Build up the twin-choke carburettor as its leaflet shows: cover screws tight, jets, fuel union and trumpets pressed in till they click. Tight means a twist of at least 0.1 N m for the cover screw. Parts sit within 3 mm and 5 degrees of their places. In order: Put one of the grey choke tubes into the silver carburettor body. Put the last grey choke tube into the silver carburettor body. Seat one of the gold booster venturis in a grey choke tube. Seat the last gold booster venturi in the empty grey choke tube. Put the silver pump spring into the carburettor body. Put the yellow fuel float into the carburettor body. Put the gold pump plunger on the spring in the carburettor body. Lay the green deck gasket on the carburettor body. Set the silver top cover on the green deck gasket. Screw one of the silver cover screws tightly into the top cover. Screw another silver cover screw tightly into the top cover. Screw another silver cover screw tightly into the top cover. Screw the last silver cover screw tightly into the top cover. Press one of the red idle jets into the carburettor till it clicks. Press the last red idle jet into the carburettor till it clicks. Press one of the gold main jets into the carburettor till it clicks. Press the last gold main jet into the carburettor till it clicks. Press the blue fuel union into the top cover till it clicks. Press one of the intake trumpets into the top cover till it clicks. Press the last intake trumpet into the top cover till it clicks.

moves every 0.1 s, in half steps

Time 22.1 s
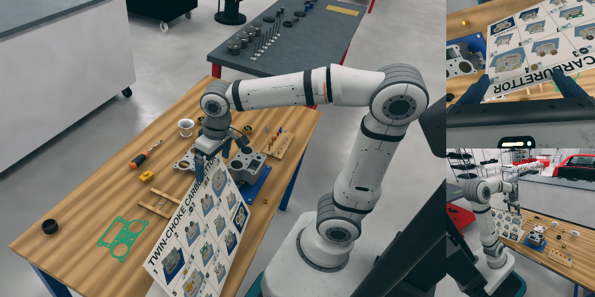C542 R505658407499600500441500419110e590575382

hold
R500496500
R500486500e500488500
R500474500e500474500
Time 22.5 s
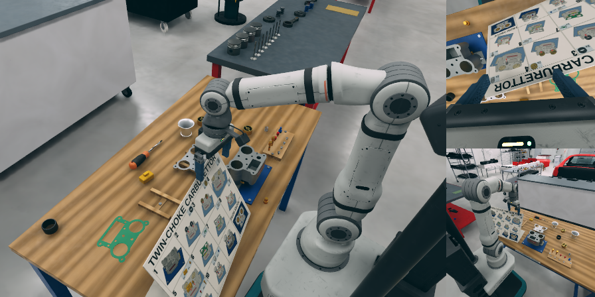C542 R505656407500600500441500419110e591574382

R500464500e500462500
R500456500e500458500
R500448500e502458499
R500452500e502460499
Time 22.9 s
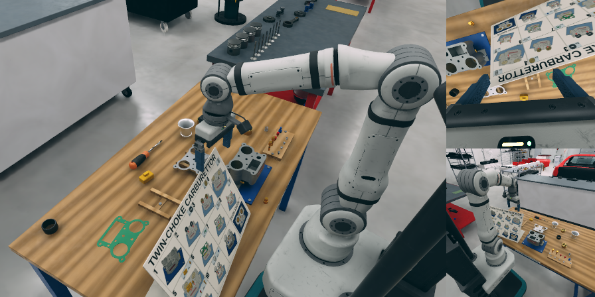C542 R505645407499600500441500419110e591565382

R500460500e500460500
R500462500e500460500
R500460500e500460500
R500458500e500460500
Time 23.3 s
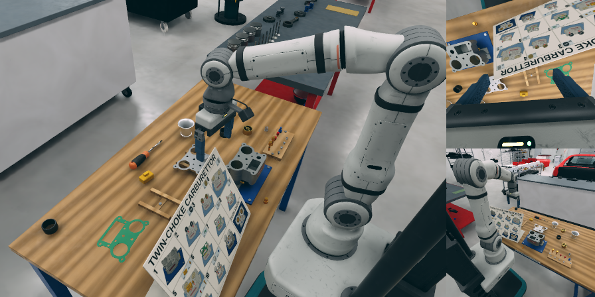C542 R505637407499600500441500419110e591556382

R500460500e500460500
R500462500e500460500
R500462500e500460500
R500458500e500460500
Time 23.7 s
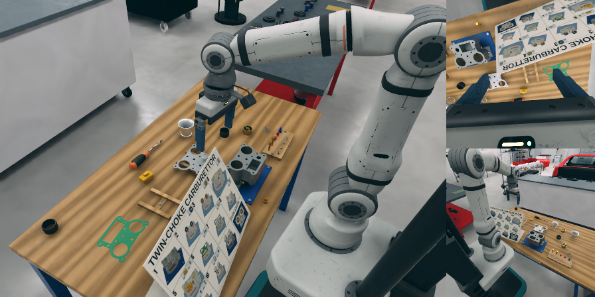C542 R505628407499600500441500419110e591547382

R500460500e500460500
R500462500e500460500
R500462500e500460500
R500462500e500460500
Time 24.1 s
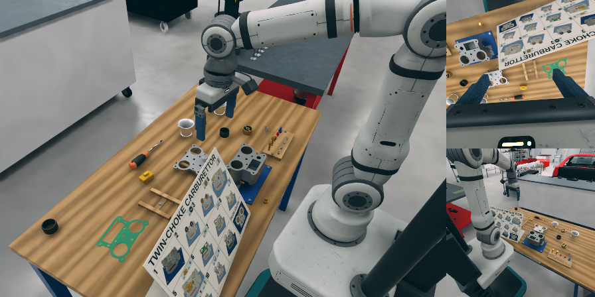C542 R505619407499600500441500419110e591539382

R500470500e498460501
R500484500e498472501
R500494500
hold
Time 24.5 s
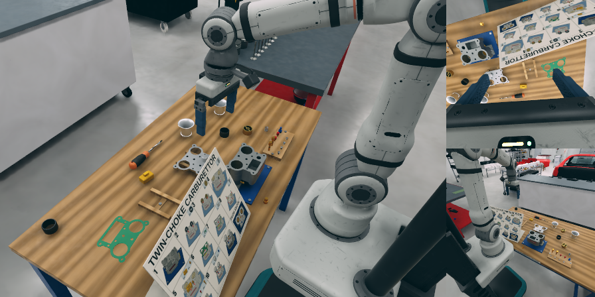C542 R505616407499600500441500419110e590533382

hold
hold
hold
R486510498499498502460
R466524496501496504460
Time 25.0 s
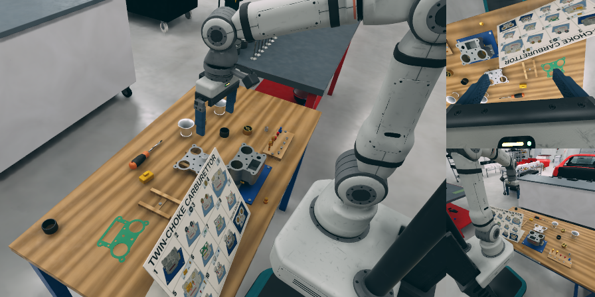C542 R504617407499600500442499419109e589533382

R441540496502494509460
R423552493501490511460
R411562491502488513468
R403566491502488515500
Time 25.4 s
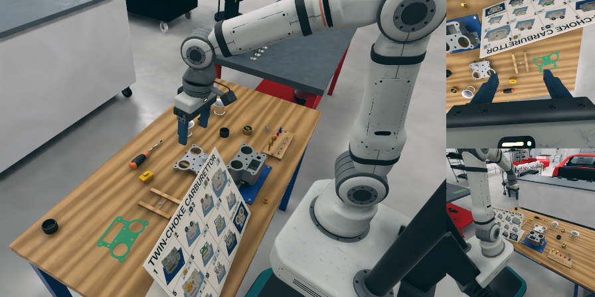C542 R488628405492600501448497415073e576535385

R400568492504488516500
R400568492504486516500
R401568490503486518500
R401568490505486518500
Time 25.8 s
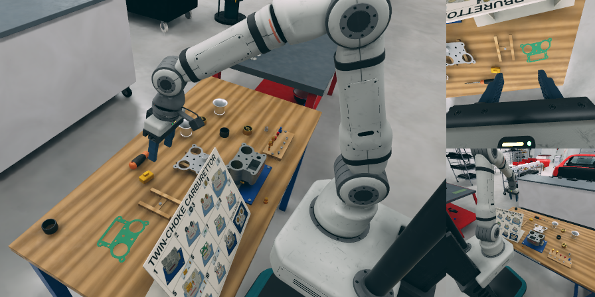C542 R466643403481598502457493410059e557540387

R401568490505486518500
R400568492505486518500
R400568492506488516500
R401568490504490514500
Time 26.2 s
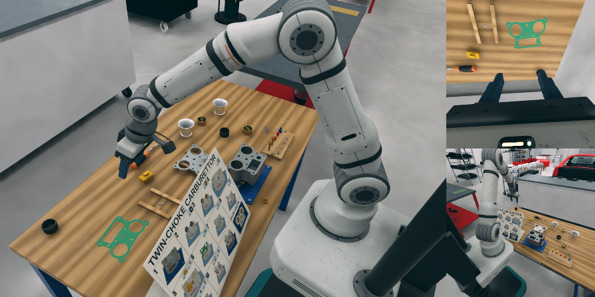C542 R444658401469595503467493406059e538550389

R401568490505490512500
R401568490505490512500
R401568490504490514500
R400568492506490514500
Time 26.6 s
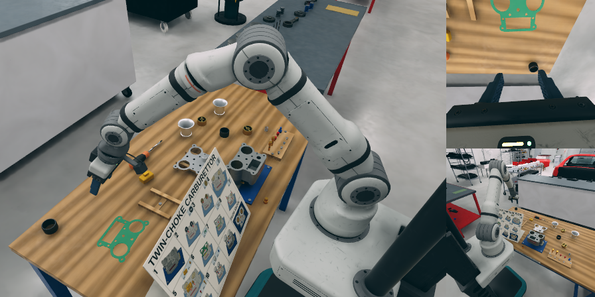C542 R423673399461592504474493404059e520565389

R400568492506490514500
R401568490506490516500
R403568491508488517500
R405570492510488517500
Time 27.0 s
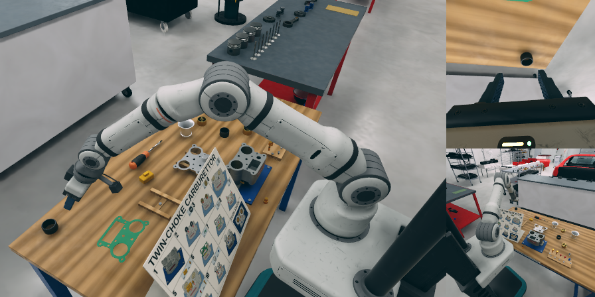C542 R401688397452587505483496402059e506585388

R407574492510488517500
R414578494508490515500
R439584495
R466584496501498504500
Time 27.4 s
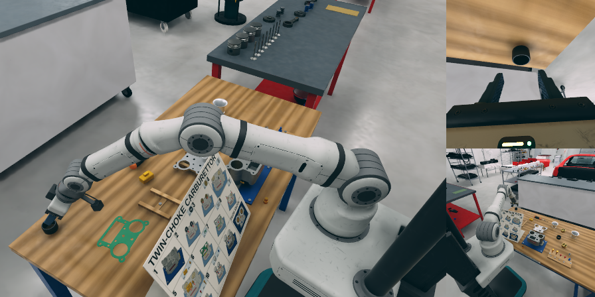C542 R383705396444583506489500401059e496610387

R486566498
R496544501
R500520500
hold
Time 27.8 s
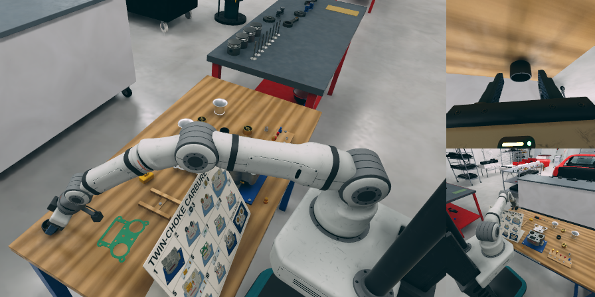C542 R381716395443582506490500401059e494621387

R500498500
hold
R498500501
R491504502
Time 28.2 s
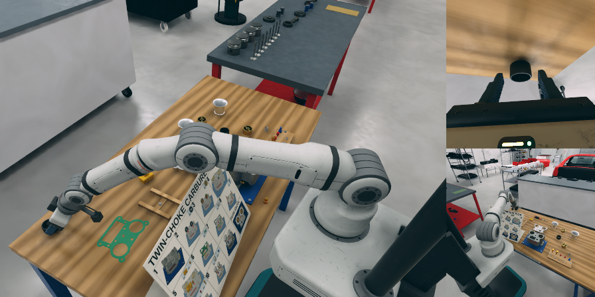C542 R381716395443582506490500401059e494621387

R485510502
R483518501
R483522501
R485520502
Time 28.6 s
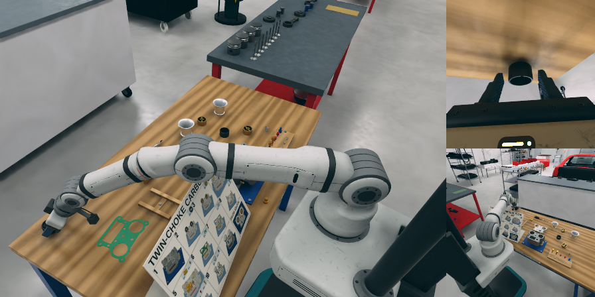C542 R378719396443582506490500401059e494630387

R489516503
R494508500
R498502499
hold
hold
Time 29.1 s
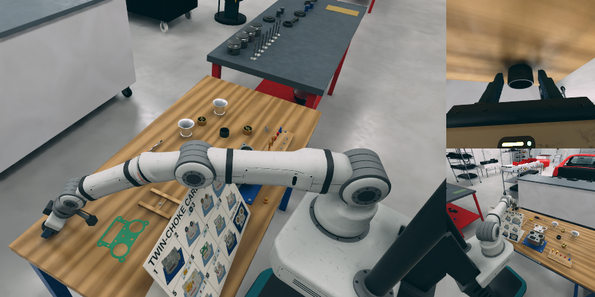C542 R376722396443582506490500401059e494635387

R500498500500500500460
R500498500500500500460
R500500500500500500460
R500500500500500500460
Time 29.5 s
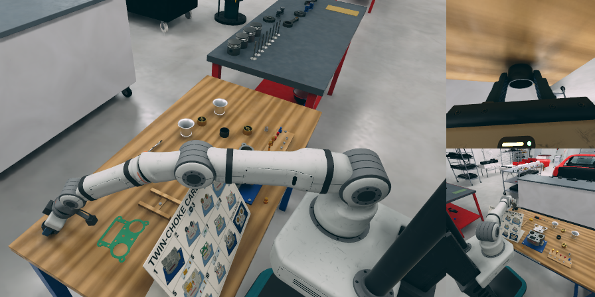C542 R376721396443582506490500401043e494635387

R500500500500500500490
R500500500500500500490
R500500500500500500490
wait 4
R500482500
R503464503500502500500
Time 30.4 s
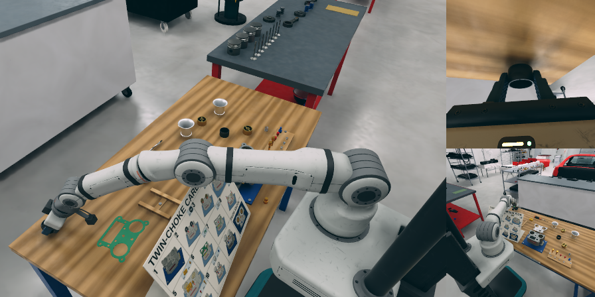C542 R376720396443582506490500401043e494634387

R520452516499510498500
R543454533498522493500
R566468552496542491500
R585486566497560489500
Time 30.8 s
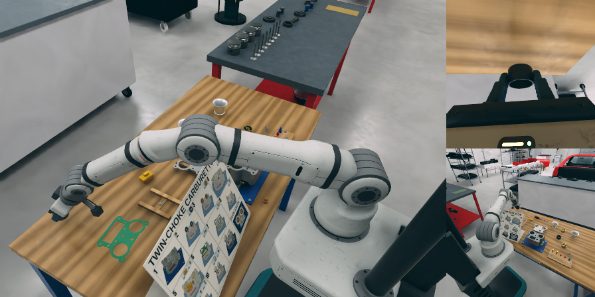C542 R387711405449585516467498406043e495616388

R595496575498566491500
R600496579502568494500
R602496579505570497500
R600498579508570502500
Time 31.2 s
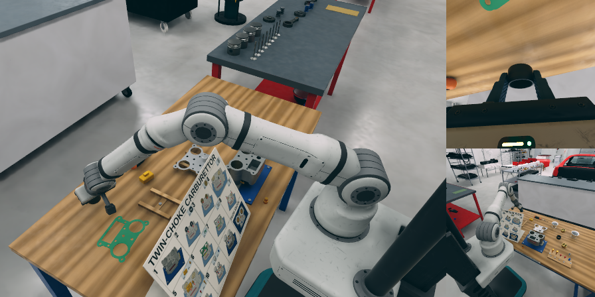C542 R408711422466586539425500434043e499603390

R590508571511560505500
R575518559511548505500
R544532535507530504500
R517542513
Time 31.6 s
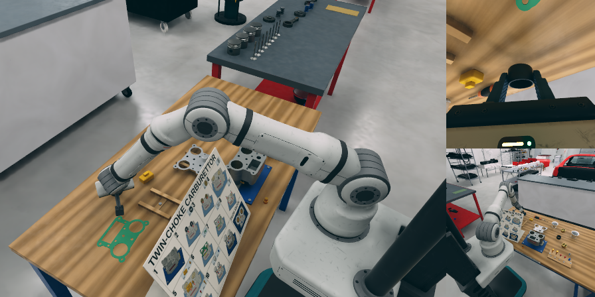C542 R421716432476582552409500459043e500601393

R504540501
R500530500
R500516500
hold
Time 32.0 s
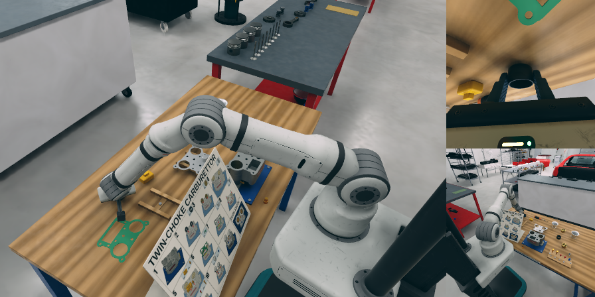C542 R421721432476582553409500459043e498606393

hold
R502500499500500500516
hold
hold
hold
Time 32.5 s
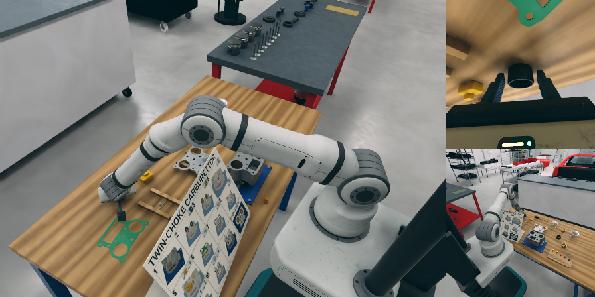C542 R421721432476582553409500459055e498606393

hold
hold
R500484500
R500466500498500499460
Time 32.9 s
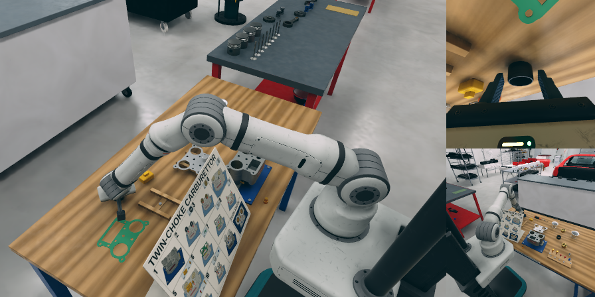C542 R421720432476582553409500459059e498605393

R498454499494500498460
R499456502487500494460
R501472502473502486460
R501488502459502482460
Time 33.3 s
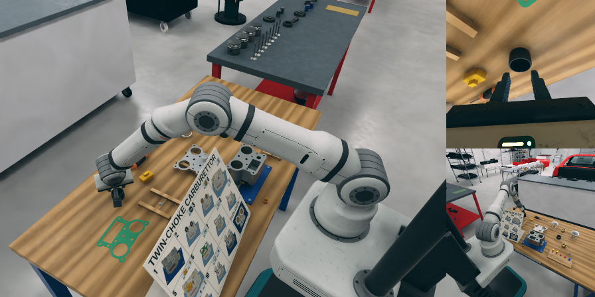C542 R422712432483590540409501460031e501599395

R500494500452502480465
R501494498446502476500
R499498496445502476500
R499512496461500485500
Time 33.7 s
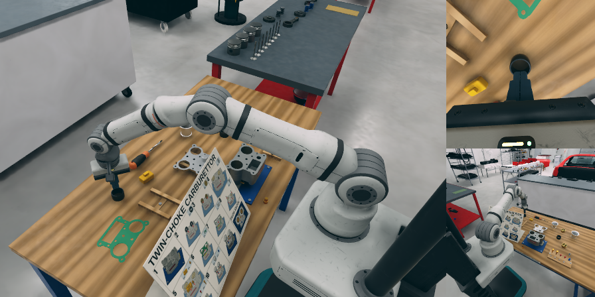C542 R421711432498600507408501461000e500607406

R501524498
R502518501
hold
R500500500
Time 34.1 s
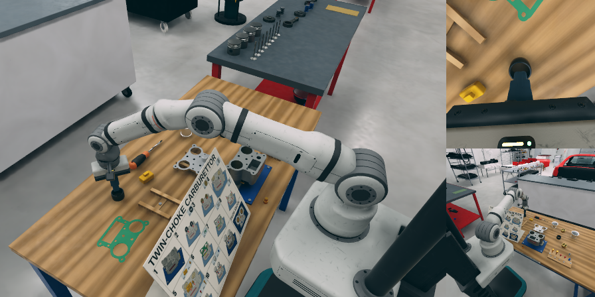C542 R421714432500600500408500460000e500612408

hold
hold
hold
R502510501
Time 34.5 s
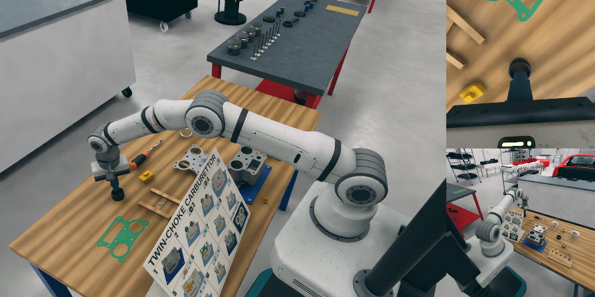C542 R421714432500600500408500460000e500612408

R502518499
R502522499
R500520500
R500512500
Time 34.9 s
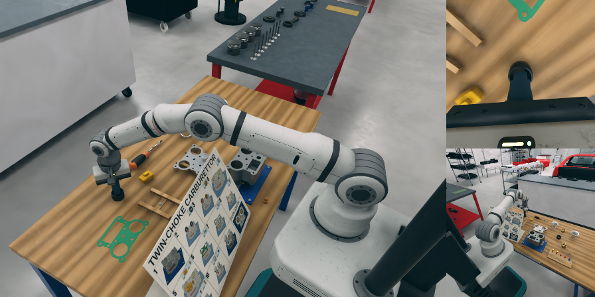C542 R422719431500600500408500460000e499615408

R500504500500500500516
hold
R500500500
hold
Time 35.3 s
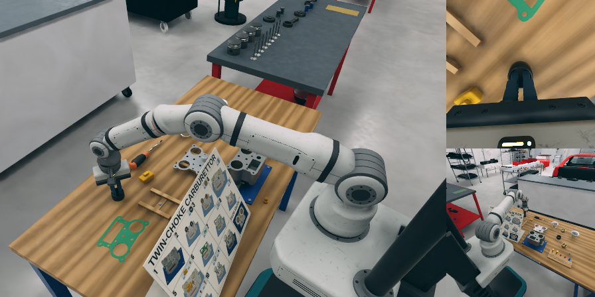C542 R422719431500600500408500460007e499616408

hold
hold
hold
hold
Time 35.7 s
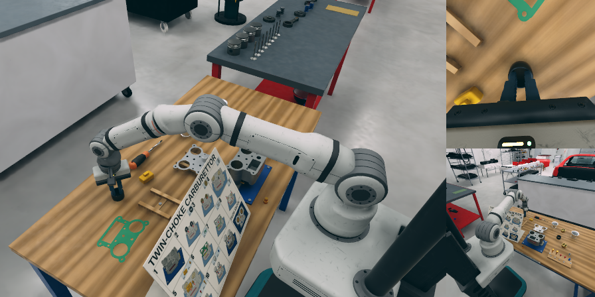C542 R422719432500600500408500460013e499616408

R500482500
R502460501
R510434503
R527420508
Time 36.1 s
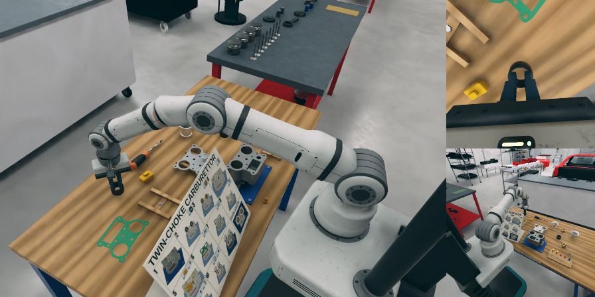C542 R423709432500600500408500460013e500609408

R557426520
R587442531
R602458537498502499500
R606466537
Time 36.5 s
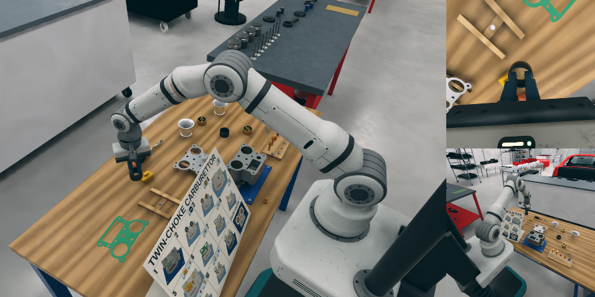C542 R442698439499600500408499461013e510587411

R608472537
R609474540
R609476540
R609476540501502498500
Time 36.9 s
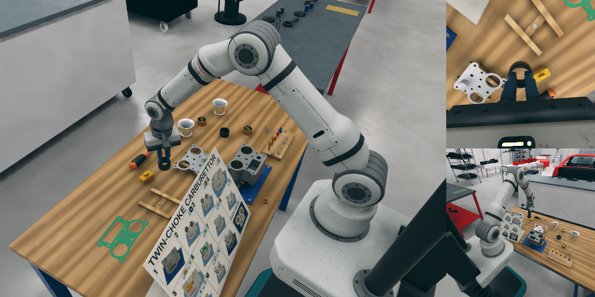C542 R466692447500600500408499461013e523571416

R608476537
R608476537
R607476539
R609476540
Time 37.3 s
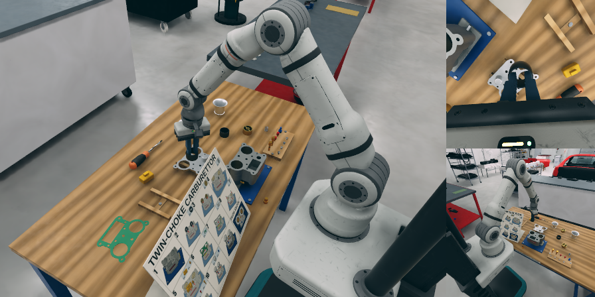C542 R486688455500600500408500462013e537560420

R609476540500502500500
R607476539
R607476539
R607478539
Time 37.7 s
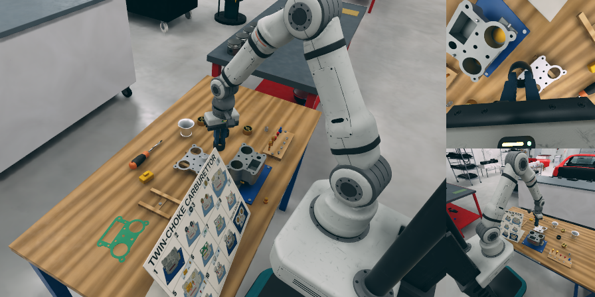C542 R513682464499600500407499462013e552552422

R607480539501502498500
R606486537
R591504532
R570522526
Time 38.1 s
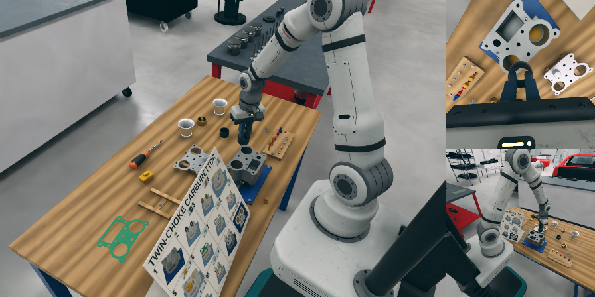C542 R535681472499600500407499463013e564548425

R539534515
R513534506
R500522500
hold
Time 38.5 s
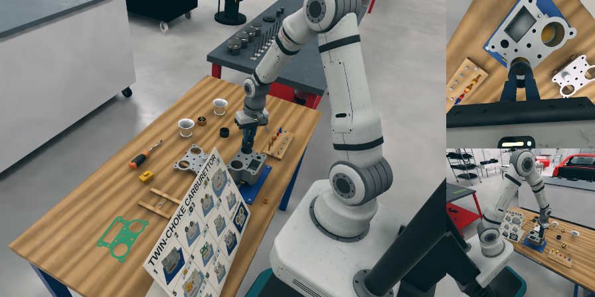C542 R538687473500600500407500463013e564551430

hold
hold
R500500500
R499508502
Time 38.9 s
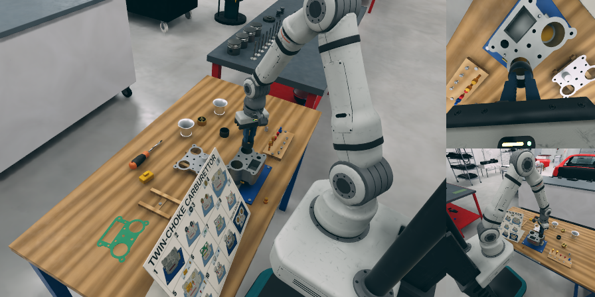C542 R538687473500600500407500463013e564551430

R501518502
R501524502
R502522501
R500518500
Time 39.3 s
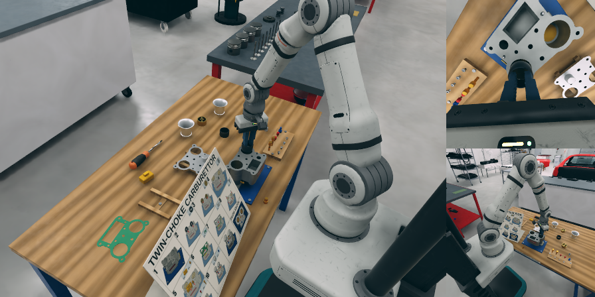C542 R538692473500600500407500463013e562554433

R500512500
R500510500
R500510500
hold
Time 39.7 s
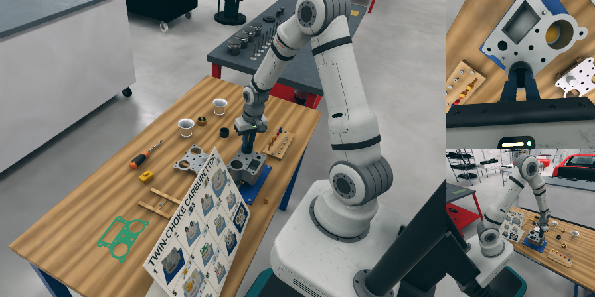C542 R538695474500600500407500463013e561555435

hold
hold
hold
R501514498
R502528499
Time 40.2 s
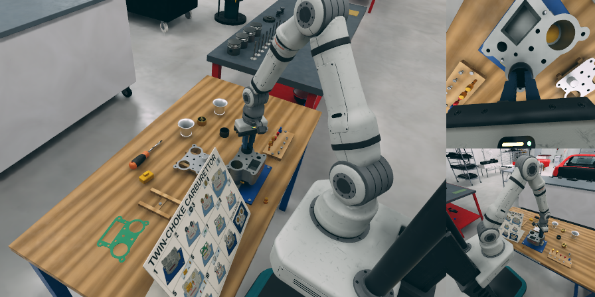C542 R538696473500600500407500463013e560556436

R500536500
R500536500
R500534500
R500528500
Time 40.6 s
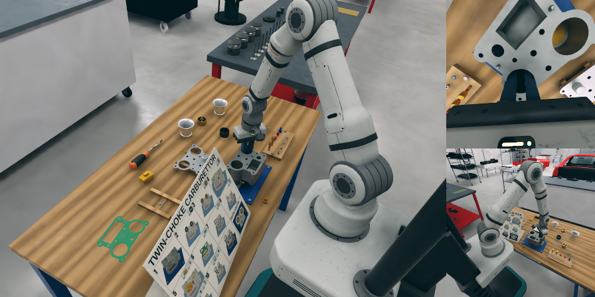C542 R538705474500600500407500463013e558561440

R500516500
hold
hold
R502498499500500500495
hold
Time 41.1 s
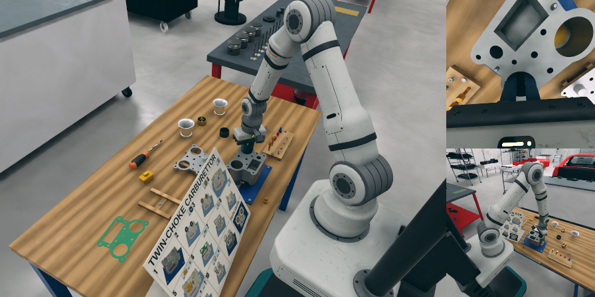C542 R538706474500600500407500463013e557563442

R500500500
hold
R500500500
hold
hold
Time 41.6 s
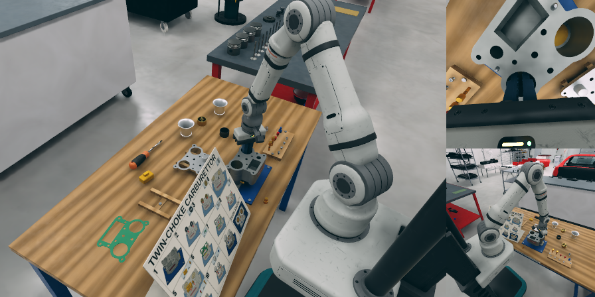C542 R538706474500600500407500463006e557563442

R500482500
R500464500
R500452500
R499446504498500499494
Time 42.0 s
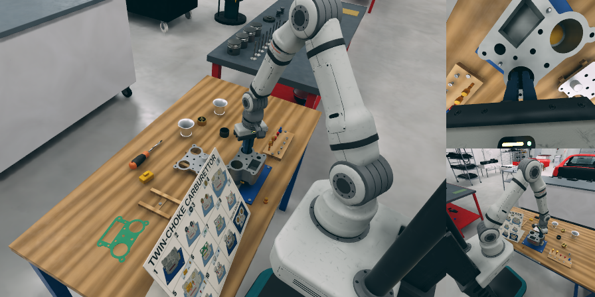C542 R538699473500600500407500463006e559558438

R491448523498502499500
R483458545500502500500
R473484573500502500500
R465510594500504500500
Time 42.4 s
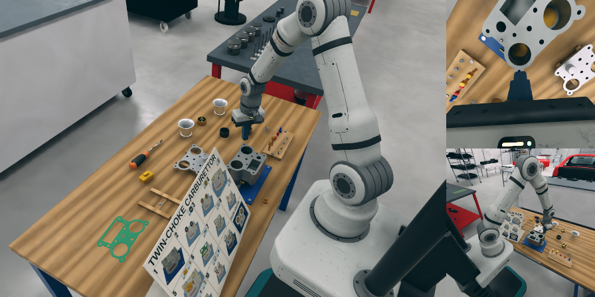C542 R535691480500600500407500464000e561557437

R462524604500504500500
R462524604500504500500
R463524602502504501500
R463526602502504501500
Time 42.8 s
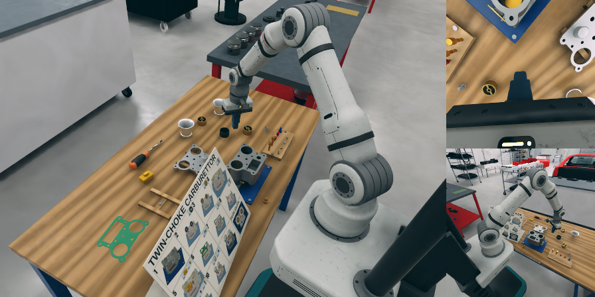C542 R526696505500600499405500468000e556571450

R463532600502504501500
R465542592502504501500
R477558564
R488570534
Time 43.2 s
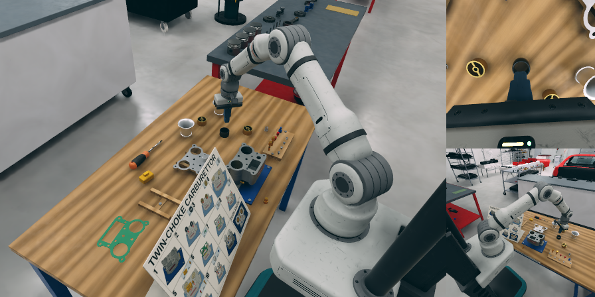C542 R519705524501600499405500470000e552589460

R496560513
R499542504
R500520500
hold
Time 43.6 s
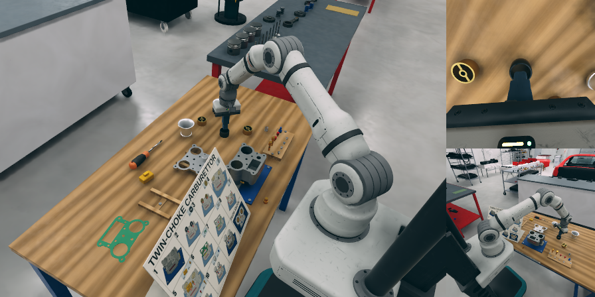C542 R518715526500600500405500470000e551597464

hold
R501500498
R500502500
R500508500
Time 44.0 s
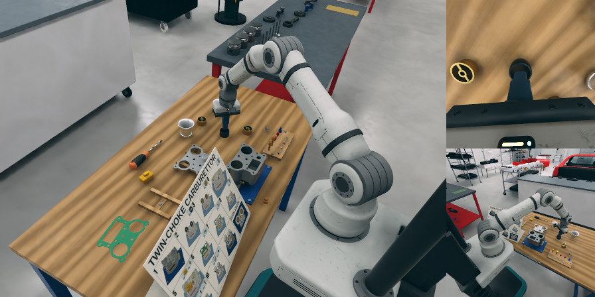C542 R518715526500600500405500470000e551597464

R500516500
R500520500
R500518500
R500512500
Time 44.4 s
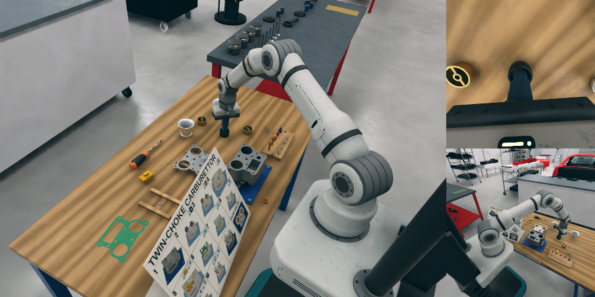C542 R518719526500600500405500470000e550600464

R500504500500500500516
hold
hold
hold
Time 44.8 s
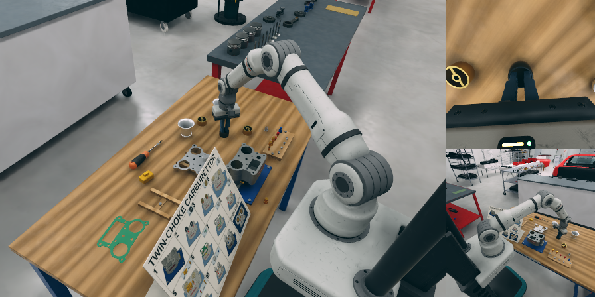C542 R518719526500600500405500470010e550600465

hold
hold
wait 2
R502482501
R501458498
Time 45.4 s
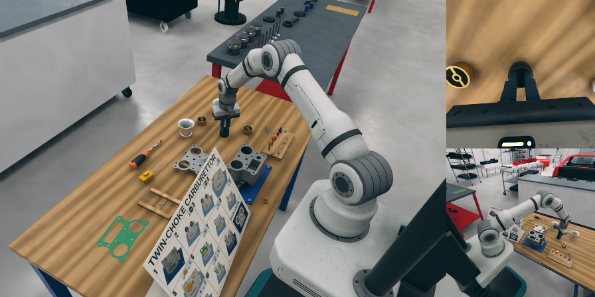C542 R518718526500600500405500470013e550599464

R501432488
R504418472
R507422440
R511436410
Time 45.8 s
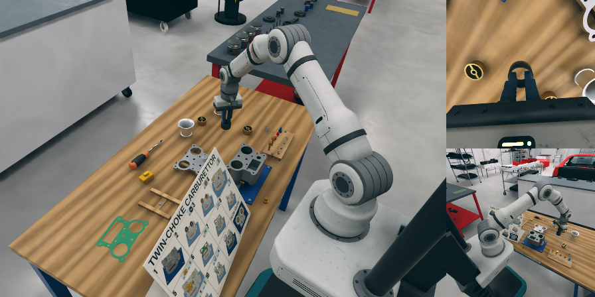C542 R519704522500600500405500470013e552584457

R514452394
R513460387
R514464385
R514464385
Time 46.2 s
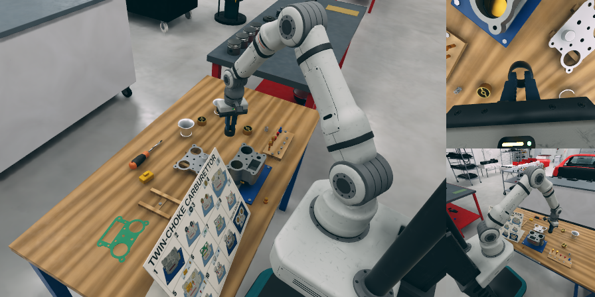C542 R522694498500600500405500470013e554565443

R514464385
R514466385498502499500
R515466384
R513472387
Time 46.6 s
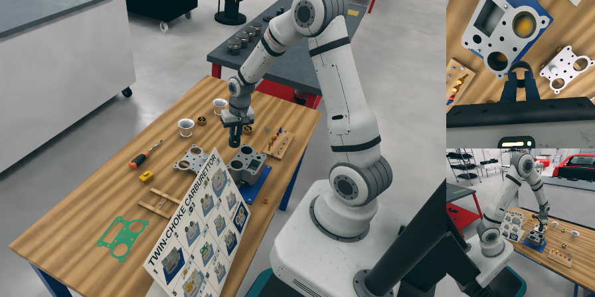C542 R525687473500600500404500471013e558552427

R513492402
R509516424
R504532457
R502534486
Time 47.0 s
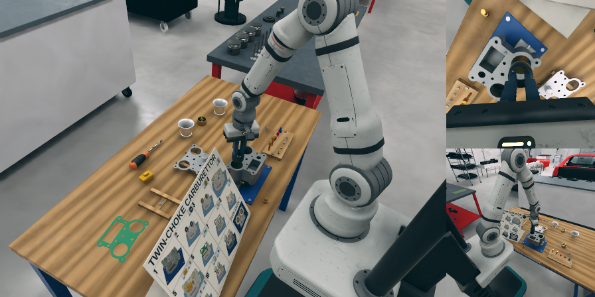C542 R527687454500600500404500471013e557549420

R500522500
hold
hold
hold
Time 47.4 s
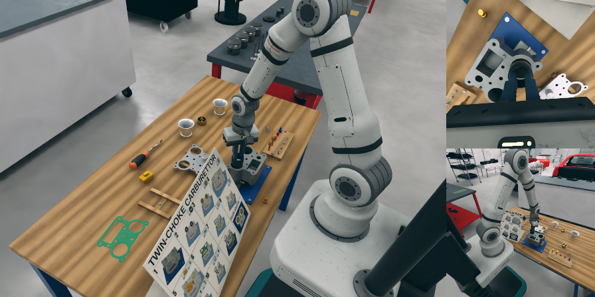C542 R527691453500600500404500471013e556550422

R502500501
R500506500
R499510498
R498512499
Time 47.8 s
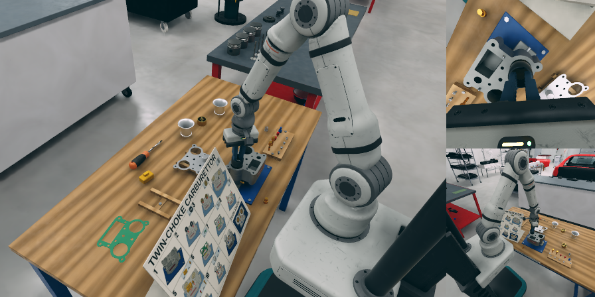C542 R527692453500600500404500471013e555551423

R500512500
R502512501
R500510500
hold
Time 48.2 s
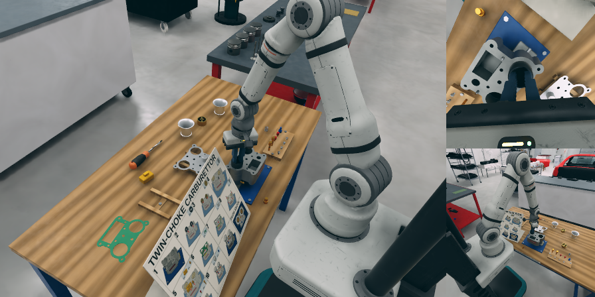C542 R527695453500600500404500471013e554553425

hold
hold
R502514499
R502528501
R500536500
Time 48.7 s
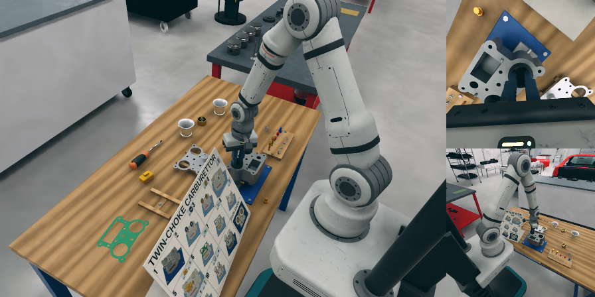C542 R527697453500600500404500471013e552555427

R501536498
R501534498
R500528500
R500516500
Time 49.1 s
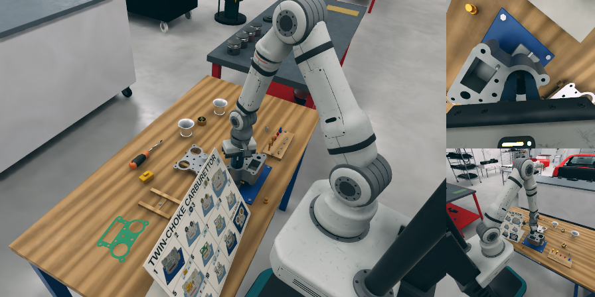C542 R527705453500600500404500471013e548560431

hold
hold
R500498500502500501495
hold
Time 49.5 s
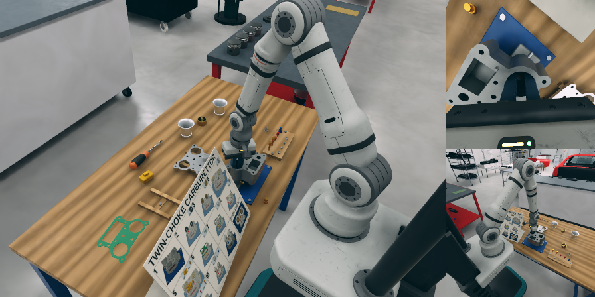C542 R527706453500600500404500471013e547560431

hold
R501500498498500499504
hold
R502500499500500500506
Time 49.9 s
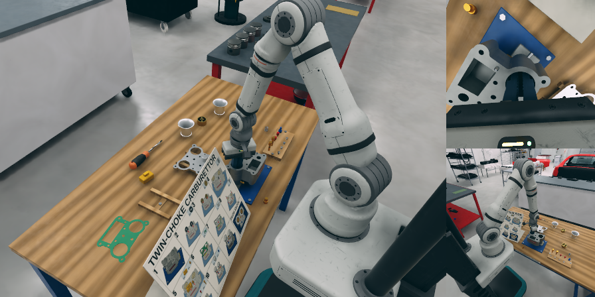C542 R527706453500600500404500471007e547560431

hold
hold
hold
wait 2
R500482500
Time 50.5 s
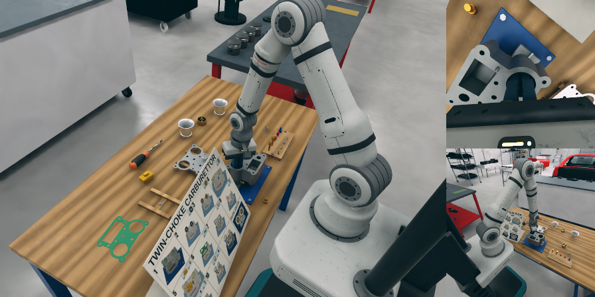C542 R527706453500600500404500471006e548560431

R499464502
R500450500
R501444502500500500540
R504440522500498500540
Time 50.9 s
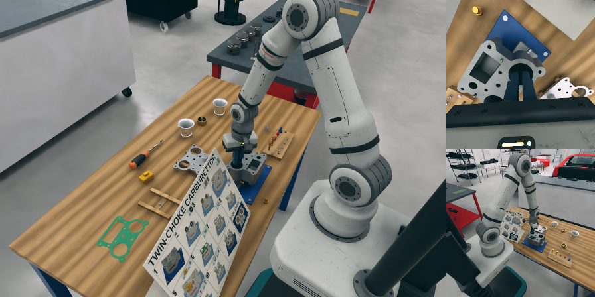C542 R527696454500600500404500471007e553553425

R510440546500494500540
R517458578500482500540
R523478600498470499535
R524492611498468499500
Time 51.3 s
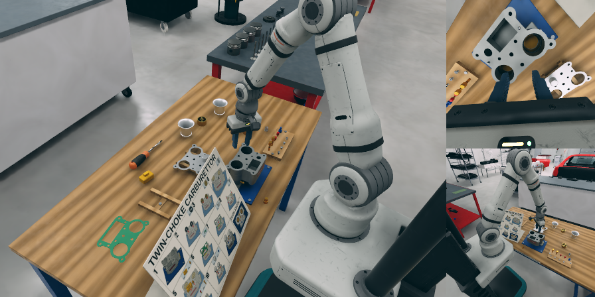C542 R531687469500600500409500458043e560551428

R526498613500470500500
R526504612502472501500
R526512612502472501500
R524522611502472499500
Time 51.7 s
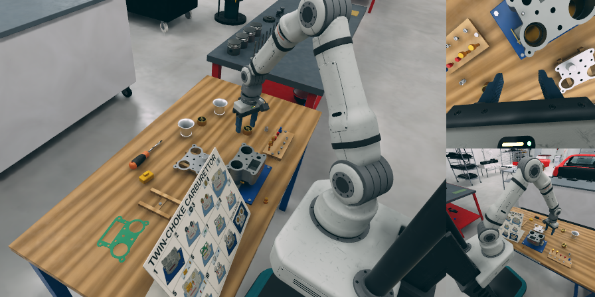C542 R536687494499600499421499439060e564559441

R525528609502472499500
R524536605500470500500
R525542603500470500500
R523552600502470501500
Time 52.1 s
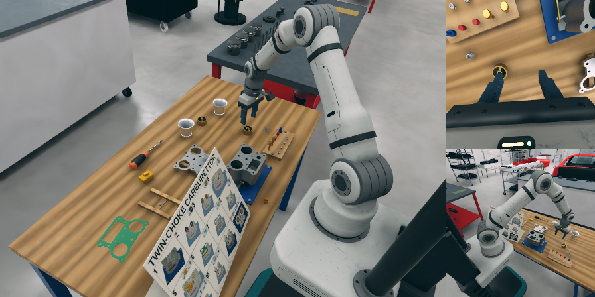C542 R541693514500600499434499425060e565572455

R520560591502472501500
R513572564502484501500
R507578533
R501564511
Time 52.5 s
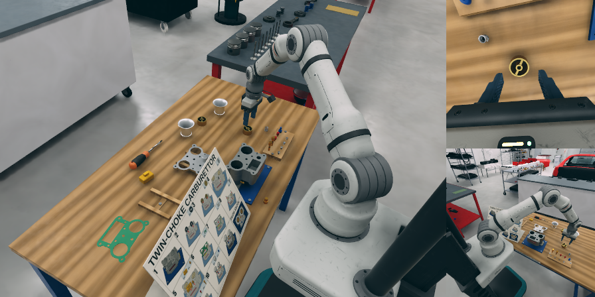C542 R545710532500600499447499415060e566589467

R499542502
R500520500
hold
R498500499
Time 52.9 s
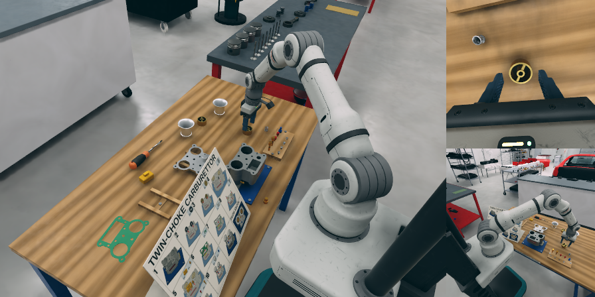C542 R545715532500600500447500415060e566593468

hold
R500500500
hold
R500504500
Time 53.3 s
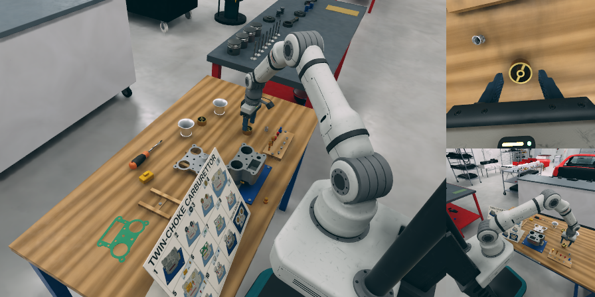C542 R545716532500600500447500415060e566593468

R500512500
R500520500
R500520500
R500516500
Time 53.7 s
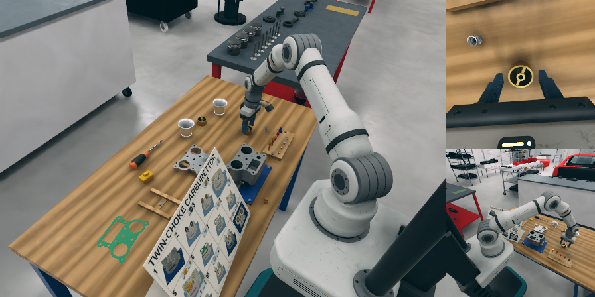C542 R545720533500600500447500415060e565596469

R500508500
hold
R501500498500500500472
hold
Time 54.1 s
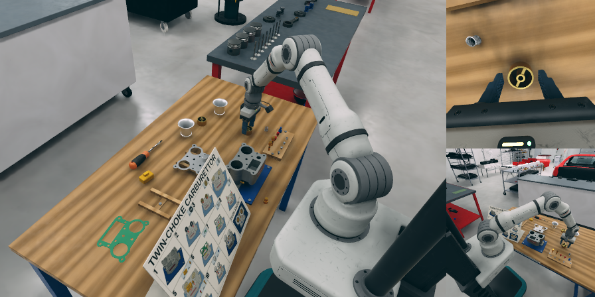C542 R545720532500600500447500415055e565597470

hold
hold
hold
hold
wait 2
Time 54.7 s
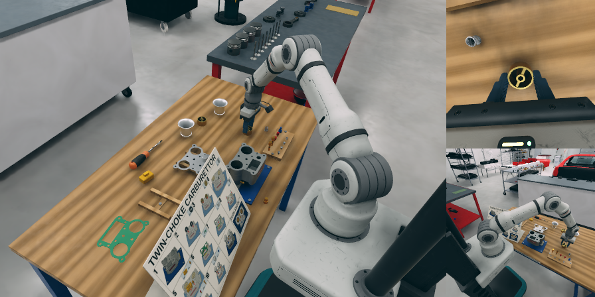C542 R545720532500600500447500415043e565597470

R500480500
R500458500
R498430493
R495412480500502500500
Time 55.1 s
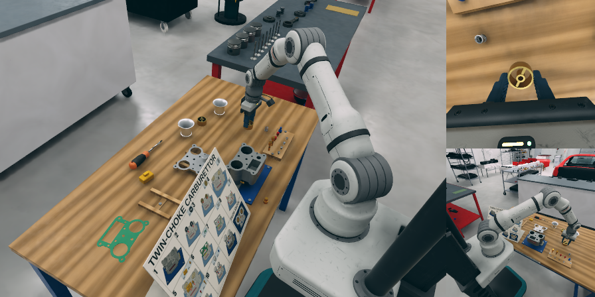C542 R545709531500600500446500416043e566591467

R489408451501516498500
R484416425499530498500
R480424411498538499500
R477432404498542499500
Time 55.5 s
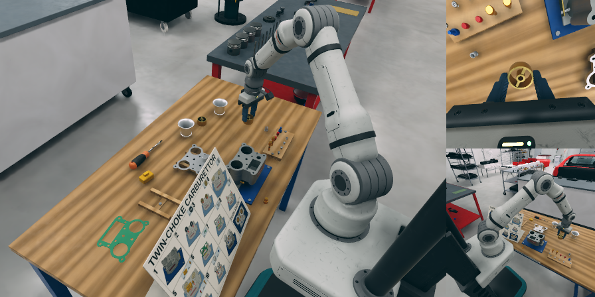C542 R542693517500600501431501427043e565571454

R477440398500544500500
R476448393500544500500
R476458389498542499500
R474468387498542501500
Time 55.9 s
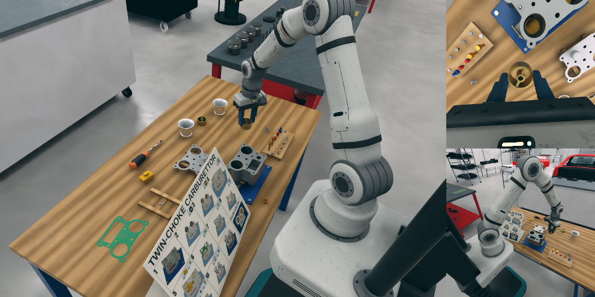C542 R536681491500600501410501457043e565556437

R473480384498542501500
R473490384498542499500
R473502384498544499500
R474514387498546499500
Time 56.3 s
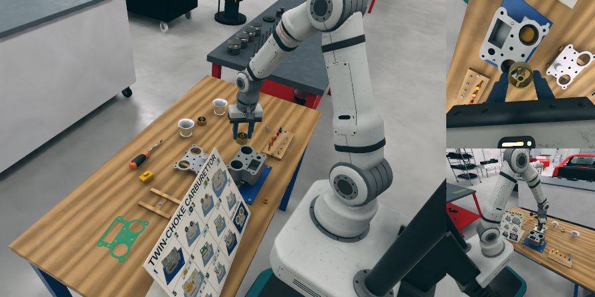C542 R530680466500600500401500488043e563548423

R479534405500534500500
R484550431500518500500
R491550464
R497540489
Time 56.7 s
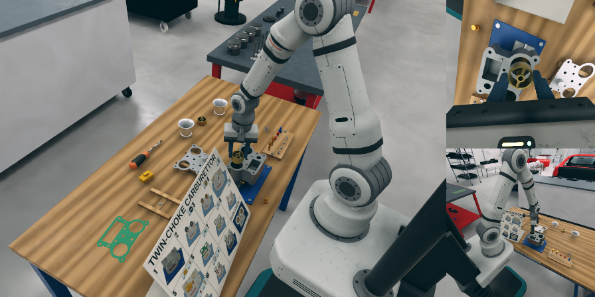C542 R527690453501600500400501501043e557549421

R501522498
hold
hold
R502506501
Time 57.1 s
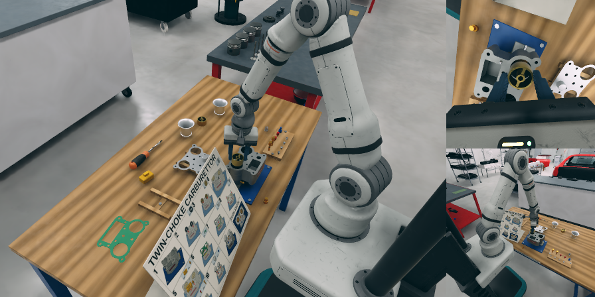C542 R527691453500600500400500501043e555551422

R499514502
R499516502
R500512500
R500510500
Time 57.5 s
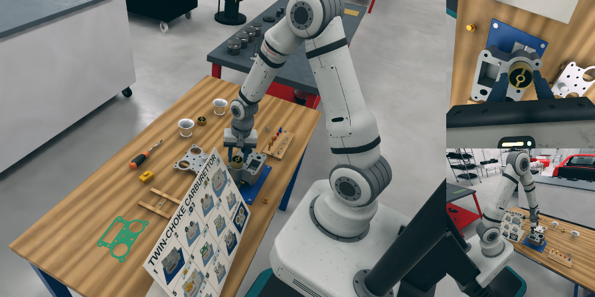C542 R527695453500600500400500501043e554552424

R500510500
R500506500
hold
R500500500499500502500
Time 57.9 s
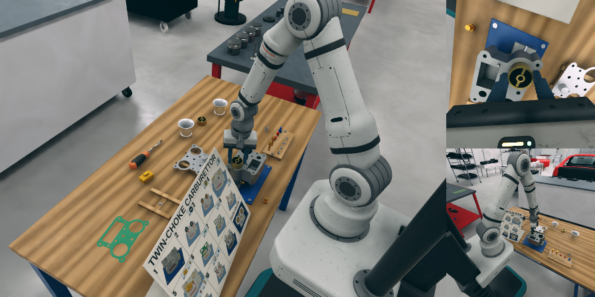C542 R527696454500600500400500501043e553553425

hold
hold
R500512500
R500522500500500500510
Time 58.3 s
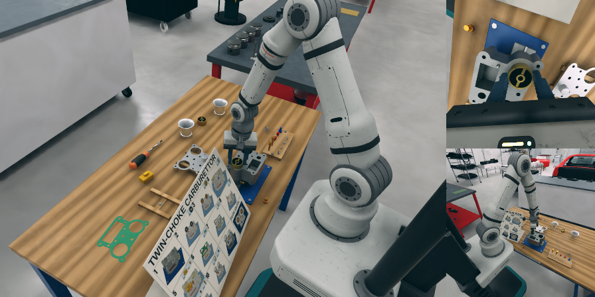C542 R527698453500600500400500501043e552554426

R500516500500500500507
hold
R501502498
hold
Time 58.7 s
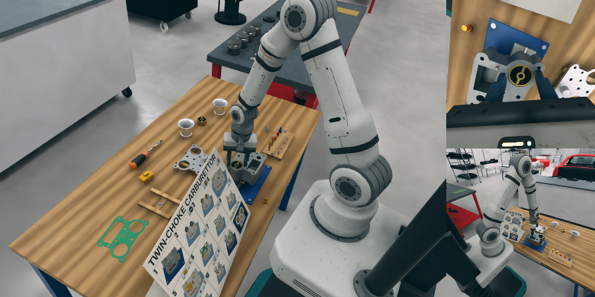C542 R527699453500600500400500501050e551555427

hold
R500488500
R500472500
R500456500
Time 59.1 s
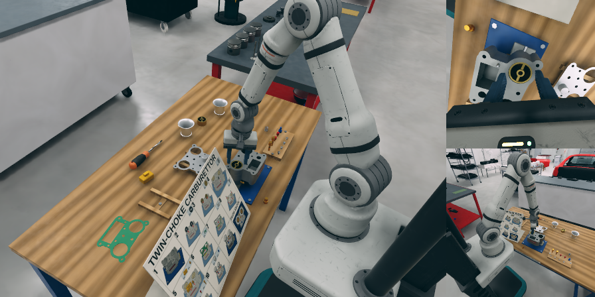C542 R527695453500600500400500501050e553553425

R500448500
R500456500
R500468500
R500484500
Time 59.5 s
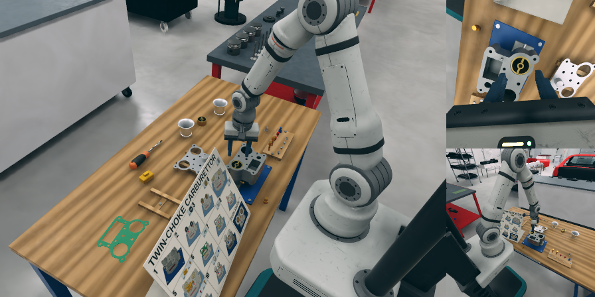C542 R527687453500600500400500501050e558548420

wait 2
R500500500
B500500495
B501500487
B502500474
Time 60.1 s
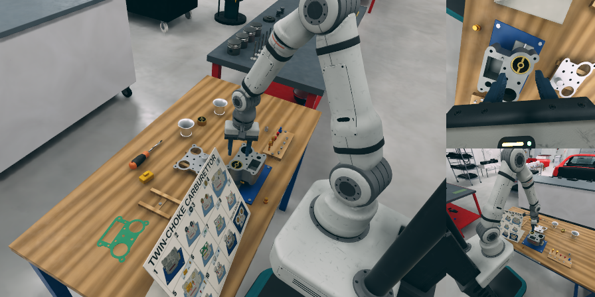C542 R528686454500600500400500501050e559548420

R501500502 B503500461
B504499448
B504499437
R502500501 B505498426
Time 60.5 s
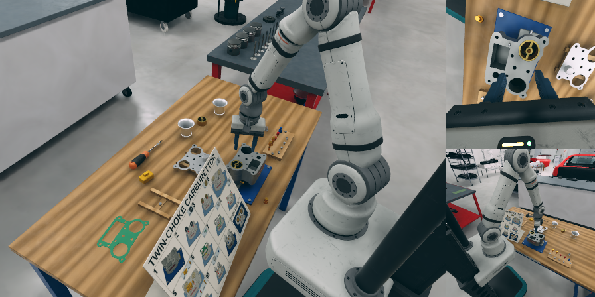C542 R534686462500600500401500511050e562548425

B506497416
B507496407
B507495398
R502500501 B507494394
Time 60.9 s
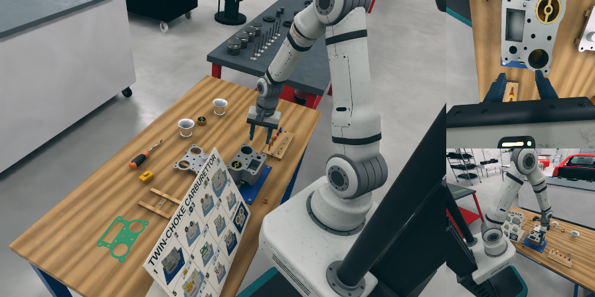C542 R548686473500600500404500527050e570548433

B508491393
R501500502500502500500 B509489395
B508489394
B508487394
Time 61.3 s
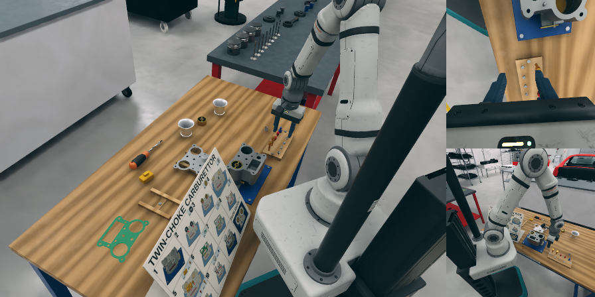C542 R575686487500600500416500554050e583548441

B510483404
B509483410
B507483413
B508479430
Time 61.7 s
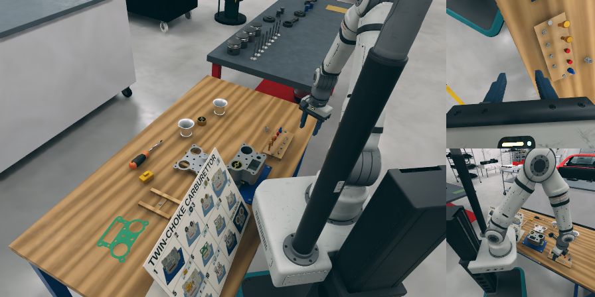C542 R601686492500600500433500574050e598548446

B507477443
B504478448
R495498495 B503476454
R498500499500498500500 B502473470
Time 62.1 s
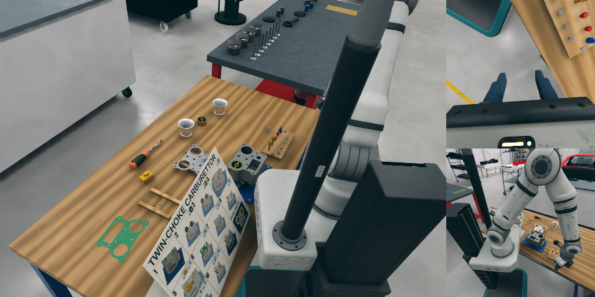C542 R617686494500600500445500583050e607548449

B499473477
B499473483
hold
R501502502
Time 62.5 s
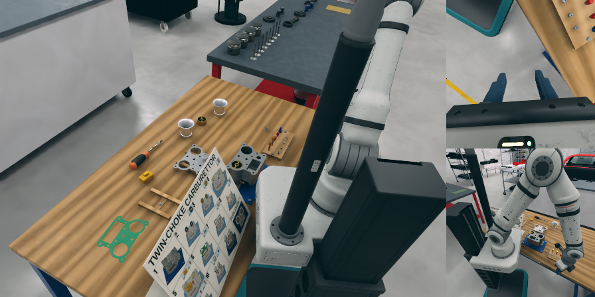C542 R622686494500600500448500585050e609548450

hold
hold
hold
hold
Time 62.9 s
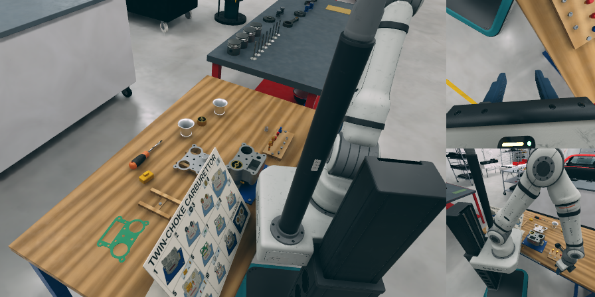C542 R622686494500600500448500585050e609548450

hold
R482500505500500500510 B500500500
R463504514
R435508529
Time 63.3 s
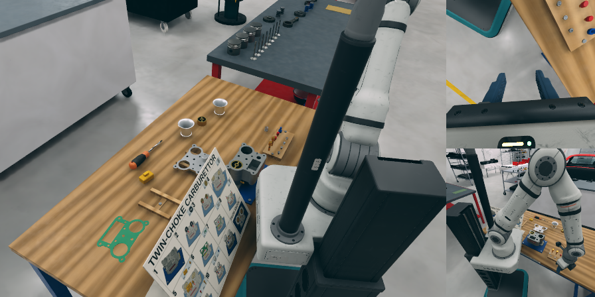C542 R618687497500600500448500585056e607548452

R412508533500498500500
R398508537
R392510542500498500500
R390510543
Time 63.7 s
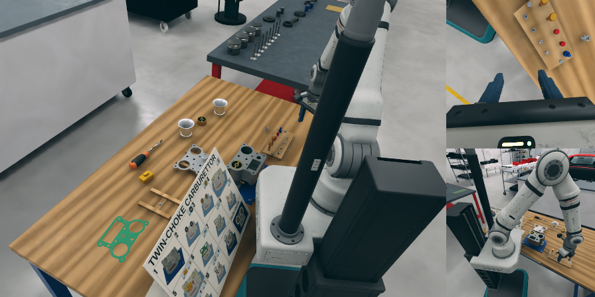C542 R599689503500600500447500585060e595551457

R388510543
R388512543501498502500
R387512545
R387510545500498500500
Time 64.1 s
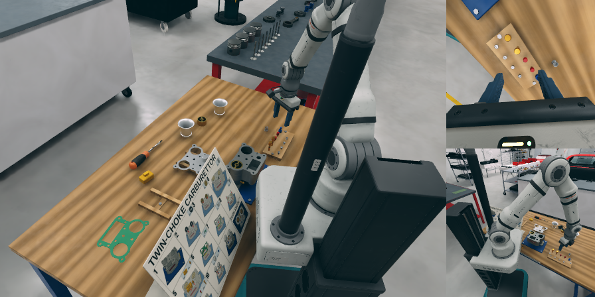C542 R572691513500600500445500584060e582556463

R388510543500498500500
R388512543
R387512545501498502500
R387510545
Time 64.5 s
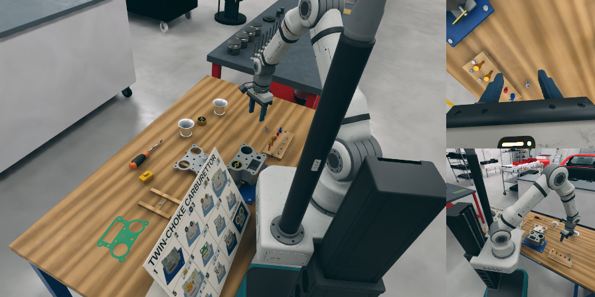C542 R547694523500600500444500583060e568565467

R388510543500498500500
R388512543
R388512543
R388512543501498502500
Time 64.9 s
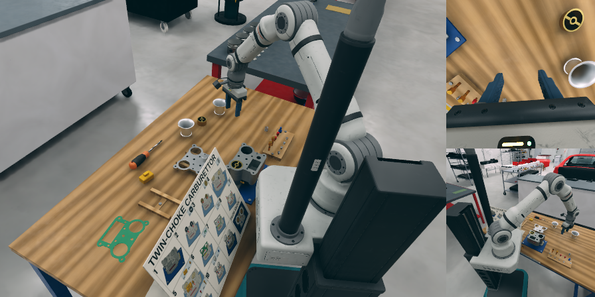C542 R522696532501600499444501583060e555576472

R390514543
R390520543502498501500
R395528541
R420548531500498500500
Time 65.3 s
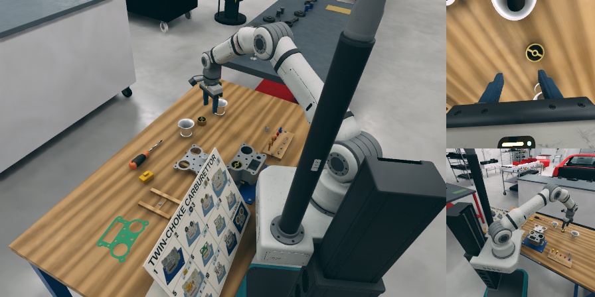C542 R501699540501600500442500582060e542595476

R448564521
R476560512
R493544504501500502500
R500522500
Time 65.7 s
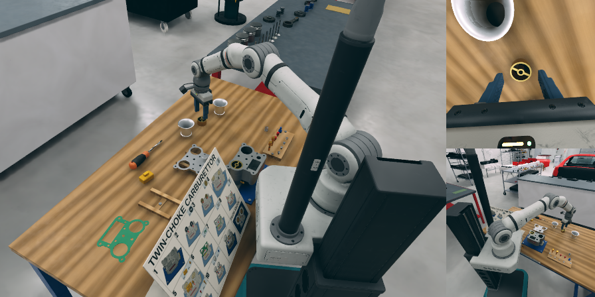C542 R491712544501600500442501581060e538610478

hold
hold
hold
R504512501
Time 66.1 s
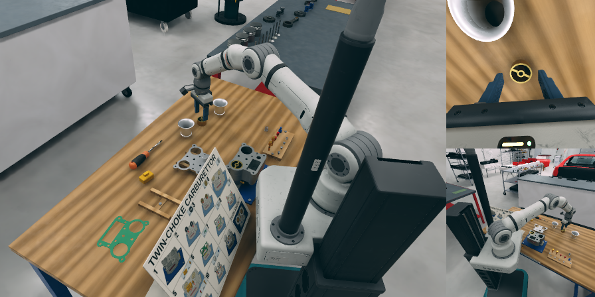C542 R491713544500600500442500581060e538610478

R507526504
R505532504
R501526502
R500516500
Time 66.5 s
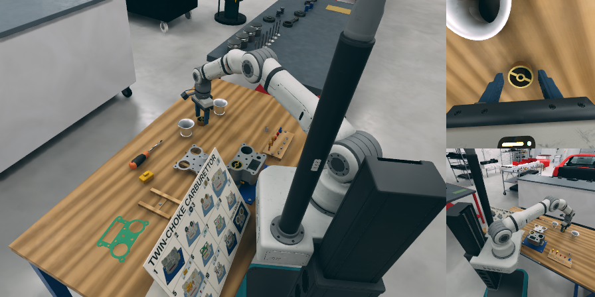C542 R492720545500600500442500581060e538614480

R500506500
hold
R500500500500500500472
hold
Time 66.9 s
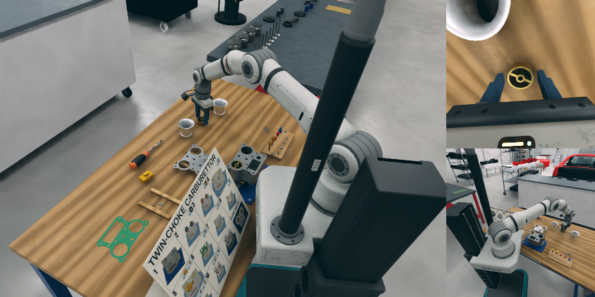C542 R492720545500600500442500581057e538615480

hold
hold
hold
hold
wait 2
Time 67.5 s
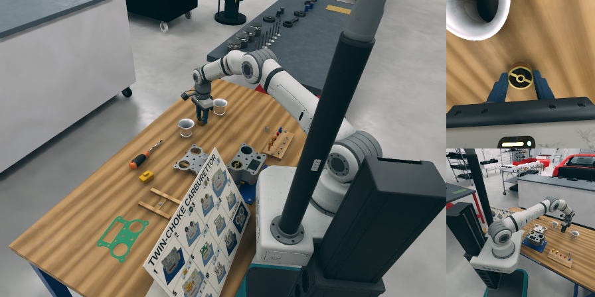C542 R492720545500600500442500581042e538615480

R501480498
R501458498
R505432491
R514418479
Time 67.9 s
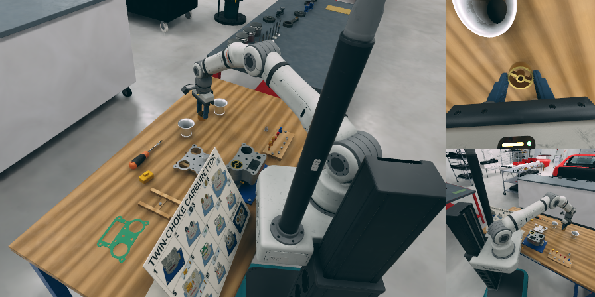C542 R492712544500600500442500581042e539608478

R530420452500508500500
R547434424500518500500
R555450408500522500500
R558460404498524499500
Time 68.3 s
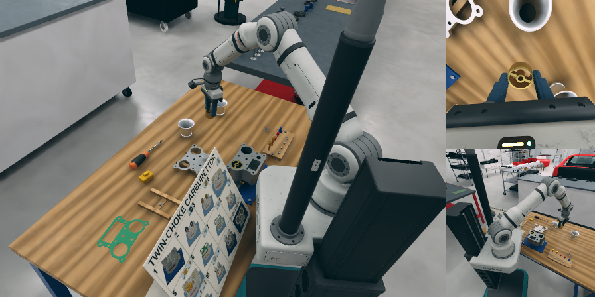C542 R503697527499600501453499588042e544583470

R561464403498524499500
R561464403499522498500
R562466401499522498500
R561468403498522499500
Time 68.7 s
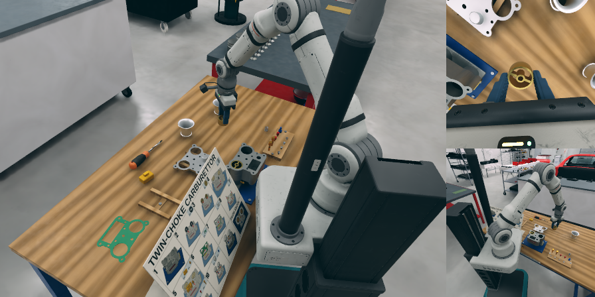C542 R515690509500600501467499594042e552564458

R561466403498522499500
R561466403498522499500
R561468403500524500500
R560474405501524498500
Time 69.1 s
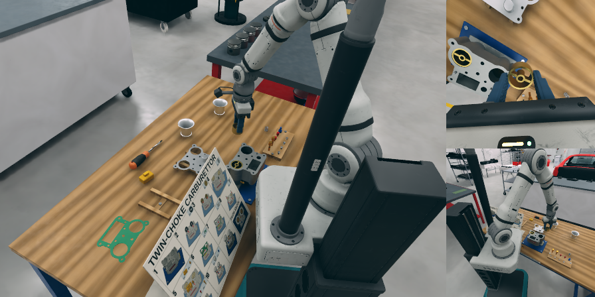C542 R530682485499600501486499599042e561550444

R553494417499518498500
R539516436498512499500
R523532465498506499500
R507534490
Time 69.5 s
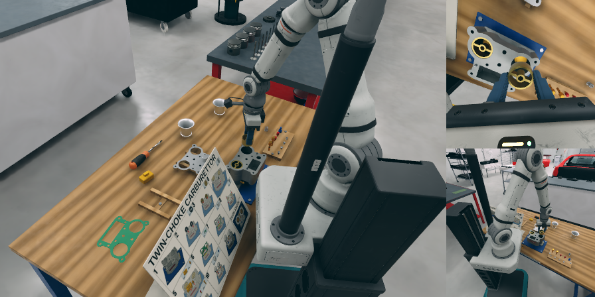C542 R537686473500600500493500600042e564546438

R500522500
hold
hold
hold
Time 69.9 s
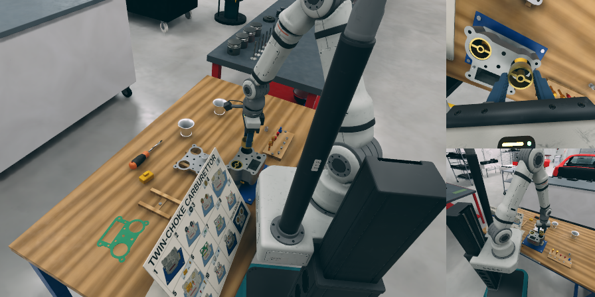C542 R537688473500600500493500600042e563547440

R502510501500502500500
R502520499
R502522499500502500500
R502520499
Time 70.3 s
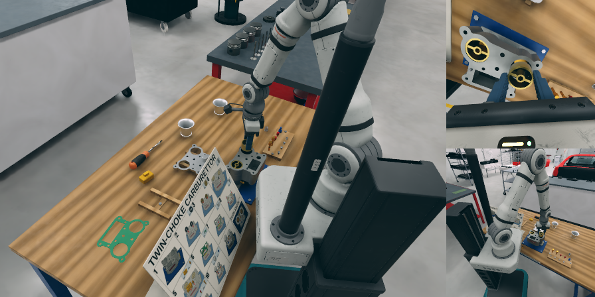C542 R537692473500600500495500600042e561549442

R502518499
R502514501
R500510500
R500510500
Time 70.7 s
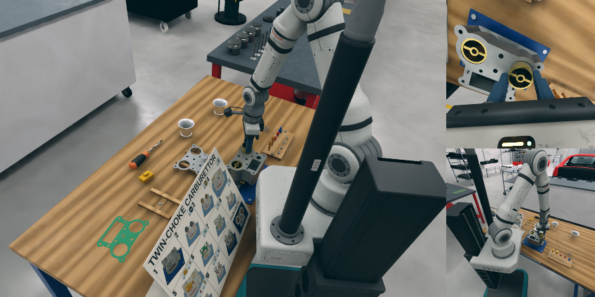C542 R538695473500600500495500600042e559551445

hold
hold
hold
R500512500
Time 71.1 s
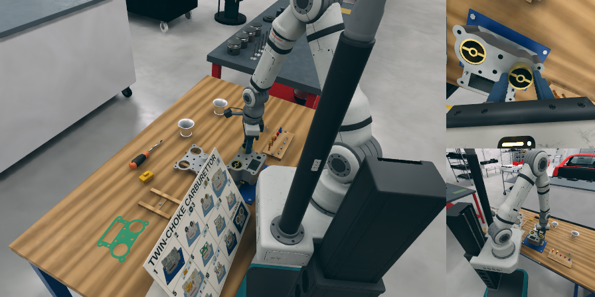C542 R538696473500600500495500600042e559552445

R500522500500500500510
R500516500500500500508
hold
R501500498
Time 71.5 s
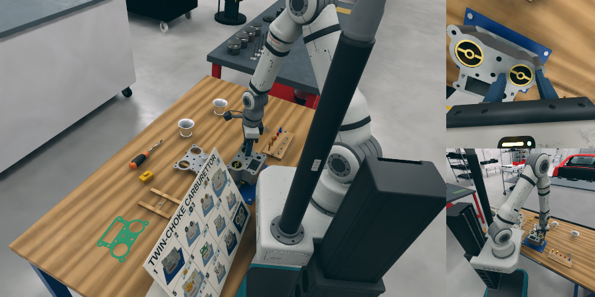C542 R538699473500600500495500600050e557554448

hold
hold
hold
R500482500
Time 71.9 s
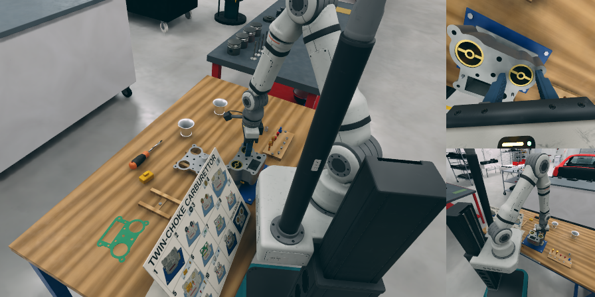C542 R538699473500600500495500600050e557554448

R503464505500498500480
R513460527498492501500
R526466553493482504500
R537488581490466507500
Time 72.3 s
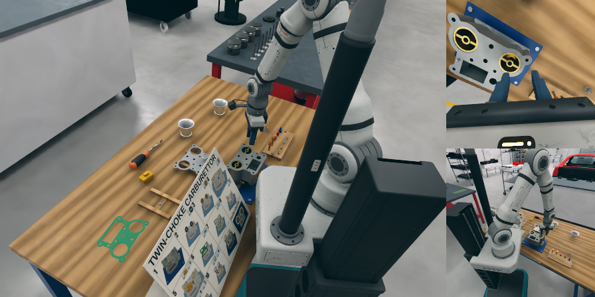C542 R542691481498600497484503599033e564550446

R543508596487454511500
R547520599486452513500
R548522601487454515500
R548520601489454516500
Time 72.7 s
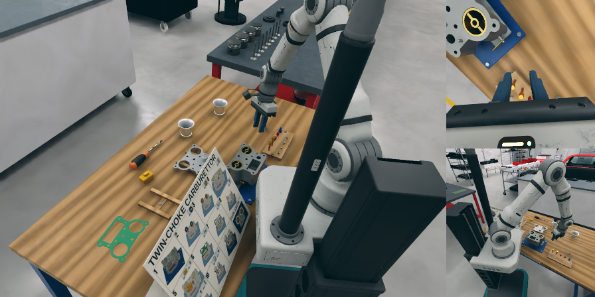C542 R552695504491598484451509586030e572559462

R548520601491454516500
R546522601491456516500
R547522599491456518500
R547528597491452523500
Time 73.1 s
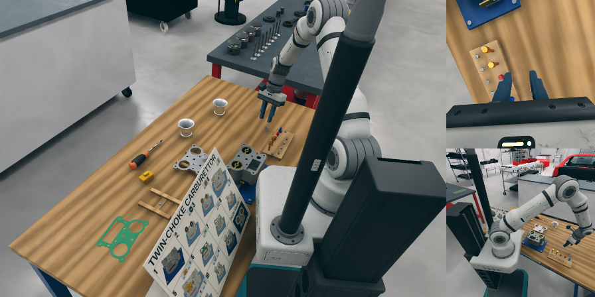C542 R562699526485595473423506564030e580573478

R545536592493452525500
R533556568496470515500
R518572538
R506564514502500501500
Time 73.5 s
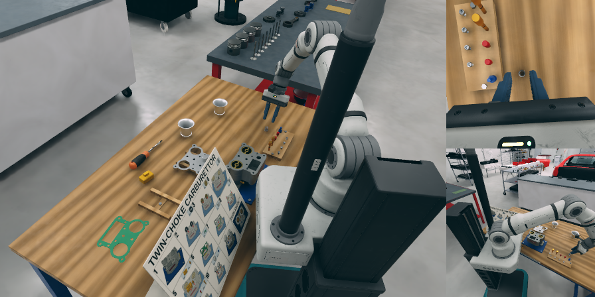C542 R568710538482592466412500548030e585593491

R501544504
R500522500
hold
hold
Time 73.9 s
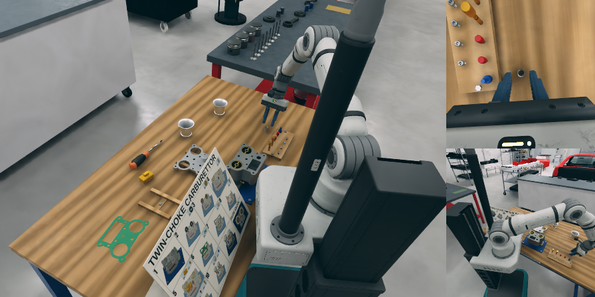C542 R568716539482593467413500549030e585597493

hold
R499510498
R495520495
R494522492
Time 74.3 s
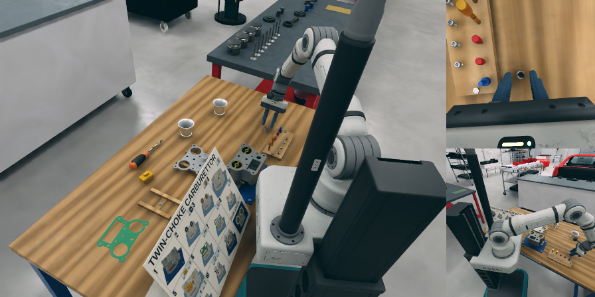C542 R568719538482593467413500549030e585598493

R496520493
R497512495
R499504498
hold
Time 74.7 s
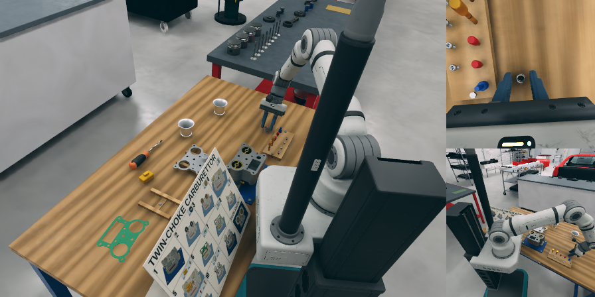C542 R567722537482593467413500549030e585600493

R500500500
R500500500501500498470
hold
hold
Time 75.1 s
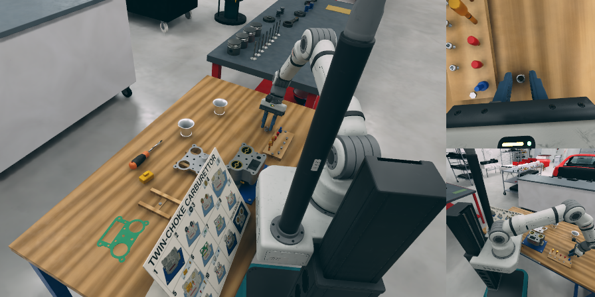C542 R567722537482593467413501549024e584600493

hold
hold
hold
hold
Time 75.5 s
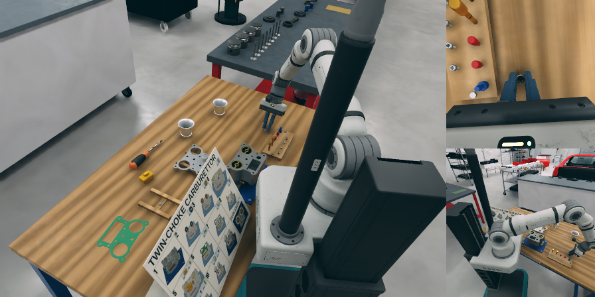C542 R567722537482593467413501549014e584600493

hold
R500492500
R500484500
R500482500
R500484500
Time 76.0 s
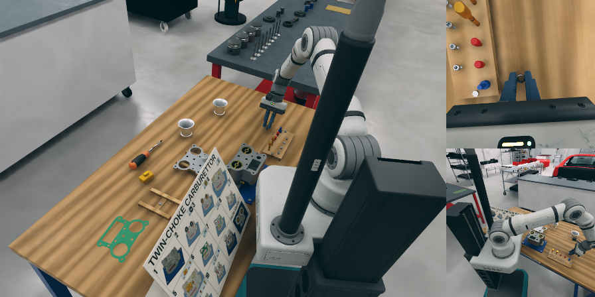C542 R567719537482593468413500549014e584598493

R500490500
hold
hold
R501482498
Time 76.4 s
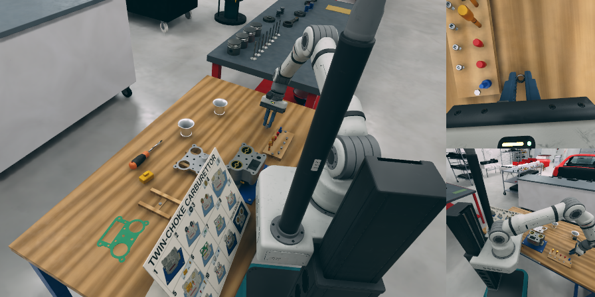C542 R567718537482593467413501549014e584597492

R499460496
R495436482
R490424462499498502500
R482430430500490500500
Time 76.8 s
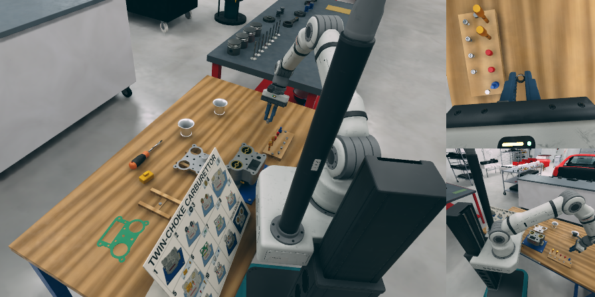C542 R566706533482593468412500548014e584586487

R476446404500484500500
R471458392500482500500
R472464388498484499500
R472468388498486499500
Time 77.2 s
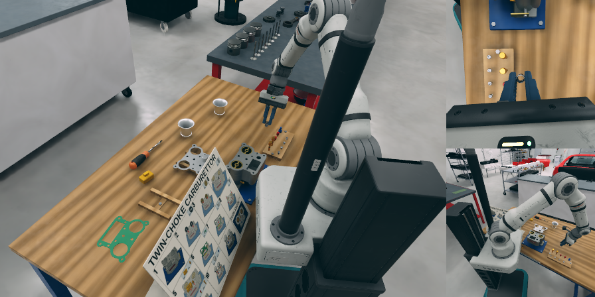C542 R560696510486593466407500537014e580568474

R472468388498484499500
R470468385498484499500
R470468385498484501500
R472470388498484501500
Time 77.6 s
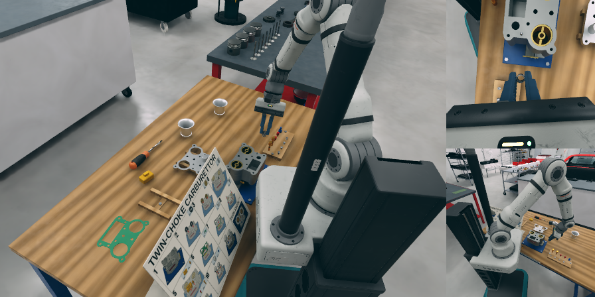C542 R555690489490593465404500528014e575556460

R473476390498484501500
R476494404498488499500
R480516426500492500500
R489532459
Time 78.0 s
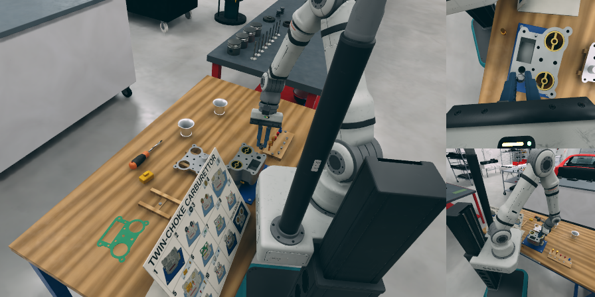C542 R549688464494593463401500517014e570550450

R498534487
R500522500
hold
hold
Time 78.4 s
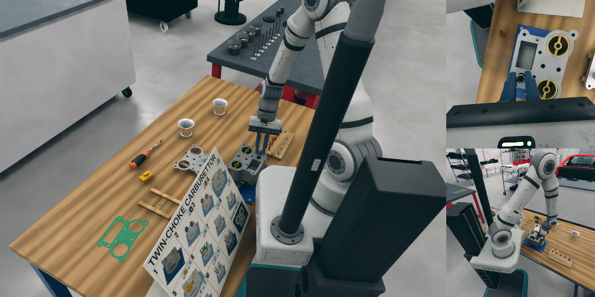C542 R548693463494593463401500517014e568553453

R500500500
R500502500
R500506500
R500512500
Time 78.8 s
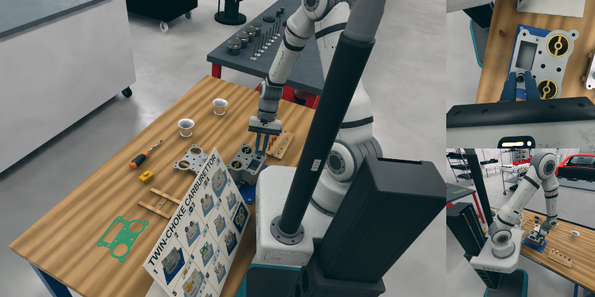C542 R548693463494593463401500517014e568553453

R500512500
R500510500
R500510500
R500508500
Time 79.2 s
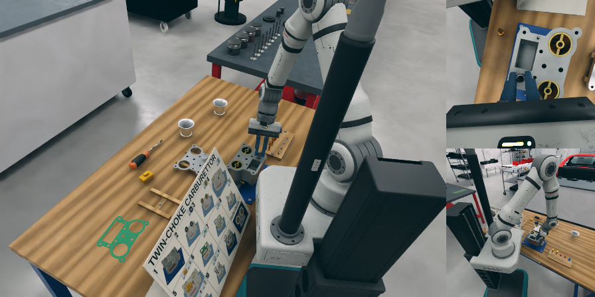C542 R548696463494593463401500517014e566555455

R500506500
hold
hold
hold
R500504500
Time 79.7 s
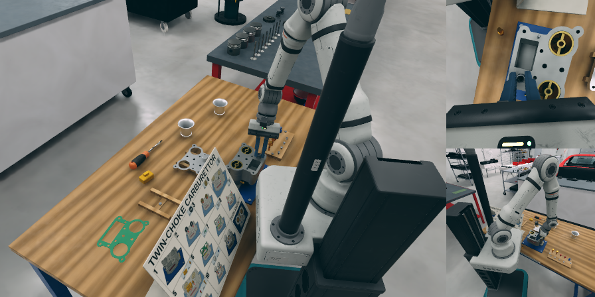C542 R548697463494593463401500517014e566556456

R500508500500498500510
R500506500500498500507
hold
hold
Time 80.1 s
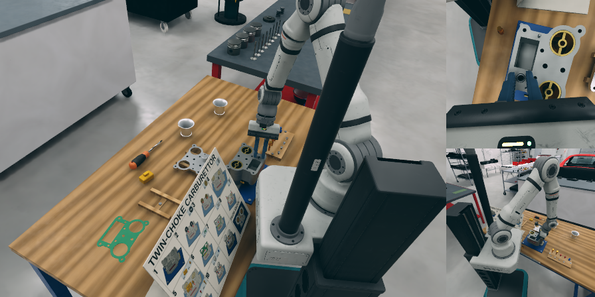C542 R548698463494593463401500516021e566556457

hold
hold
R500480500
R494462498500500500515
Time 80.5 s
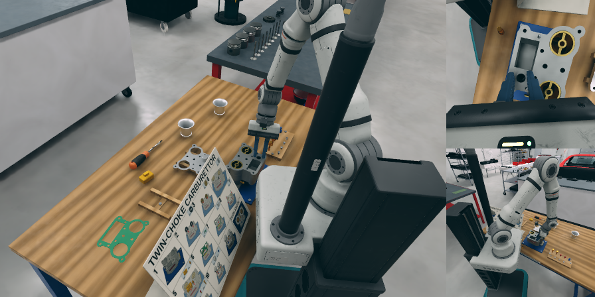C542 R548696463494593463401500516021e566555456

R472454496
R443458494502494501500
R410478493509478507500
R388500491516464511500
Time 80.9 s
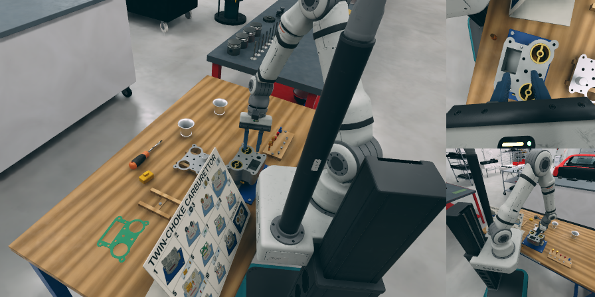C542 R537688462495594466400497508036e563551447

R380512491518460511500
R380514491516462511500
R380514491514466508500
R380516491512468508500
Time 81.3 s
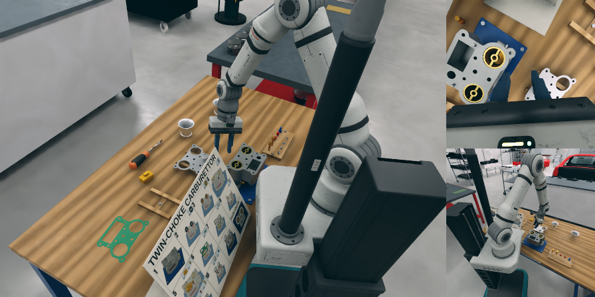C542 R510691460497597476403492479036e548555441

R378516490512466508500
R380516491513466506500
R380516491513466504500
R378516490513466504500
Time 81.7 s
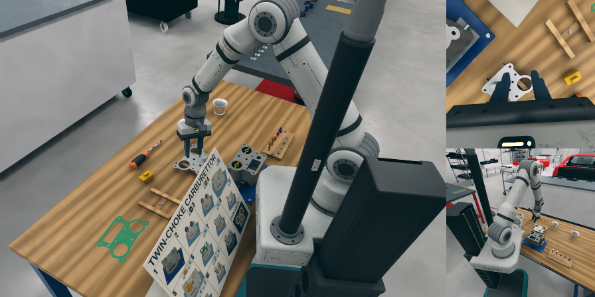C542 R484694457499599485411492454036e533563436

R378518490513464504500
R380518491513462504500
R382522491516460502500
R388530491516460501500
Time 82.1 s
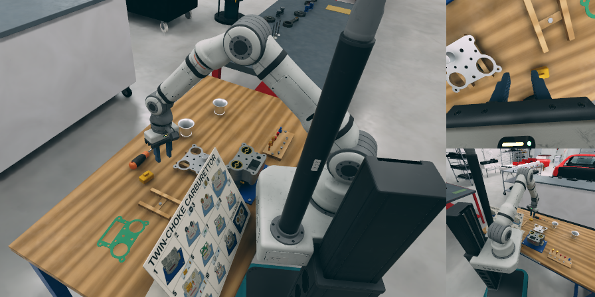C542 R457698455500600495428497430036e519576431

R413550492510474501500
R443566496
R473562501
R494546500
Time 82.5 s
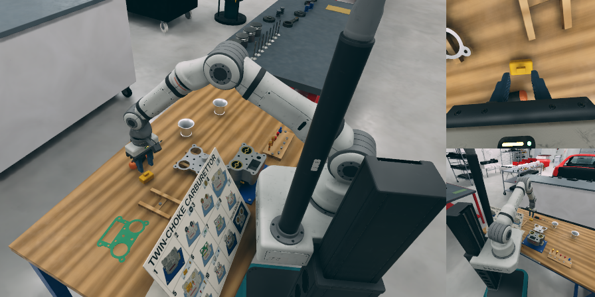C542 R444708453501600500437500422036e509591430

R500524500
R502508501
hold
hold
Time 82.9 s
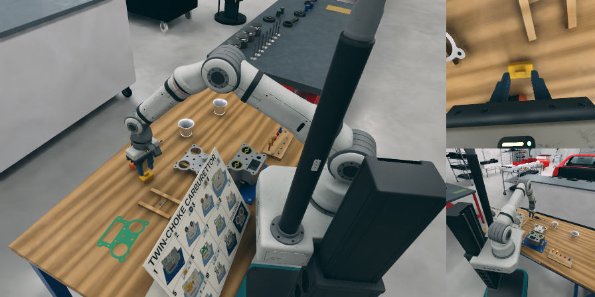C542 R444713453500600500437500423036e508593430

R499510502
R497520503
R497524503
R499520502
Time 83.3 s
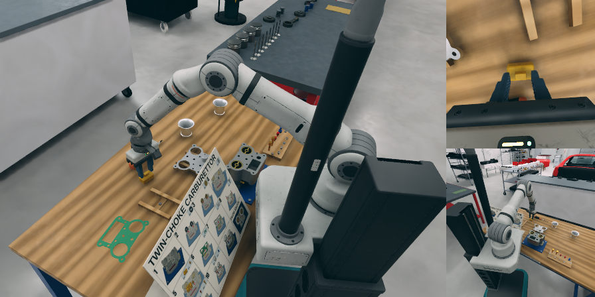C542 R443716454500600500437500423036e507596431

R500512500
R500504500
R500502500
R500500500500498500464
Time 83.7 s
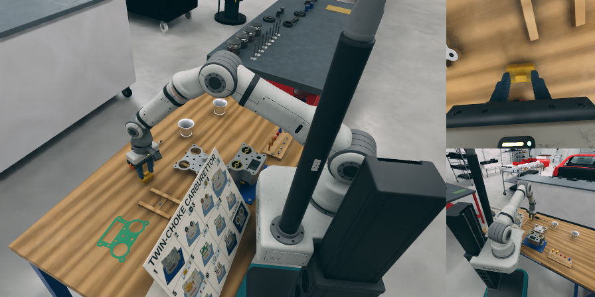C542 R443718454500600500437500423036e507597431

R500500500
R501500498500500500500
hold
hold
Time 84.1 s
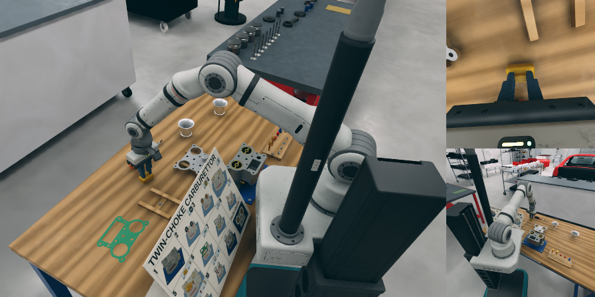C542 R443718454500600500437500422019e507597431

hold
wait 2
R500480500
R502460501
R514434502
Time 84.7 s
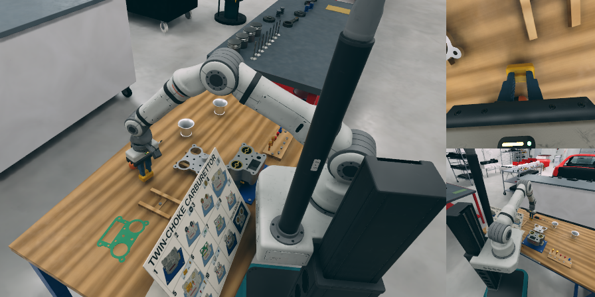C542 R443716454500600500437500422019e508594430

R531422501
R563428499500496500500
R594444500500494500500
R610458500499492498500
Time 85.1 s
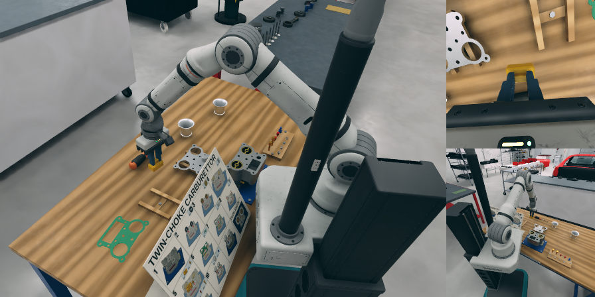C542 R453701454499600500439500421020e518576429

R616466500499492498500
R617472498501492498500
R617474498501494498500
R616474500501494498500
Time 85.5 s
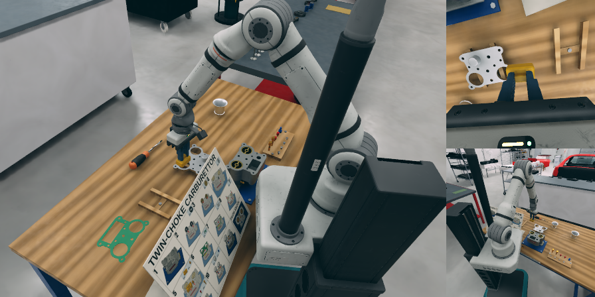C542 R482693454500600500443500418019e532561429

R616474500500492500500
R616474500498492499500
R616474500499494498500
R616474500501494498500
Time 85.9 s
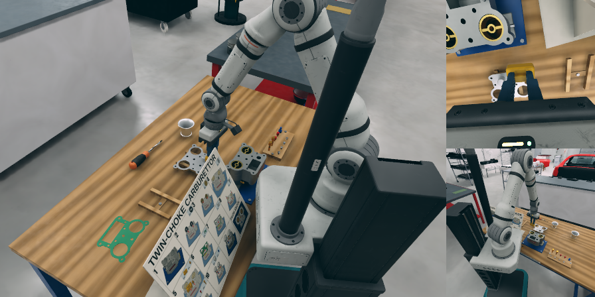C542 R507687454499600500448499415019e548550429

R616474500501492498500
R616476500501490498500
R615482499501492498500
R598502501500494500500
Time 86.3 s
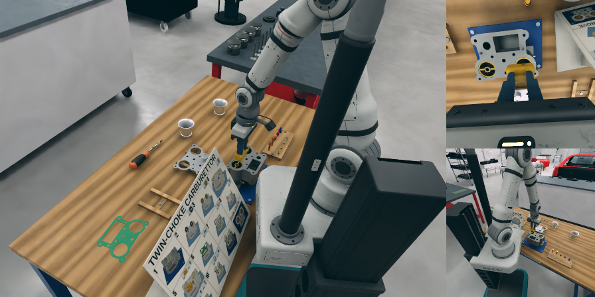C542 R533683454500600500453500412019e564542426

R577520501
R543532502
R515534500
R500522500
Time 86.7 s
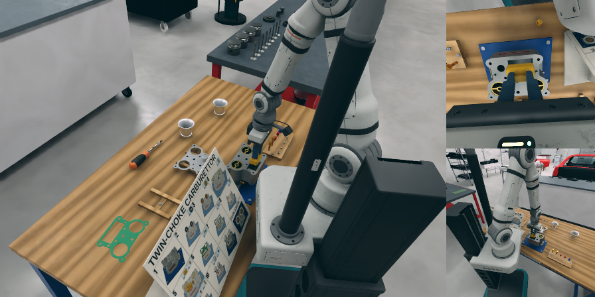C542 R544689454500600500454500411019e565543431

R498508499
hold
hold
R500506500
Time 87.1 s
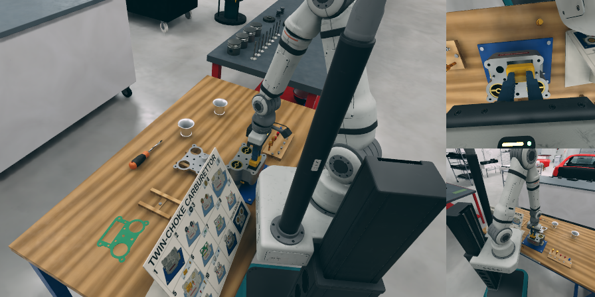C542 R543690454500600500455500411019e564544432

R500512500
R500514500
R500512500
R500512500
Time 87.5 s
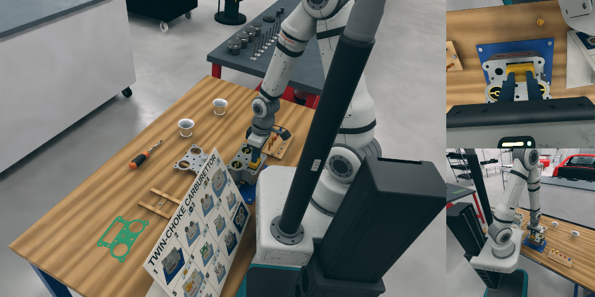C542 R543692454500600500454500411019e562545434

R500510500
hold
hold
hold
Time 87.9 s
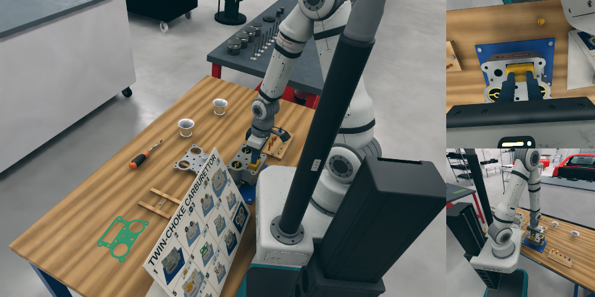C542 R543694454500600500454500411019e561546436

R500516500
R500532500
R500538500
R500532500501500498510
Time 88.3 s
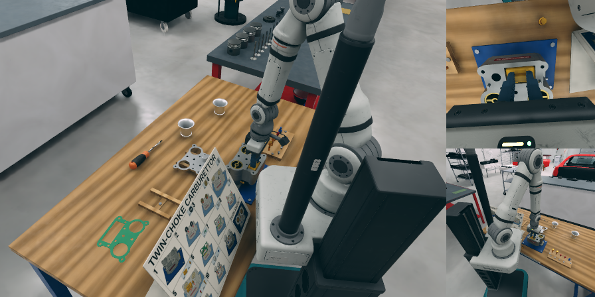C542 R543698454500600500454500411019e556550440

R500518500501500498507
R500506500
hold
hold
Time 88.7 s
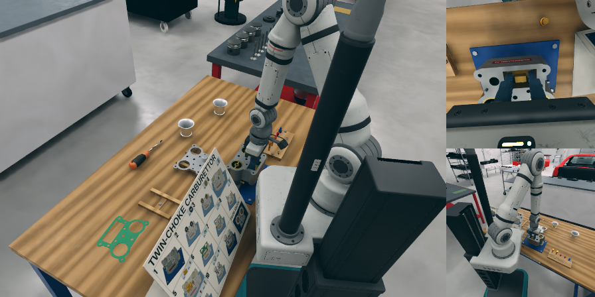C542 R543702454501600500454500411026e554552442

hold
R500488500
R500474500
R497464503
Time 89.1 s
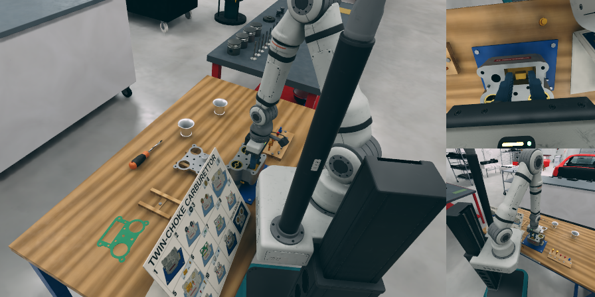C542 R543698454501600500454500411026e556550440

R491458510
R482454520
R479454523
R482464520
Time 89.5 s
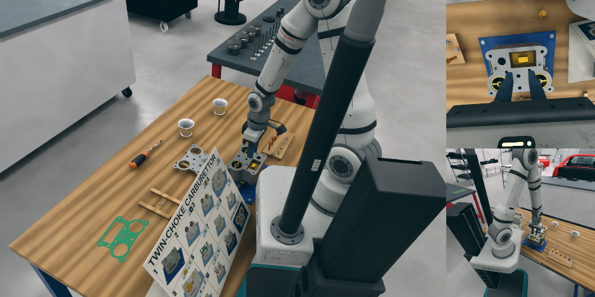C542 R540688458501600500454500411026e563545433

R485476515
R491488508
hold
hold
hold
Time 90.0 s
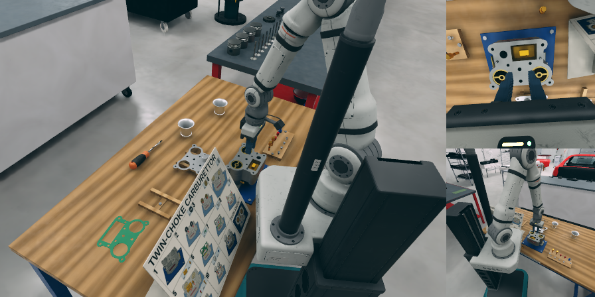C542 R538686459501600500454500411026e564543432

B495500499
B486500499
B478500499
B470500499
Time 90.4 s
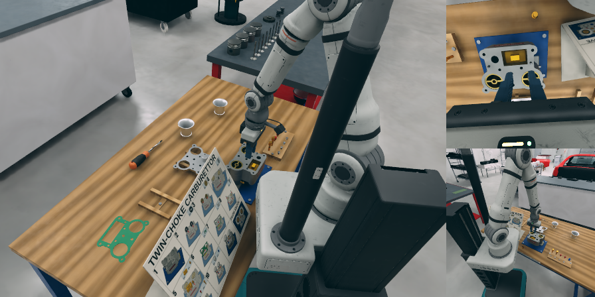C542 R538686454501600500454500411026e564543426

B462500499
B456500499
B452500499
B449500499
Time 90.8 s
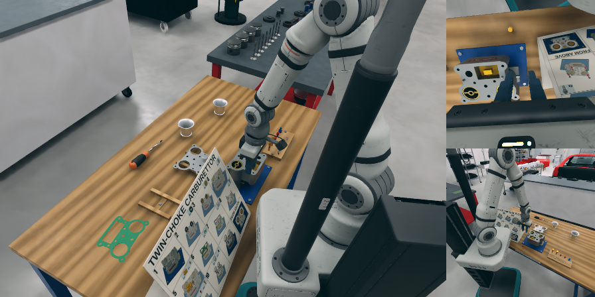C542 R537686435501600500454500411026e562543407

B449500499
B451500499
B455500499
B460500499
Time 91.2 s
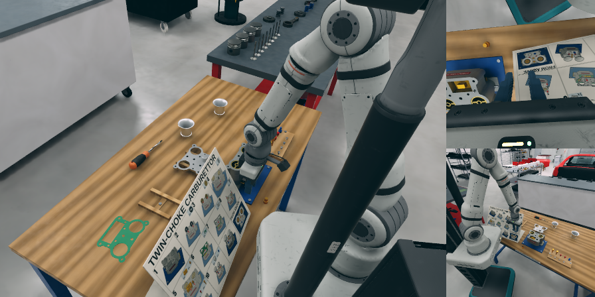C542 R535686412501600500454500411026e561543386

B467500499
B475500499
B484500500
hold
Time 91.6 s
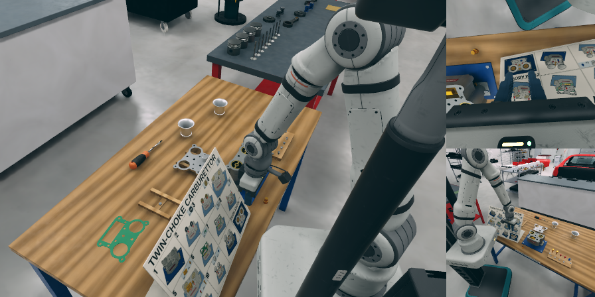C542 R534686402501600500454501411026e560543375

hold
R501502504500502500503
R507504506499516502500
R513508514496532505500
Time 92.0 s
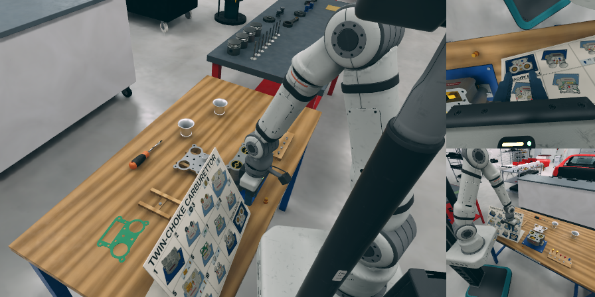C542 R535687404500600500447499415029e560544376

R520514526493552509500
R524518534491570510500
R527520535487580509500
R527520535485584508500
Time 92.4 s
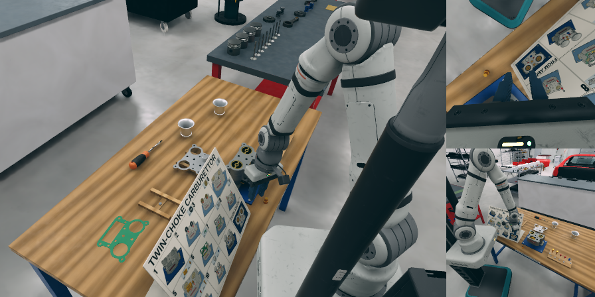C542 R541691411491599494411489455029e563546384

R527520535484586506500
R529520537482584505500
R532522542480582505500
R536526548476582504500
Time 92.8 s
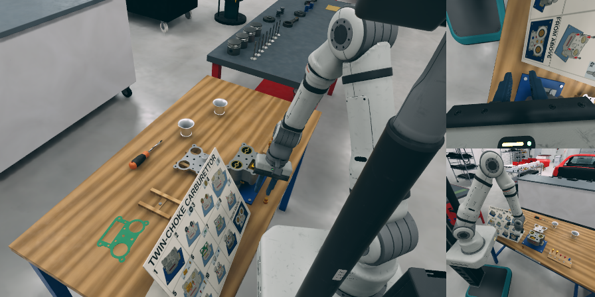C542 R547696420480597488403483519029e569551396

R537526546475582501500
R534524541473582501500
R527522535471580500500
R523526529471574498500
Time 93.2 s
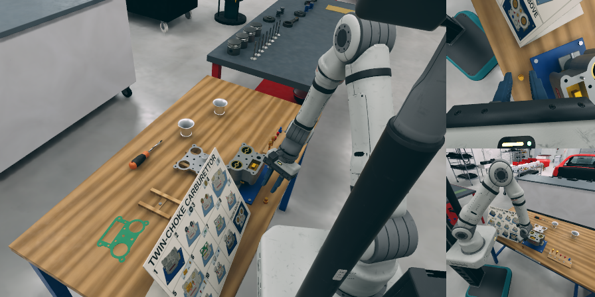C542 R554700428472594482428491569029e577558408

R518548524480550498500
R515568519490524499500
R509562511496510499500
R503544503
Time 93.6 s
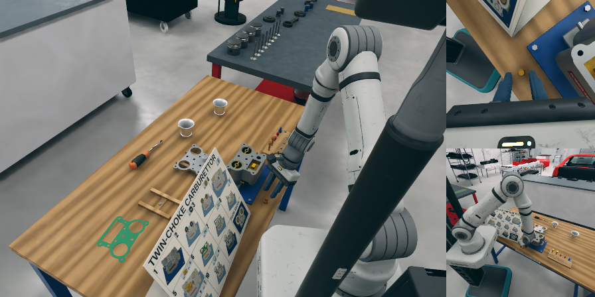C542 R557714432468592480448501586029e579569419

R500522500
hold
R500500500
hold
hold
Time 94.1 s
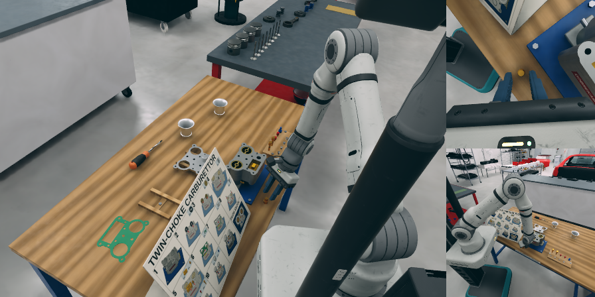C542 R557716432468593480448500585029e579572421

R496510499
R494520500500498500500
R492524498
R493520496
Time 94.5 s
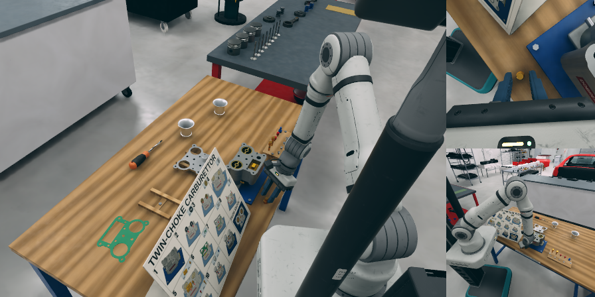C542 R556719432468593480447500585029e578575423

R497512497
R498506499
hold
hold
R501498498500500500471
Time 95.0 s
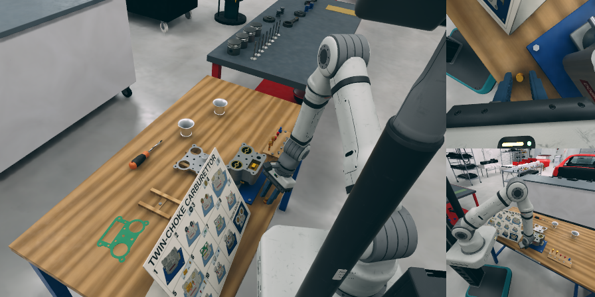C542 R555721432468593480447500585029e577577424

hold
R500500500
hold
hold
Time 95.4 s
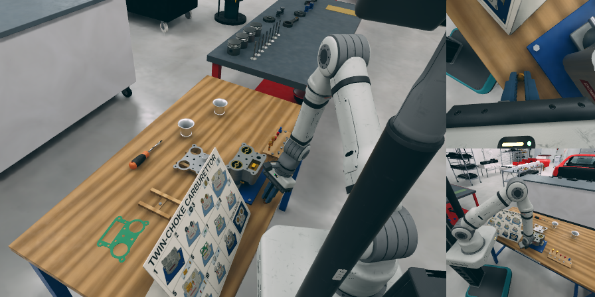C542 R555721432468593480447500585011e577576424

hold
hold
hold
R500482500
R500460500
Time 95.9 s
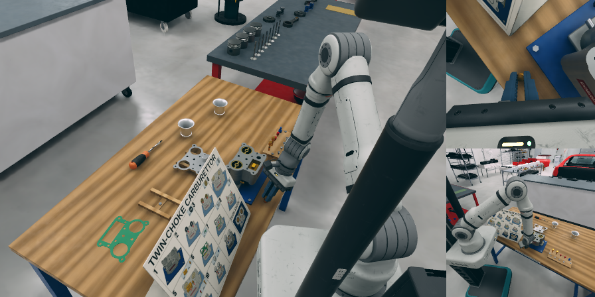C542 R555718432468593480447500585010e577575423

R500432500
R499410502500498500500
R496398513502492499500
R491400531502480499500
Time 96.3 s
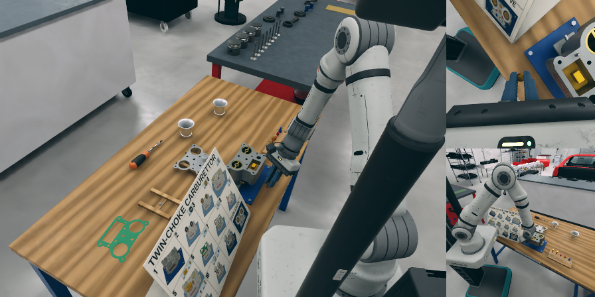C542 R555699434469593480444499583010e579561411

R485418558501456498500
R482440584501434496500
R478456598501424498500
R478464598498424499500
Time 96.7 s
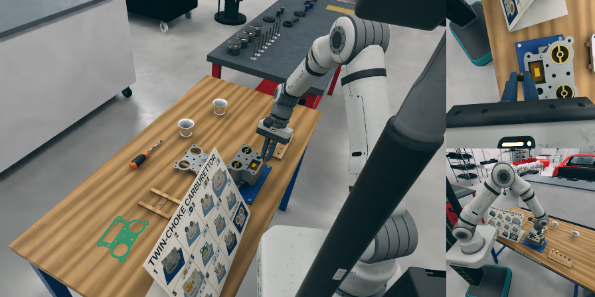C542 R551685452484594469411500546010e575560409

R483480582496436501500
R486500563495452503500
R493520533497474503500
R497530510
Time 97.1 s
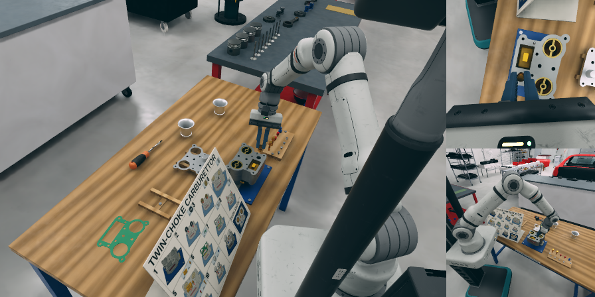C542 R548686463493593463402500518010e570570418

R500522500
hold
hold
hold
hold
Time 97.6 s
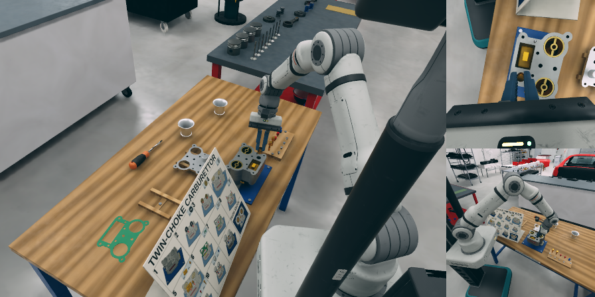C542 R548688463493593463402500518010e570572419

R500508500504500499500
R501518502509500498500
R502522501
R502520501
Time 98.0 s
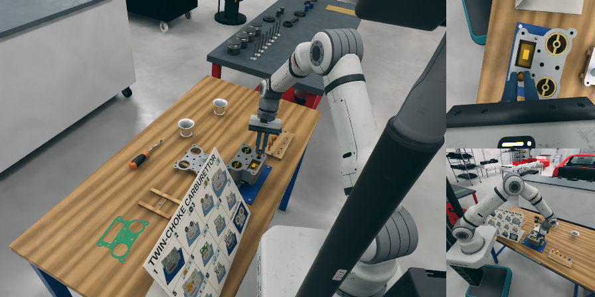C542 R549692463494594467402500518010e570572419

R502516501
R500512500
R500510500
R500508500
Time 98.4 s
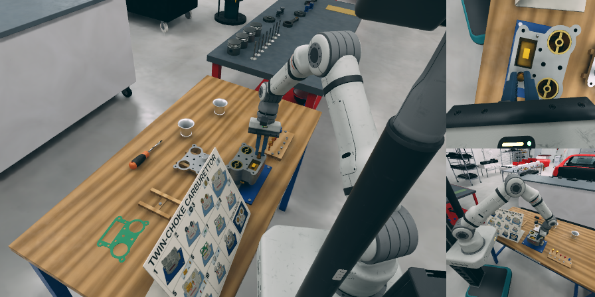C542 R549695463494594466402500518010e569574421

R500504500
hold
hold
hold
R499510502
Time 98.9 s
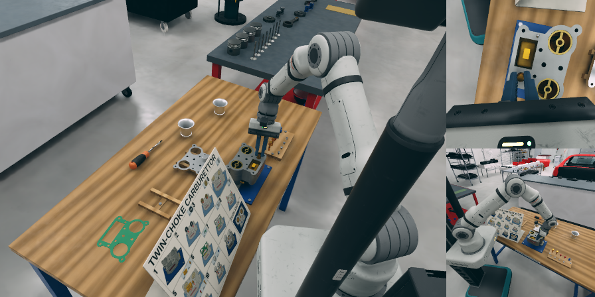C542 R549695463494594466402500518010e569574421

R499516502500500500510
R499512502500500500509
hold
hold
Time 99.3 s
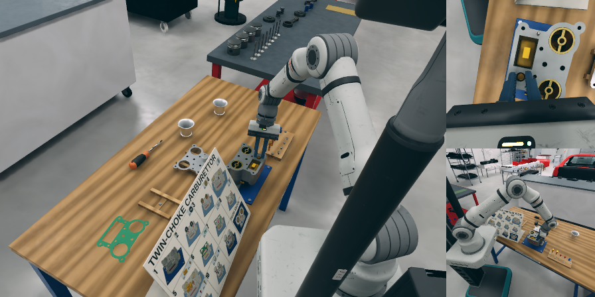C542 R549698464494594466402500518020e569576422

hold
R501500498
hold
hold
R500482500
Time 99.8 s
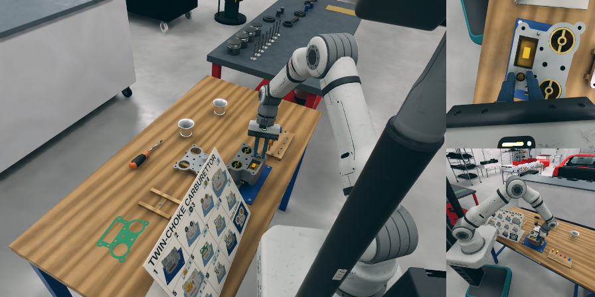C542 R549697463494594466402500518019e569576422

R496462499
R482444491
R461440483502496501480
R433454473507474506500
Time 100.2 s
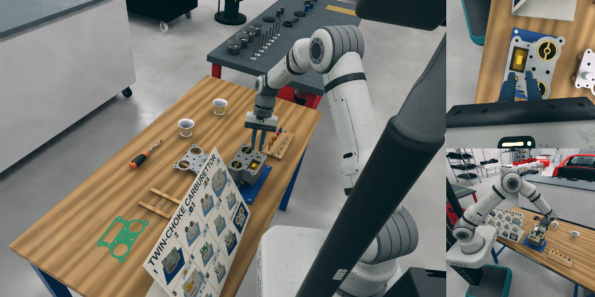C542 R543686461494594468401499514012e568569416

R409472462513452514500
R396482458516442515500
R394486455515442515500
R394490455513444512500
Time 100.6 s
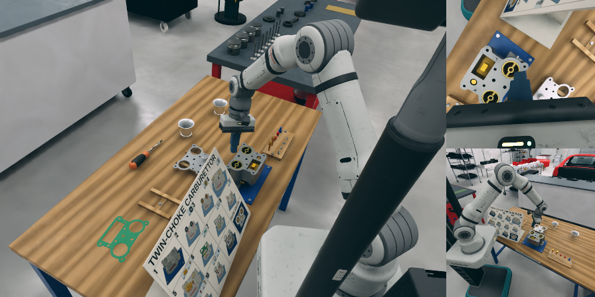C542 R520682452496597476405489471000e557564407

R394494455514448510500
R394496449512448510500
R397498446512448510500
R399504444512446508500
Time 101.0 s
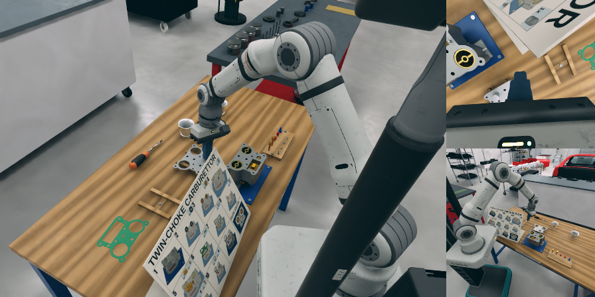C542 R497682440498599485425488435000e545563398

R401508438511446505500
R405512433511446505500
R410516431511446505500
R415520428512446503500
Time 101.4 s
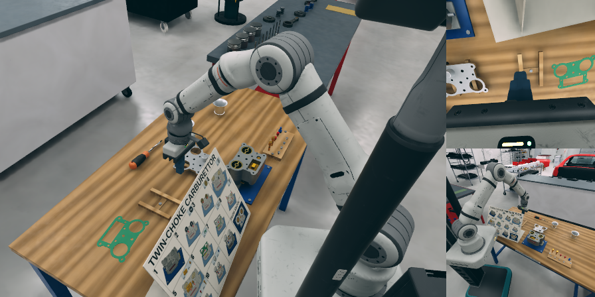C542 R476685425500600493458493409000e533565389

R418524424512444501500
R421528419510444501500
R424530418510446501500
R429534415511448499500
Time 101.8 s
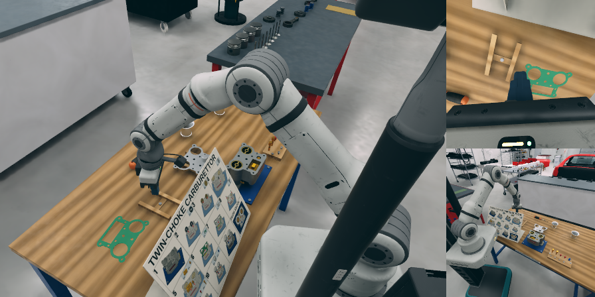C542 R461690410501600501494501400000e521570378

R430536416509446496500
R432540416510442495500
R432544418510440495500
R435550421508446494500
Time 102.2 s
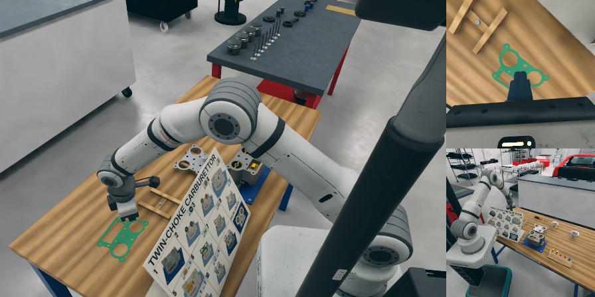C542 R446699391503600509537508408000e510579366

R443558430508458494500
R464574452505478497500
R482582476500494500500
R494568492
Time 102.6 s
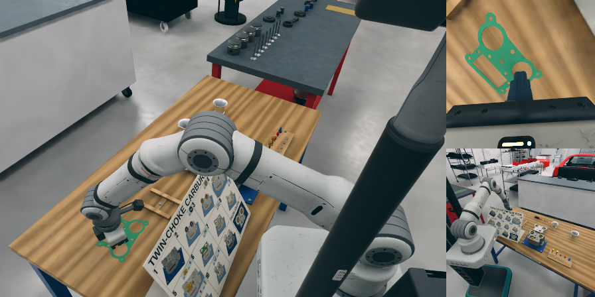C542 R437716380504599513555509417000e501593360

R498546499499500502500
R500522500
hold
hold
hold
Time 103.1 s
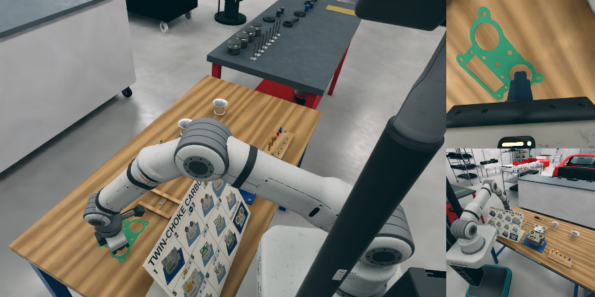C542 R437721380503599513555509417000e499597360

R496510499
R492522500
R494520500
R498510499
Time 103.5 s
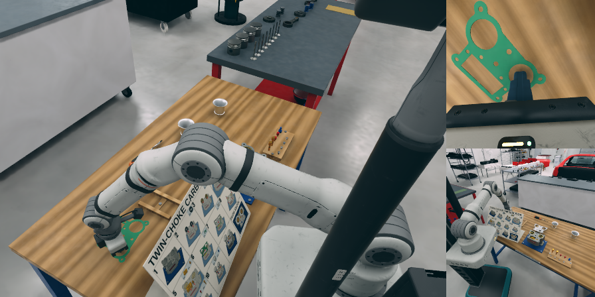C542 R435724380503599513555509417000e498601360

R502504501
R500504500
R500504500
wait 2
R497504489
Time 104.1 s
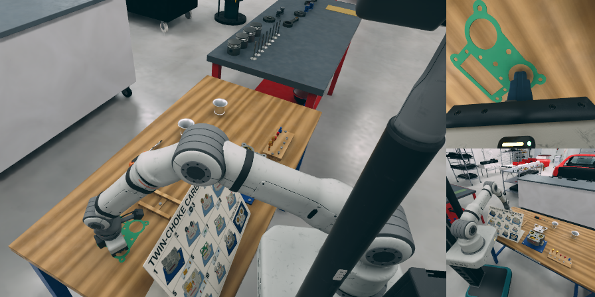C542 R435724380503599513555509417000e497601360

R494504477
R492504469
R493504467
R493504467
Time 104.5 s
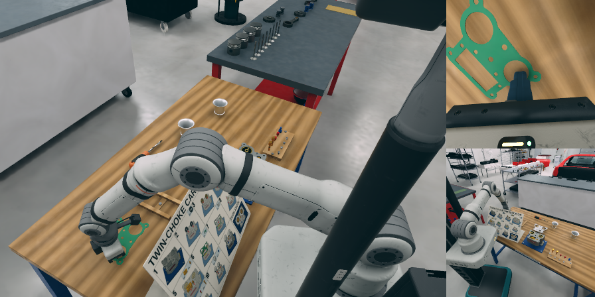C542 R434724374503599514555510417000e497601357

R492504469
R492504469
R492504469
R494504469
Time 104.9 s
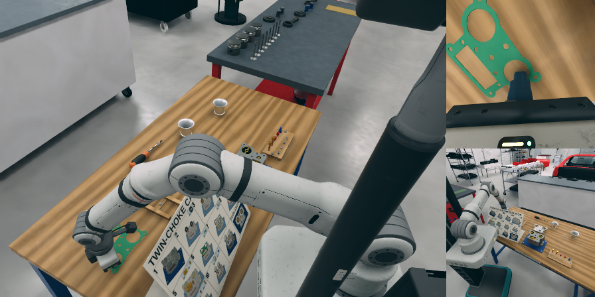C542 R433724369503599514555510417000e496602353

R493504467
R492504469
R492506469
R492506469
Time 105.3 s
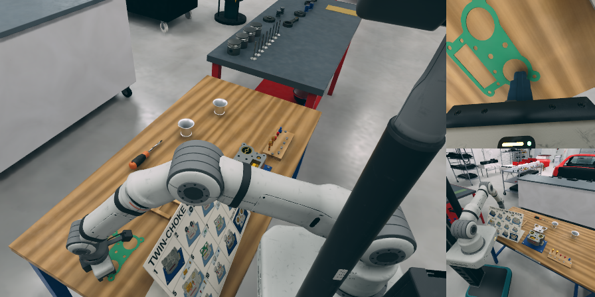C542 R431724361503599513555509417000e496602349

R492506469
R492506469
R492506469
R492506469
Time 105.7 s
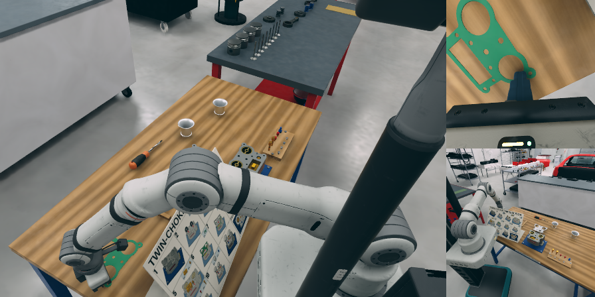C542 R430724356503599514555510417000e495603345

R492504471
R492504471
R492504469
R494504471
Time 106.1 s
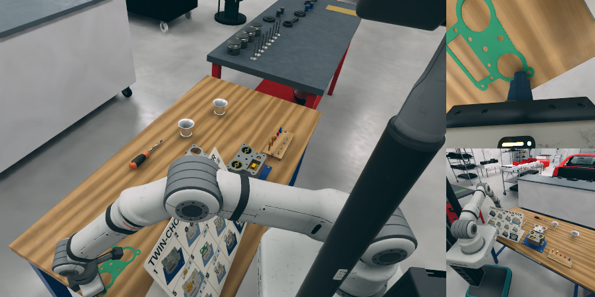C542 R428724348503599513555509417000e495605341

R493504473
R497504482
R498504493
hold
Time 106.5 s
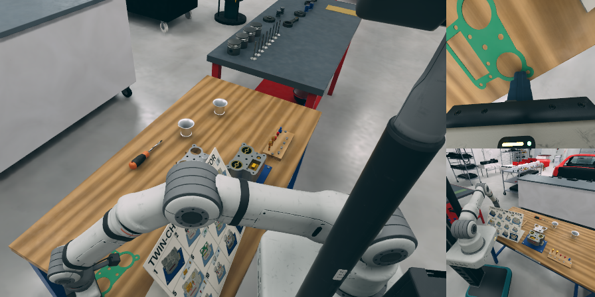C542 R427724345503599514555510417000e495605339

hold
R499492498
R499480498
R498470501
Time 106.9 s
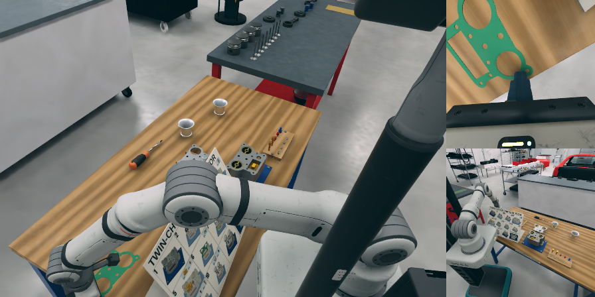C542 R427723344503599513555509417000e495604339

R499470504
R499482502
hold
R502500501
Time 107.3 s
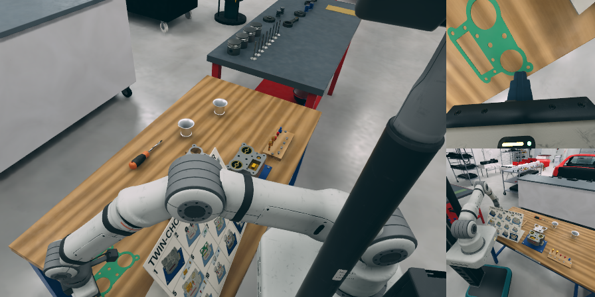C542 R427719345503599513555509417000e496601339

hold
R501498502
R501486504500498500500
R505478510501490498500
R515488529499470496500
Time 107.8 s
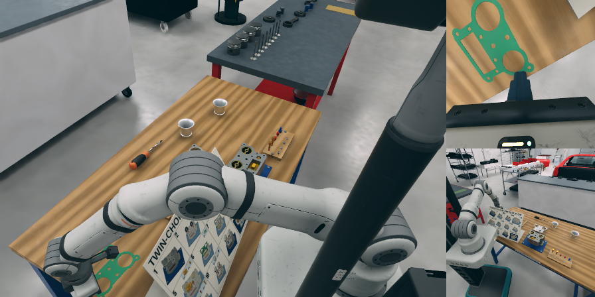C542 R428716346503599514558509419000e497599340

R521504543498454493500
R515522534497466495500
R505530512
R500522500
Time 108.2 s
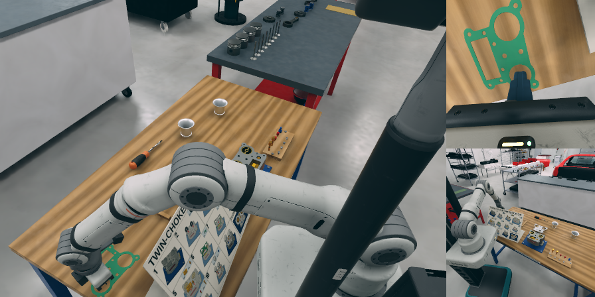C542 R431720352504599513575506434000e496599344

hold
hold
hold
R495512496502500501500
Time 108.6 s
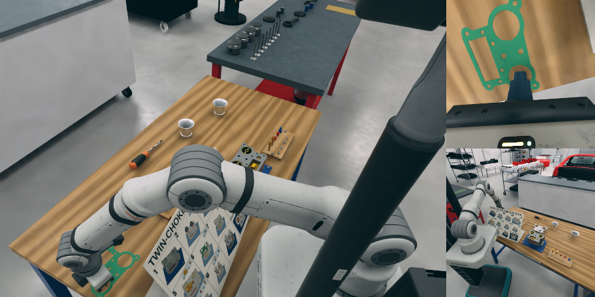C542 R430721352504599513575506434000e496600344

R490522497
R494520498
R498510499
R500504500
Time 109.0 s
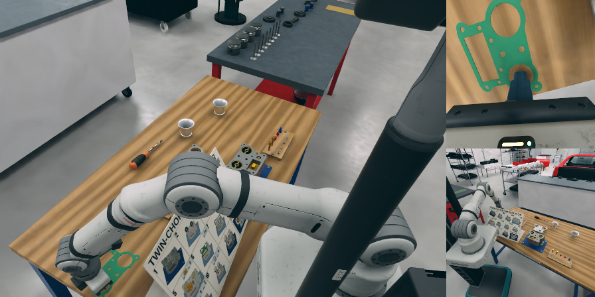C542 R429724352503599514575507434000e495604343

R500504500
hold
hold
R498504491
R497504482
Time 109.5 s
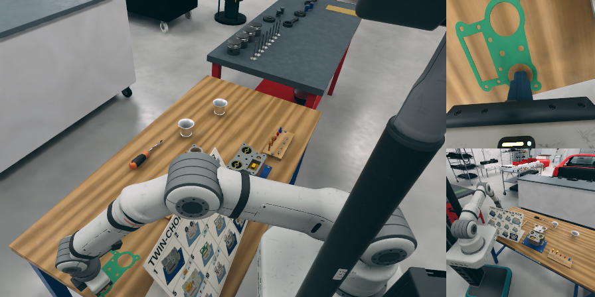C542 R429724351503599514575507434000e495604343

R495504474
R494504471
R495504474
R497504480
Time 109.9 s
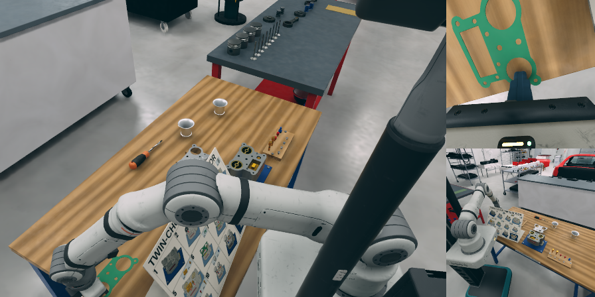C542 R428724345503599514575507434000e495605340

R499504489
hold
hold
hold
R498504491
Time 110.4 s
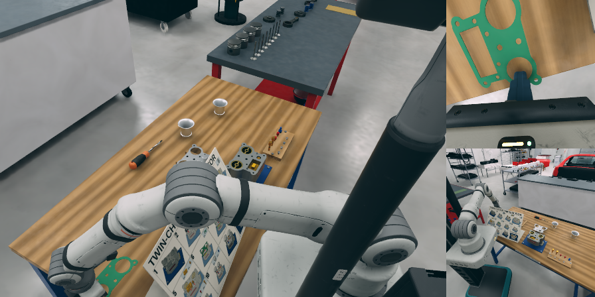C542 R428724344503599514575507434000e495605339

R495504482
R493504475
R493504475
R493502475
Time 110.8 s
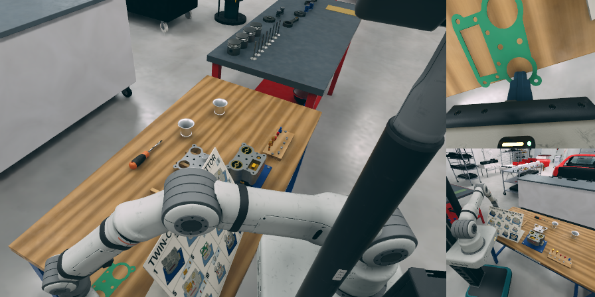C542 R426725340503599514575507434000e494607336

R493500475
R492500477
R492500477
R492500477
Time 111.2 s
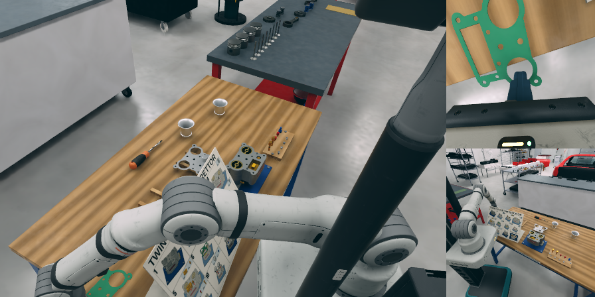C542 R424725334503599514575507434000e494609333

R495500482498500499500
R499500496492500500500
R502502509485500502500
R504504514482500505500
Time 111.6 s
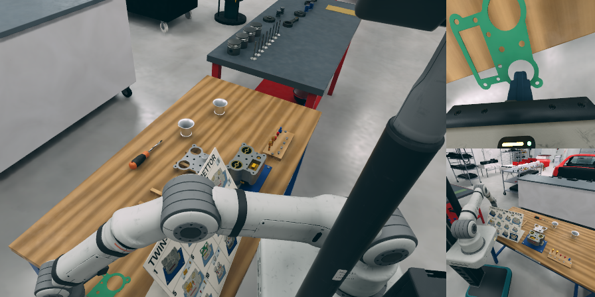C542 R424726333503600506575502434000e494609334

R504504514484500506500
R502502509491500504500
hold
hold
hold
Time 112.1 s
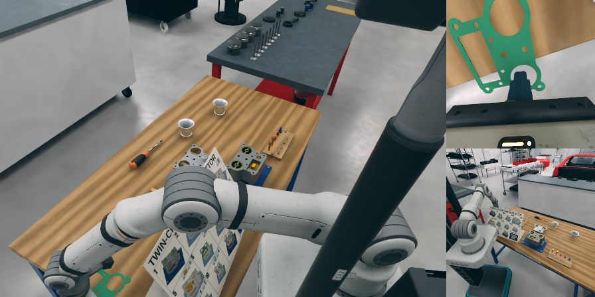C542 R425726335500600500575500434000e494607338

R502500501500500500523
hold
R500498500
hold
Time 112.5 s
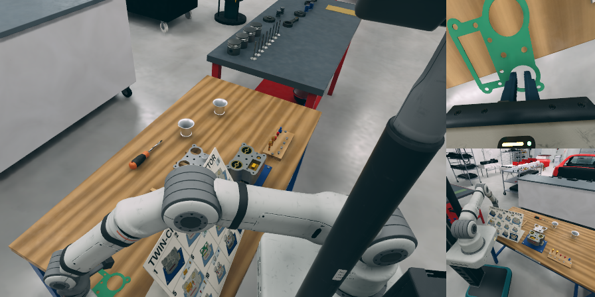C542 R425726335500600500575500434016e494607338

hold
hold
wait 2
R500482500
R499460502
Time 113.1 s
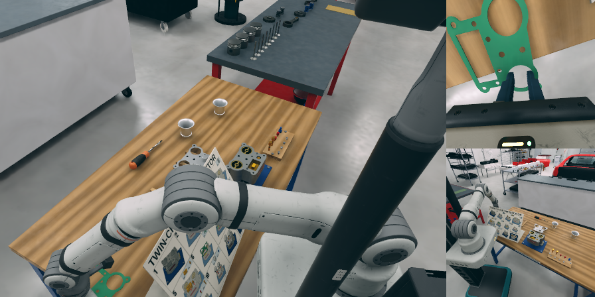C542 R425726335500600500575500434021e494606338

R499434512
R500420529500504500500
R498430566500520500500
R495452598500536500500
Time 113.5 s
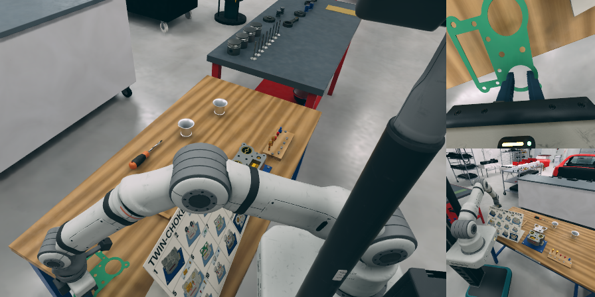C542 R424710342500600501570500429021e498595342

R494470615500546500500
R496480617500548500500
R496484617500548500500
R495486619500546500500
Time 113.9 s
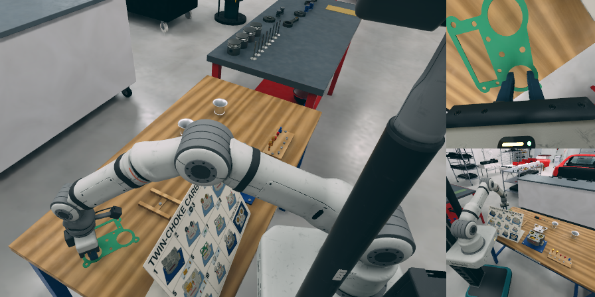C542 R423704368500600500541500409021e499595356

R495488619500544500500
R495488619502542501500
R496488617502542499500
R498488618501544498500
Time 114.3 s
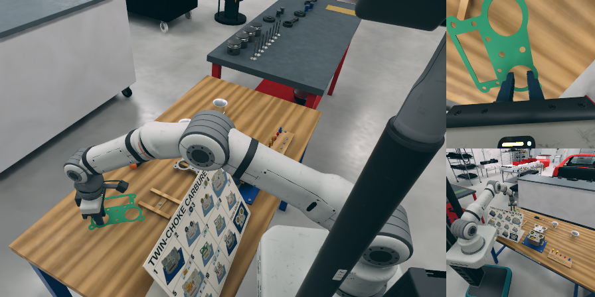C542 R422702391500600500513500401021e500600370

R503488620500546500500
R512486618502548501500
R521484614502550501500
R530484613500552500500
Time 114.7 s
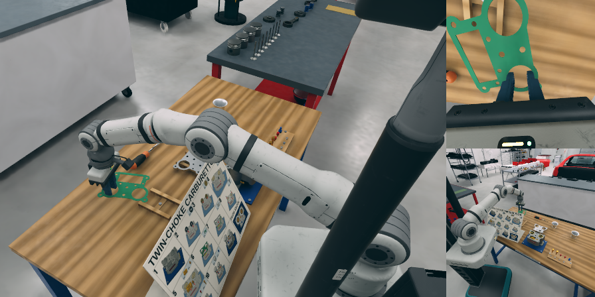C542 R424698420500600500472500404021e503607383

R543486610500556500500
R553484605502556501500
R567480594502556501500
R577480587500558500500
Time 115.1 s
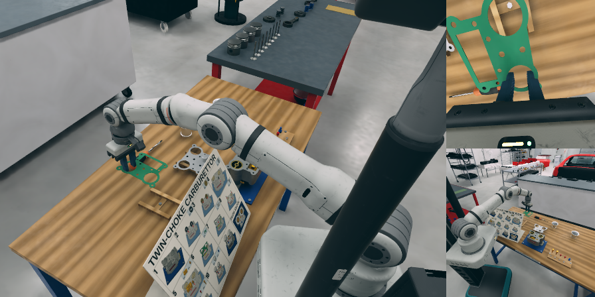C542 R436695443500600500435500424021e510607395

R589482575500556500500
R598484565501554498500
R606482553501554498500
R608484545500552500500
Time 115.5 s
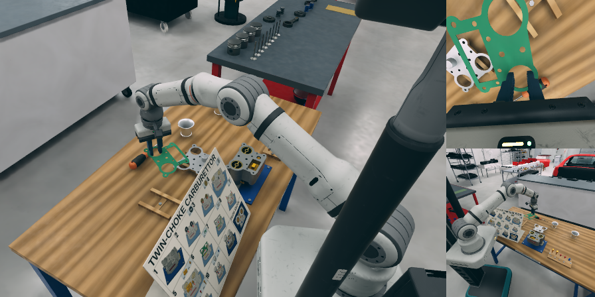C542 R454692457500600500412500453021e521595403

R612484536500548500500
R615484527501546498500
R617484521501544498500
R617486519501544498500
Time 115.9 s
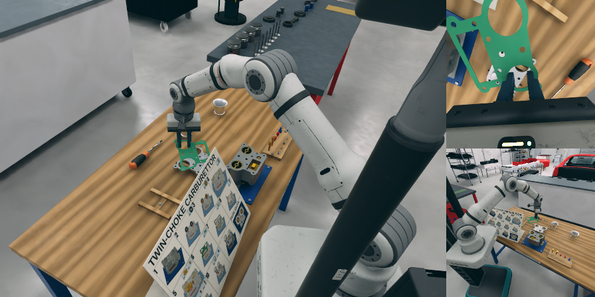C542 R479689464500600500401500489021e534580406

R617486519500544500500
R618486517500542500500
R618486517501544498500
R616488516499546498500
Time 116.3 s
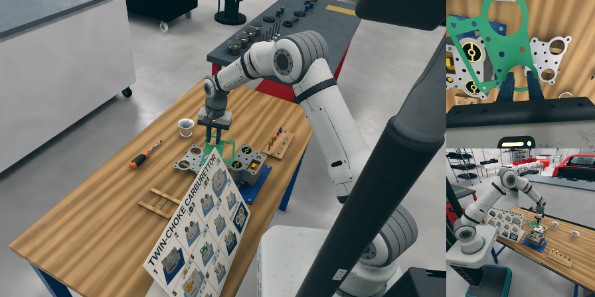C542 R508685469500600500403500526021e548570408

R616490516498552499500
R615496518501556498500
R599510516501538498500
R576528511500516500500
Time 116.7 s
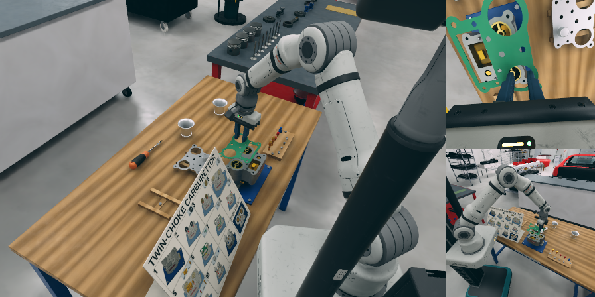C542 R530685472500600500418500557021e561565410

R542538506
R514536502
R501522498501500498500
hold
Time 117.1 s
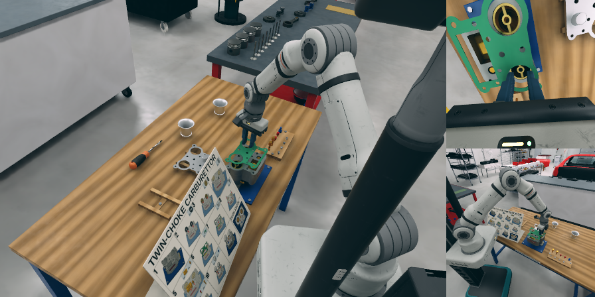C542 R538692474499600500420500560021e562568413

hold
hold
R499508502500496500500
R499516502500492500500
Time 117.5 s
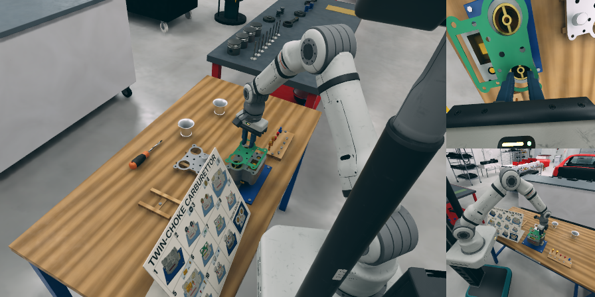C542 R538693473500600500419500559021e562568414

R502518501
R500516500
R501514498
R500512500
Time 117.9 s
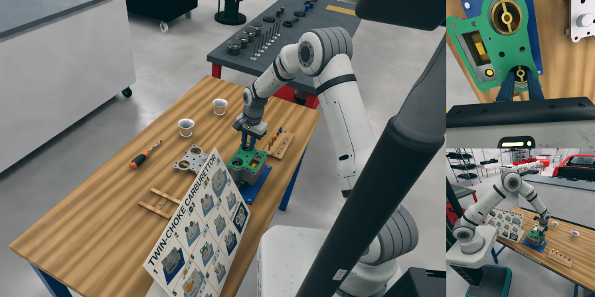C542 R538697474500600500418500557021e561571415

R500510500
R500508500
hold
hold
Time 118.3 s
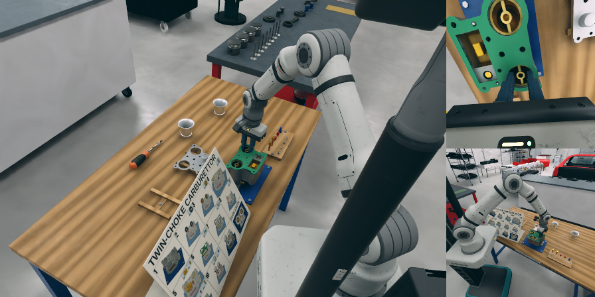C542 R538699474500600500418500557021e561572416

hold
hold
R500500500500500500493
hold
R500500500500500500493
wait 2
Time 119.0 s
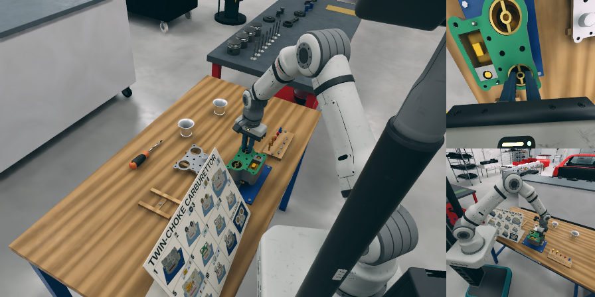C542 R538699474500600500418500557014e561572416

hold
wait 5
R501480498
R498462499500498500540
R479458502500488500540
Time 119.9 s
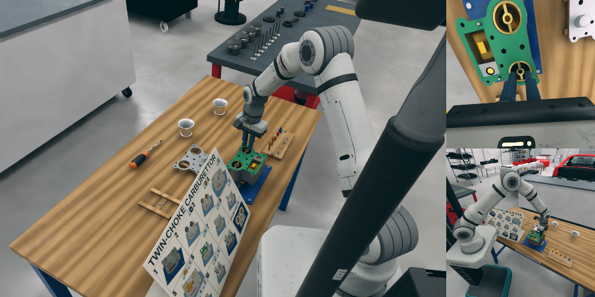C542 R537693474500600500417500556015e562569414

R457466504500472500540
R439486510500448500540
R428506511500426500538
R418518510500418500500
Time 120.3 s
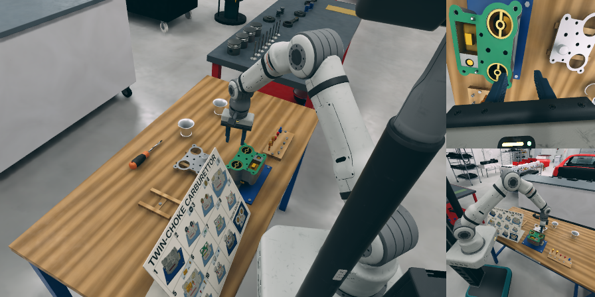C542 R523692476500600500401500515050e556571413

R409524512500416500500
R407524511500416500500
R407524511499416502500
R407524511499416502500
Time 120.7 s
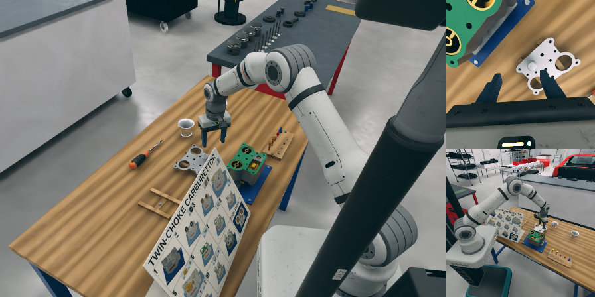C542 R503697478500600500412500453066e545582415

R411524512500416500500
R422526511500418500500
R435532509499424502500
R451554505501452502500
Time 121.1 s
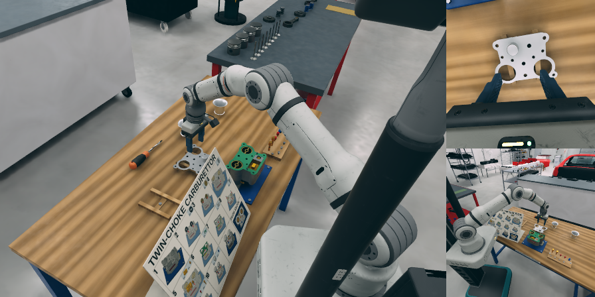C542 R488702480501600500448500414066e535596417

R466572503
R483566501
R498544501
R502520501
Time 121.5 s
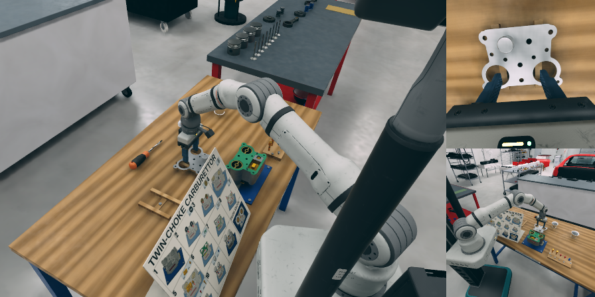C542 R484716480500600500455500411066e531607419

hold
hold
R500500500
R500502500
R498508501
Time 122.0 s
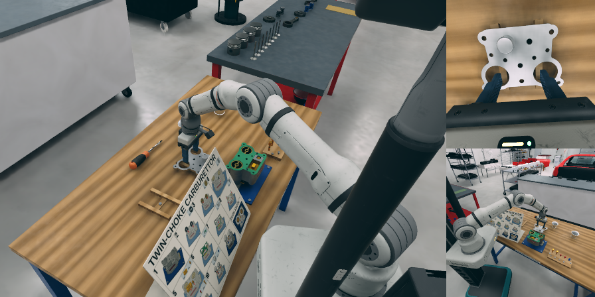C542 R483716481500600500454500411066e531608419

R496514501498500499500
R496518501
R498518501
R501512498
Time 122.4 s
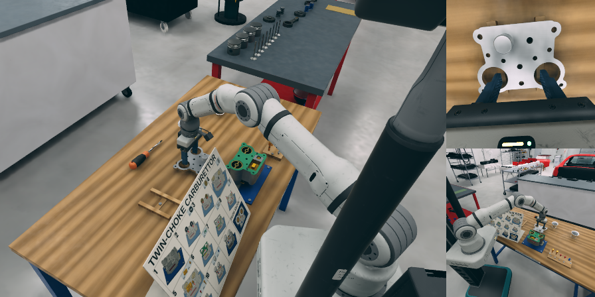C542 R483720481500600499454500411066e530612420

R500504500
hold
R500500500
R500500500500500500474
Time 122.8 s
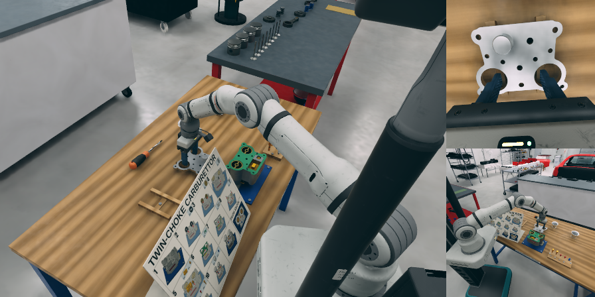C542 R483721481500600500454500411066e530612420

hold
hold
hold
hold
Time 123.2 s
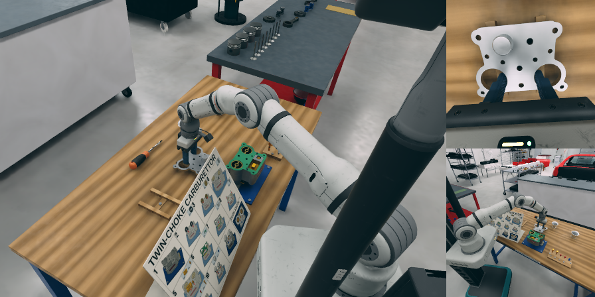C542 R483721481500600499454500411049e530612420

hold
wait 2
R500482500
R500462500
R505432497
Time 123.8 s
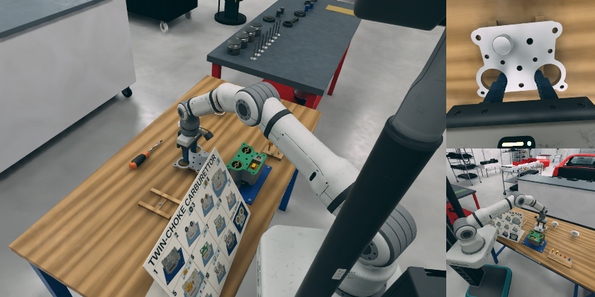C542 R483719481500600500454500411049e531609419

R517414492
R544412485
R574424475
R590436468
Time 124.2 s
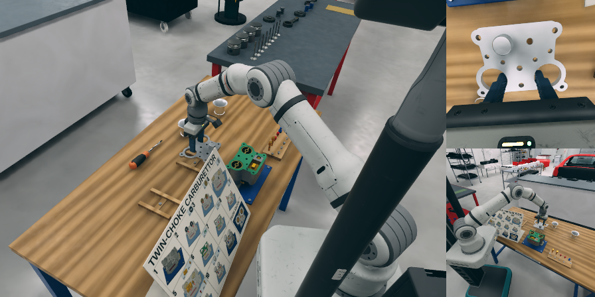C542 R492700478500600500454500411049e537590416

R597446465
R600450464
R600452464
R600452464
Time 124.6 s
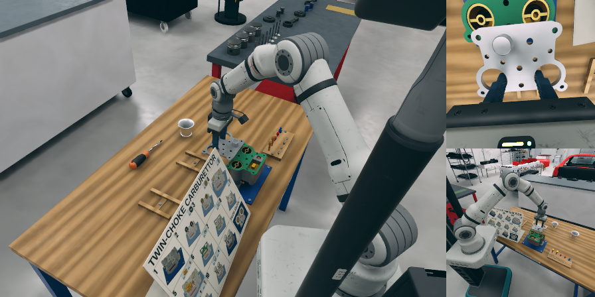C542 R513689470500600500454500411049e550571410

R597458465
R584482470
R565510477
R534528489
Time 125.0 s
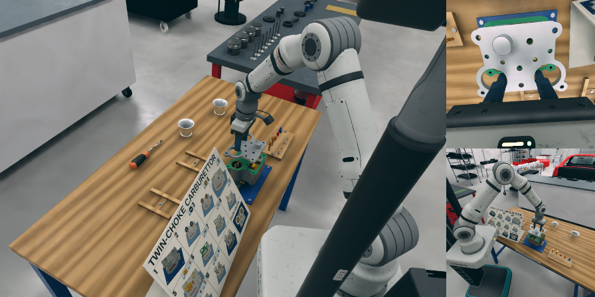C542 R530685464500600500455500411049e560562406

R511530497
R501518498
hold
hold
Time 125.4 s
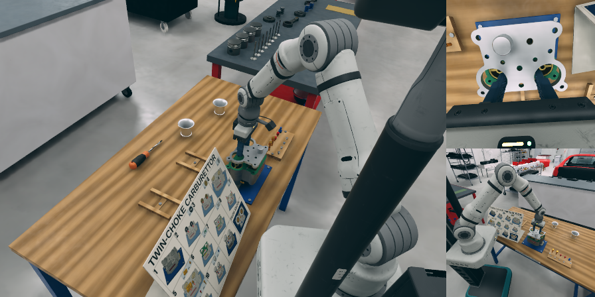C542 R533690463500600500455500411049e559564408

hold
R500506500
R500514500
R500518500
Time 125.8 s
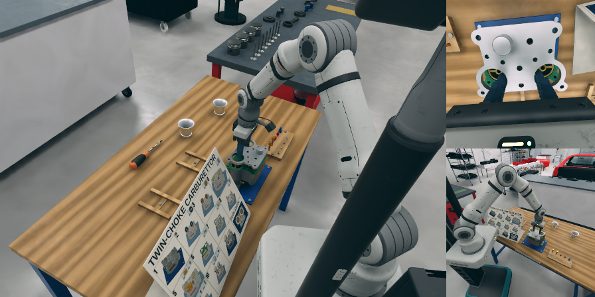C542 R533692464500600500455500411049e559565408

R500518500
R502516499
R502512499
R501510498
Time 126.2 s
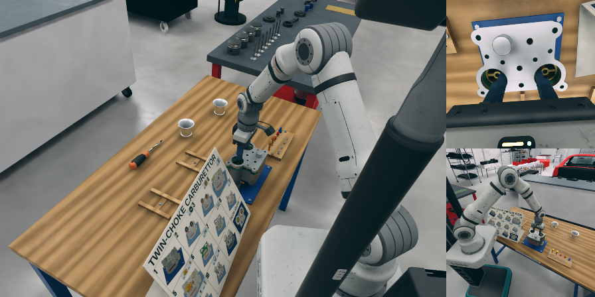C542 R533696464500600500455500411049e558567410

R501510498
R500506500
hold
hold
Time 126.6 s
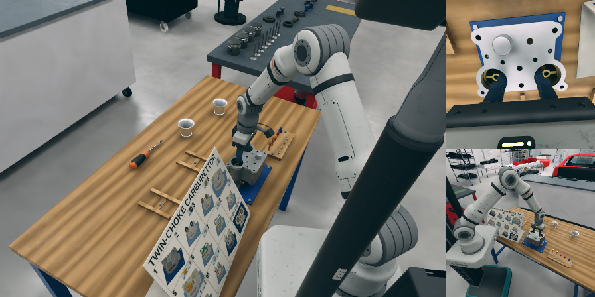C542 R533698464500600500454500411049e558568411

hold
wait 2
R500500500502498501510
R500500500502498501508
R500500500500500500500
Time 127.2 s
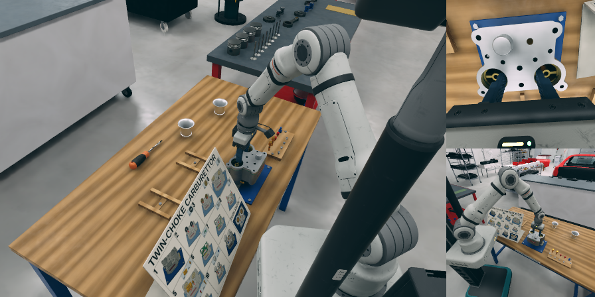C542 R533698464500600500455500411056e558568411

hold
hold
hold
R501482498
R504464501500498500467
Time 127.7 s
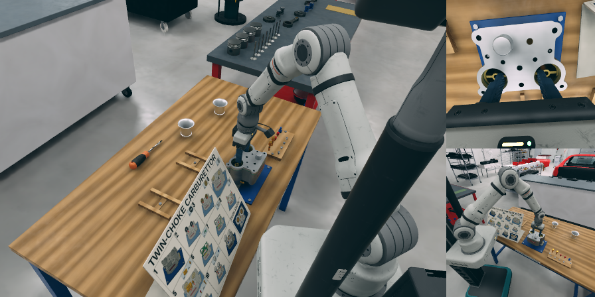C542 R533697464500600500455500411057e558567410

R520446512500494500500
R538442526500488500500
R564458545500472500500
R584480557500458500500
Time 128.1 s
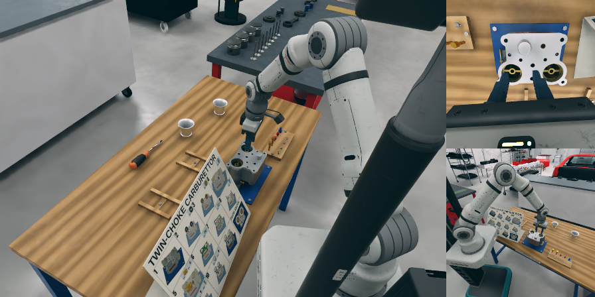C542 R541686469500600500466500406036e565562408

R592500564500456500500
R592516564500456500500
R589534561500456500500
R585548558500456500500
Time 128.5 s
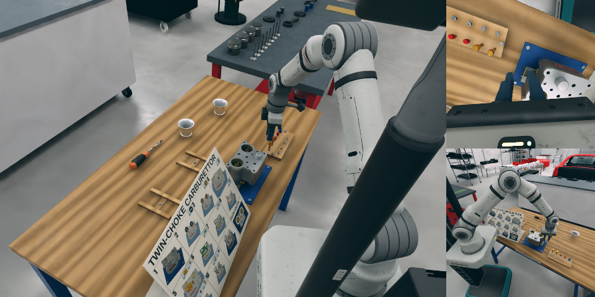C542 R559688481499600500495500400024e575568417

R578562554501456498500
R568572546501458498500
R545582532502474501500
R523582515502492501500
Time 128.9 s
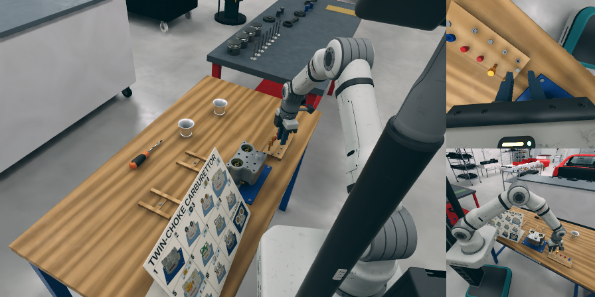C542 R575705493499600499526499404024e582581428

R507566504
R502544501
R501520498
hold
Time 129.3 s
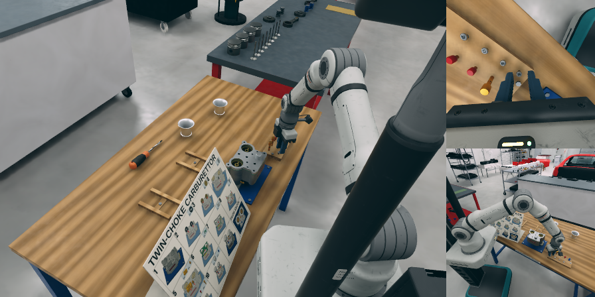C542 R577715494500600500527500404024e582588432

R498498499
hold
R500502500
R498506501
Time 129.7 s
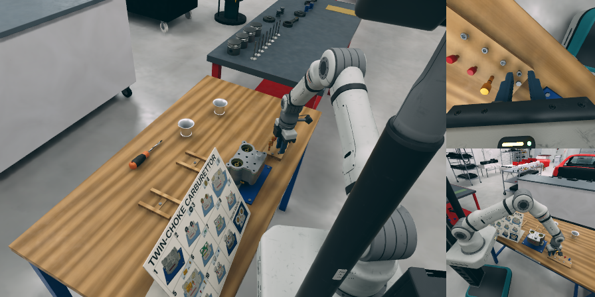C542 R576715494500600500527500404024e582588432

R497512503
R497516503
R499514502
R500508500
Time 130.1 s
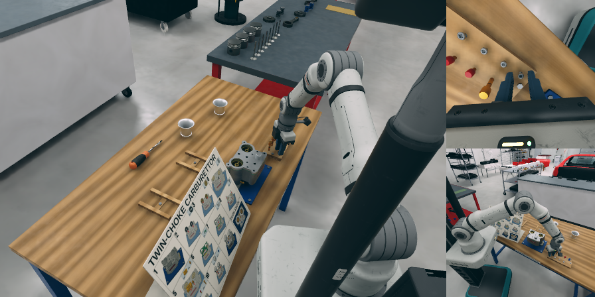C542 R576718494500600500527500404024e582591433

R501504498
hold
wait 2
R500498500500500500476
hold
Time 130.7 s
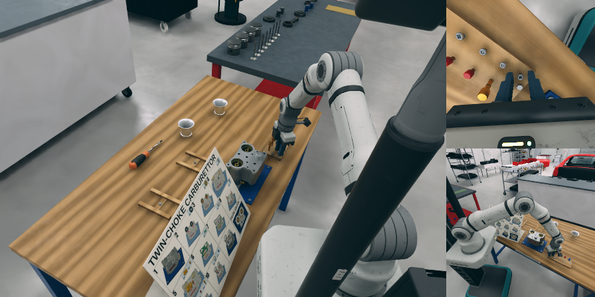C542 R576719494500600500527500404024e582591433

hold
hold
hold
hold
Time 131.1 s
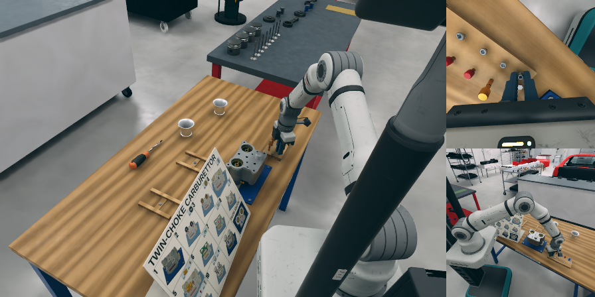C542 R576719494500600500527500404010e582591433

hold
hold
R500486500
R500470500
R500452500
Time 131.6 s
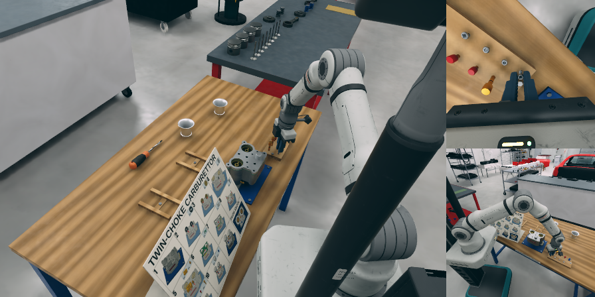C542 R576714494500600500527500404010e582589432

R496442499500498500500
R485432496500488500500
R468428489500476500500
R451436484500452500500
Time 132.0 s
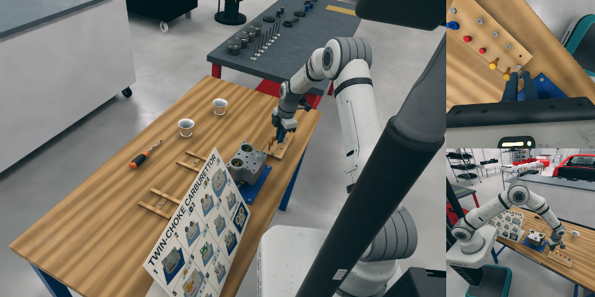C542 R571699493500600501540501408010e580579426

R438450482500430500500
R431458480498422499500
R425460479500420500500
R424458476500420500500
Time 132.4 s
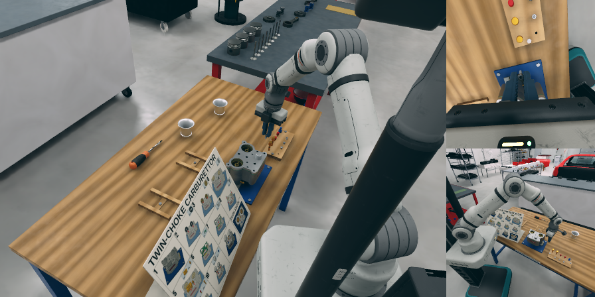C542 R558691489500600500580500440010e573572420

R424460476500420500500
R427462479499420502500
R433468479498424501500
R443486482500440500500
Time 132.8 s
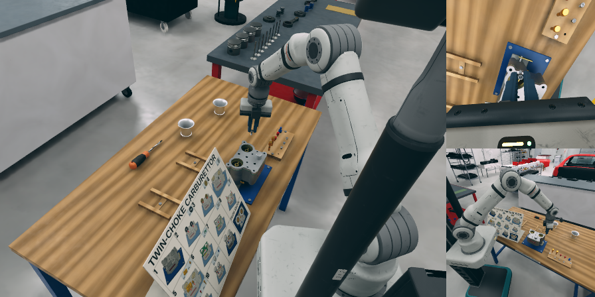C542 R542683484500600500600500496010e566568415

R456510485500460500500
R475526493499480502500
R492530500499494502500
R502518501
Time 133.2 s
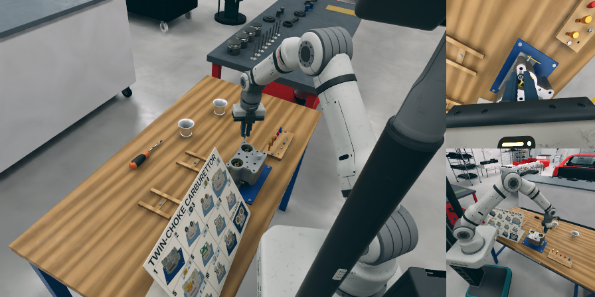C542 R535688482500600500599500515010e562570415

R502506499
hold
R500500500
hold
R500506500
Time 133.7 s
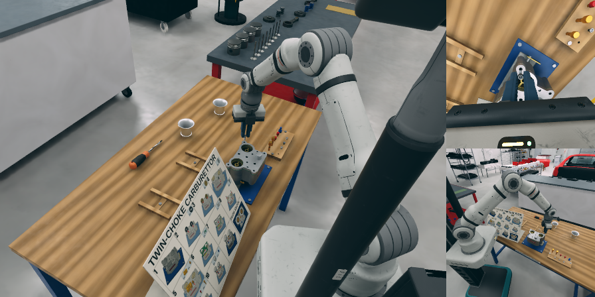C542 R536688482500600500599500515010e562571416

R501512498
R501512498
R500510500
R500510500
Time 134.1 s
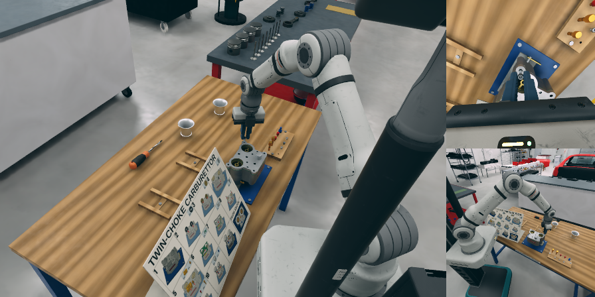C542 R536691482500600500599500515010e561572416

R500510500
hold
R501502498
hold
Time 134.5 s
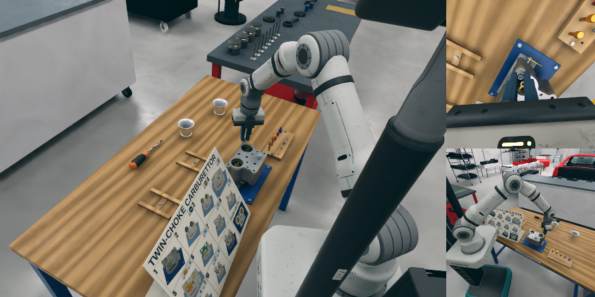C542 R536692482500600500599500515010e561573417

hold
R500506500
R500512500
R500514500
R500512500
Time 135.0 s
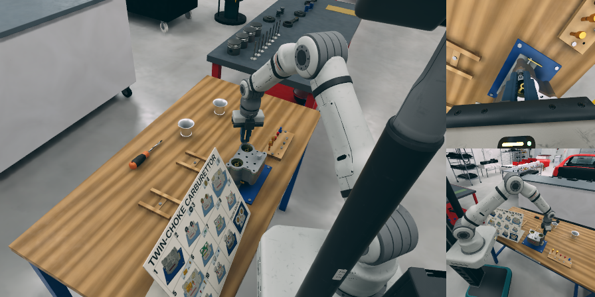C542 R536694482500600500599500515010e561574418

R500508500
hold
hold
R500504500500550500500
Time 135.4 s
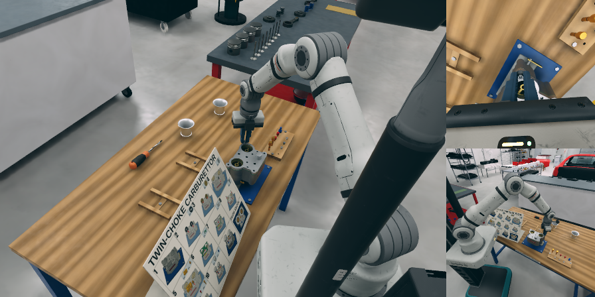C542 R536695482500600500599500515010e561574418

R500504500500600500500
R500504500500616500500
R500504500500618500500
R500504500501620498500
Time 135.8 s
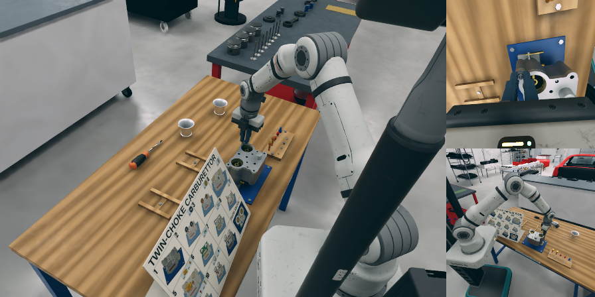C542 R536695482500600500579500439010e561574418

R500504500499620498500
R500504500498620499500
R500504500500620500500
R500504500500620500500
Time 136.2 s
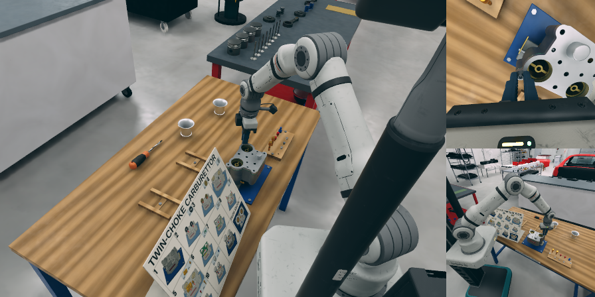C542 R536695482500600500513500401010e561575418

R500504500500620500500
R498504499500620500500
R500504500500618500500
R500504500500618500500
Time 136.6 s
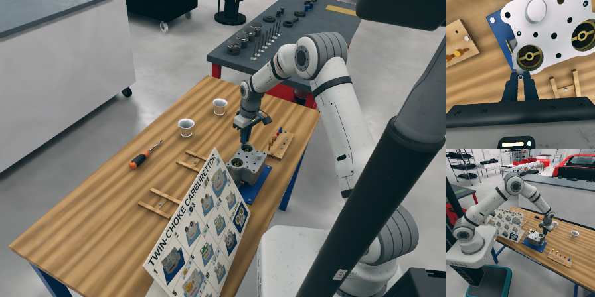C542 R536695482500600500430500428010e561574418

R500504500498620499500
R500504500498620499500
R500504500501620498500
R500504500501620498500
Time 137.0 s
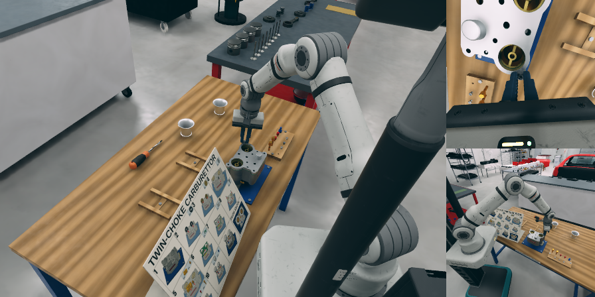C542 R536695482499600500400499509010e561575418

R500504500500620500500
R500504500500620500500
R500504500500618500500
R500504500500618500500
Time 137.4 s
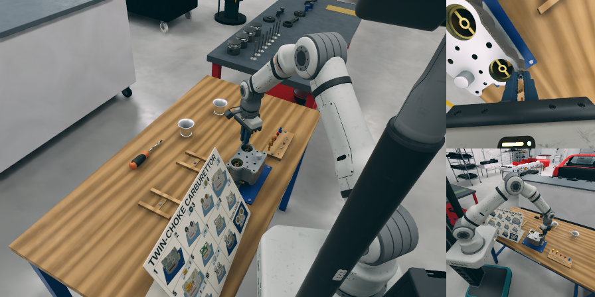C542 R536695482500600500445500584010e561574418

R500504500500620500500
R500504500501620498500
R500504500501620498500
R500504500500620500500
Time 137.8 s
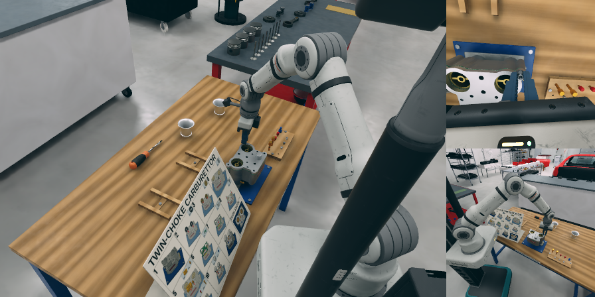C542 R536695482500600501542499591010e561574418

R500502500500612500510
R500502500500570500506
hold
R501500498500504500500
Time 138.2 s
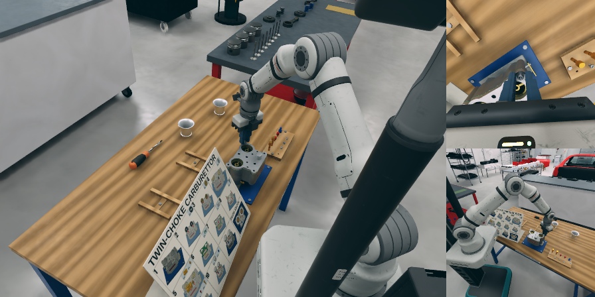C542 R536696482500600500582500557016e561575418

hold
hold
hold
R500500500500450500500
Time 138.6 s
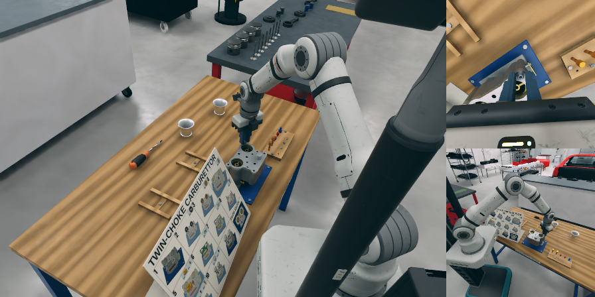C542 R536696482500600500582500557016e561575418

R500500500500400500500
R500500500500384500500
R500500500499382502500
R500500500499382502500
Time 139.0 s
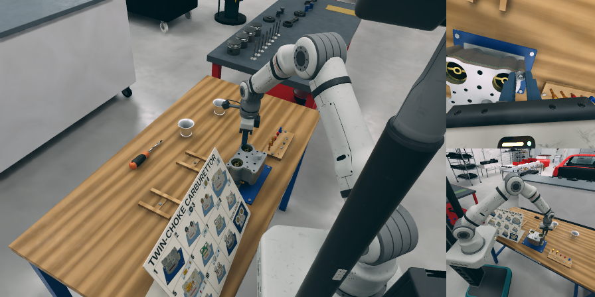C542 R536696482500600500504500600016e561575418

R500500500500382500500
R500500500500382500500
R500500500500382500500
R500500500500382500500
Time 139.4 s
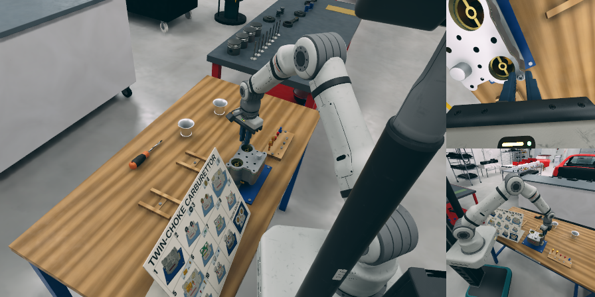C542 R536696482500600500432500573016e561575418

R501498498499382502500
R501498498499382502500
R500500500500382500500
R500500500500382500500
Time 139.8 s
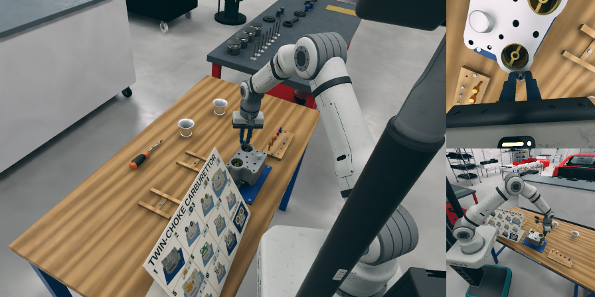C542 R536696482500600500402500482016e561575418

R500500500500382500500
R500500500500382500500
R500500500500382500500
R500500500500382500500
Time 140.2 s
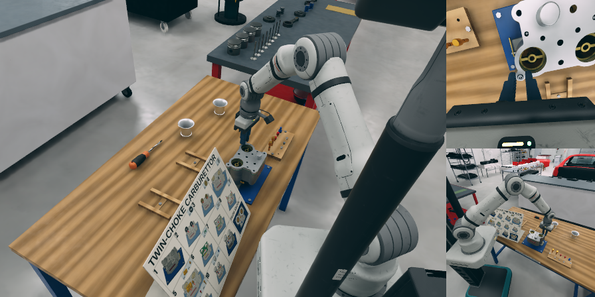C542 R536696482500600500453500412016e561575418

R500498500500382500500
R500498500500382500500
R500500500499382502500
R500500500499384502500
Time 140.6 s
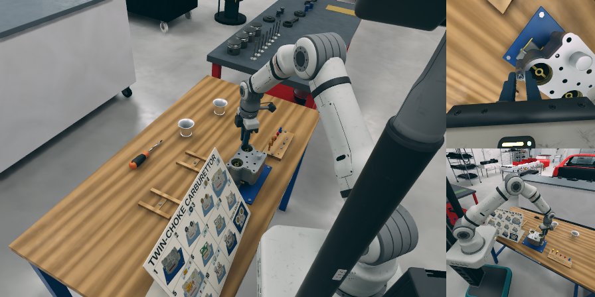C542 R536696482500600499539500408016e561575418

R500500500500384500500
R500500500500382500500
R501500498499390502500
R500502500499432502500
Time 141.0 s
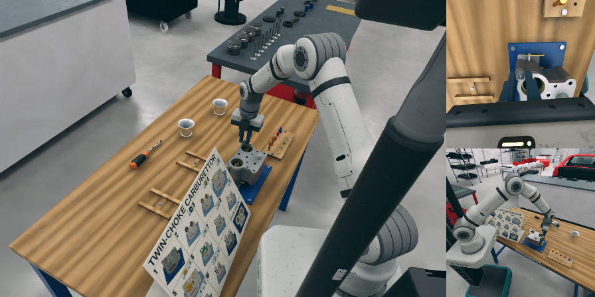C542 R536696482500600499594500466016e561575418

R500504500502476501500
hold
hold
R501500498
R501498498498500499485
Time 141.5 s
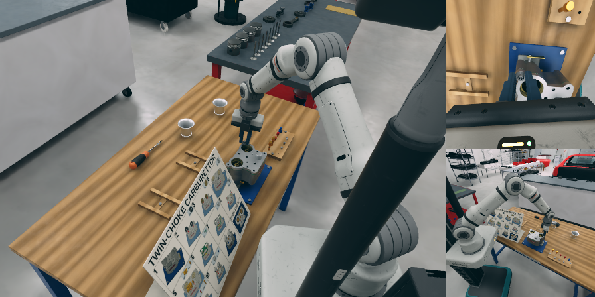C542 R536696482500600500596500470016e561575418

hold
R500498500
hold
R500498500500510500500
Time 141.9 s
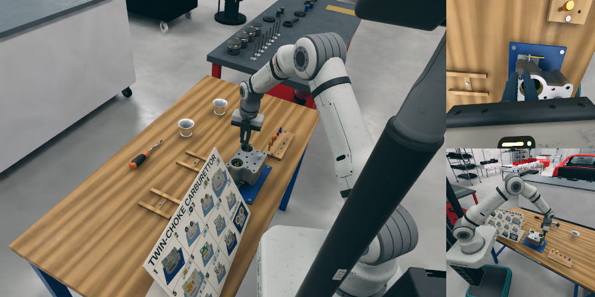C542 R536696482500600500596500471009e561575418

R500498500500550500500
R500498500500594500500
R500498500501614498500
R500498500501618498500
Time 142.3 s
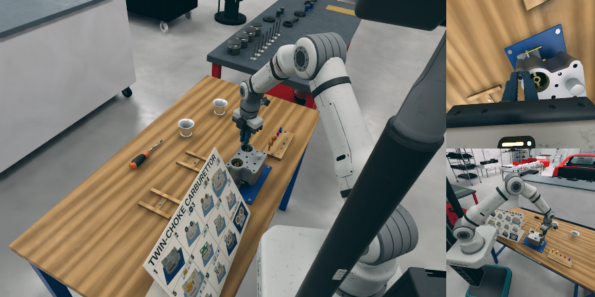C542 R536696482500600500563500422009e561575418

R500498500501618498500
R500498500500618500500
R500498500500618500500
R501498498501618498500
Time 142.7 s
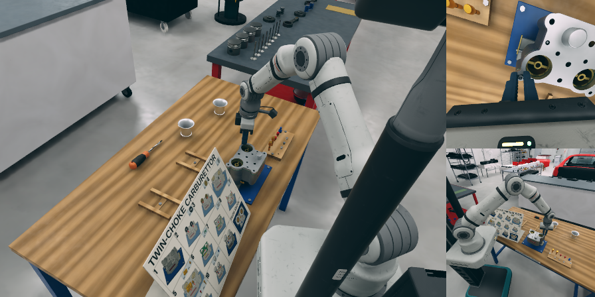C542 R536696482500600500478500402009e561575418

R501498498501618498500
R501498498500618500500
R501498498500618500500
R501498498500618500500
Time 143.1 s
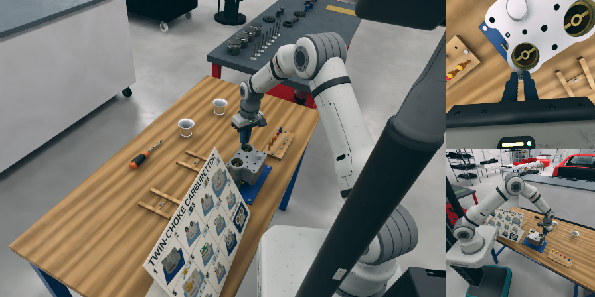C542 R536696482500600500410500456009e561575418

R501498498500618500500
R501498498500618500500
R499498498500618500500
R499498498500618500500
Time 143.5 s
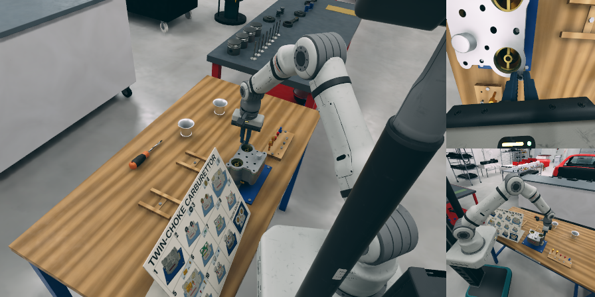C542 R536696482500600500405500532009e561575418

R499498498500618500500
R499498498500618500500
R499498498500618500500
R498498499500618500500
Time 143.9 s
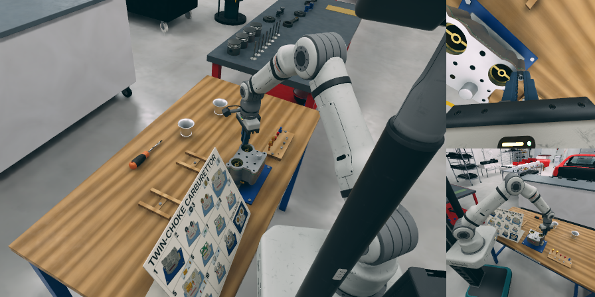C542 R536696482500600501477499597009e561575418

R498498499500618500500
R498498499500618500500
R498498499500618500500
R498498499500610500510
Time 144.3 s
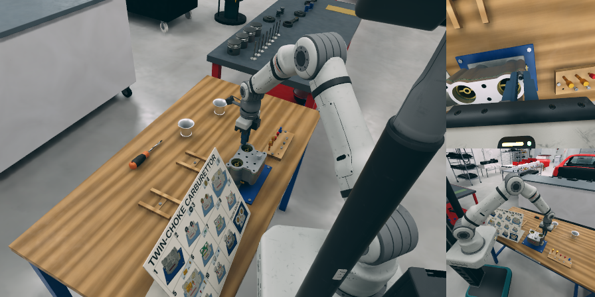C542 R536696482500600500561500579009e561575418

R498498499500568500507
R498498499500524500500
hold
hold
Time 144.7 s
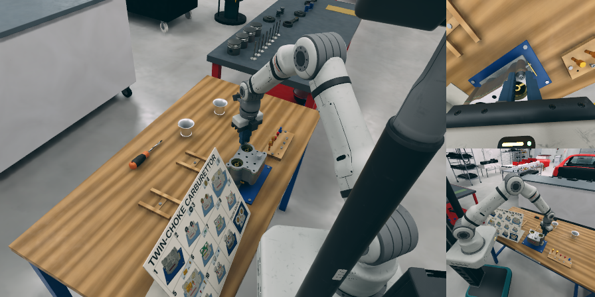C542 R535696482500600501582500557016e561575418

hold
R502500501500450500500
R502498501500400500500
R500498500500384500500
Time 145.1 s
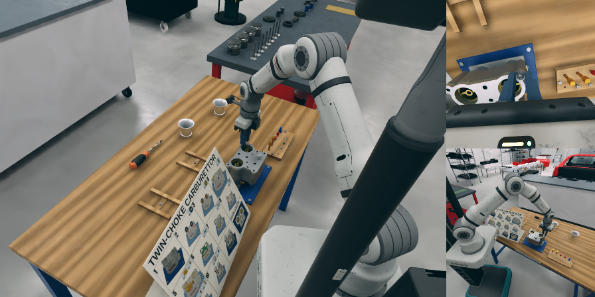C542 R536696482500600500556500583016e561575418

R500500500500382500500
R500500500500382500500
R500500500499382502500
R501500498498382501500
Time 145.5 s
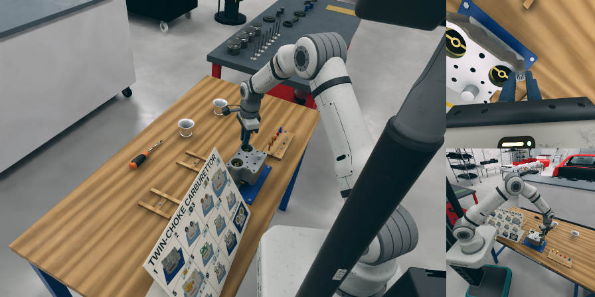C542 R536696482500600500471499596016e561575418

R501500498500382500500
R500498500500382500500
R500498500500382500500
R500500500500382500500
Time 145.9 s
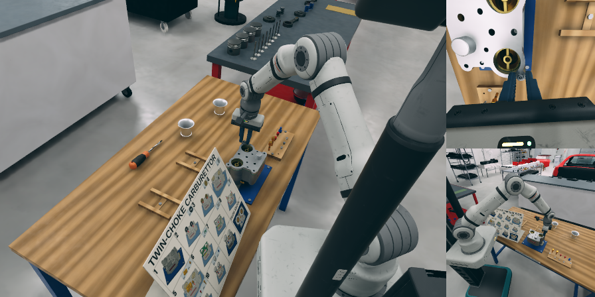C542 R536696482500600500404500526016e561575418

R500500500500382500500
R500500500499382502500
R500500500499382502500
R500500500500382500500
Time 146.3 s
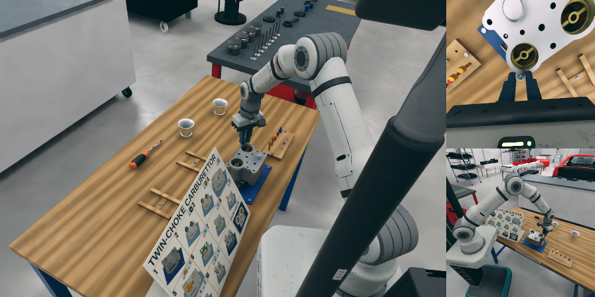C542 R536696482499600500419499441016e561575418

R500498500500382500500
R501498498500382500500
R500500500500382500500
R500500500500382500500
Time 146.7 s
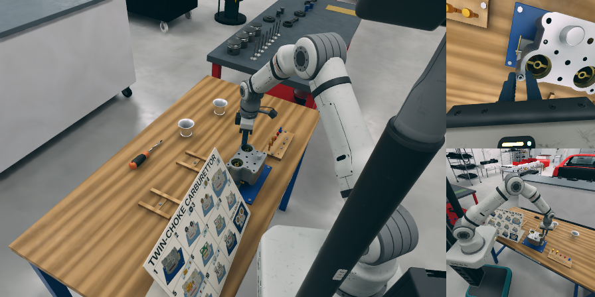C542 R536696482500600500485500401016e561575418

R500500500500382500500
R500500500499382502500
R500500500499382502500
R500498500500382500500
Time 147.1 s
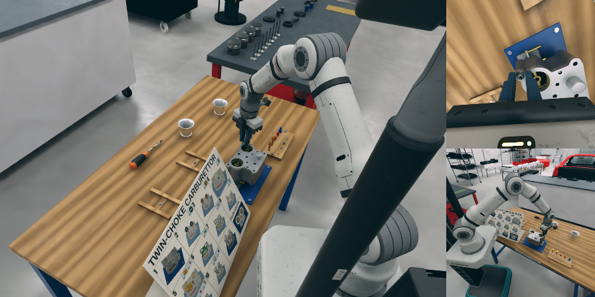C542 R536696482500600500575500434016e561575419

R500498500500390500484
R500500500499432502500
R500500500
R500500500502498501500
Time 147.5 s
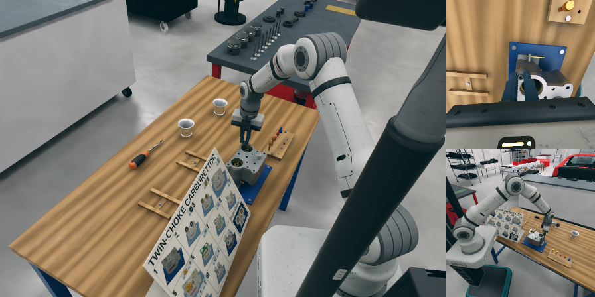C542 R536696482500600500595500470010e561575419

hold
R500500500500500500500
hold
hold
R500500500500550500500
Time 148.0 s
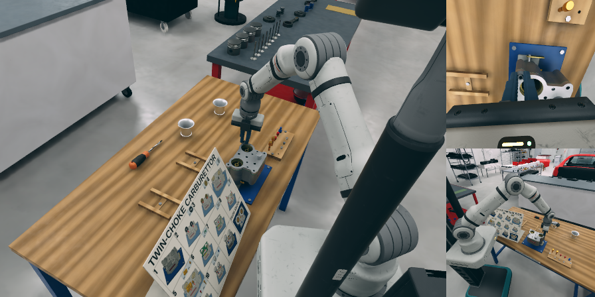C542 R536696482500600500596500470009e561575418

R500500500500600500500
R500500500501616498500
R500500500501618498500
R500500500500618500500
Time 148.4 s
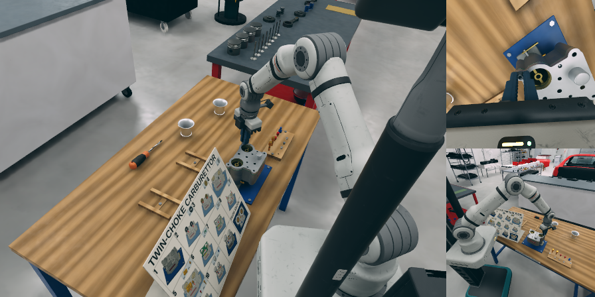C542 R536696482500600500544500410009e561575418

R500500500500618500500
R500500500500618500500
R500498500500618500500
R500498500500618500500
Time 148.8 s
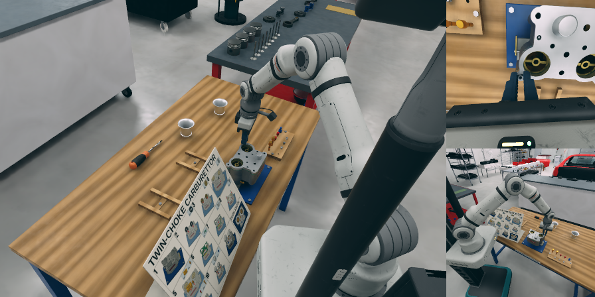C542 R536696482500600500457500410009e561575418

R500498500500618500500
R500498500498618499500
R500498500498618499500
R500498500501618498500
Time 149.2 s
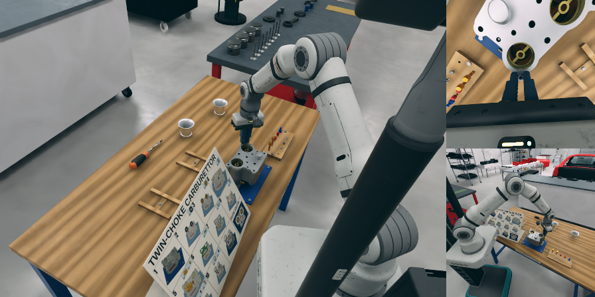C542 R536696482500600499406499466009e561575419

R500498500501618498500
R500498500500618500500
R500498500500618500500
R500498500501618498500
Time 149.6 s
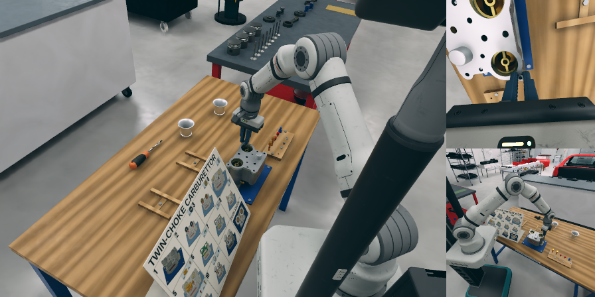C542 R536696482500600500415500553009e561575419

R500498500501618498500
R500498500501618498500
R500498500500618500500
R500498500502618501500
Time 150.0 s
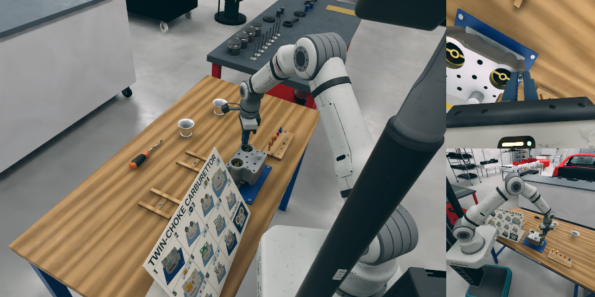C542 R536696482500600500488500599009e561575419

R500498500501618498500
R500498500501616498500
R500498500501608498510
R500498500502568501507
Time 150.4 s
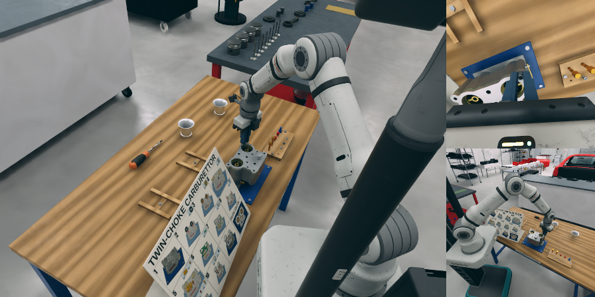C542 R536696482500600500576500566009e561575419

R500498500502524501500
R501500498500504500500
hold
hold
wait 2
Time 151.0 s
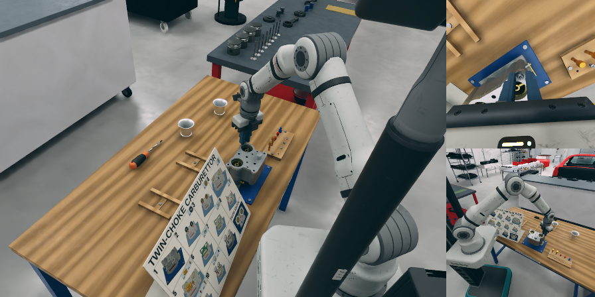C542 R536696482500600500582500557016e561575418

R500498500500450500500
R500498500500400500500
R500500500500384500500
R500500500500384500500
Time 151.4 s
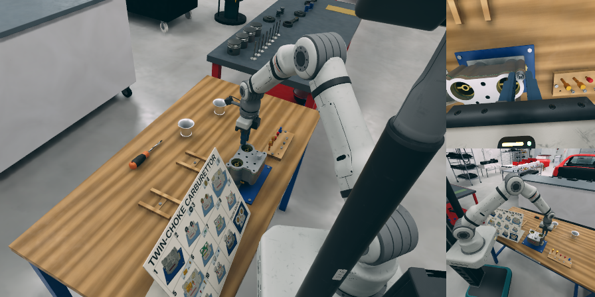C542 R536696482500600500537500593016e561575418

R500500500499382502500
R501498498499382502500
R501500498500382500500
R500500500500382500500
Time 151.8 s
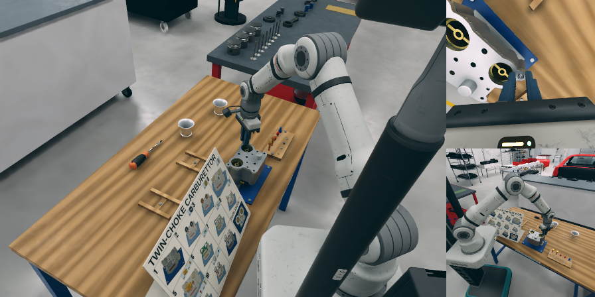C542 R536696482500600500450500587016e561575418

R500500500500382500500
R500498500499382502500
R500498500499382502500
R500500500500382500500
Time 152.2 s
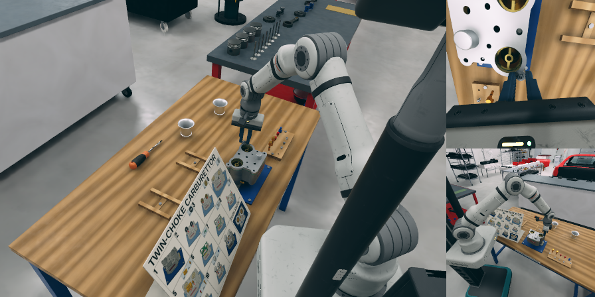C542 R536696482499600500401499515016e561575418

R500500500500382500500
R500500500500382500500
R500500500500382500500
R501500498500382500500
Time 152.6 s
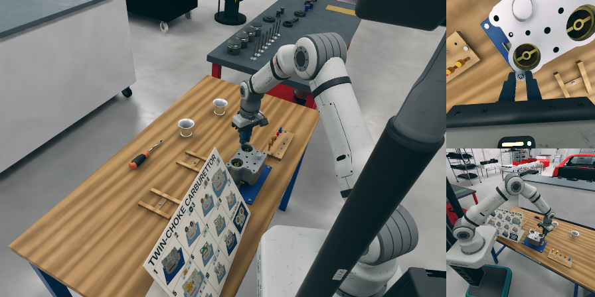C542 R536696482500600500426500432016e561575418

R501498498500382500500
R500498500500382500500
R500500500499382502500
R500500500499382502500
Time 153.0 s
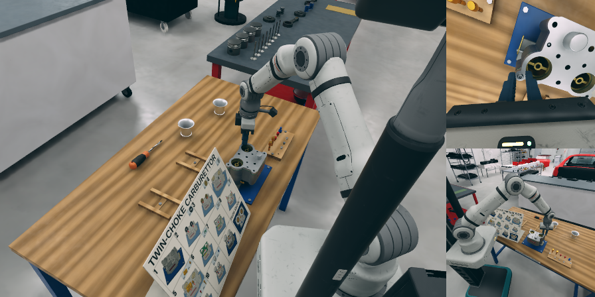C542 R536696482500600500496500400016e561575418

R500500500500382500500
R500500500500382500500
R500500500500382500500
R500498500499390502484
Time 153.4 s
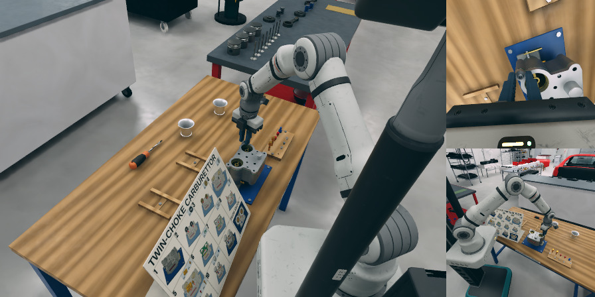C542 R536696482501600500582499443016e560575418

R500498500499432502500
hold
R500500500
R500500500502500501500
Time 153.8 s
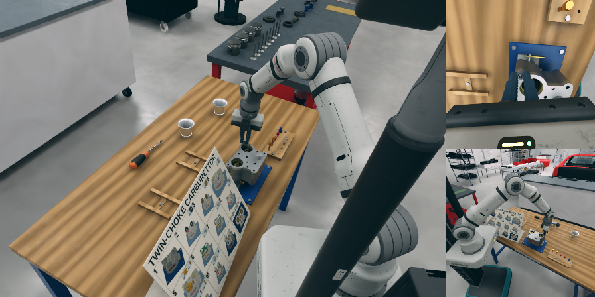C542 R536696482500600499595500470009e561575418

hold
R500500500500500500500
hold
hold
R500500500500550500500
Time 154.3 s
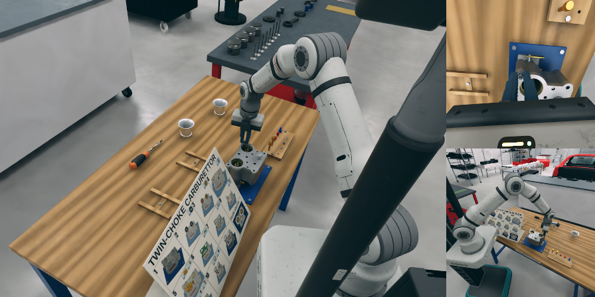C542 R536696482500600500596500470009e561575418

R500500500500600500500
R500500500501616498500
R500500500501618498500
R500500500500618500500
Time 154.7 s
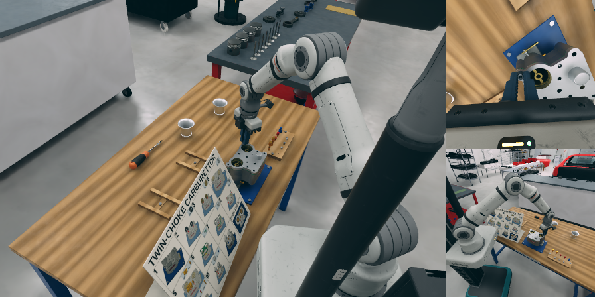C542 R536696482500600500554500416009e561575418

R500500500500618500500
R500500500500618500500
R500500500500618500500
R501500498500618500500
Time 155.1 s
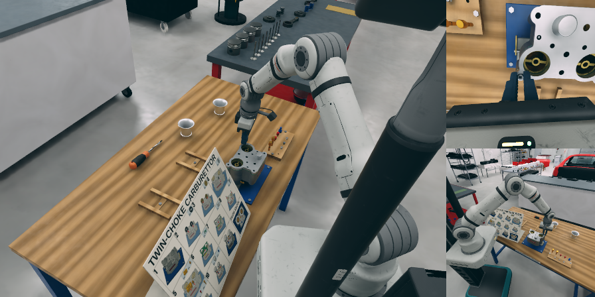C542 R536696482500600500457500410009e561575418

R501500498500618500500
R501500498498618499500
R501500498498618499500
R501500498498618499500
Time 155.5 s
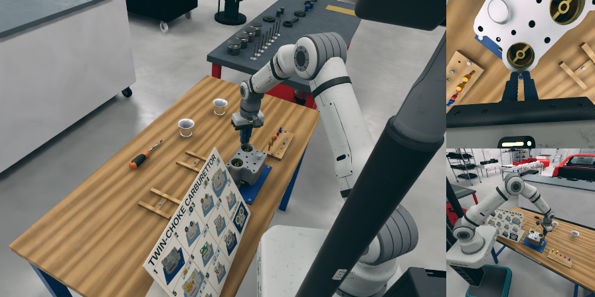C542 R536696482500600500403500477009e561575418

R501500498501618498500
R501500498501618498500
R499500498500618500500
R499500498500618500500
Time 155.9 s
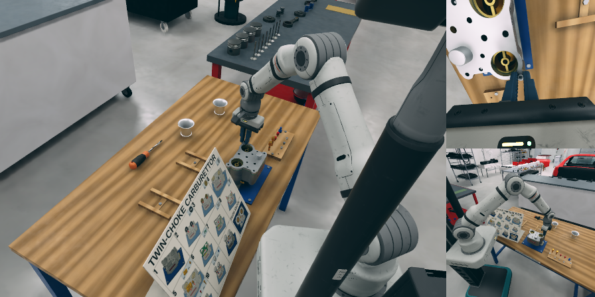C542 R536696482500600500421500562009e561575418

R498500499500618500500
R498498499500618500500
R498498499500618500500
R498498499500618500500
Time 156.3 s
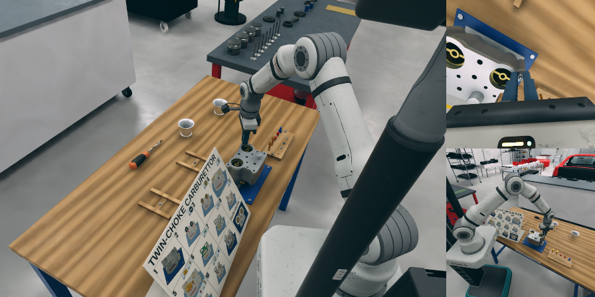C542 R536696482500600500499500600009e561575418

R498498499500618500500
R498498499500618500500
R498498499500610500510
R498498499500568500507
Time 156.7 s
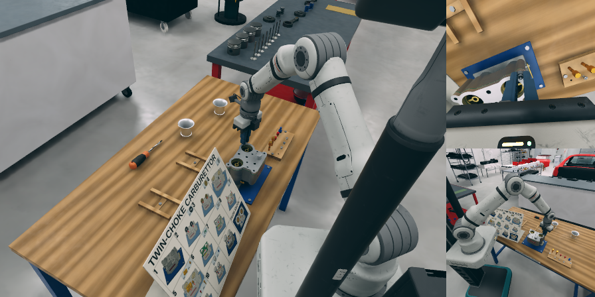C542 R536696482500600500576500565011e561575418

hold
hold
R502500501500500500500
hold
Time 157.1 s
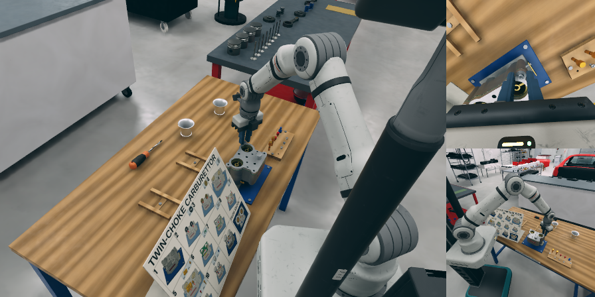C542 R536696482500600500582500557019e561575418

R500500500
hold
hold
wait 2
R500500500500450500500
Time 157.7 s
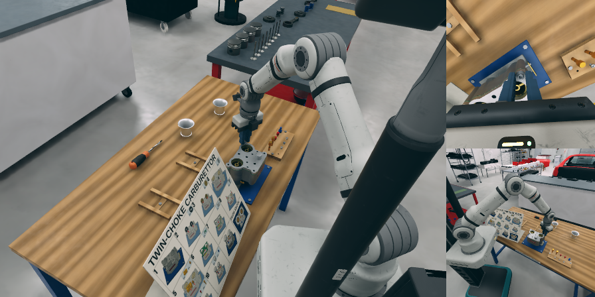C542 R536696482500600500582500557016e561575418

R500500500500400500500
R500498500500384500500
R500498500499382502500
R500500500499382502500
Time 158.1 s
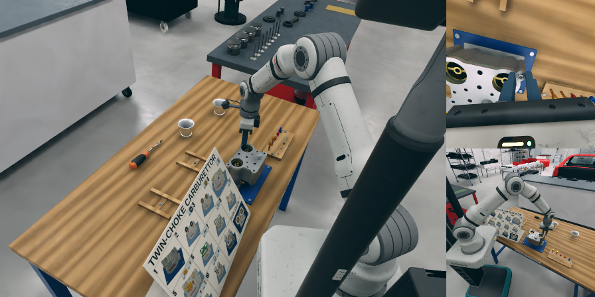C542 R536696482500600500504500600016e561575418

R500500500499382502500
R501500498500382500500
R501500498500382500500
R500498500499382502500
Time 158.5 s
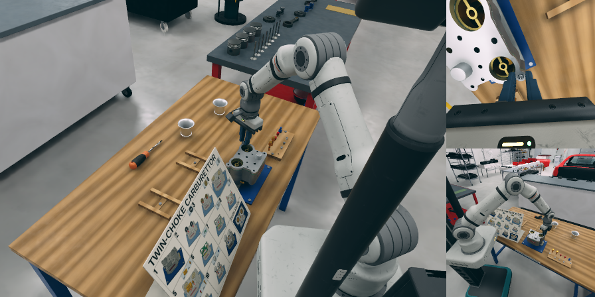C542 R536696482500600500432500573016e561575418

R500498500499382502500
R500500500500382500500
R500500500500382500500
R500500500500382500500
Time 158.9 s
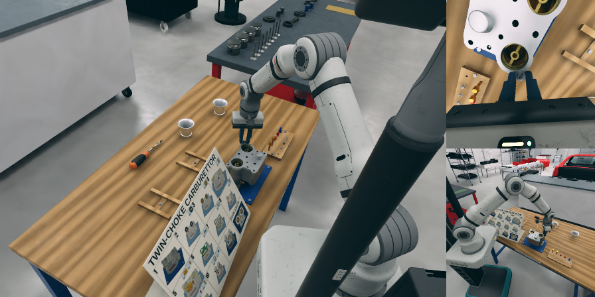C542 R536696482500600500402500482016e561575418

R500500500500382500500
R501500498499382502500
R501500498499382502500
R502498501500382500500
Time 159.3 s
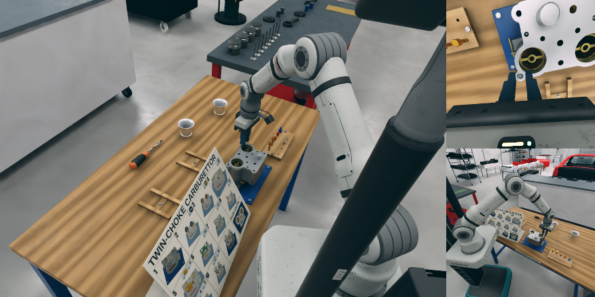C542 R536696482500600500453500412016e561575418

R500498500500382500500
R498500499500382500500
R500500500500382500500
R500500500499382502500
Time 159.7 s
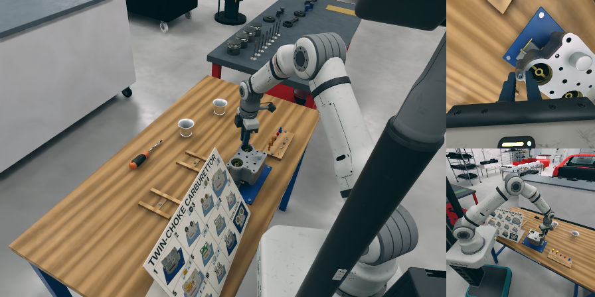C542 R536696482500600500540499408016e560575418

R500500500499382502500
R500500500500382500500
R500498500502382501500
R500498500499382502500
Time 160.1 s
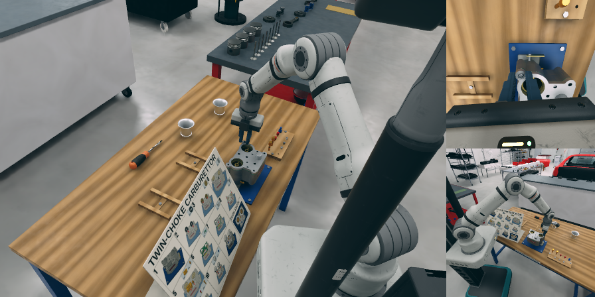C542 R535696482500600500596500474016e560575418

R502500501499390502484
R500500500500432500500
R501500498500476500500
hold
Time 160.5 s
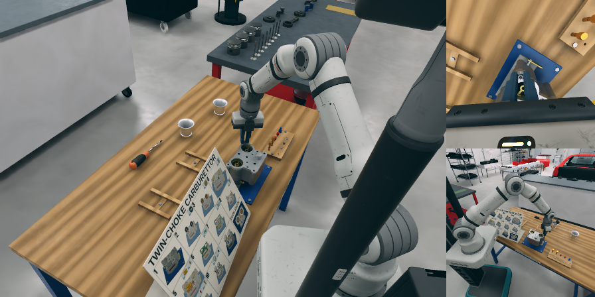C542 R536696482500600500599500516009e561575418

hold
hold
R501498498500550500500
R501498498500600500500
R501498498500618500500
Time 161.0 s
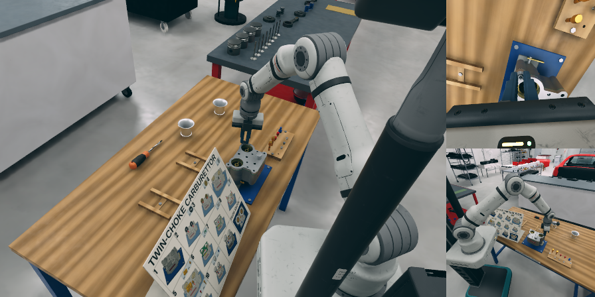C542 R536696482500600500598500479009e561575418

R501498498501618498500
R499498498501618498500
R499498498500618500500
R499498498498618499500
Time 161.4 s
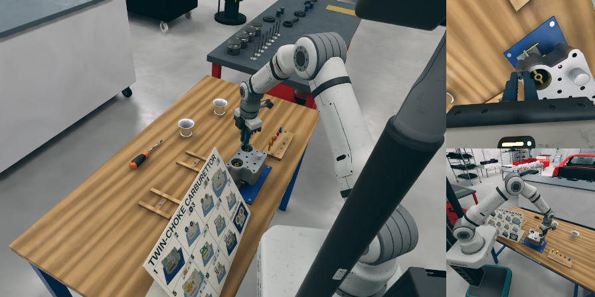C542 R536696482500600501554500416009e561575418

R498498499498618499500
R498498499500618500500
R498498499500618500500
R498498499500618500500
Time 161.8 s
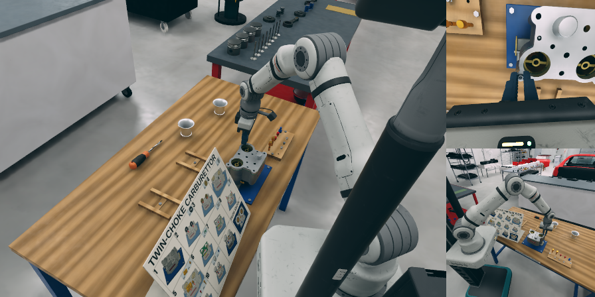C542 R536696482500600500468500405009e561575418

R498498499500618500500
R498498499500618500500
R498498499500618500500
R500498500501618498500
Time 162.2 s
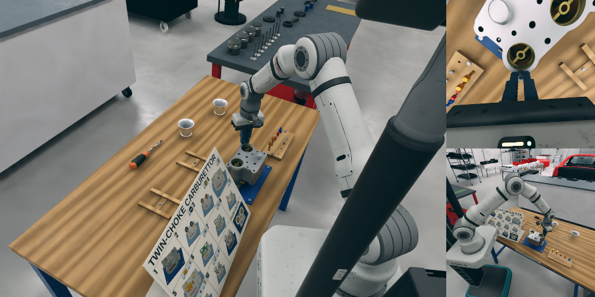C542 R536696482500600500403500477009e561575418

R500498500501618498500
R500498500500618500500
R500498500500618500500
R500498500500618500500
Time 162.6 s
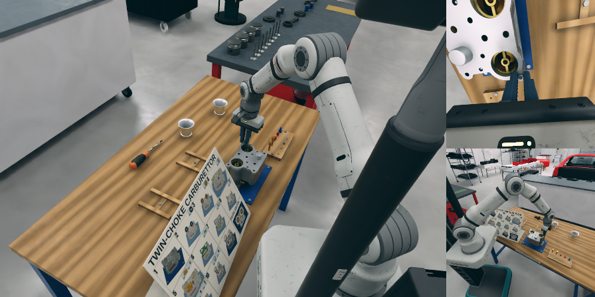C542 R536696482500600500421500561010e561575419

R500498500501620498500
R500498500501620498500
R500498500500618500500
R500498500502618501500
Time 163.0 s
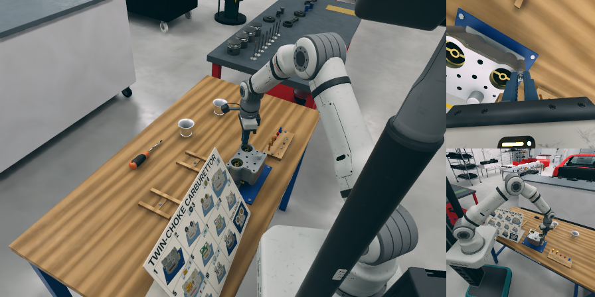C542 R536696482500600500498500600009e561575419

R500498500501620498500
R500500500501620498500
R500500500500610500500
R501500498500570500500
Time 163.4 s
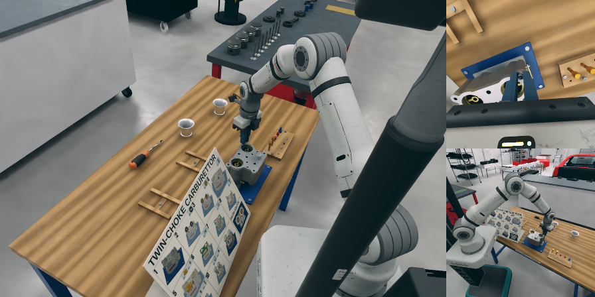C542 R536696482500600500575500566009e561575418

hold
hold
hold
R500500500500500500510
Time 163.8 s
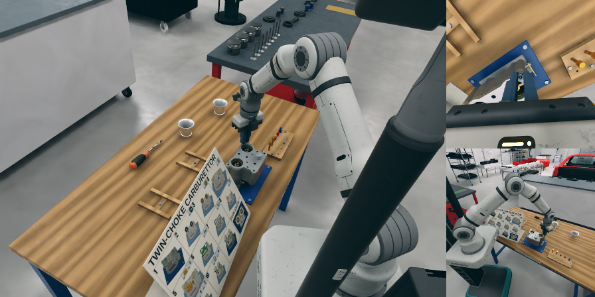C542 R536696482500600500582500557009e561575418

R500500500500500500507
hold
hold
hold
hold
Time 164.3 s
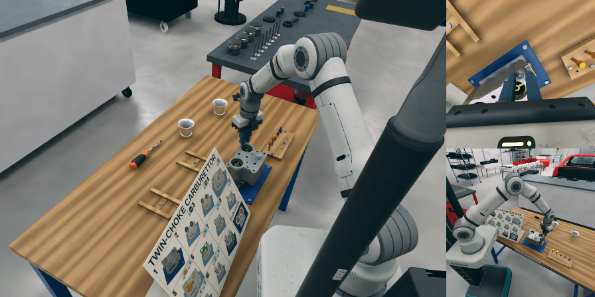C542 R536696482500600500582500557016e561575418

R501480498
R502462501500498500508
R517460507500480500500
R532472513500460500500
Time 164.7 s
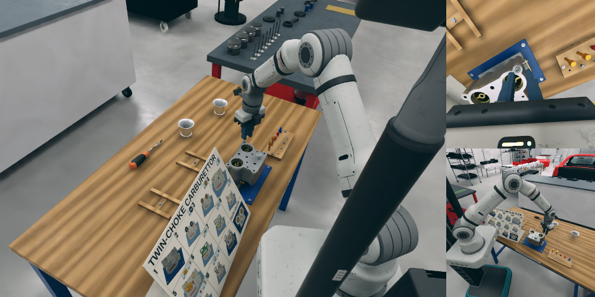C542 R538689483500600500576500565023e562572417

R536486519500438500500
R535498516500422500500
R537506517500414500500
R540508520500412500500
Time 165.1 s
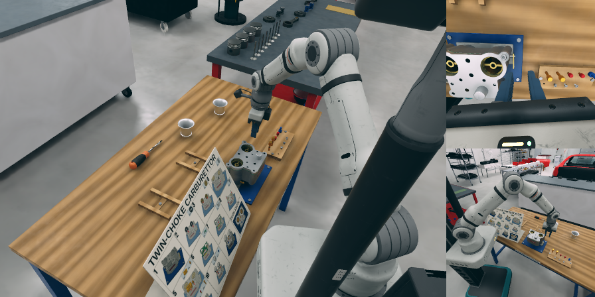C542 R546689487500600500526500596024e567572418

R544508521500414500500
R545508519500414500500
R545508519500412500500
R545508519500412500500
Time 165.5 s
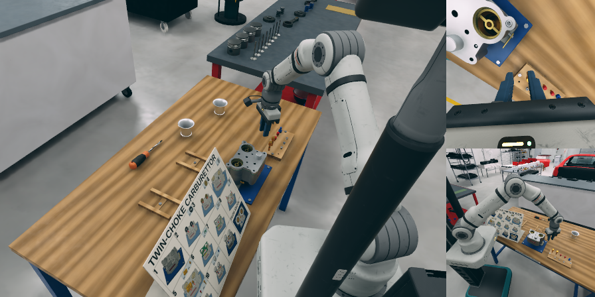C542 R556691491500600500461500592024e572574421

R544508521500414500500
R544508521500414500500
R545510519500412500500
R546510519500412500500
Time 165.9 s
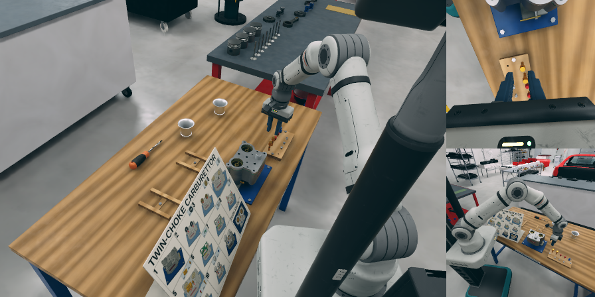C542 R566693496500600500413500549024e577576424

R545510519500412500500
R543510518500414500500
R537514517500414500500
R533522516500416500500
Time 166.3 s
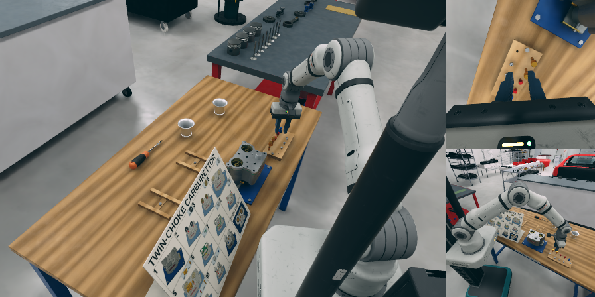C542 R574695499500600500400500494024e582580427

R531542515500436500500
R532566513500458500500
R521580508500478500500
R506582502
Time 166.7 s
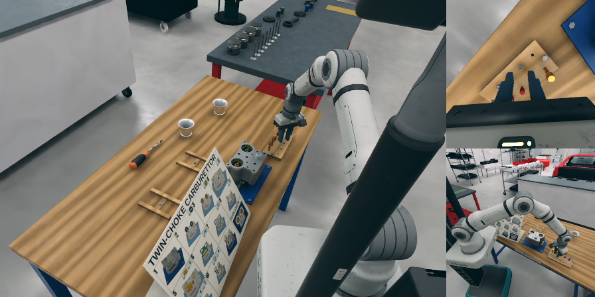C542 R580708502500600499409499459024e585589433

R500564500
R501542498
R500520500
hold
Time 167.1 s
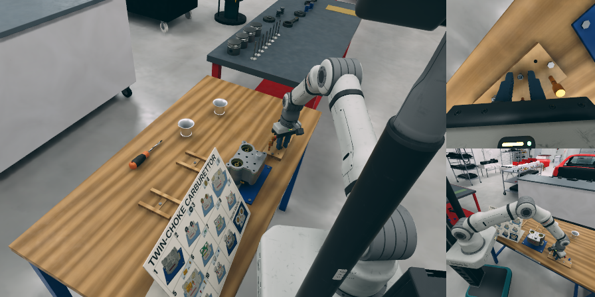C542 R580719502500600499409500459024e584597436

hold
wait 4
R502498499500500500476
hold
R500500500
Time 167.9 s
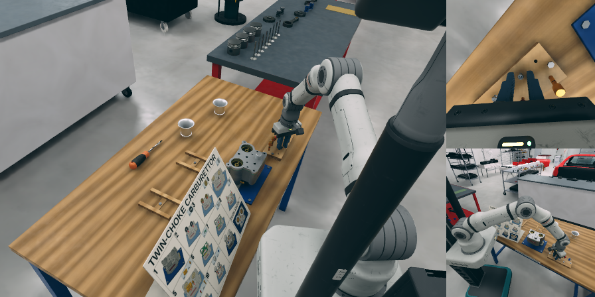C542 R580718502500600500409500459016e584596436

hold
hold
hold
hold
hold
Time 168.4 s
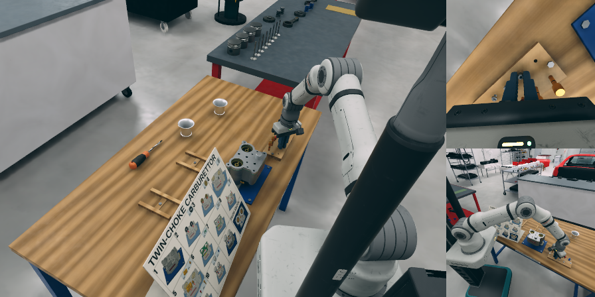C542 R580718502500600500409500459009e584596436

R500486500
R500468500
R500448500
R499436496
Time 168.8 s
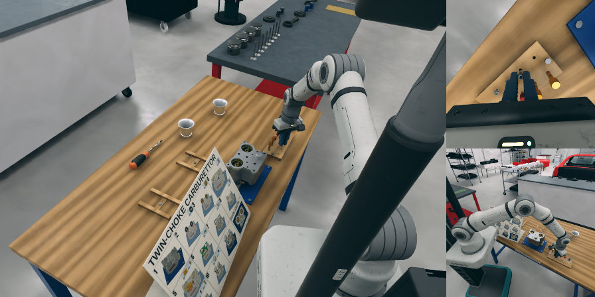C542 R580712502500600500409500459009e584592434

R490422485500498500500
R481414472500488500500
R478430467500460500500
R478452467500432500500
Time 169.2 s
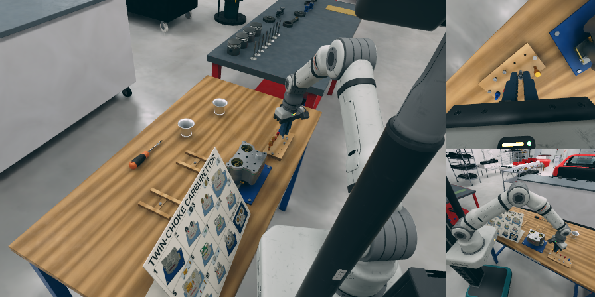C542 R577696497500600500415500447009e583578426

R477462464499420502500
R472460459499416502500
R469456454500416500500
R466458451500416500500
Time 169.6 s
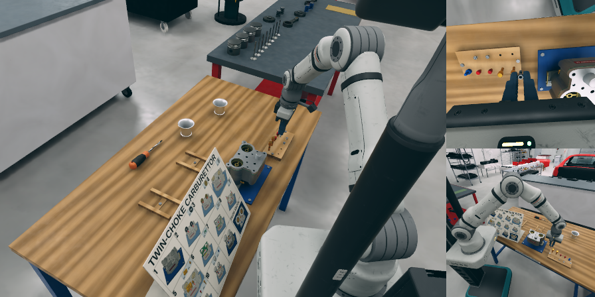C542 R571687488500600500463500407009e580568418

R467462449498418499500
R467466447498418499500
R467470447500416500500
R465474446499416502500
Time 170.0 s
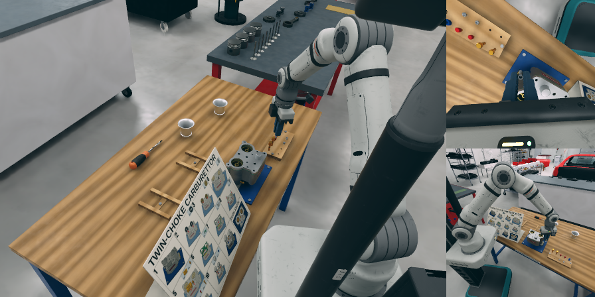C542 R564679477500600500525500403009e577559409

R462478443499418502500
R459482438500418500500
R458490436500416500500
R460496437498416501500
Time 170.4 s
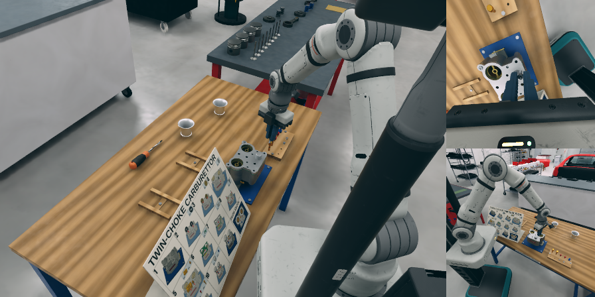C542 R555676464500600500578500437009e574553400

R463502440498418501500
R464504444500418500500
R467508449500416500500
R471512454499422502500
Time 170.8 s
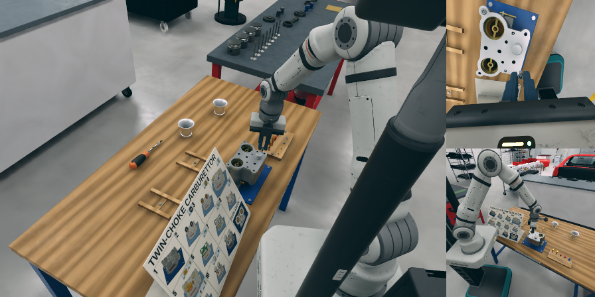C542 R547677451501600500600499496009e570550394

R474530459499446502500
R477546464500474500500
R486548477500492500500
R496538493
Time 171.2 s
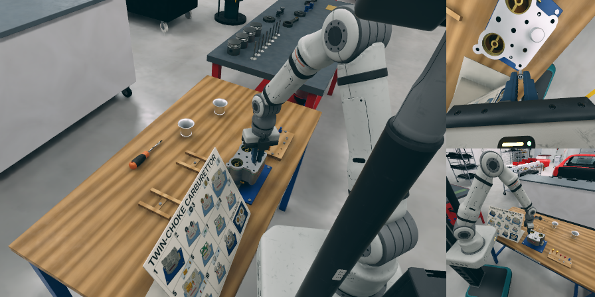C542 R542685444500600500598500522009e565552395

R502520501
R502506501500500500500
hold
hold
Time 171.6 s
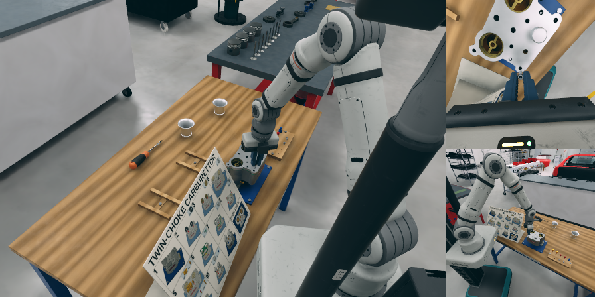C542 R542688444500600500598500522009e565553397

R500506500
R498514499
R498514501
R499512502
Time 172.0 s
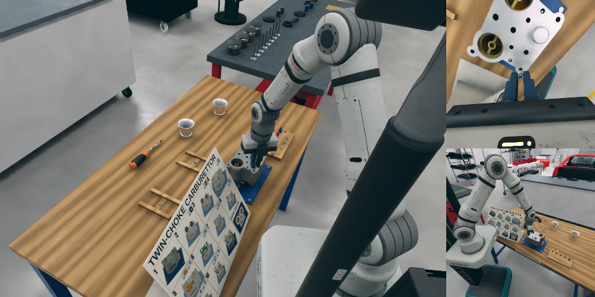C542 R542690444500600500598500522009e564554398

R500510500
R501510498
hold
R500502500
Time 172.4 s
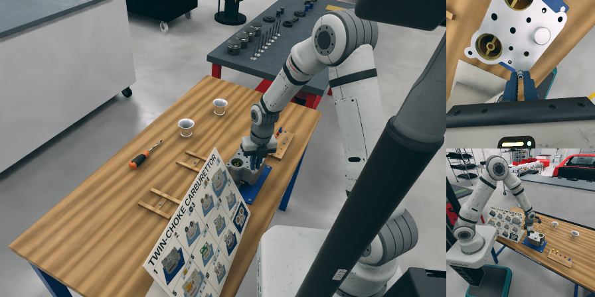C542 R542692444500600500598500522009e563555400

hold
hold
R500506500
R500512500
R500514500
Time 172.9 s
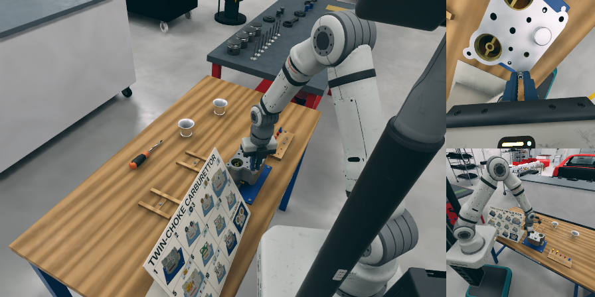C542 R542694444500600500598500522009e563556401

R500512500
R501508498
hold
hold
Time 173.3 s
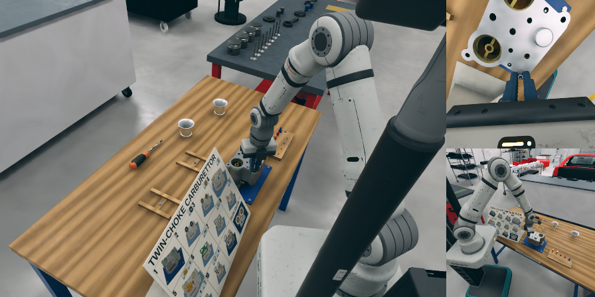C542 R542695444500600500598500522009e562557401

R501504498500550500500
R501504498500600500500
R501504498498616499500
R501504498498618499500
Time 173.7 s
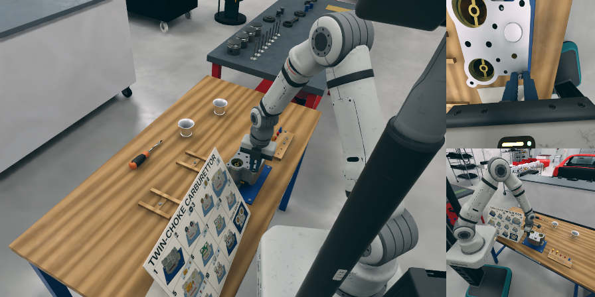C542 R542695444500600500589500454009e562557401

R502504499500620500500
R502504499500620500500
R502504499499618498500
R502504499499618498500
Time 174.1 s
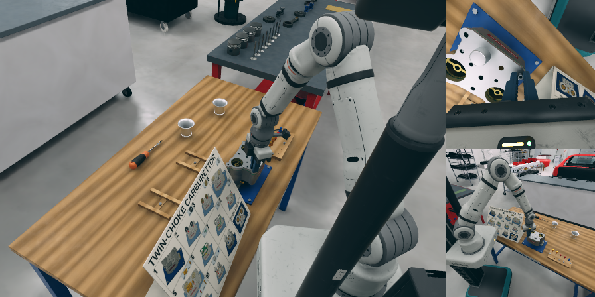C542 R542695444500600500520500402009e563557401

R502504499500620500500
R502504499500620500500
R502504499499620498500
R502504499499620498500
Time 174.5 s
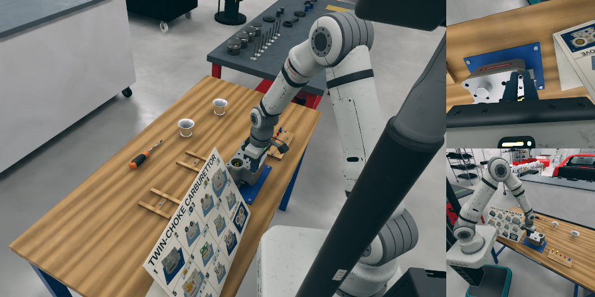C542 R542695444500600500435500424009e562557401

R502504499500618500500
R502504499500618500500
R502504499498620499500
R502504499498620499500
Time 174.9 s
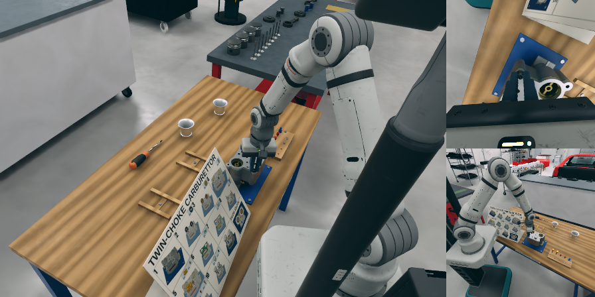C542 R542695444500600500400500503009e562557401

R502504499501620498500
R502504499501620498500
R502504499500620500500
R501504498498618499500
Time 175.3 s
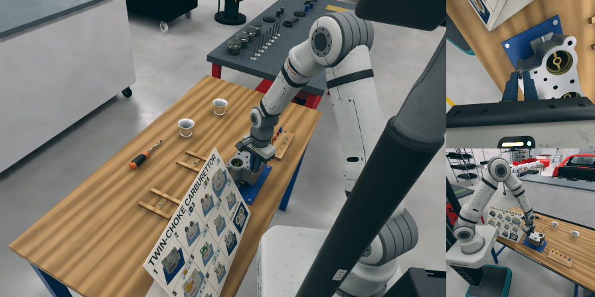C542 R542695444500600501431499573009e562557401

R501504498498618499500
R501504498501620498500
R501504498501620498500
R501504498500620500500
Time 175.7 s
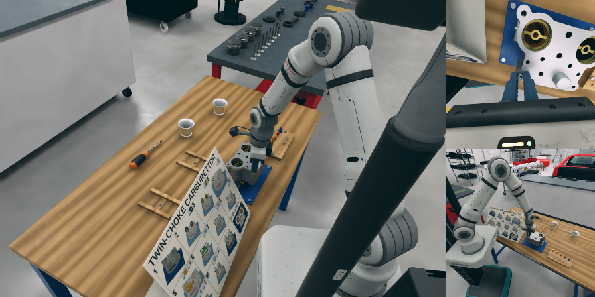C542 R542695444500600500525500597009e562557401

R501504498500620500500
R501504498500610500510
R501504498500568500507
R501504498498526499500
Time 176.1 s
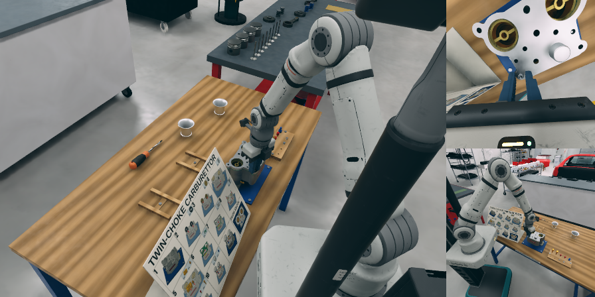C542 R542696444500600500578500563016e562557402

hold
hold
hold
hold
R500498500500450500500
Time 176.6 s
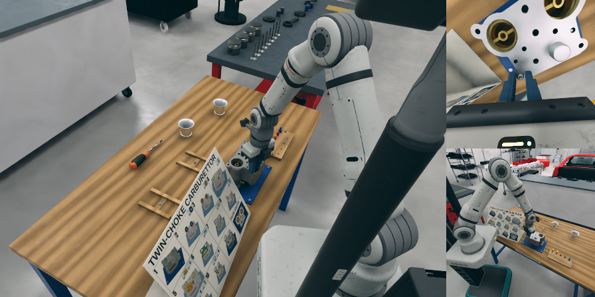C542 R542696444500600499578500562016e562558402

R502498501500400500500
R500500500500384500500
R500502500499382502500
R500500500499382502500
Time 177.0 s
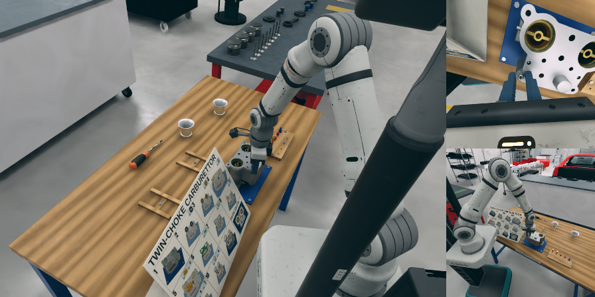C542 R542696444500600500497500600016e562558402

R500500500499382502500
R500500500500382500500
R500500500500382500500
R500500500499382502500
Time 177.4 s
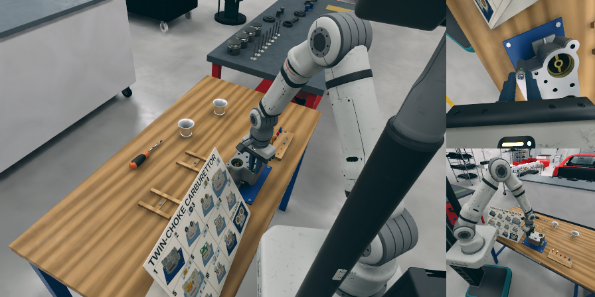C542 R542696444500600500427500569016e562558402

R500500500499382502500
R500500500500382500500
R500500500500382500500
R500498500500382500500
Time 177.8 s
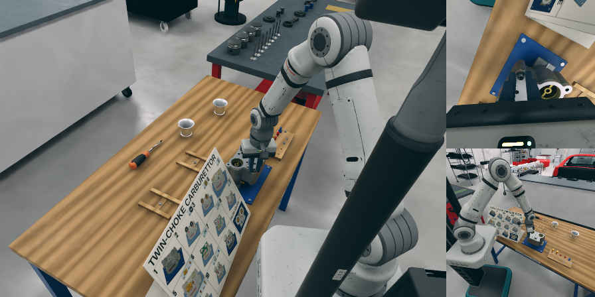C542 R542696444500600500403500475016e562558402

R500498500500382500500
R500500500500382500500
R500500500500382500500
R500500500499382502500
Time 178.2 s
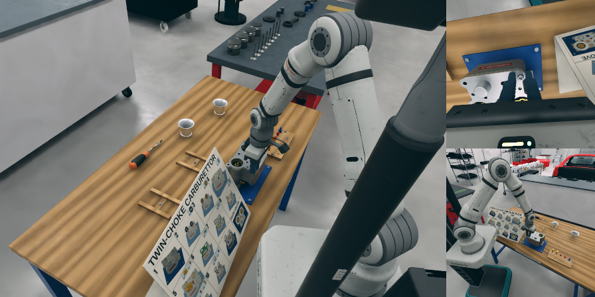C542 R542696444500600500449500414016e562557402

R500500500499382502500
R500500500500382500500
R500500500500382500500
R500500500500382500500
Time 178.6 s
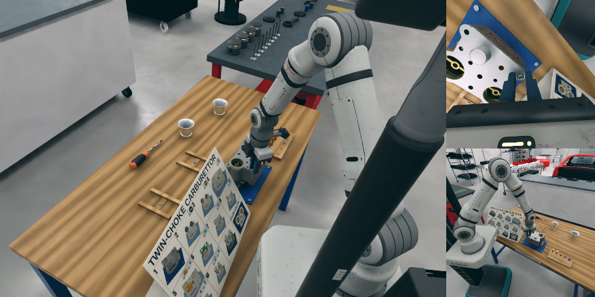C542 R542696444500600500546500411016e562558402

R502500501500382500500
R500498500500382500500
R501500498499390502500
R501502498499432502500
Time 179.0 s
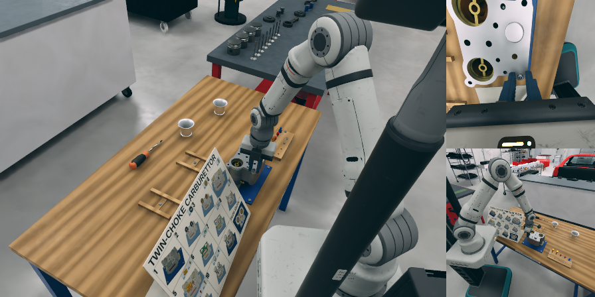C542 R542696444500600500596500473016e562558402

R500506500
hold
R500502500500500500500
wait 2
R500500500
R500498500500500500484
hold
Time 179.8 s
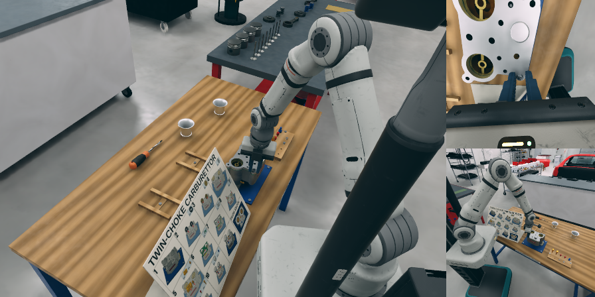C542 R542696444500600500597500477016e562558402

R500498500
hold
hold
hold
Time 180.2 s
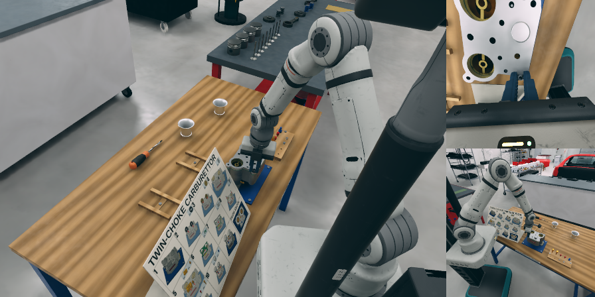C542 R542696444499600500597500477010e562558402

R502498501501508498500
R502498501501550498500
R502498501500594500500
R502498501500614500500
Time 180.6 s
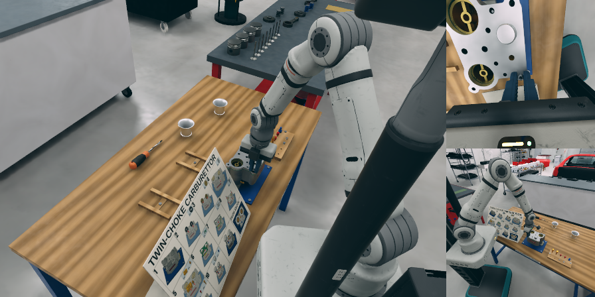C542 R542696444499600500583500444010e562558402

R502498501501620498500
R502498501501620498500
R502498501501618498500
R502498501501618498500
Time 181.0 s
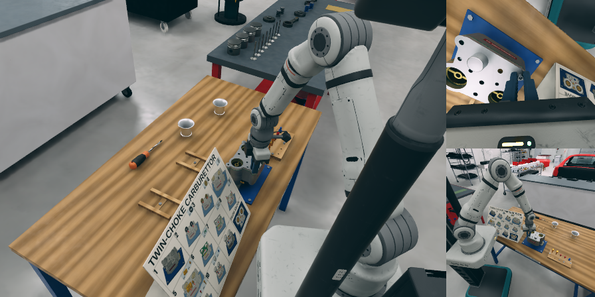C542 R542696444500600500508500400010e562558402

R502498501500620500500
R502498501500620500500
R502498501501618498500
R502498501501618498500
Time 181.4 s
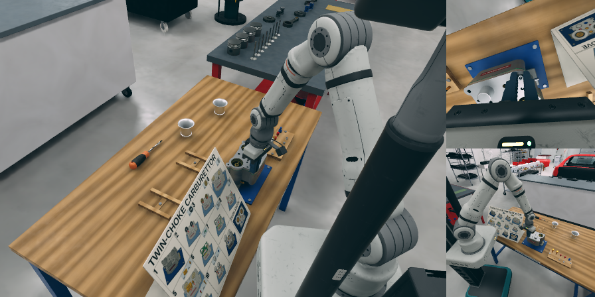C542 R542696444500600500435500424010e562558402

R502498501500618500500
R502498501500618500500
R502498501500620500500
R502498501501620498500
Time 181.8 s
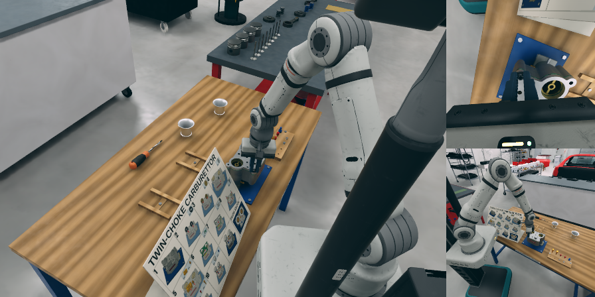C542 R542696444500600500401500514010e562558402

R502498501501618498500
R502498501500618500500
R502498501500618500500
R502498501501618498500
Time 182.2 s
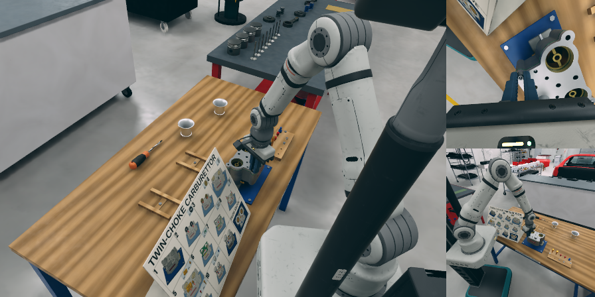C542 R542696444500600500440500580010e562558402

R502498501501618498500
R502498501501618498500
R500498500501620498500
R500498500501618498500
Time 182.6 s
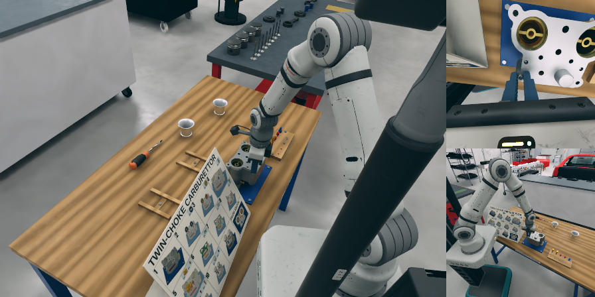C542 R542696444500600500536500593010e562558402

R500498500500610500510
R500498500500570500506
hold
hold
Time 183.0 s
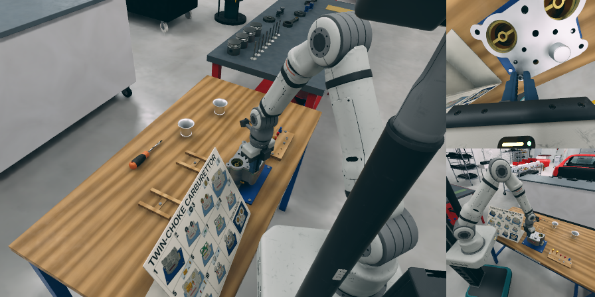C542 R542696444500600500578500562010e562558402

hold
hold
hold
hold
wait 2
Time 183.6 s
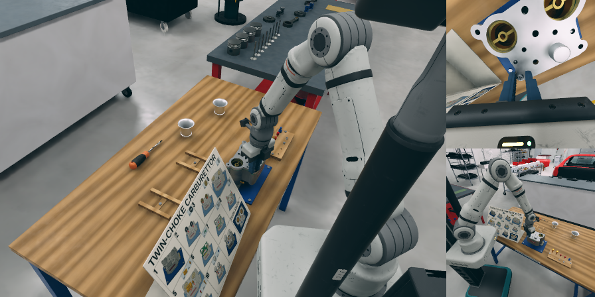C542 R542696444500600500578500563016e562558402

R502498499500452500500
R502498499500402500500
R500500500500384500500
R498500499499382502500
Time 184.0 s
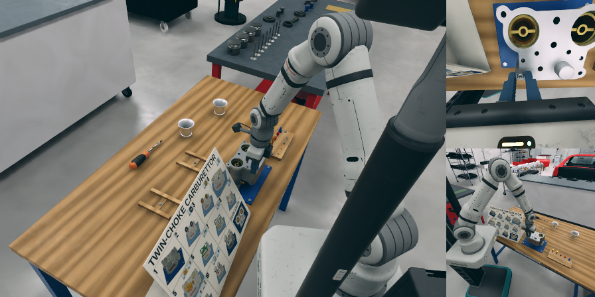C542 R542696444500600500530500595016e562558402

R500500500499380502500
R502500501500382500500
R500500500500382500500
R498500499500382500500
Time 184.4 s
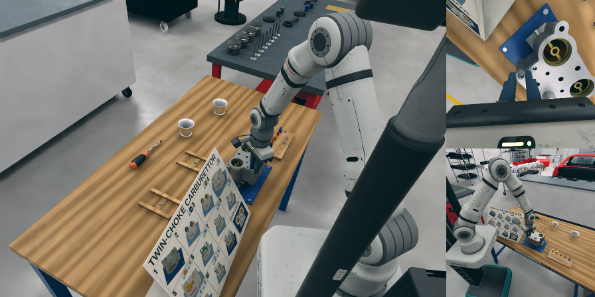C542 R542696444500600500444500583016e562558402

R500500500499382502500
R500498500499382502500
R500498500500382500500
R500500500500382500500
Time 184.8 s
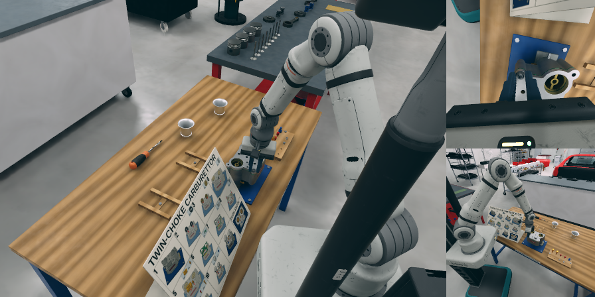C542 R542696444500600500400500508016e562557402

R500500500500382500500
R500500500500382500500
R501500498500382500500
R501500498500382500500
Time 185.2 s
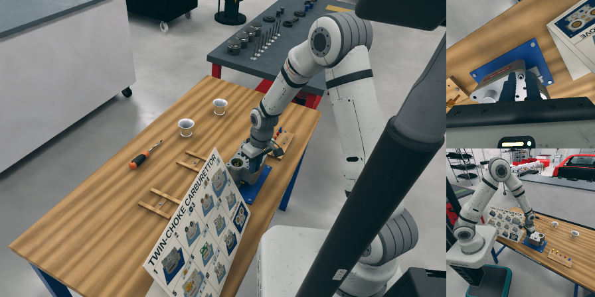C542 R542696444500600500431500427016e562557402

R500500500500382500500
R500500500500382500500
R500500500500382500500
R500498500500382500500
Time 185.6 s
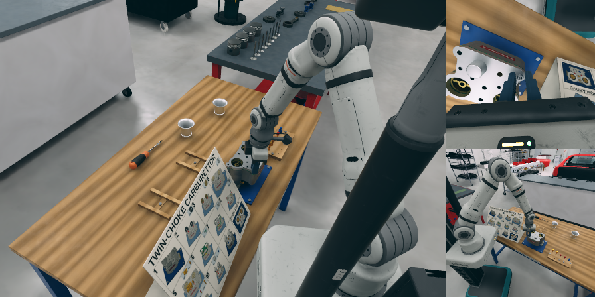C542 R542696444500600500503500400016e562558402

R500498500500382500500
R500500500499382502500
R500500500499382502500
R500500500500390500484
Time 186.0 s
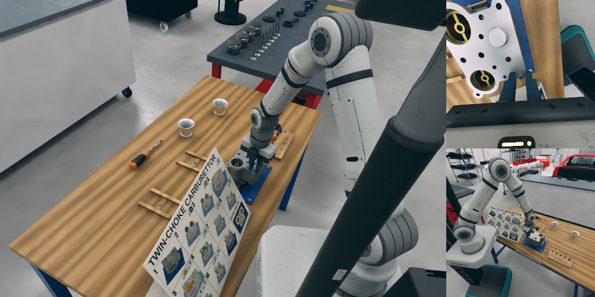C542 R542696444499600500586500449016e562558402

R500500500500432500500
hold
R502500501500498500500
hold
hold
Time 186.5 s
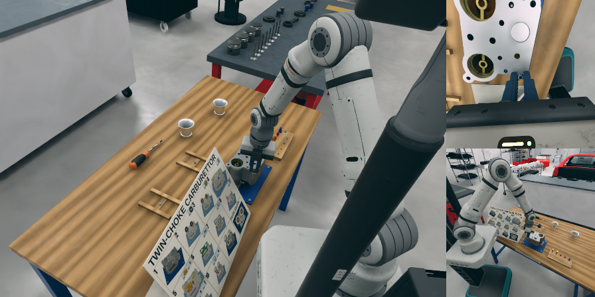C542 R542696444500600500597500477009e562558402

R502500501500550500500
R502500501501600498500
R502500501501616498500
R502500501501618498500
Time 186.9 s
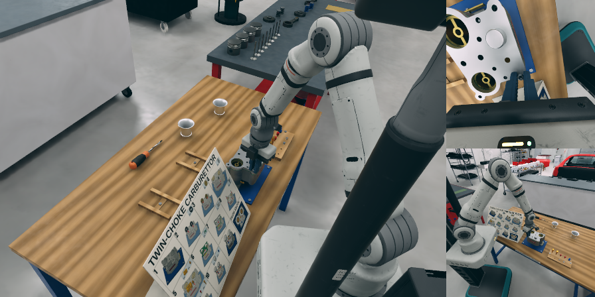C542 R542696444500600500568500427009e562558402

R502498501500618500500
R502498501500618500500
R502498501501618498500
R502498501501618498500
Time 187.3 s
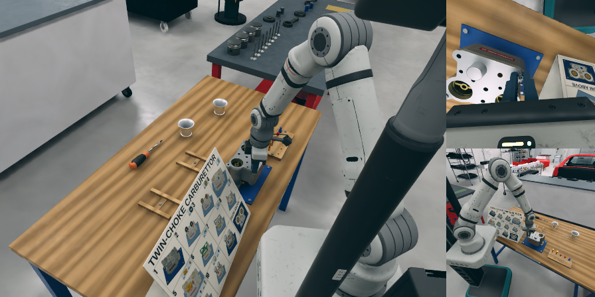C542 R542696444500600500486500401009e562558402

R502498501500618500500
R502498501500620500500
R502498501500618500500
R502498501500618500500
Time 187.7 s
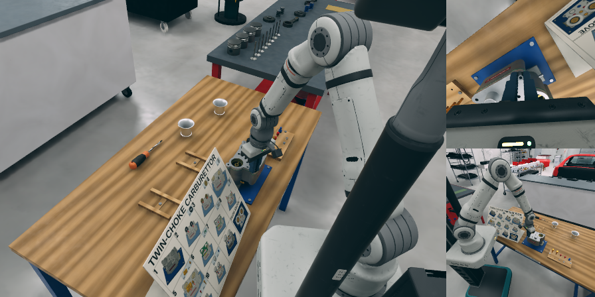C542 R542696444500600500414500449009e562558402

R502498501501618498500
R502498501499618498500
R502498501500618500500
R502498501500618500500
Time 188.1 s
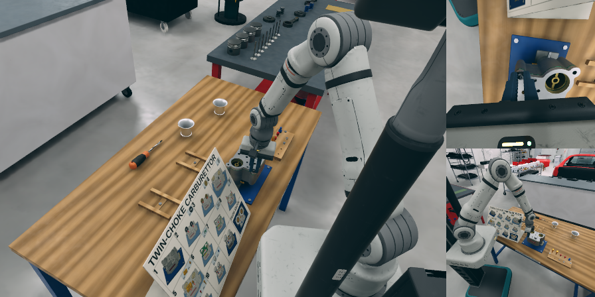C542 R542696444500600500407500536009e562558402

R502498501501618498500
R502498501501618498500
R502498501501618498500
R502498501500618500500
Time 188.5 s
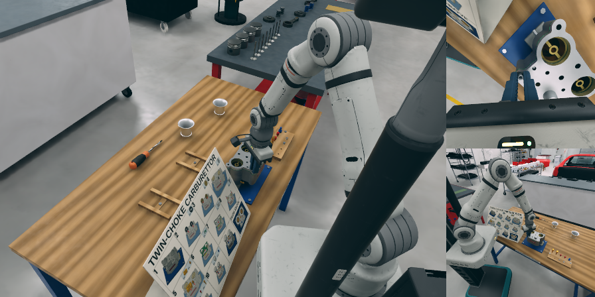C542 R542696444500600500459500591009e562558402

R502498501501618498500
R502498501501618498500
R502498501501618498500
R502498501501610498510
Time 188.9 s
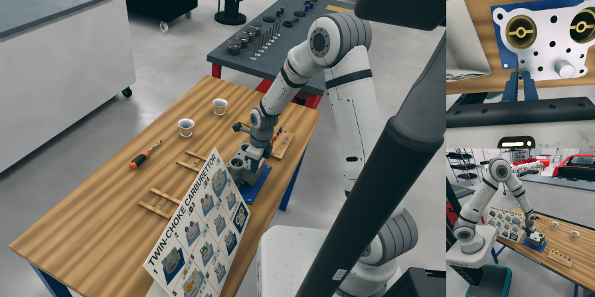C542 R542696444500600499546500589009e562558402

R502498501501568498506
R502498501500524500500
hold
hold
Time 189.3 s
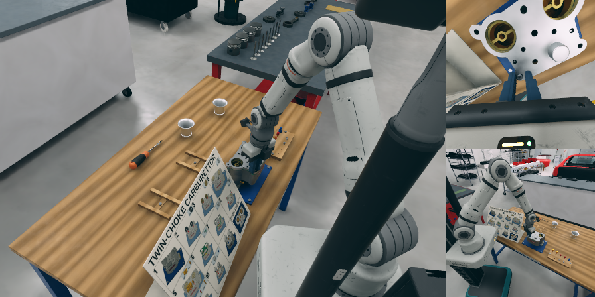C542 R542696444500600499578501562015e562558402

hold
R499500498502450501500
R501500498502400501500
R500498500500384500500
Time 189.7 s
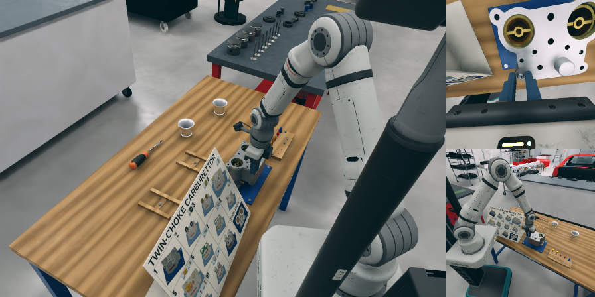C542 R542696444500600500550500587015e562558402

R500498500500382500500
R500500500500382500500
R500500500500382500500
R500500500498382499500
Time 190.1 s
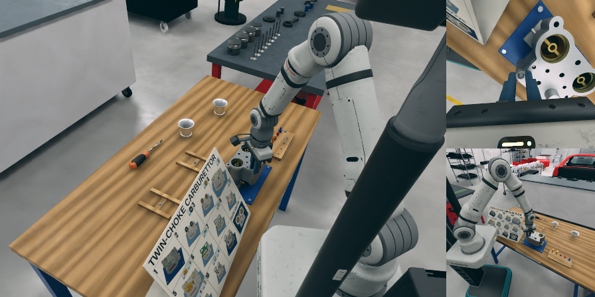C542 R542696444500600500454500589015e562557402

R500500500498382499500
R500500500499382502500
R500500500499382502500
R500498500500382500500
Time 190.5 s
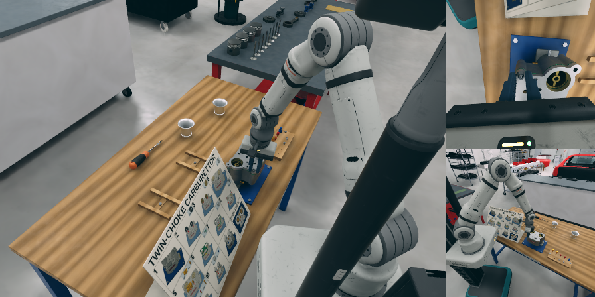C542 R542696444500600500402500519015e562558402

R500500500500382500500
R500500500500382500500
R500500500500382500500
R500498500499382502500
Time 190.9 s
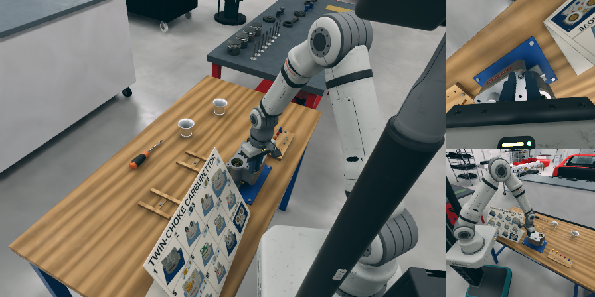C542 R542696444500600501424500435015e562558402

R500500500499382502500
R500500500500382500500
R500500500500382500500
R501500498500382500500
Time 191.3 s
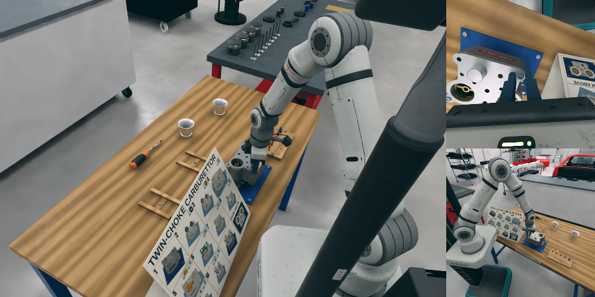C542 R542696444500600500503500400015e562558402

R501500498500382500500
R500498500500382500500
R500498500500382500500
R500500500499382502500
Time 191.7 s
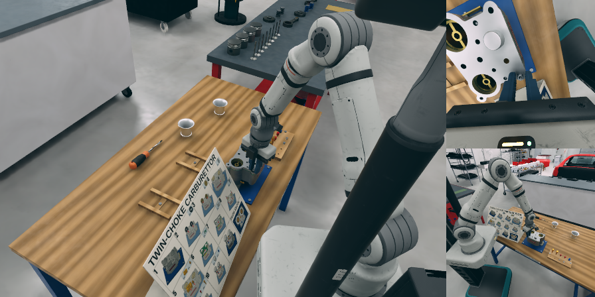C542 R542696444500600500580500440015e562558402

R500500500499392502485
R500500500500432500500
hold
hold
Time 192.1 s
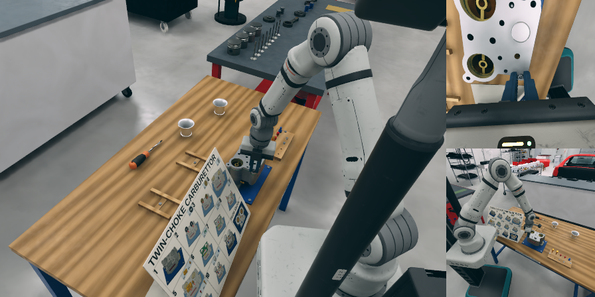C542 R542696444500600500597500477010e562558402

hold
hold
R500500500500500500500
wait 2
R500500500500550500500
R500500500500600500500
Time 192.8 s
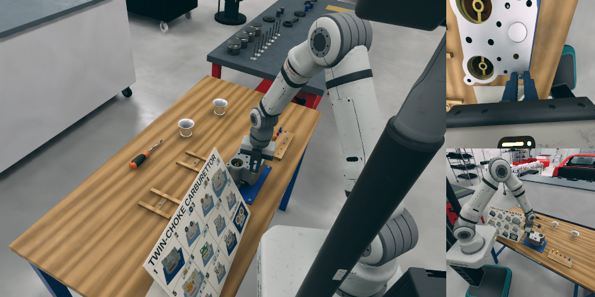C542 R542696444500600500593500463009e562558402

R500500500500616500500
R500500500501616498500
R500500500501618498500
R500498500500618500500
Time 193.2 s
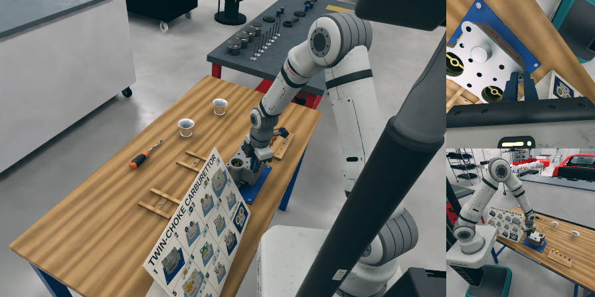C542 R542696444500600500530500405009e562558402

R500498500500618500500
R500498500500618500500
R502498501501618498500
R502498501501618498500
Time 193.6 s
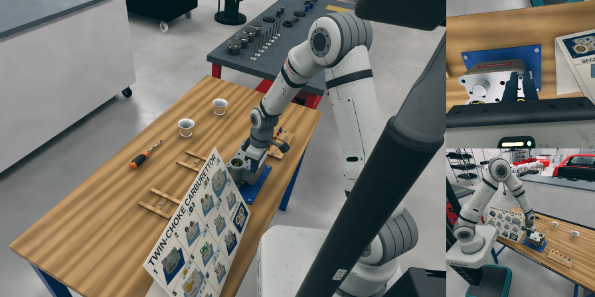C542 R542696444500600500444500417009e562558402

R502498501500618500500
R502498501500618500500
R502498501501618498500
R502498501501618498500
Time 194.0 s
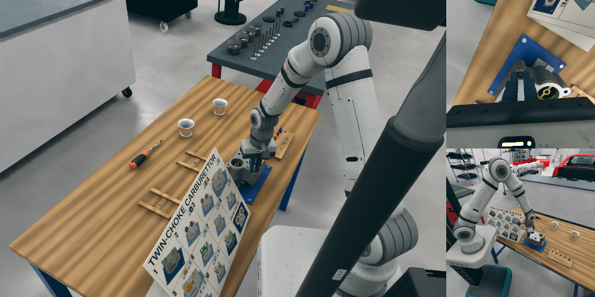C542 R542696444500600500400500492009e562558402

R502498501501618498500
R502498501500618500500
R502498501501618498500
R502498501501618498500
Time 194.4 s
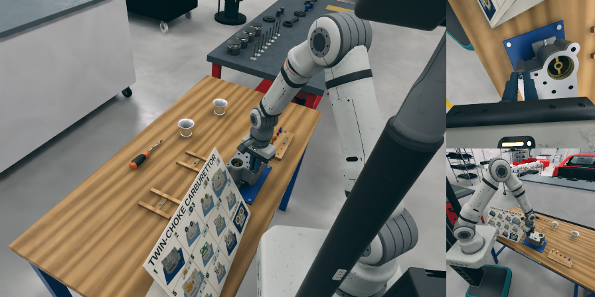C542 R542696444500600500424500565009e562558402

R502498501501618498500
R502498501500618500500
R502498501501618498500
R502498501501618498500
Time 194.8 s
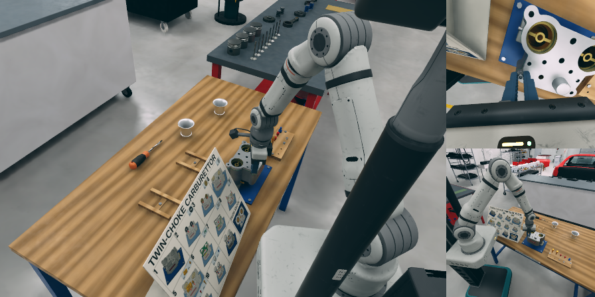C542 R542696444500600499514501599009e562558402

R502498501501618498500
R502498501501610498510
R502498501501568498507
R502498501502524501500
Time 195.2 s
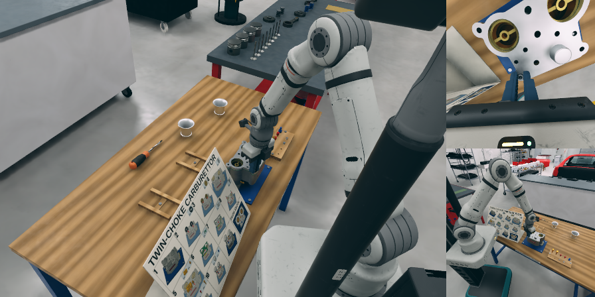C542 R542696444500600499577501564011e562558402

hold
hold
hold
hold
hold
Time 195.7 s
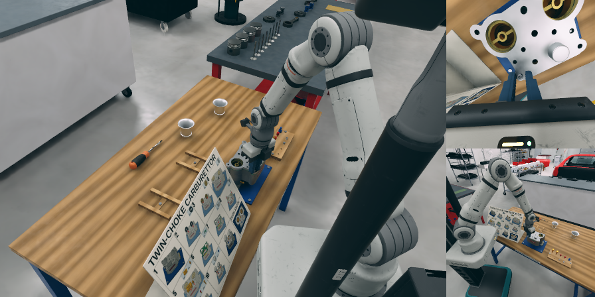C542 R542696444499600500578500562016e562558402

R501500498500450500500
R501500498500400500500
R500498500500384500500
R500498500500382500500
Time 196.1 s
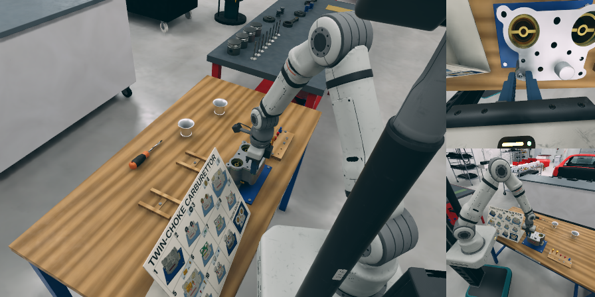C542 R542696444500600500530500595016e562557402

R498500499500382500500
R498500499500382500500
R500500500500382500500
R502500501500382500500
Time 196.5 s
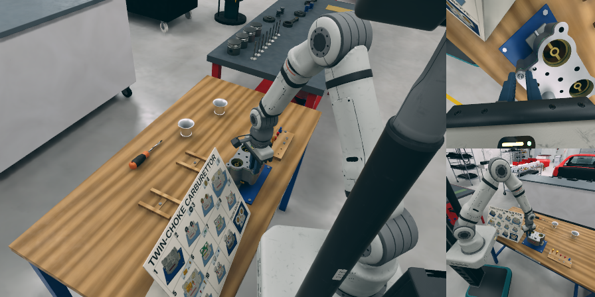C542 R542696444500600500444500583016e562557402

R500500500498382499500
R500500500498382499500
R500500500499382502500
R500498500499382502500
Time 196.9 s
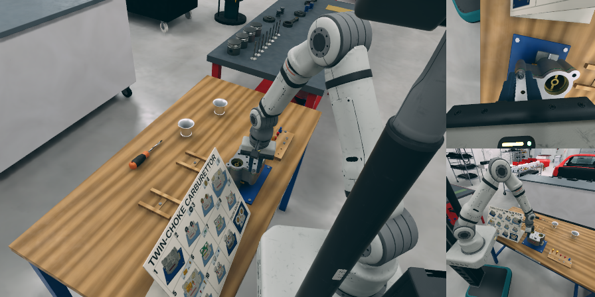C542 R542696444500600500402500519016e562558402

R500498500500382500500
R500500500500382500500
R501500498500382500500
R500500500500382500500
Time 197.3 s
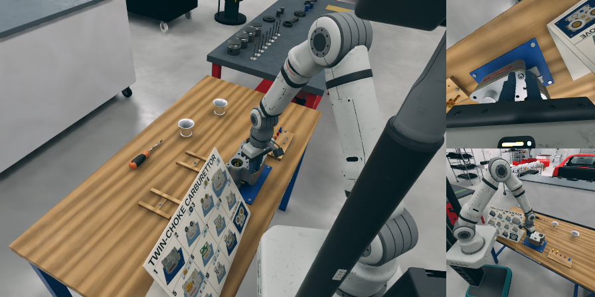C542 R542696444500600500424500435016e562557402

R500500500500382500500
R500500500499382502500
R500500500499382502500
R500498500500382500500
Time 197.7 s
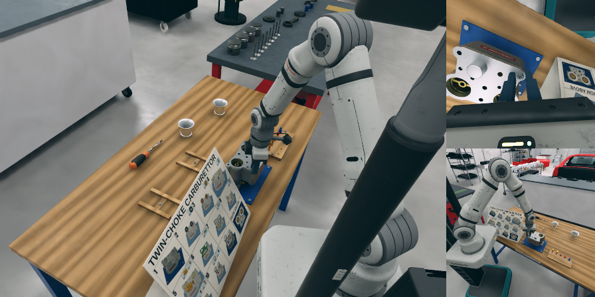C542 R542696444499600500514500401016e562558402

R500498500500382500500
R500500500500382500500
R501500498500382500500
R500500500500382500500
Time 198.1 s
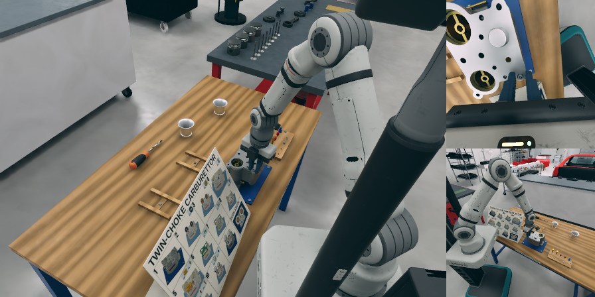C542 R542696444500600500586500449016e562558402

R500500500499382502500
R500500500499390502484
R500498500500432500500
R500498500500476500500
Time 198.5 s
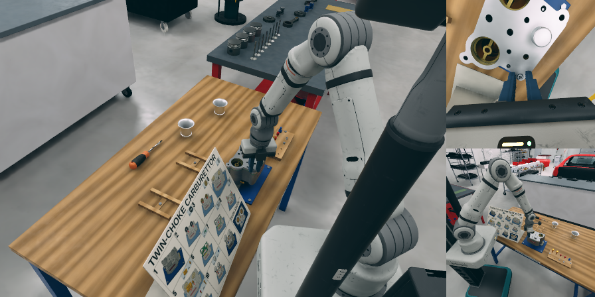C542 R542696444500600500598500520014e562558402

hold
hold
hold
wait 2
R502500499500550500500
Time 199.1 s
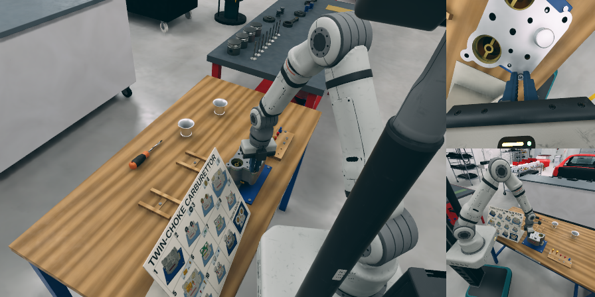C542 R542696444500600500598500522009e562558402

R502500501500600500500
R502500501501618498500
R502500499501618498500
R502500501501618498500
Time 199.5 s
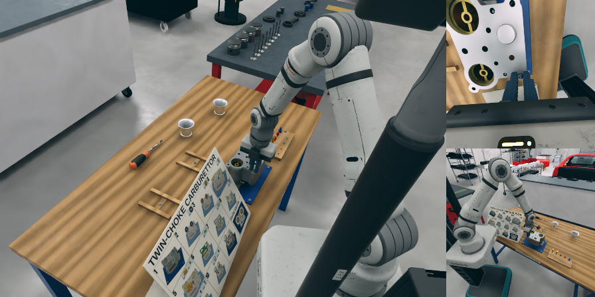C542 R542696444500600500583500444009e562558402

R500500500500618500500
R500500500500618500500
R500500500501618498500
R500500500499618498500
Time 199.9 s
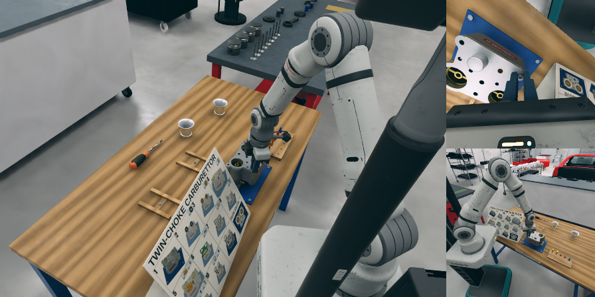C542 R542696444500600501508501400009e562557402

R502500501500618500500
R502500501500618500500
R502500501500618500500
R502500501500620500500
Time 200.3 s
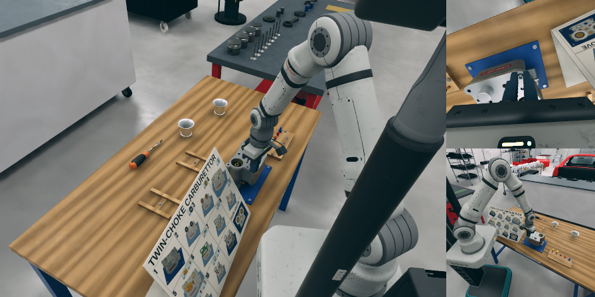C542 R542696444500600500427500431009e562557402

R502500501500620500500
R502500501500618500500
R502500501500618500500
R502500501501618498500
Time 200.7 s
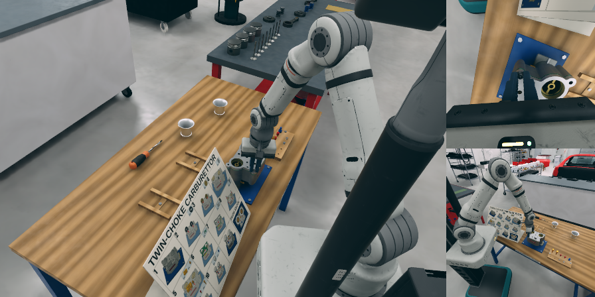C542 R542696444500600500401500514009e562557402

R502500501499618498500
R502500499500620500500
R501498498500620500500
R501498498500618500500
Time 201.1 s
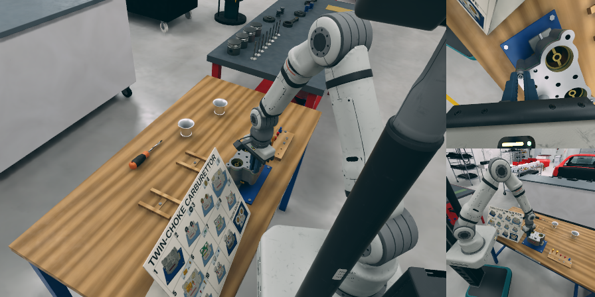C542 R542696444500600500449500586009e562558402

R500500500501618498500
R500500500501620498500
R500500500500620500500
R500500500500620500500
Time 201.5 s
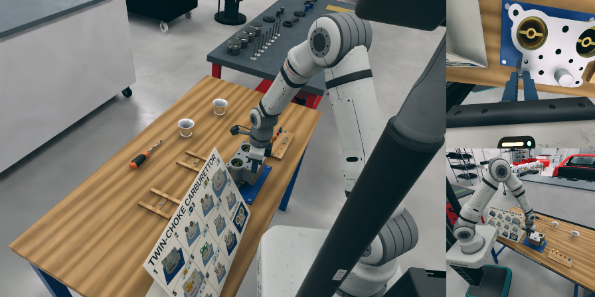C542 R542696444500600500536500593009e562558402

R500498500500610500500
R500498500501568498500
R500498500501526498500
hold
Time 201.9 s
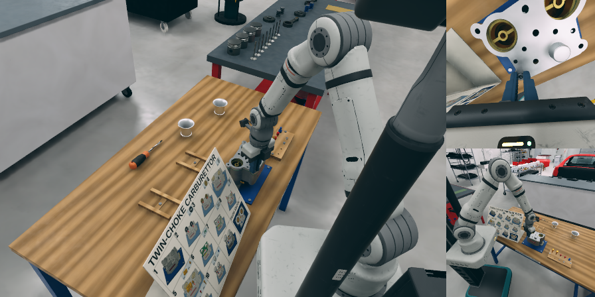C542 R542696444501600500578500562009e562558402

hold
R500500500502500501510
R500500500501498502507
hold
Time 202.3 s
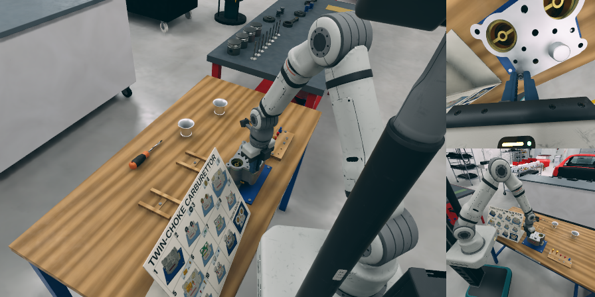C542 R542696444500600500578500562010e562558402

R500500500500500500500
hold
hold
hold
hold
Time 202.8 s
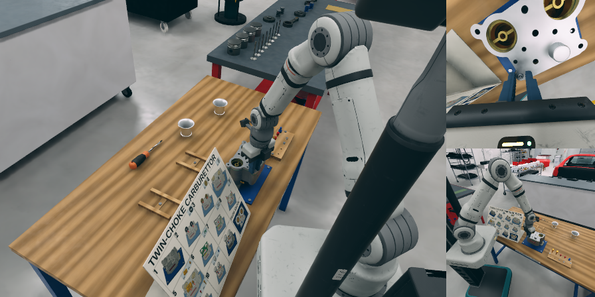C542 R542696444500600500578500563016e562558402

R500480500
R503460503500498500508
R513452518500492500500
R524454538500480500500
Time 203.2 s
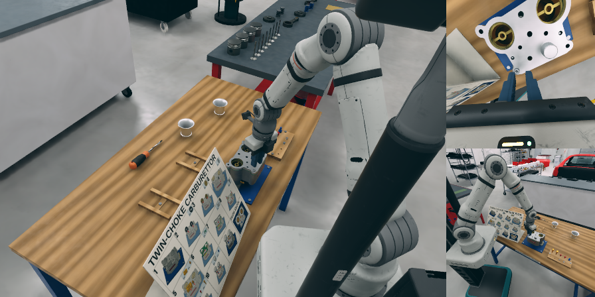C542 R544688447500600500575500566022e565554398

R529470550498452499500
R531484551498426499500
R536492556500416500500
R540492563502416501500
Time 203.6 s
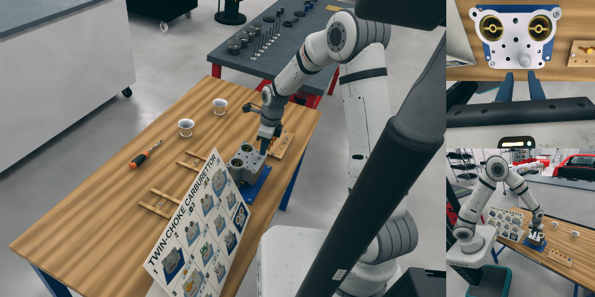C542 R552684459500600500530500595024e570555401

R545498569500414500500
R546502571500414500500
R546508571500414500500
R544512571500414500500
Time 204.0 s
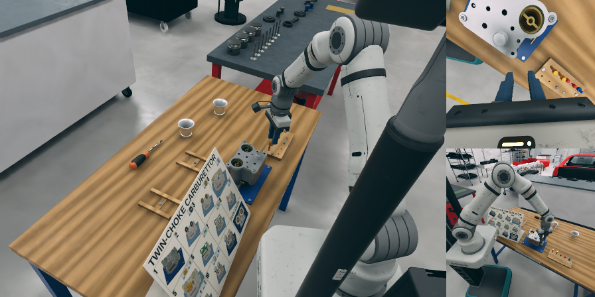C542 R562685474500600500466500594024e575560410

R543516568500414500500
R541520566502416501500
R542526564502416501500
R542530564500414500500
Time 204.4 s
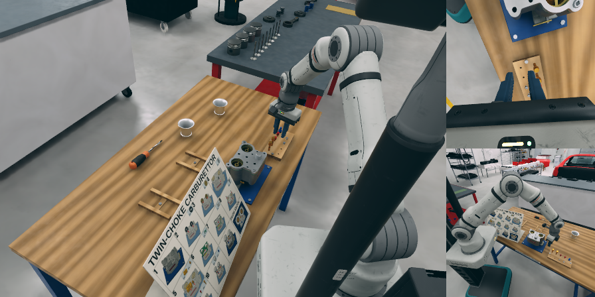C542 R571690489500600500416500555024e579569419

R540534563500414500500
R537536560502414501500
R535536554502414501500
R532536549500418500500
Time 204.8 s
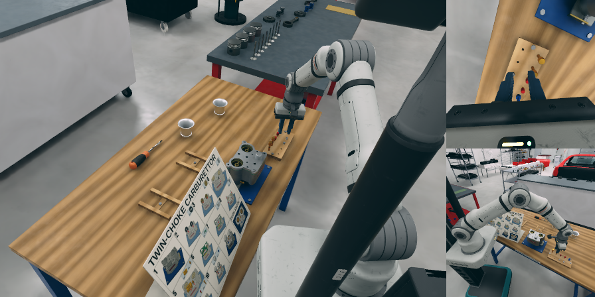C542 R579698502500600500400500493024e584581428

R530546548500432500500
R529556544502450501500
R521568529502472501500
R509574513
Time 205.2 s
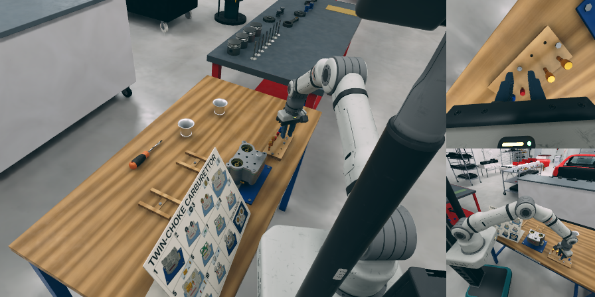C542 R584711510500600500408500462024e587595435

R503562505
R499542502
R500520500
hold
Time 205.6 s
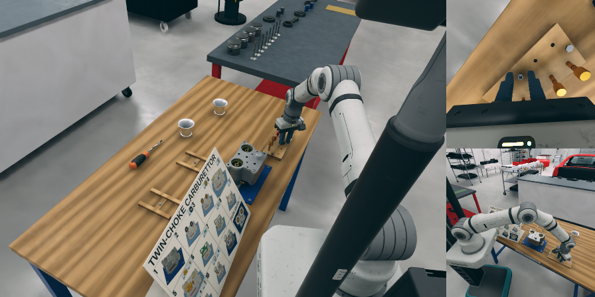C542 R584719511500600500407500462024e587603438

hold
R501498498
R501498498500500500476
hold
hold
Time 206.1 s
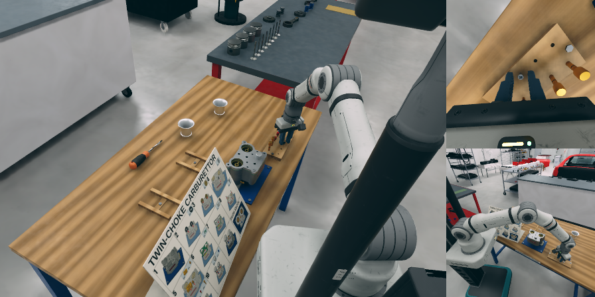C542 R584719510500600500407500462024e587602438

hold
hold
hold
hold
hold
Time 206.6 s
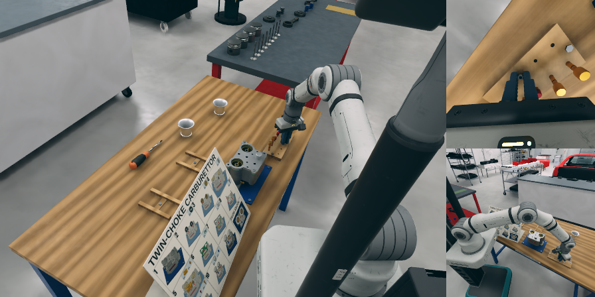C542 R584719510500600500407500462010e587602438

R500484500
R500466500
R500444500
R497432497
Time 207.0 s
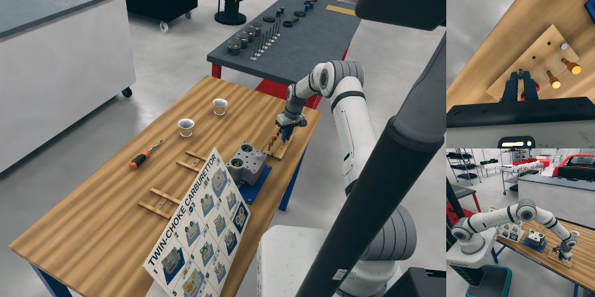C542 R584712510500600500407500462010e587598436

R482420484500494500500
R466418467500482500500
R459432461498454499500
R460452464498426499500
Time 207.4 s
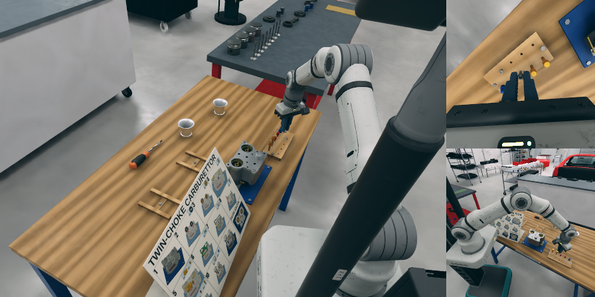C542 R578695505500600501416500447010e584583429

R457462463500414500500
R452460455500412500500
R446456449500414500500
R443458446498414499500
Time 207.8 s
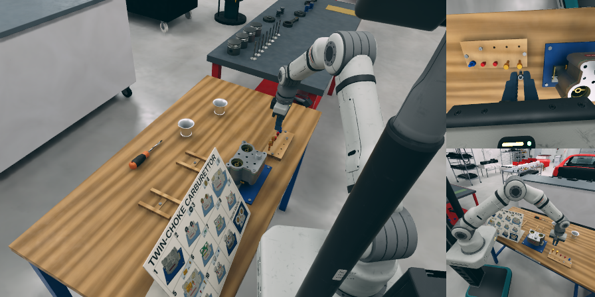C542 R569688496500600501459501409010e579573422

R441462446498412501500
R441466444499412502500
R441472444500414500500
R439476443500414500500
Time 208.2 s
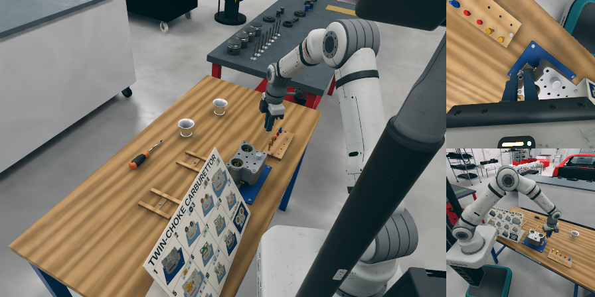C542 R555679483500600501531501405010e573563412

R435480442498412499500
R435484438498412501500
R435492438499414502500
R435498438499414502500
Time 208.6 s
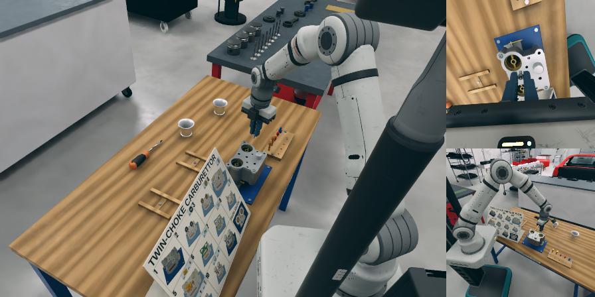C542 R542676471500600500579500438010e566558404

R436502440500412500500
R441506446500412500500
R447508452499414502500
R454512456498418501500
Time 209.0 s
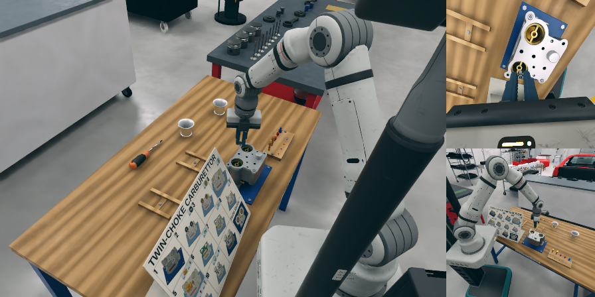C542 R527678457500600500600500508010e560556398

R458528459500444500500
R461544462500474500500
R476546476499490502500
R493540494
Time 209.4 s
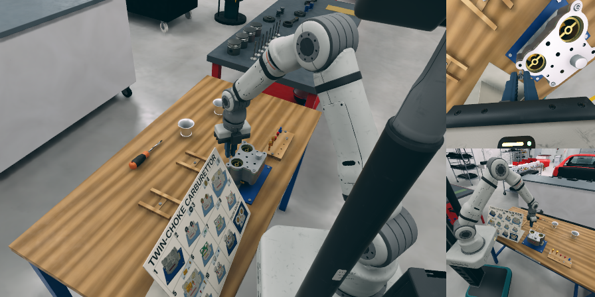C542 R519686450500600500594500535010e554558398

R502524501
hold
hold
hold
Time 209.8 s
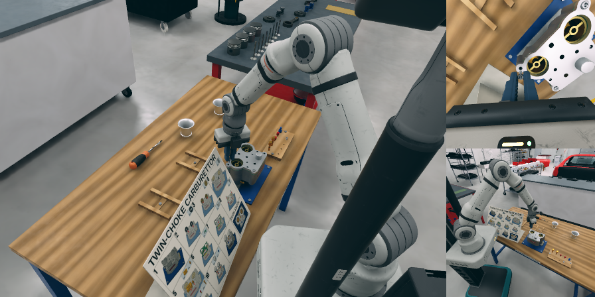C542 R520689450499600500594501535010e553560400

R499506502501500498500
R498512501
R498512501
R500510500
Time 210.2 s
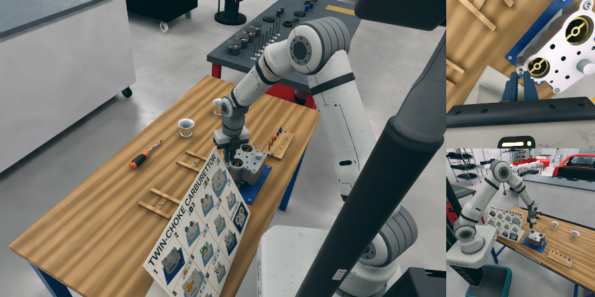C542 R519691450500600500593500536010e552561401

R502510501
R500510500
R500506500
hold
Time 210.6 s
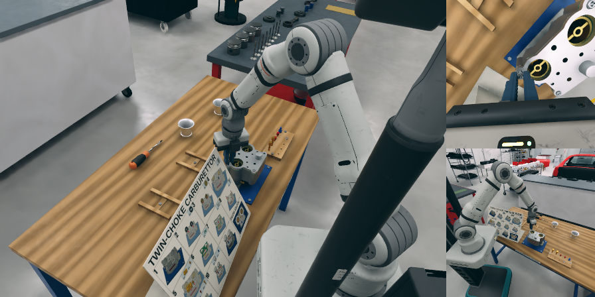C542 R519693450500600500594500535010e551562401

hold
hold
R500506500
R500512500
R500514500
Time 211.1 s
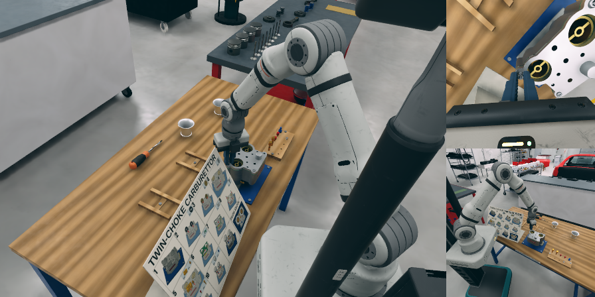C542 R519694450500600500594500535010e551563402

R500514500
hold
R501504498
R501504498498500499500
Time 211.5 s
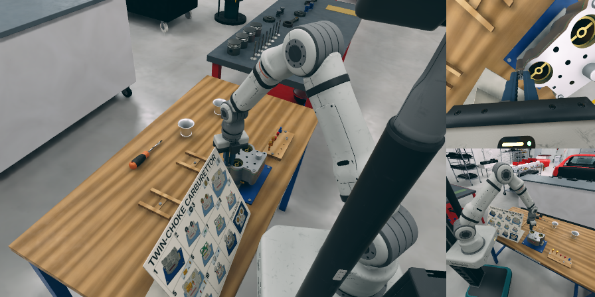C542 R519695450500600500594500535010e551564403

hold
hold
R501504498500544500500
R501504498500590500500
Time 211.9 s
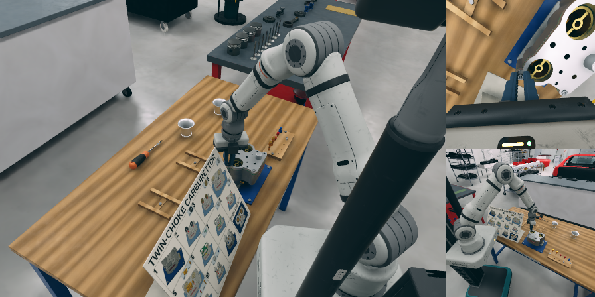C542 R519695450500600500597500523010e551564403

R501504498500606500500
R501504498498608499500
R501504498498608499500
R501504498499608498500
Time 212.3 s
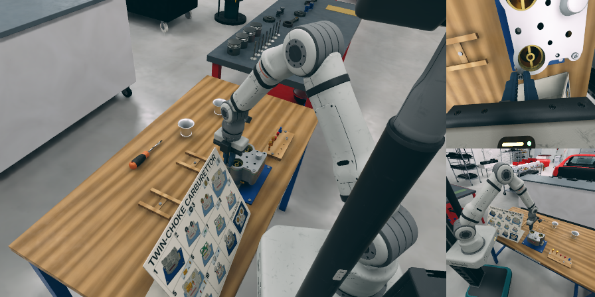C542 R519695450499600500584500446010e551564403

R501504498501606498500
R501504498500606500500
R501504498498608499500
R501504498498608499500
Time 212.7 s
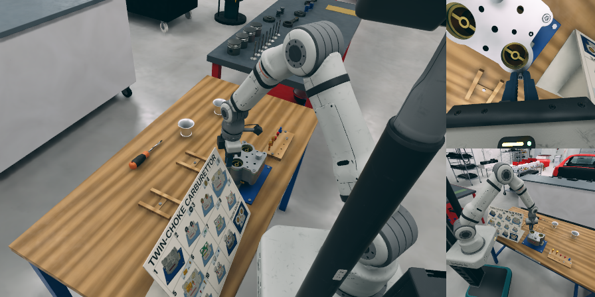C542 R519695450499600500519500402010e551564403

R501504498500608500500
R501504496500608500500
R501504496498608499500
R501504496498606499500
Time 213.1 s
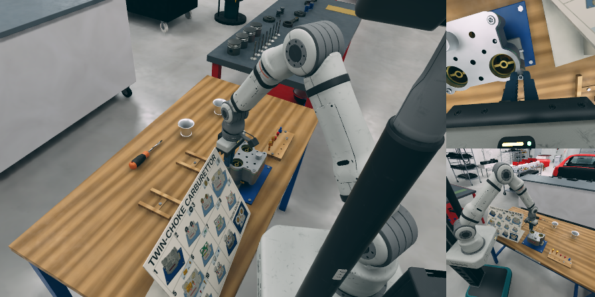C542 R519695450499600501434500425010e551564403

R501504496498606499500
R501504496498608499500
R501504496498608499500
R501504496498600499510
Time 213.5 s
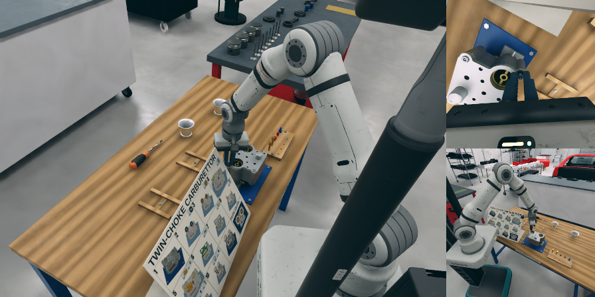C542 R519695450499600501401499485010e551564403

R501504496498562499506
R501502498500522500500
R500500500500504500500
hold
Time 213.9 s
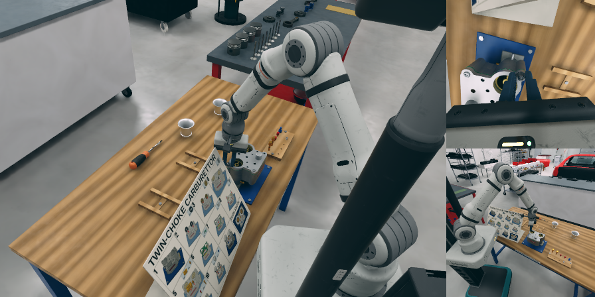C542 R519696450500600500401500513016e551564403

hold
hold
R500498500500452500500
R500498500500404500500
R500498500500388500500
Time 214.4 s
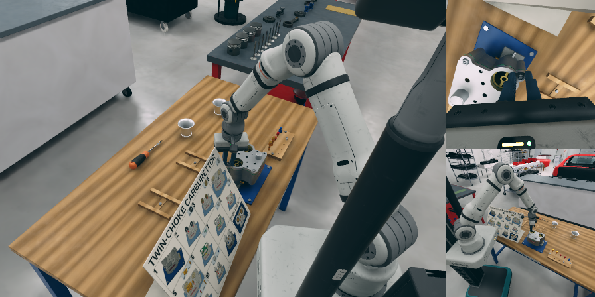C542 R519696450500600500403500477016e551564403

R499498502500388500500
R498498501499388502500
R500500500499386502500
R500500500500386500500
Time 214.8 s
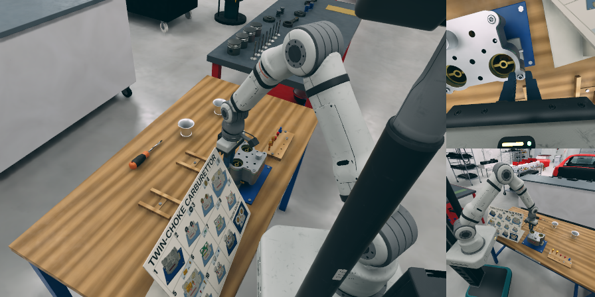C542 R519696450499600500444499417016e551564403

R500500500500386500500
R500500500500386500500
R500500500500386500500
R501500498500388500500
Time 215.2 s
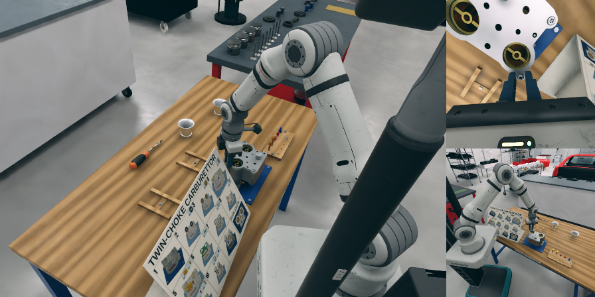C542 R519696450500600500537500407016e550564403

R501500498500388500500
R500498500499386502500
R500498500499386502500
R500500500500388500500
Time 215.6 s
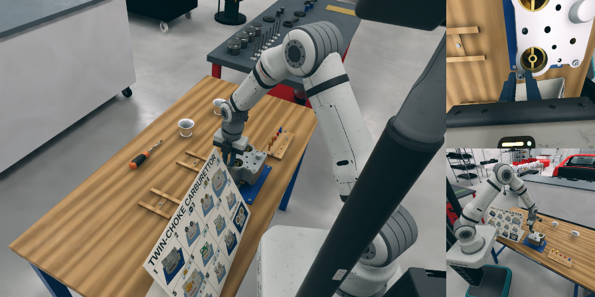C542 R519696450500600499595500467016e551564403

R500500500500394500500
R500502500500434500500
R502504501500478500500
R500504500
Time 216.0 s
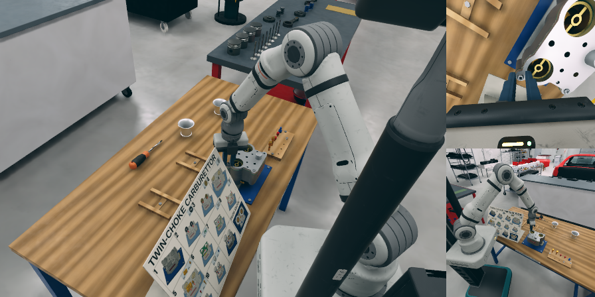C542 R519696450501600500598499518016e550564403

hold
hold
R500500500
R500498500500500500485
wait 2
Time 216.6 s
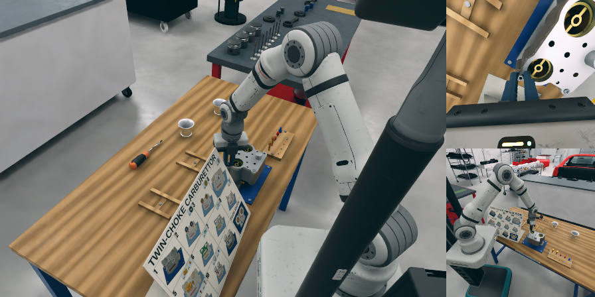C542 R519696450501600500598499518010e550564403

hold
R500498500500508500500
R500498500500548500500
R500498500502590501500
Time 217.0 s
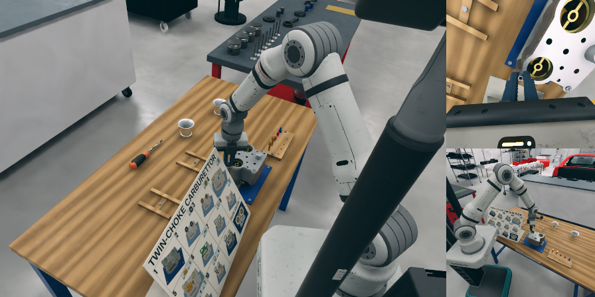C542 R519696450501600499600499502009e550564403

R500498500502610501500
R500498500500614500500
R500498500500614500500
R500498500500612500500
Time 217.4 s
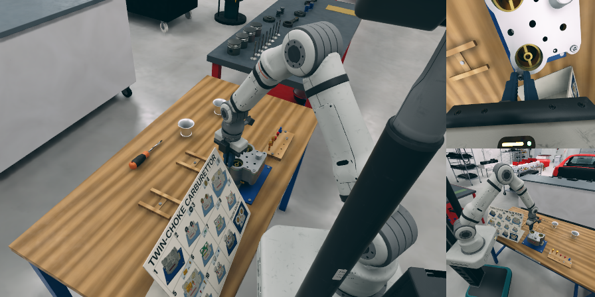C542 R519696450500600500575500434009e550564403

R500498500501612498500
R500498500501614498500
R500498500500614500500
R500498500500614500500
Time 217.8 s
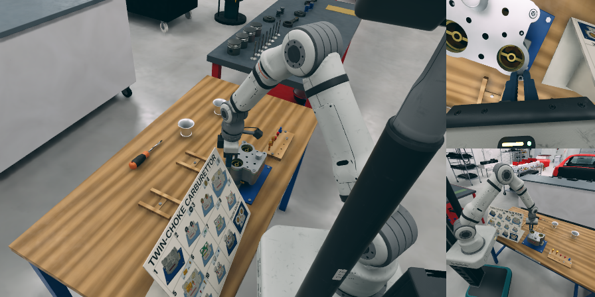C542 R519696450500600500489500401009e550564403

R500498500500614500500
R500496500500612500500
R500496500500612500500
R500496500500614500500
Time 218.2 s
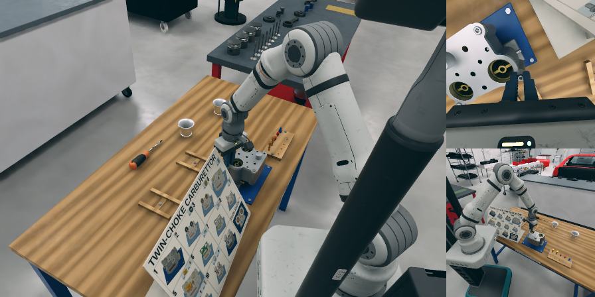C542 R519696450500600500424500435009e551564403

R500496500500614500500
R500496500500606500510
R500496500500566500506
R500496500500524500500
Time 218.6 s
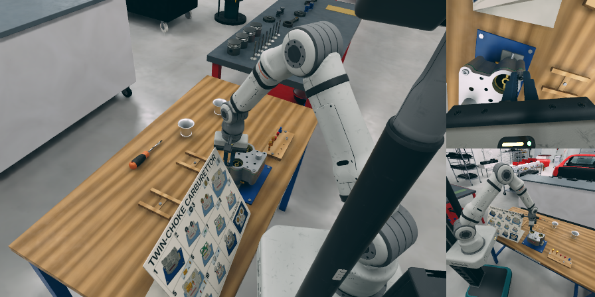C542 R519696450500600501401500511010e550564403

hold
R501500498
hold
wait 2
R500500500500452500500
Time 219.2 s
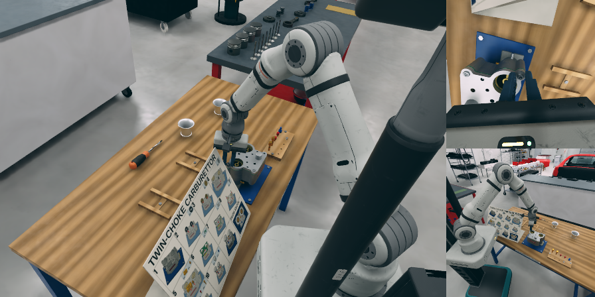C542 R519696450500600501401500513015e551564403

R500500500500404500500
R500500500500388500500
R500500500500386500500
R500500500500386500500
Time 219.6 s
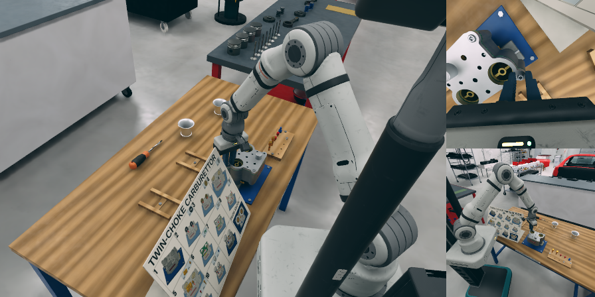C542 R519696450500600500421500439015e551564403

R501498498498386499500
R501498498498386499500
R500500500499388502500
R500500500499388502500
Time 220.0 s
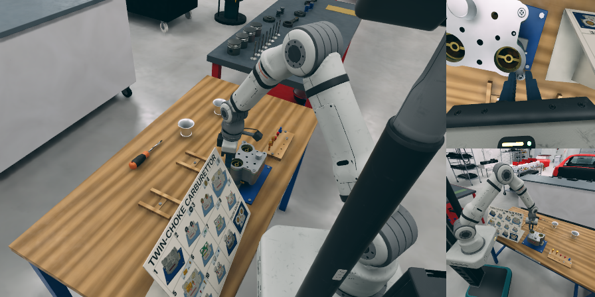C542 R519696450500600500484500401015e551564403

R500500500500386500500
R500500500500386500500
R500500500500386500500
R500498500499386502500
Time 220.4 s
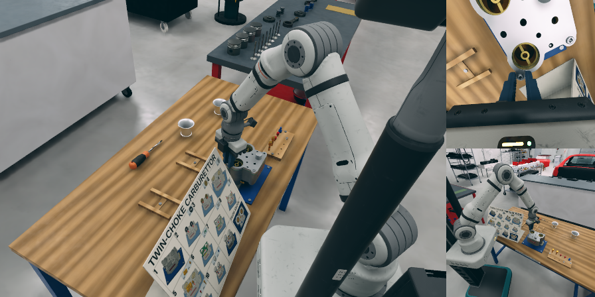C542 R519696450500600499564499423015e550564403

R500498500499388502500
R500500500500388500500
R500500500500394500485
R500500500499434502500
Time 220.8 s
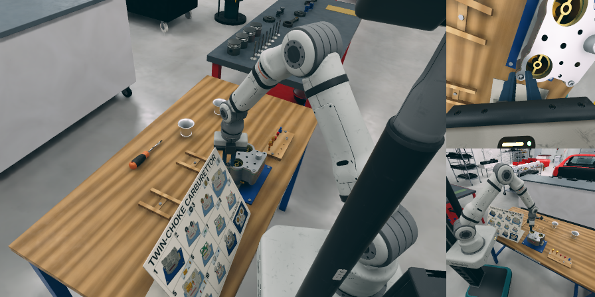C542 R519696450501600499600499507015e550564403

hold
R501498498500496500500
hold
hold
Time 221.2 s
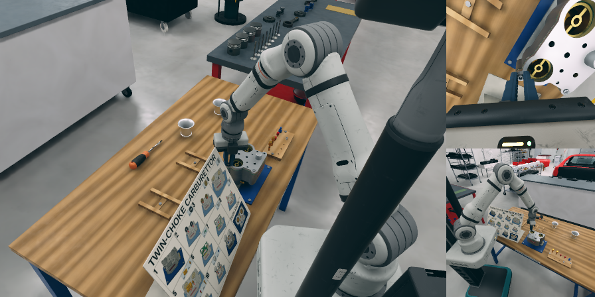C542 R519696450500600499598500518009e550564403

hold
hold
R501498498500548500500
R501498498500596500500
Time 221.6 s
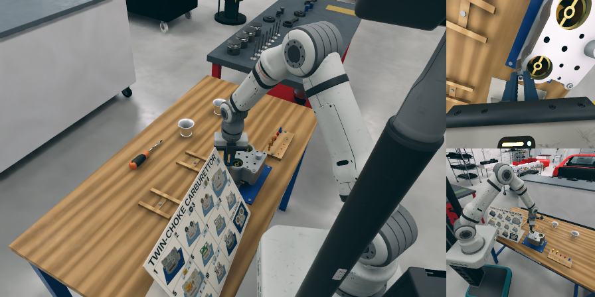C542 R519696450500600500600500493009e550564403

R501498498500614500500
R501498498501614498500
R501498498501614498500
R500498500500614500500
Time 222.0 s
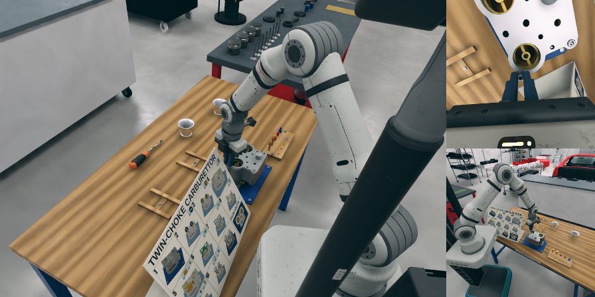C542 R519696450500600500568500427009e550564403

R500498500500614500500
R500498500501612498500
R500498500501612498500
R500498500500614500500
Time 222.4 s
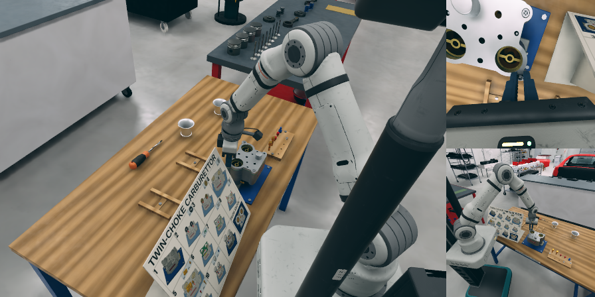C542 R519696450500600500489500401009e550564403

R500498500500614500500
R500498500500614500500
R500498500500614500500
R500498500500612500500
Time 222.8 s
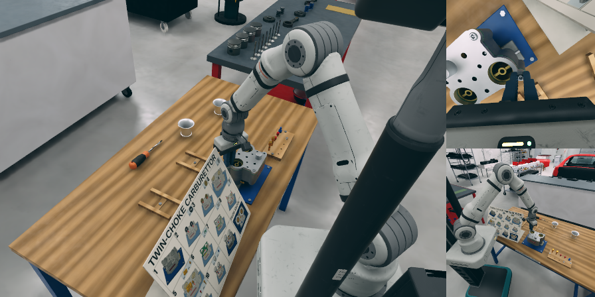C542 R519696450499600500412499453009e551564403

R500498500501612498500
R500498500501606498510
R500498500500566500507
R500498500500524500500
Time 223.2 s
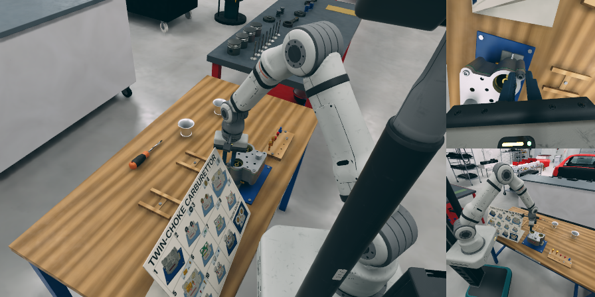C542 R519696450500600500401500513016e551564403

hold
hold
hold
R500500500500452500500
R500500500500404500500
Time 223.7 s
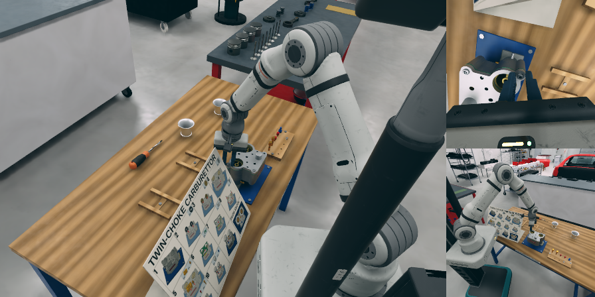C542 R519696450500600500400500499016e551564403

R500500500499386502500
R501500498499386502500
R501500498500386500500
R500498500500386500500
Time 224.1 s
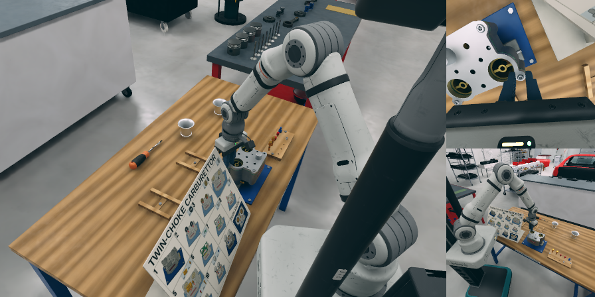C542 R519696450500600500436500423016e551564403

R500498500500388500500
R500500500500388500500
R500500500499386502500
R500500500499386502500
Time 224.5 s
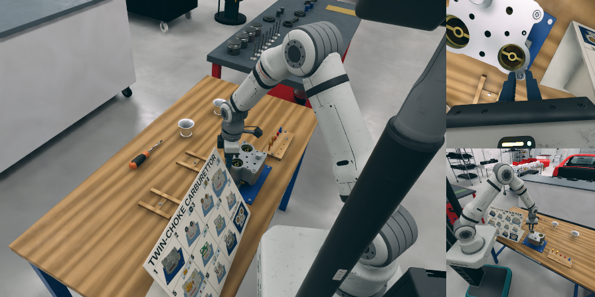C542 R519696450500600499516499401016e551564403

R500498500500386500500
R500498500500386500500
R500500500500388500500
R500500500499388502500
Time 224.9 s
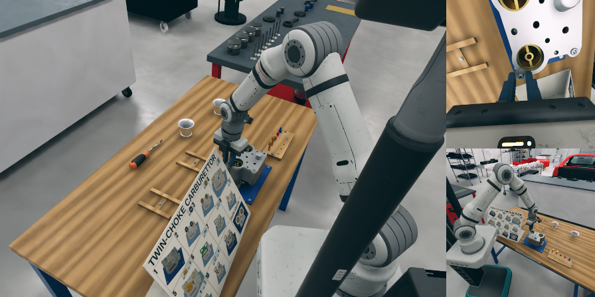C542 R519696450500600500585499448016e550564403

R501500498499386502500
R500500500500394500484
R500500500500434500500
hold
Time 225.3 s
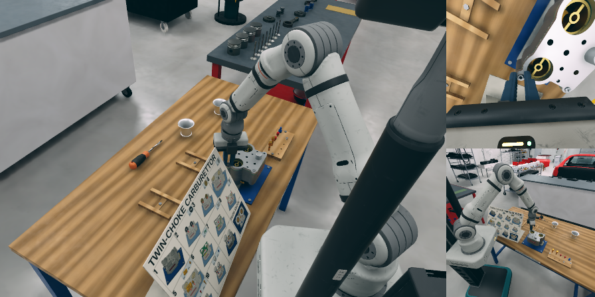C542 R519696450501600500599499516010e550564403

hold
R500500500500500500500
hold
hold
R500500500500548500500
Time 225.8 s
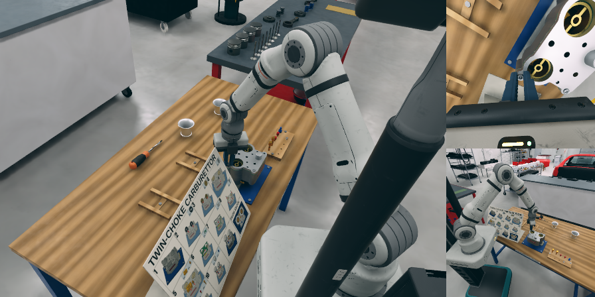C542 R519696450501600500599499513009e550564403

R500500500502596501500
R500500500502612501500
R500500500500612500500
R500500500498614499500
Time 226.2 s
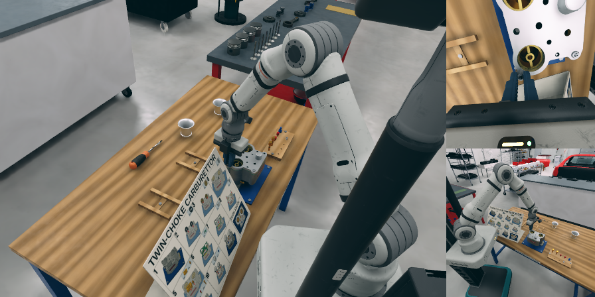C542 R519696450500600500576500434009e551564403

R500498500501614498500
R500498500501614498500
R500498500500612500500
R500498500500612500500
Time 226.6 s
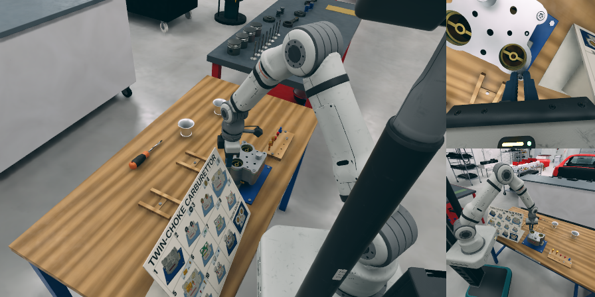C542 R519696450500600500500500400009e551564403

R500498500500614500500
R500498500500614500500
R500498500500614500500
R500498500500614500500
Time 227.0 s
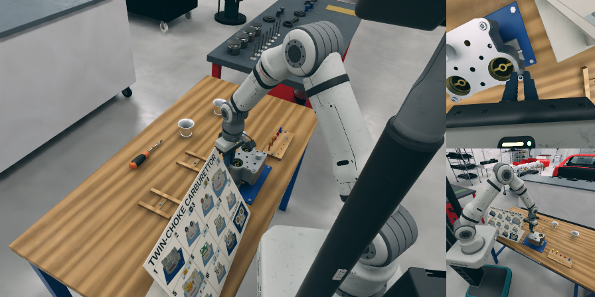C542 R519696450499600500424500436009e551564403

R500498500500612500500
R500498500500612500500
R500498500501606498510
R500498500500566500506
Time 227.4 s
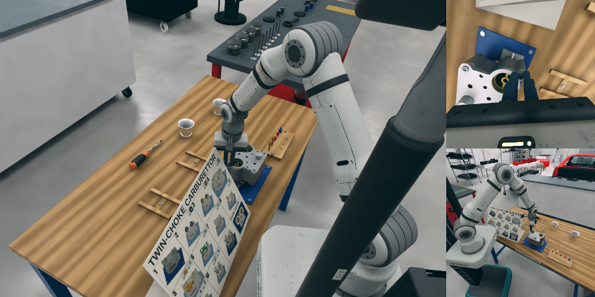C542 R519696450500600500400500503009e550564403

R500498500500524500500
hold
hold
hold
R501500498500452500500
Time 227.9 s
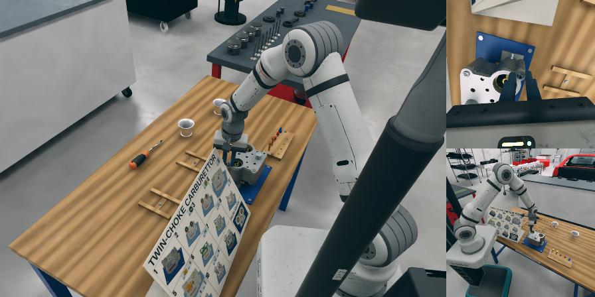C542 R519696450500600500401500513015e551564403

R501500498500404500500
R500500500499388502500
R500500500499386502500
R500500500500386500500
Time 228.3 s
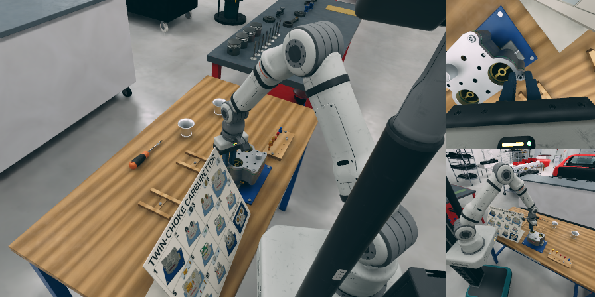C542 R519696450499600500420499439015e551564403

R500500500500386500500
R500500500500386500500
R500498500500386500500
R500498500500386500500
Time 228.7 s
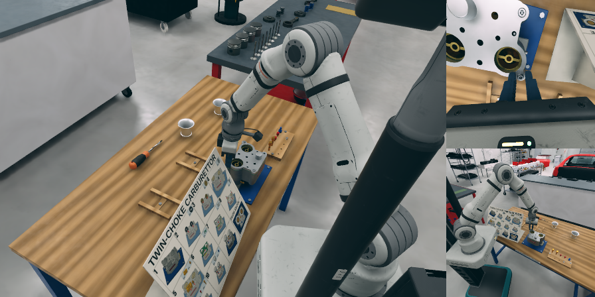C542 R519696450500600500495500400015e551564403

R500500500500388500500
R501500498500388500500
R501500498500386500500
R500498500499386502500
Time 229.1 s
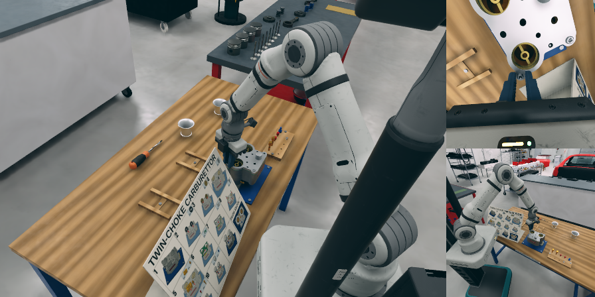C542 R519696450500600500564500423015e550564403

R500500500499386502500
R500500500500386500500
R500500500500394500485
R500498500500436500500
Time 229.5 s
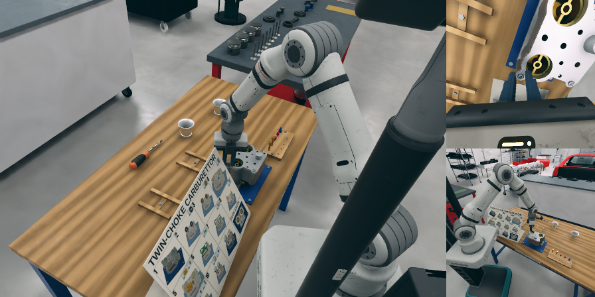C542 R519696450500600500600500508015e550564403

R500498500500478500500
R500500500
hold
hold
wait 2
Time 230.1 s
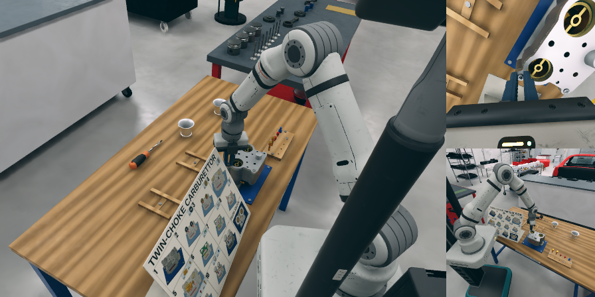C542 R519696450501600500598499518009e550564403

R500500500500548500500
R500500500500596500500
R500500500500612500500
R500500500500612500500
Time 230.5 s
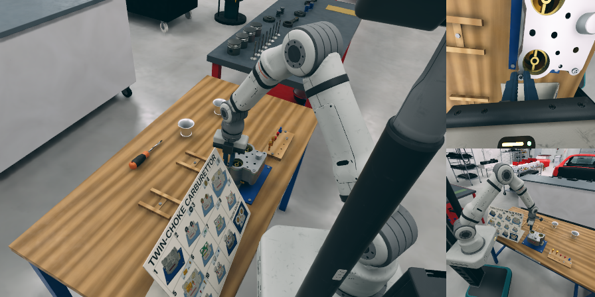C542 R519696450500600499592500462009e550564403

R500500500501614498500
R500500500501614498500
R500500500501612498500
R500500500500612500500
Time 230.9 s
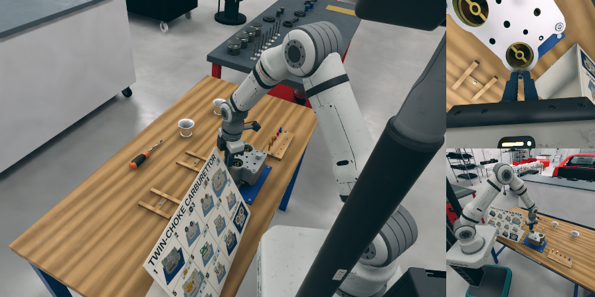C542 R519696450500600500531500405009e550564403

R500500500500614500500
R500500500500614500500
R500500500501614498500
R500498500501614498500
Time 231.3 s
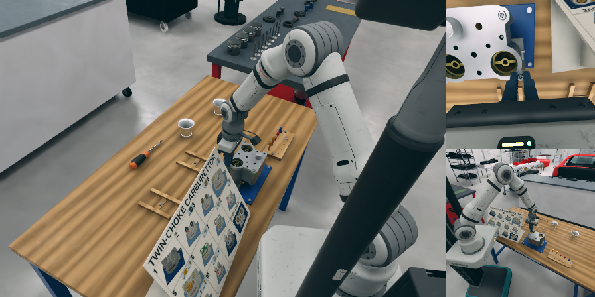C542 R519696450500600500448500415009e551564403

R500498500500612500500
R500498500500612500500
R500498500500614500500
R500498500501606498510
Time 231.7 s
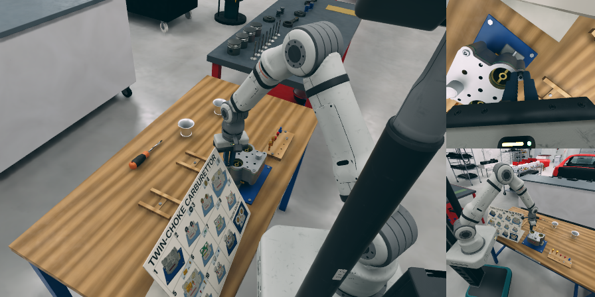C542 R519696450499600500401499484009e551564403

R500498500501566498506
R500498500500524500500
R501500498
hold
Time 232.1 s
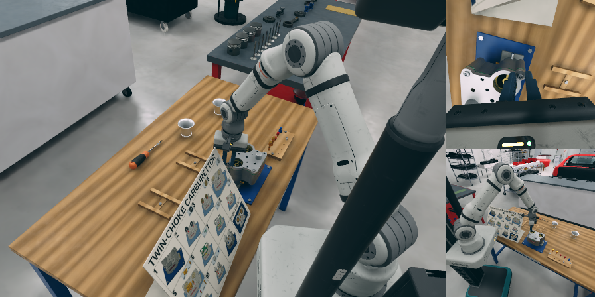C542 R519696450500600500401500514015e551564403

hold
hold
R500500500500452500500
R500500500500404500500
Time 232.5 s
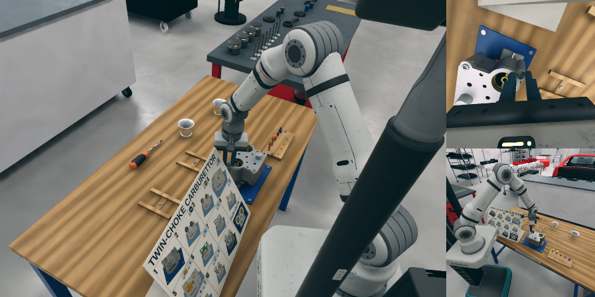C542 R519696450500600500400500499015e551564403

R500500500500388500500
R500500500499386502500
R500500500499386502500
R500500500500386500500
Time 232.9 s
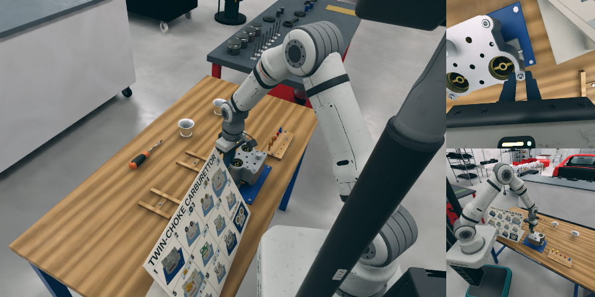C542 R519696450499600500444499417015e551564403

R500498500500386500500
R500498500500386500500
R500500500500388500500
R501500498500388500500
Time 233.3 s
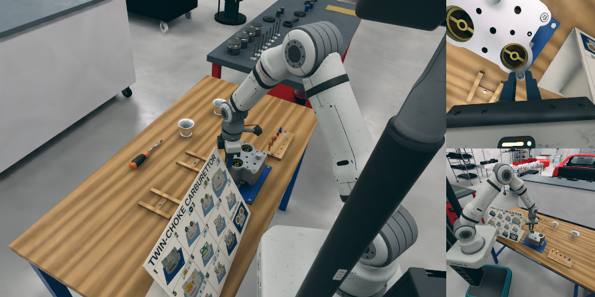C542 R519696450500600500526500403015e550564403

R501500498499386502500
R500498500499386502500
R500500500500386500500
R500500500500386500500
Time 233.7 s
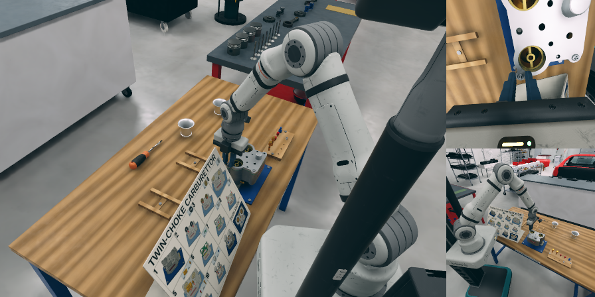C542 R519696450500600500591499458015e550564403

R500500500500388500500
R500498500499396502485
R500498500499434502500
R500500500500476500500
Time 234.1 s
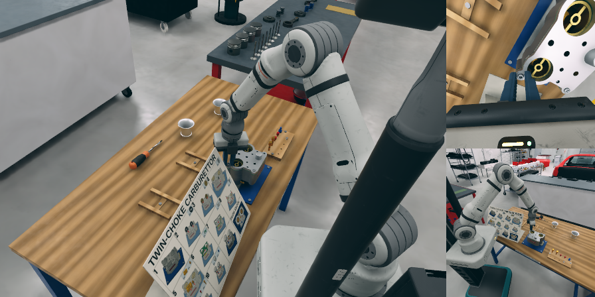C542 R519696450500600500599500516013e550564403

hold
hold
hold
hold
hold
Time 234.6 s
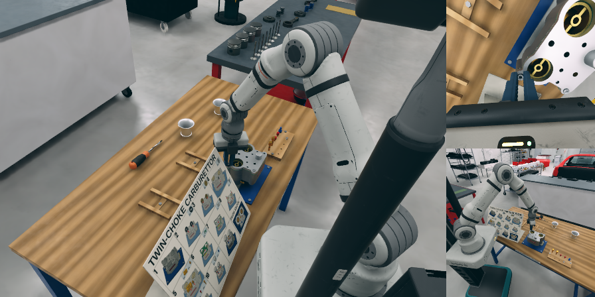C542 R519696450500600500598500518009e550564403

R500500500500548500500
R500500500500596500500
R500500500500612500500
R500500500501614498500
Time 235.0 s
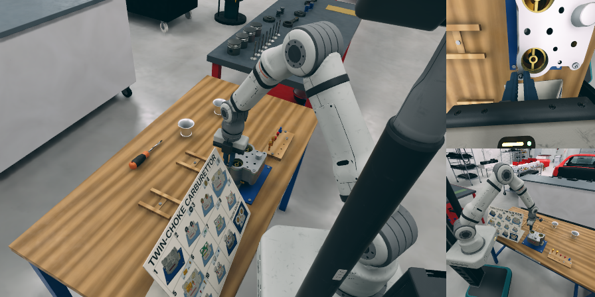C542 R519696450500600500588500452009e551564403

R500500500501614498500
R500500500500612500500
R500500500500612500500
R500500500501614498500
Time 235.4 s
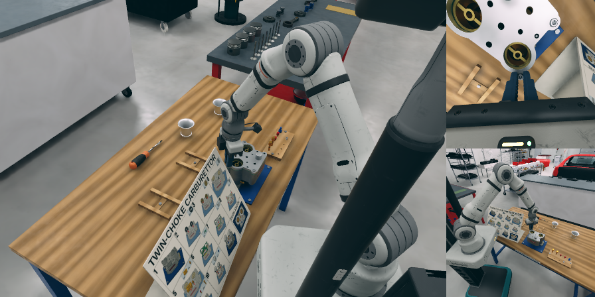C542 R519696450500600500521500402009e551564403

R500500500501614498500
R500500500500614500500
R500500500500614500500
R500500500500614500500
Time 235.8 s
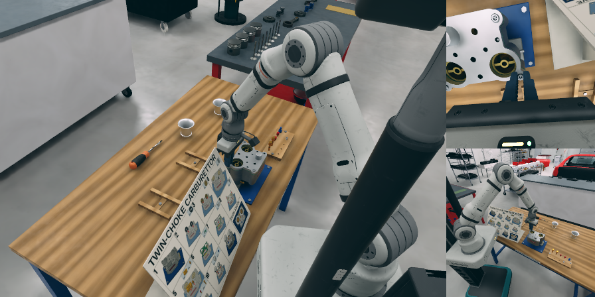C542 R519696450500600500448500415009e551564403

R500500500500612500500
R500500500500612500500
R500500500500614500500
R500500500500606500510
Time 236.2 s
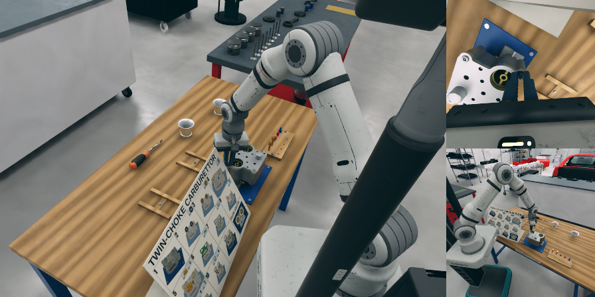C542 R519696450499600500401499484009e551564403

R500500500500566500507
hold
hold
R500500500500500500500
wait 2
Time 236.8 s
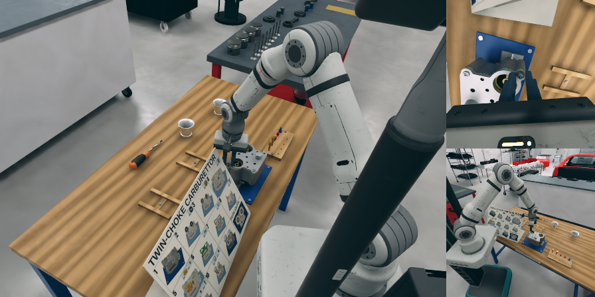C542 R519696450499600500401499513016e551564403

R500500500500452500500
R501500498500404500500
R501500498500388500500
R500498500500386500500
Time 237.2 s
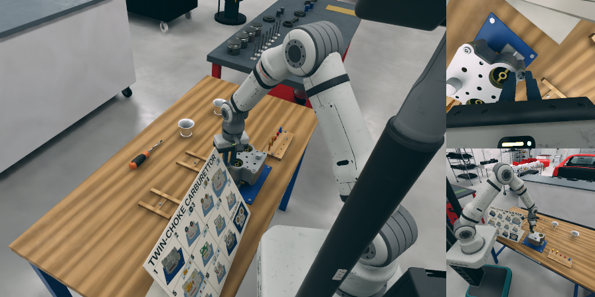C542 R519696450500600500409500458016e551564403

R500498500500386500500
R500500500500388500500
R500500500500388500500
R500500500499386502500
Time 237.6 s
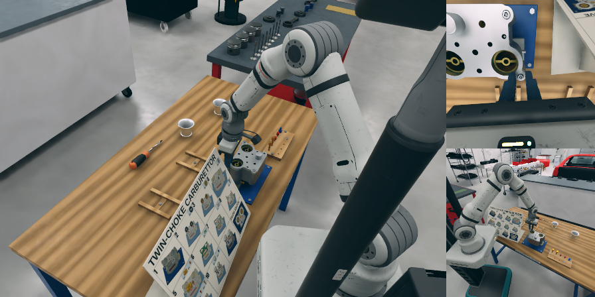C542 R519696450500600500473500404016e551564403

R500500500499386502500
R500500500500386500500
R500500500500386500500
R501500498500386500500
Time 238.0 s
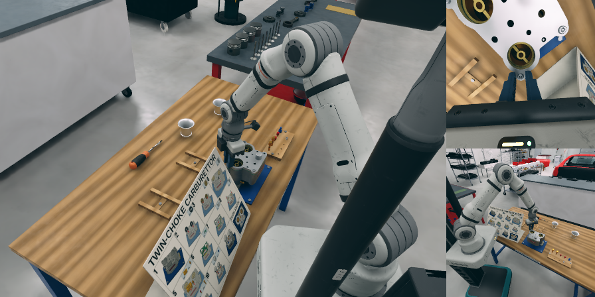C542 R519696450500600499556500417016e551564403

R501498498500388500500
R500498500500388500500
R500500500499386502500
R500500500499394502484
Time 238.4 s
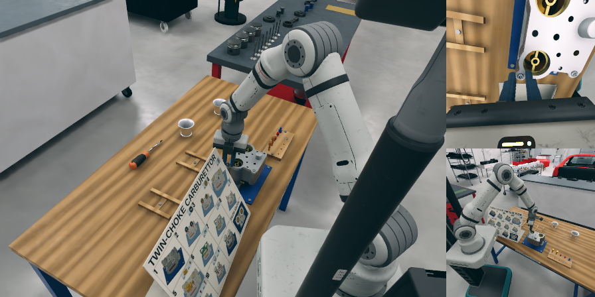C542 R519696450500600500599500488016e550564403

R500500500500434500500
hold
hold
hold
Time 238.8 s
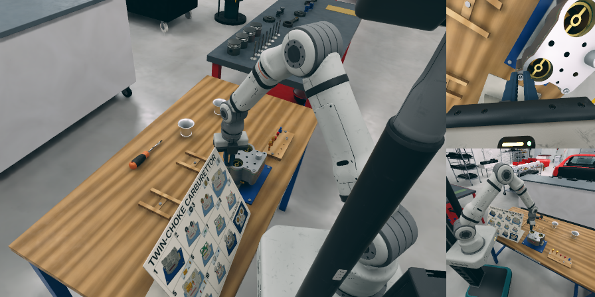C542 R519696450501600500598499518009e550564403

hold
hold
hold
R500500500500548500500
R500500500500594500500
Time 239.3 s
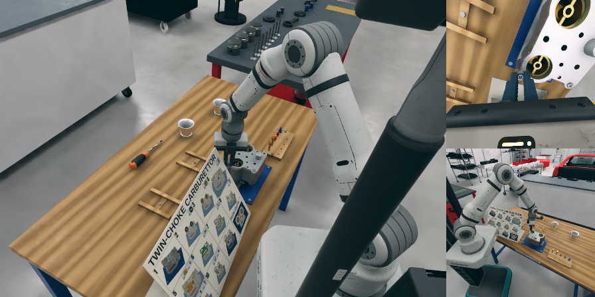C542 R519696450500600500600500503009e550564403

R500500500500612500500
R500500500500614500500
R500500500501612498500
R500500500501612498500
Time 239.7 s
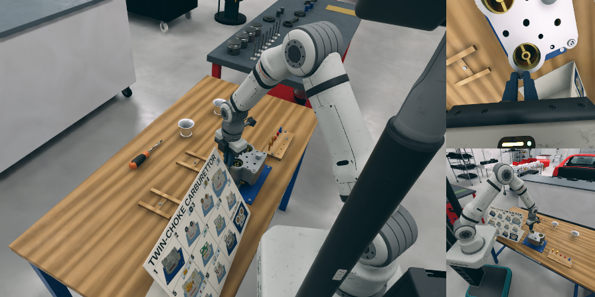C542 R519696450500600500560500420009e550564403

R500500500500614500500
R500500500500614500500
R500500500500614500500
R500500500500614500500
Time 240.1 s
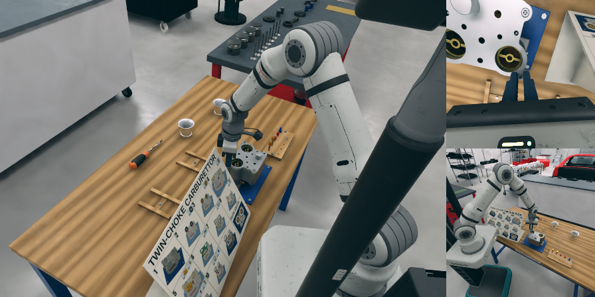C542 R519696450499600500478500403009e551564403

R500500500500612500500
R500500500501612498500
R500500500501614498500
R500500500500614500500
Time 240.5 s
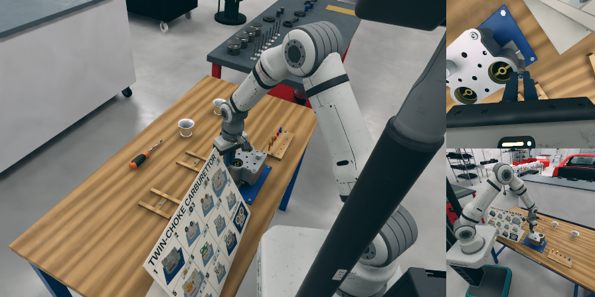C542 R519696450500600500412500453009e550564403

R500500500500614500500
R500500500500606500510
R500500500500566500507
hold
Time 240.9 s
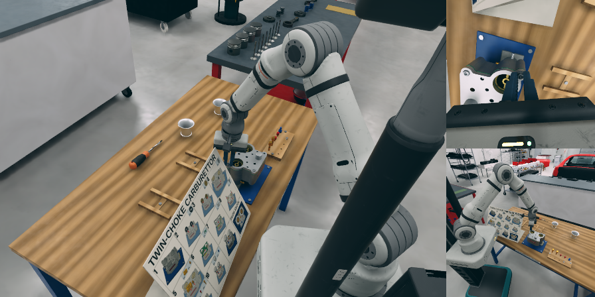C542 R519696450500600500401500513014e550564403

hold
hold
hold
R501498498500456500500
R501498498500410500500
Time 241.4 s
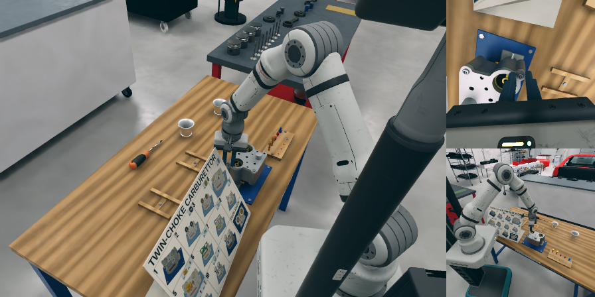C542 R519696450500600500400500509016e551564403

R500500500499394502500
R500500500499394502500
R500500500500394500500
R500498500500394500500
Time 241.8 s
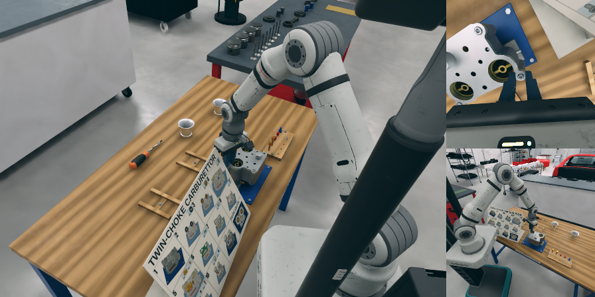C542 R519696450500600500431500428016e551564403

R500500500500394500500
R500500500500394500500
R500500500500394500500
R500498500499394502500
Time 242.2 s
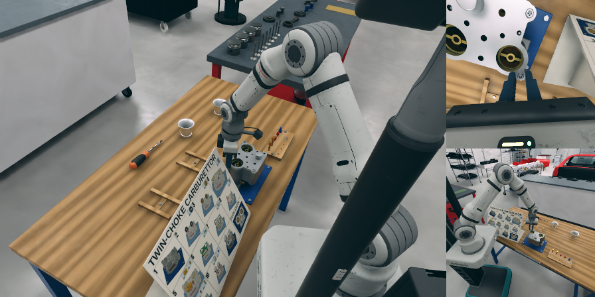C542 R519696450500600500504500400016e550564403

R500500500499394502500
R500500500500394500500
R501500498500394500500
R501498498500394500500
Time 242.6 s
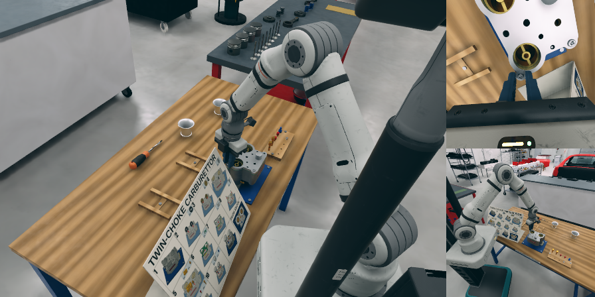C542 R519696450500600499568500427016e550564403

R500498500500394500500
R500500500499394502500
R500500500499394502500
R500500500500402500500
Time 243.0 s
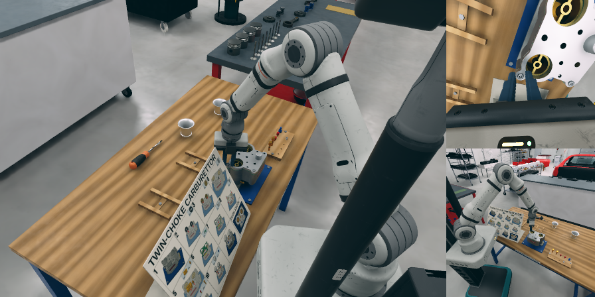C542 R519696450500600500600500509016e550564403

R500500500500438500500
hold
hold
R500500500500500500484
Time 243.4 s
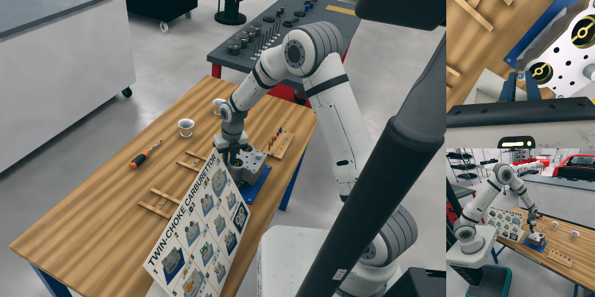C542 R519696450500600500594500535016e550564403

hold
hold
hold
hold
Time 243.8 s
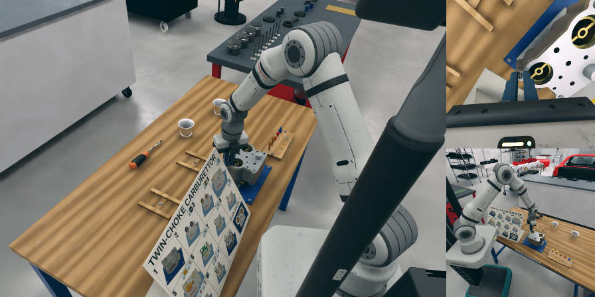C542 R519696450501600500593500536009e550564403

hold
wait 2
R500498500500546500500
R500498500500590500500
R501498498500604500500
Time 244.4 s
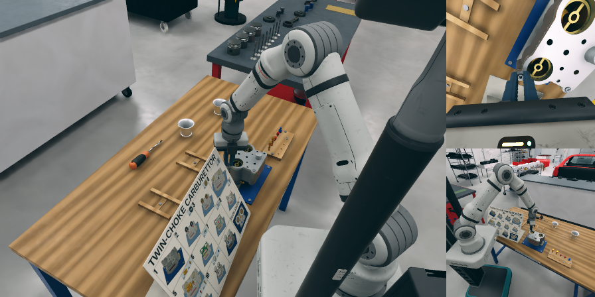C542 R519696450500600499600500503009e550564403

R501498498501606498500
R500498500501606498500
R500498500501606498500
R500498500500606500500
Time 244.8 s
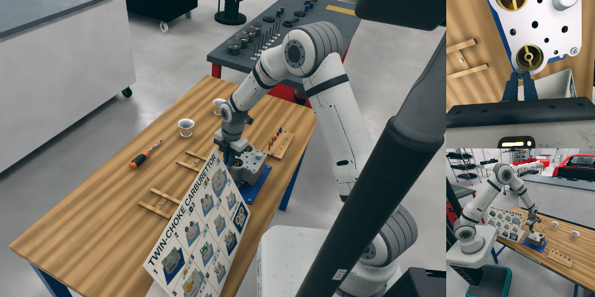C542 R519696450500600500571500430009e550564403

R500498500500606500500
R500498500500606500500
R500498500501606498500
R500498500501608498500
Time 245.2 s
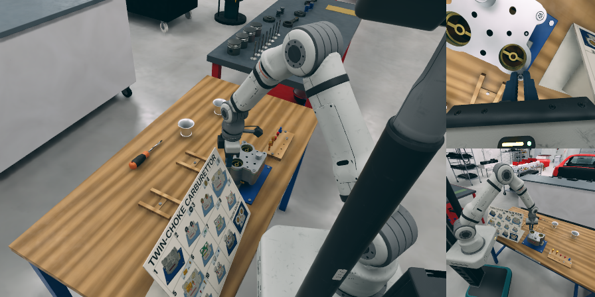C542 R519696450500600500499500400009e551564403

R500498500500608500500
R500498500500606500500
R500500500500606500500
R500500500500608500500
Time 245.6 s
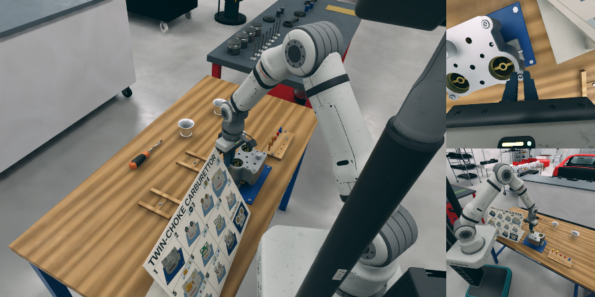C542 R519696450500600500435500424009e551564403

R500500500500608500500
R500500500500606500500
R501500498501598498500
R501498498500562500500
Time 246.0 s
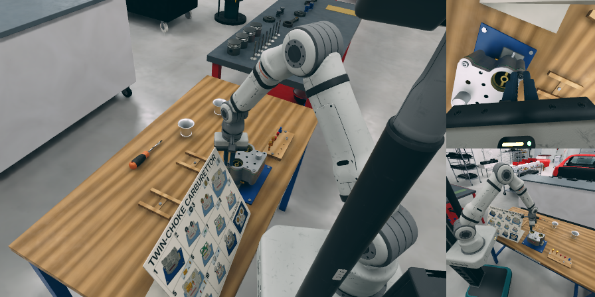C542 R519696450500600500400500494009e550564403

R500498500500524500500
hold
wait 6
R500498500500500500510
R500498500500500500507
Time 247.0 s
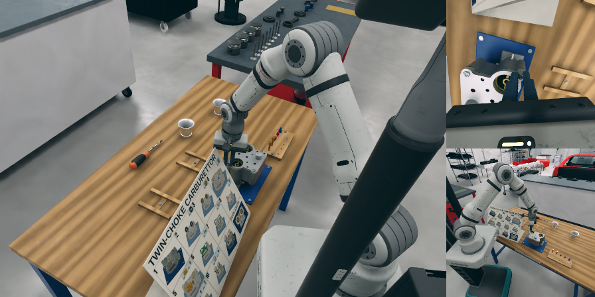C542 R519696450500600500401500513009e551564403

hold
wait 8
R501500498
hold
hold
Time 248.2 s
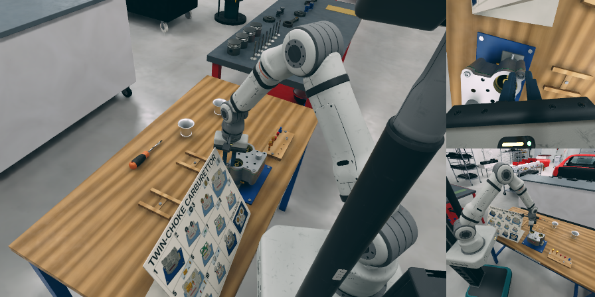C542 R519696450500600500401500513016e551564403

hold
R500482500
R503462505500498500508
R523452521500494500500
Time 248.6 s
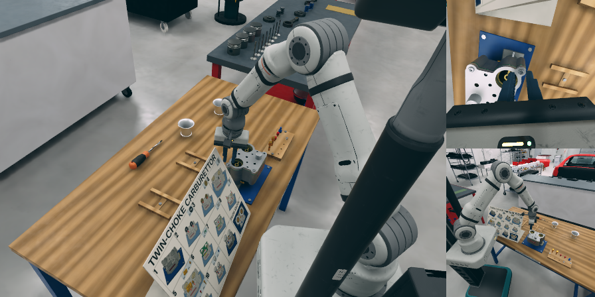C542 R520690451500600500401500512023e552562401

R546452544500486500500
R566466567500466500500
R579480579500448500500
R587492583500446500500
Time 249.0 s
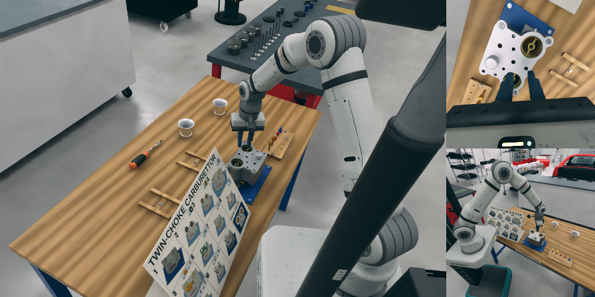C542 R535684466500600500401500483024e561560405

R586498585500450500500
R586504585500452500500
R585510582500452500500
R585520582500452500500
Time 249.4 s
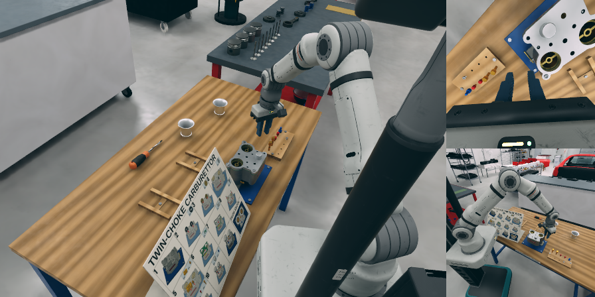C542 R554685484499600499414499449024e571566415

R583526582502452501500
R581532579502452499500
R581538579502452499500
R580544577500448500500
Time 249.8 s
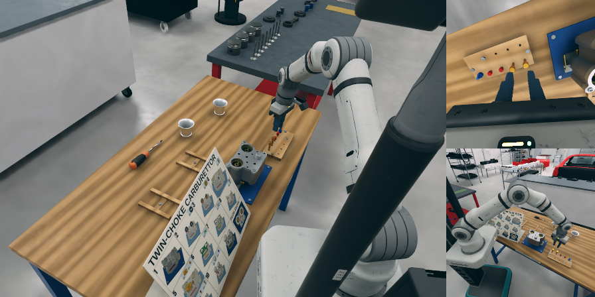C542 R572693502499600500438499421024e580579426

R578550576500448500500
R573560573502454501500
R565570564502462501500
R541578539502478499500
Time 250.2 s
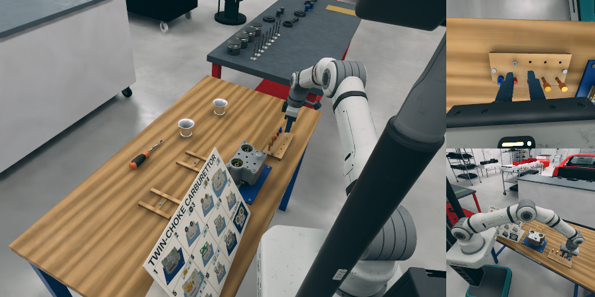C542 R587706517499600499466499406024e588599437

R516578515
R501560504
R499542502
R500520500
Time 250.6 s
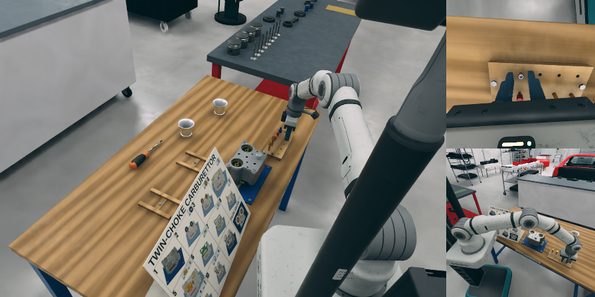C542 R588718518500600500467500406024e589610440

R499506498
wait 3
R498500499
hold
hold
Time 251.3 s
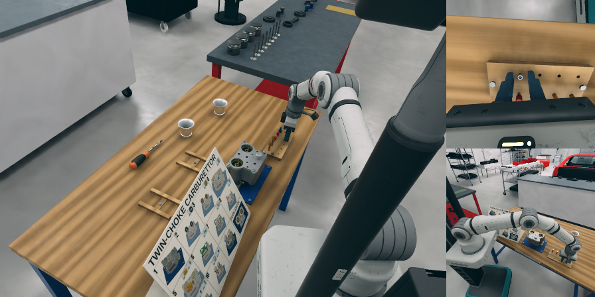C542 R588719518500600500467500406024e589610440

R500500500
hold
R500500500500500500476
hold
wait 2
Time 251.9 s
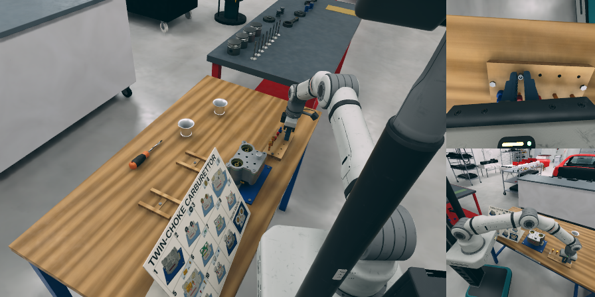C542 R588719518500600500467500406010e589610440

hold
hold
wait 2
R500484500
R500468500
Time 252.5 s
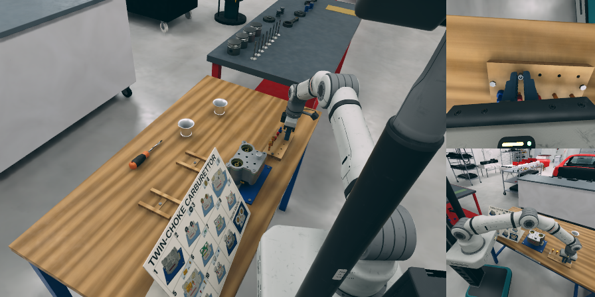C542 R588718518500600500467500406009e589610440

R500452500
R499442498
R490430485500494500500
R480426469500484500500
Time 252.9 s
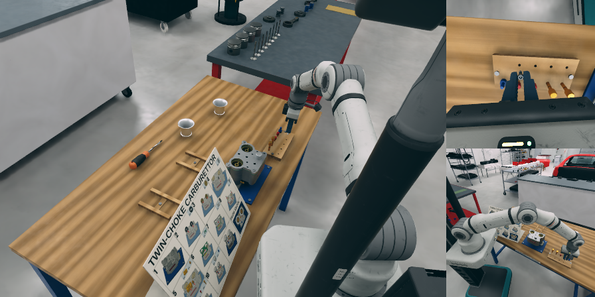C542 R587706517500600500469500405009e589600437

R470438458500458500500
R466456451498432499500
R461466441498422501500
R455468433499420502500
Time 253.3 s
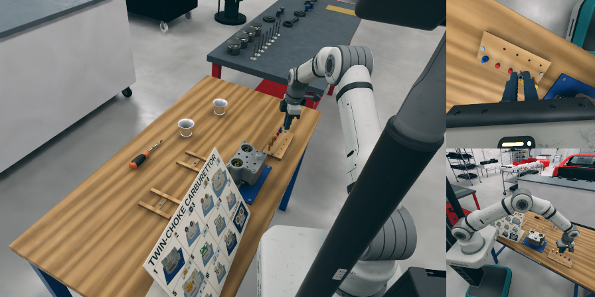C542 R580695506500600500513500401009e585584430

R452468428500420500500
R452468426498420499500
R452468426498420499500
R452468428499420502500
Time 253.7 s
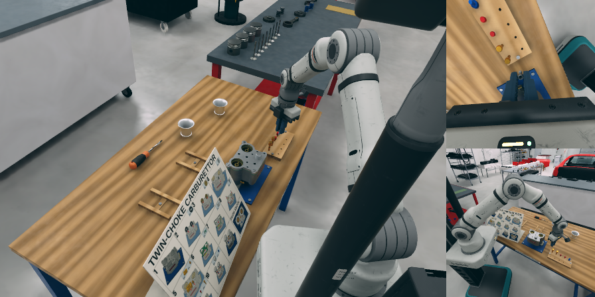C542 R569688490500600500567500426009e579570420

R452468428499420502500
R453470431500420500500
R457476438498420499500
R463484446498424499500
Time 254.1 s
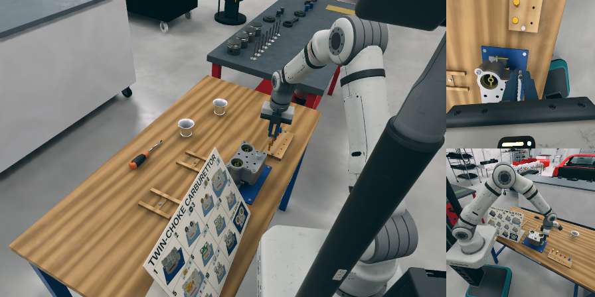C542 R560682477500600501596500471009e575560410

R469504454499446502500
R474524461499470502500
R486534477
R496532493
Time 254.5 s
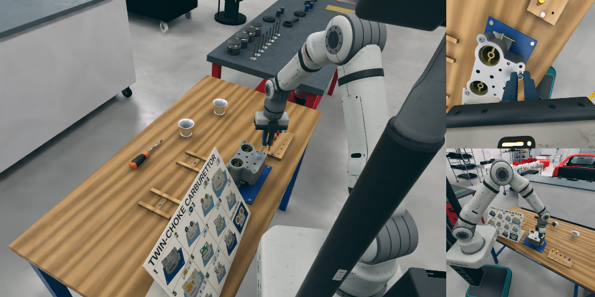C542 R554686467500600500600500506009e572559407

R501520498500500500500
R500506500
R500500500
hold
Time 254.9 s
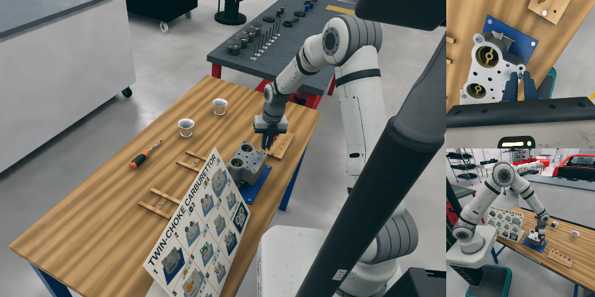C542 R554688467500600500600500506009e571560409

hold
R499506502
R499512502
R499512502
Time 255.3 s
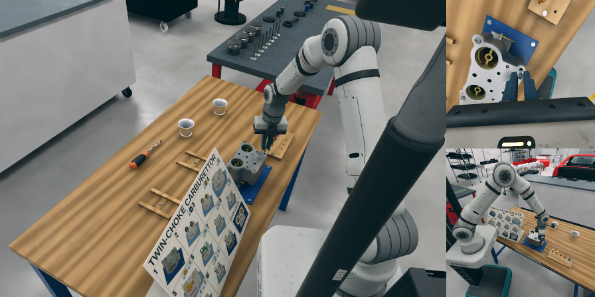C542 R554690467500600500600500506009e571561409

R500512500
R500510500
R500510500
R500506500
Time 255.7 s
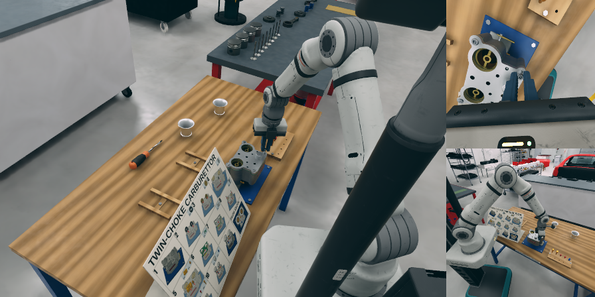C542 R554692467500600500600500506009e570562411

hold
hold
hold
R500506500
R500512500
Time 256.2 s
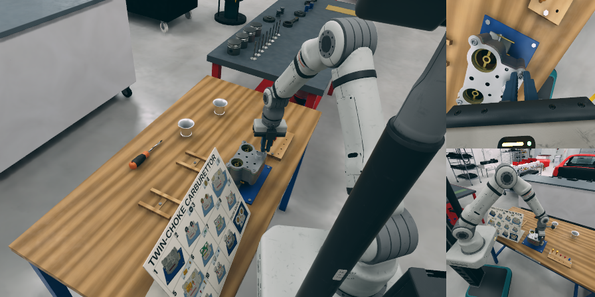C542 R554693467500600500600500506009e570563411

R500514500
R500514500
hold
hold
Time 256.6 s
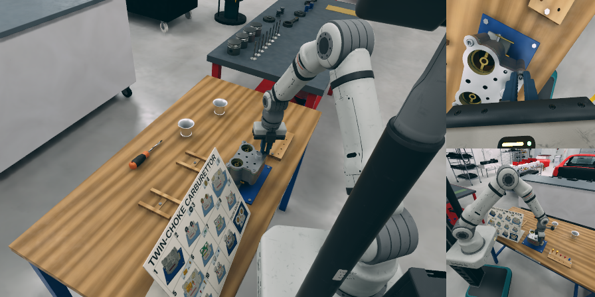C542 R554696467500600500600500506009e570564413

hold
R498502501
hold
hold
R498502501500550500500
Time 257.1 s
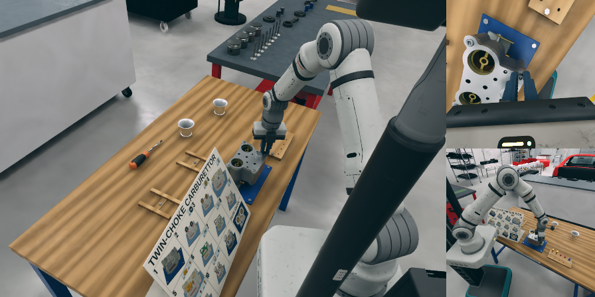C542 R554696467500600500600500501009e570564413

R498502501500600500500
R498504501500616500500
R498504501500618500500
R498504501501620498500
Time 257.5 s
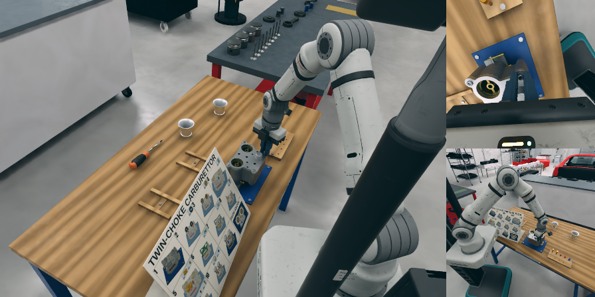C542 R554696467500600500565500424009e570565413

R498504501501620498500
R498504501500620500500
R498504501500620500500
R498504501500618500500
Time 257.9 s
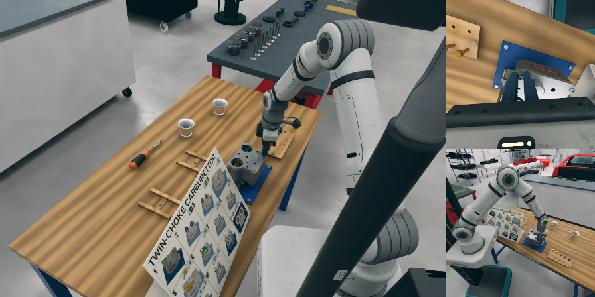C542 R554696467500600500481500402009e570565413

R498502501500618500500
R498502501500620500500
R498502501501620498500
R497502503501620498500
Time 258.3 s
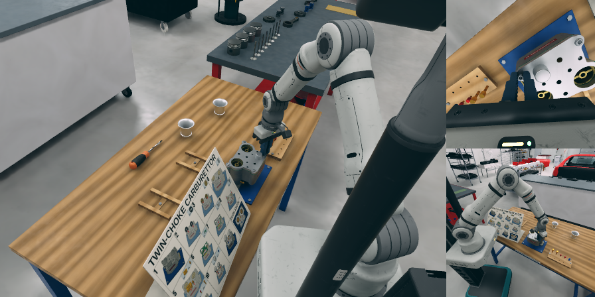C542 R554696467500600500417500444009e570565413

R497502503502620501500
R497502503502618501500
R497502503502618501500
R499502502500620500500
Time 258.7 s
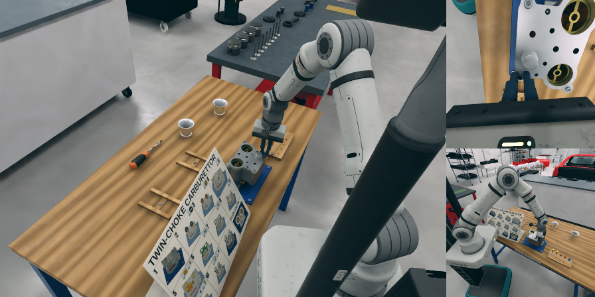C542 R554696467500600500408500539009e570565413

R499502502500620500500
R499502502501620498500
R499502502501620498500
R499502502501620498500
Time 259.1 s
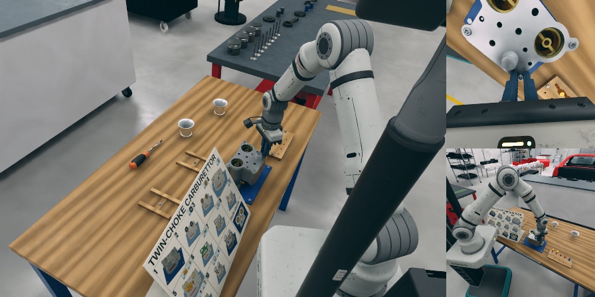C542 R554696467500600500463500593009e570565413

R499502502502618501500
R499502502502618501500
R499502502501620498500
R499502502501620498500
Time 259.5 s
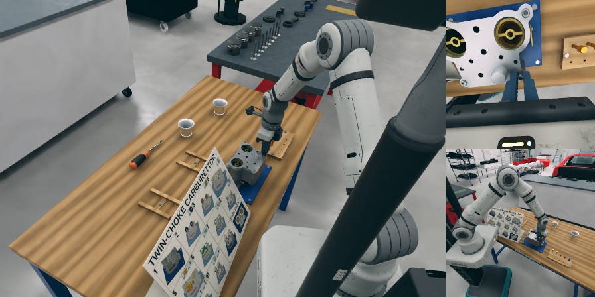C542 R554696467500600500550500587009e570565413

R499502502500612500510
R499502502500570500506
hold
hold
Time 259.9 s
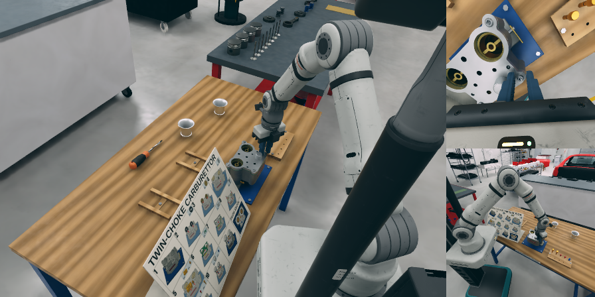C542 R554696468500600499587500550016e570565413

hold
hold
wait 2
R500498500502452501500
R500498500502402501500
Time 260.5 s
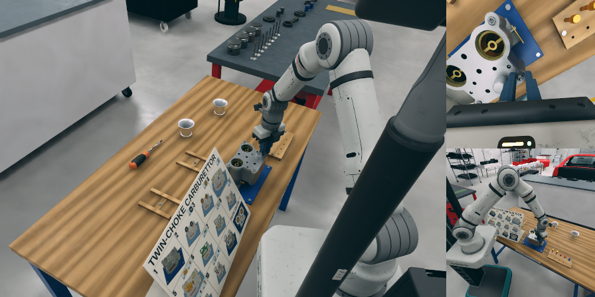C542 R554696468500600500579500562015e570565413

R498498499500384500500
R498500499500382500500
R500500500500382500500
R502498499500382500500
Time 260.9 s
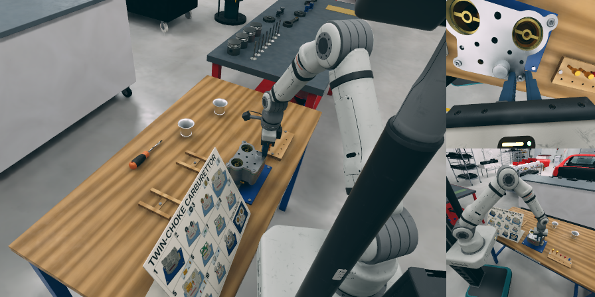C542 R554696467500600501502499600015e570565413

R500498500499382502500
R500500500498382501500
R500500500500382500500
R500500500500382500500
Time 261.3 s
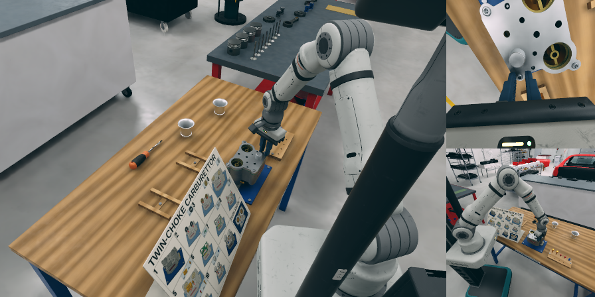C542 R554696468500600500423500564015e570565413

R500498500500382500500
R500500500500382500500
R501500498500382500500
R501500498500382500500
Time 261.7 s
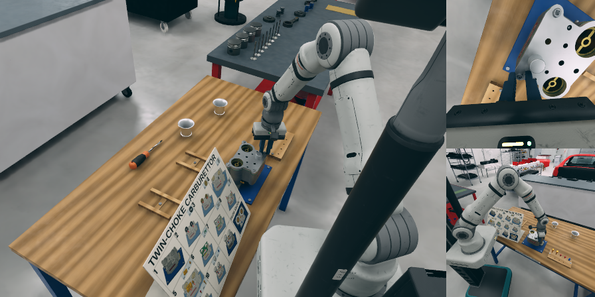C542 R554696467500600500402500480015e570564413

R500498500499382502500
R500500500499382502500
R500500500500382500500
R500500500500382500500
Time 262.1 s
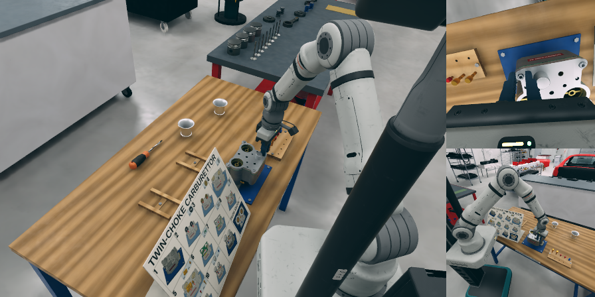C542 R554696467499600500445500416015e570565413

R500500500500382500500
R500500500500382500500
R500500500500382500500
R500498500500382500500
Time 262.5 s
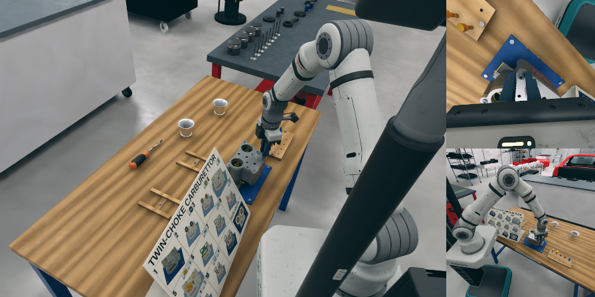C542 R554696468500600500542500409015e570565413

R500498500499382502500
R500500500499390502500
R501504498500432500500
R501506498
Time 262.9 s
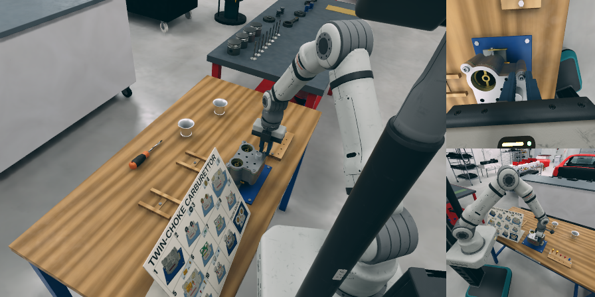C542 R554696467500600499592499461015e570565413

hold
R500504500500500500500
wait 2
R500500500
R500498500500502500485
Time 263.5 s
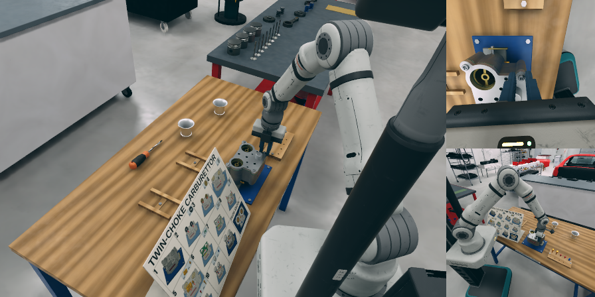C542 R554696468500600500593500462015e570565413

hold
hold
hold
R498498499500508500500
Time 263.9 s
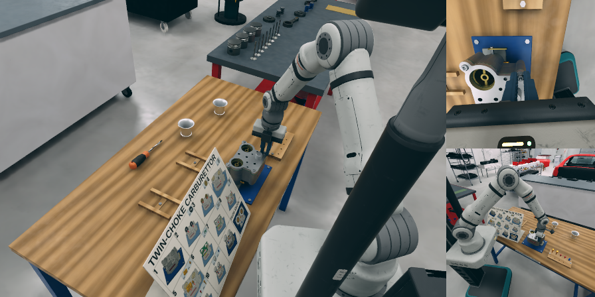C542 R554696467500600500592500461010e570565413

R498498499500550500500
R498498499500594500500
R496498499500614500500
R496498501500620500500
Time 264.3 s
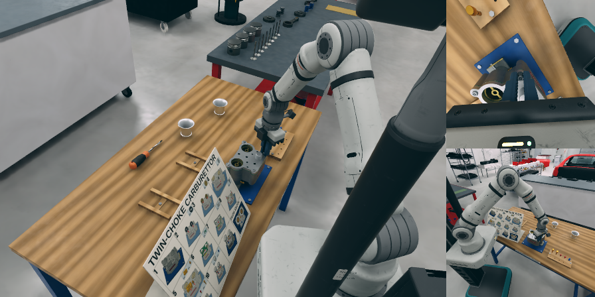C542 R554696467500600500547500412010e570565413

R496498501500620500500
R496498501500620500500
R496498501500620500500
R495498503500620500500
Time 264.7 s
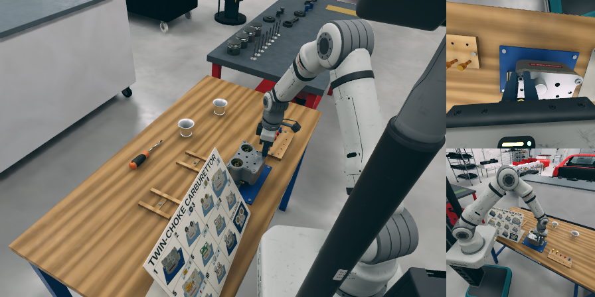C542 R554696467500600499460500408010e570565413

R495498503502620501500
R497498503502620499500
R497498503500620500500
R497498503500620500500
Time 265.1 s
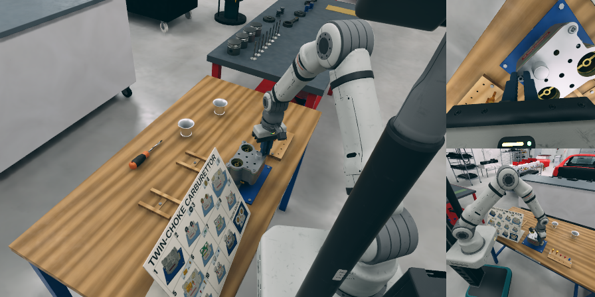C542 R554696467500600500403500474010e570565413

R496498505502620501500
R499498504502620501500
R499498504501620498500
R499498504501620498500
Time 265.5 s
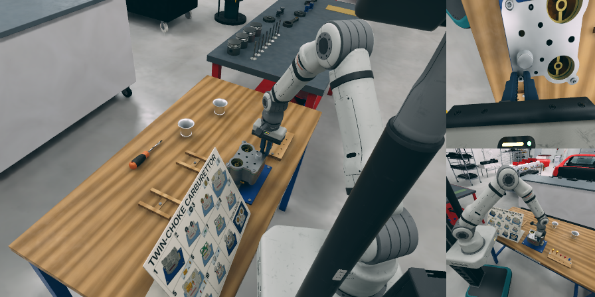C542 R554696467500600500419501559010e570565413

R499498504502620499500
R499498504502620499500
R501498504500620500500
R501498502500620500500
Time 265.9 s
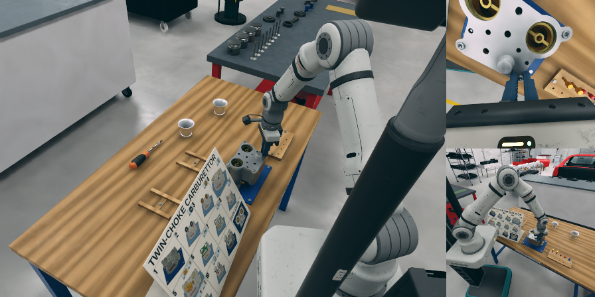C542 R554696467500600500496500600010e570565413

R501498502501620498500
R501498502501620498500
R499498502501618498500
R500498500501610498510
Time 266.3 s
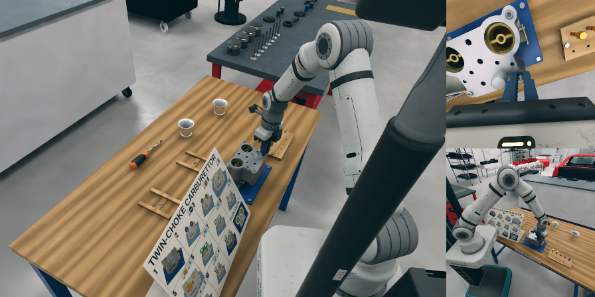C542 R554696467500600500575500566010e570565413

R500498500500568500506
R500498500500524500500
hold
hold
hold
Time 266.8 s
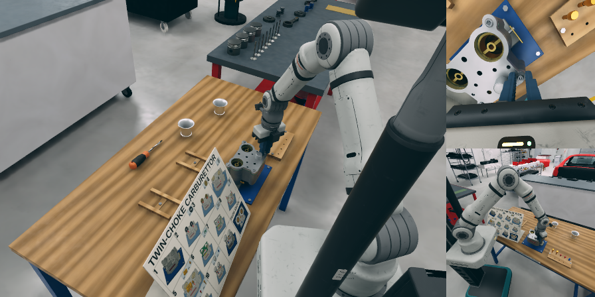C542 R554696467500600500587500549016e570565413

R500500500500450500500
R500500500500400500500
R500500500500384500500
R501498498499382502500
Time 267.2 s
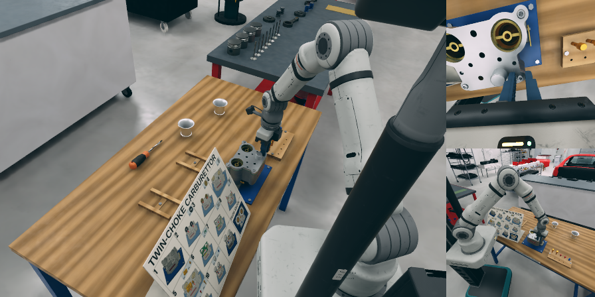C542 R554696468501600500545500589016e570565413

R501498498499382502500
R500500500499382502500
R500500500500382500500
R500500500500382500500
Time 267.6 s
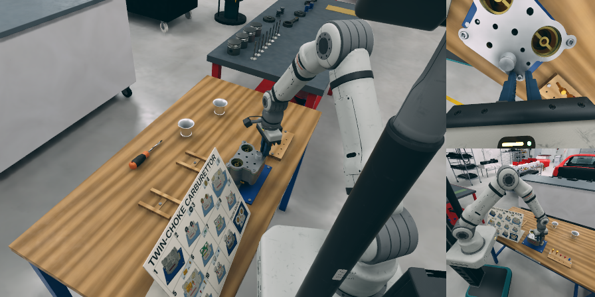C542 R554696467500600500458500591016e570565413

R500498500499382502500
R500500500499382502500
R500500500500382500500
R500500500500382500500
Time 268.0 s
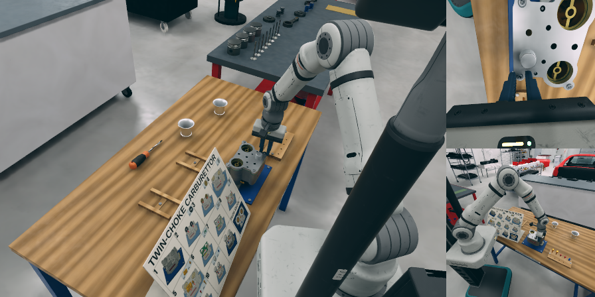C542 R554696467500600500403500524016e570565413

R500498500500382500500
R500500500500382500500
R501500498499382502500
R500500500499382502500
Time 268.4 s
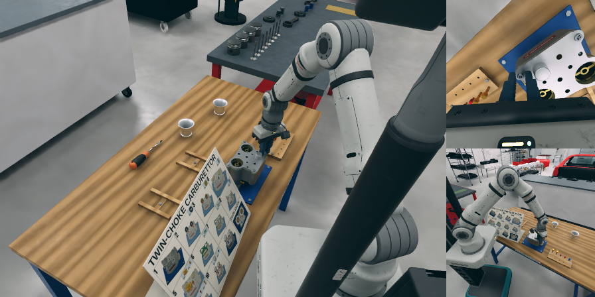C542 R554696467500600500421500439016e570565413

R500498500500382500500
R500500500500382500500
R500500500500382500500
R500500500500382500500
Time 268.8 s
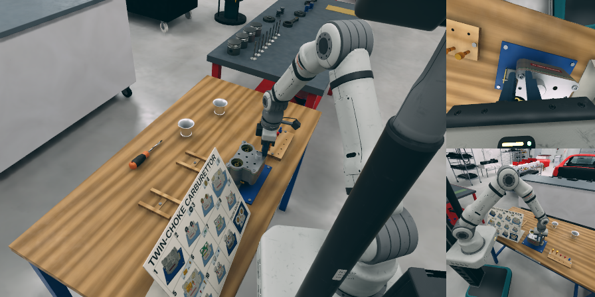C542 R554696468500600500498500400016e570565413

R501498498500382500500
R501500498499382502500
R500500500499382502500
R500500500500392500484
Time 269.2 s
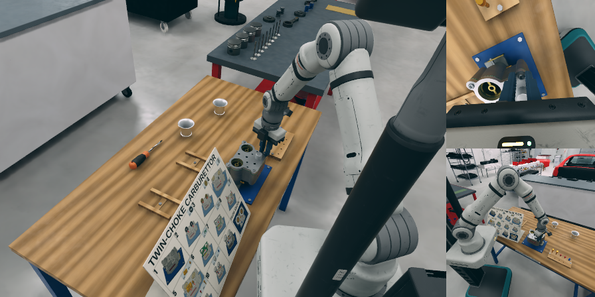C542 R554696467500600499577500436016e570565413

R500500500502432501500
hold
R500498500500496500500
hold
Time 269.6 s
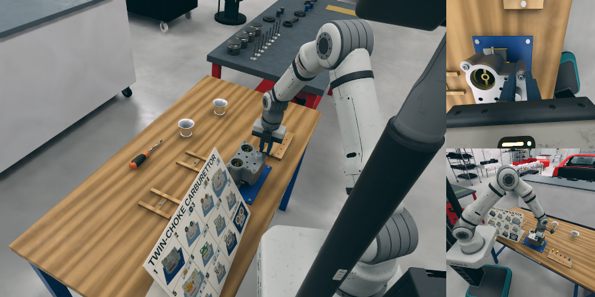C542 R554696467500600500593500462013e570565413

hold
hold
hold
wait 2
R498500501500550500500
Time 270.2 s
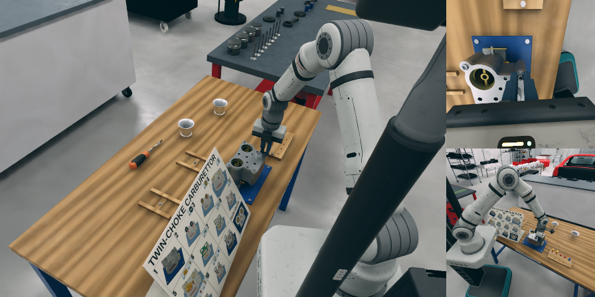C542 R554696467501600500591499458009e570565413

R498500501500600500500
R498500501500618500500
R498500501500620500500
R498500501500620500500
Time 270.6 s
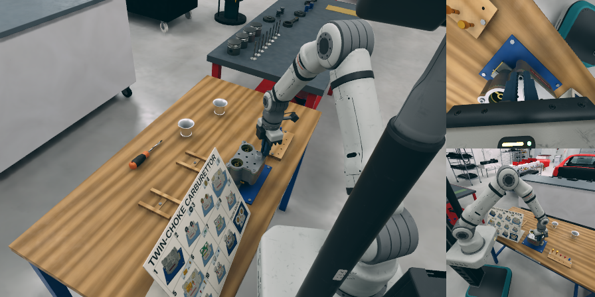C542 R554696467500600499526499403009e570565413

R498500501501620498500
R498498501501620498500
R497498503502620501500
R497498503502620501500
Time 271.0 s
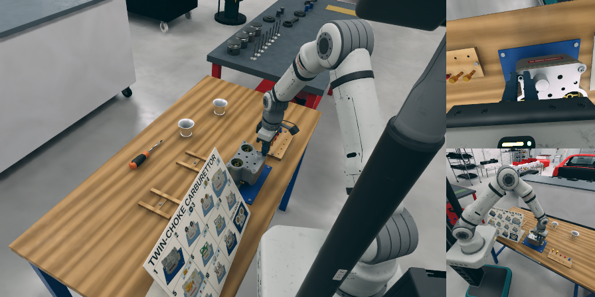C542 R554696467500600500441500419009e570565413

R497498503502620501500
R497498503502620501500
R497498503502620499500
R497498503501620498500
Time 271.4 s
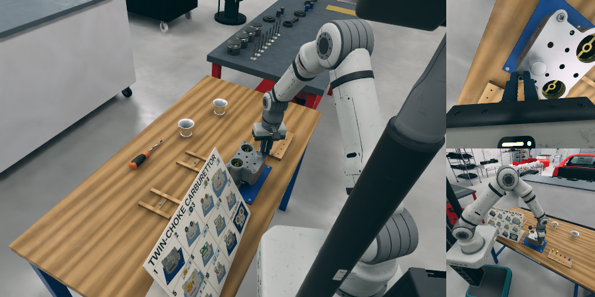C542 R554696467501600500400501496009e570565413

R499498504500620500500
R499498504502620501500
R499498504502620499500
R499498504502620499500
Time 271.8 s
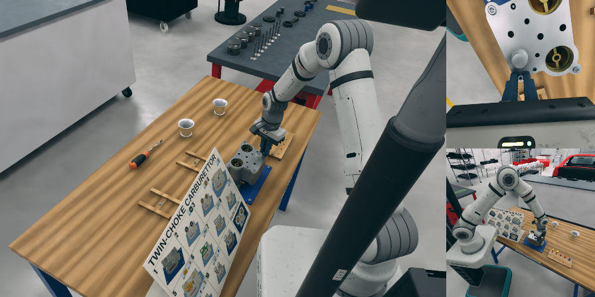C542 R554696467500600500435501576009e570565413

R499498504502620501500
R499498504502620501500
R499498502502620499500
R499498502501620498500
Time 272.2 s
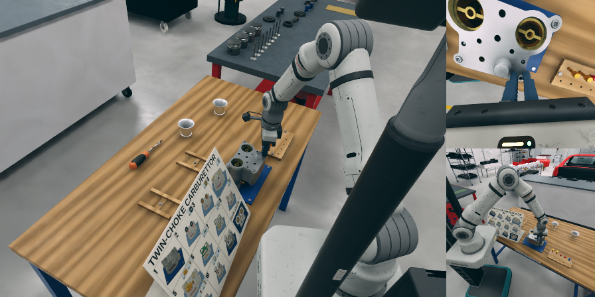C542 R554696467501600500519500598009e570565413

R499498502500618500500
R499498502502618501500
R499498502502610499510
R499498502501568498506
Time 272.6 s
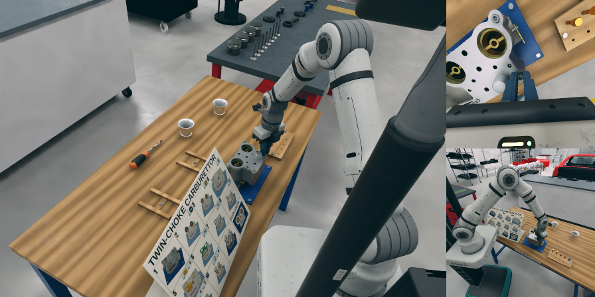C542 R554696467500600500581500558009e570565413

R500498500500524500500
hold
hold
R500500500
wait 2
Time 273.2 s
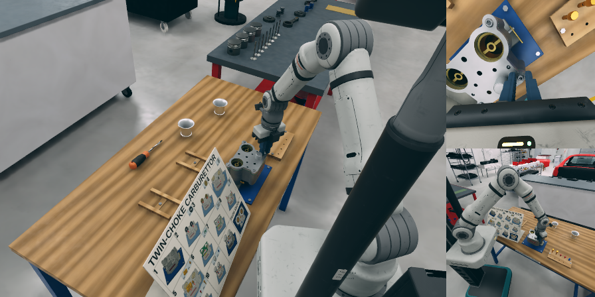C542 R554696468500600500587500549015e570565413

R500500500500450500500
R500500500500400500500
R500498500499384502500
R501498498499384502500
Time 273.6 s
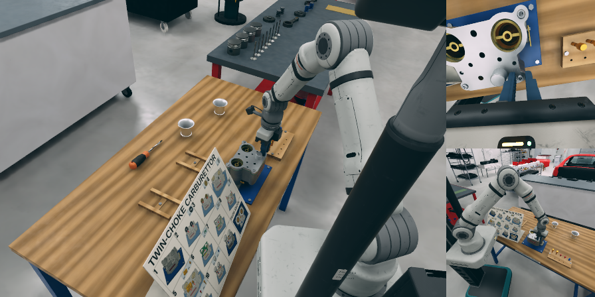C542 R554696468500600500545500589015e570565413

R500500500500382500500
R500500500500382500500
R500500500499382502500
R501500498499382502500
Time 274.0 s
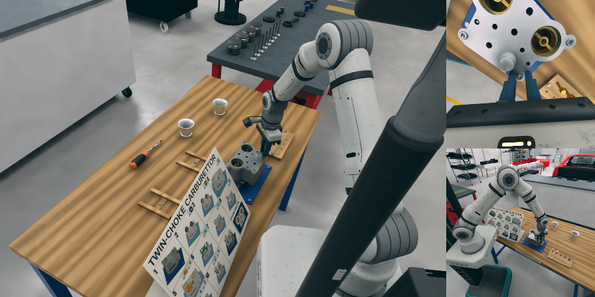C542 R554696468500600500458500591015e570565413

R500500500500382500500
R500498500500382500500
R500498500500382500500
R500500500499382502500
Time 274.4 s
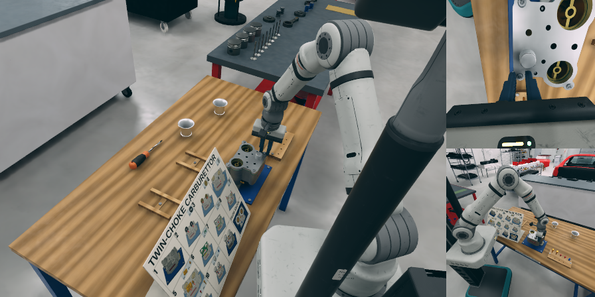C542 R554696468500600500406500535015e570565413

R498500499499382502500
R500500500500382500500
R501500498500382500500
R501500498500382500500
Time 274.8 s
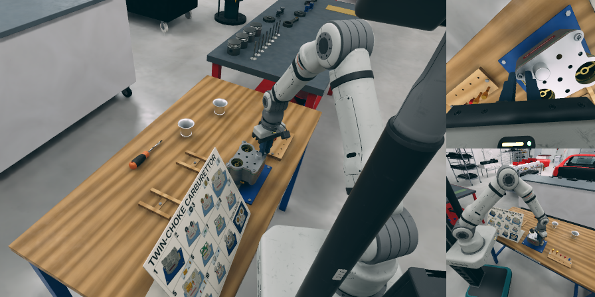C542 R554696468500600500414500448015e570565413

R500500500500382500500
R500498500500382500500
R500498500499382502500
R500500500499382502500
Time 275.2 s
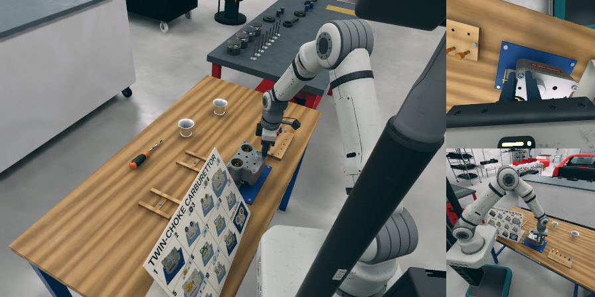C542 R554696467500600500487500401015e570565413

R500500500500382500500
R500500500500382500500
R500498500500382500500
R500500500501390502485
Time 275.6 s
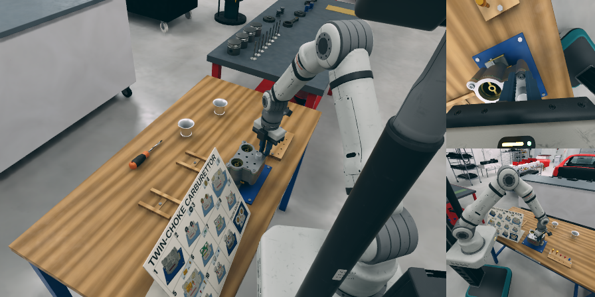C542 R554696467500600499577499436015e570565413

R500500500501432502500
R501500498500476500500
hold
R498498501
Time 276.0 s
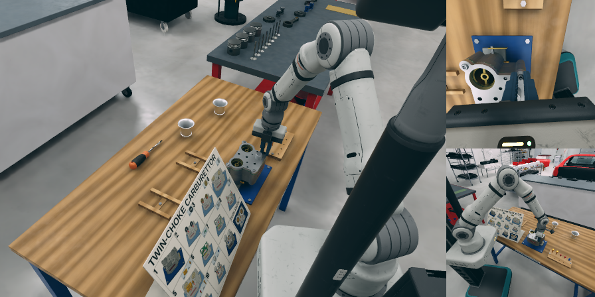C542 R554696467500600500593500463009e570565413

hold
hold
R498498501500552500500
R498498501500602500500
R498498501500618500500
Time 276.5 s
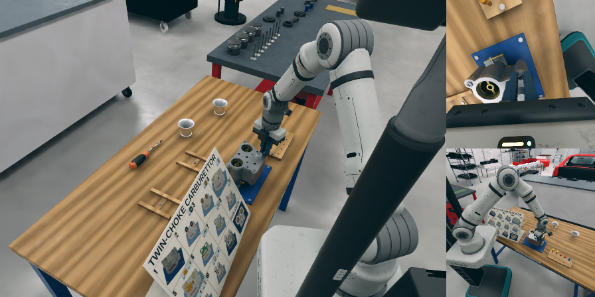C542 R554696467500600499565500424009e570565413

R498498501501620498500
R498498501501620498500
R498498501500620500500
R498498501502620501500
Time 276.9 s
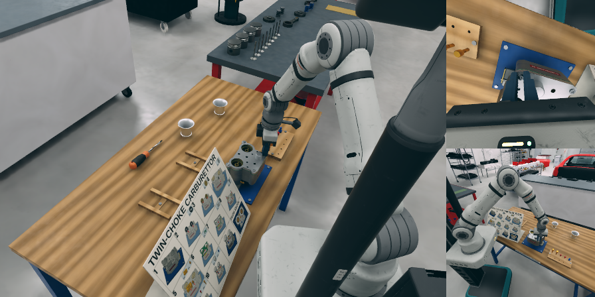C542 R554696467500600499482499402009e570565413

R497498503502620501500
R497498503500620500500
R497498503500620500500
R497498503502622499500
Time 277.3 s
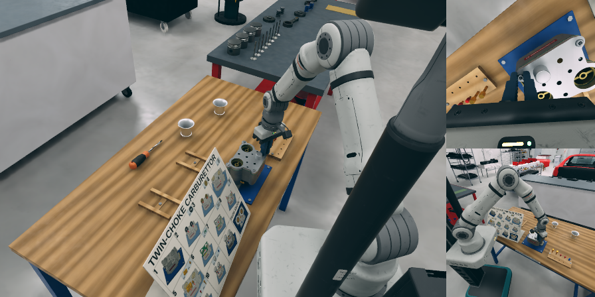C542 R554696467500600499412500453009e570565413

R497498503502622499500
R497498503502620501500
R497498503502620501500
R499498504502620501500
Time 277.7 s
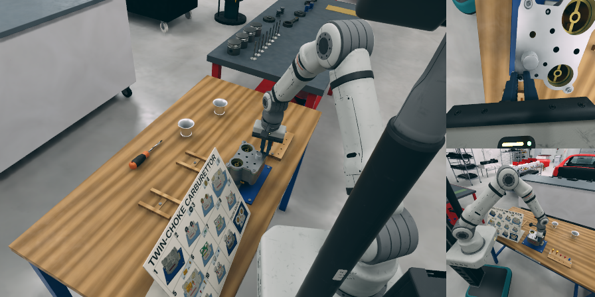C542 R554696467500600500408500539009e570565413

R499498504500620500500
R499498504500620500500
R499498504501622498500
R499498502501622498500
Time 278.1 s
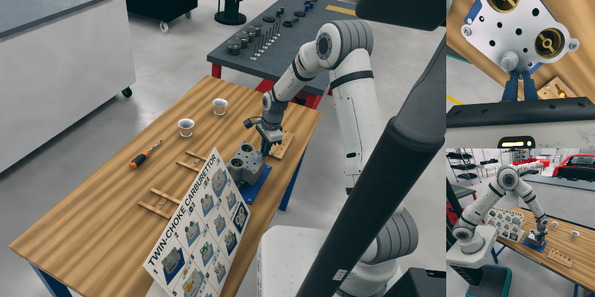C542 R554696467500600499473501596009e570565413

R499498502502620499500
R499498502502620499500
R499498502500620500500
R499498502500618500500
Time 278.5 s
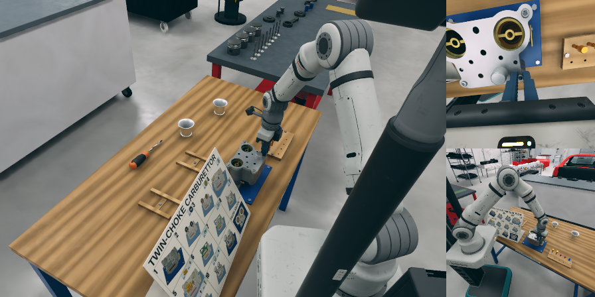C542 R554696467500600499560501580009e570565413

R499498502501610498510
R499498502501568498507
R499498502502524501500
hold
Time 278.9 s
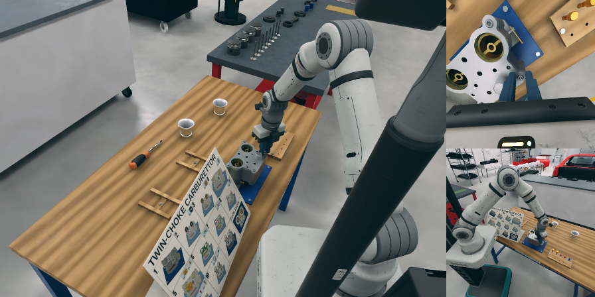C542 R554696468500600500587500549016e570565413

hold
hold
R501500498500450500500
R501500498500400500500
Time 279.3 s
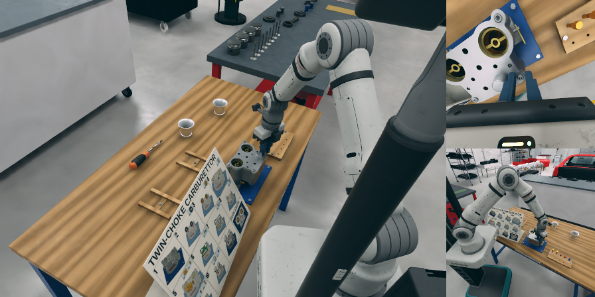C542 R554696467500600500572500570016e570565413

R500498500500384500500
R500498500500382500500
R500500500500382500500
R500500500500382500500
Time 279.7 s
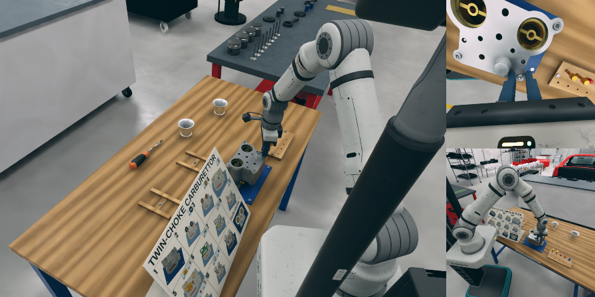C542 R554696467500600501491499600016e570564413

R500500500500382500500
R500500500499382502500
R500500500498382501500
R500500500500382500500
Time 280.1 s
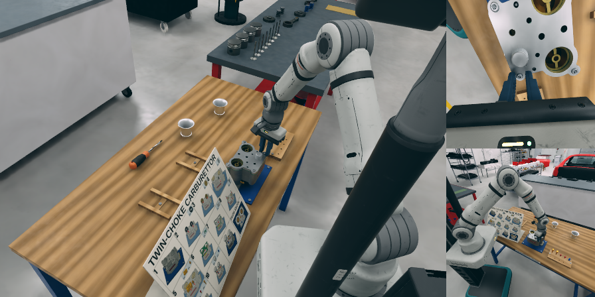C542 R554696468500600500416500555016e570565413

R498500499500382500500
R499498498500382500500
R500498500500382500500
R502500501500382500500
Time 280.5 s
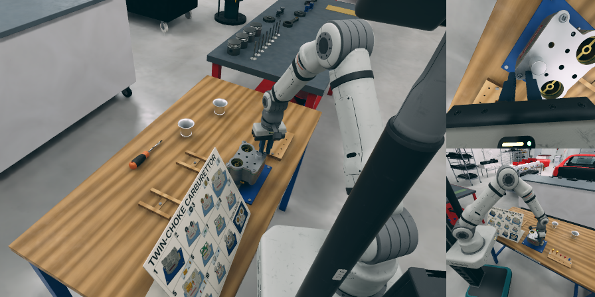C542 R554696468500600500405500469016e570565413

R500500500500382500500
R501500498499382502500
R501498498499382502500
R500498500500382500500
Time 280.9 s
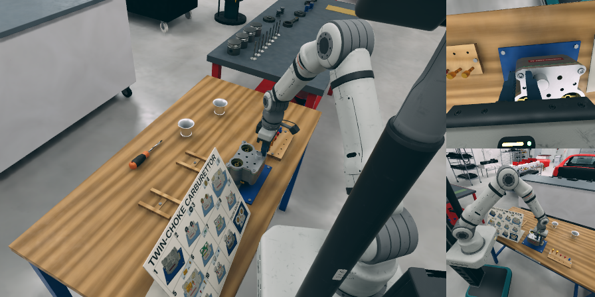C542 R554696467499600500465500406016e570565413

R500500500500382500500
R500500500500382500500
R500500500500382500500
R500500500500382500500
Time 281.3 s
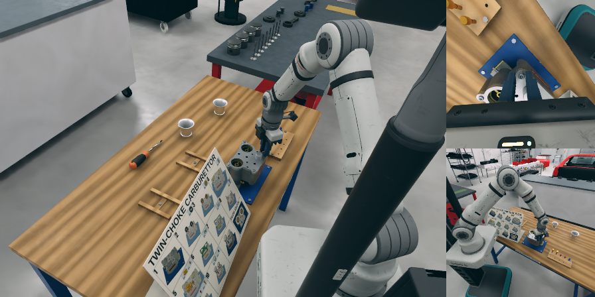C542 R554696467500600500551500414016e570565413

R500500500499382502500
R500500500499382502500
R500500500502382501500
R500500500502390501484
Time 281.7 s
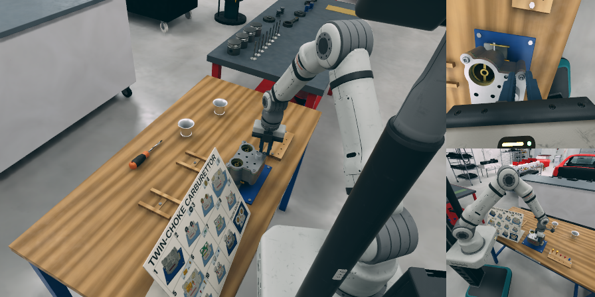C542 R554696468500600500599500486016e570565413

R501498498500432500500
R501498498500476500500
R498498499
hold
hold
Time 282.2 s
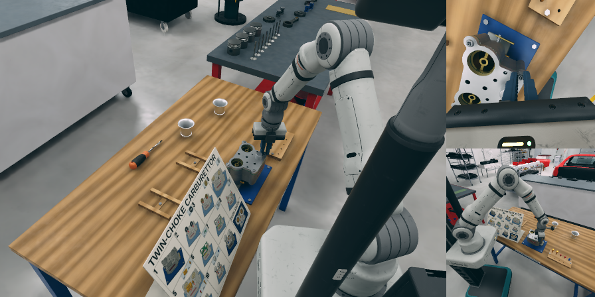C542 R554696467501600500600499507009e570565413

R498498499500550500500
R498498499500600500500
R498498499500618500500
R498498499500620500500
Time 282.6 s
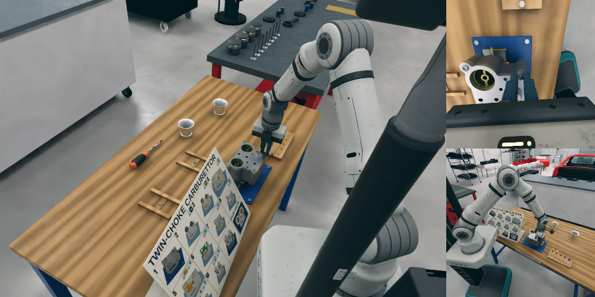C542 R554696467500600500592500460009e570565413

R498498499500620500500
R496498501500620500500
R496498501500622500500
R496498501500622500500
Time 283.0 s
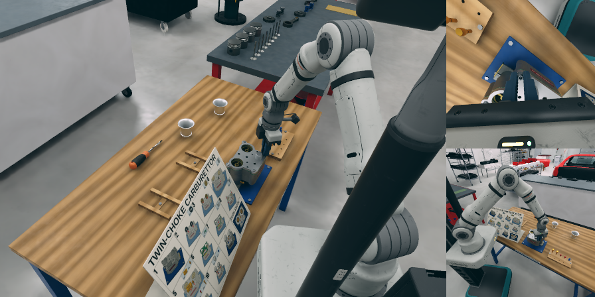C542 R554696467500600500515500401009e570565413

R496498501500620500500
R495498503500620500500
R495498503502620501500
R497498503502620501500
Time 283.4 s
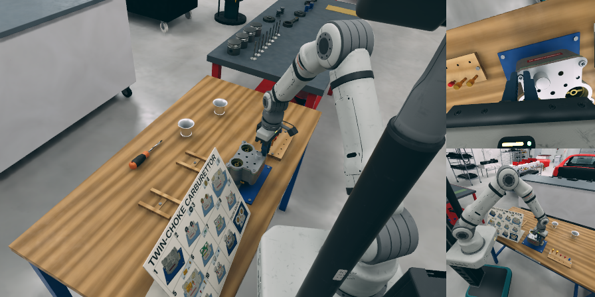C542 R554696467500600500432500426009e570565413

R497498503502620501500
R497498503502620501500
R497498503502620501500
R499498504501622498500
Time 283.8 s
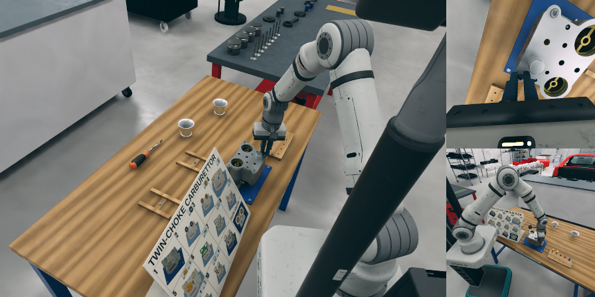C542 R554696467500600500400500506009e570565413

R499498504501622498500
R499498504502620501500
R499498504502620501500
R498498501500620500500
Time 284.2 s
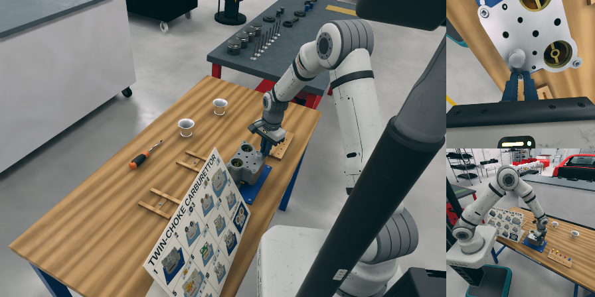C542 R554696467500600500443500582010e570565413

R498498501501620498500
R499498502502622499500
R499498502502622501500
R499498502502620501500
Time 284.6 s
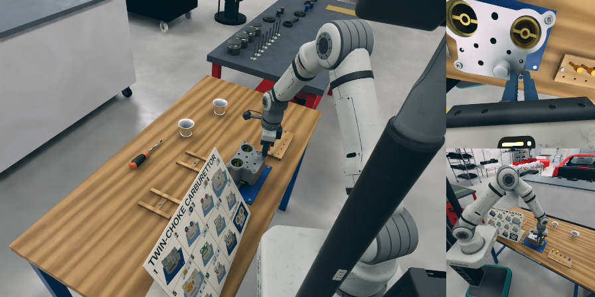C542 R554696467500600500518500598009e570565413

R499500502501618498500
R499500502501610498500
R500500500500570500500
R501500498500526500500
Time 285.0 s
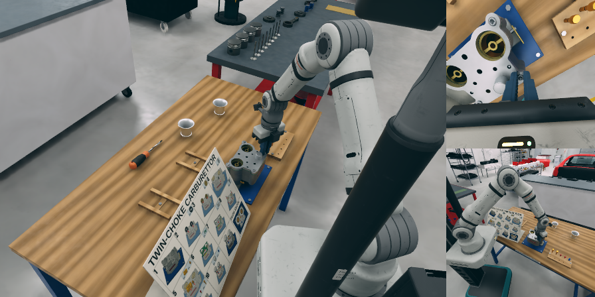C542 R554696468500600500586500551009e570565413

R501500498
hold
R501500498500500500510
R501500498500500500507
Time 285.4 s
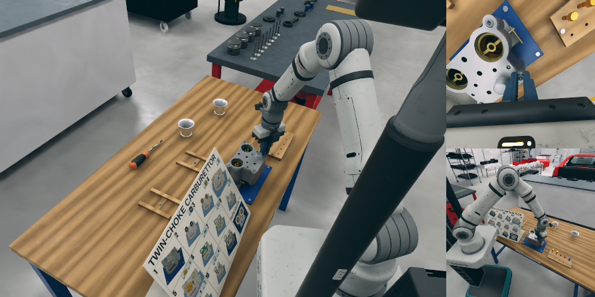C542 R554696468500600500587500550009e570565413

hold
hold
hold
hold
R500480500
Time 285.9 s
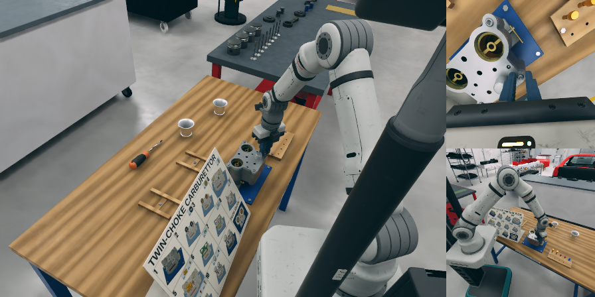C542 R554696467500600500587500549016e570565413

R501462504500498500508
R511464526500482500500
R523478550500464500500
R532502578500442500500
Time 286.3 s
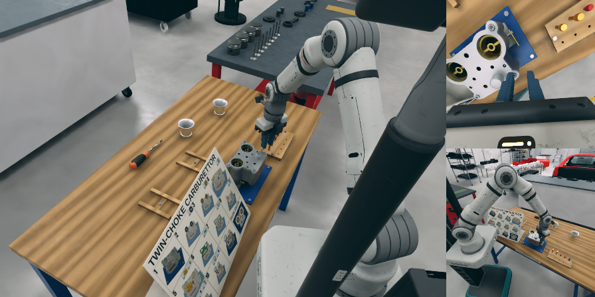C542 R556689473500600500579500561024e572563412

R538520592500424500500
R544530602500416500500
R547532605499414502500
R546534602499414502500
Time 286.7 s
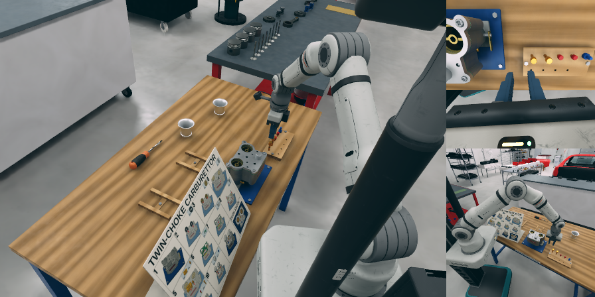C542 R564694492500600500538500593024e577577425

R542536599502418501500
R538546586502430501500
R530556569502446501500
R516564540502468501500
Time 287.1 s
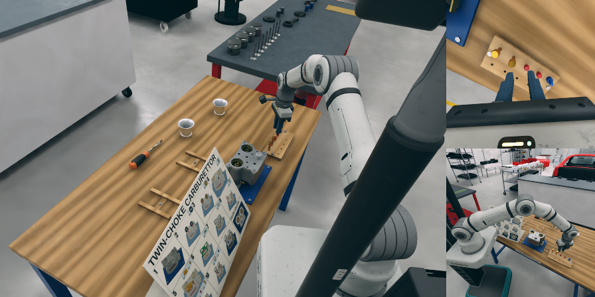C542 R574704514500600499478501598024e581597436

R505566512
R500554500
R500538500
R500520500
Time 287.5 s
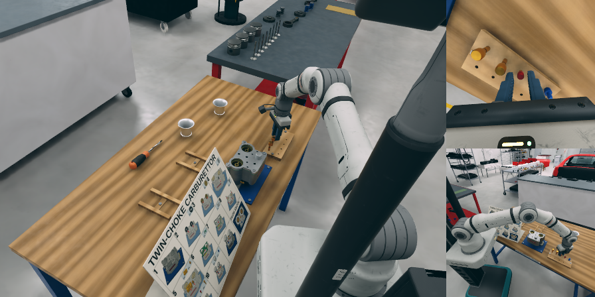C542 R574716515500600500473500596024e582606439

hold
hold
hold
hold
R498500499500500500476
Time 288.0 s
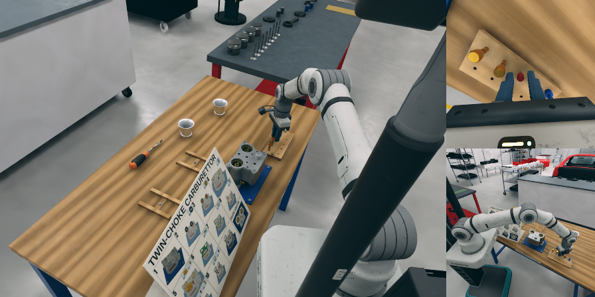C542 R574717515500600500473500596024e581607439

hold
hold
hold
hold
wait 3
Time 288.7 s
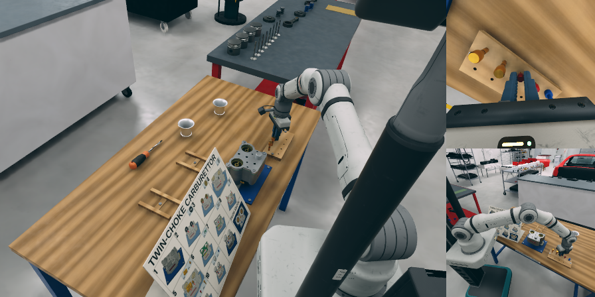C542 R574717515500600500473500596011e581607439

R501484498
R501466498
R500448500
R499434498
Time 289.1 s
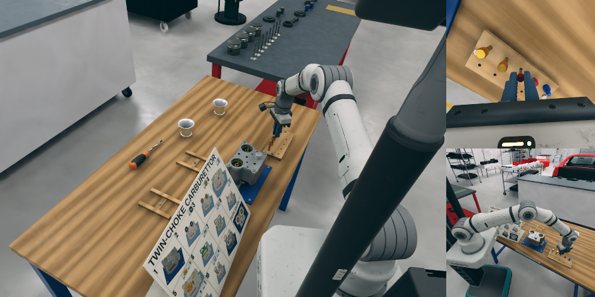C542 R574712515500600500473500596011e582602438

R488418482
R477408462
R465410442
R454420429
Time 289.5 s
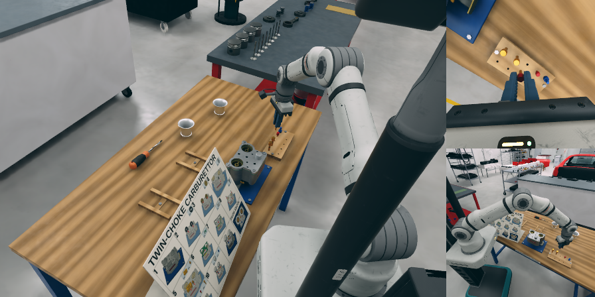C542 R571694510500600501473499596011e579585430

R448430419
R446436414
R445446409
R441458406
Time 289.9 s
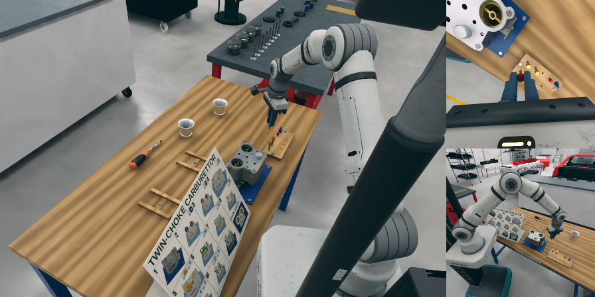C542 R558678489500600501473499596011e574566415

R438474403
R437486401
R437498399
R441512402
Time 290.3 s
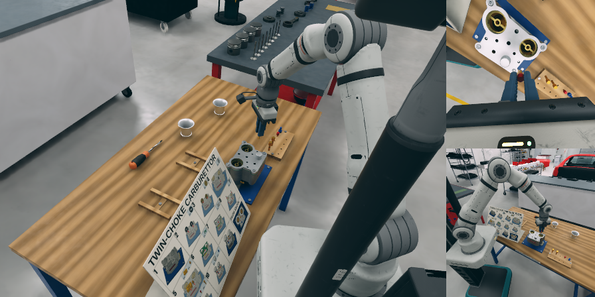C542 R545675467500600501473499596011e569555402

R452534420
R466550445
R481550472
R495540490
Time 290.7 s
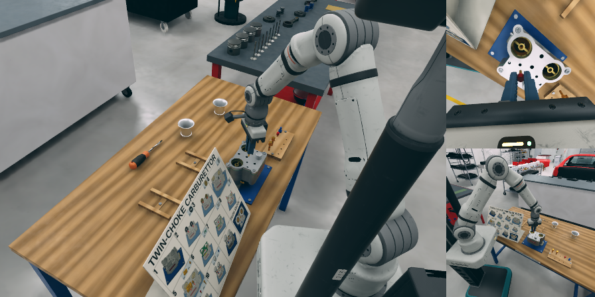C542 R537684454500600500473500596011e563556400

R501522498500500500500
hold
hold
hold
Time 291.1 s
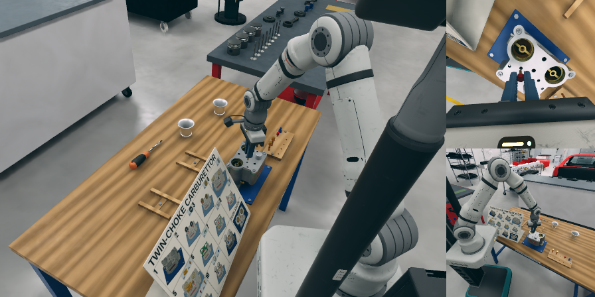C542 R537687454500600500473500596011e562557401

R500506500
R500512500
R499514502
R499512502
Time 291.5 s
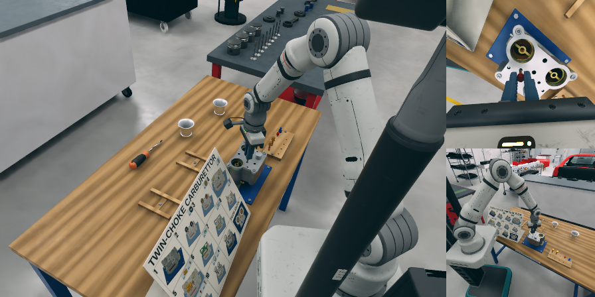C542 R537689454500600500473500596011e562558403

R500510500
R501508498
R501506498
hold
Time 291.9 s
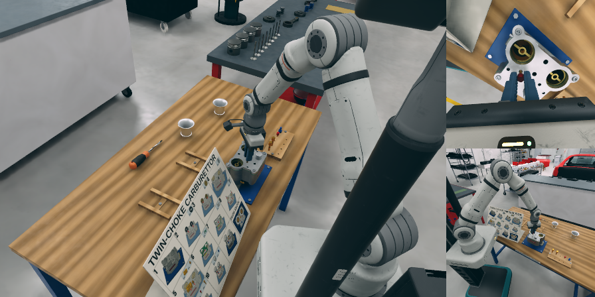C542 R537691454500600500473500596011e561559404

hold
hold
R500508500
R500516500
R500518500
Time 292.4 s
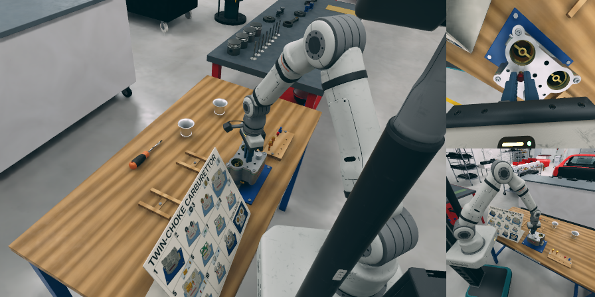C542 R537693454500600500473500596011e561560405

R500514500
R500512500
R500512500
R502514501
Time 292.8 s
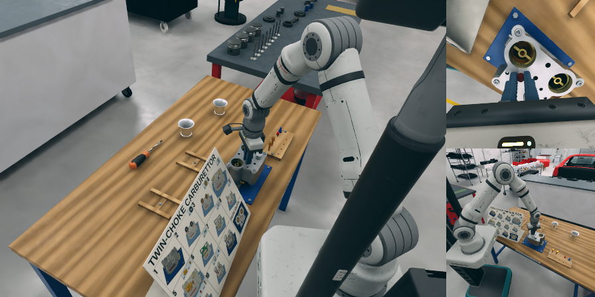C542 R537695454500600500473500596011e560562406

R500518500
R502518501
hold
hold
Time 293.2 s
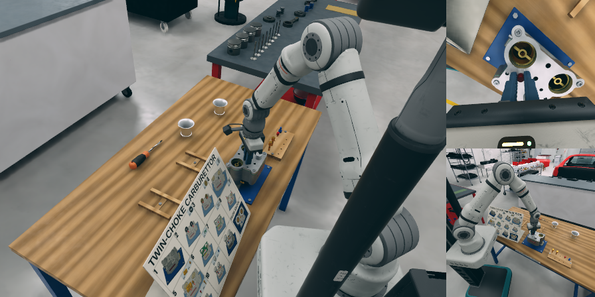C542 R536695454500600500473500596011e560562406

R502510501
R500504500
R500498500
R500494500
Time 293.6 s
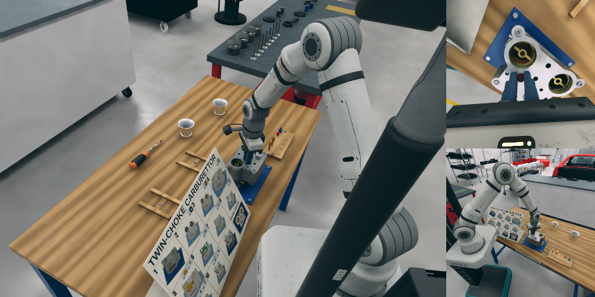C542 R536695454500600500473500596011e560562406

R500492500
hold
hold
R500492500500500500510
R500492500500500500507
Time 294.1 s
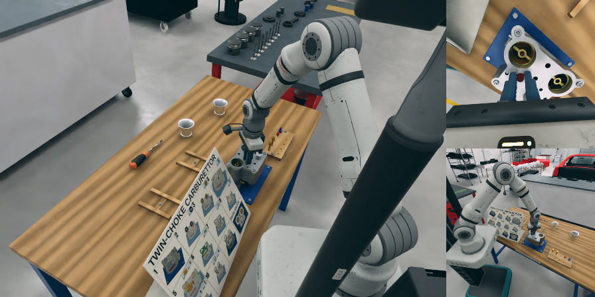C542 R536695455500600500473500596018e560562406

hold
hold
hold
hold
R501500498
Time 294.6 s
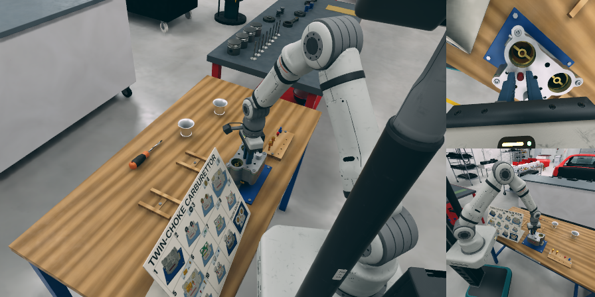C542 R536694454500600500473500596018e560561405

hold
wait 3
R500480500
R503460505500500500506
R516448525
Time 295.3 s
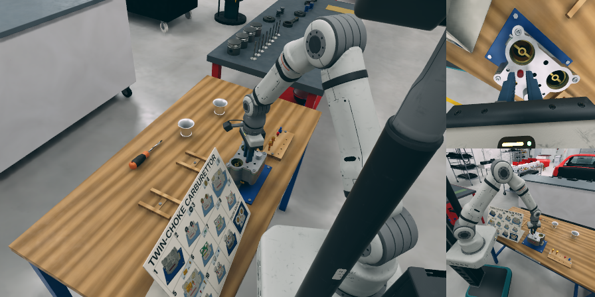C542 R537690455500600500473500596018e561559403

R531446551
R546460578
R558478596
R564494604
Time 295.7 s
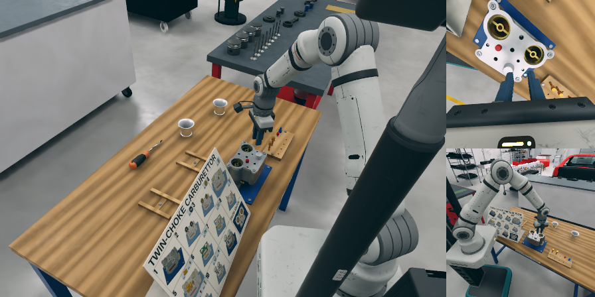C542 R546681470500600500473500596024e568560407

R564504604500502500500
R563514601
R563524601
R561534601501502498500
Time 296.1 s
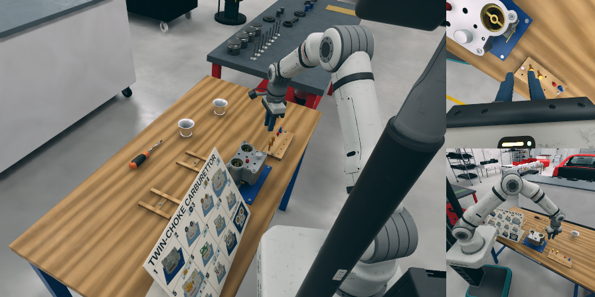C542 R560684493500600499474501597024e575571420

R559542598
R557550593
R555558591502502501500
R549572583
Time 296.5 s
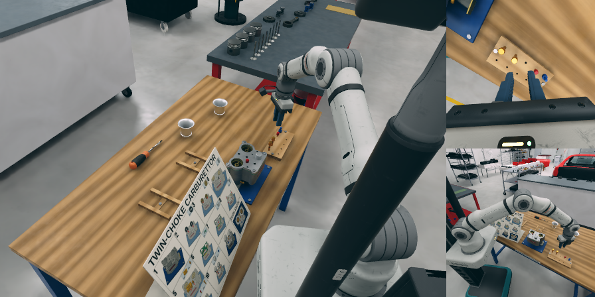C542 R573694514500600499475501597024e581592434

R541582568
R524582538
R507574512
R498558501
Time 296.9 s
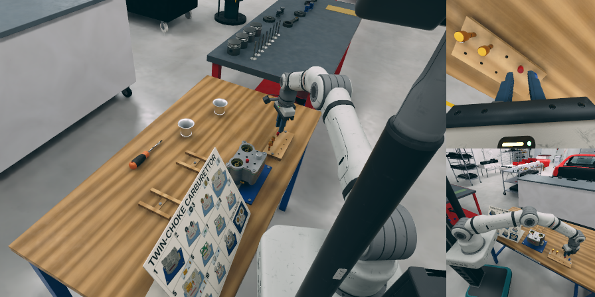C542 R579711523500600499476501597024e584613441

R498540499
R500520500
hold
R499500498
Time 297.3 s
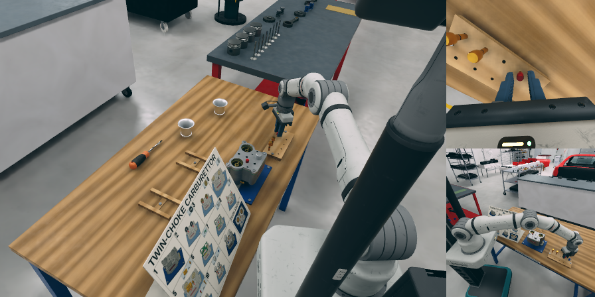C542 R579717524500600500476500597024e584616441

hold
R500500500500500500476
hold
hold
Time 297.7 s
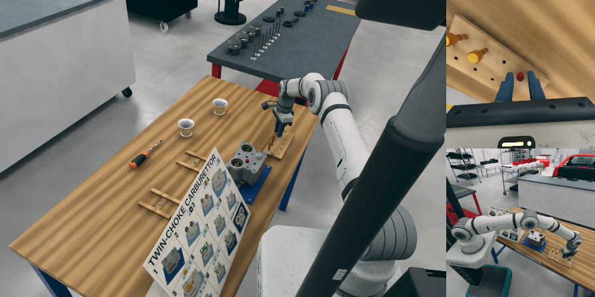C542 R579717524500600500476500597024e584616441

hold
hold
hold
hold
hold
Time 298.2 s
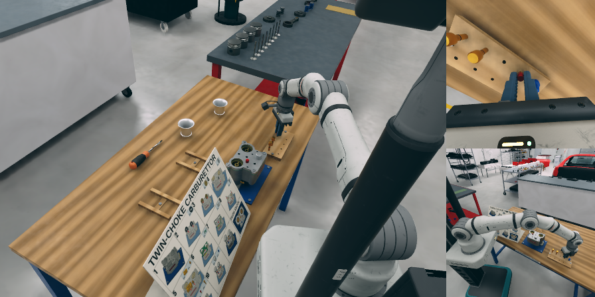C542 R579717523500600500476500597011e584616441

R500484500
R500464500
R500444500
R497432495500502500500
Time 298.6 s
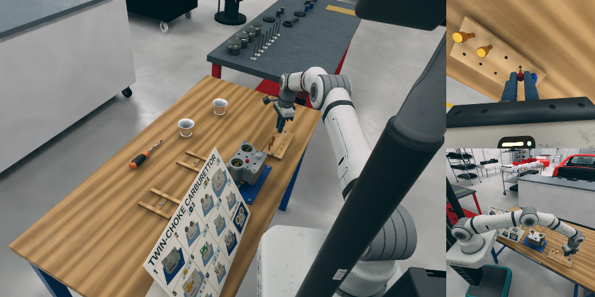C542 R579710524500600500476500597011e584611440

R481424472500512500500
R464420444500524500500
R450430419501538498500
R441448406498548499500
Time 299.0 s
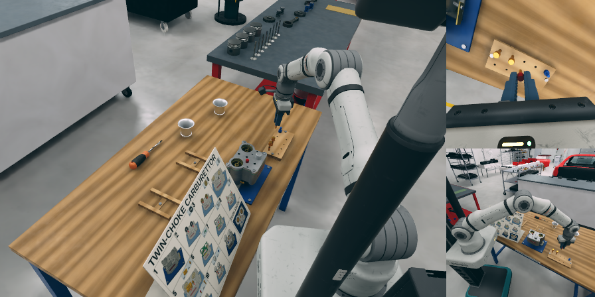C542 R572694513500600501493499600011e580590432

R438460403498552499500
R439464401498550499500
R439462399500550500500
R439462401500550500500
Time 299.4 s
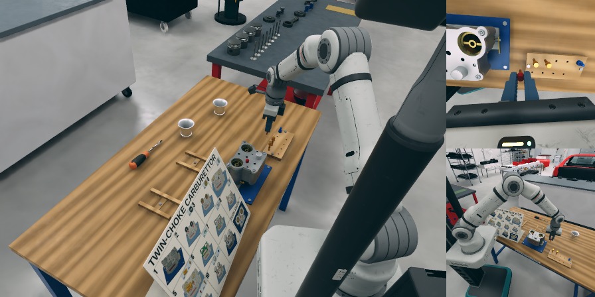C542 R557685488501600501536499593011e574571419

R437464401498552499500
R438470403498552501500
R448490414499542502500
R459512432498530499500
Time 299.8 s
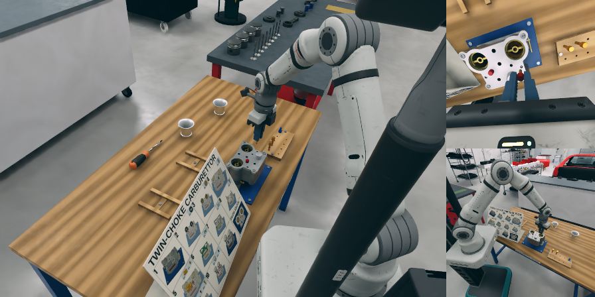C542 R545681468500600501565499576011e568559406

R475530464498516499500
R491536489
R501524498
hold
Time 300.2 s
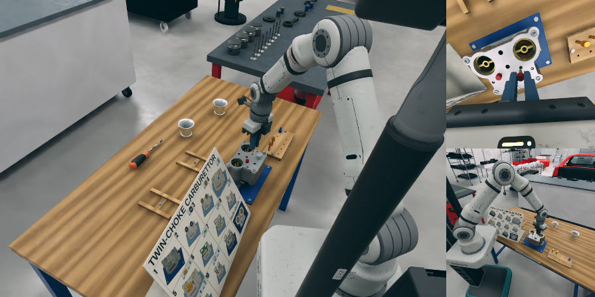C542 R543687465500600500569500573011e565561407

hold
R499506502
R501514502
R502514501
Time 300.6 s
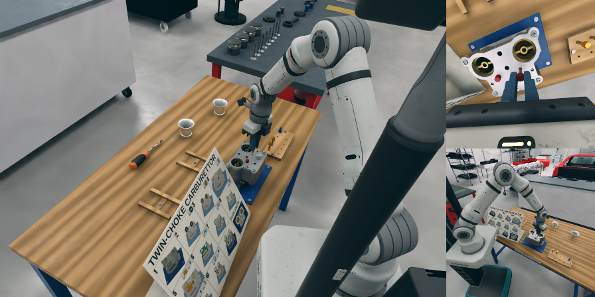C542 R543689466500600500569500573011e565561408

R500512500
R500510500
R500510500
hold
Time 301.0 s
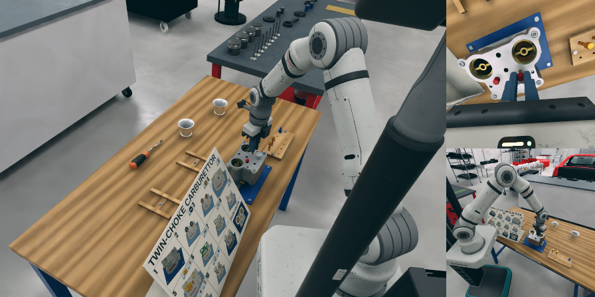C542 R543691466500600500569500573011e565563409

hold
hold
R500508500
R500516500
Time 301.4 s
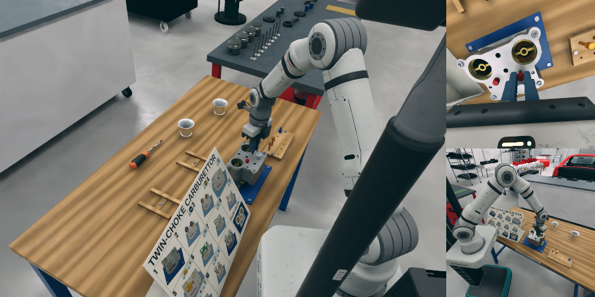C542 R543692466500600500569500573011e564563409

R500518500
R500516500
R500514500
R500512500
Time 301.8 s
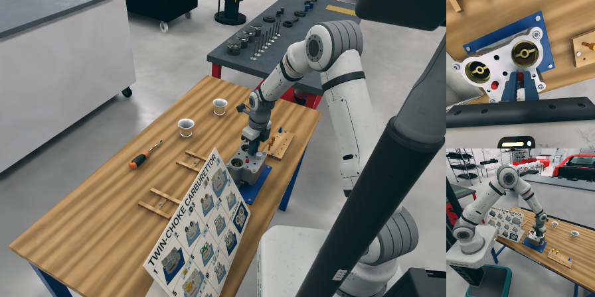C542 R543695466500600500569500573011e564565411

R500514500
R500518500
R500518500
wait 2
R500512500
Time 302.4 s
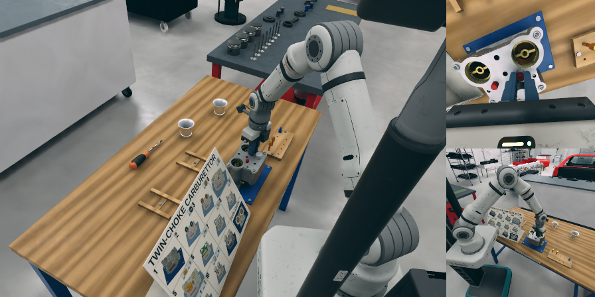C542 R543695465500600500568500573011e564565411

R500506500
R500500500
R500494500
hold
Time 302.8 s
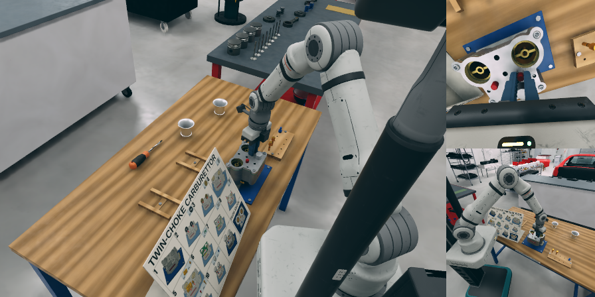C542 R543695465500600500569500573011e564565411

R500492500
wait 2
R500492500500500500510
R500492500500500500507
hold
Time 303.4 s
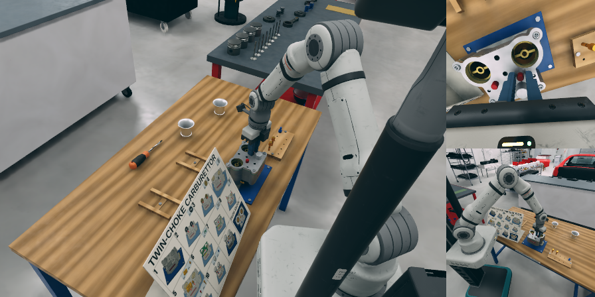C542 R542694466500600500569500573021e564565411

hold
hold
R501502498
hold
hold
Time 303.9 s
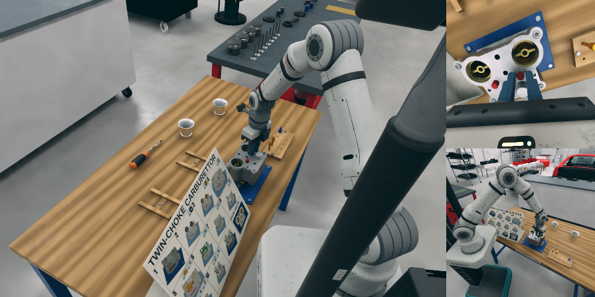C542 R542694465500600500569500573018e564565411

hold
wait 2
R500482500
R501466502500498500509
R512460516500488500500
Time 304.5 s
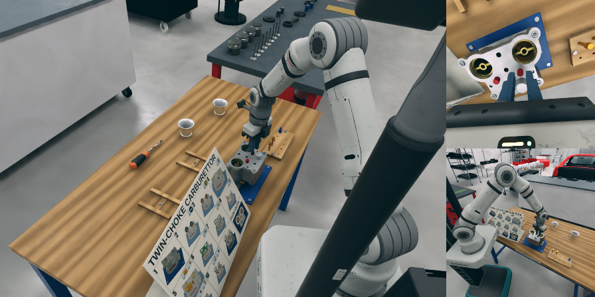C542 R543690466500600500567500574021e565563409

R525468536500472500500
R539488559500448500500
R552506573499428502500
R557514583499422502500
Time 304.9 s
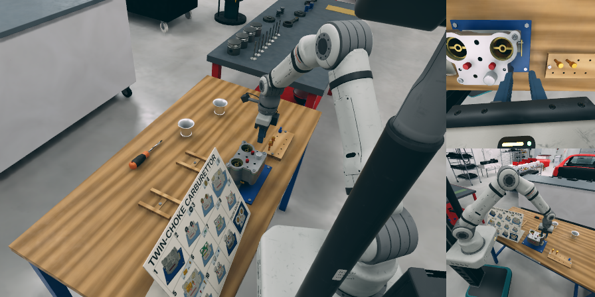C542 R551687477500600500537500593027e570565413

R561516586500420500500
R556522580502420501500
R551530571502424501500
R539552553500448500500
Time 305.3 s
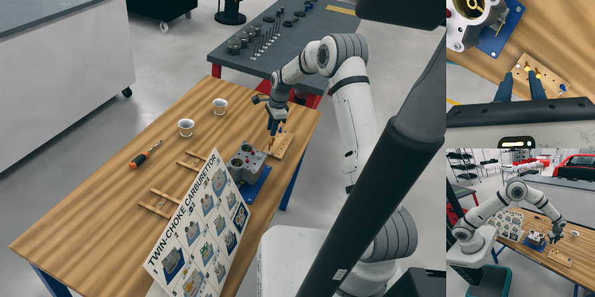C542 R564693496500600500474500597027e576576424

R524572534500474500500
R510574515
R503560503502498499500
R501544498
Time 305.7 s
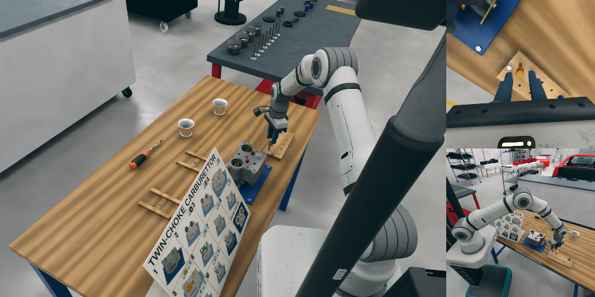C542 R566707500500600500467500595027e577588431

R499532498
R500518500
hold
hold
hold
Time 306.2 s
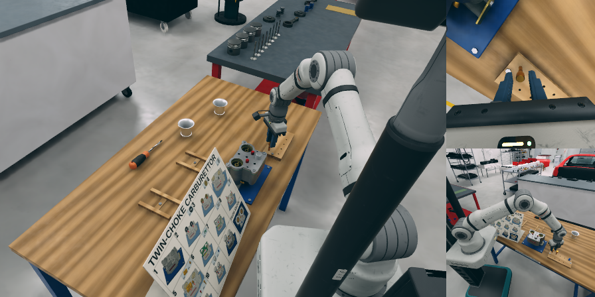C542 R566712499500600500468500595027e576590432

R498500499500500500473
hold
R501498498
hold
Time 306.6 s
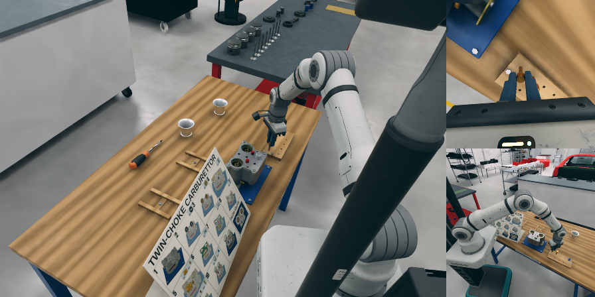C542 R566712499500600500467500595014e576590432

hold
hold
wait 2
R500484500
R500466500
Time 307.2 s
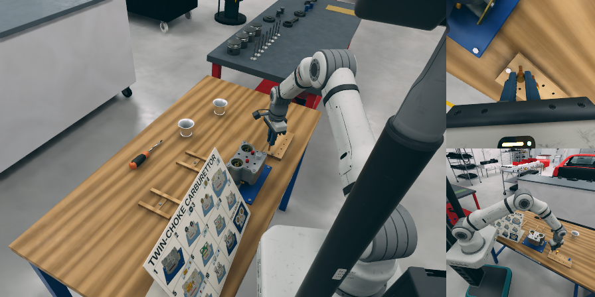C542 R566709499500600500468500595013e577589432

R500446500
R498432499
R495410495
R488396484500496500500
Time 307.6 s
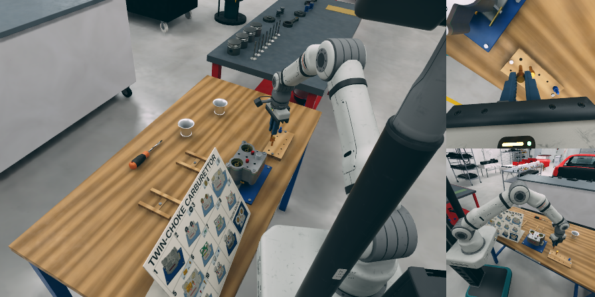C542 R565692499500600501467500594013e577580427

R468408458500478500500
R447430431498460501500
R432452416498452499500
R428466409500450500500
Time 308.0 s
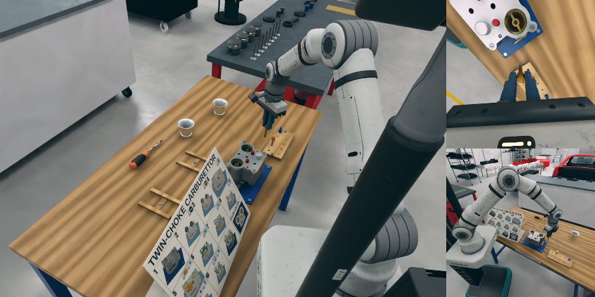C542 R556679486500600500445500583013e573565414

R427472404498448501500
R429476407498450501500
R438494420498458499500
R452514436500466500500
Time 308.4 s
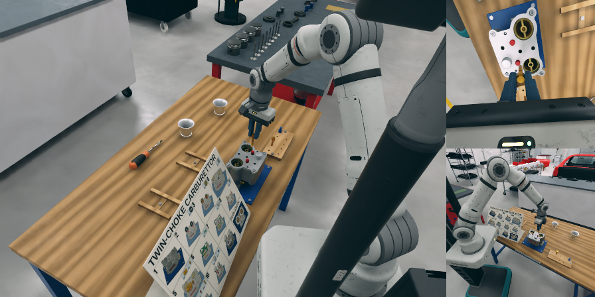C542 R541675466500600500419500558013e567556402

R473530465499480502500
R491534489
R500524500
R500508500
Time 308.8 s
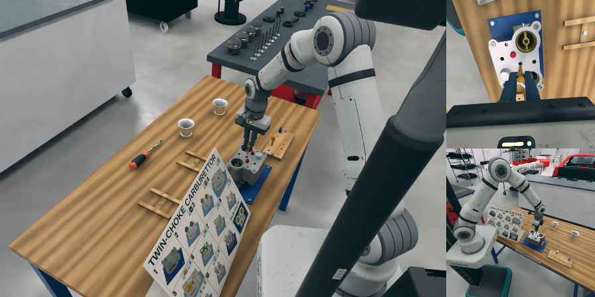C542 R537682462500600500414500551013e564557402

hold
hold
R500506500
R499512498
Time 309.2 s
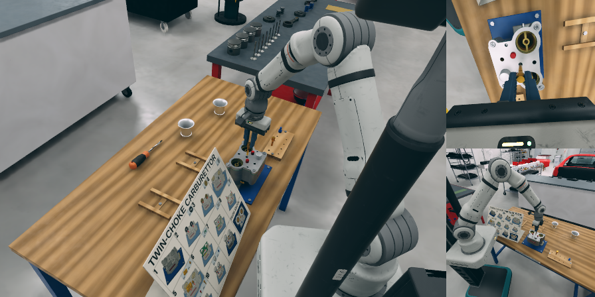C542 R537682461500600500414500551013e564557402

R499512498
R500510500
R500510500
R500510500
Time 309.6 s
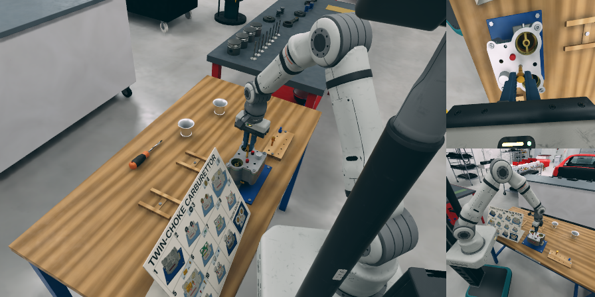C542 R537685461500600500414500551013e563559404

hold
R500502500
hold
hold
R501510498
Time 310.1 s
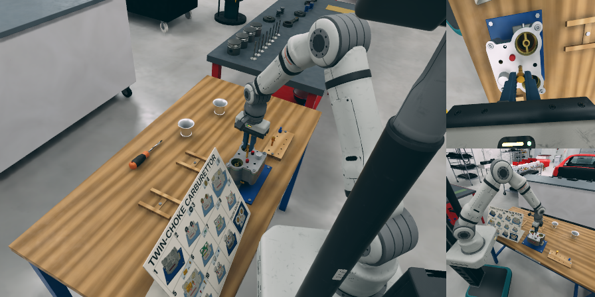C542 R537685461500600500414500551013e563559404

R501522498
R500530500
R500532500
R500530500
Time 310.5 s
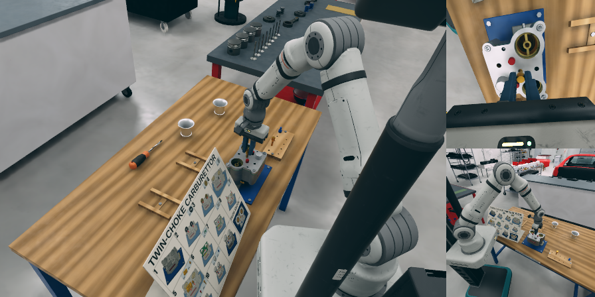C542 R537692461500600500414500551013e561562407

R500524500
R500518500
R500514500
R500514500
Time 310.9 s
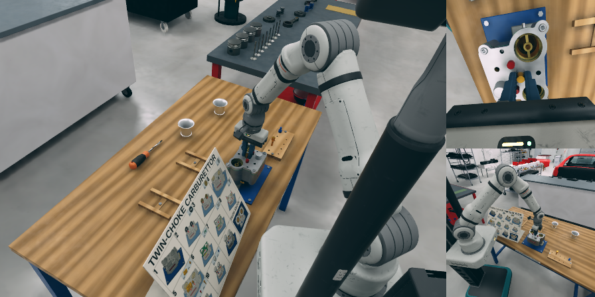C542 R537695461500600500414500551013e561564409

R500516500
R500518500499500498500
hold
hold
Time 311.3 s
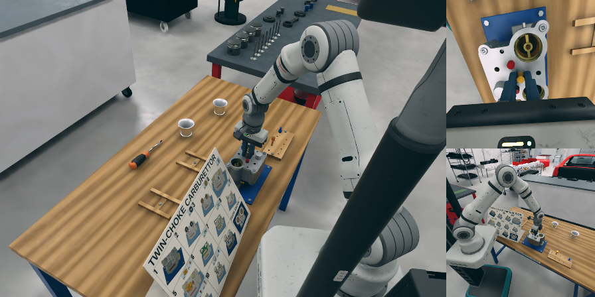C542 R537695461500600500414500551013e560565409

hold
R500510500
R500506500
R500500500
R500494500
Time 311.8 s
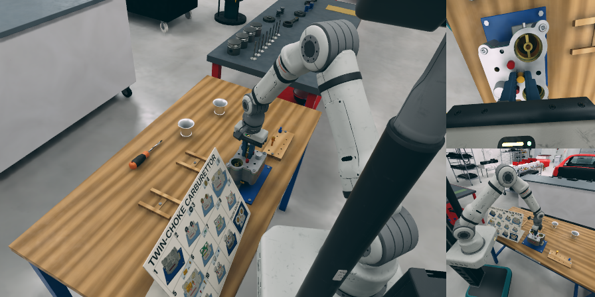C542 R537695461500600500414500551013e560564409

R500492500
hold
hold
R500492500500500500510
R500492500500500500507
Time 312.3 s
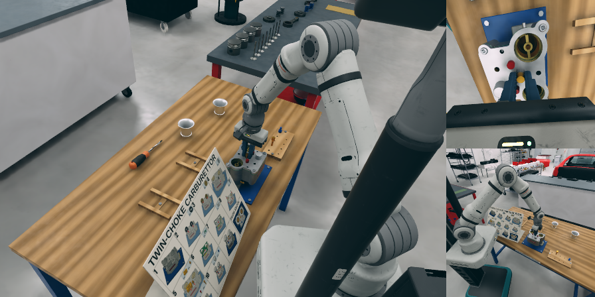C542 R537695461500600500414500551013e561564409

hold
hold
hold
hold
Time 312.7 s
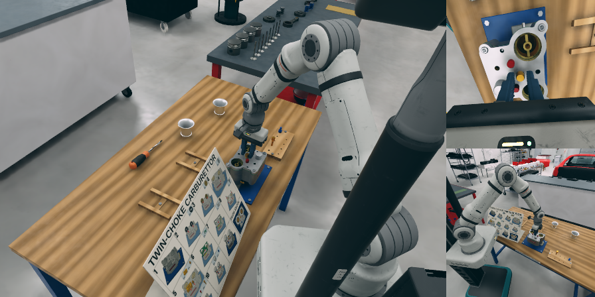C542 R537694461500600500414500551020e561564408

hold
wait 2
R500482500
R503464503500498500506
R517456521500494500500
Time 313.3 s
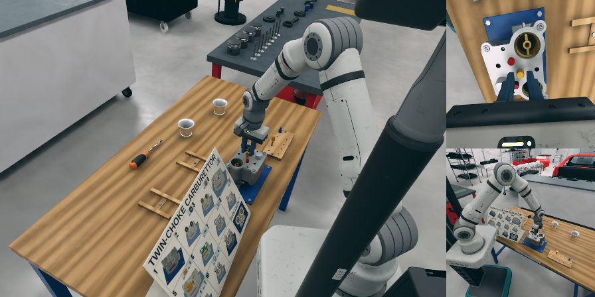C542 R537690462500600500414500550020e562562407

R534462547500488500500
R554488574498478499500
R564512589498472499500
R568524596500470500500
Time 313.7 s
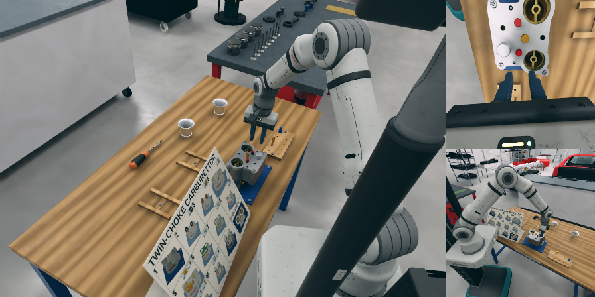C542 R548687476500600499407501537026e568565413

R571526595502470501500
R571526595502472501500
R569530594500472500500
R563544587500474500500
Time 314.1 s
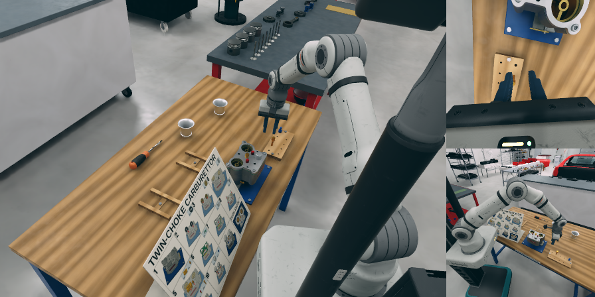C542 R563693497500600499401500516026e576578425

R554558572502478501500
R532564542502486499500
R510564515
R500552500
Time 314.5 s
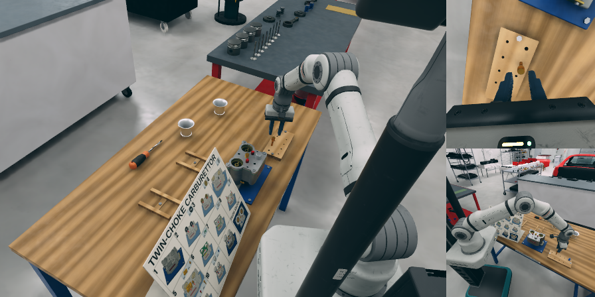C542 R570704508500600499400500504026e579593434

R499538498
R500520500
hold
hold
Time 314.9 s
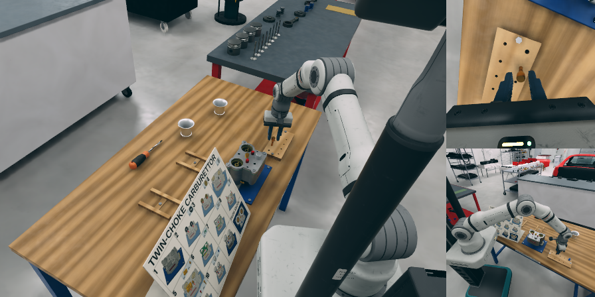C542 R570712508501600500400501505026e579596435

hold
R498500499500500500474
hold
hold
hold
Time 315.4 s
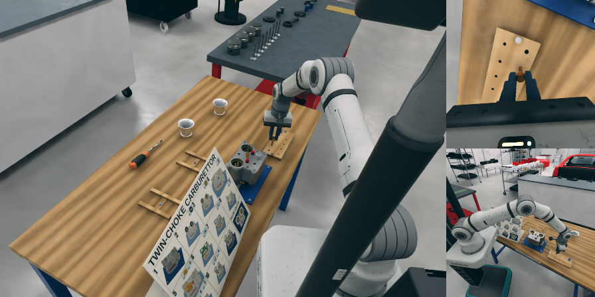C542 R570712508501600500400501505014e579596435

hold
hold
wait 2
R501482498
R500464500
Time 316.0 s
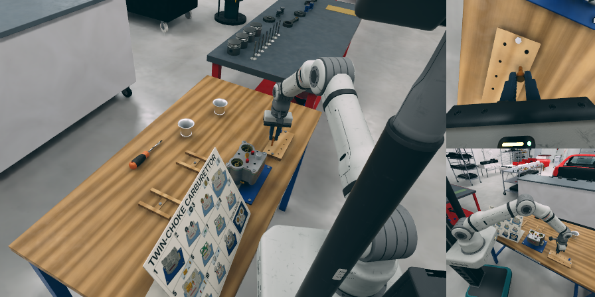C542 R570710508501600500400501505013e579595435

R500446500
R499434498
R485416485500498500500
R471404469500492500500
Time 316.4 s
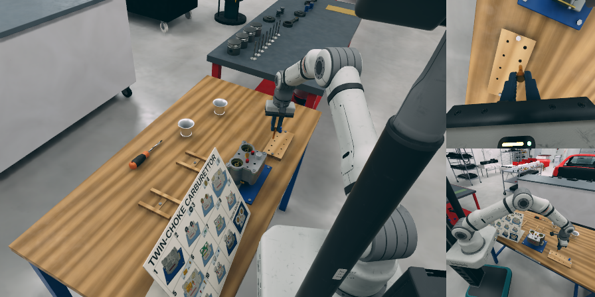C542 R569696506500600500400500504013e579586430

R455404452500482500500
R442414440498474501500
R436424434498472501500
R431434428498472499500
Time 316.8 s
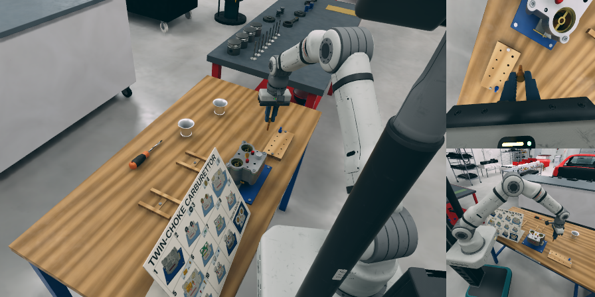C542 R559679496500600500401500490013e574569418

R424448422500472500500
R419466419499472502500
R418486416498470501500
R422506417498472499500
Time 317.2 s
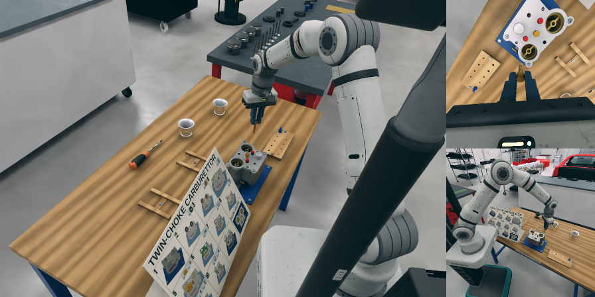C542 R540669476500600500406500466013e567558405

R434532431500480500500
R452550449499486502500
R476552474
R494542492
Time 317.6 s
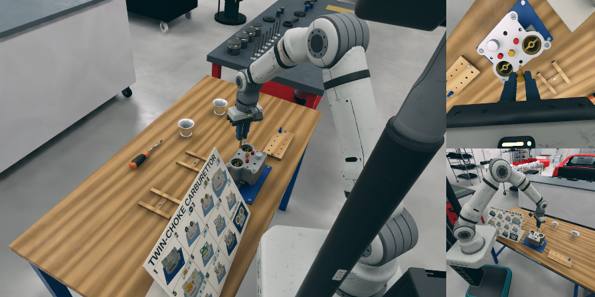C542 R530678465500600500410500455013e561559403

R501522498500500500500
R500506500
hold
R500500500
hold
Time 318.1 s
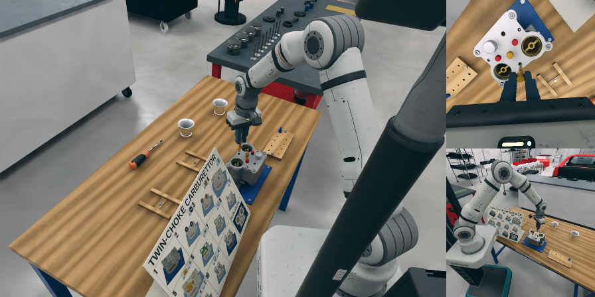C542 R530681465500600500410500455013e560560404

R500506500
R500512500
R500512500
R502512501
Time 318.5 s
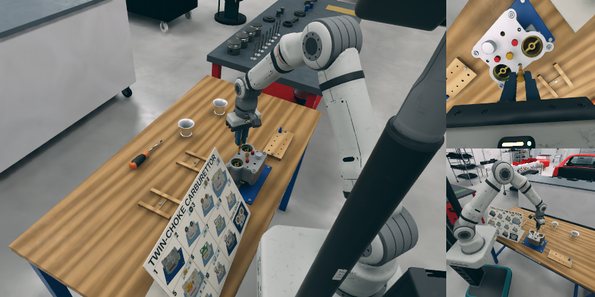C542 R529683465500600500410500455013e560561405

R500512500
R500510500
hold
hold
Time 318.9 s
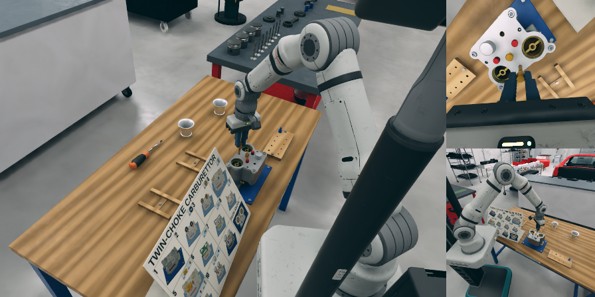C542 R530685465500600500410500455013e559562406

hold
R500512500
R500524500
R500530500
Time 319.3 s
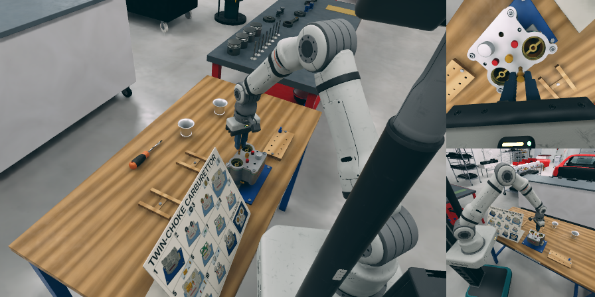C542 R530689465500600500410500455013e559564407

R500532500
R501528498
R501524498
R500518500
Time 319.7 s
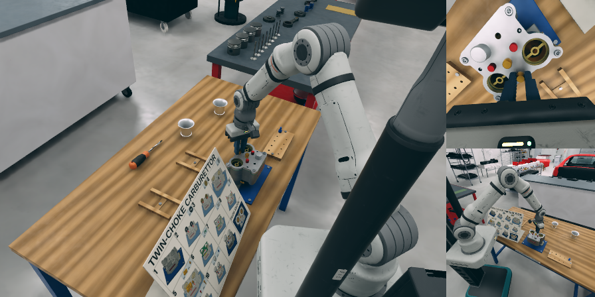C542 R530695465500600500410500455013e557567410

R500514500
R500514500
R500518500
hold
hold
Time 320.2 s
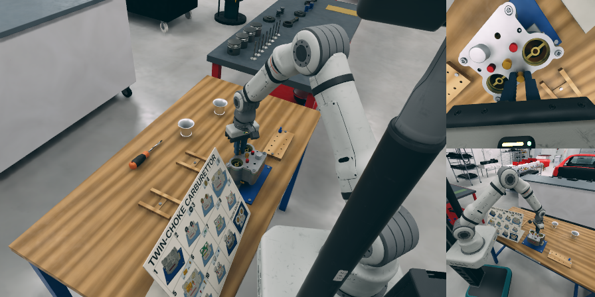C542 R530695465500600500410500455013e557568410

R500512500
R500506500
R500500500
R500494500
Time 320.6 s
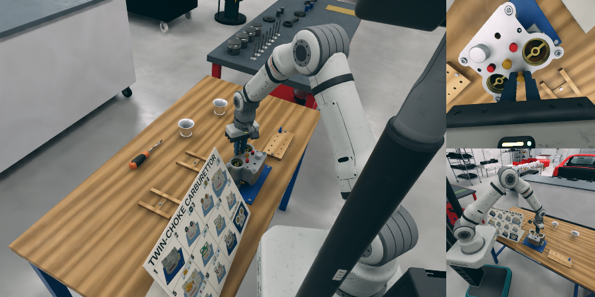C542 R530695465500600500410500455013e557567410

hold
R500492500
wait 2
R500492500500500500510
R500492500500500500507
hold
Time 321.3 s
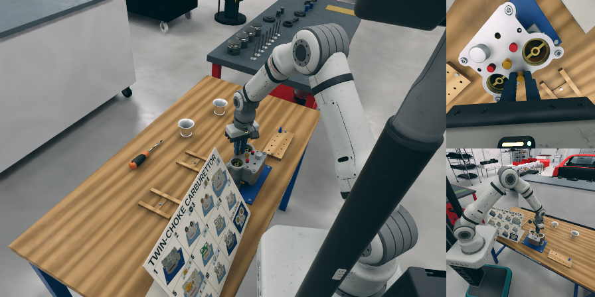C542 R530695465500600500410500455018e557567410

hold
R501502498
hold
hold
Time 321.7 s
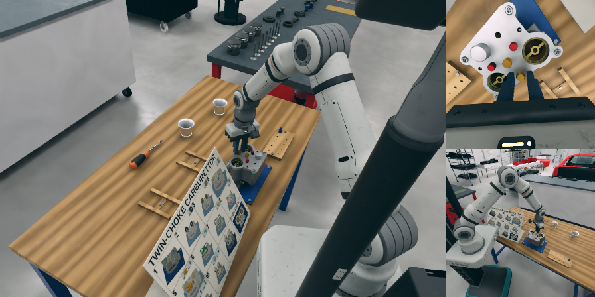C542 R530694465500600500410500455020e557567410

hold
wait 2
R500486500
R500470500
R500454500
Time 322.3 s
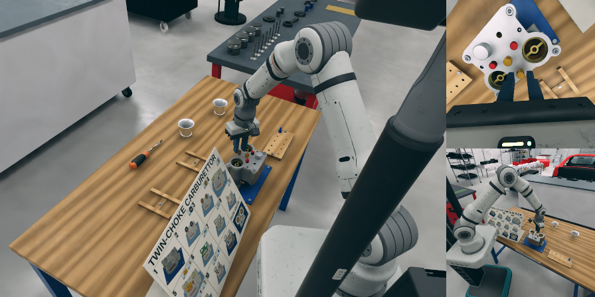C542 R530691465500600500410500455020e558565408

R501446498
R500452500
R500466500
R500482500
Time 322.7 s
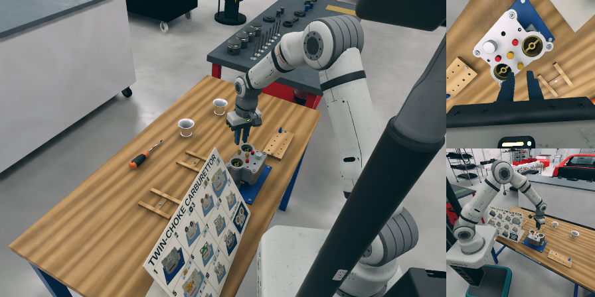C542 R530681465500600500410500455020e560560404

hold
hold
hold
B501500499
B506500498
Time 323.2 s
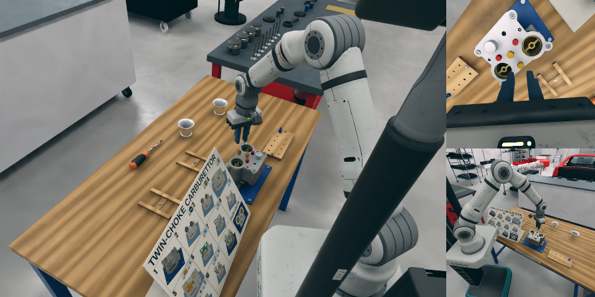C542 R530680465500600500410500455020e560560404

B512500495
B518500491
B524500486
B530499483
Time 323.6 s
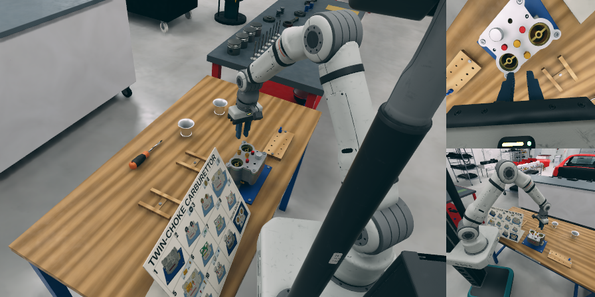C542 R531680472500600500410500456020e561560412

B535499480
B538499479
B542498477
R502500501 B545497475
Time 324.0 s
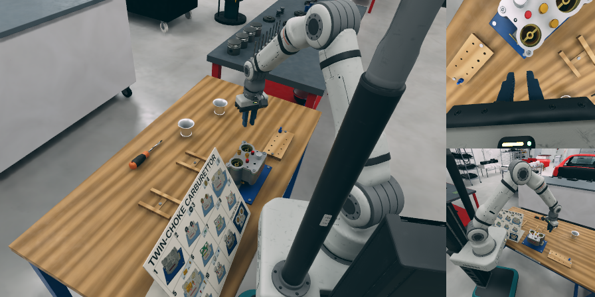C542 R539680492500600500408500460020e566560430

B547497476
B548497477
B548496479
B546496481
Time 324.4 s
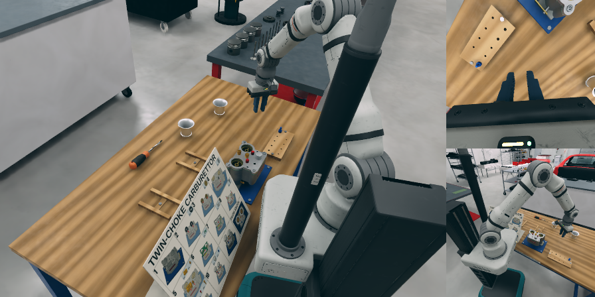C542 R552680517500600500406500467020e575560452

R500500500 B543495486
B541495490
B538494496
B533494498
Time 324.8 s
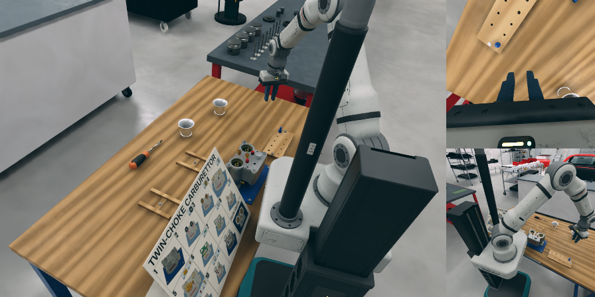C542 R565681537500600500404500473020e583560471

B527494501
R499498498 B521493506
B515493509
B508493509
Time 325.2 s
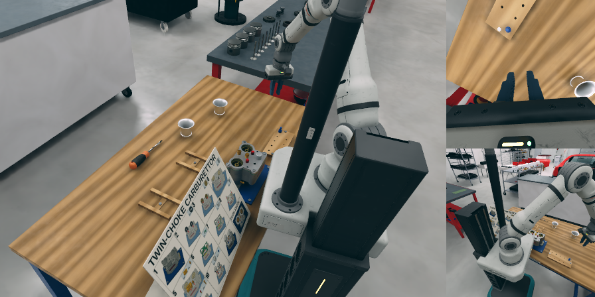C542 R571681547500600500403500476020e588560481

hold
R499498498
hold
hold
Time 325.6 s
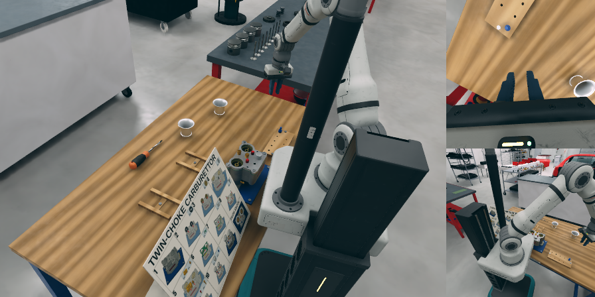C542 R570680548500600500403500475020e587560482

hold
hold
hold
hold
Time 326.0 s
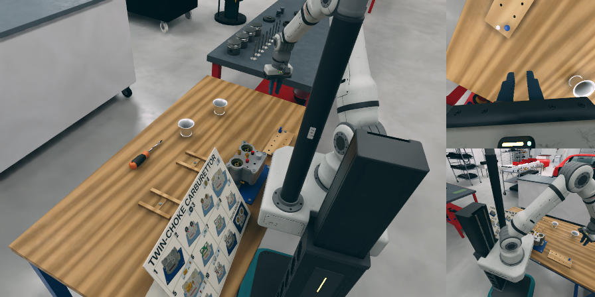C542 R570680548500600500403500475020e587560482

B500500500
B496500493
B488500477
B480501456
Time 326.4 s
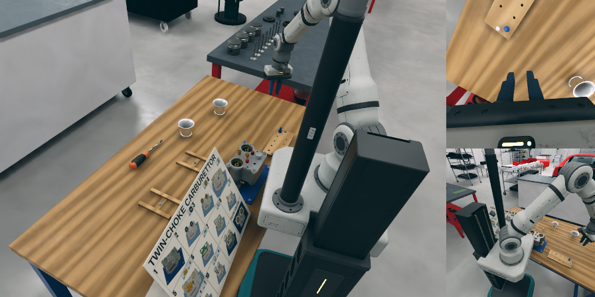C542 R570681547500600500403500475020e587560480

R501498496 B475501437
R506500502 B475501430
B480501434
B489500448
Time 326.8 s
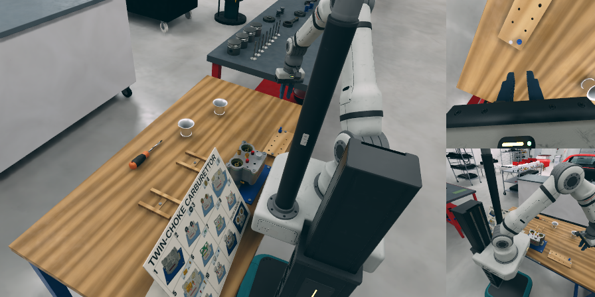C542 R581680540500600500401500484020e592560472

hold
R499502502
hold
R495498496
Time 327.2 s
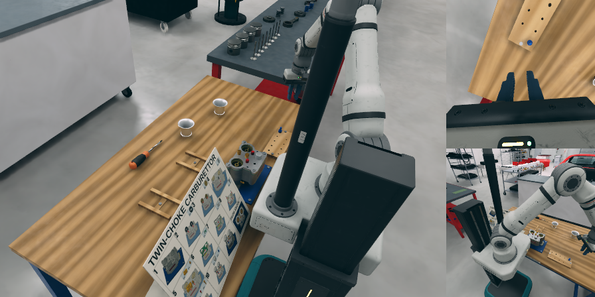C542 R589681540500600500400500490020e596560472

hold
hold
hold
hold
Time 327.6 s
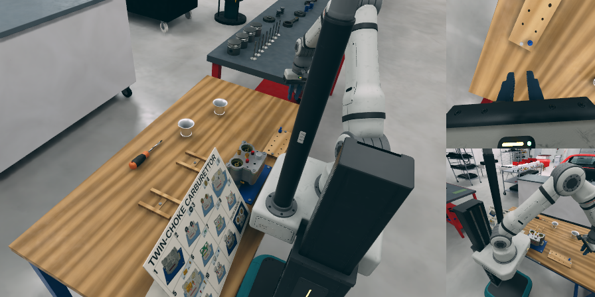C542 R590680540500600500400500491020e596560471

R494516492500512500503 B500500500
R486536484500526500500
R477562473500542500500
R473582465500552500500
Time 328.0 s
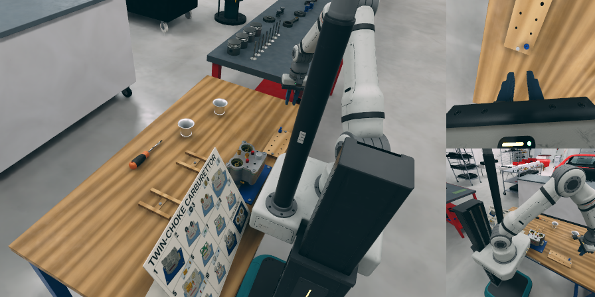C542 R587688536500600500400500510020e594562474

R474594468500548500500
R480592476500536500500
R489572487500518500500
R497546495
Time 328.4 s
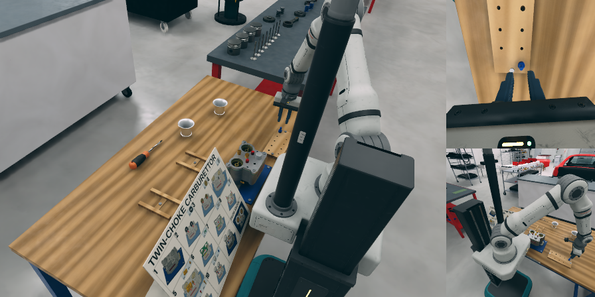C542 R583707531500600500407500536023e590571481

R501522498
R500506500500500500500
R500500500
hold
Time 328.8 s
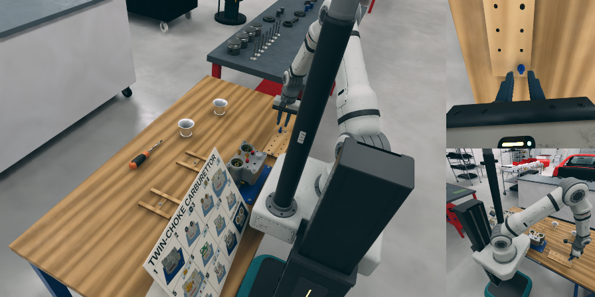C542 R583710531500600500407500536023e590573483

R500502500
R499514502
R499528502
R499532502
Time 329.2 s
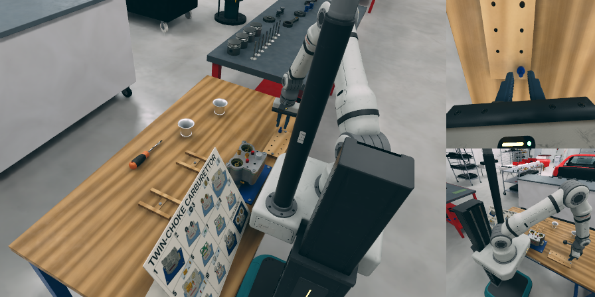C542 R583714531500600500407500536023e590576484

R500528500
R498518499
hold
R500502500
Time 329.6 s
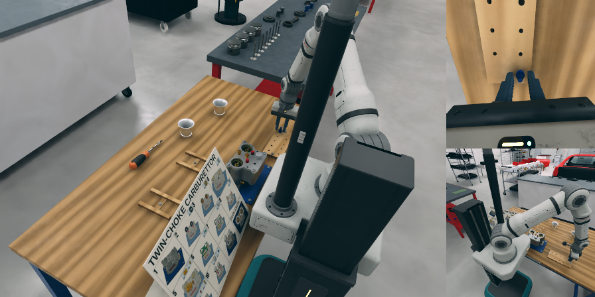C542 R582718532500600500407500536023e589579487

hold
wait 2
R500498500500500500477
hold
hold
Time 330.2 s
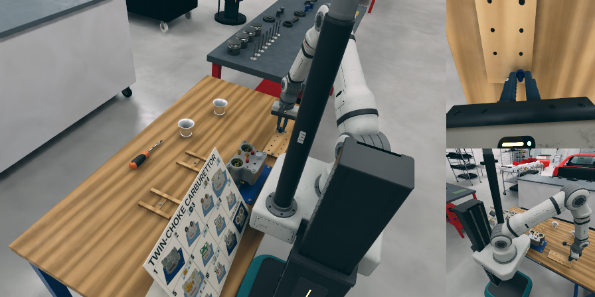C542 R582718532500600500407500536010e589579487

hold
hold
hold
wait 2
R500486500
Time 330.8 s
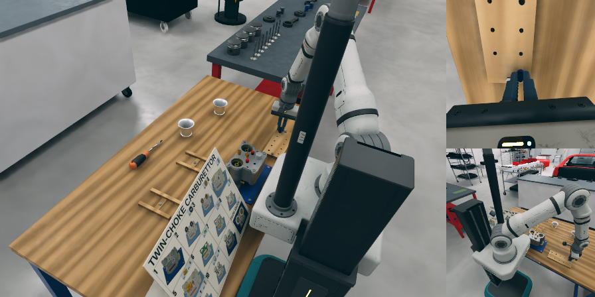C542 R582717532500600500407500536008e589579487

R500468500
R500448500
R497434495
R485426473500504500500
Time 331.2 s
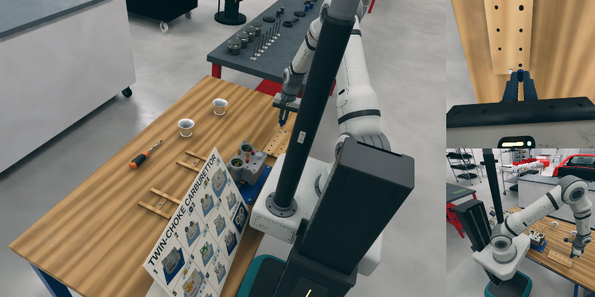C542 R582705531500600500407500536008e590571481

R472424444500510500500
R462434423500520500500
R455450410498530499500
R452462405498532499500
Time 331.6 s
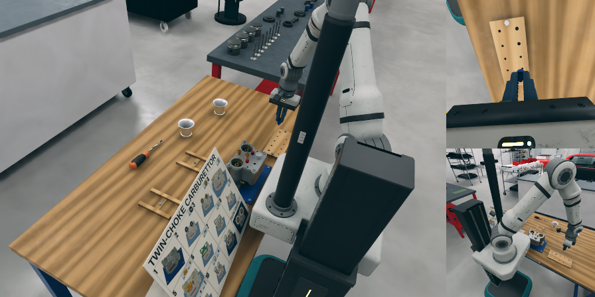C542 R573692513500600500415500552008e586557467

R451468401498530499500
R450468398500528500500
R449468400499528502500
R451468401498528501500
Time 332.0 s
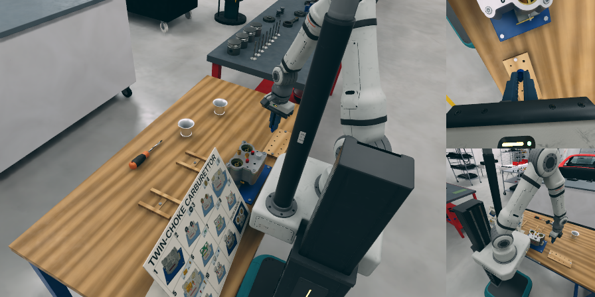C542 R562685491500600501428500569008e582547451

R451470401498526499500
R449470400500528500500
R449470400500528500500
R449470400498532501500
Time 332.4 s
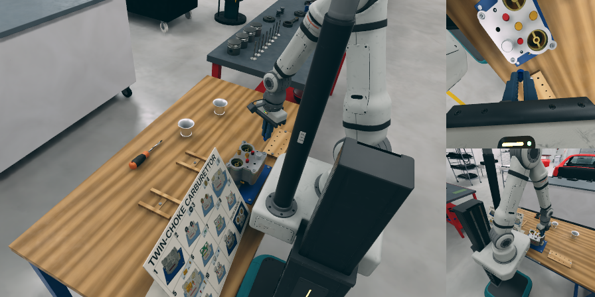C542 R552679469501600501444500583008e580541434

R450476405498534501500
R457498419499524502500
R468520437500512500500
R483534466
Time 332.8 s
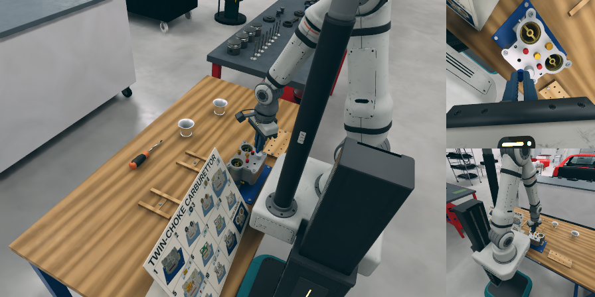C542 R544680453501600501457499590008e577539425

R493534490498502501500
R500522500
hold
hold
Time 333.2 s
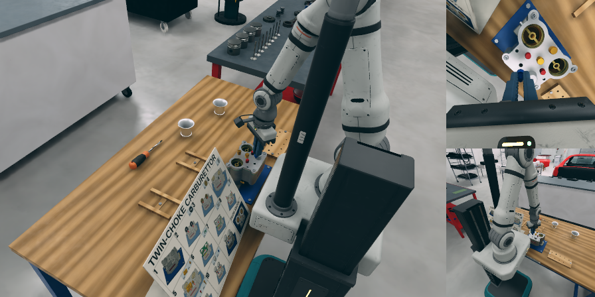C542 R543684453500600500458500591008e573541428

hold
hold
hold
R500510500
R500522500
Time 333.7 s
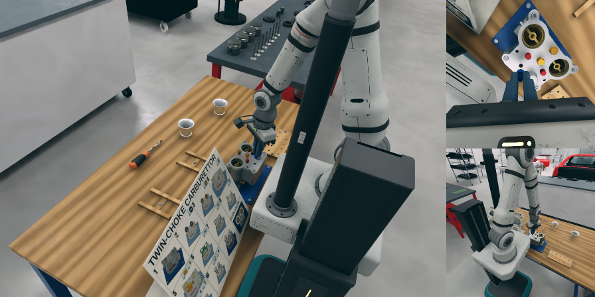C542 R543685453500600500458500591008e572541429

R500528500
R500528500
R500520500
R500514500
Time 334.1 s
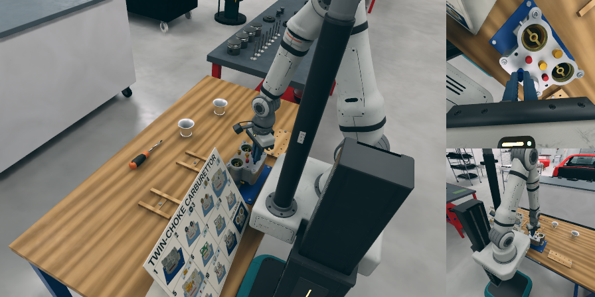C542 R543690453500600500458500591008e567544433

R500510500
R500510500
hold
hold
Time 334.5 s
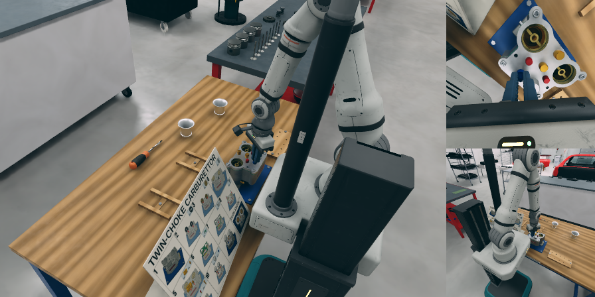C542 R543692453500600500458500591008e565545434

hold
R500506500
R500512500
R500512500
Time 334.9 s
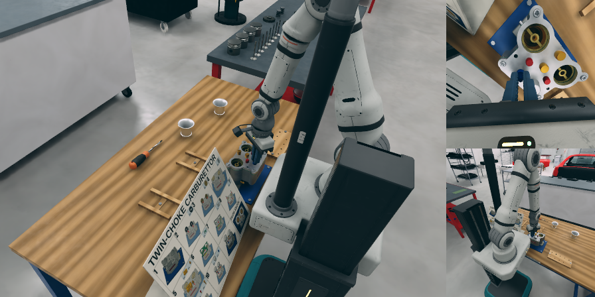C542 R543693453500600500458500591008e564546435

R500514500
R498518499
R498522499
R500520500
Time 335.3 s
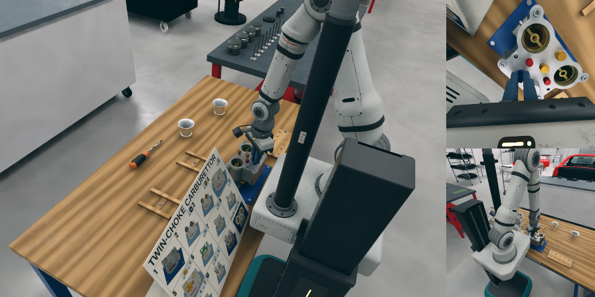C542 R543694453500600500458500591008e563547436

hold
hold
R500512500
R500506500
R500500500
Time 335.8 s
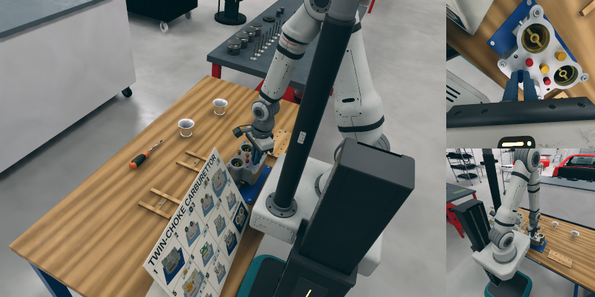C542 R543694453500600500458500591008e564547436

R500494500
hold
R500492500
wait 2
R500492500500500500510
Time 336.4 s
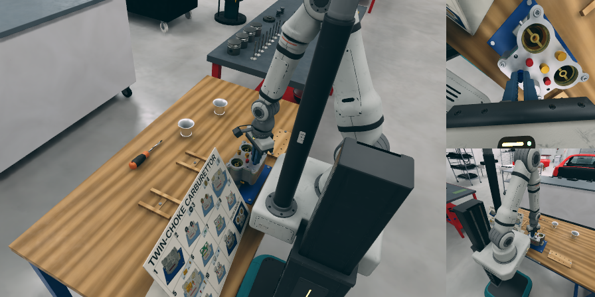C542 R543694453500600500458500591008e564547436

R500492500500500500509
hold
hold
hold
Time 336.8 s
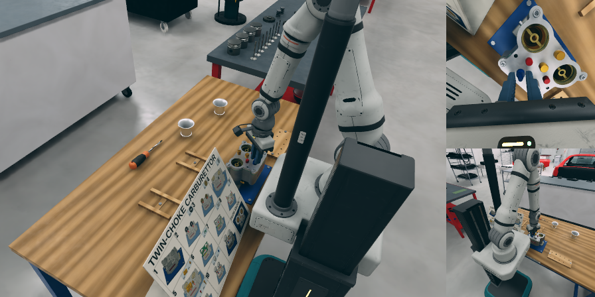C542 R543693453500600500458500591017e565546435

hold
hold
R501484498
R498466501
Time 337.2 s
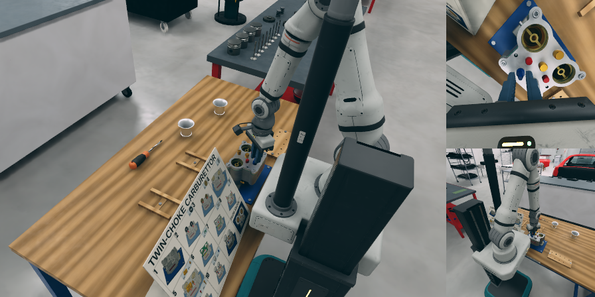C542 R543692453500600500458500591017e566545434

R488452511
R473452528501498498489
R449472554501486498500
R429494573500474500500
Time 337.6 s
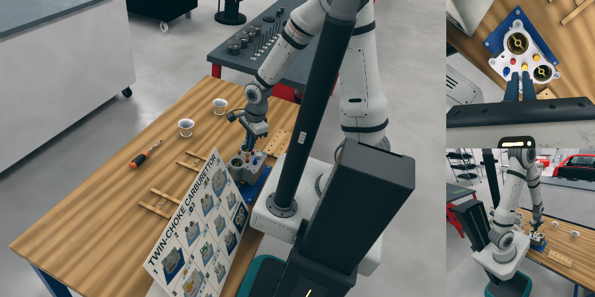C542 R535683461500600500451500587002e570542431

R420508583500470500500
R420512583500472500500
R420514583499474502500
R420514583499476502500
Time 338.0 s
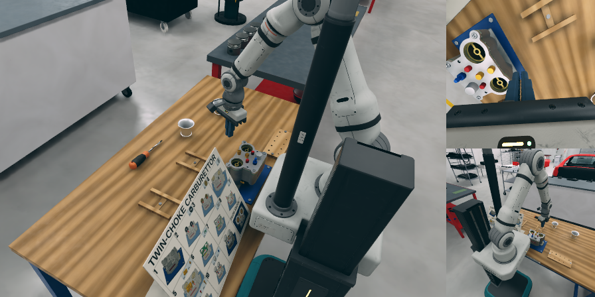C542 R520685477500600500436500577002e560551441

R420514583500476500500
R421514581502474501500
R421514581501474502500
R422514584501476502500
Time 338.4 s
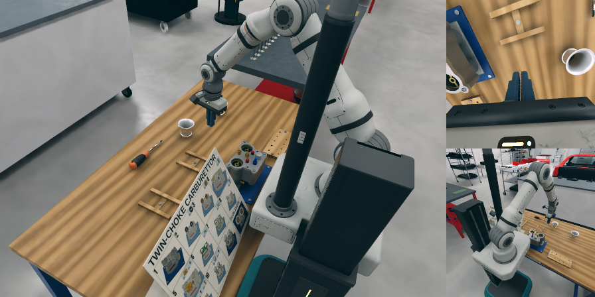C542 R502687495500600500422500563002e549563452

R422514584500476500500
R420516583500474500500
R421522581501472502500
R426530577501472502500
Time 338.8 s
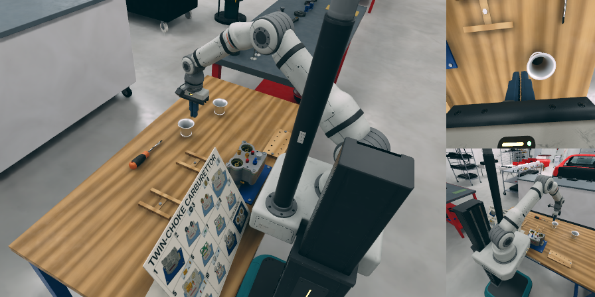C542 R482692516500600500410501544002e540581461

R446548557502482501500
R465564536
R483558516
R495542503
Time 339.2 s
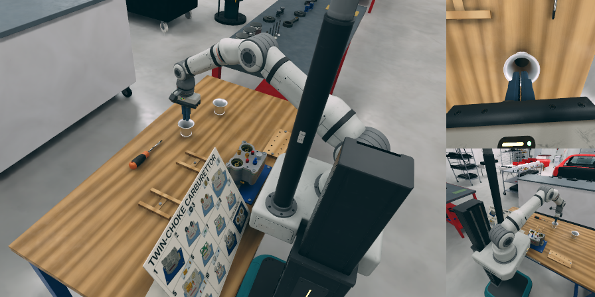C542 R476704523501600500408501539002e534598467

R501520498
R501506498
hold
hold
R499514502
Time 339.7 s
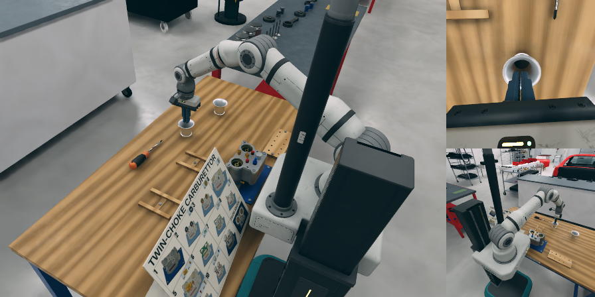C542 R476705522500600500408500539002e533599468

R497528503499500502500
R497538503
R499538502
R501536498
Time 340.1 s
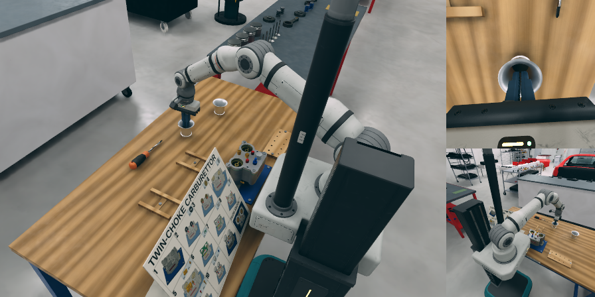C542 R475713523500600500408500539002e532605469

R501530498
R500518500
R500508500500500500519
hold
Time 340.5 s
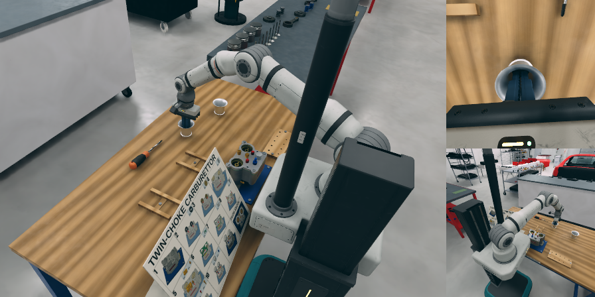C542 R475717523500600500408500539002e532608470

hold
hold
hold
hold
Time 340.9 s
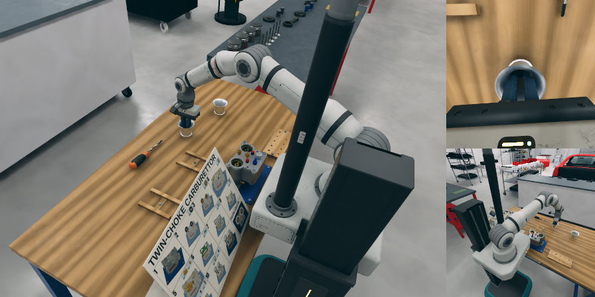C542 R475717523500600500408500539015e532608470

hold
hold
hold
hold
R500480500
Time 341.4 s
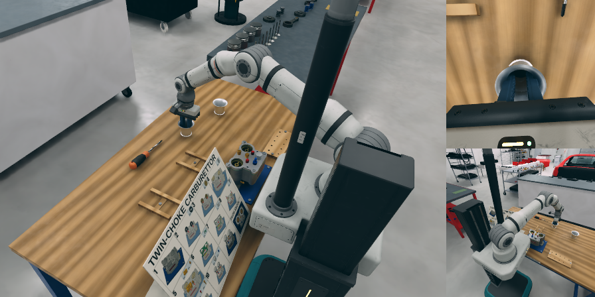C542 R475717523500600500408500539019e532608470

R501458498
R507432491
R517418478
R537422452500496500500
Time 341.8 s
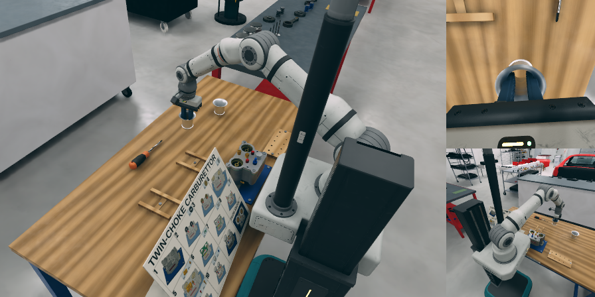C542 R478702519499600500408499539019e534596467

R554436426500492500500
R565450412498490499500
R568460407499490498500
R570466408499490498500
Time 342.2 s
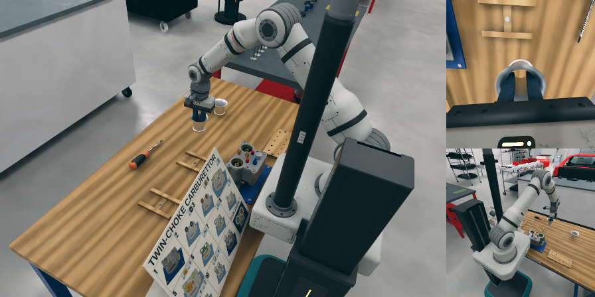C542 R492692500500600500405500532019e542573457

R571468406498490499500
R571468406500490500500
R570466408501490498500
R569466405499490498500
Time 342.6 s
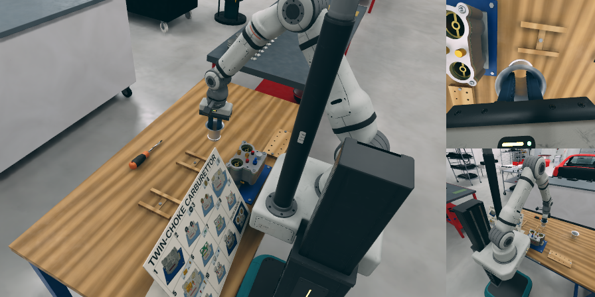C542 R507685480500600501403499525019e552557444

R569468405498490499500
R570470408498488499500
R568474409498488499500
R558494419498492499500
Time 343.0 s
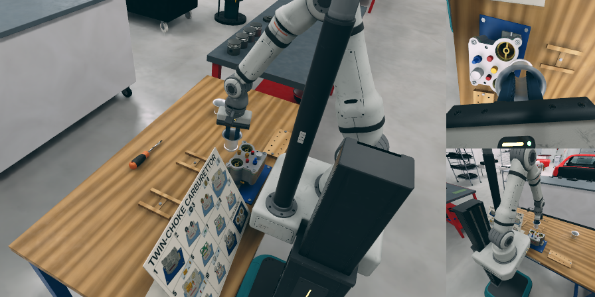C542 R521680462499600500402499517019e564545431

R547516437499496498500
R526532466
R507534490500498500500
R500522500
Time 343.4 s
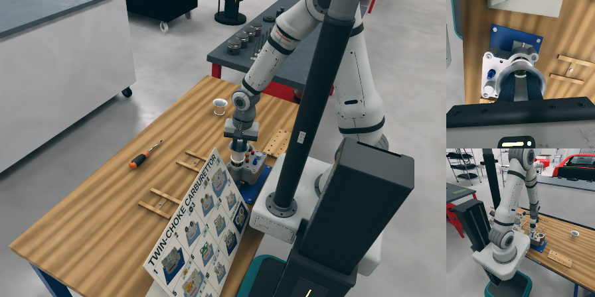C542 R527686453500600500401500515019e563545429

hold
hold
hold
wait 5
R500504500
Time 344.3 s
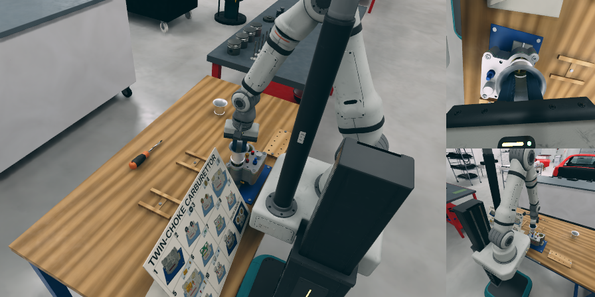C542 R527686454500600500401500515019e562545430

R500510500
R500514500
R500512500
R501510498
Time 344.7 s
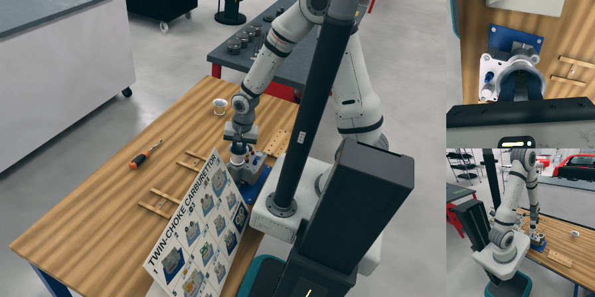C542 R527689454500600500401500515019e560547431

R500510500
R500506500
hold
hold
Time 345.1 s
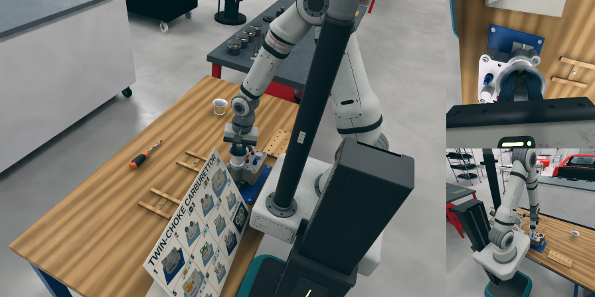C542 R527690453500600500401500515019e559548432

R500504500
R500510500
R500514500
R500520500
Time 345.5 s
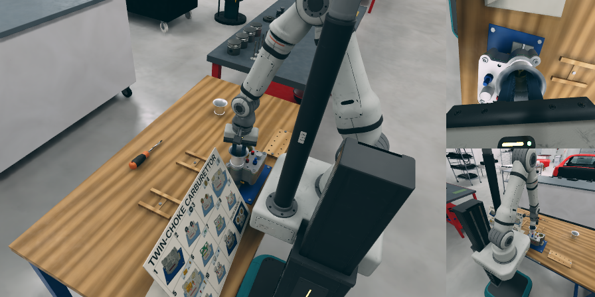C542 R527691453499600500401499515019e559548432

R500524500499500498500
R500528500
hold
R500528500
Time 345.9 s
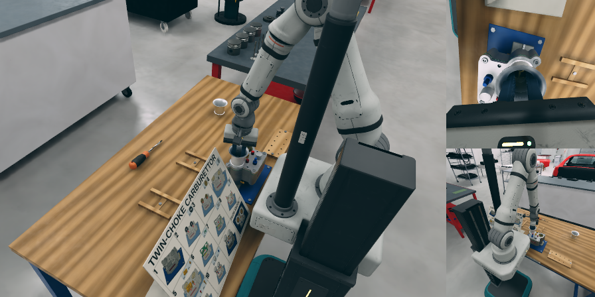C542 R527691453500600500401500515018e558548433

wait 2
R500520500
R499514502
R499508502
R500502500
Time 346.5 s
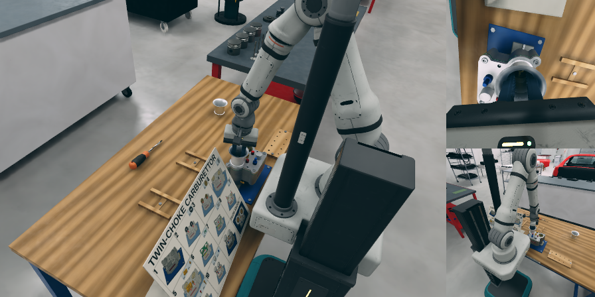C542 R527692453500600500401500515018e558548433

R499498502
R499492502
hold
hold
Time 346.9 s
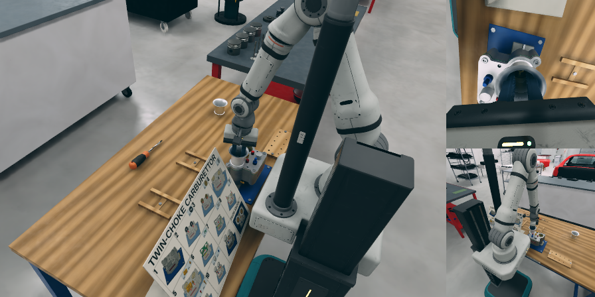C542 R527692453500600500401500515018e558548433

R499492502500502500492
hold
hold
hold
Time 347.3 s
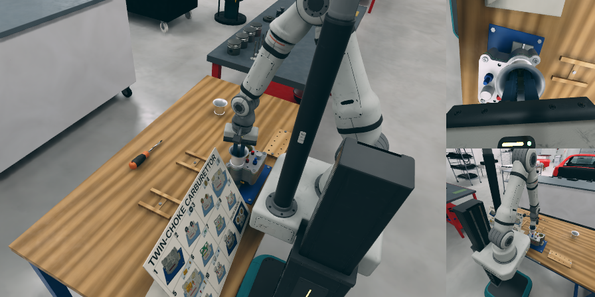C542 R527690454500600500401500516010e559548432

hold
hold
hold
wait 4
R501484498
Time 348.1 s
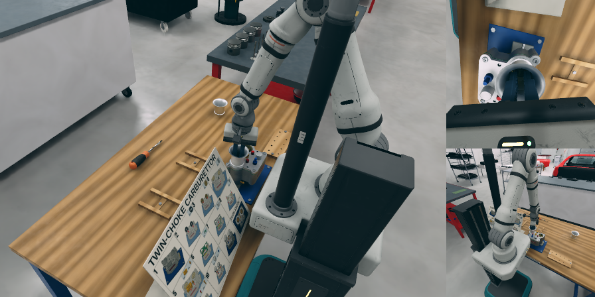C542 R527691454500600500401500516010e559548432

R501464498
R502448501
R500444506500498500496
R495450532
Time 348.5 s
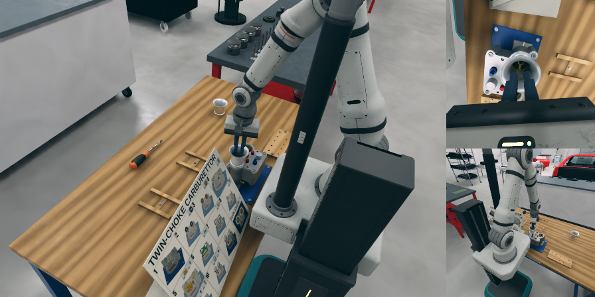C542 R527682454500600500401500515010e567543427

R491462560
R487484590500502500500
R485504610
R485514616500502500500
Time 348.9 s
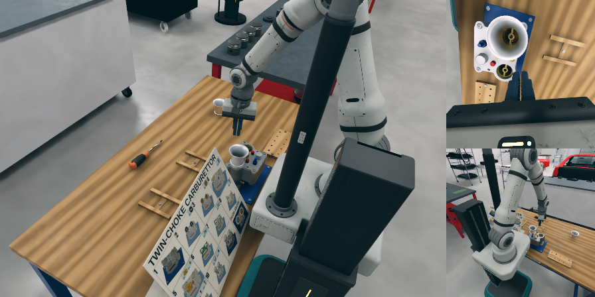C542 R525676472500600500401500516003e567545434

R485516616
R485518616
R485518616501502498500
R485518616
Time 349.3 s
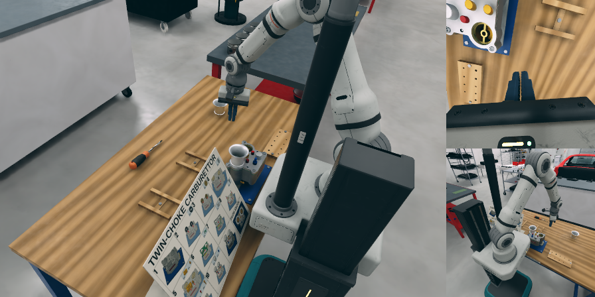C542 R522680498500600499401500517003e563554450

R485518616502502501500
R486518615
R486520615
R485520616
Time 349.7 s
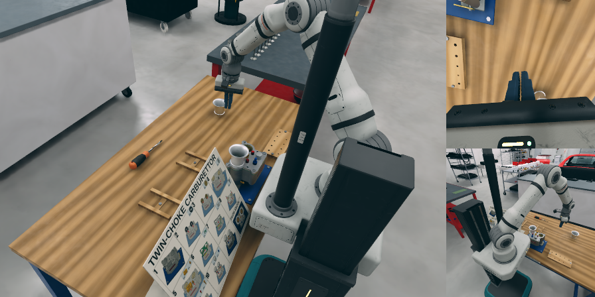C542 R519683520500600499402500518003e559567465

R485518616502502501500
R484520616
R484522614
R485530612500502500500
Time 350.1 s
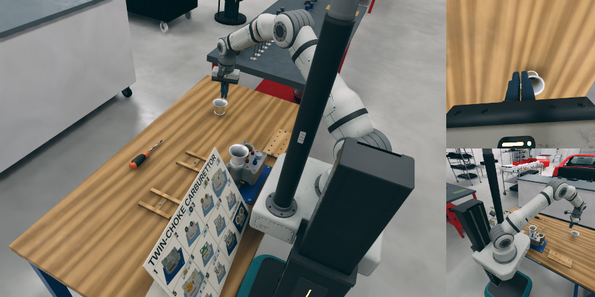C542 R515687549500600499402500519003e557586479

R486540606
R489560576
R494572544
R497562518
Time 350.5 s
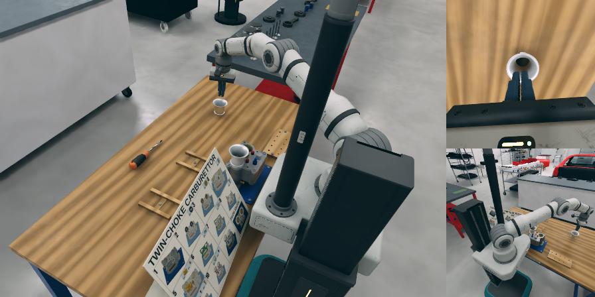C542 R513699566501600499402501520003e555612489

R496544505
R498522499
R499508498502500501500
hold
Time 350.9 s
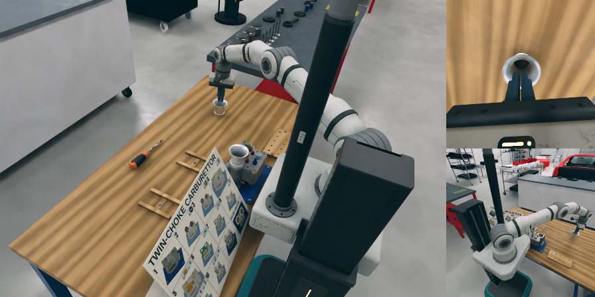C542 R513705566500600500402500520003e555616490

hold
R498514501
R498528501
R498538499
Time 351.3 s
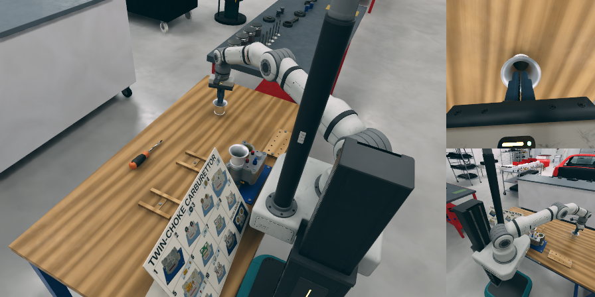C542 R512709567500600500402500520003e554619490

R500538500
R500536500
R499528502
R500518500
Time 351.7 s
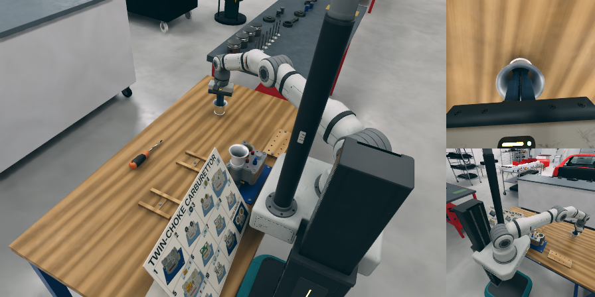C542 R512716567500600500402500520003e554625491

R500506500502500501519
hold
R501500498
hold
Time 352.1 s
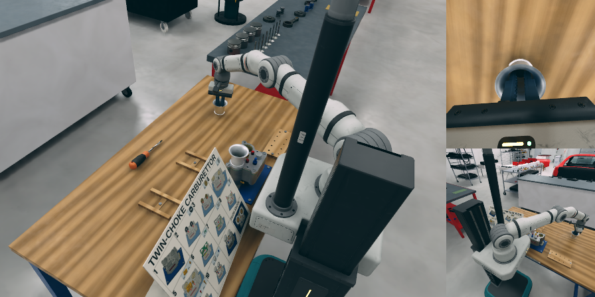C542 R512717567500600500402500520016e554625491

hold
hold
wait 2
R500482500
R500460500
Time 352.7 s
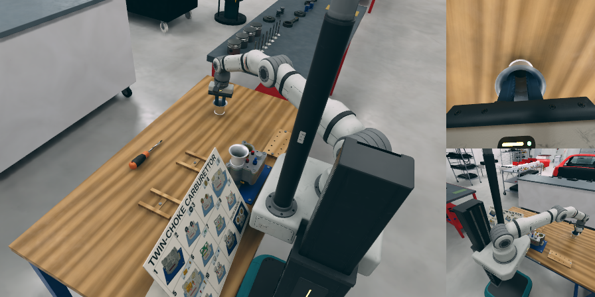C542 R512717566500600500402500520018e554623491

R502434492
R507420475
R514422444
R523438413
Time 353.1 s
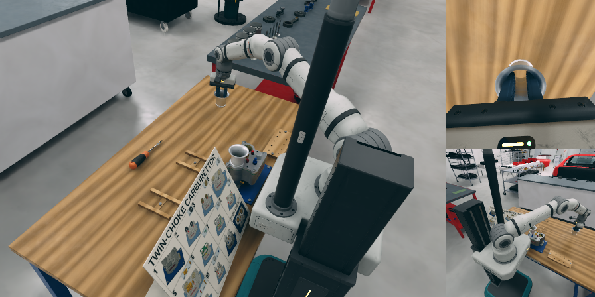C542 R514701561500600501402500519019e555603487

R528452396
R529462392
R527468389
R527470389498502499500
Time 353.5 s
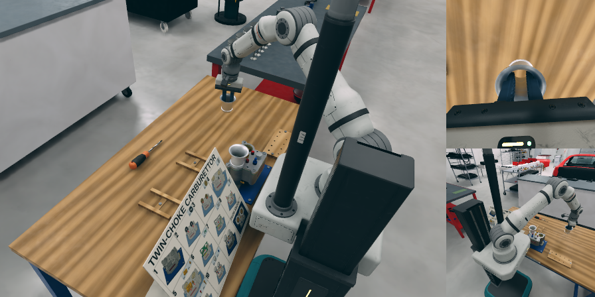C542 R520692537500600501402499519019e559577474

R529472390
R529472390
R529470390
R529470390
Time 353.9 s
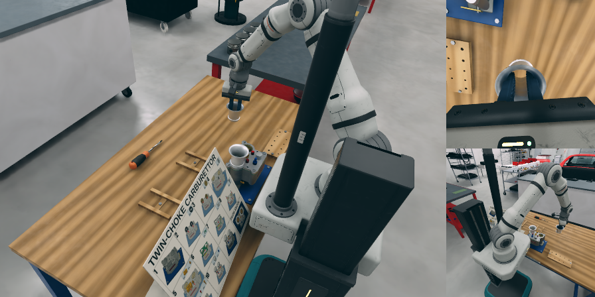C542 R527686513500600501402499520019e563561460

R529472390
R529472390
R527474389498502499500
R526480393
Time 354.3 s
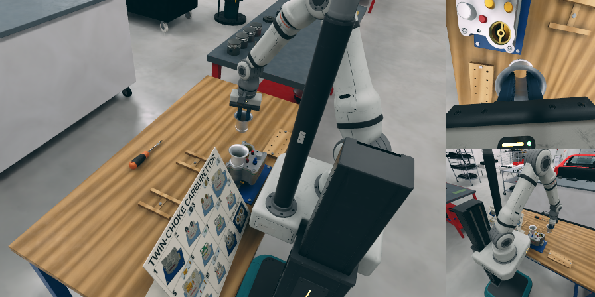C542 R533681489500600501402499521019e569548445

R524500409
R520520431
R509532461
R501532488
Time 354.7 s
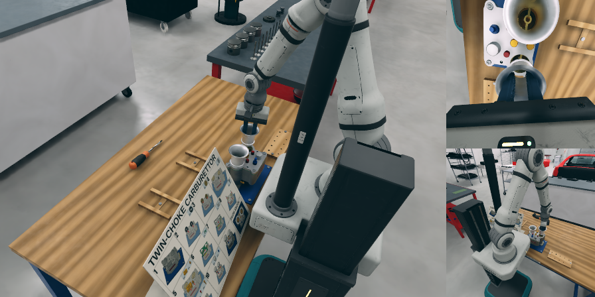C542 R537684474500600500402500521019e569546439

R500520500
hold
hold
hold
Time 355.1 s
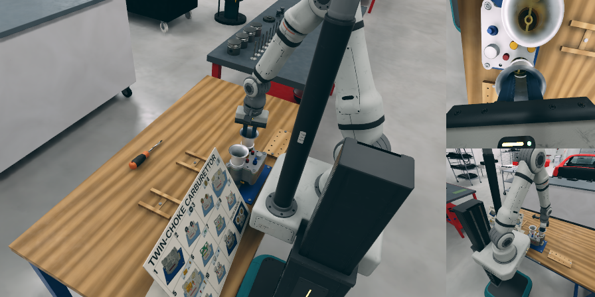C542 R537686474500600500402500521019e568547441

R500500500
hold
hold
R500504500
R500510500
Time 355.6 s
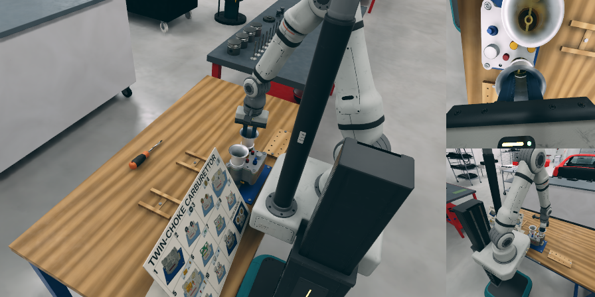C542 R537687474500600500402500521019e567547441

R500512500
R501512498
R501510498
R500510500
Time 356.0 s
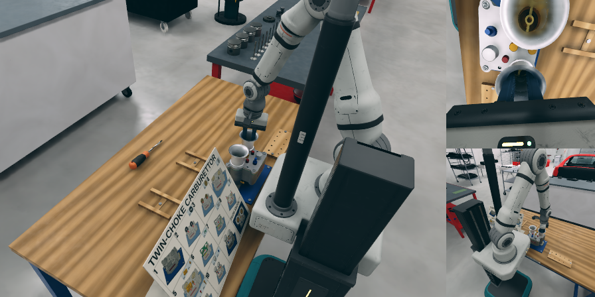C542 R537690473500600500402500521019e566549443

hold
R500502500
R500500500
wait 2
R500502500
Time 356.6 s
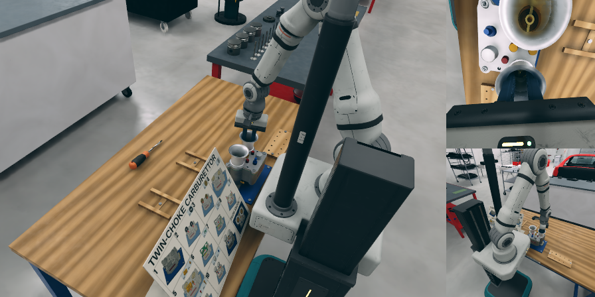C542 R537691473500600500402500521019e565549443

R500508500
R500514500
R500520500
R500526500
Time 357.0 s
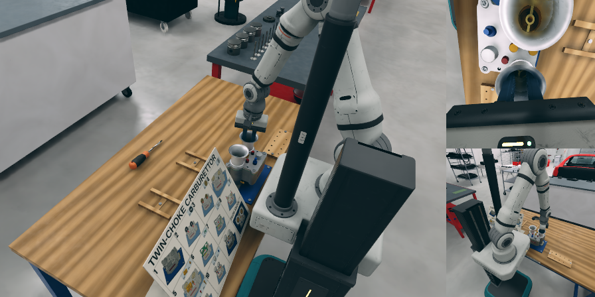C542 R537691473500600500402500521019e565549444

R500528500
R500530500
R500528500499500498500
R500528500
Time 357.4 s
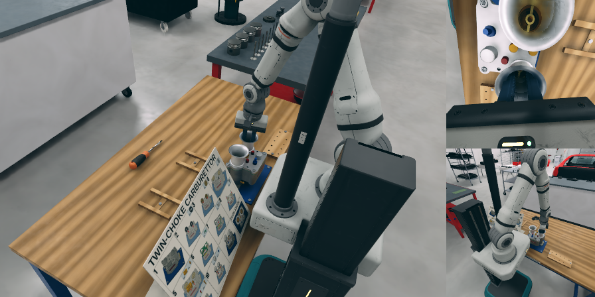C542 R537691473500600500402500521018e565550444

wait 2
R500522500
R500518500
R500512500
R500506500
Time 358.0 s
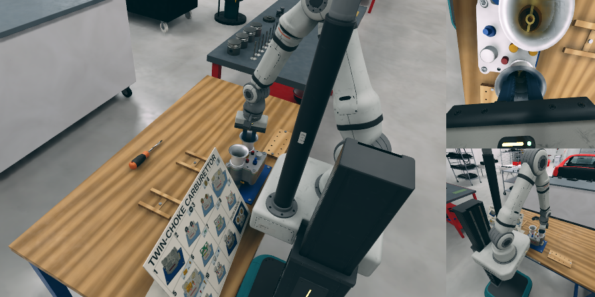C542 R537692473500600500402500521018e565550444

R500500500
R500496500
R500494500
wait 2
R500492500500500500492
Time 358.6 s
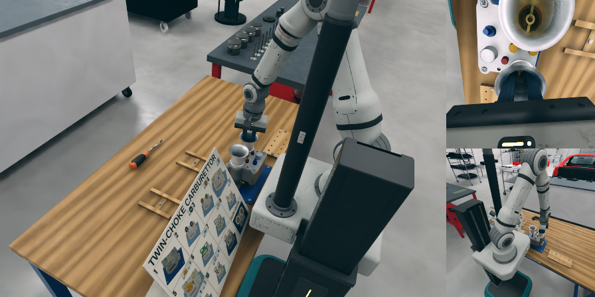C542 R537691473500600500402500521018e565550444

hold
R500492500498500499492
hold
hold
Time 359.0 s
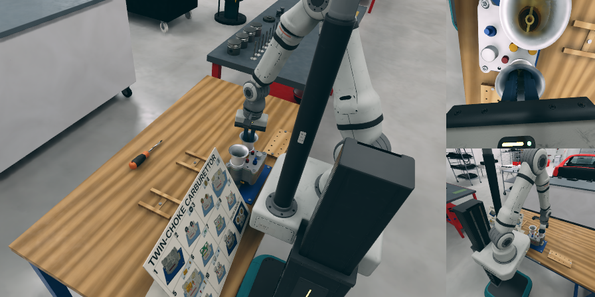C542 R537690474500600500402500521010e565549443

hold
hold
R500484500
R500464500
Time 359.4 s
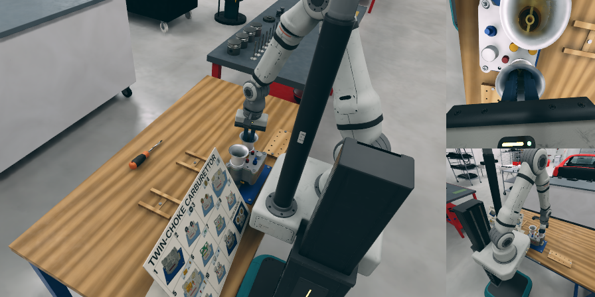C542 R537689474500600499402500521010e566548443

R501448498
R501438498500500500540
R503422497501500498540
R508408494501500498540
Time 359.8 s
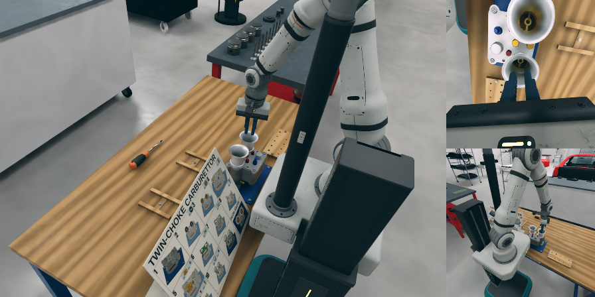C542 R538675473500600500402500521017e574542433

R512404487500500500540
R515412484500500500540
R513440485500500500540
R509468490500500500536
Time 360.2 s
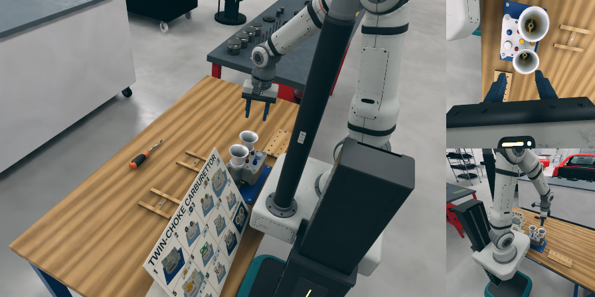C542 R540658470500600501402500521049e587536420

R503488497
hold
hold
hold
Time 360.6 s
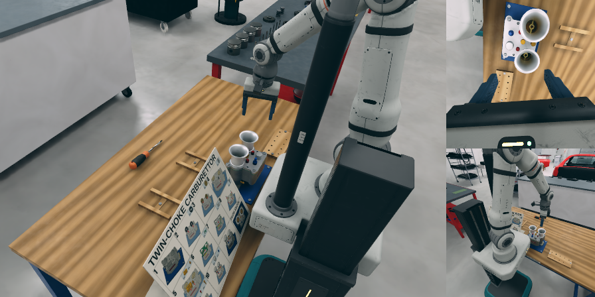C542 R541656469500600500402500521080e588535419

hold
hold
hold
hold
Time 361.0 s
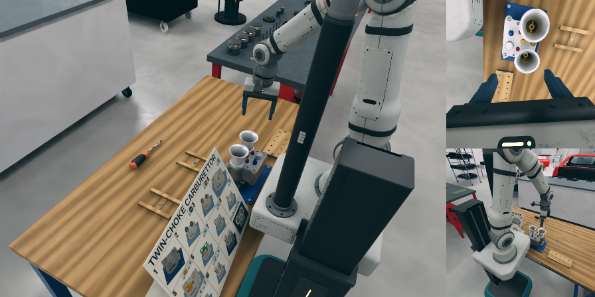C542 R541656469500600500402500521080e588535419

hold
hold
hold
hold
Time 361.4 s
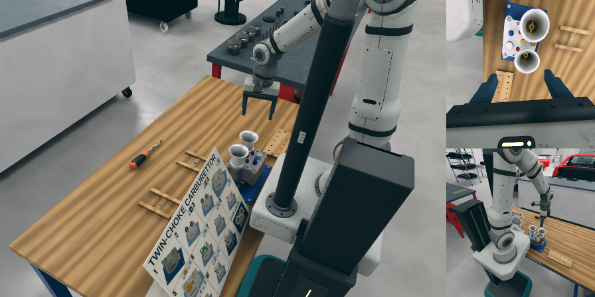C542 R541656469500600500402500521080e588535419

done
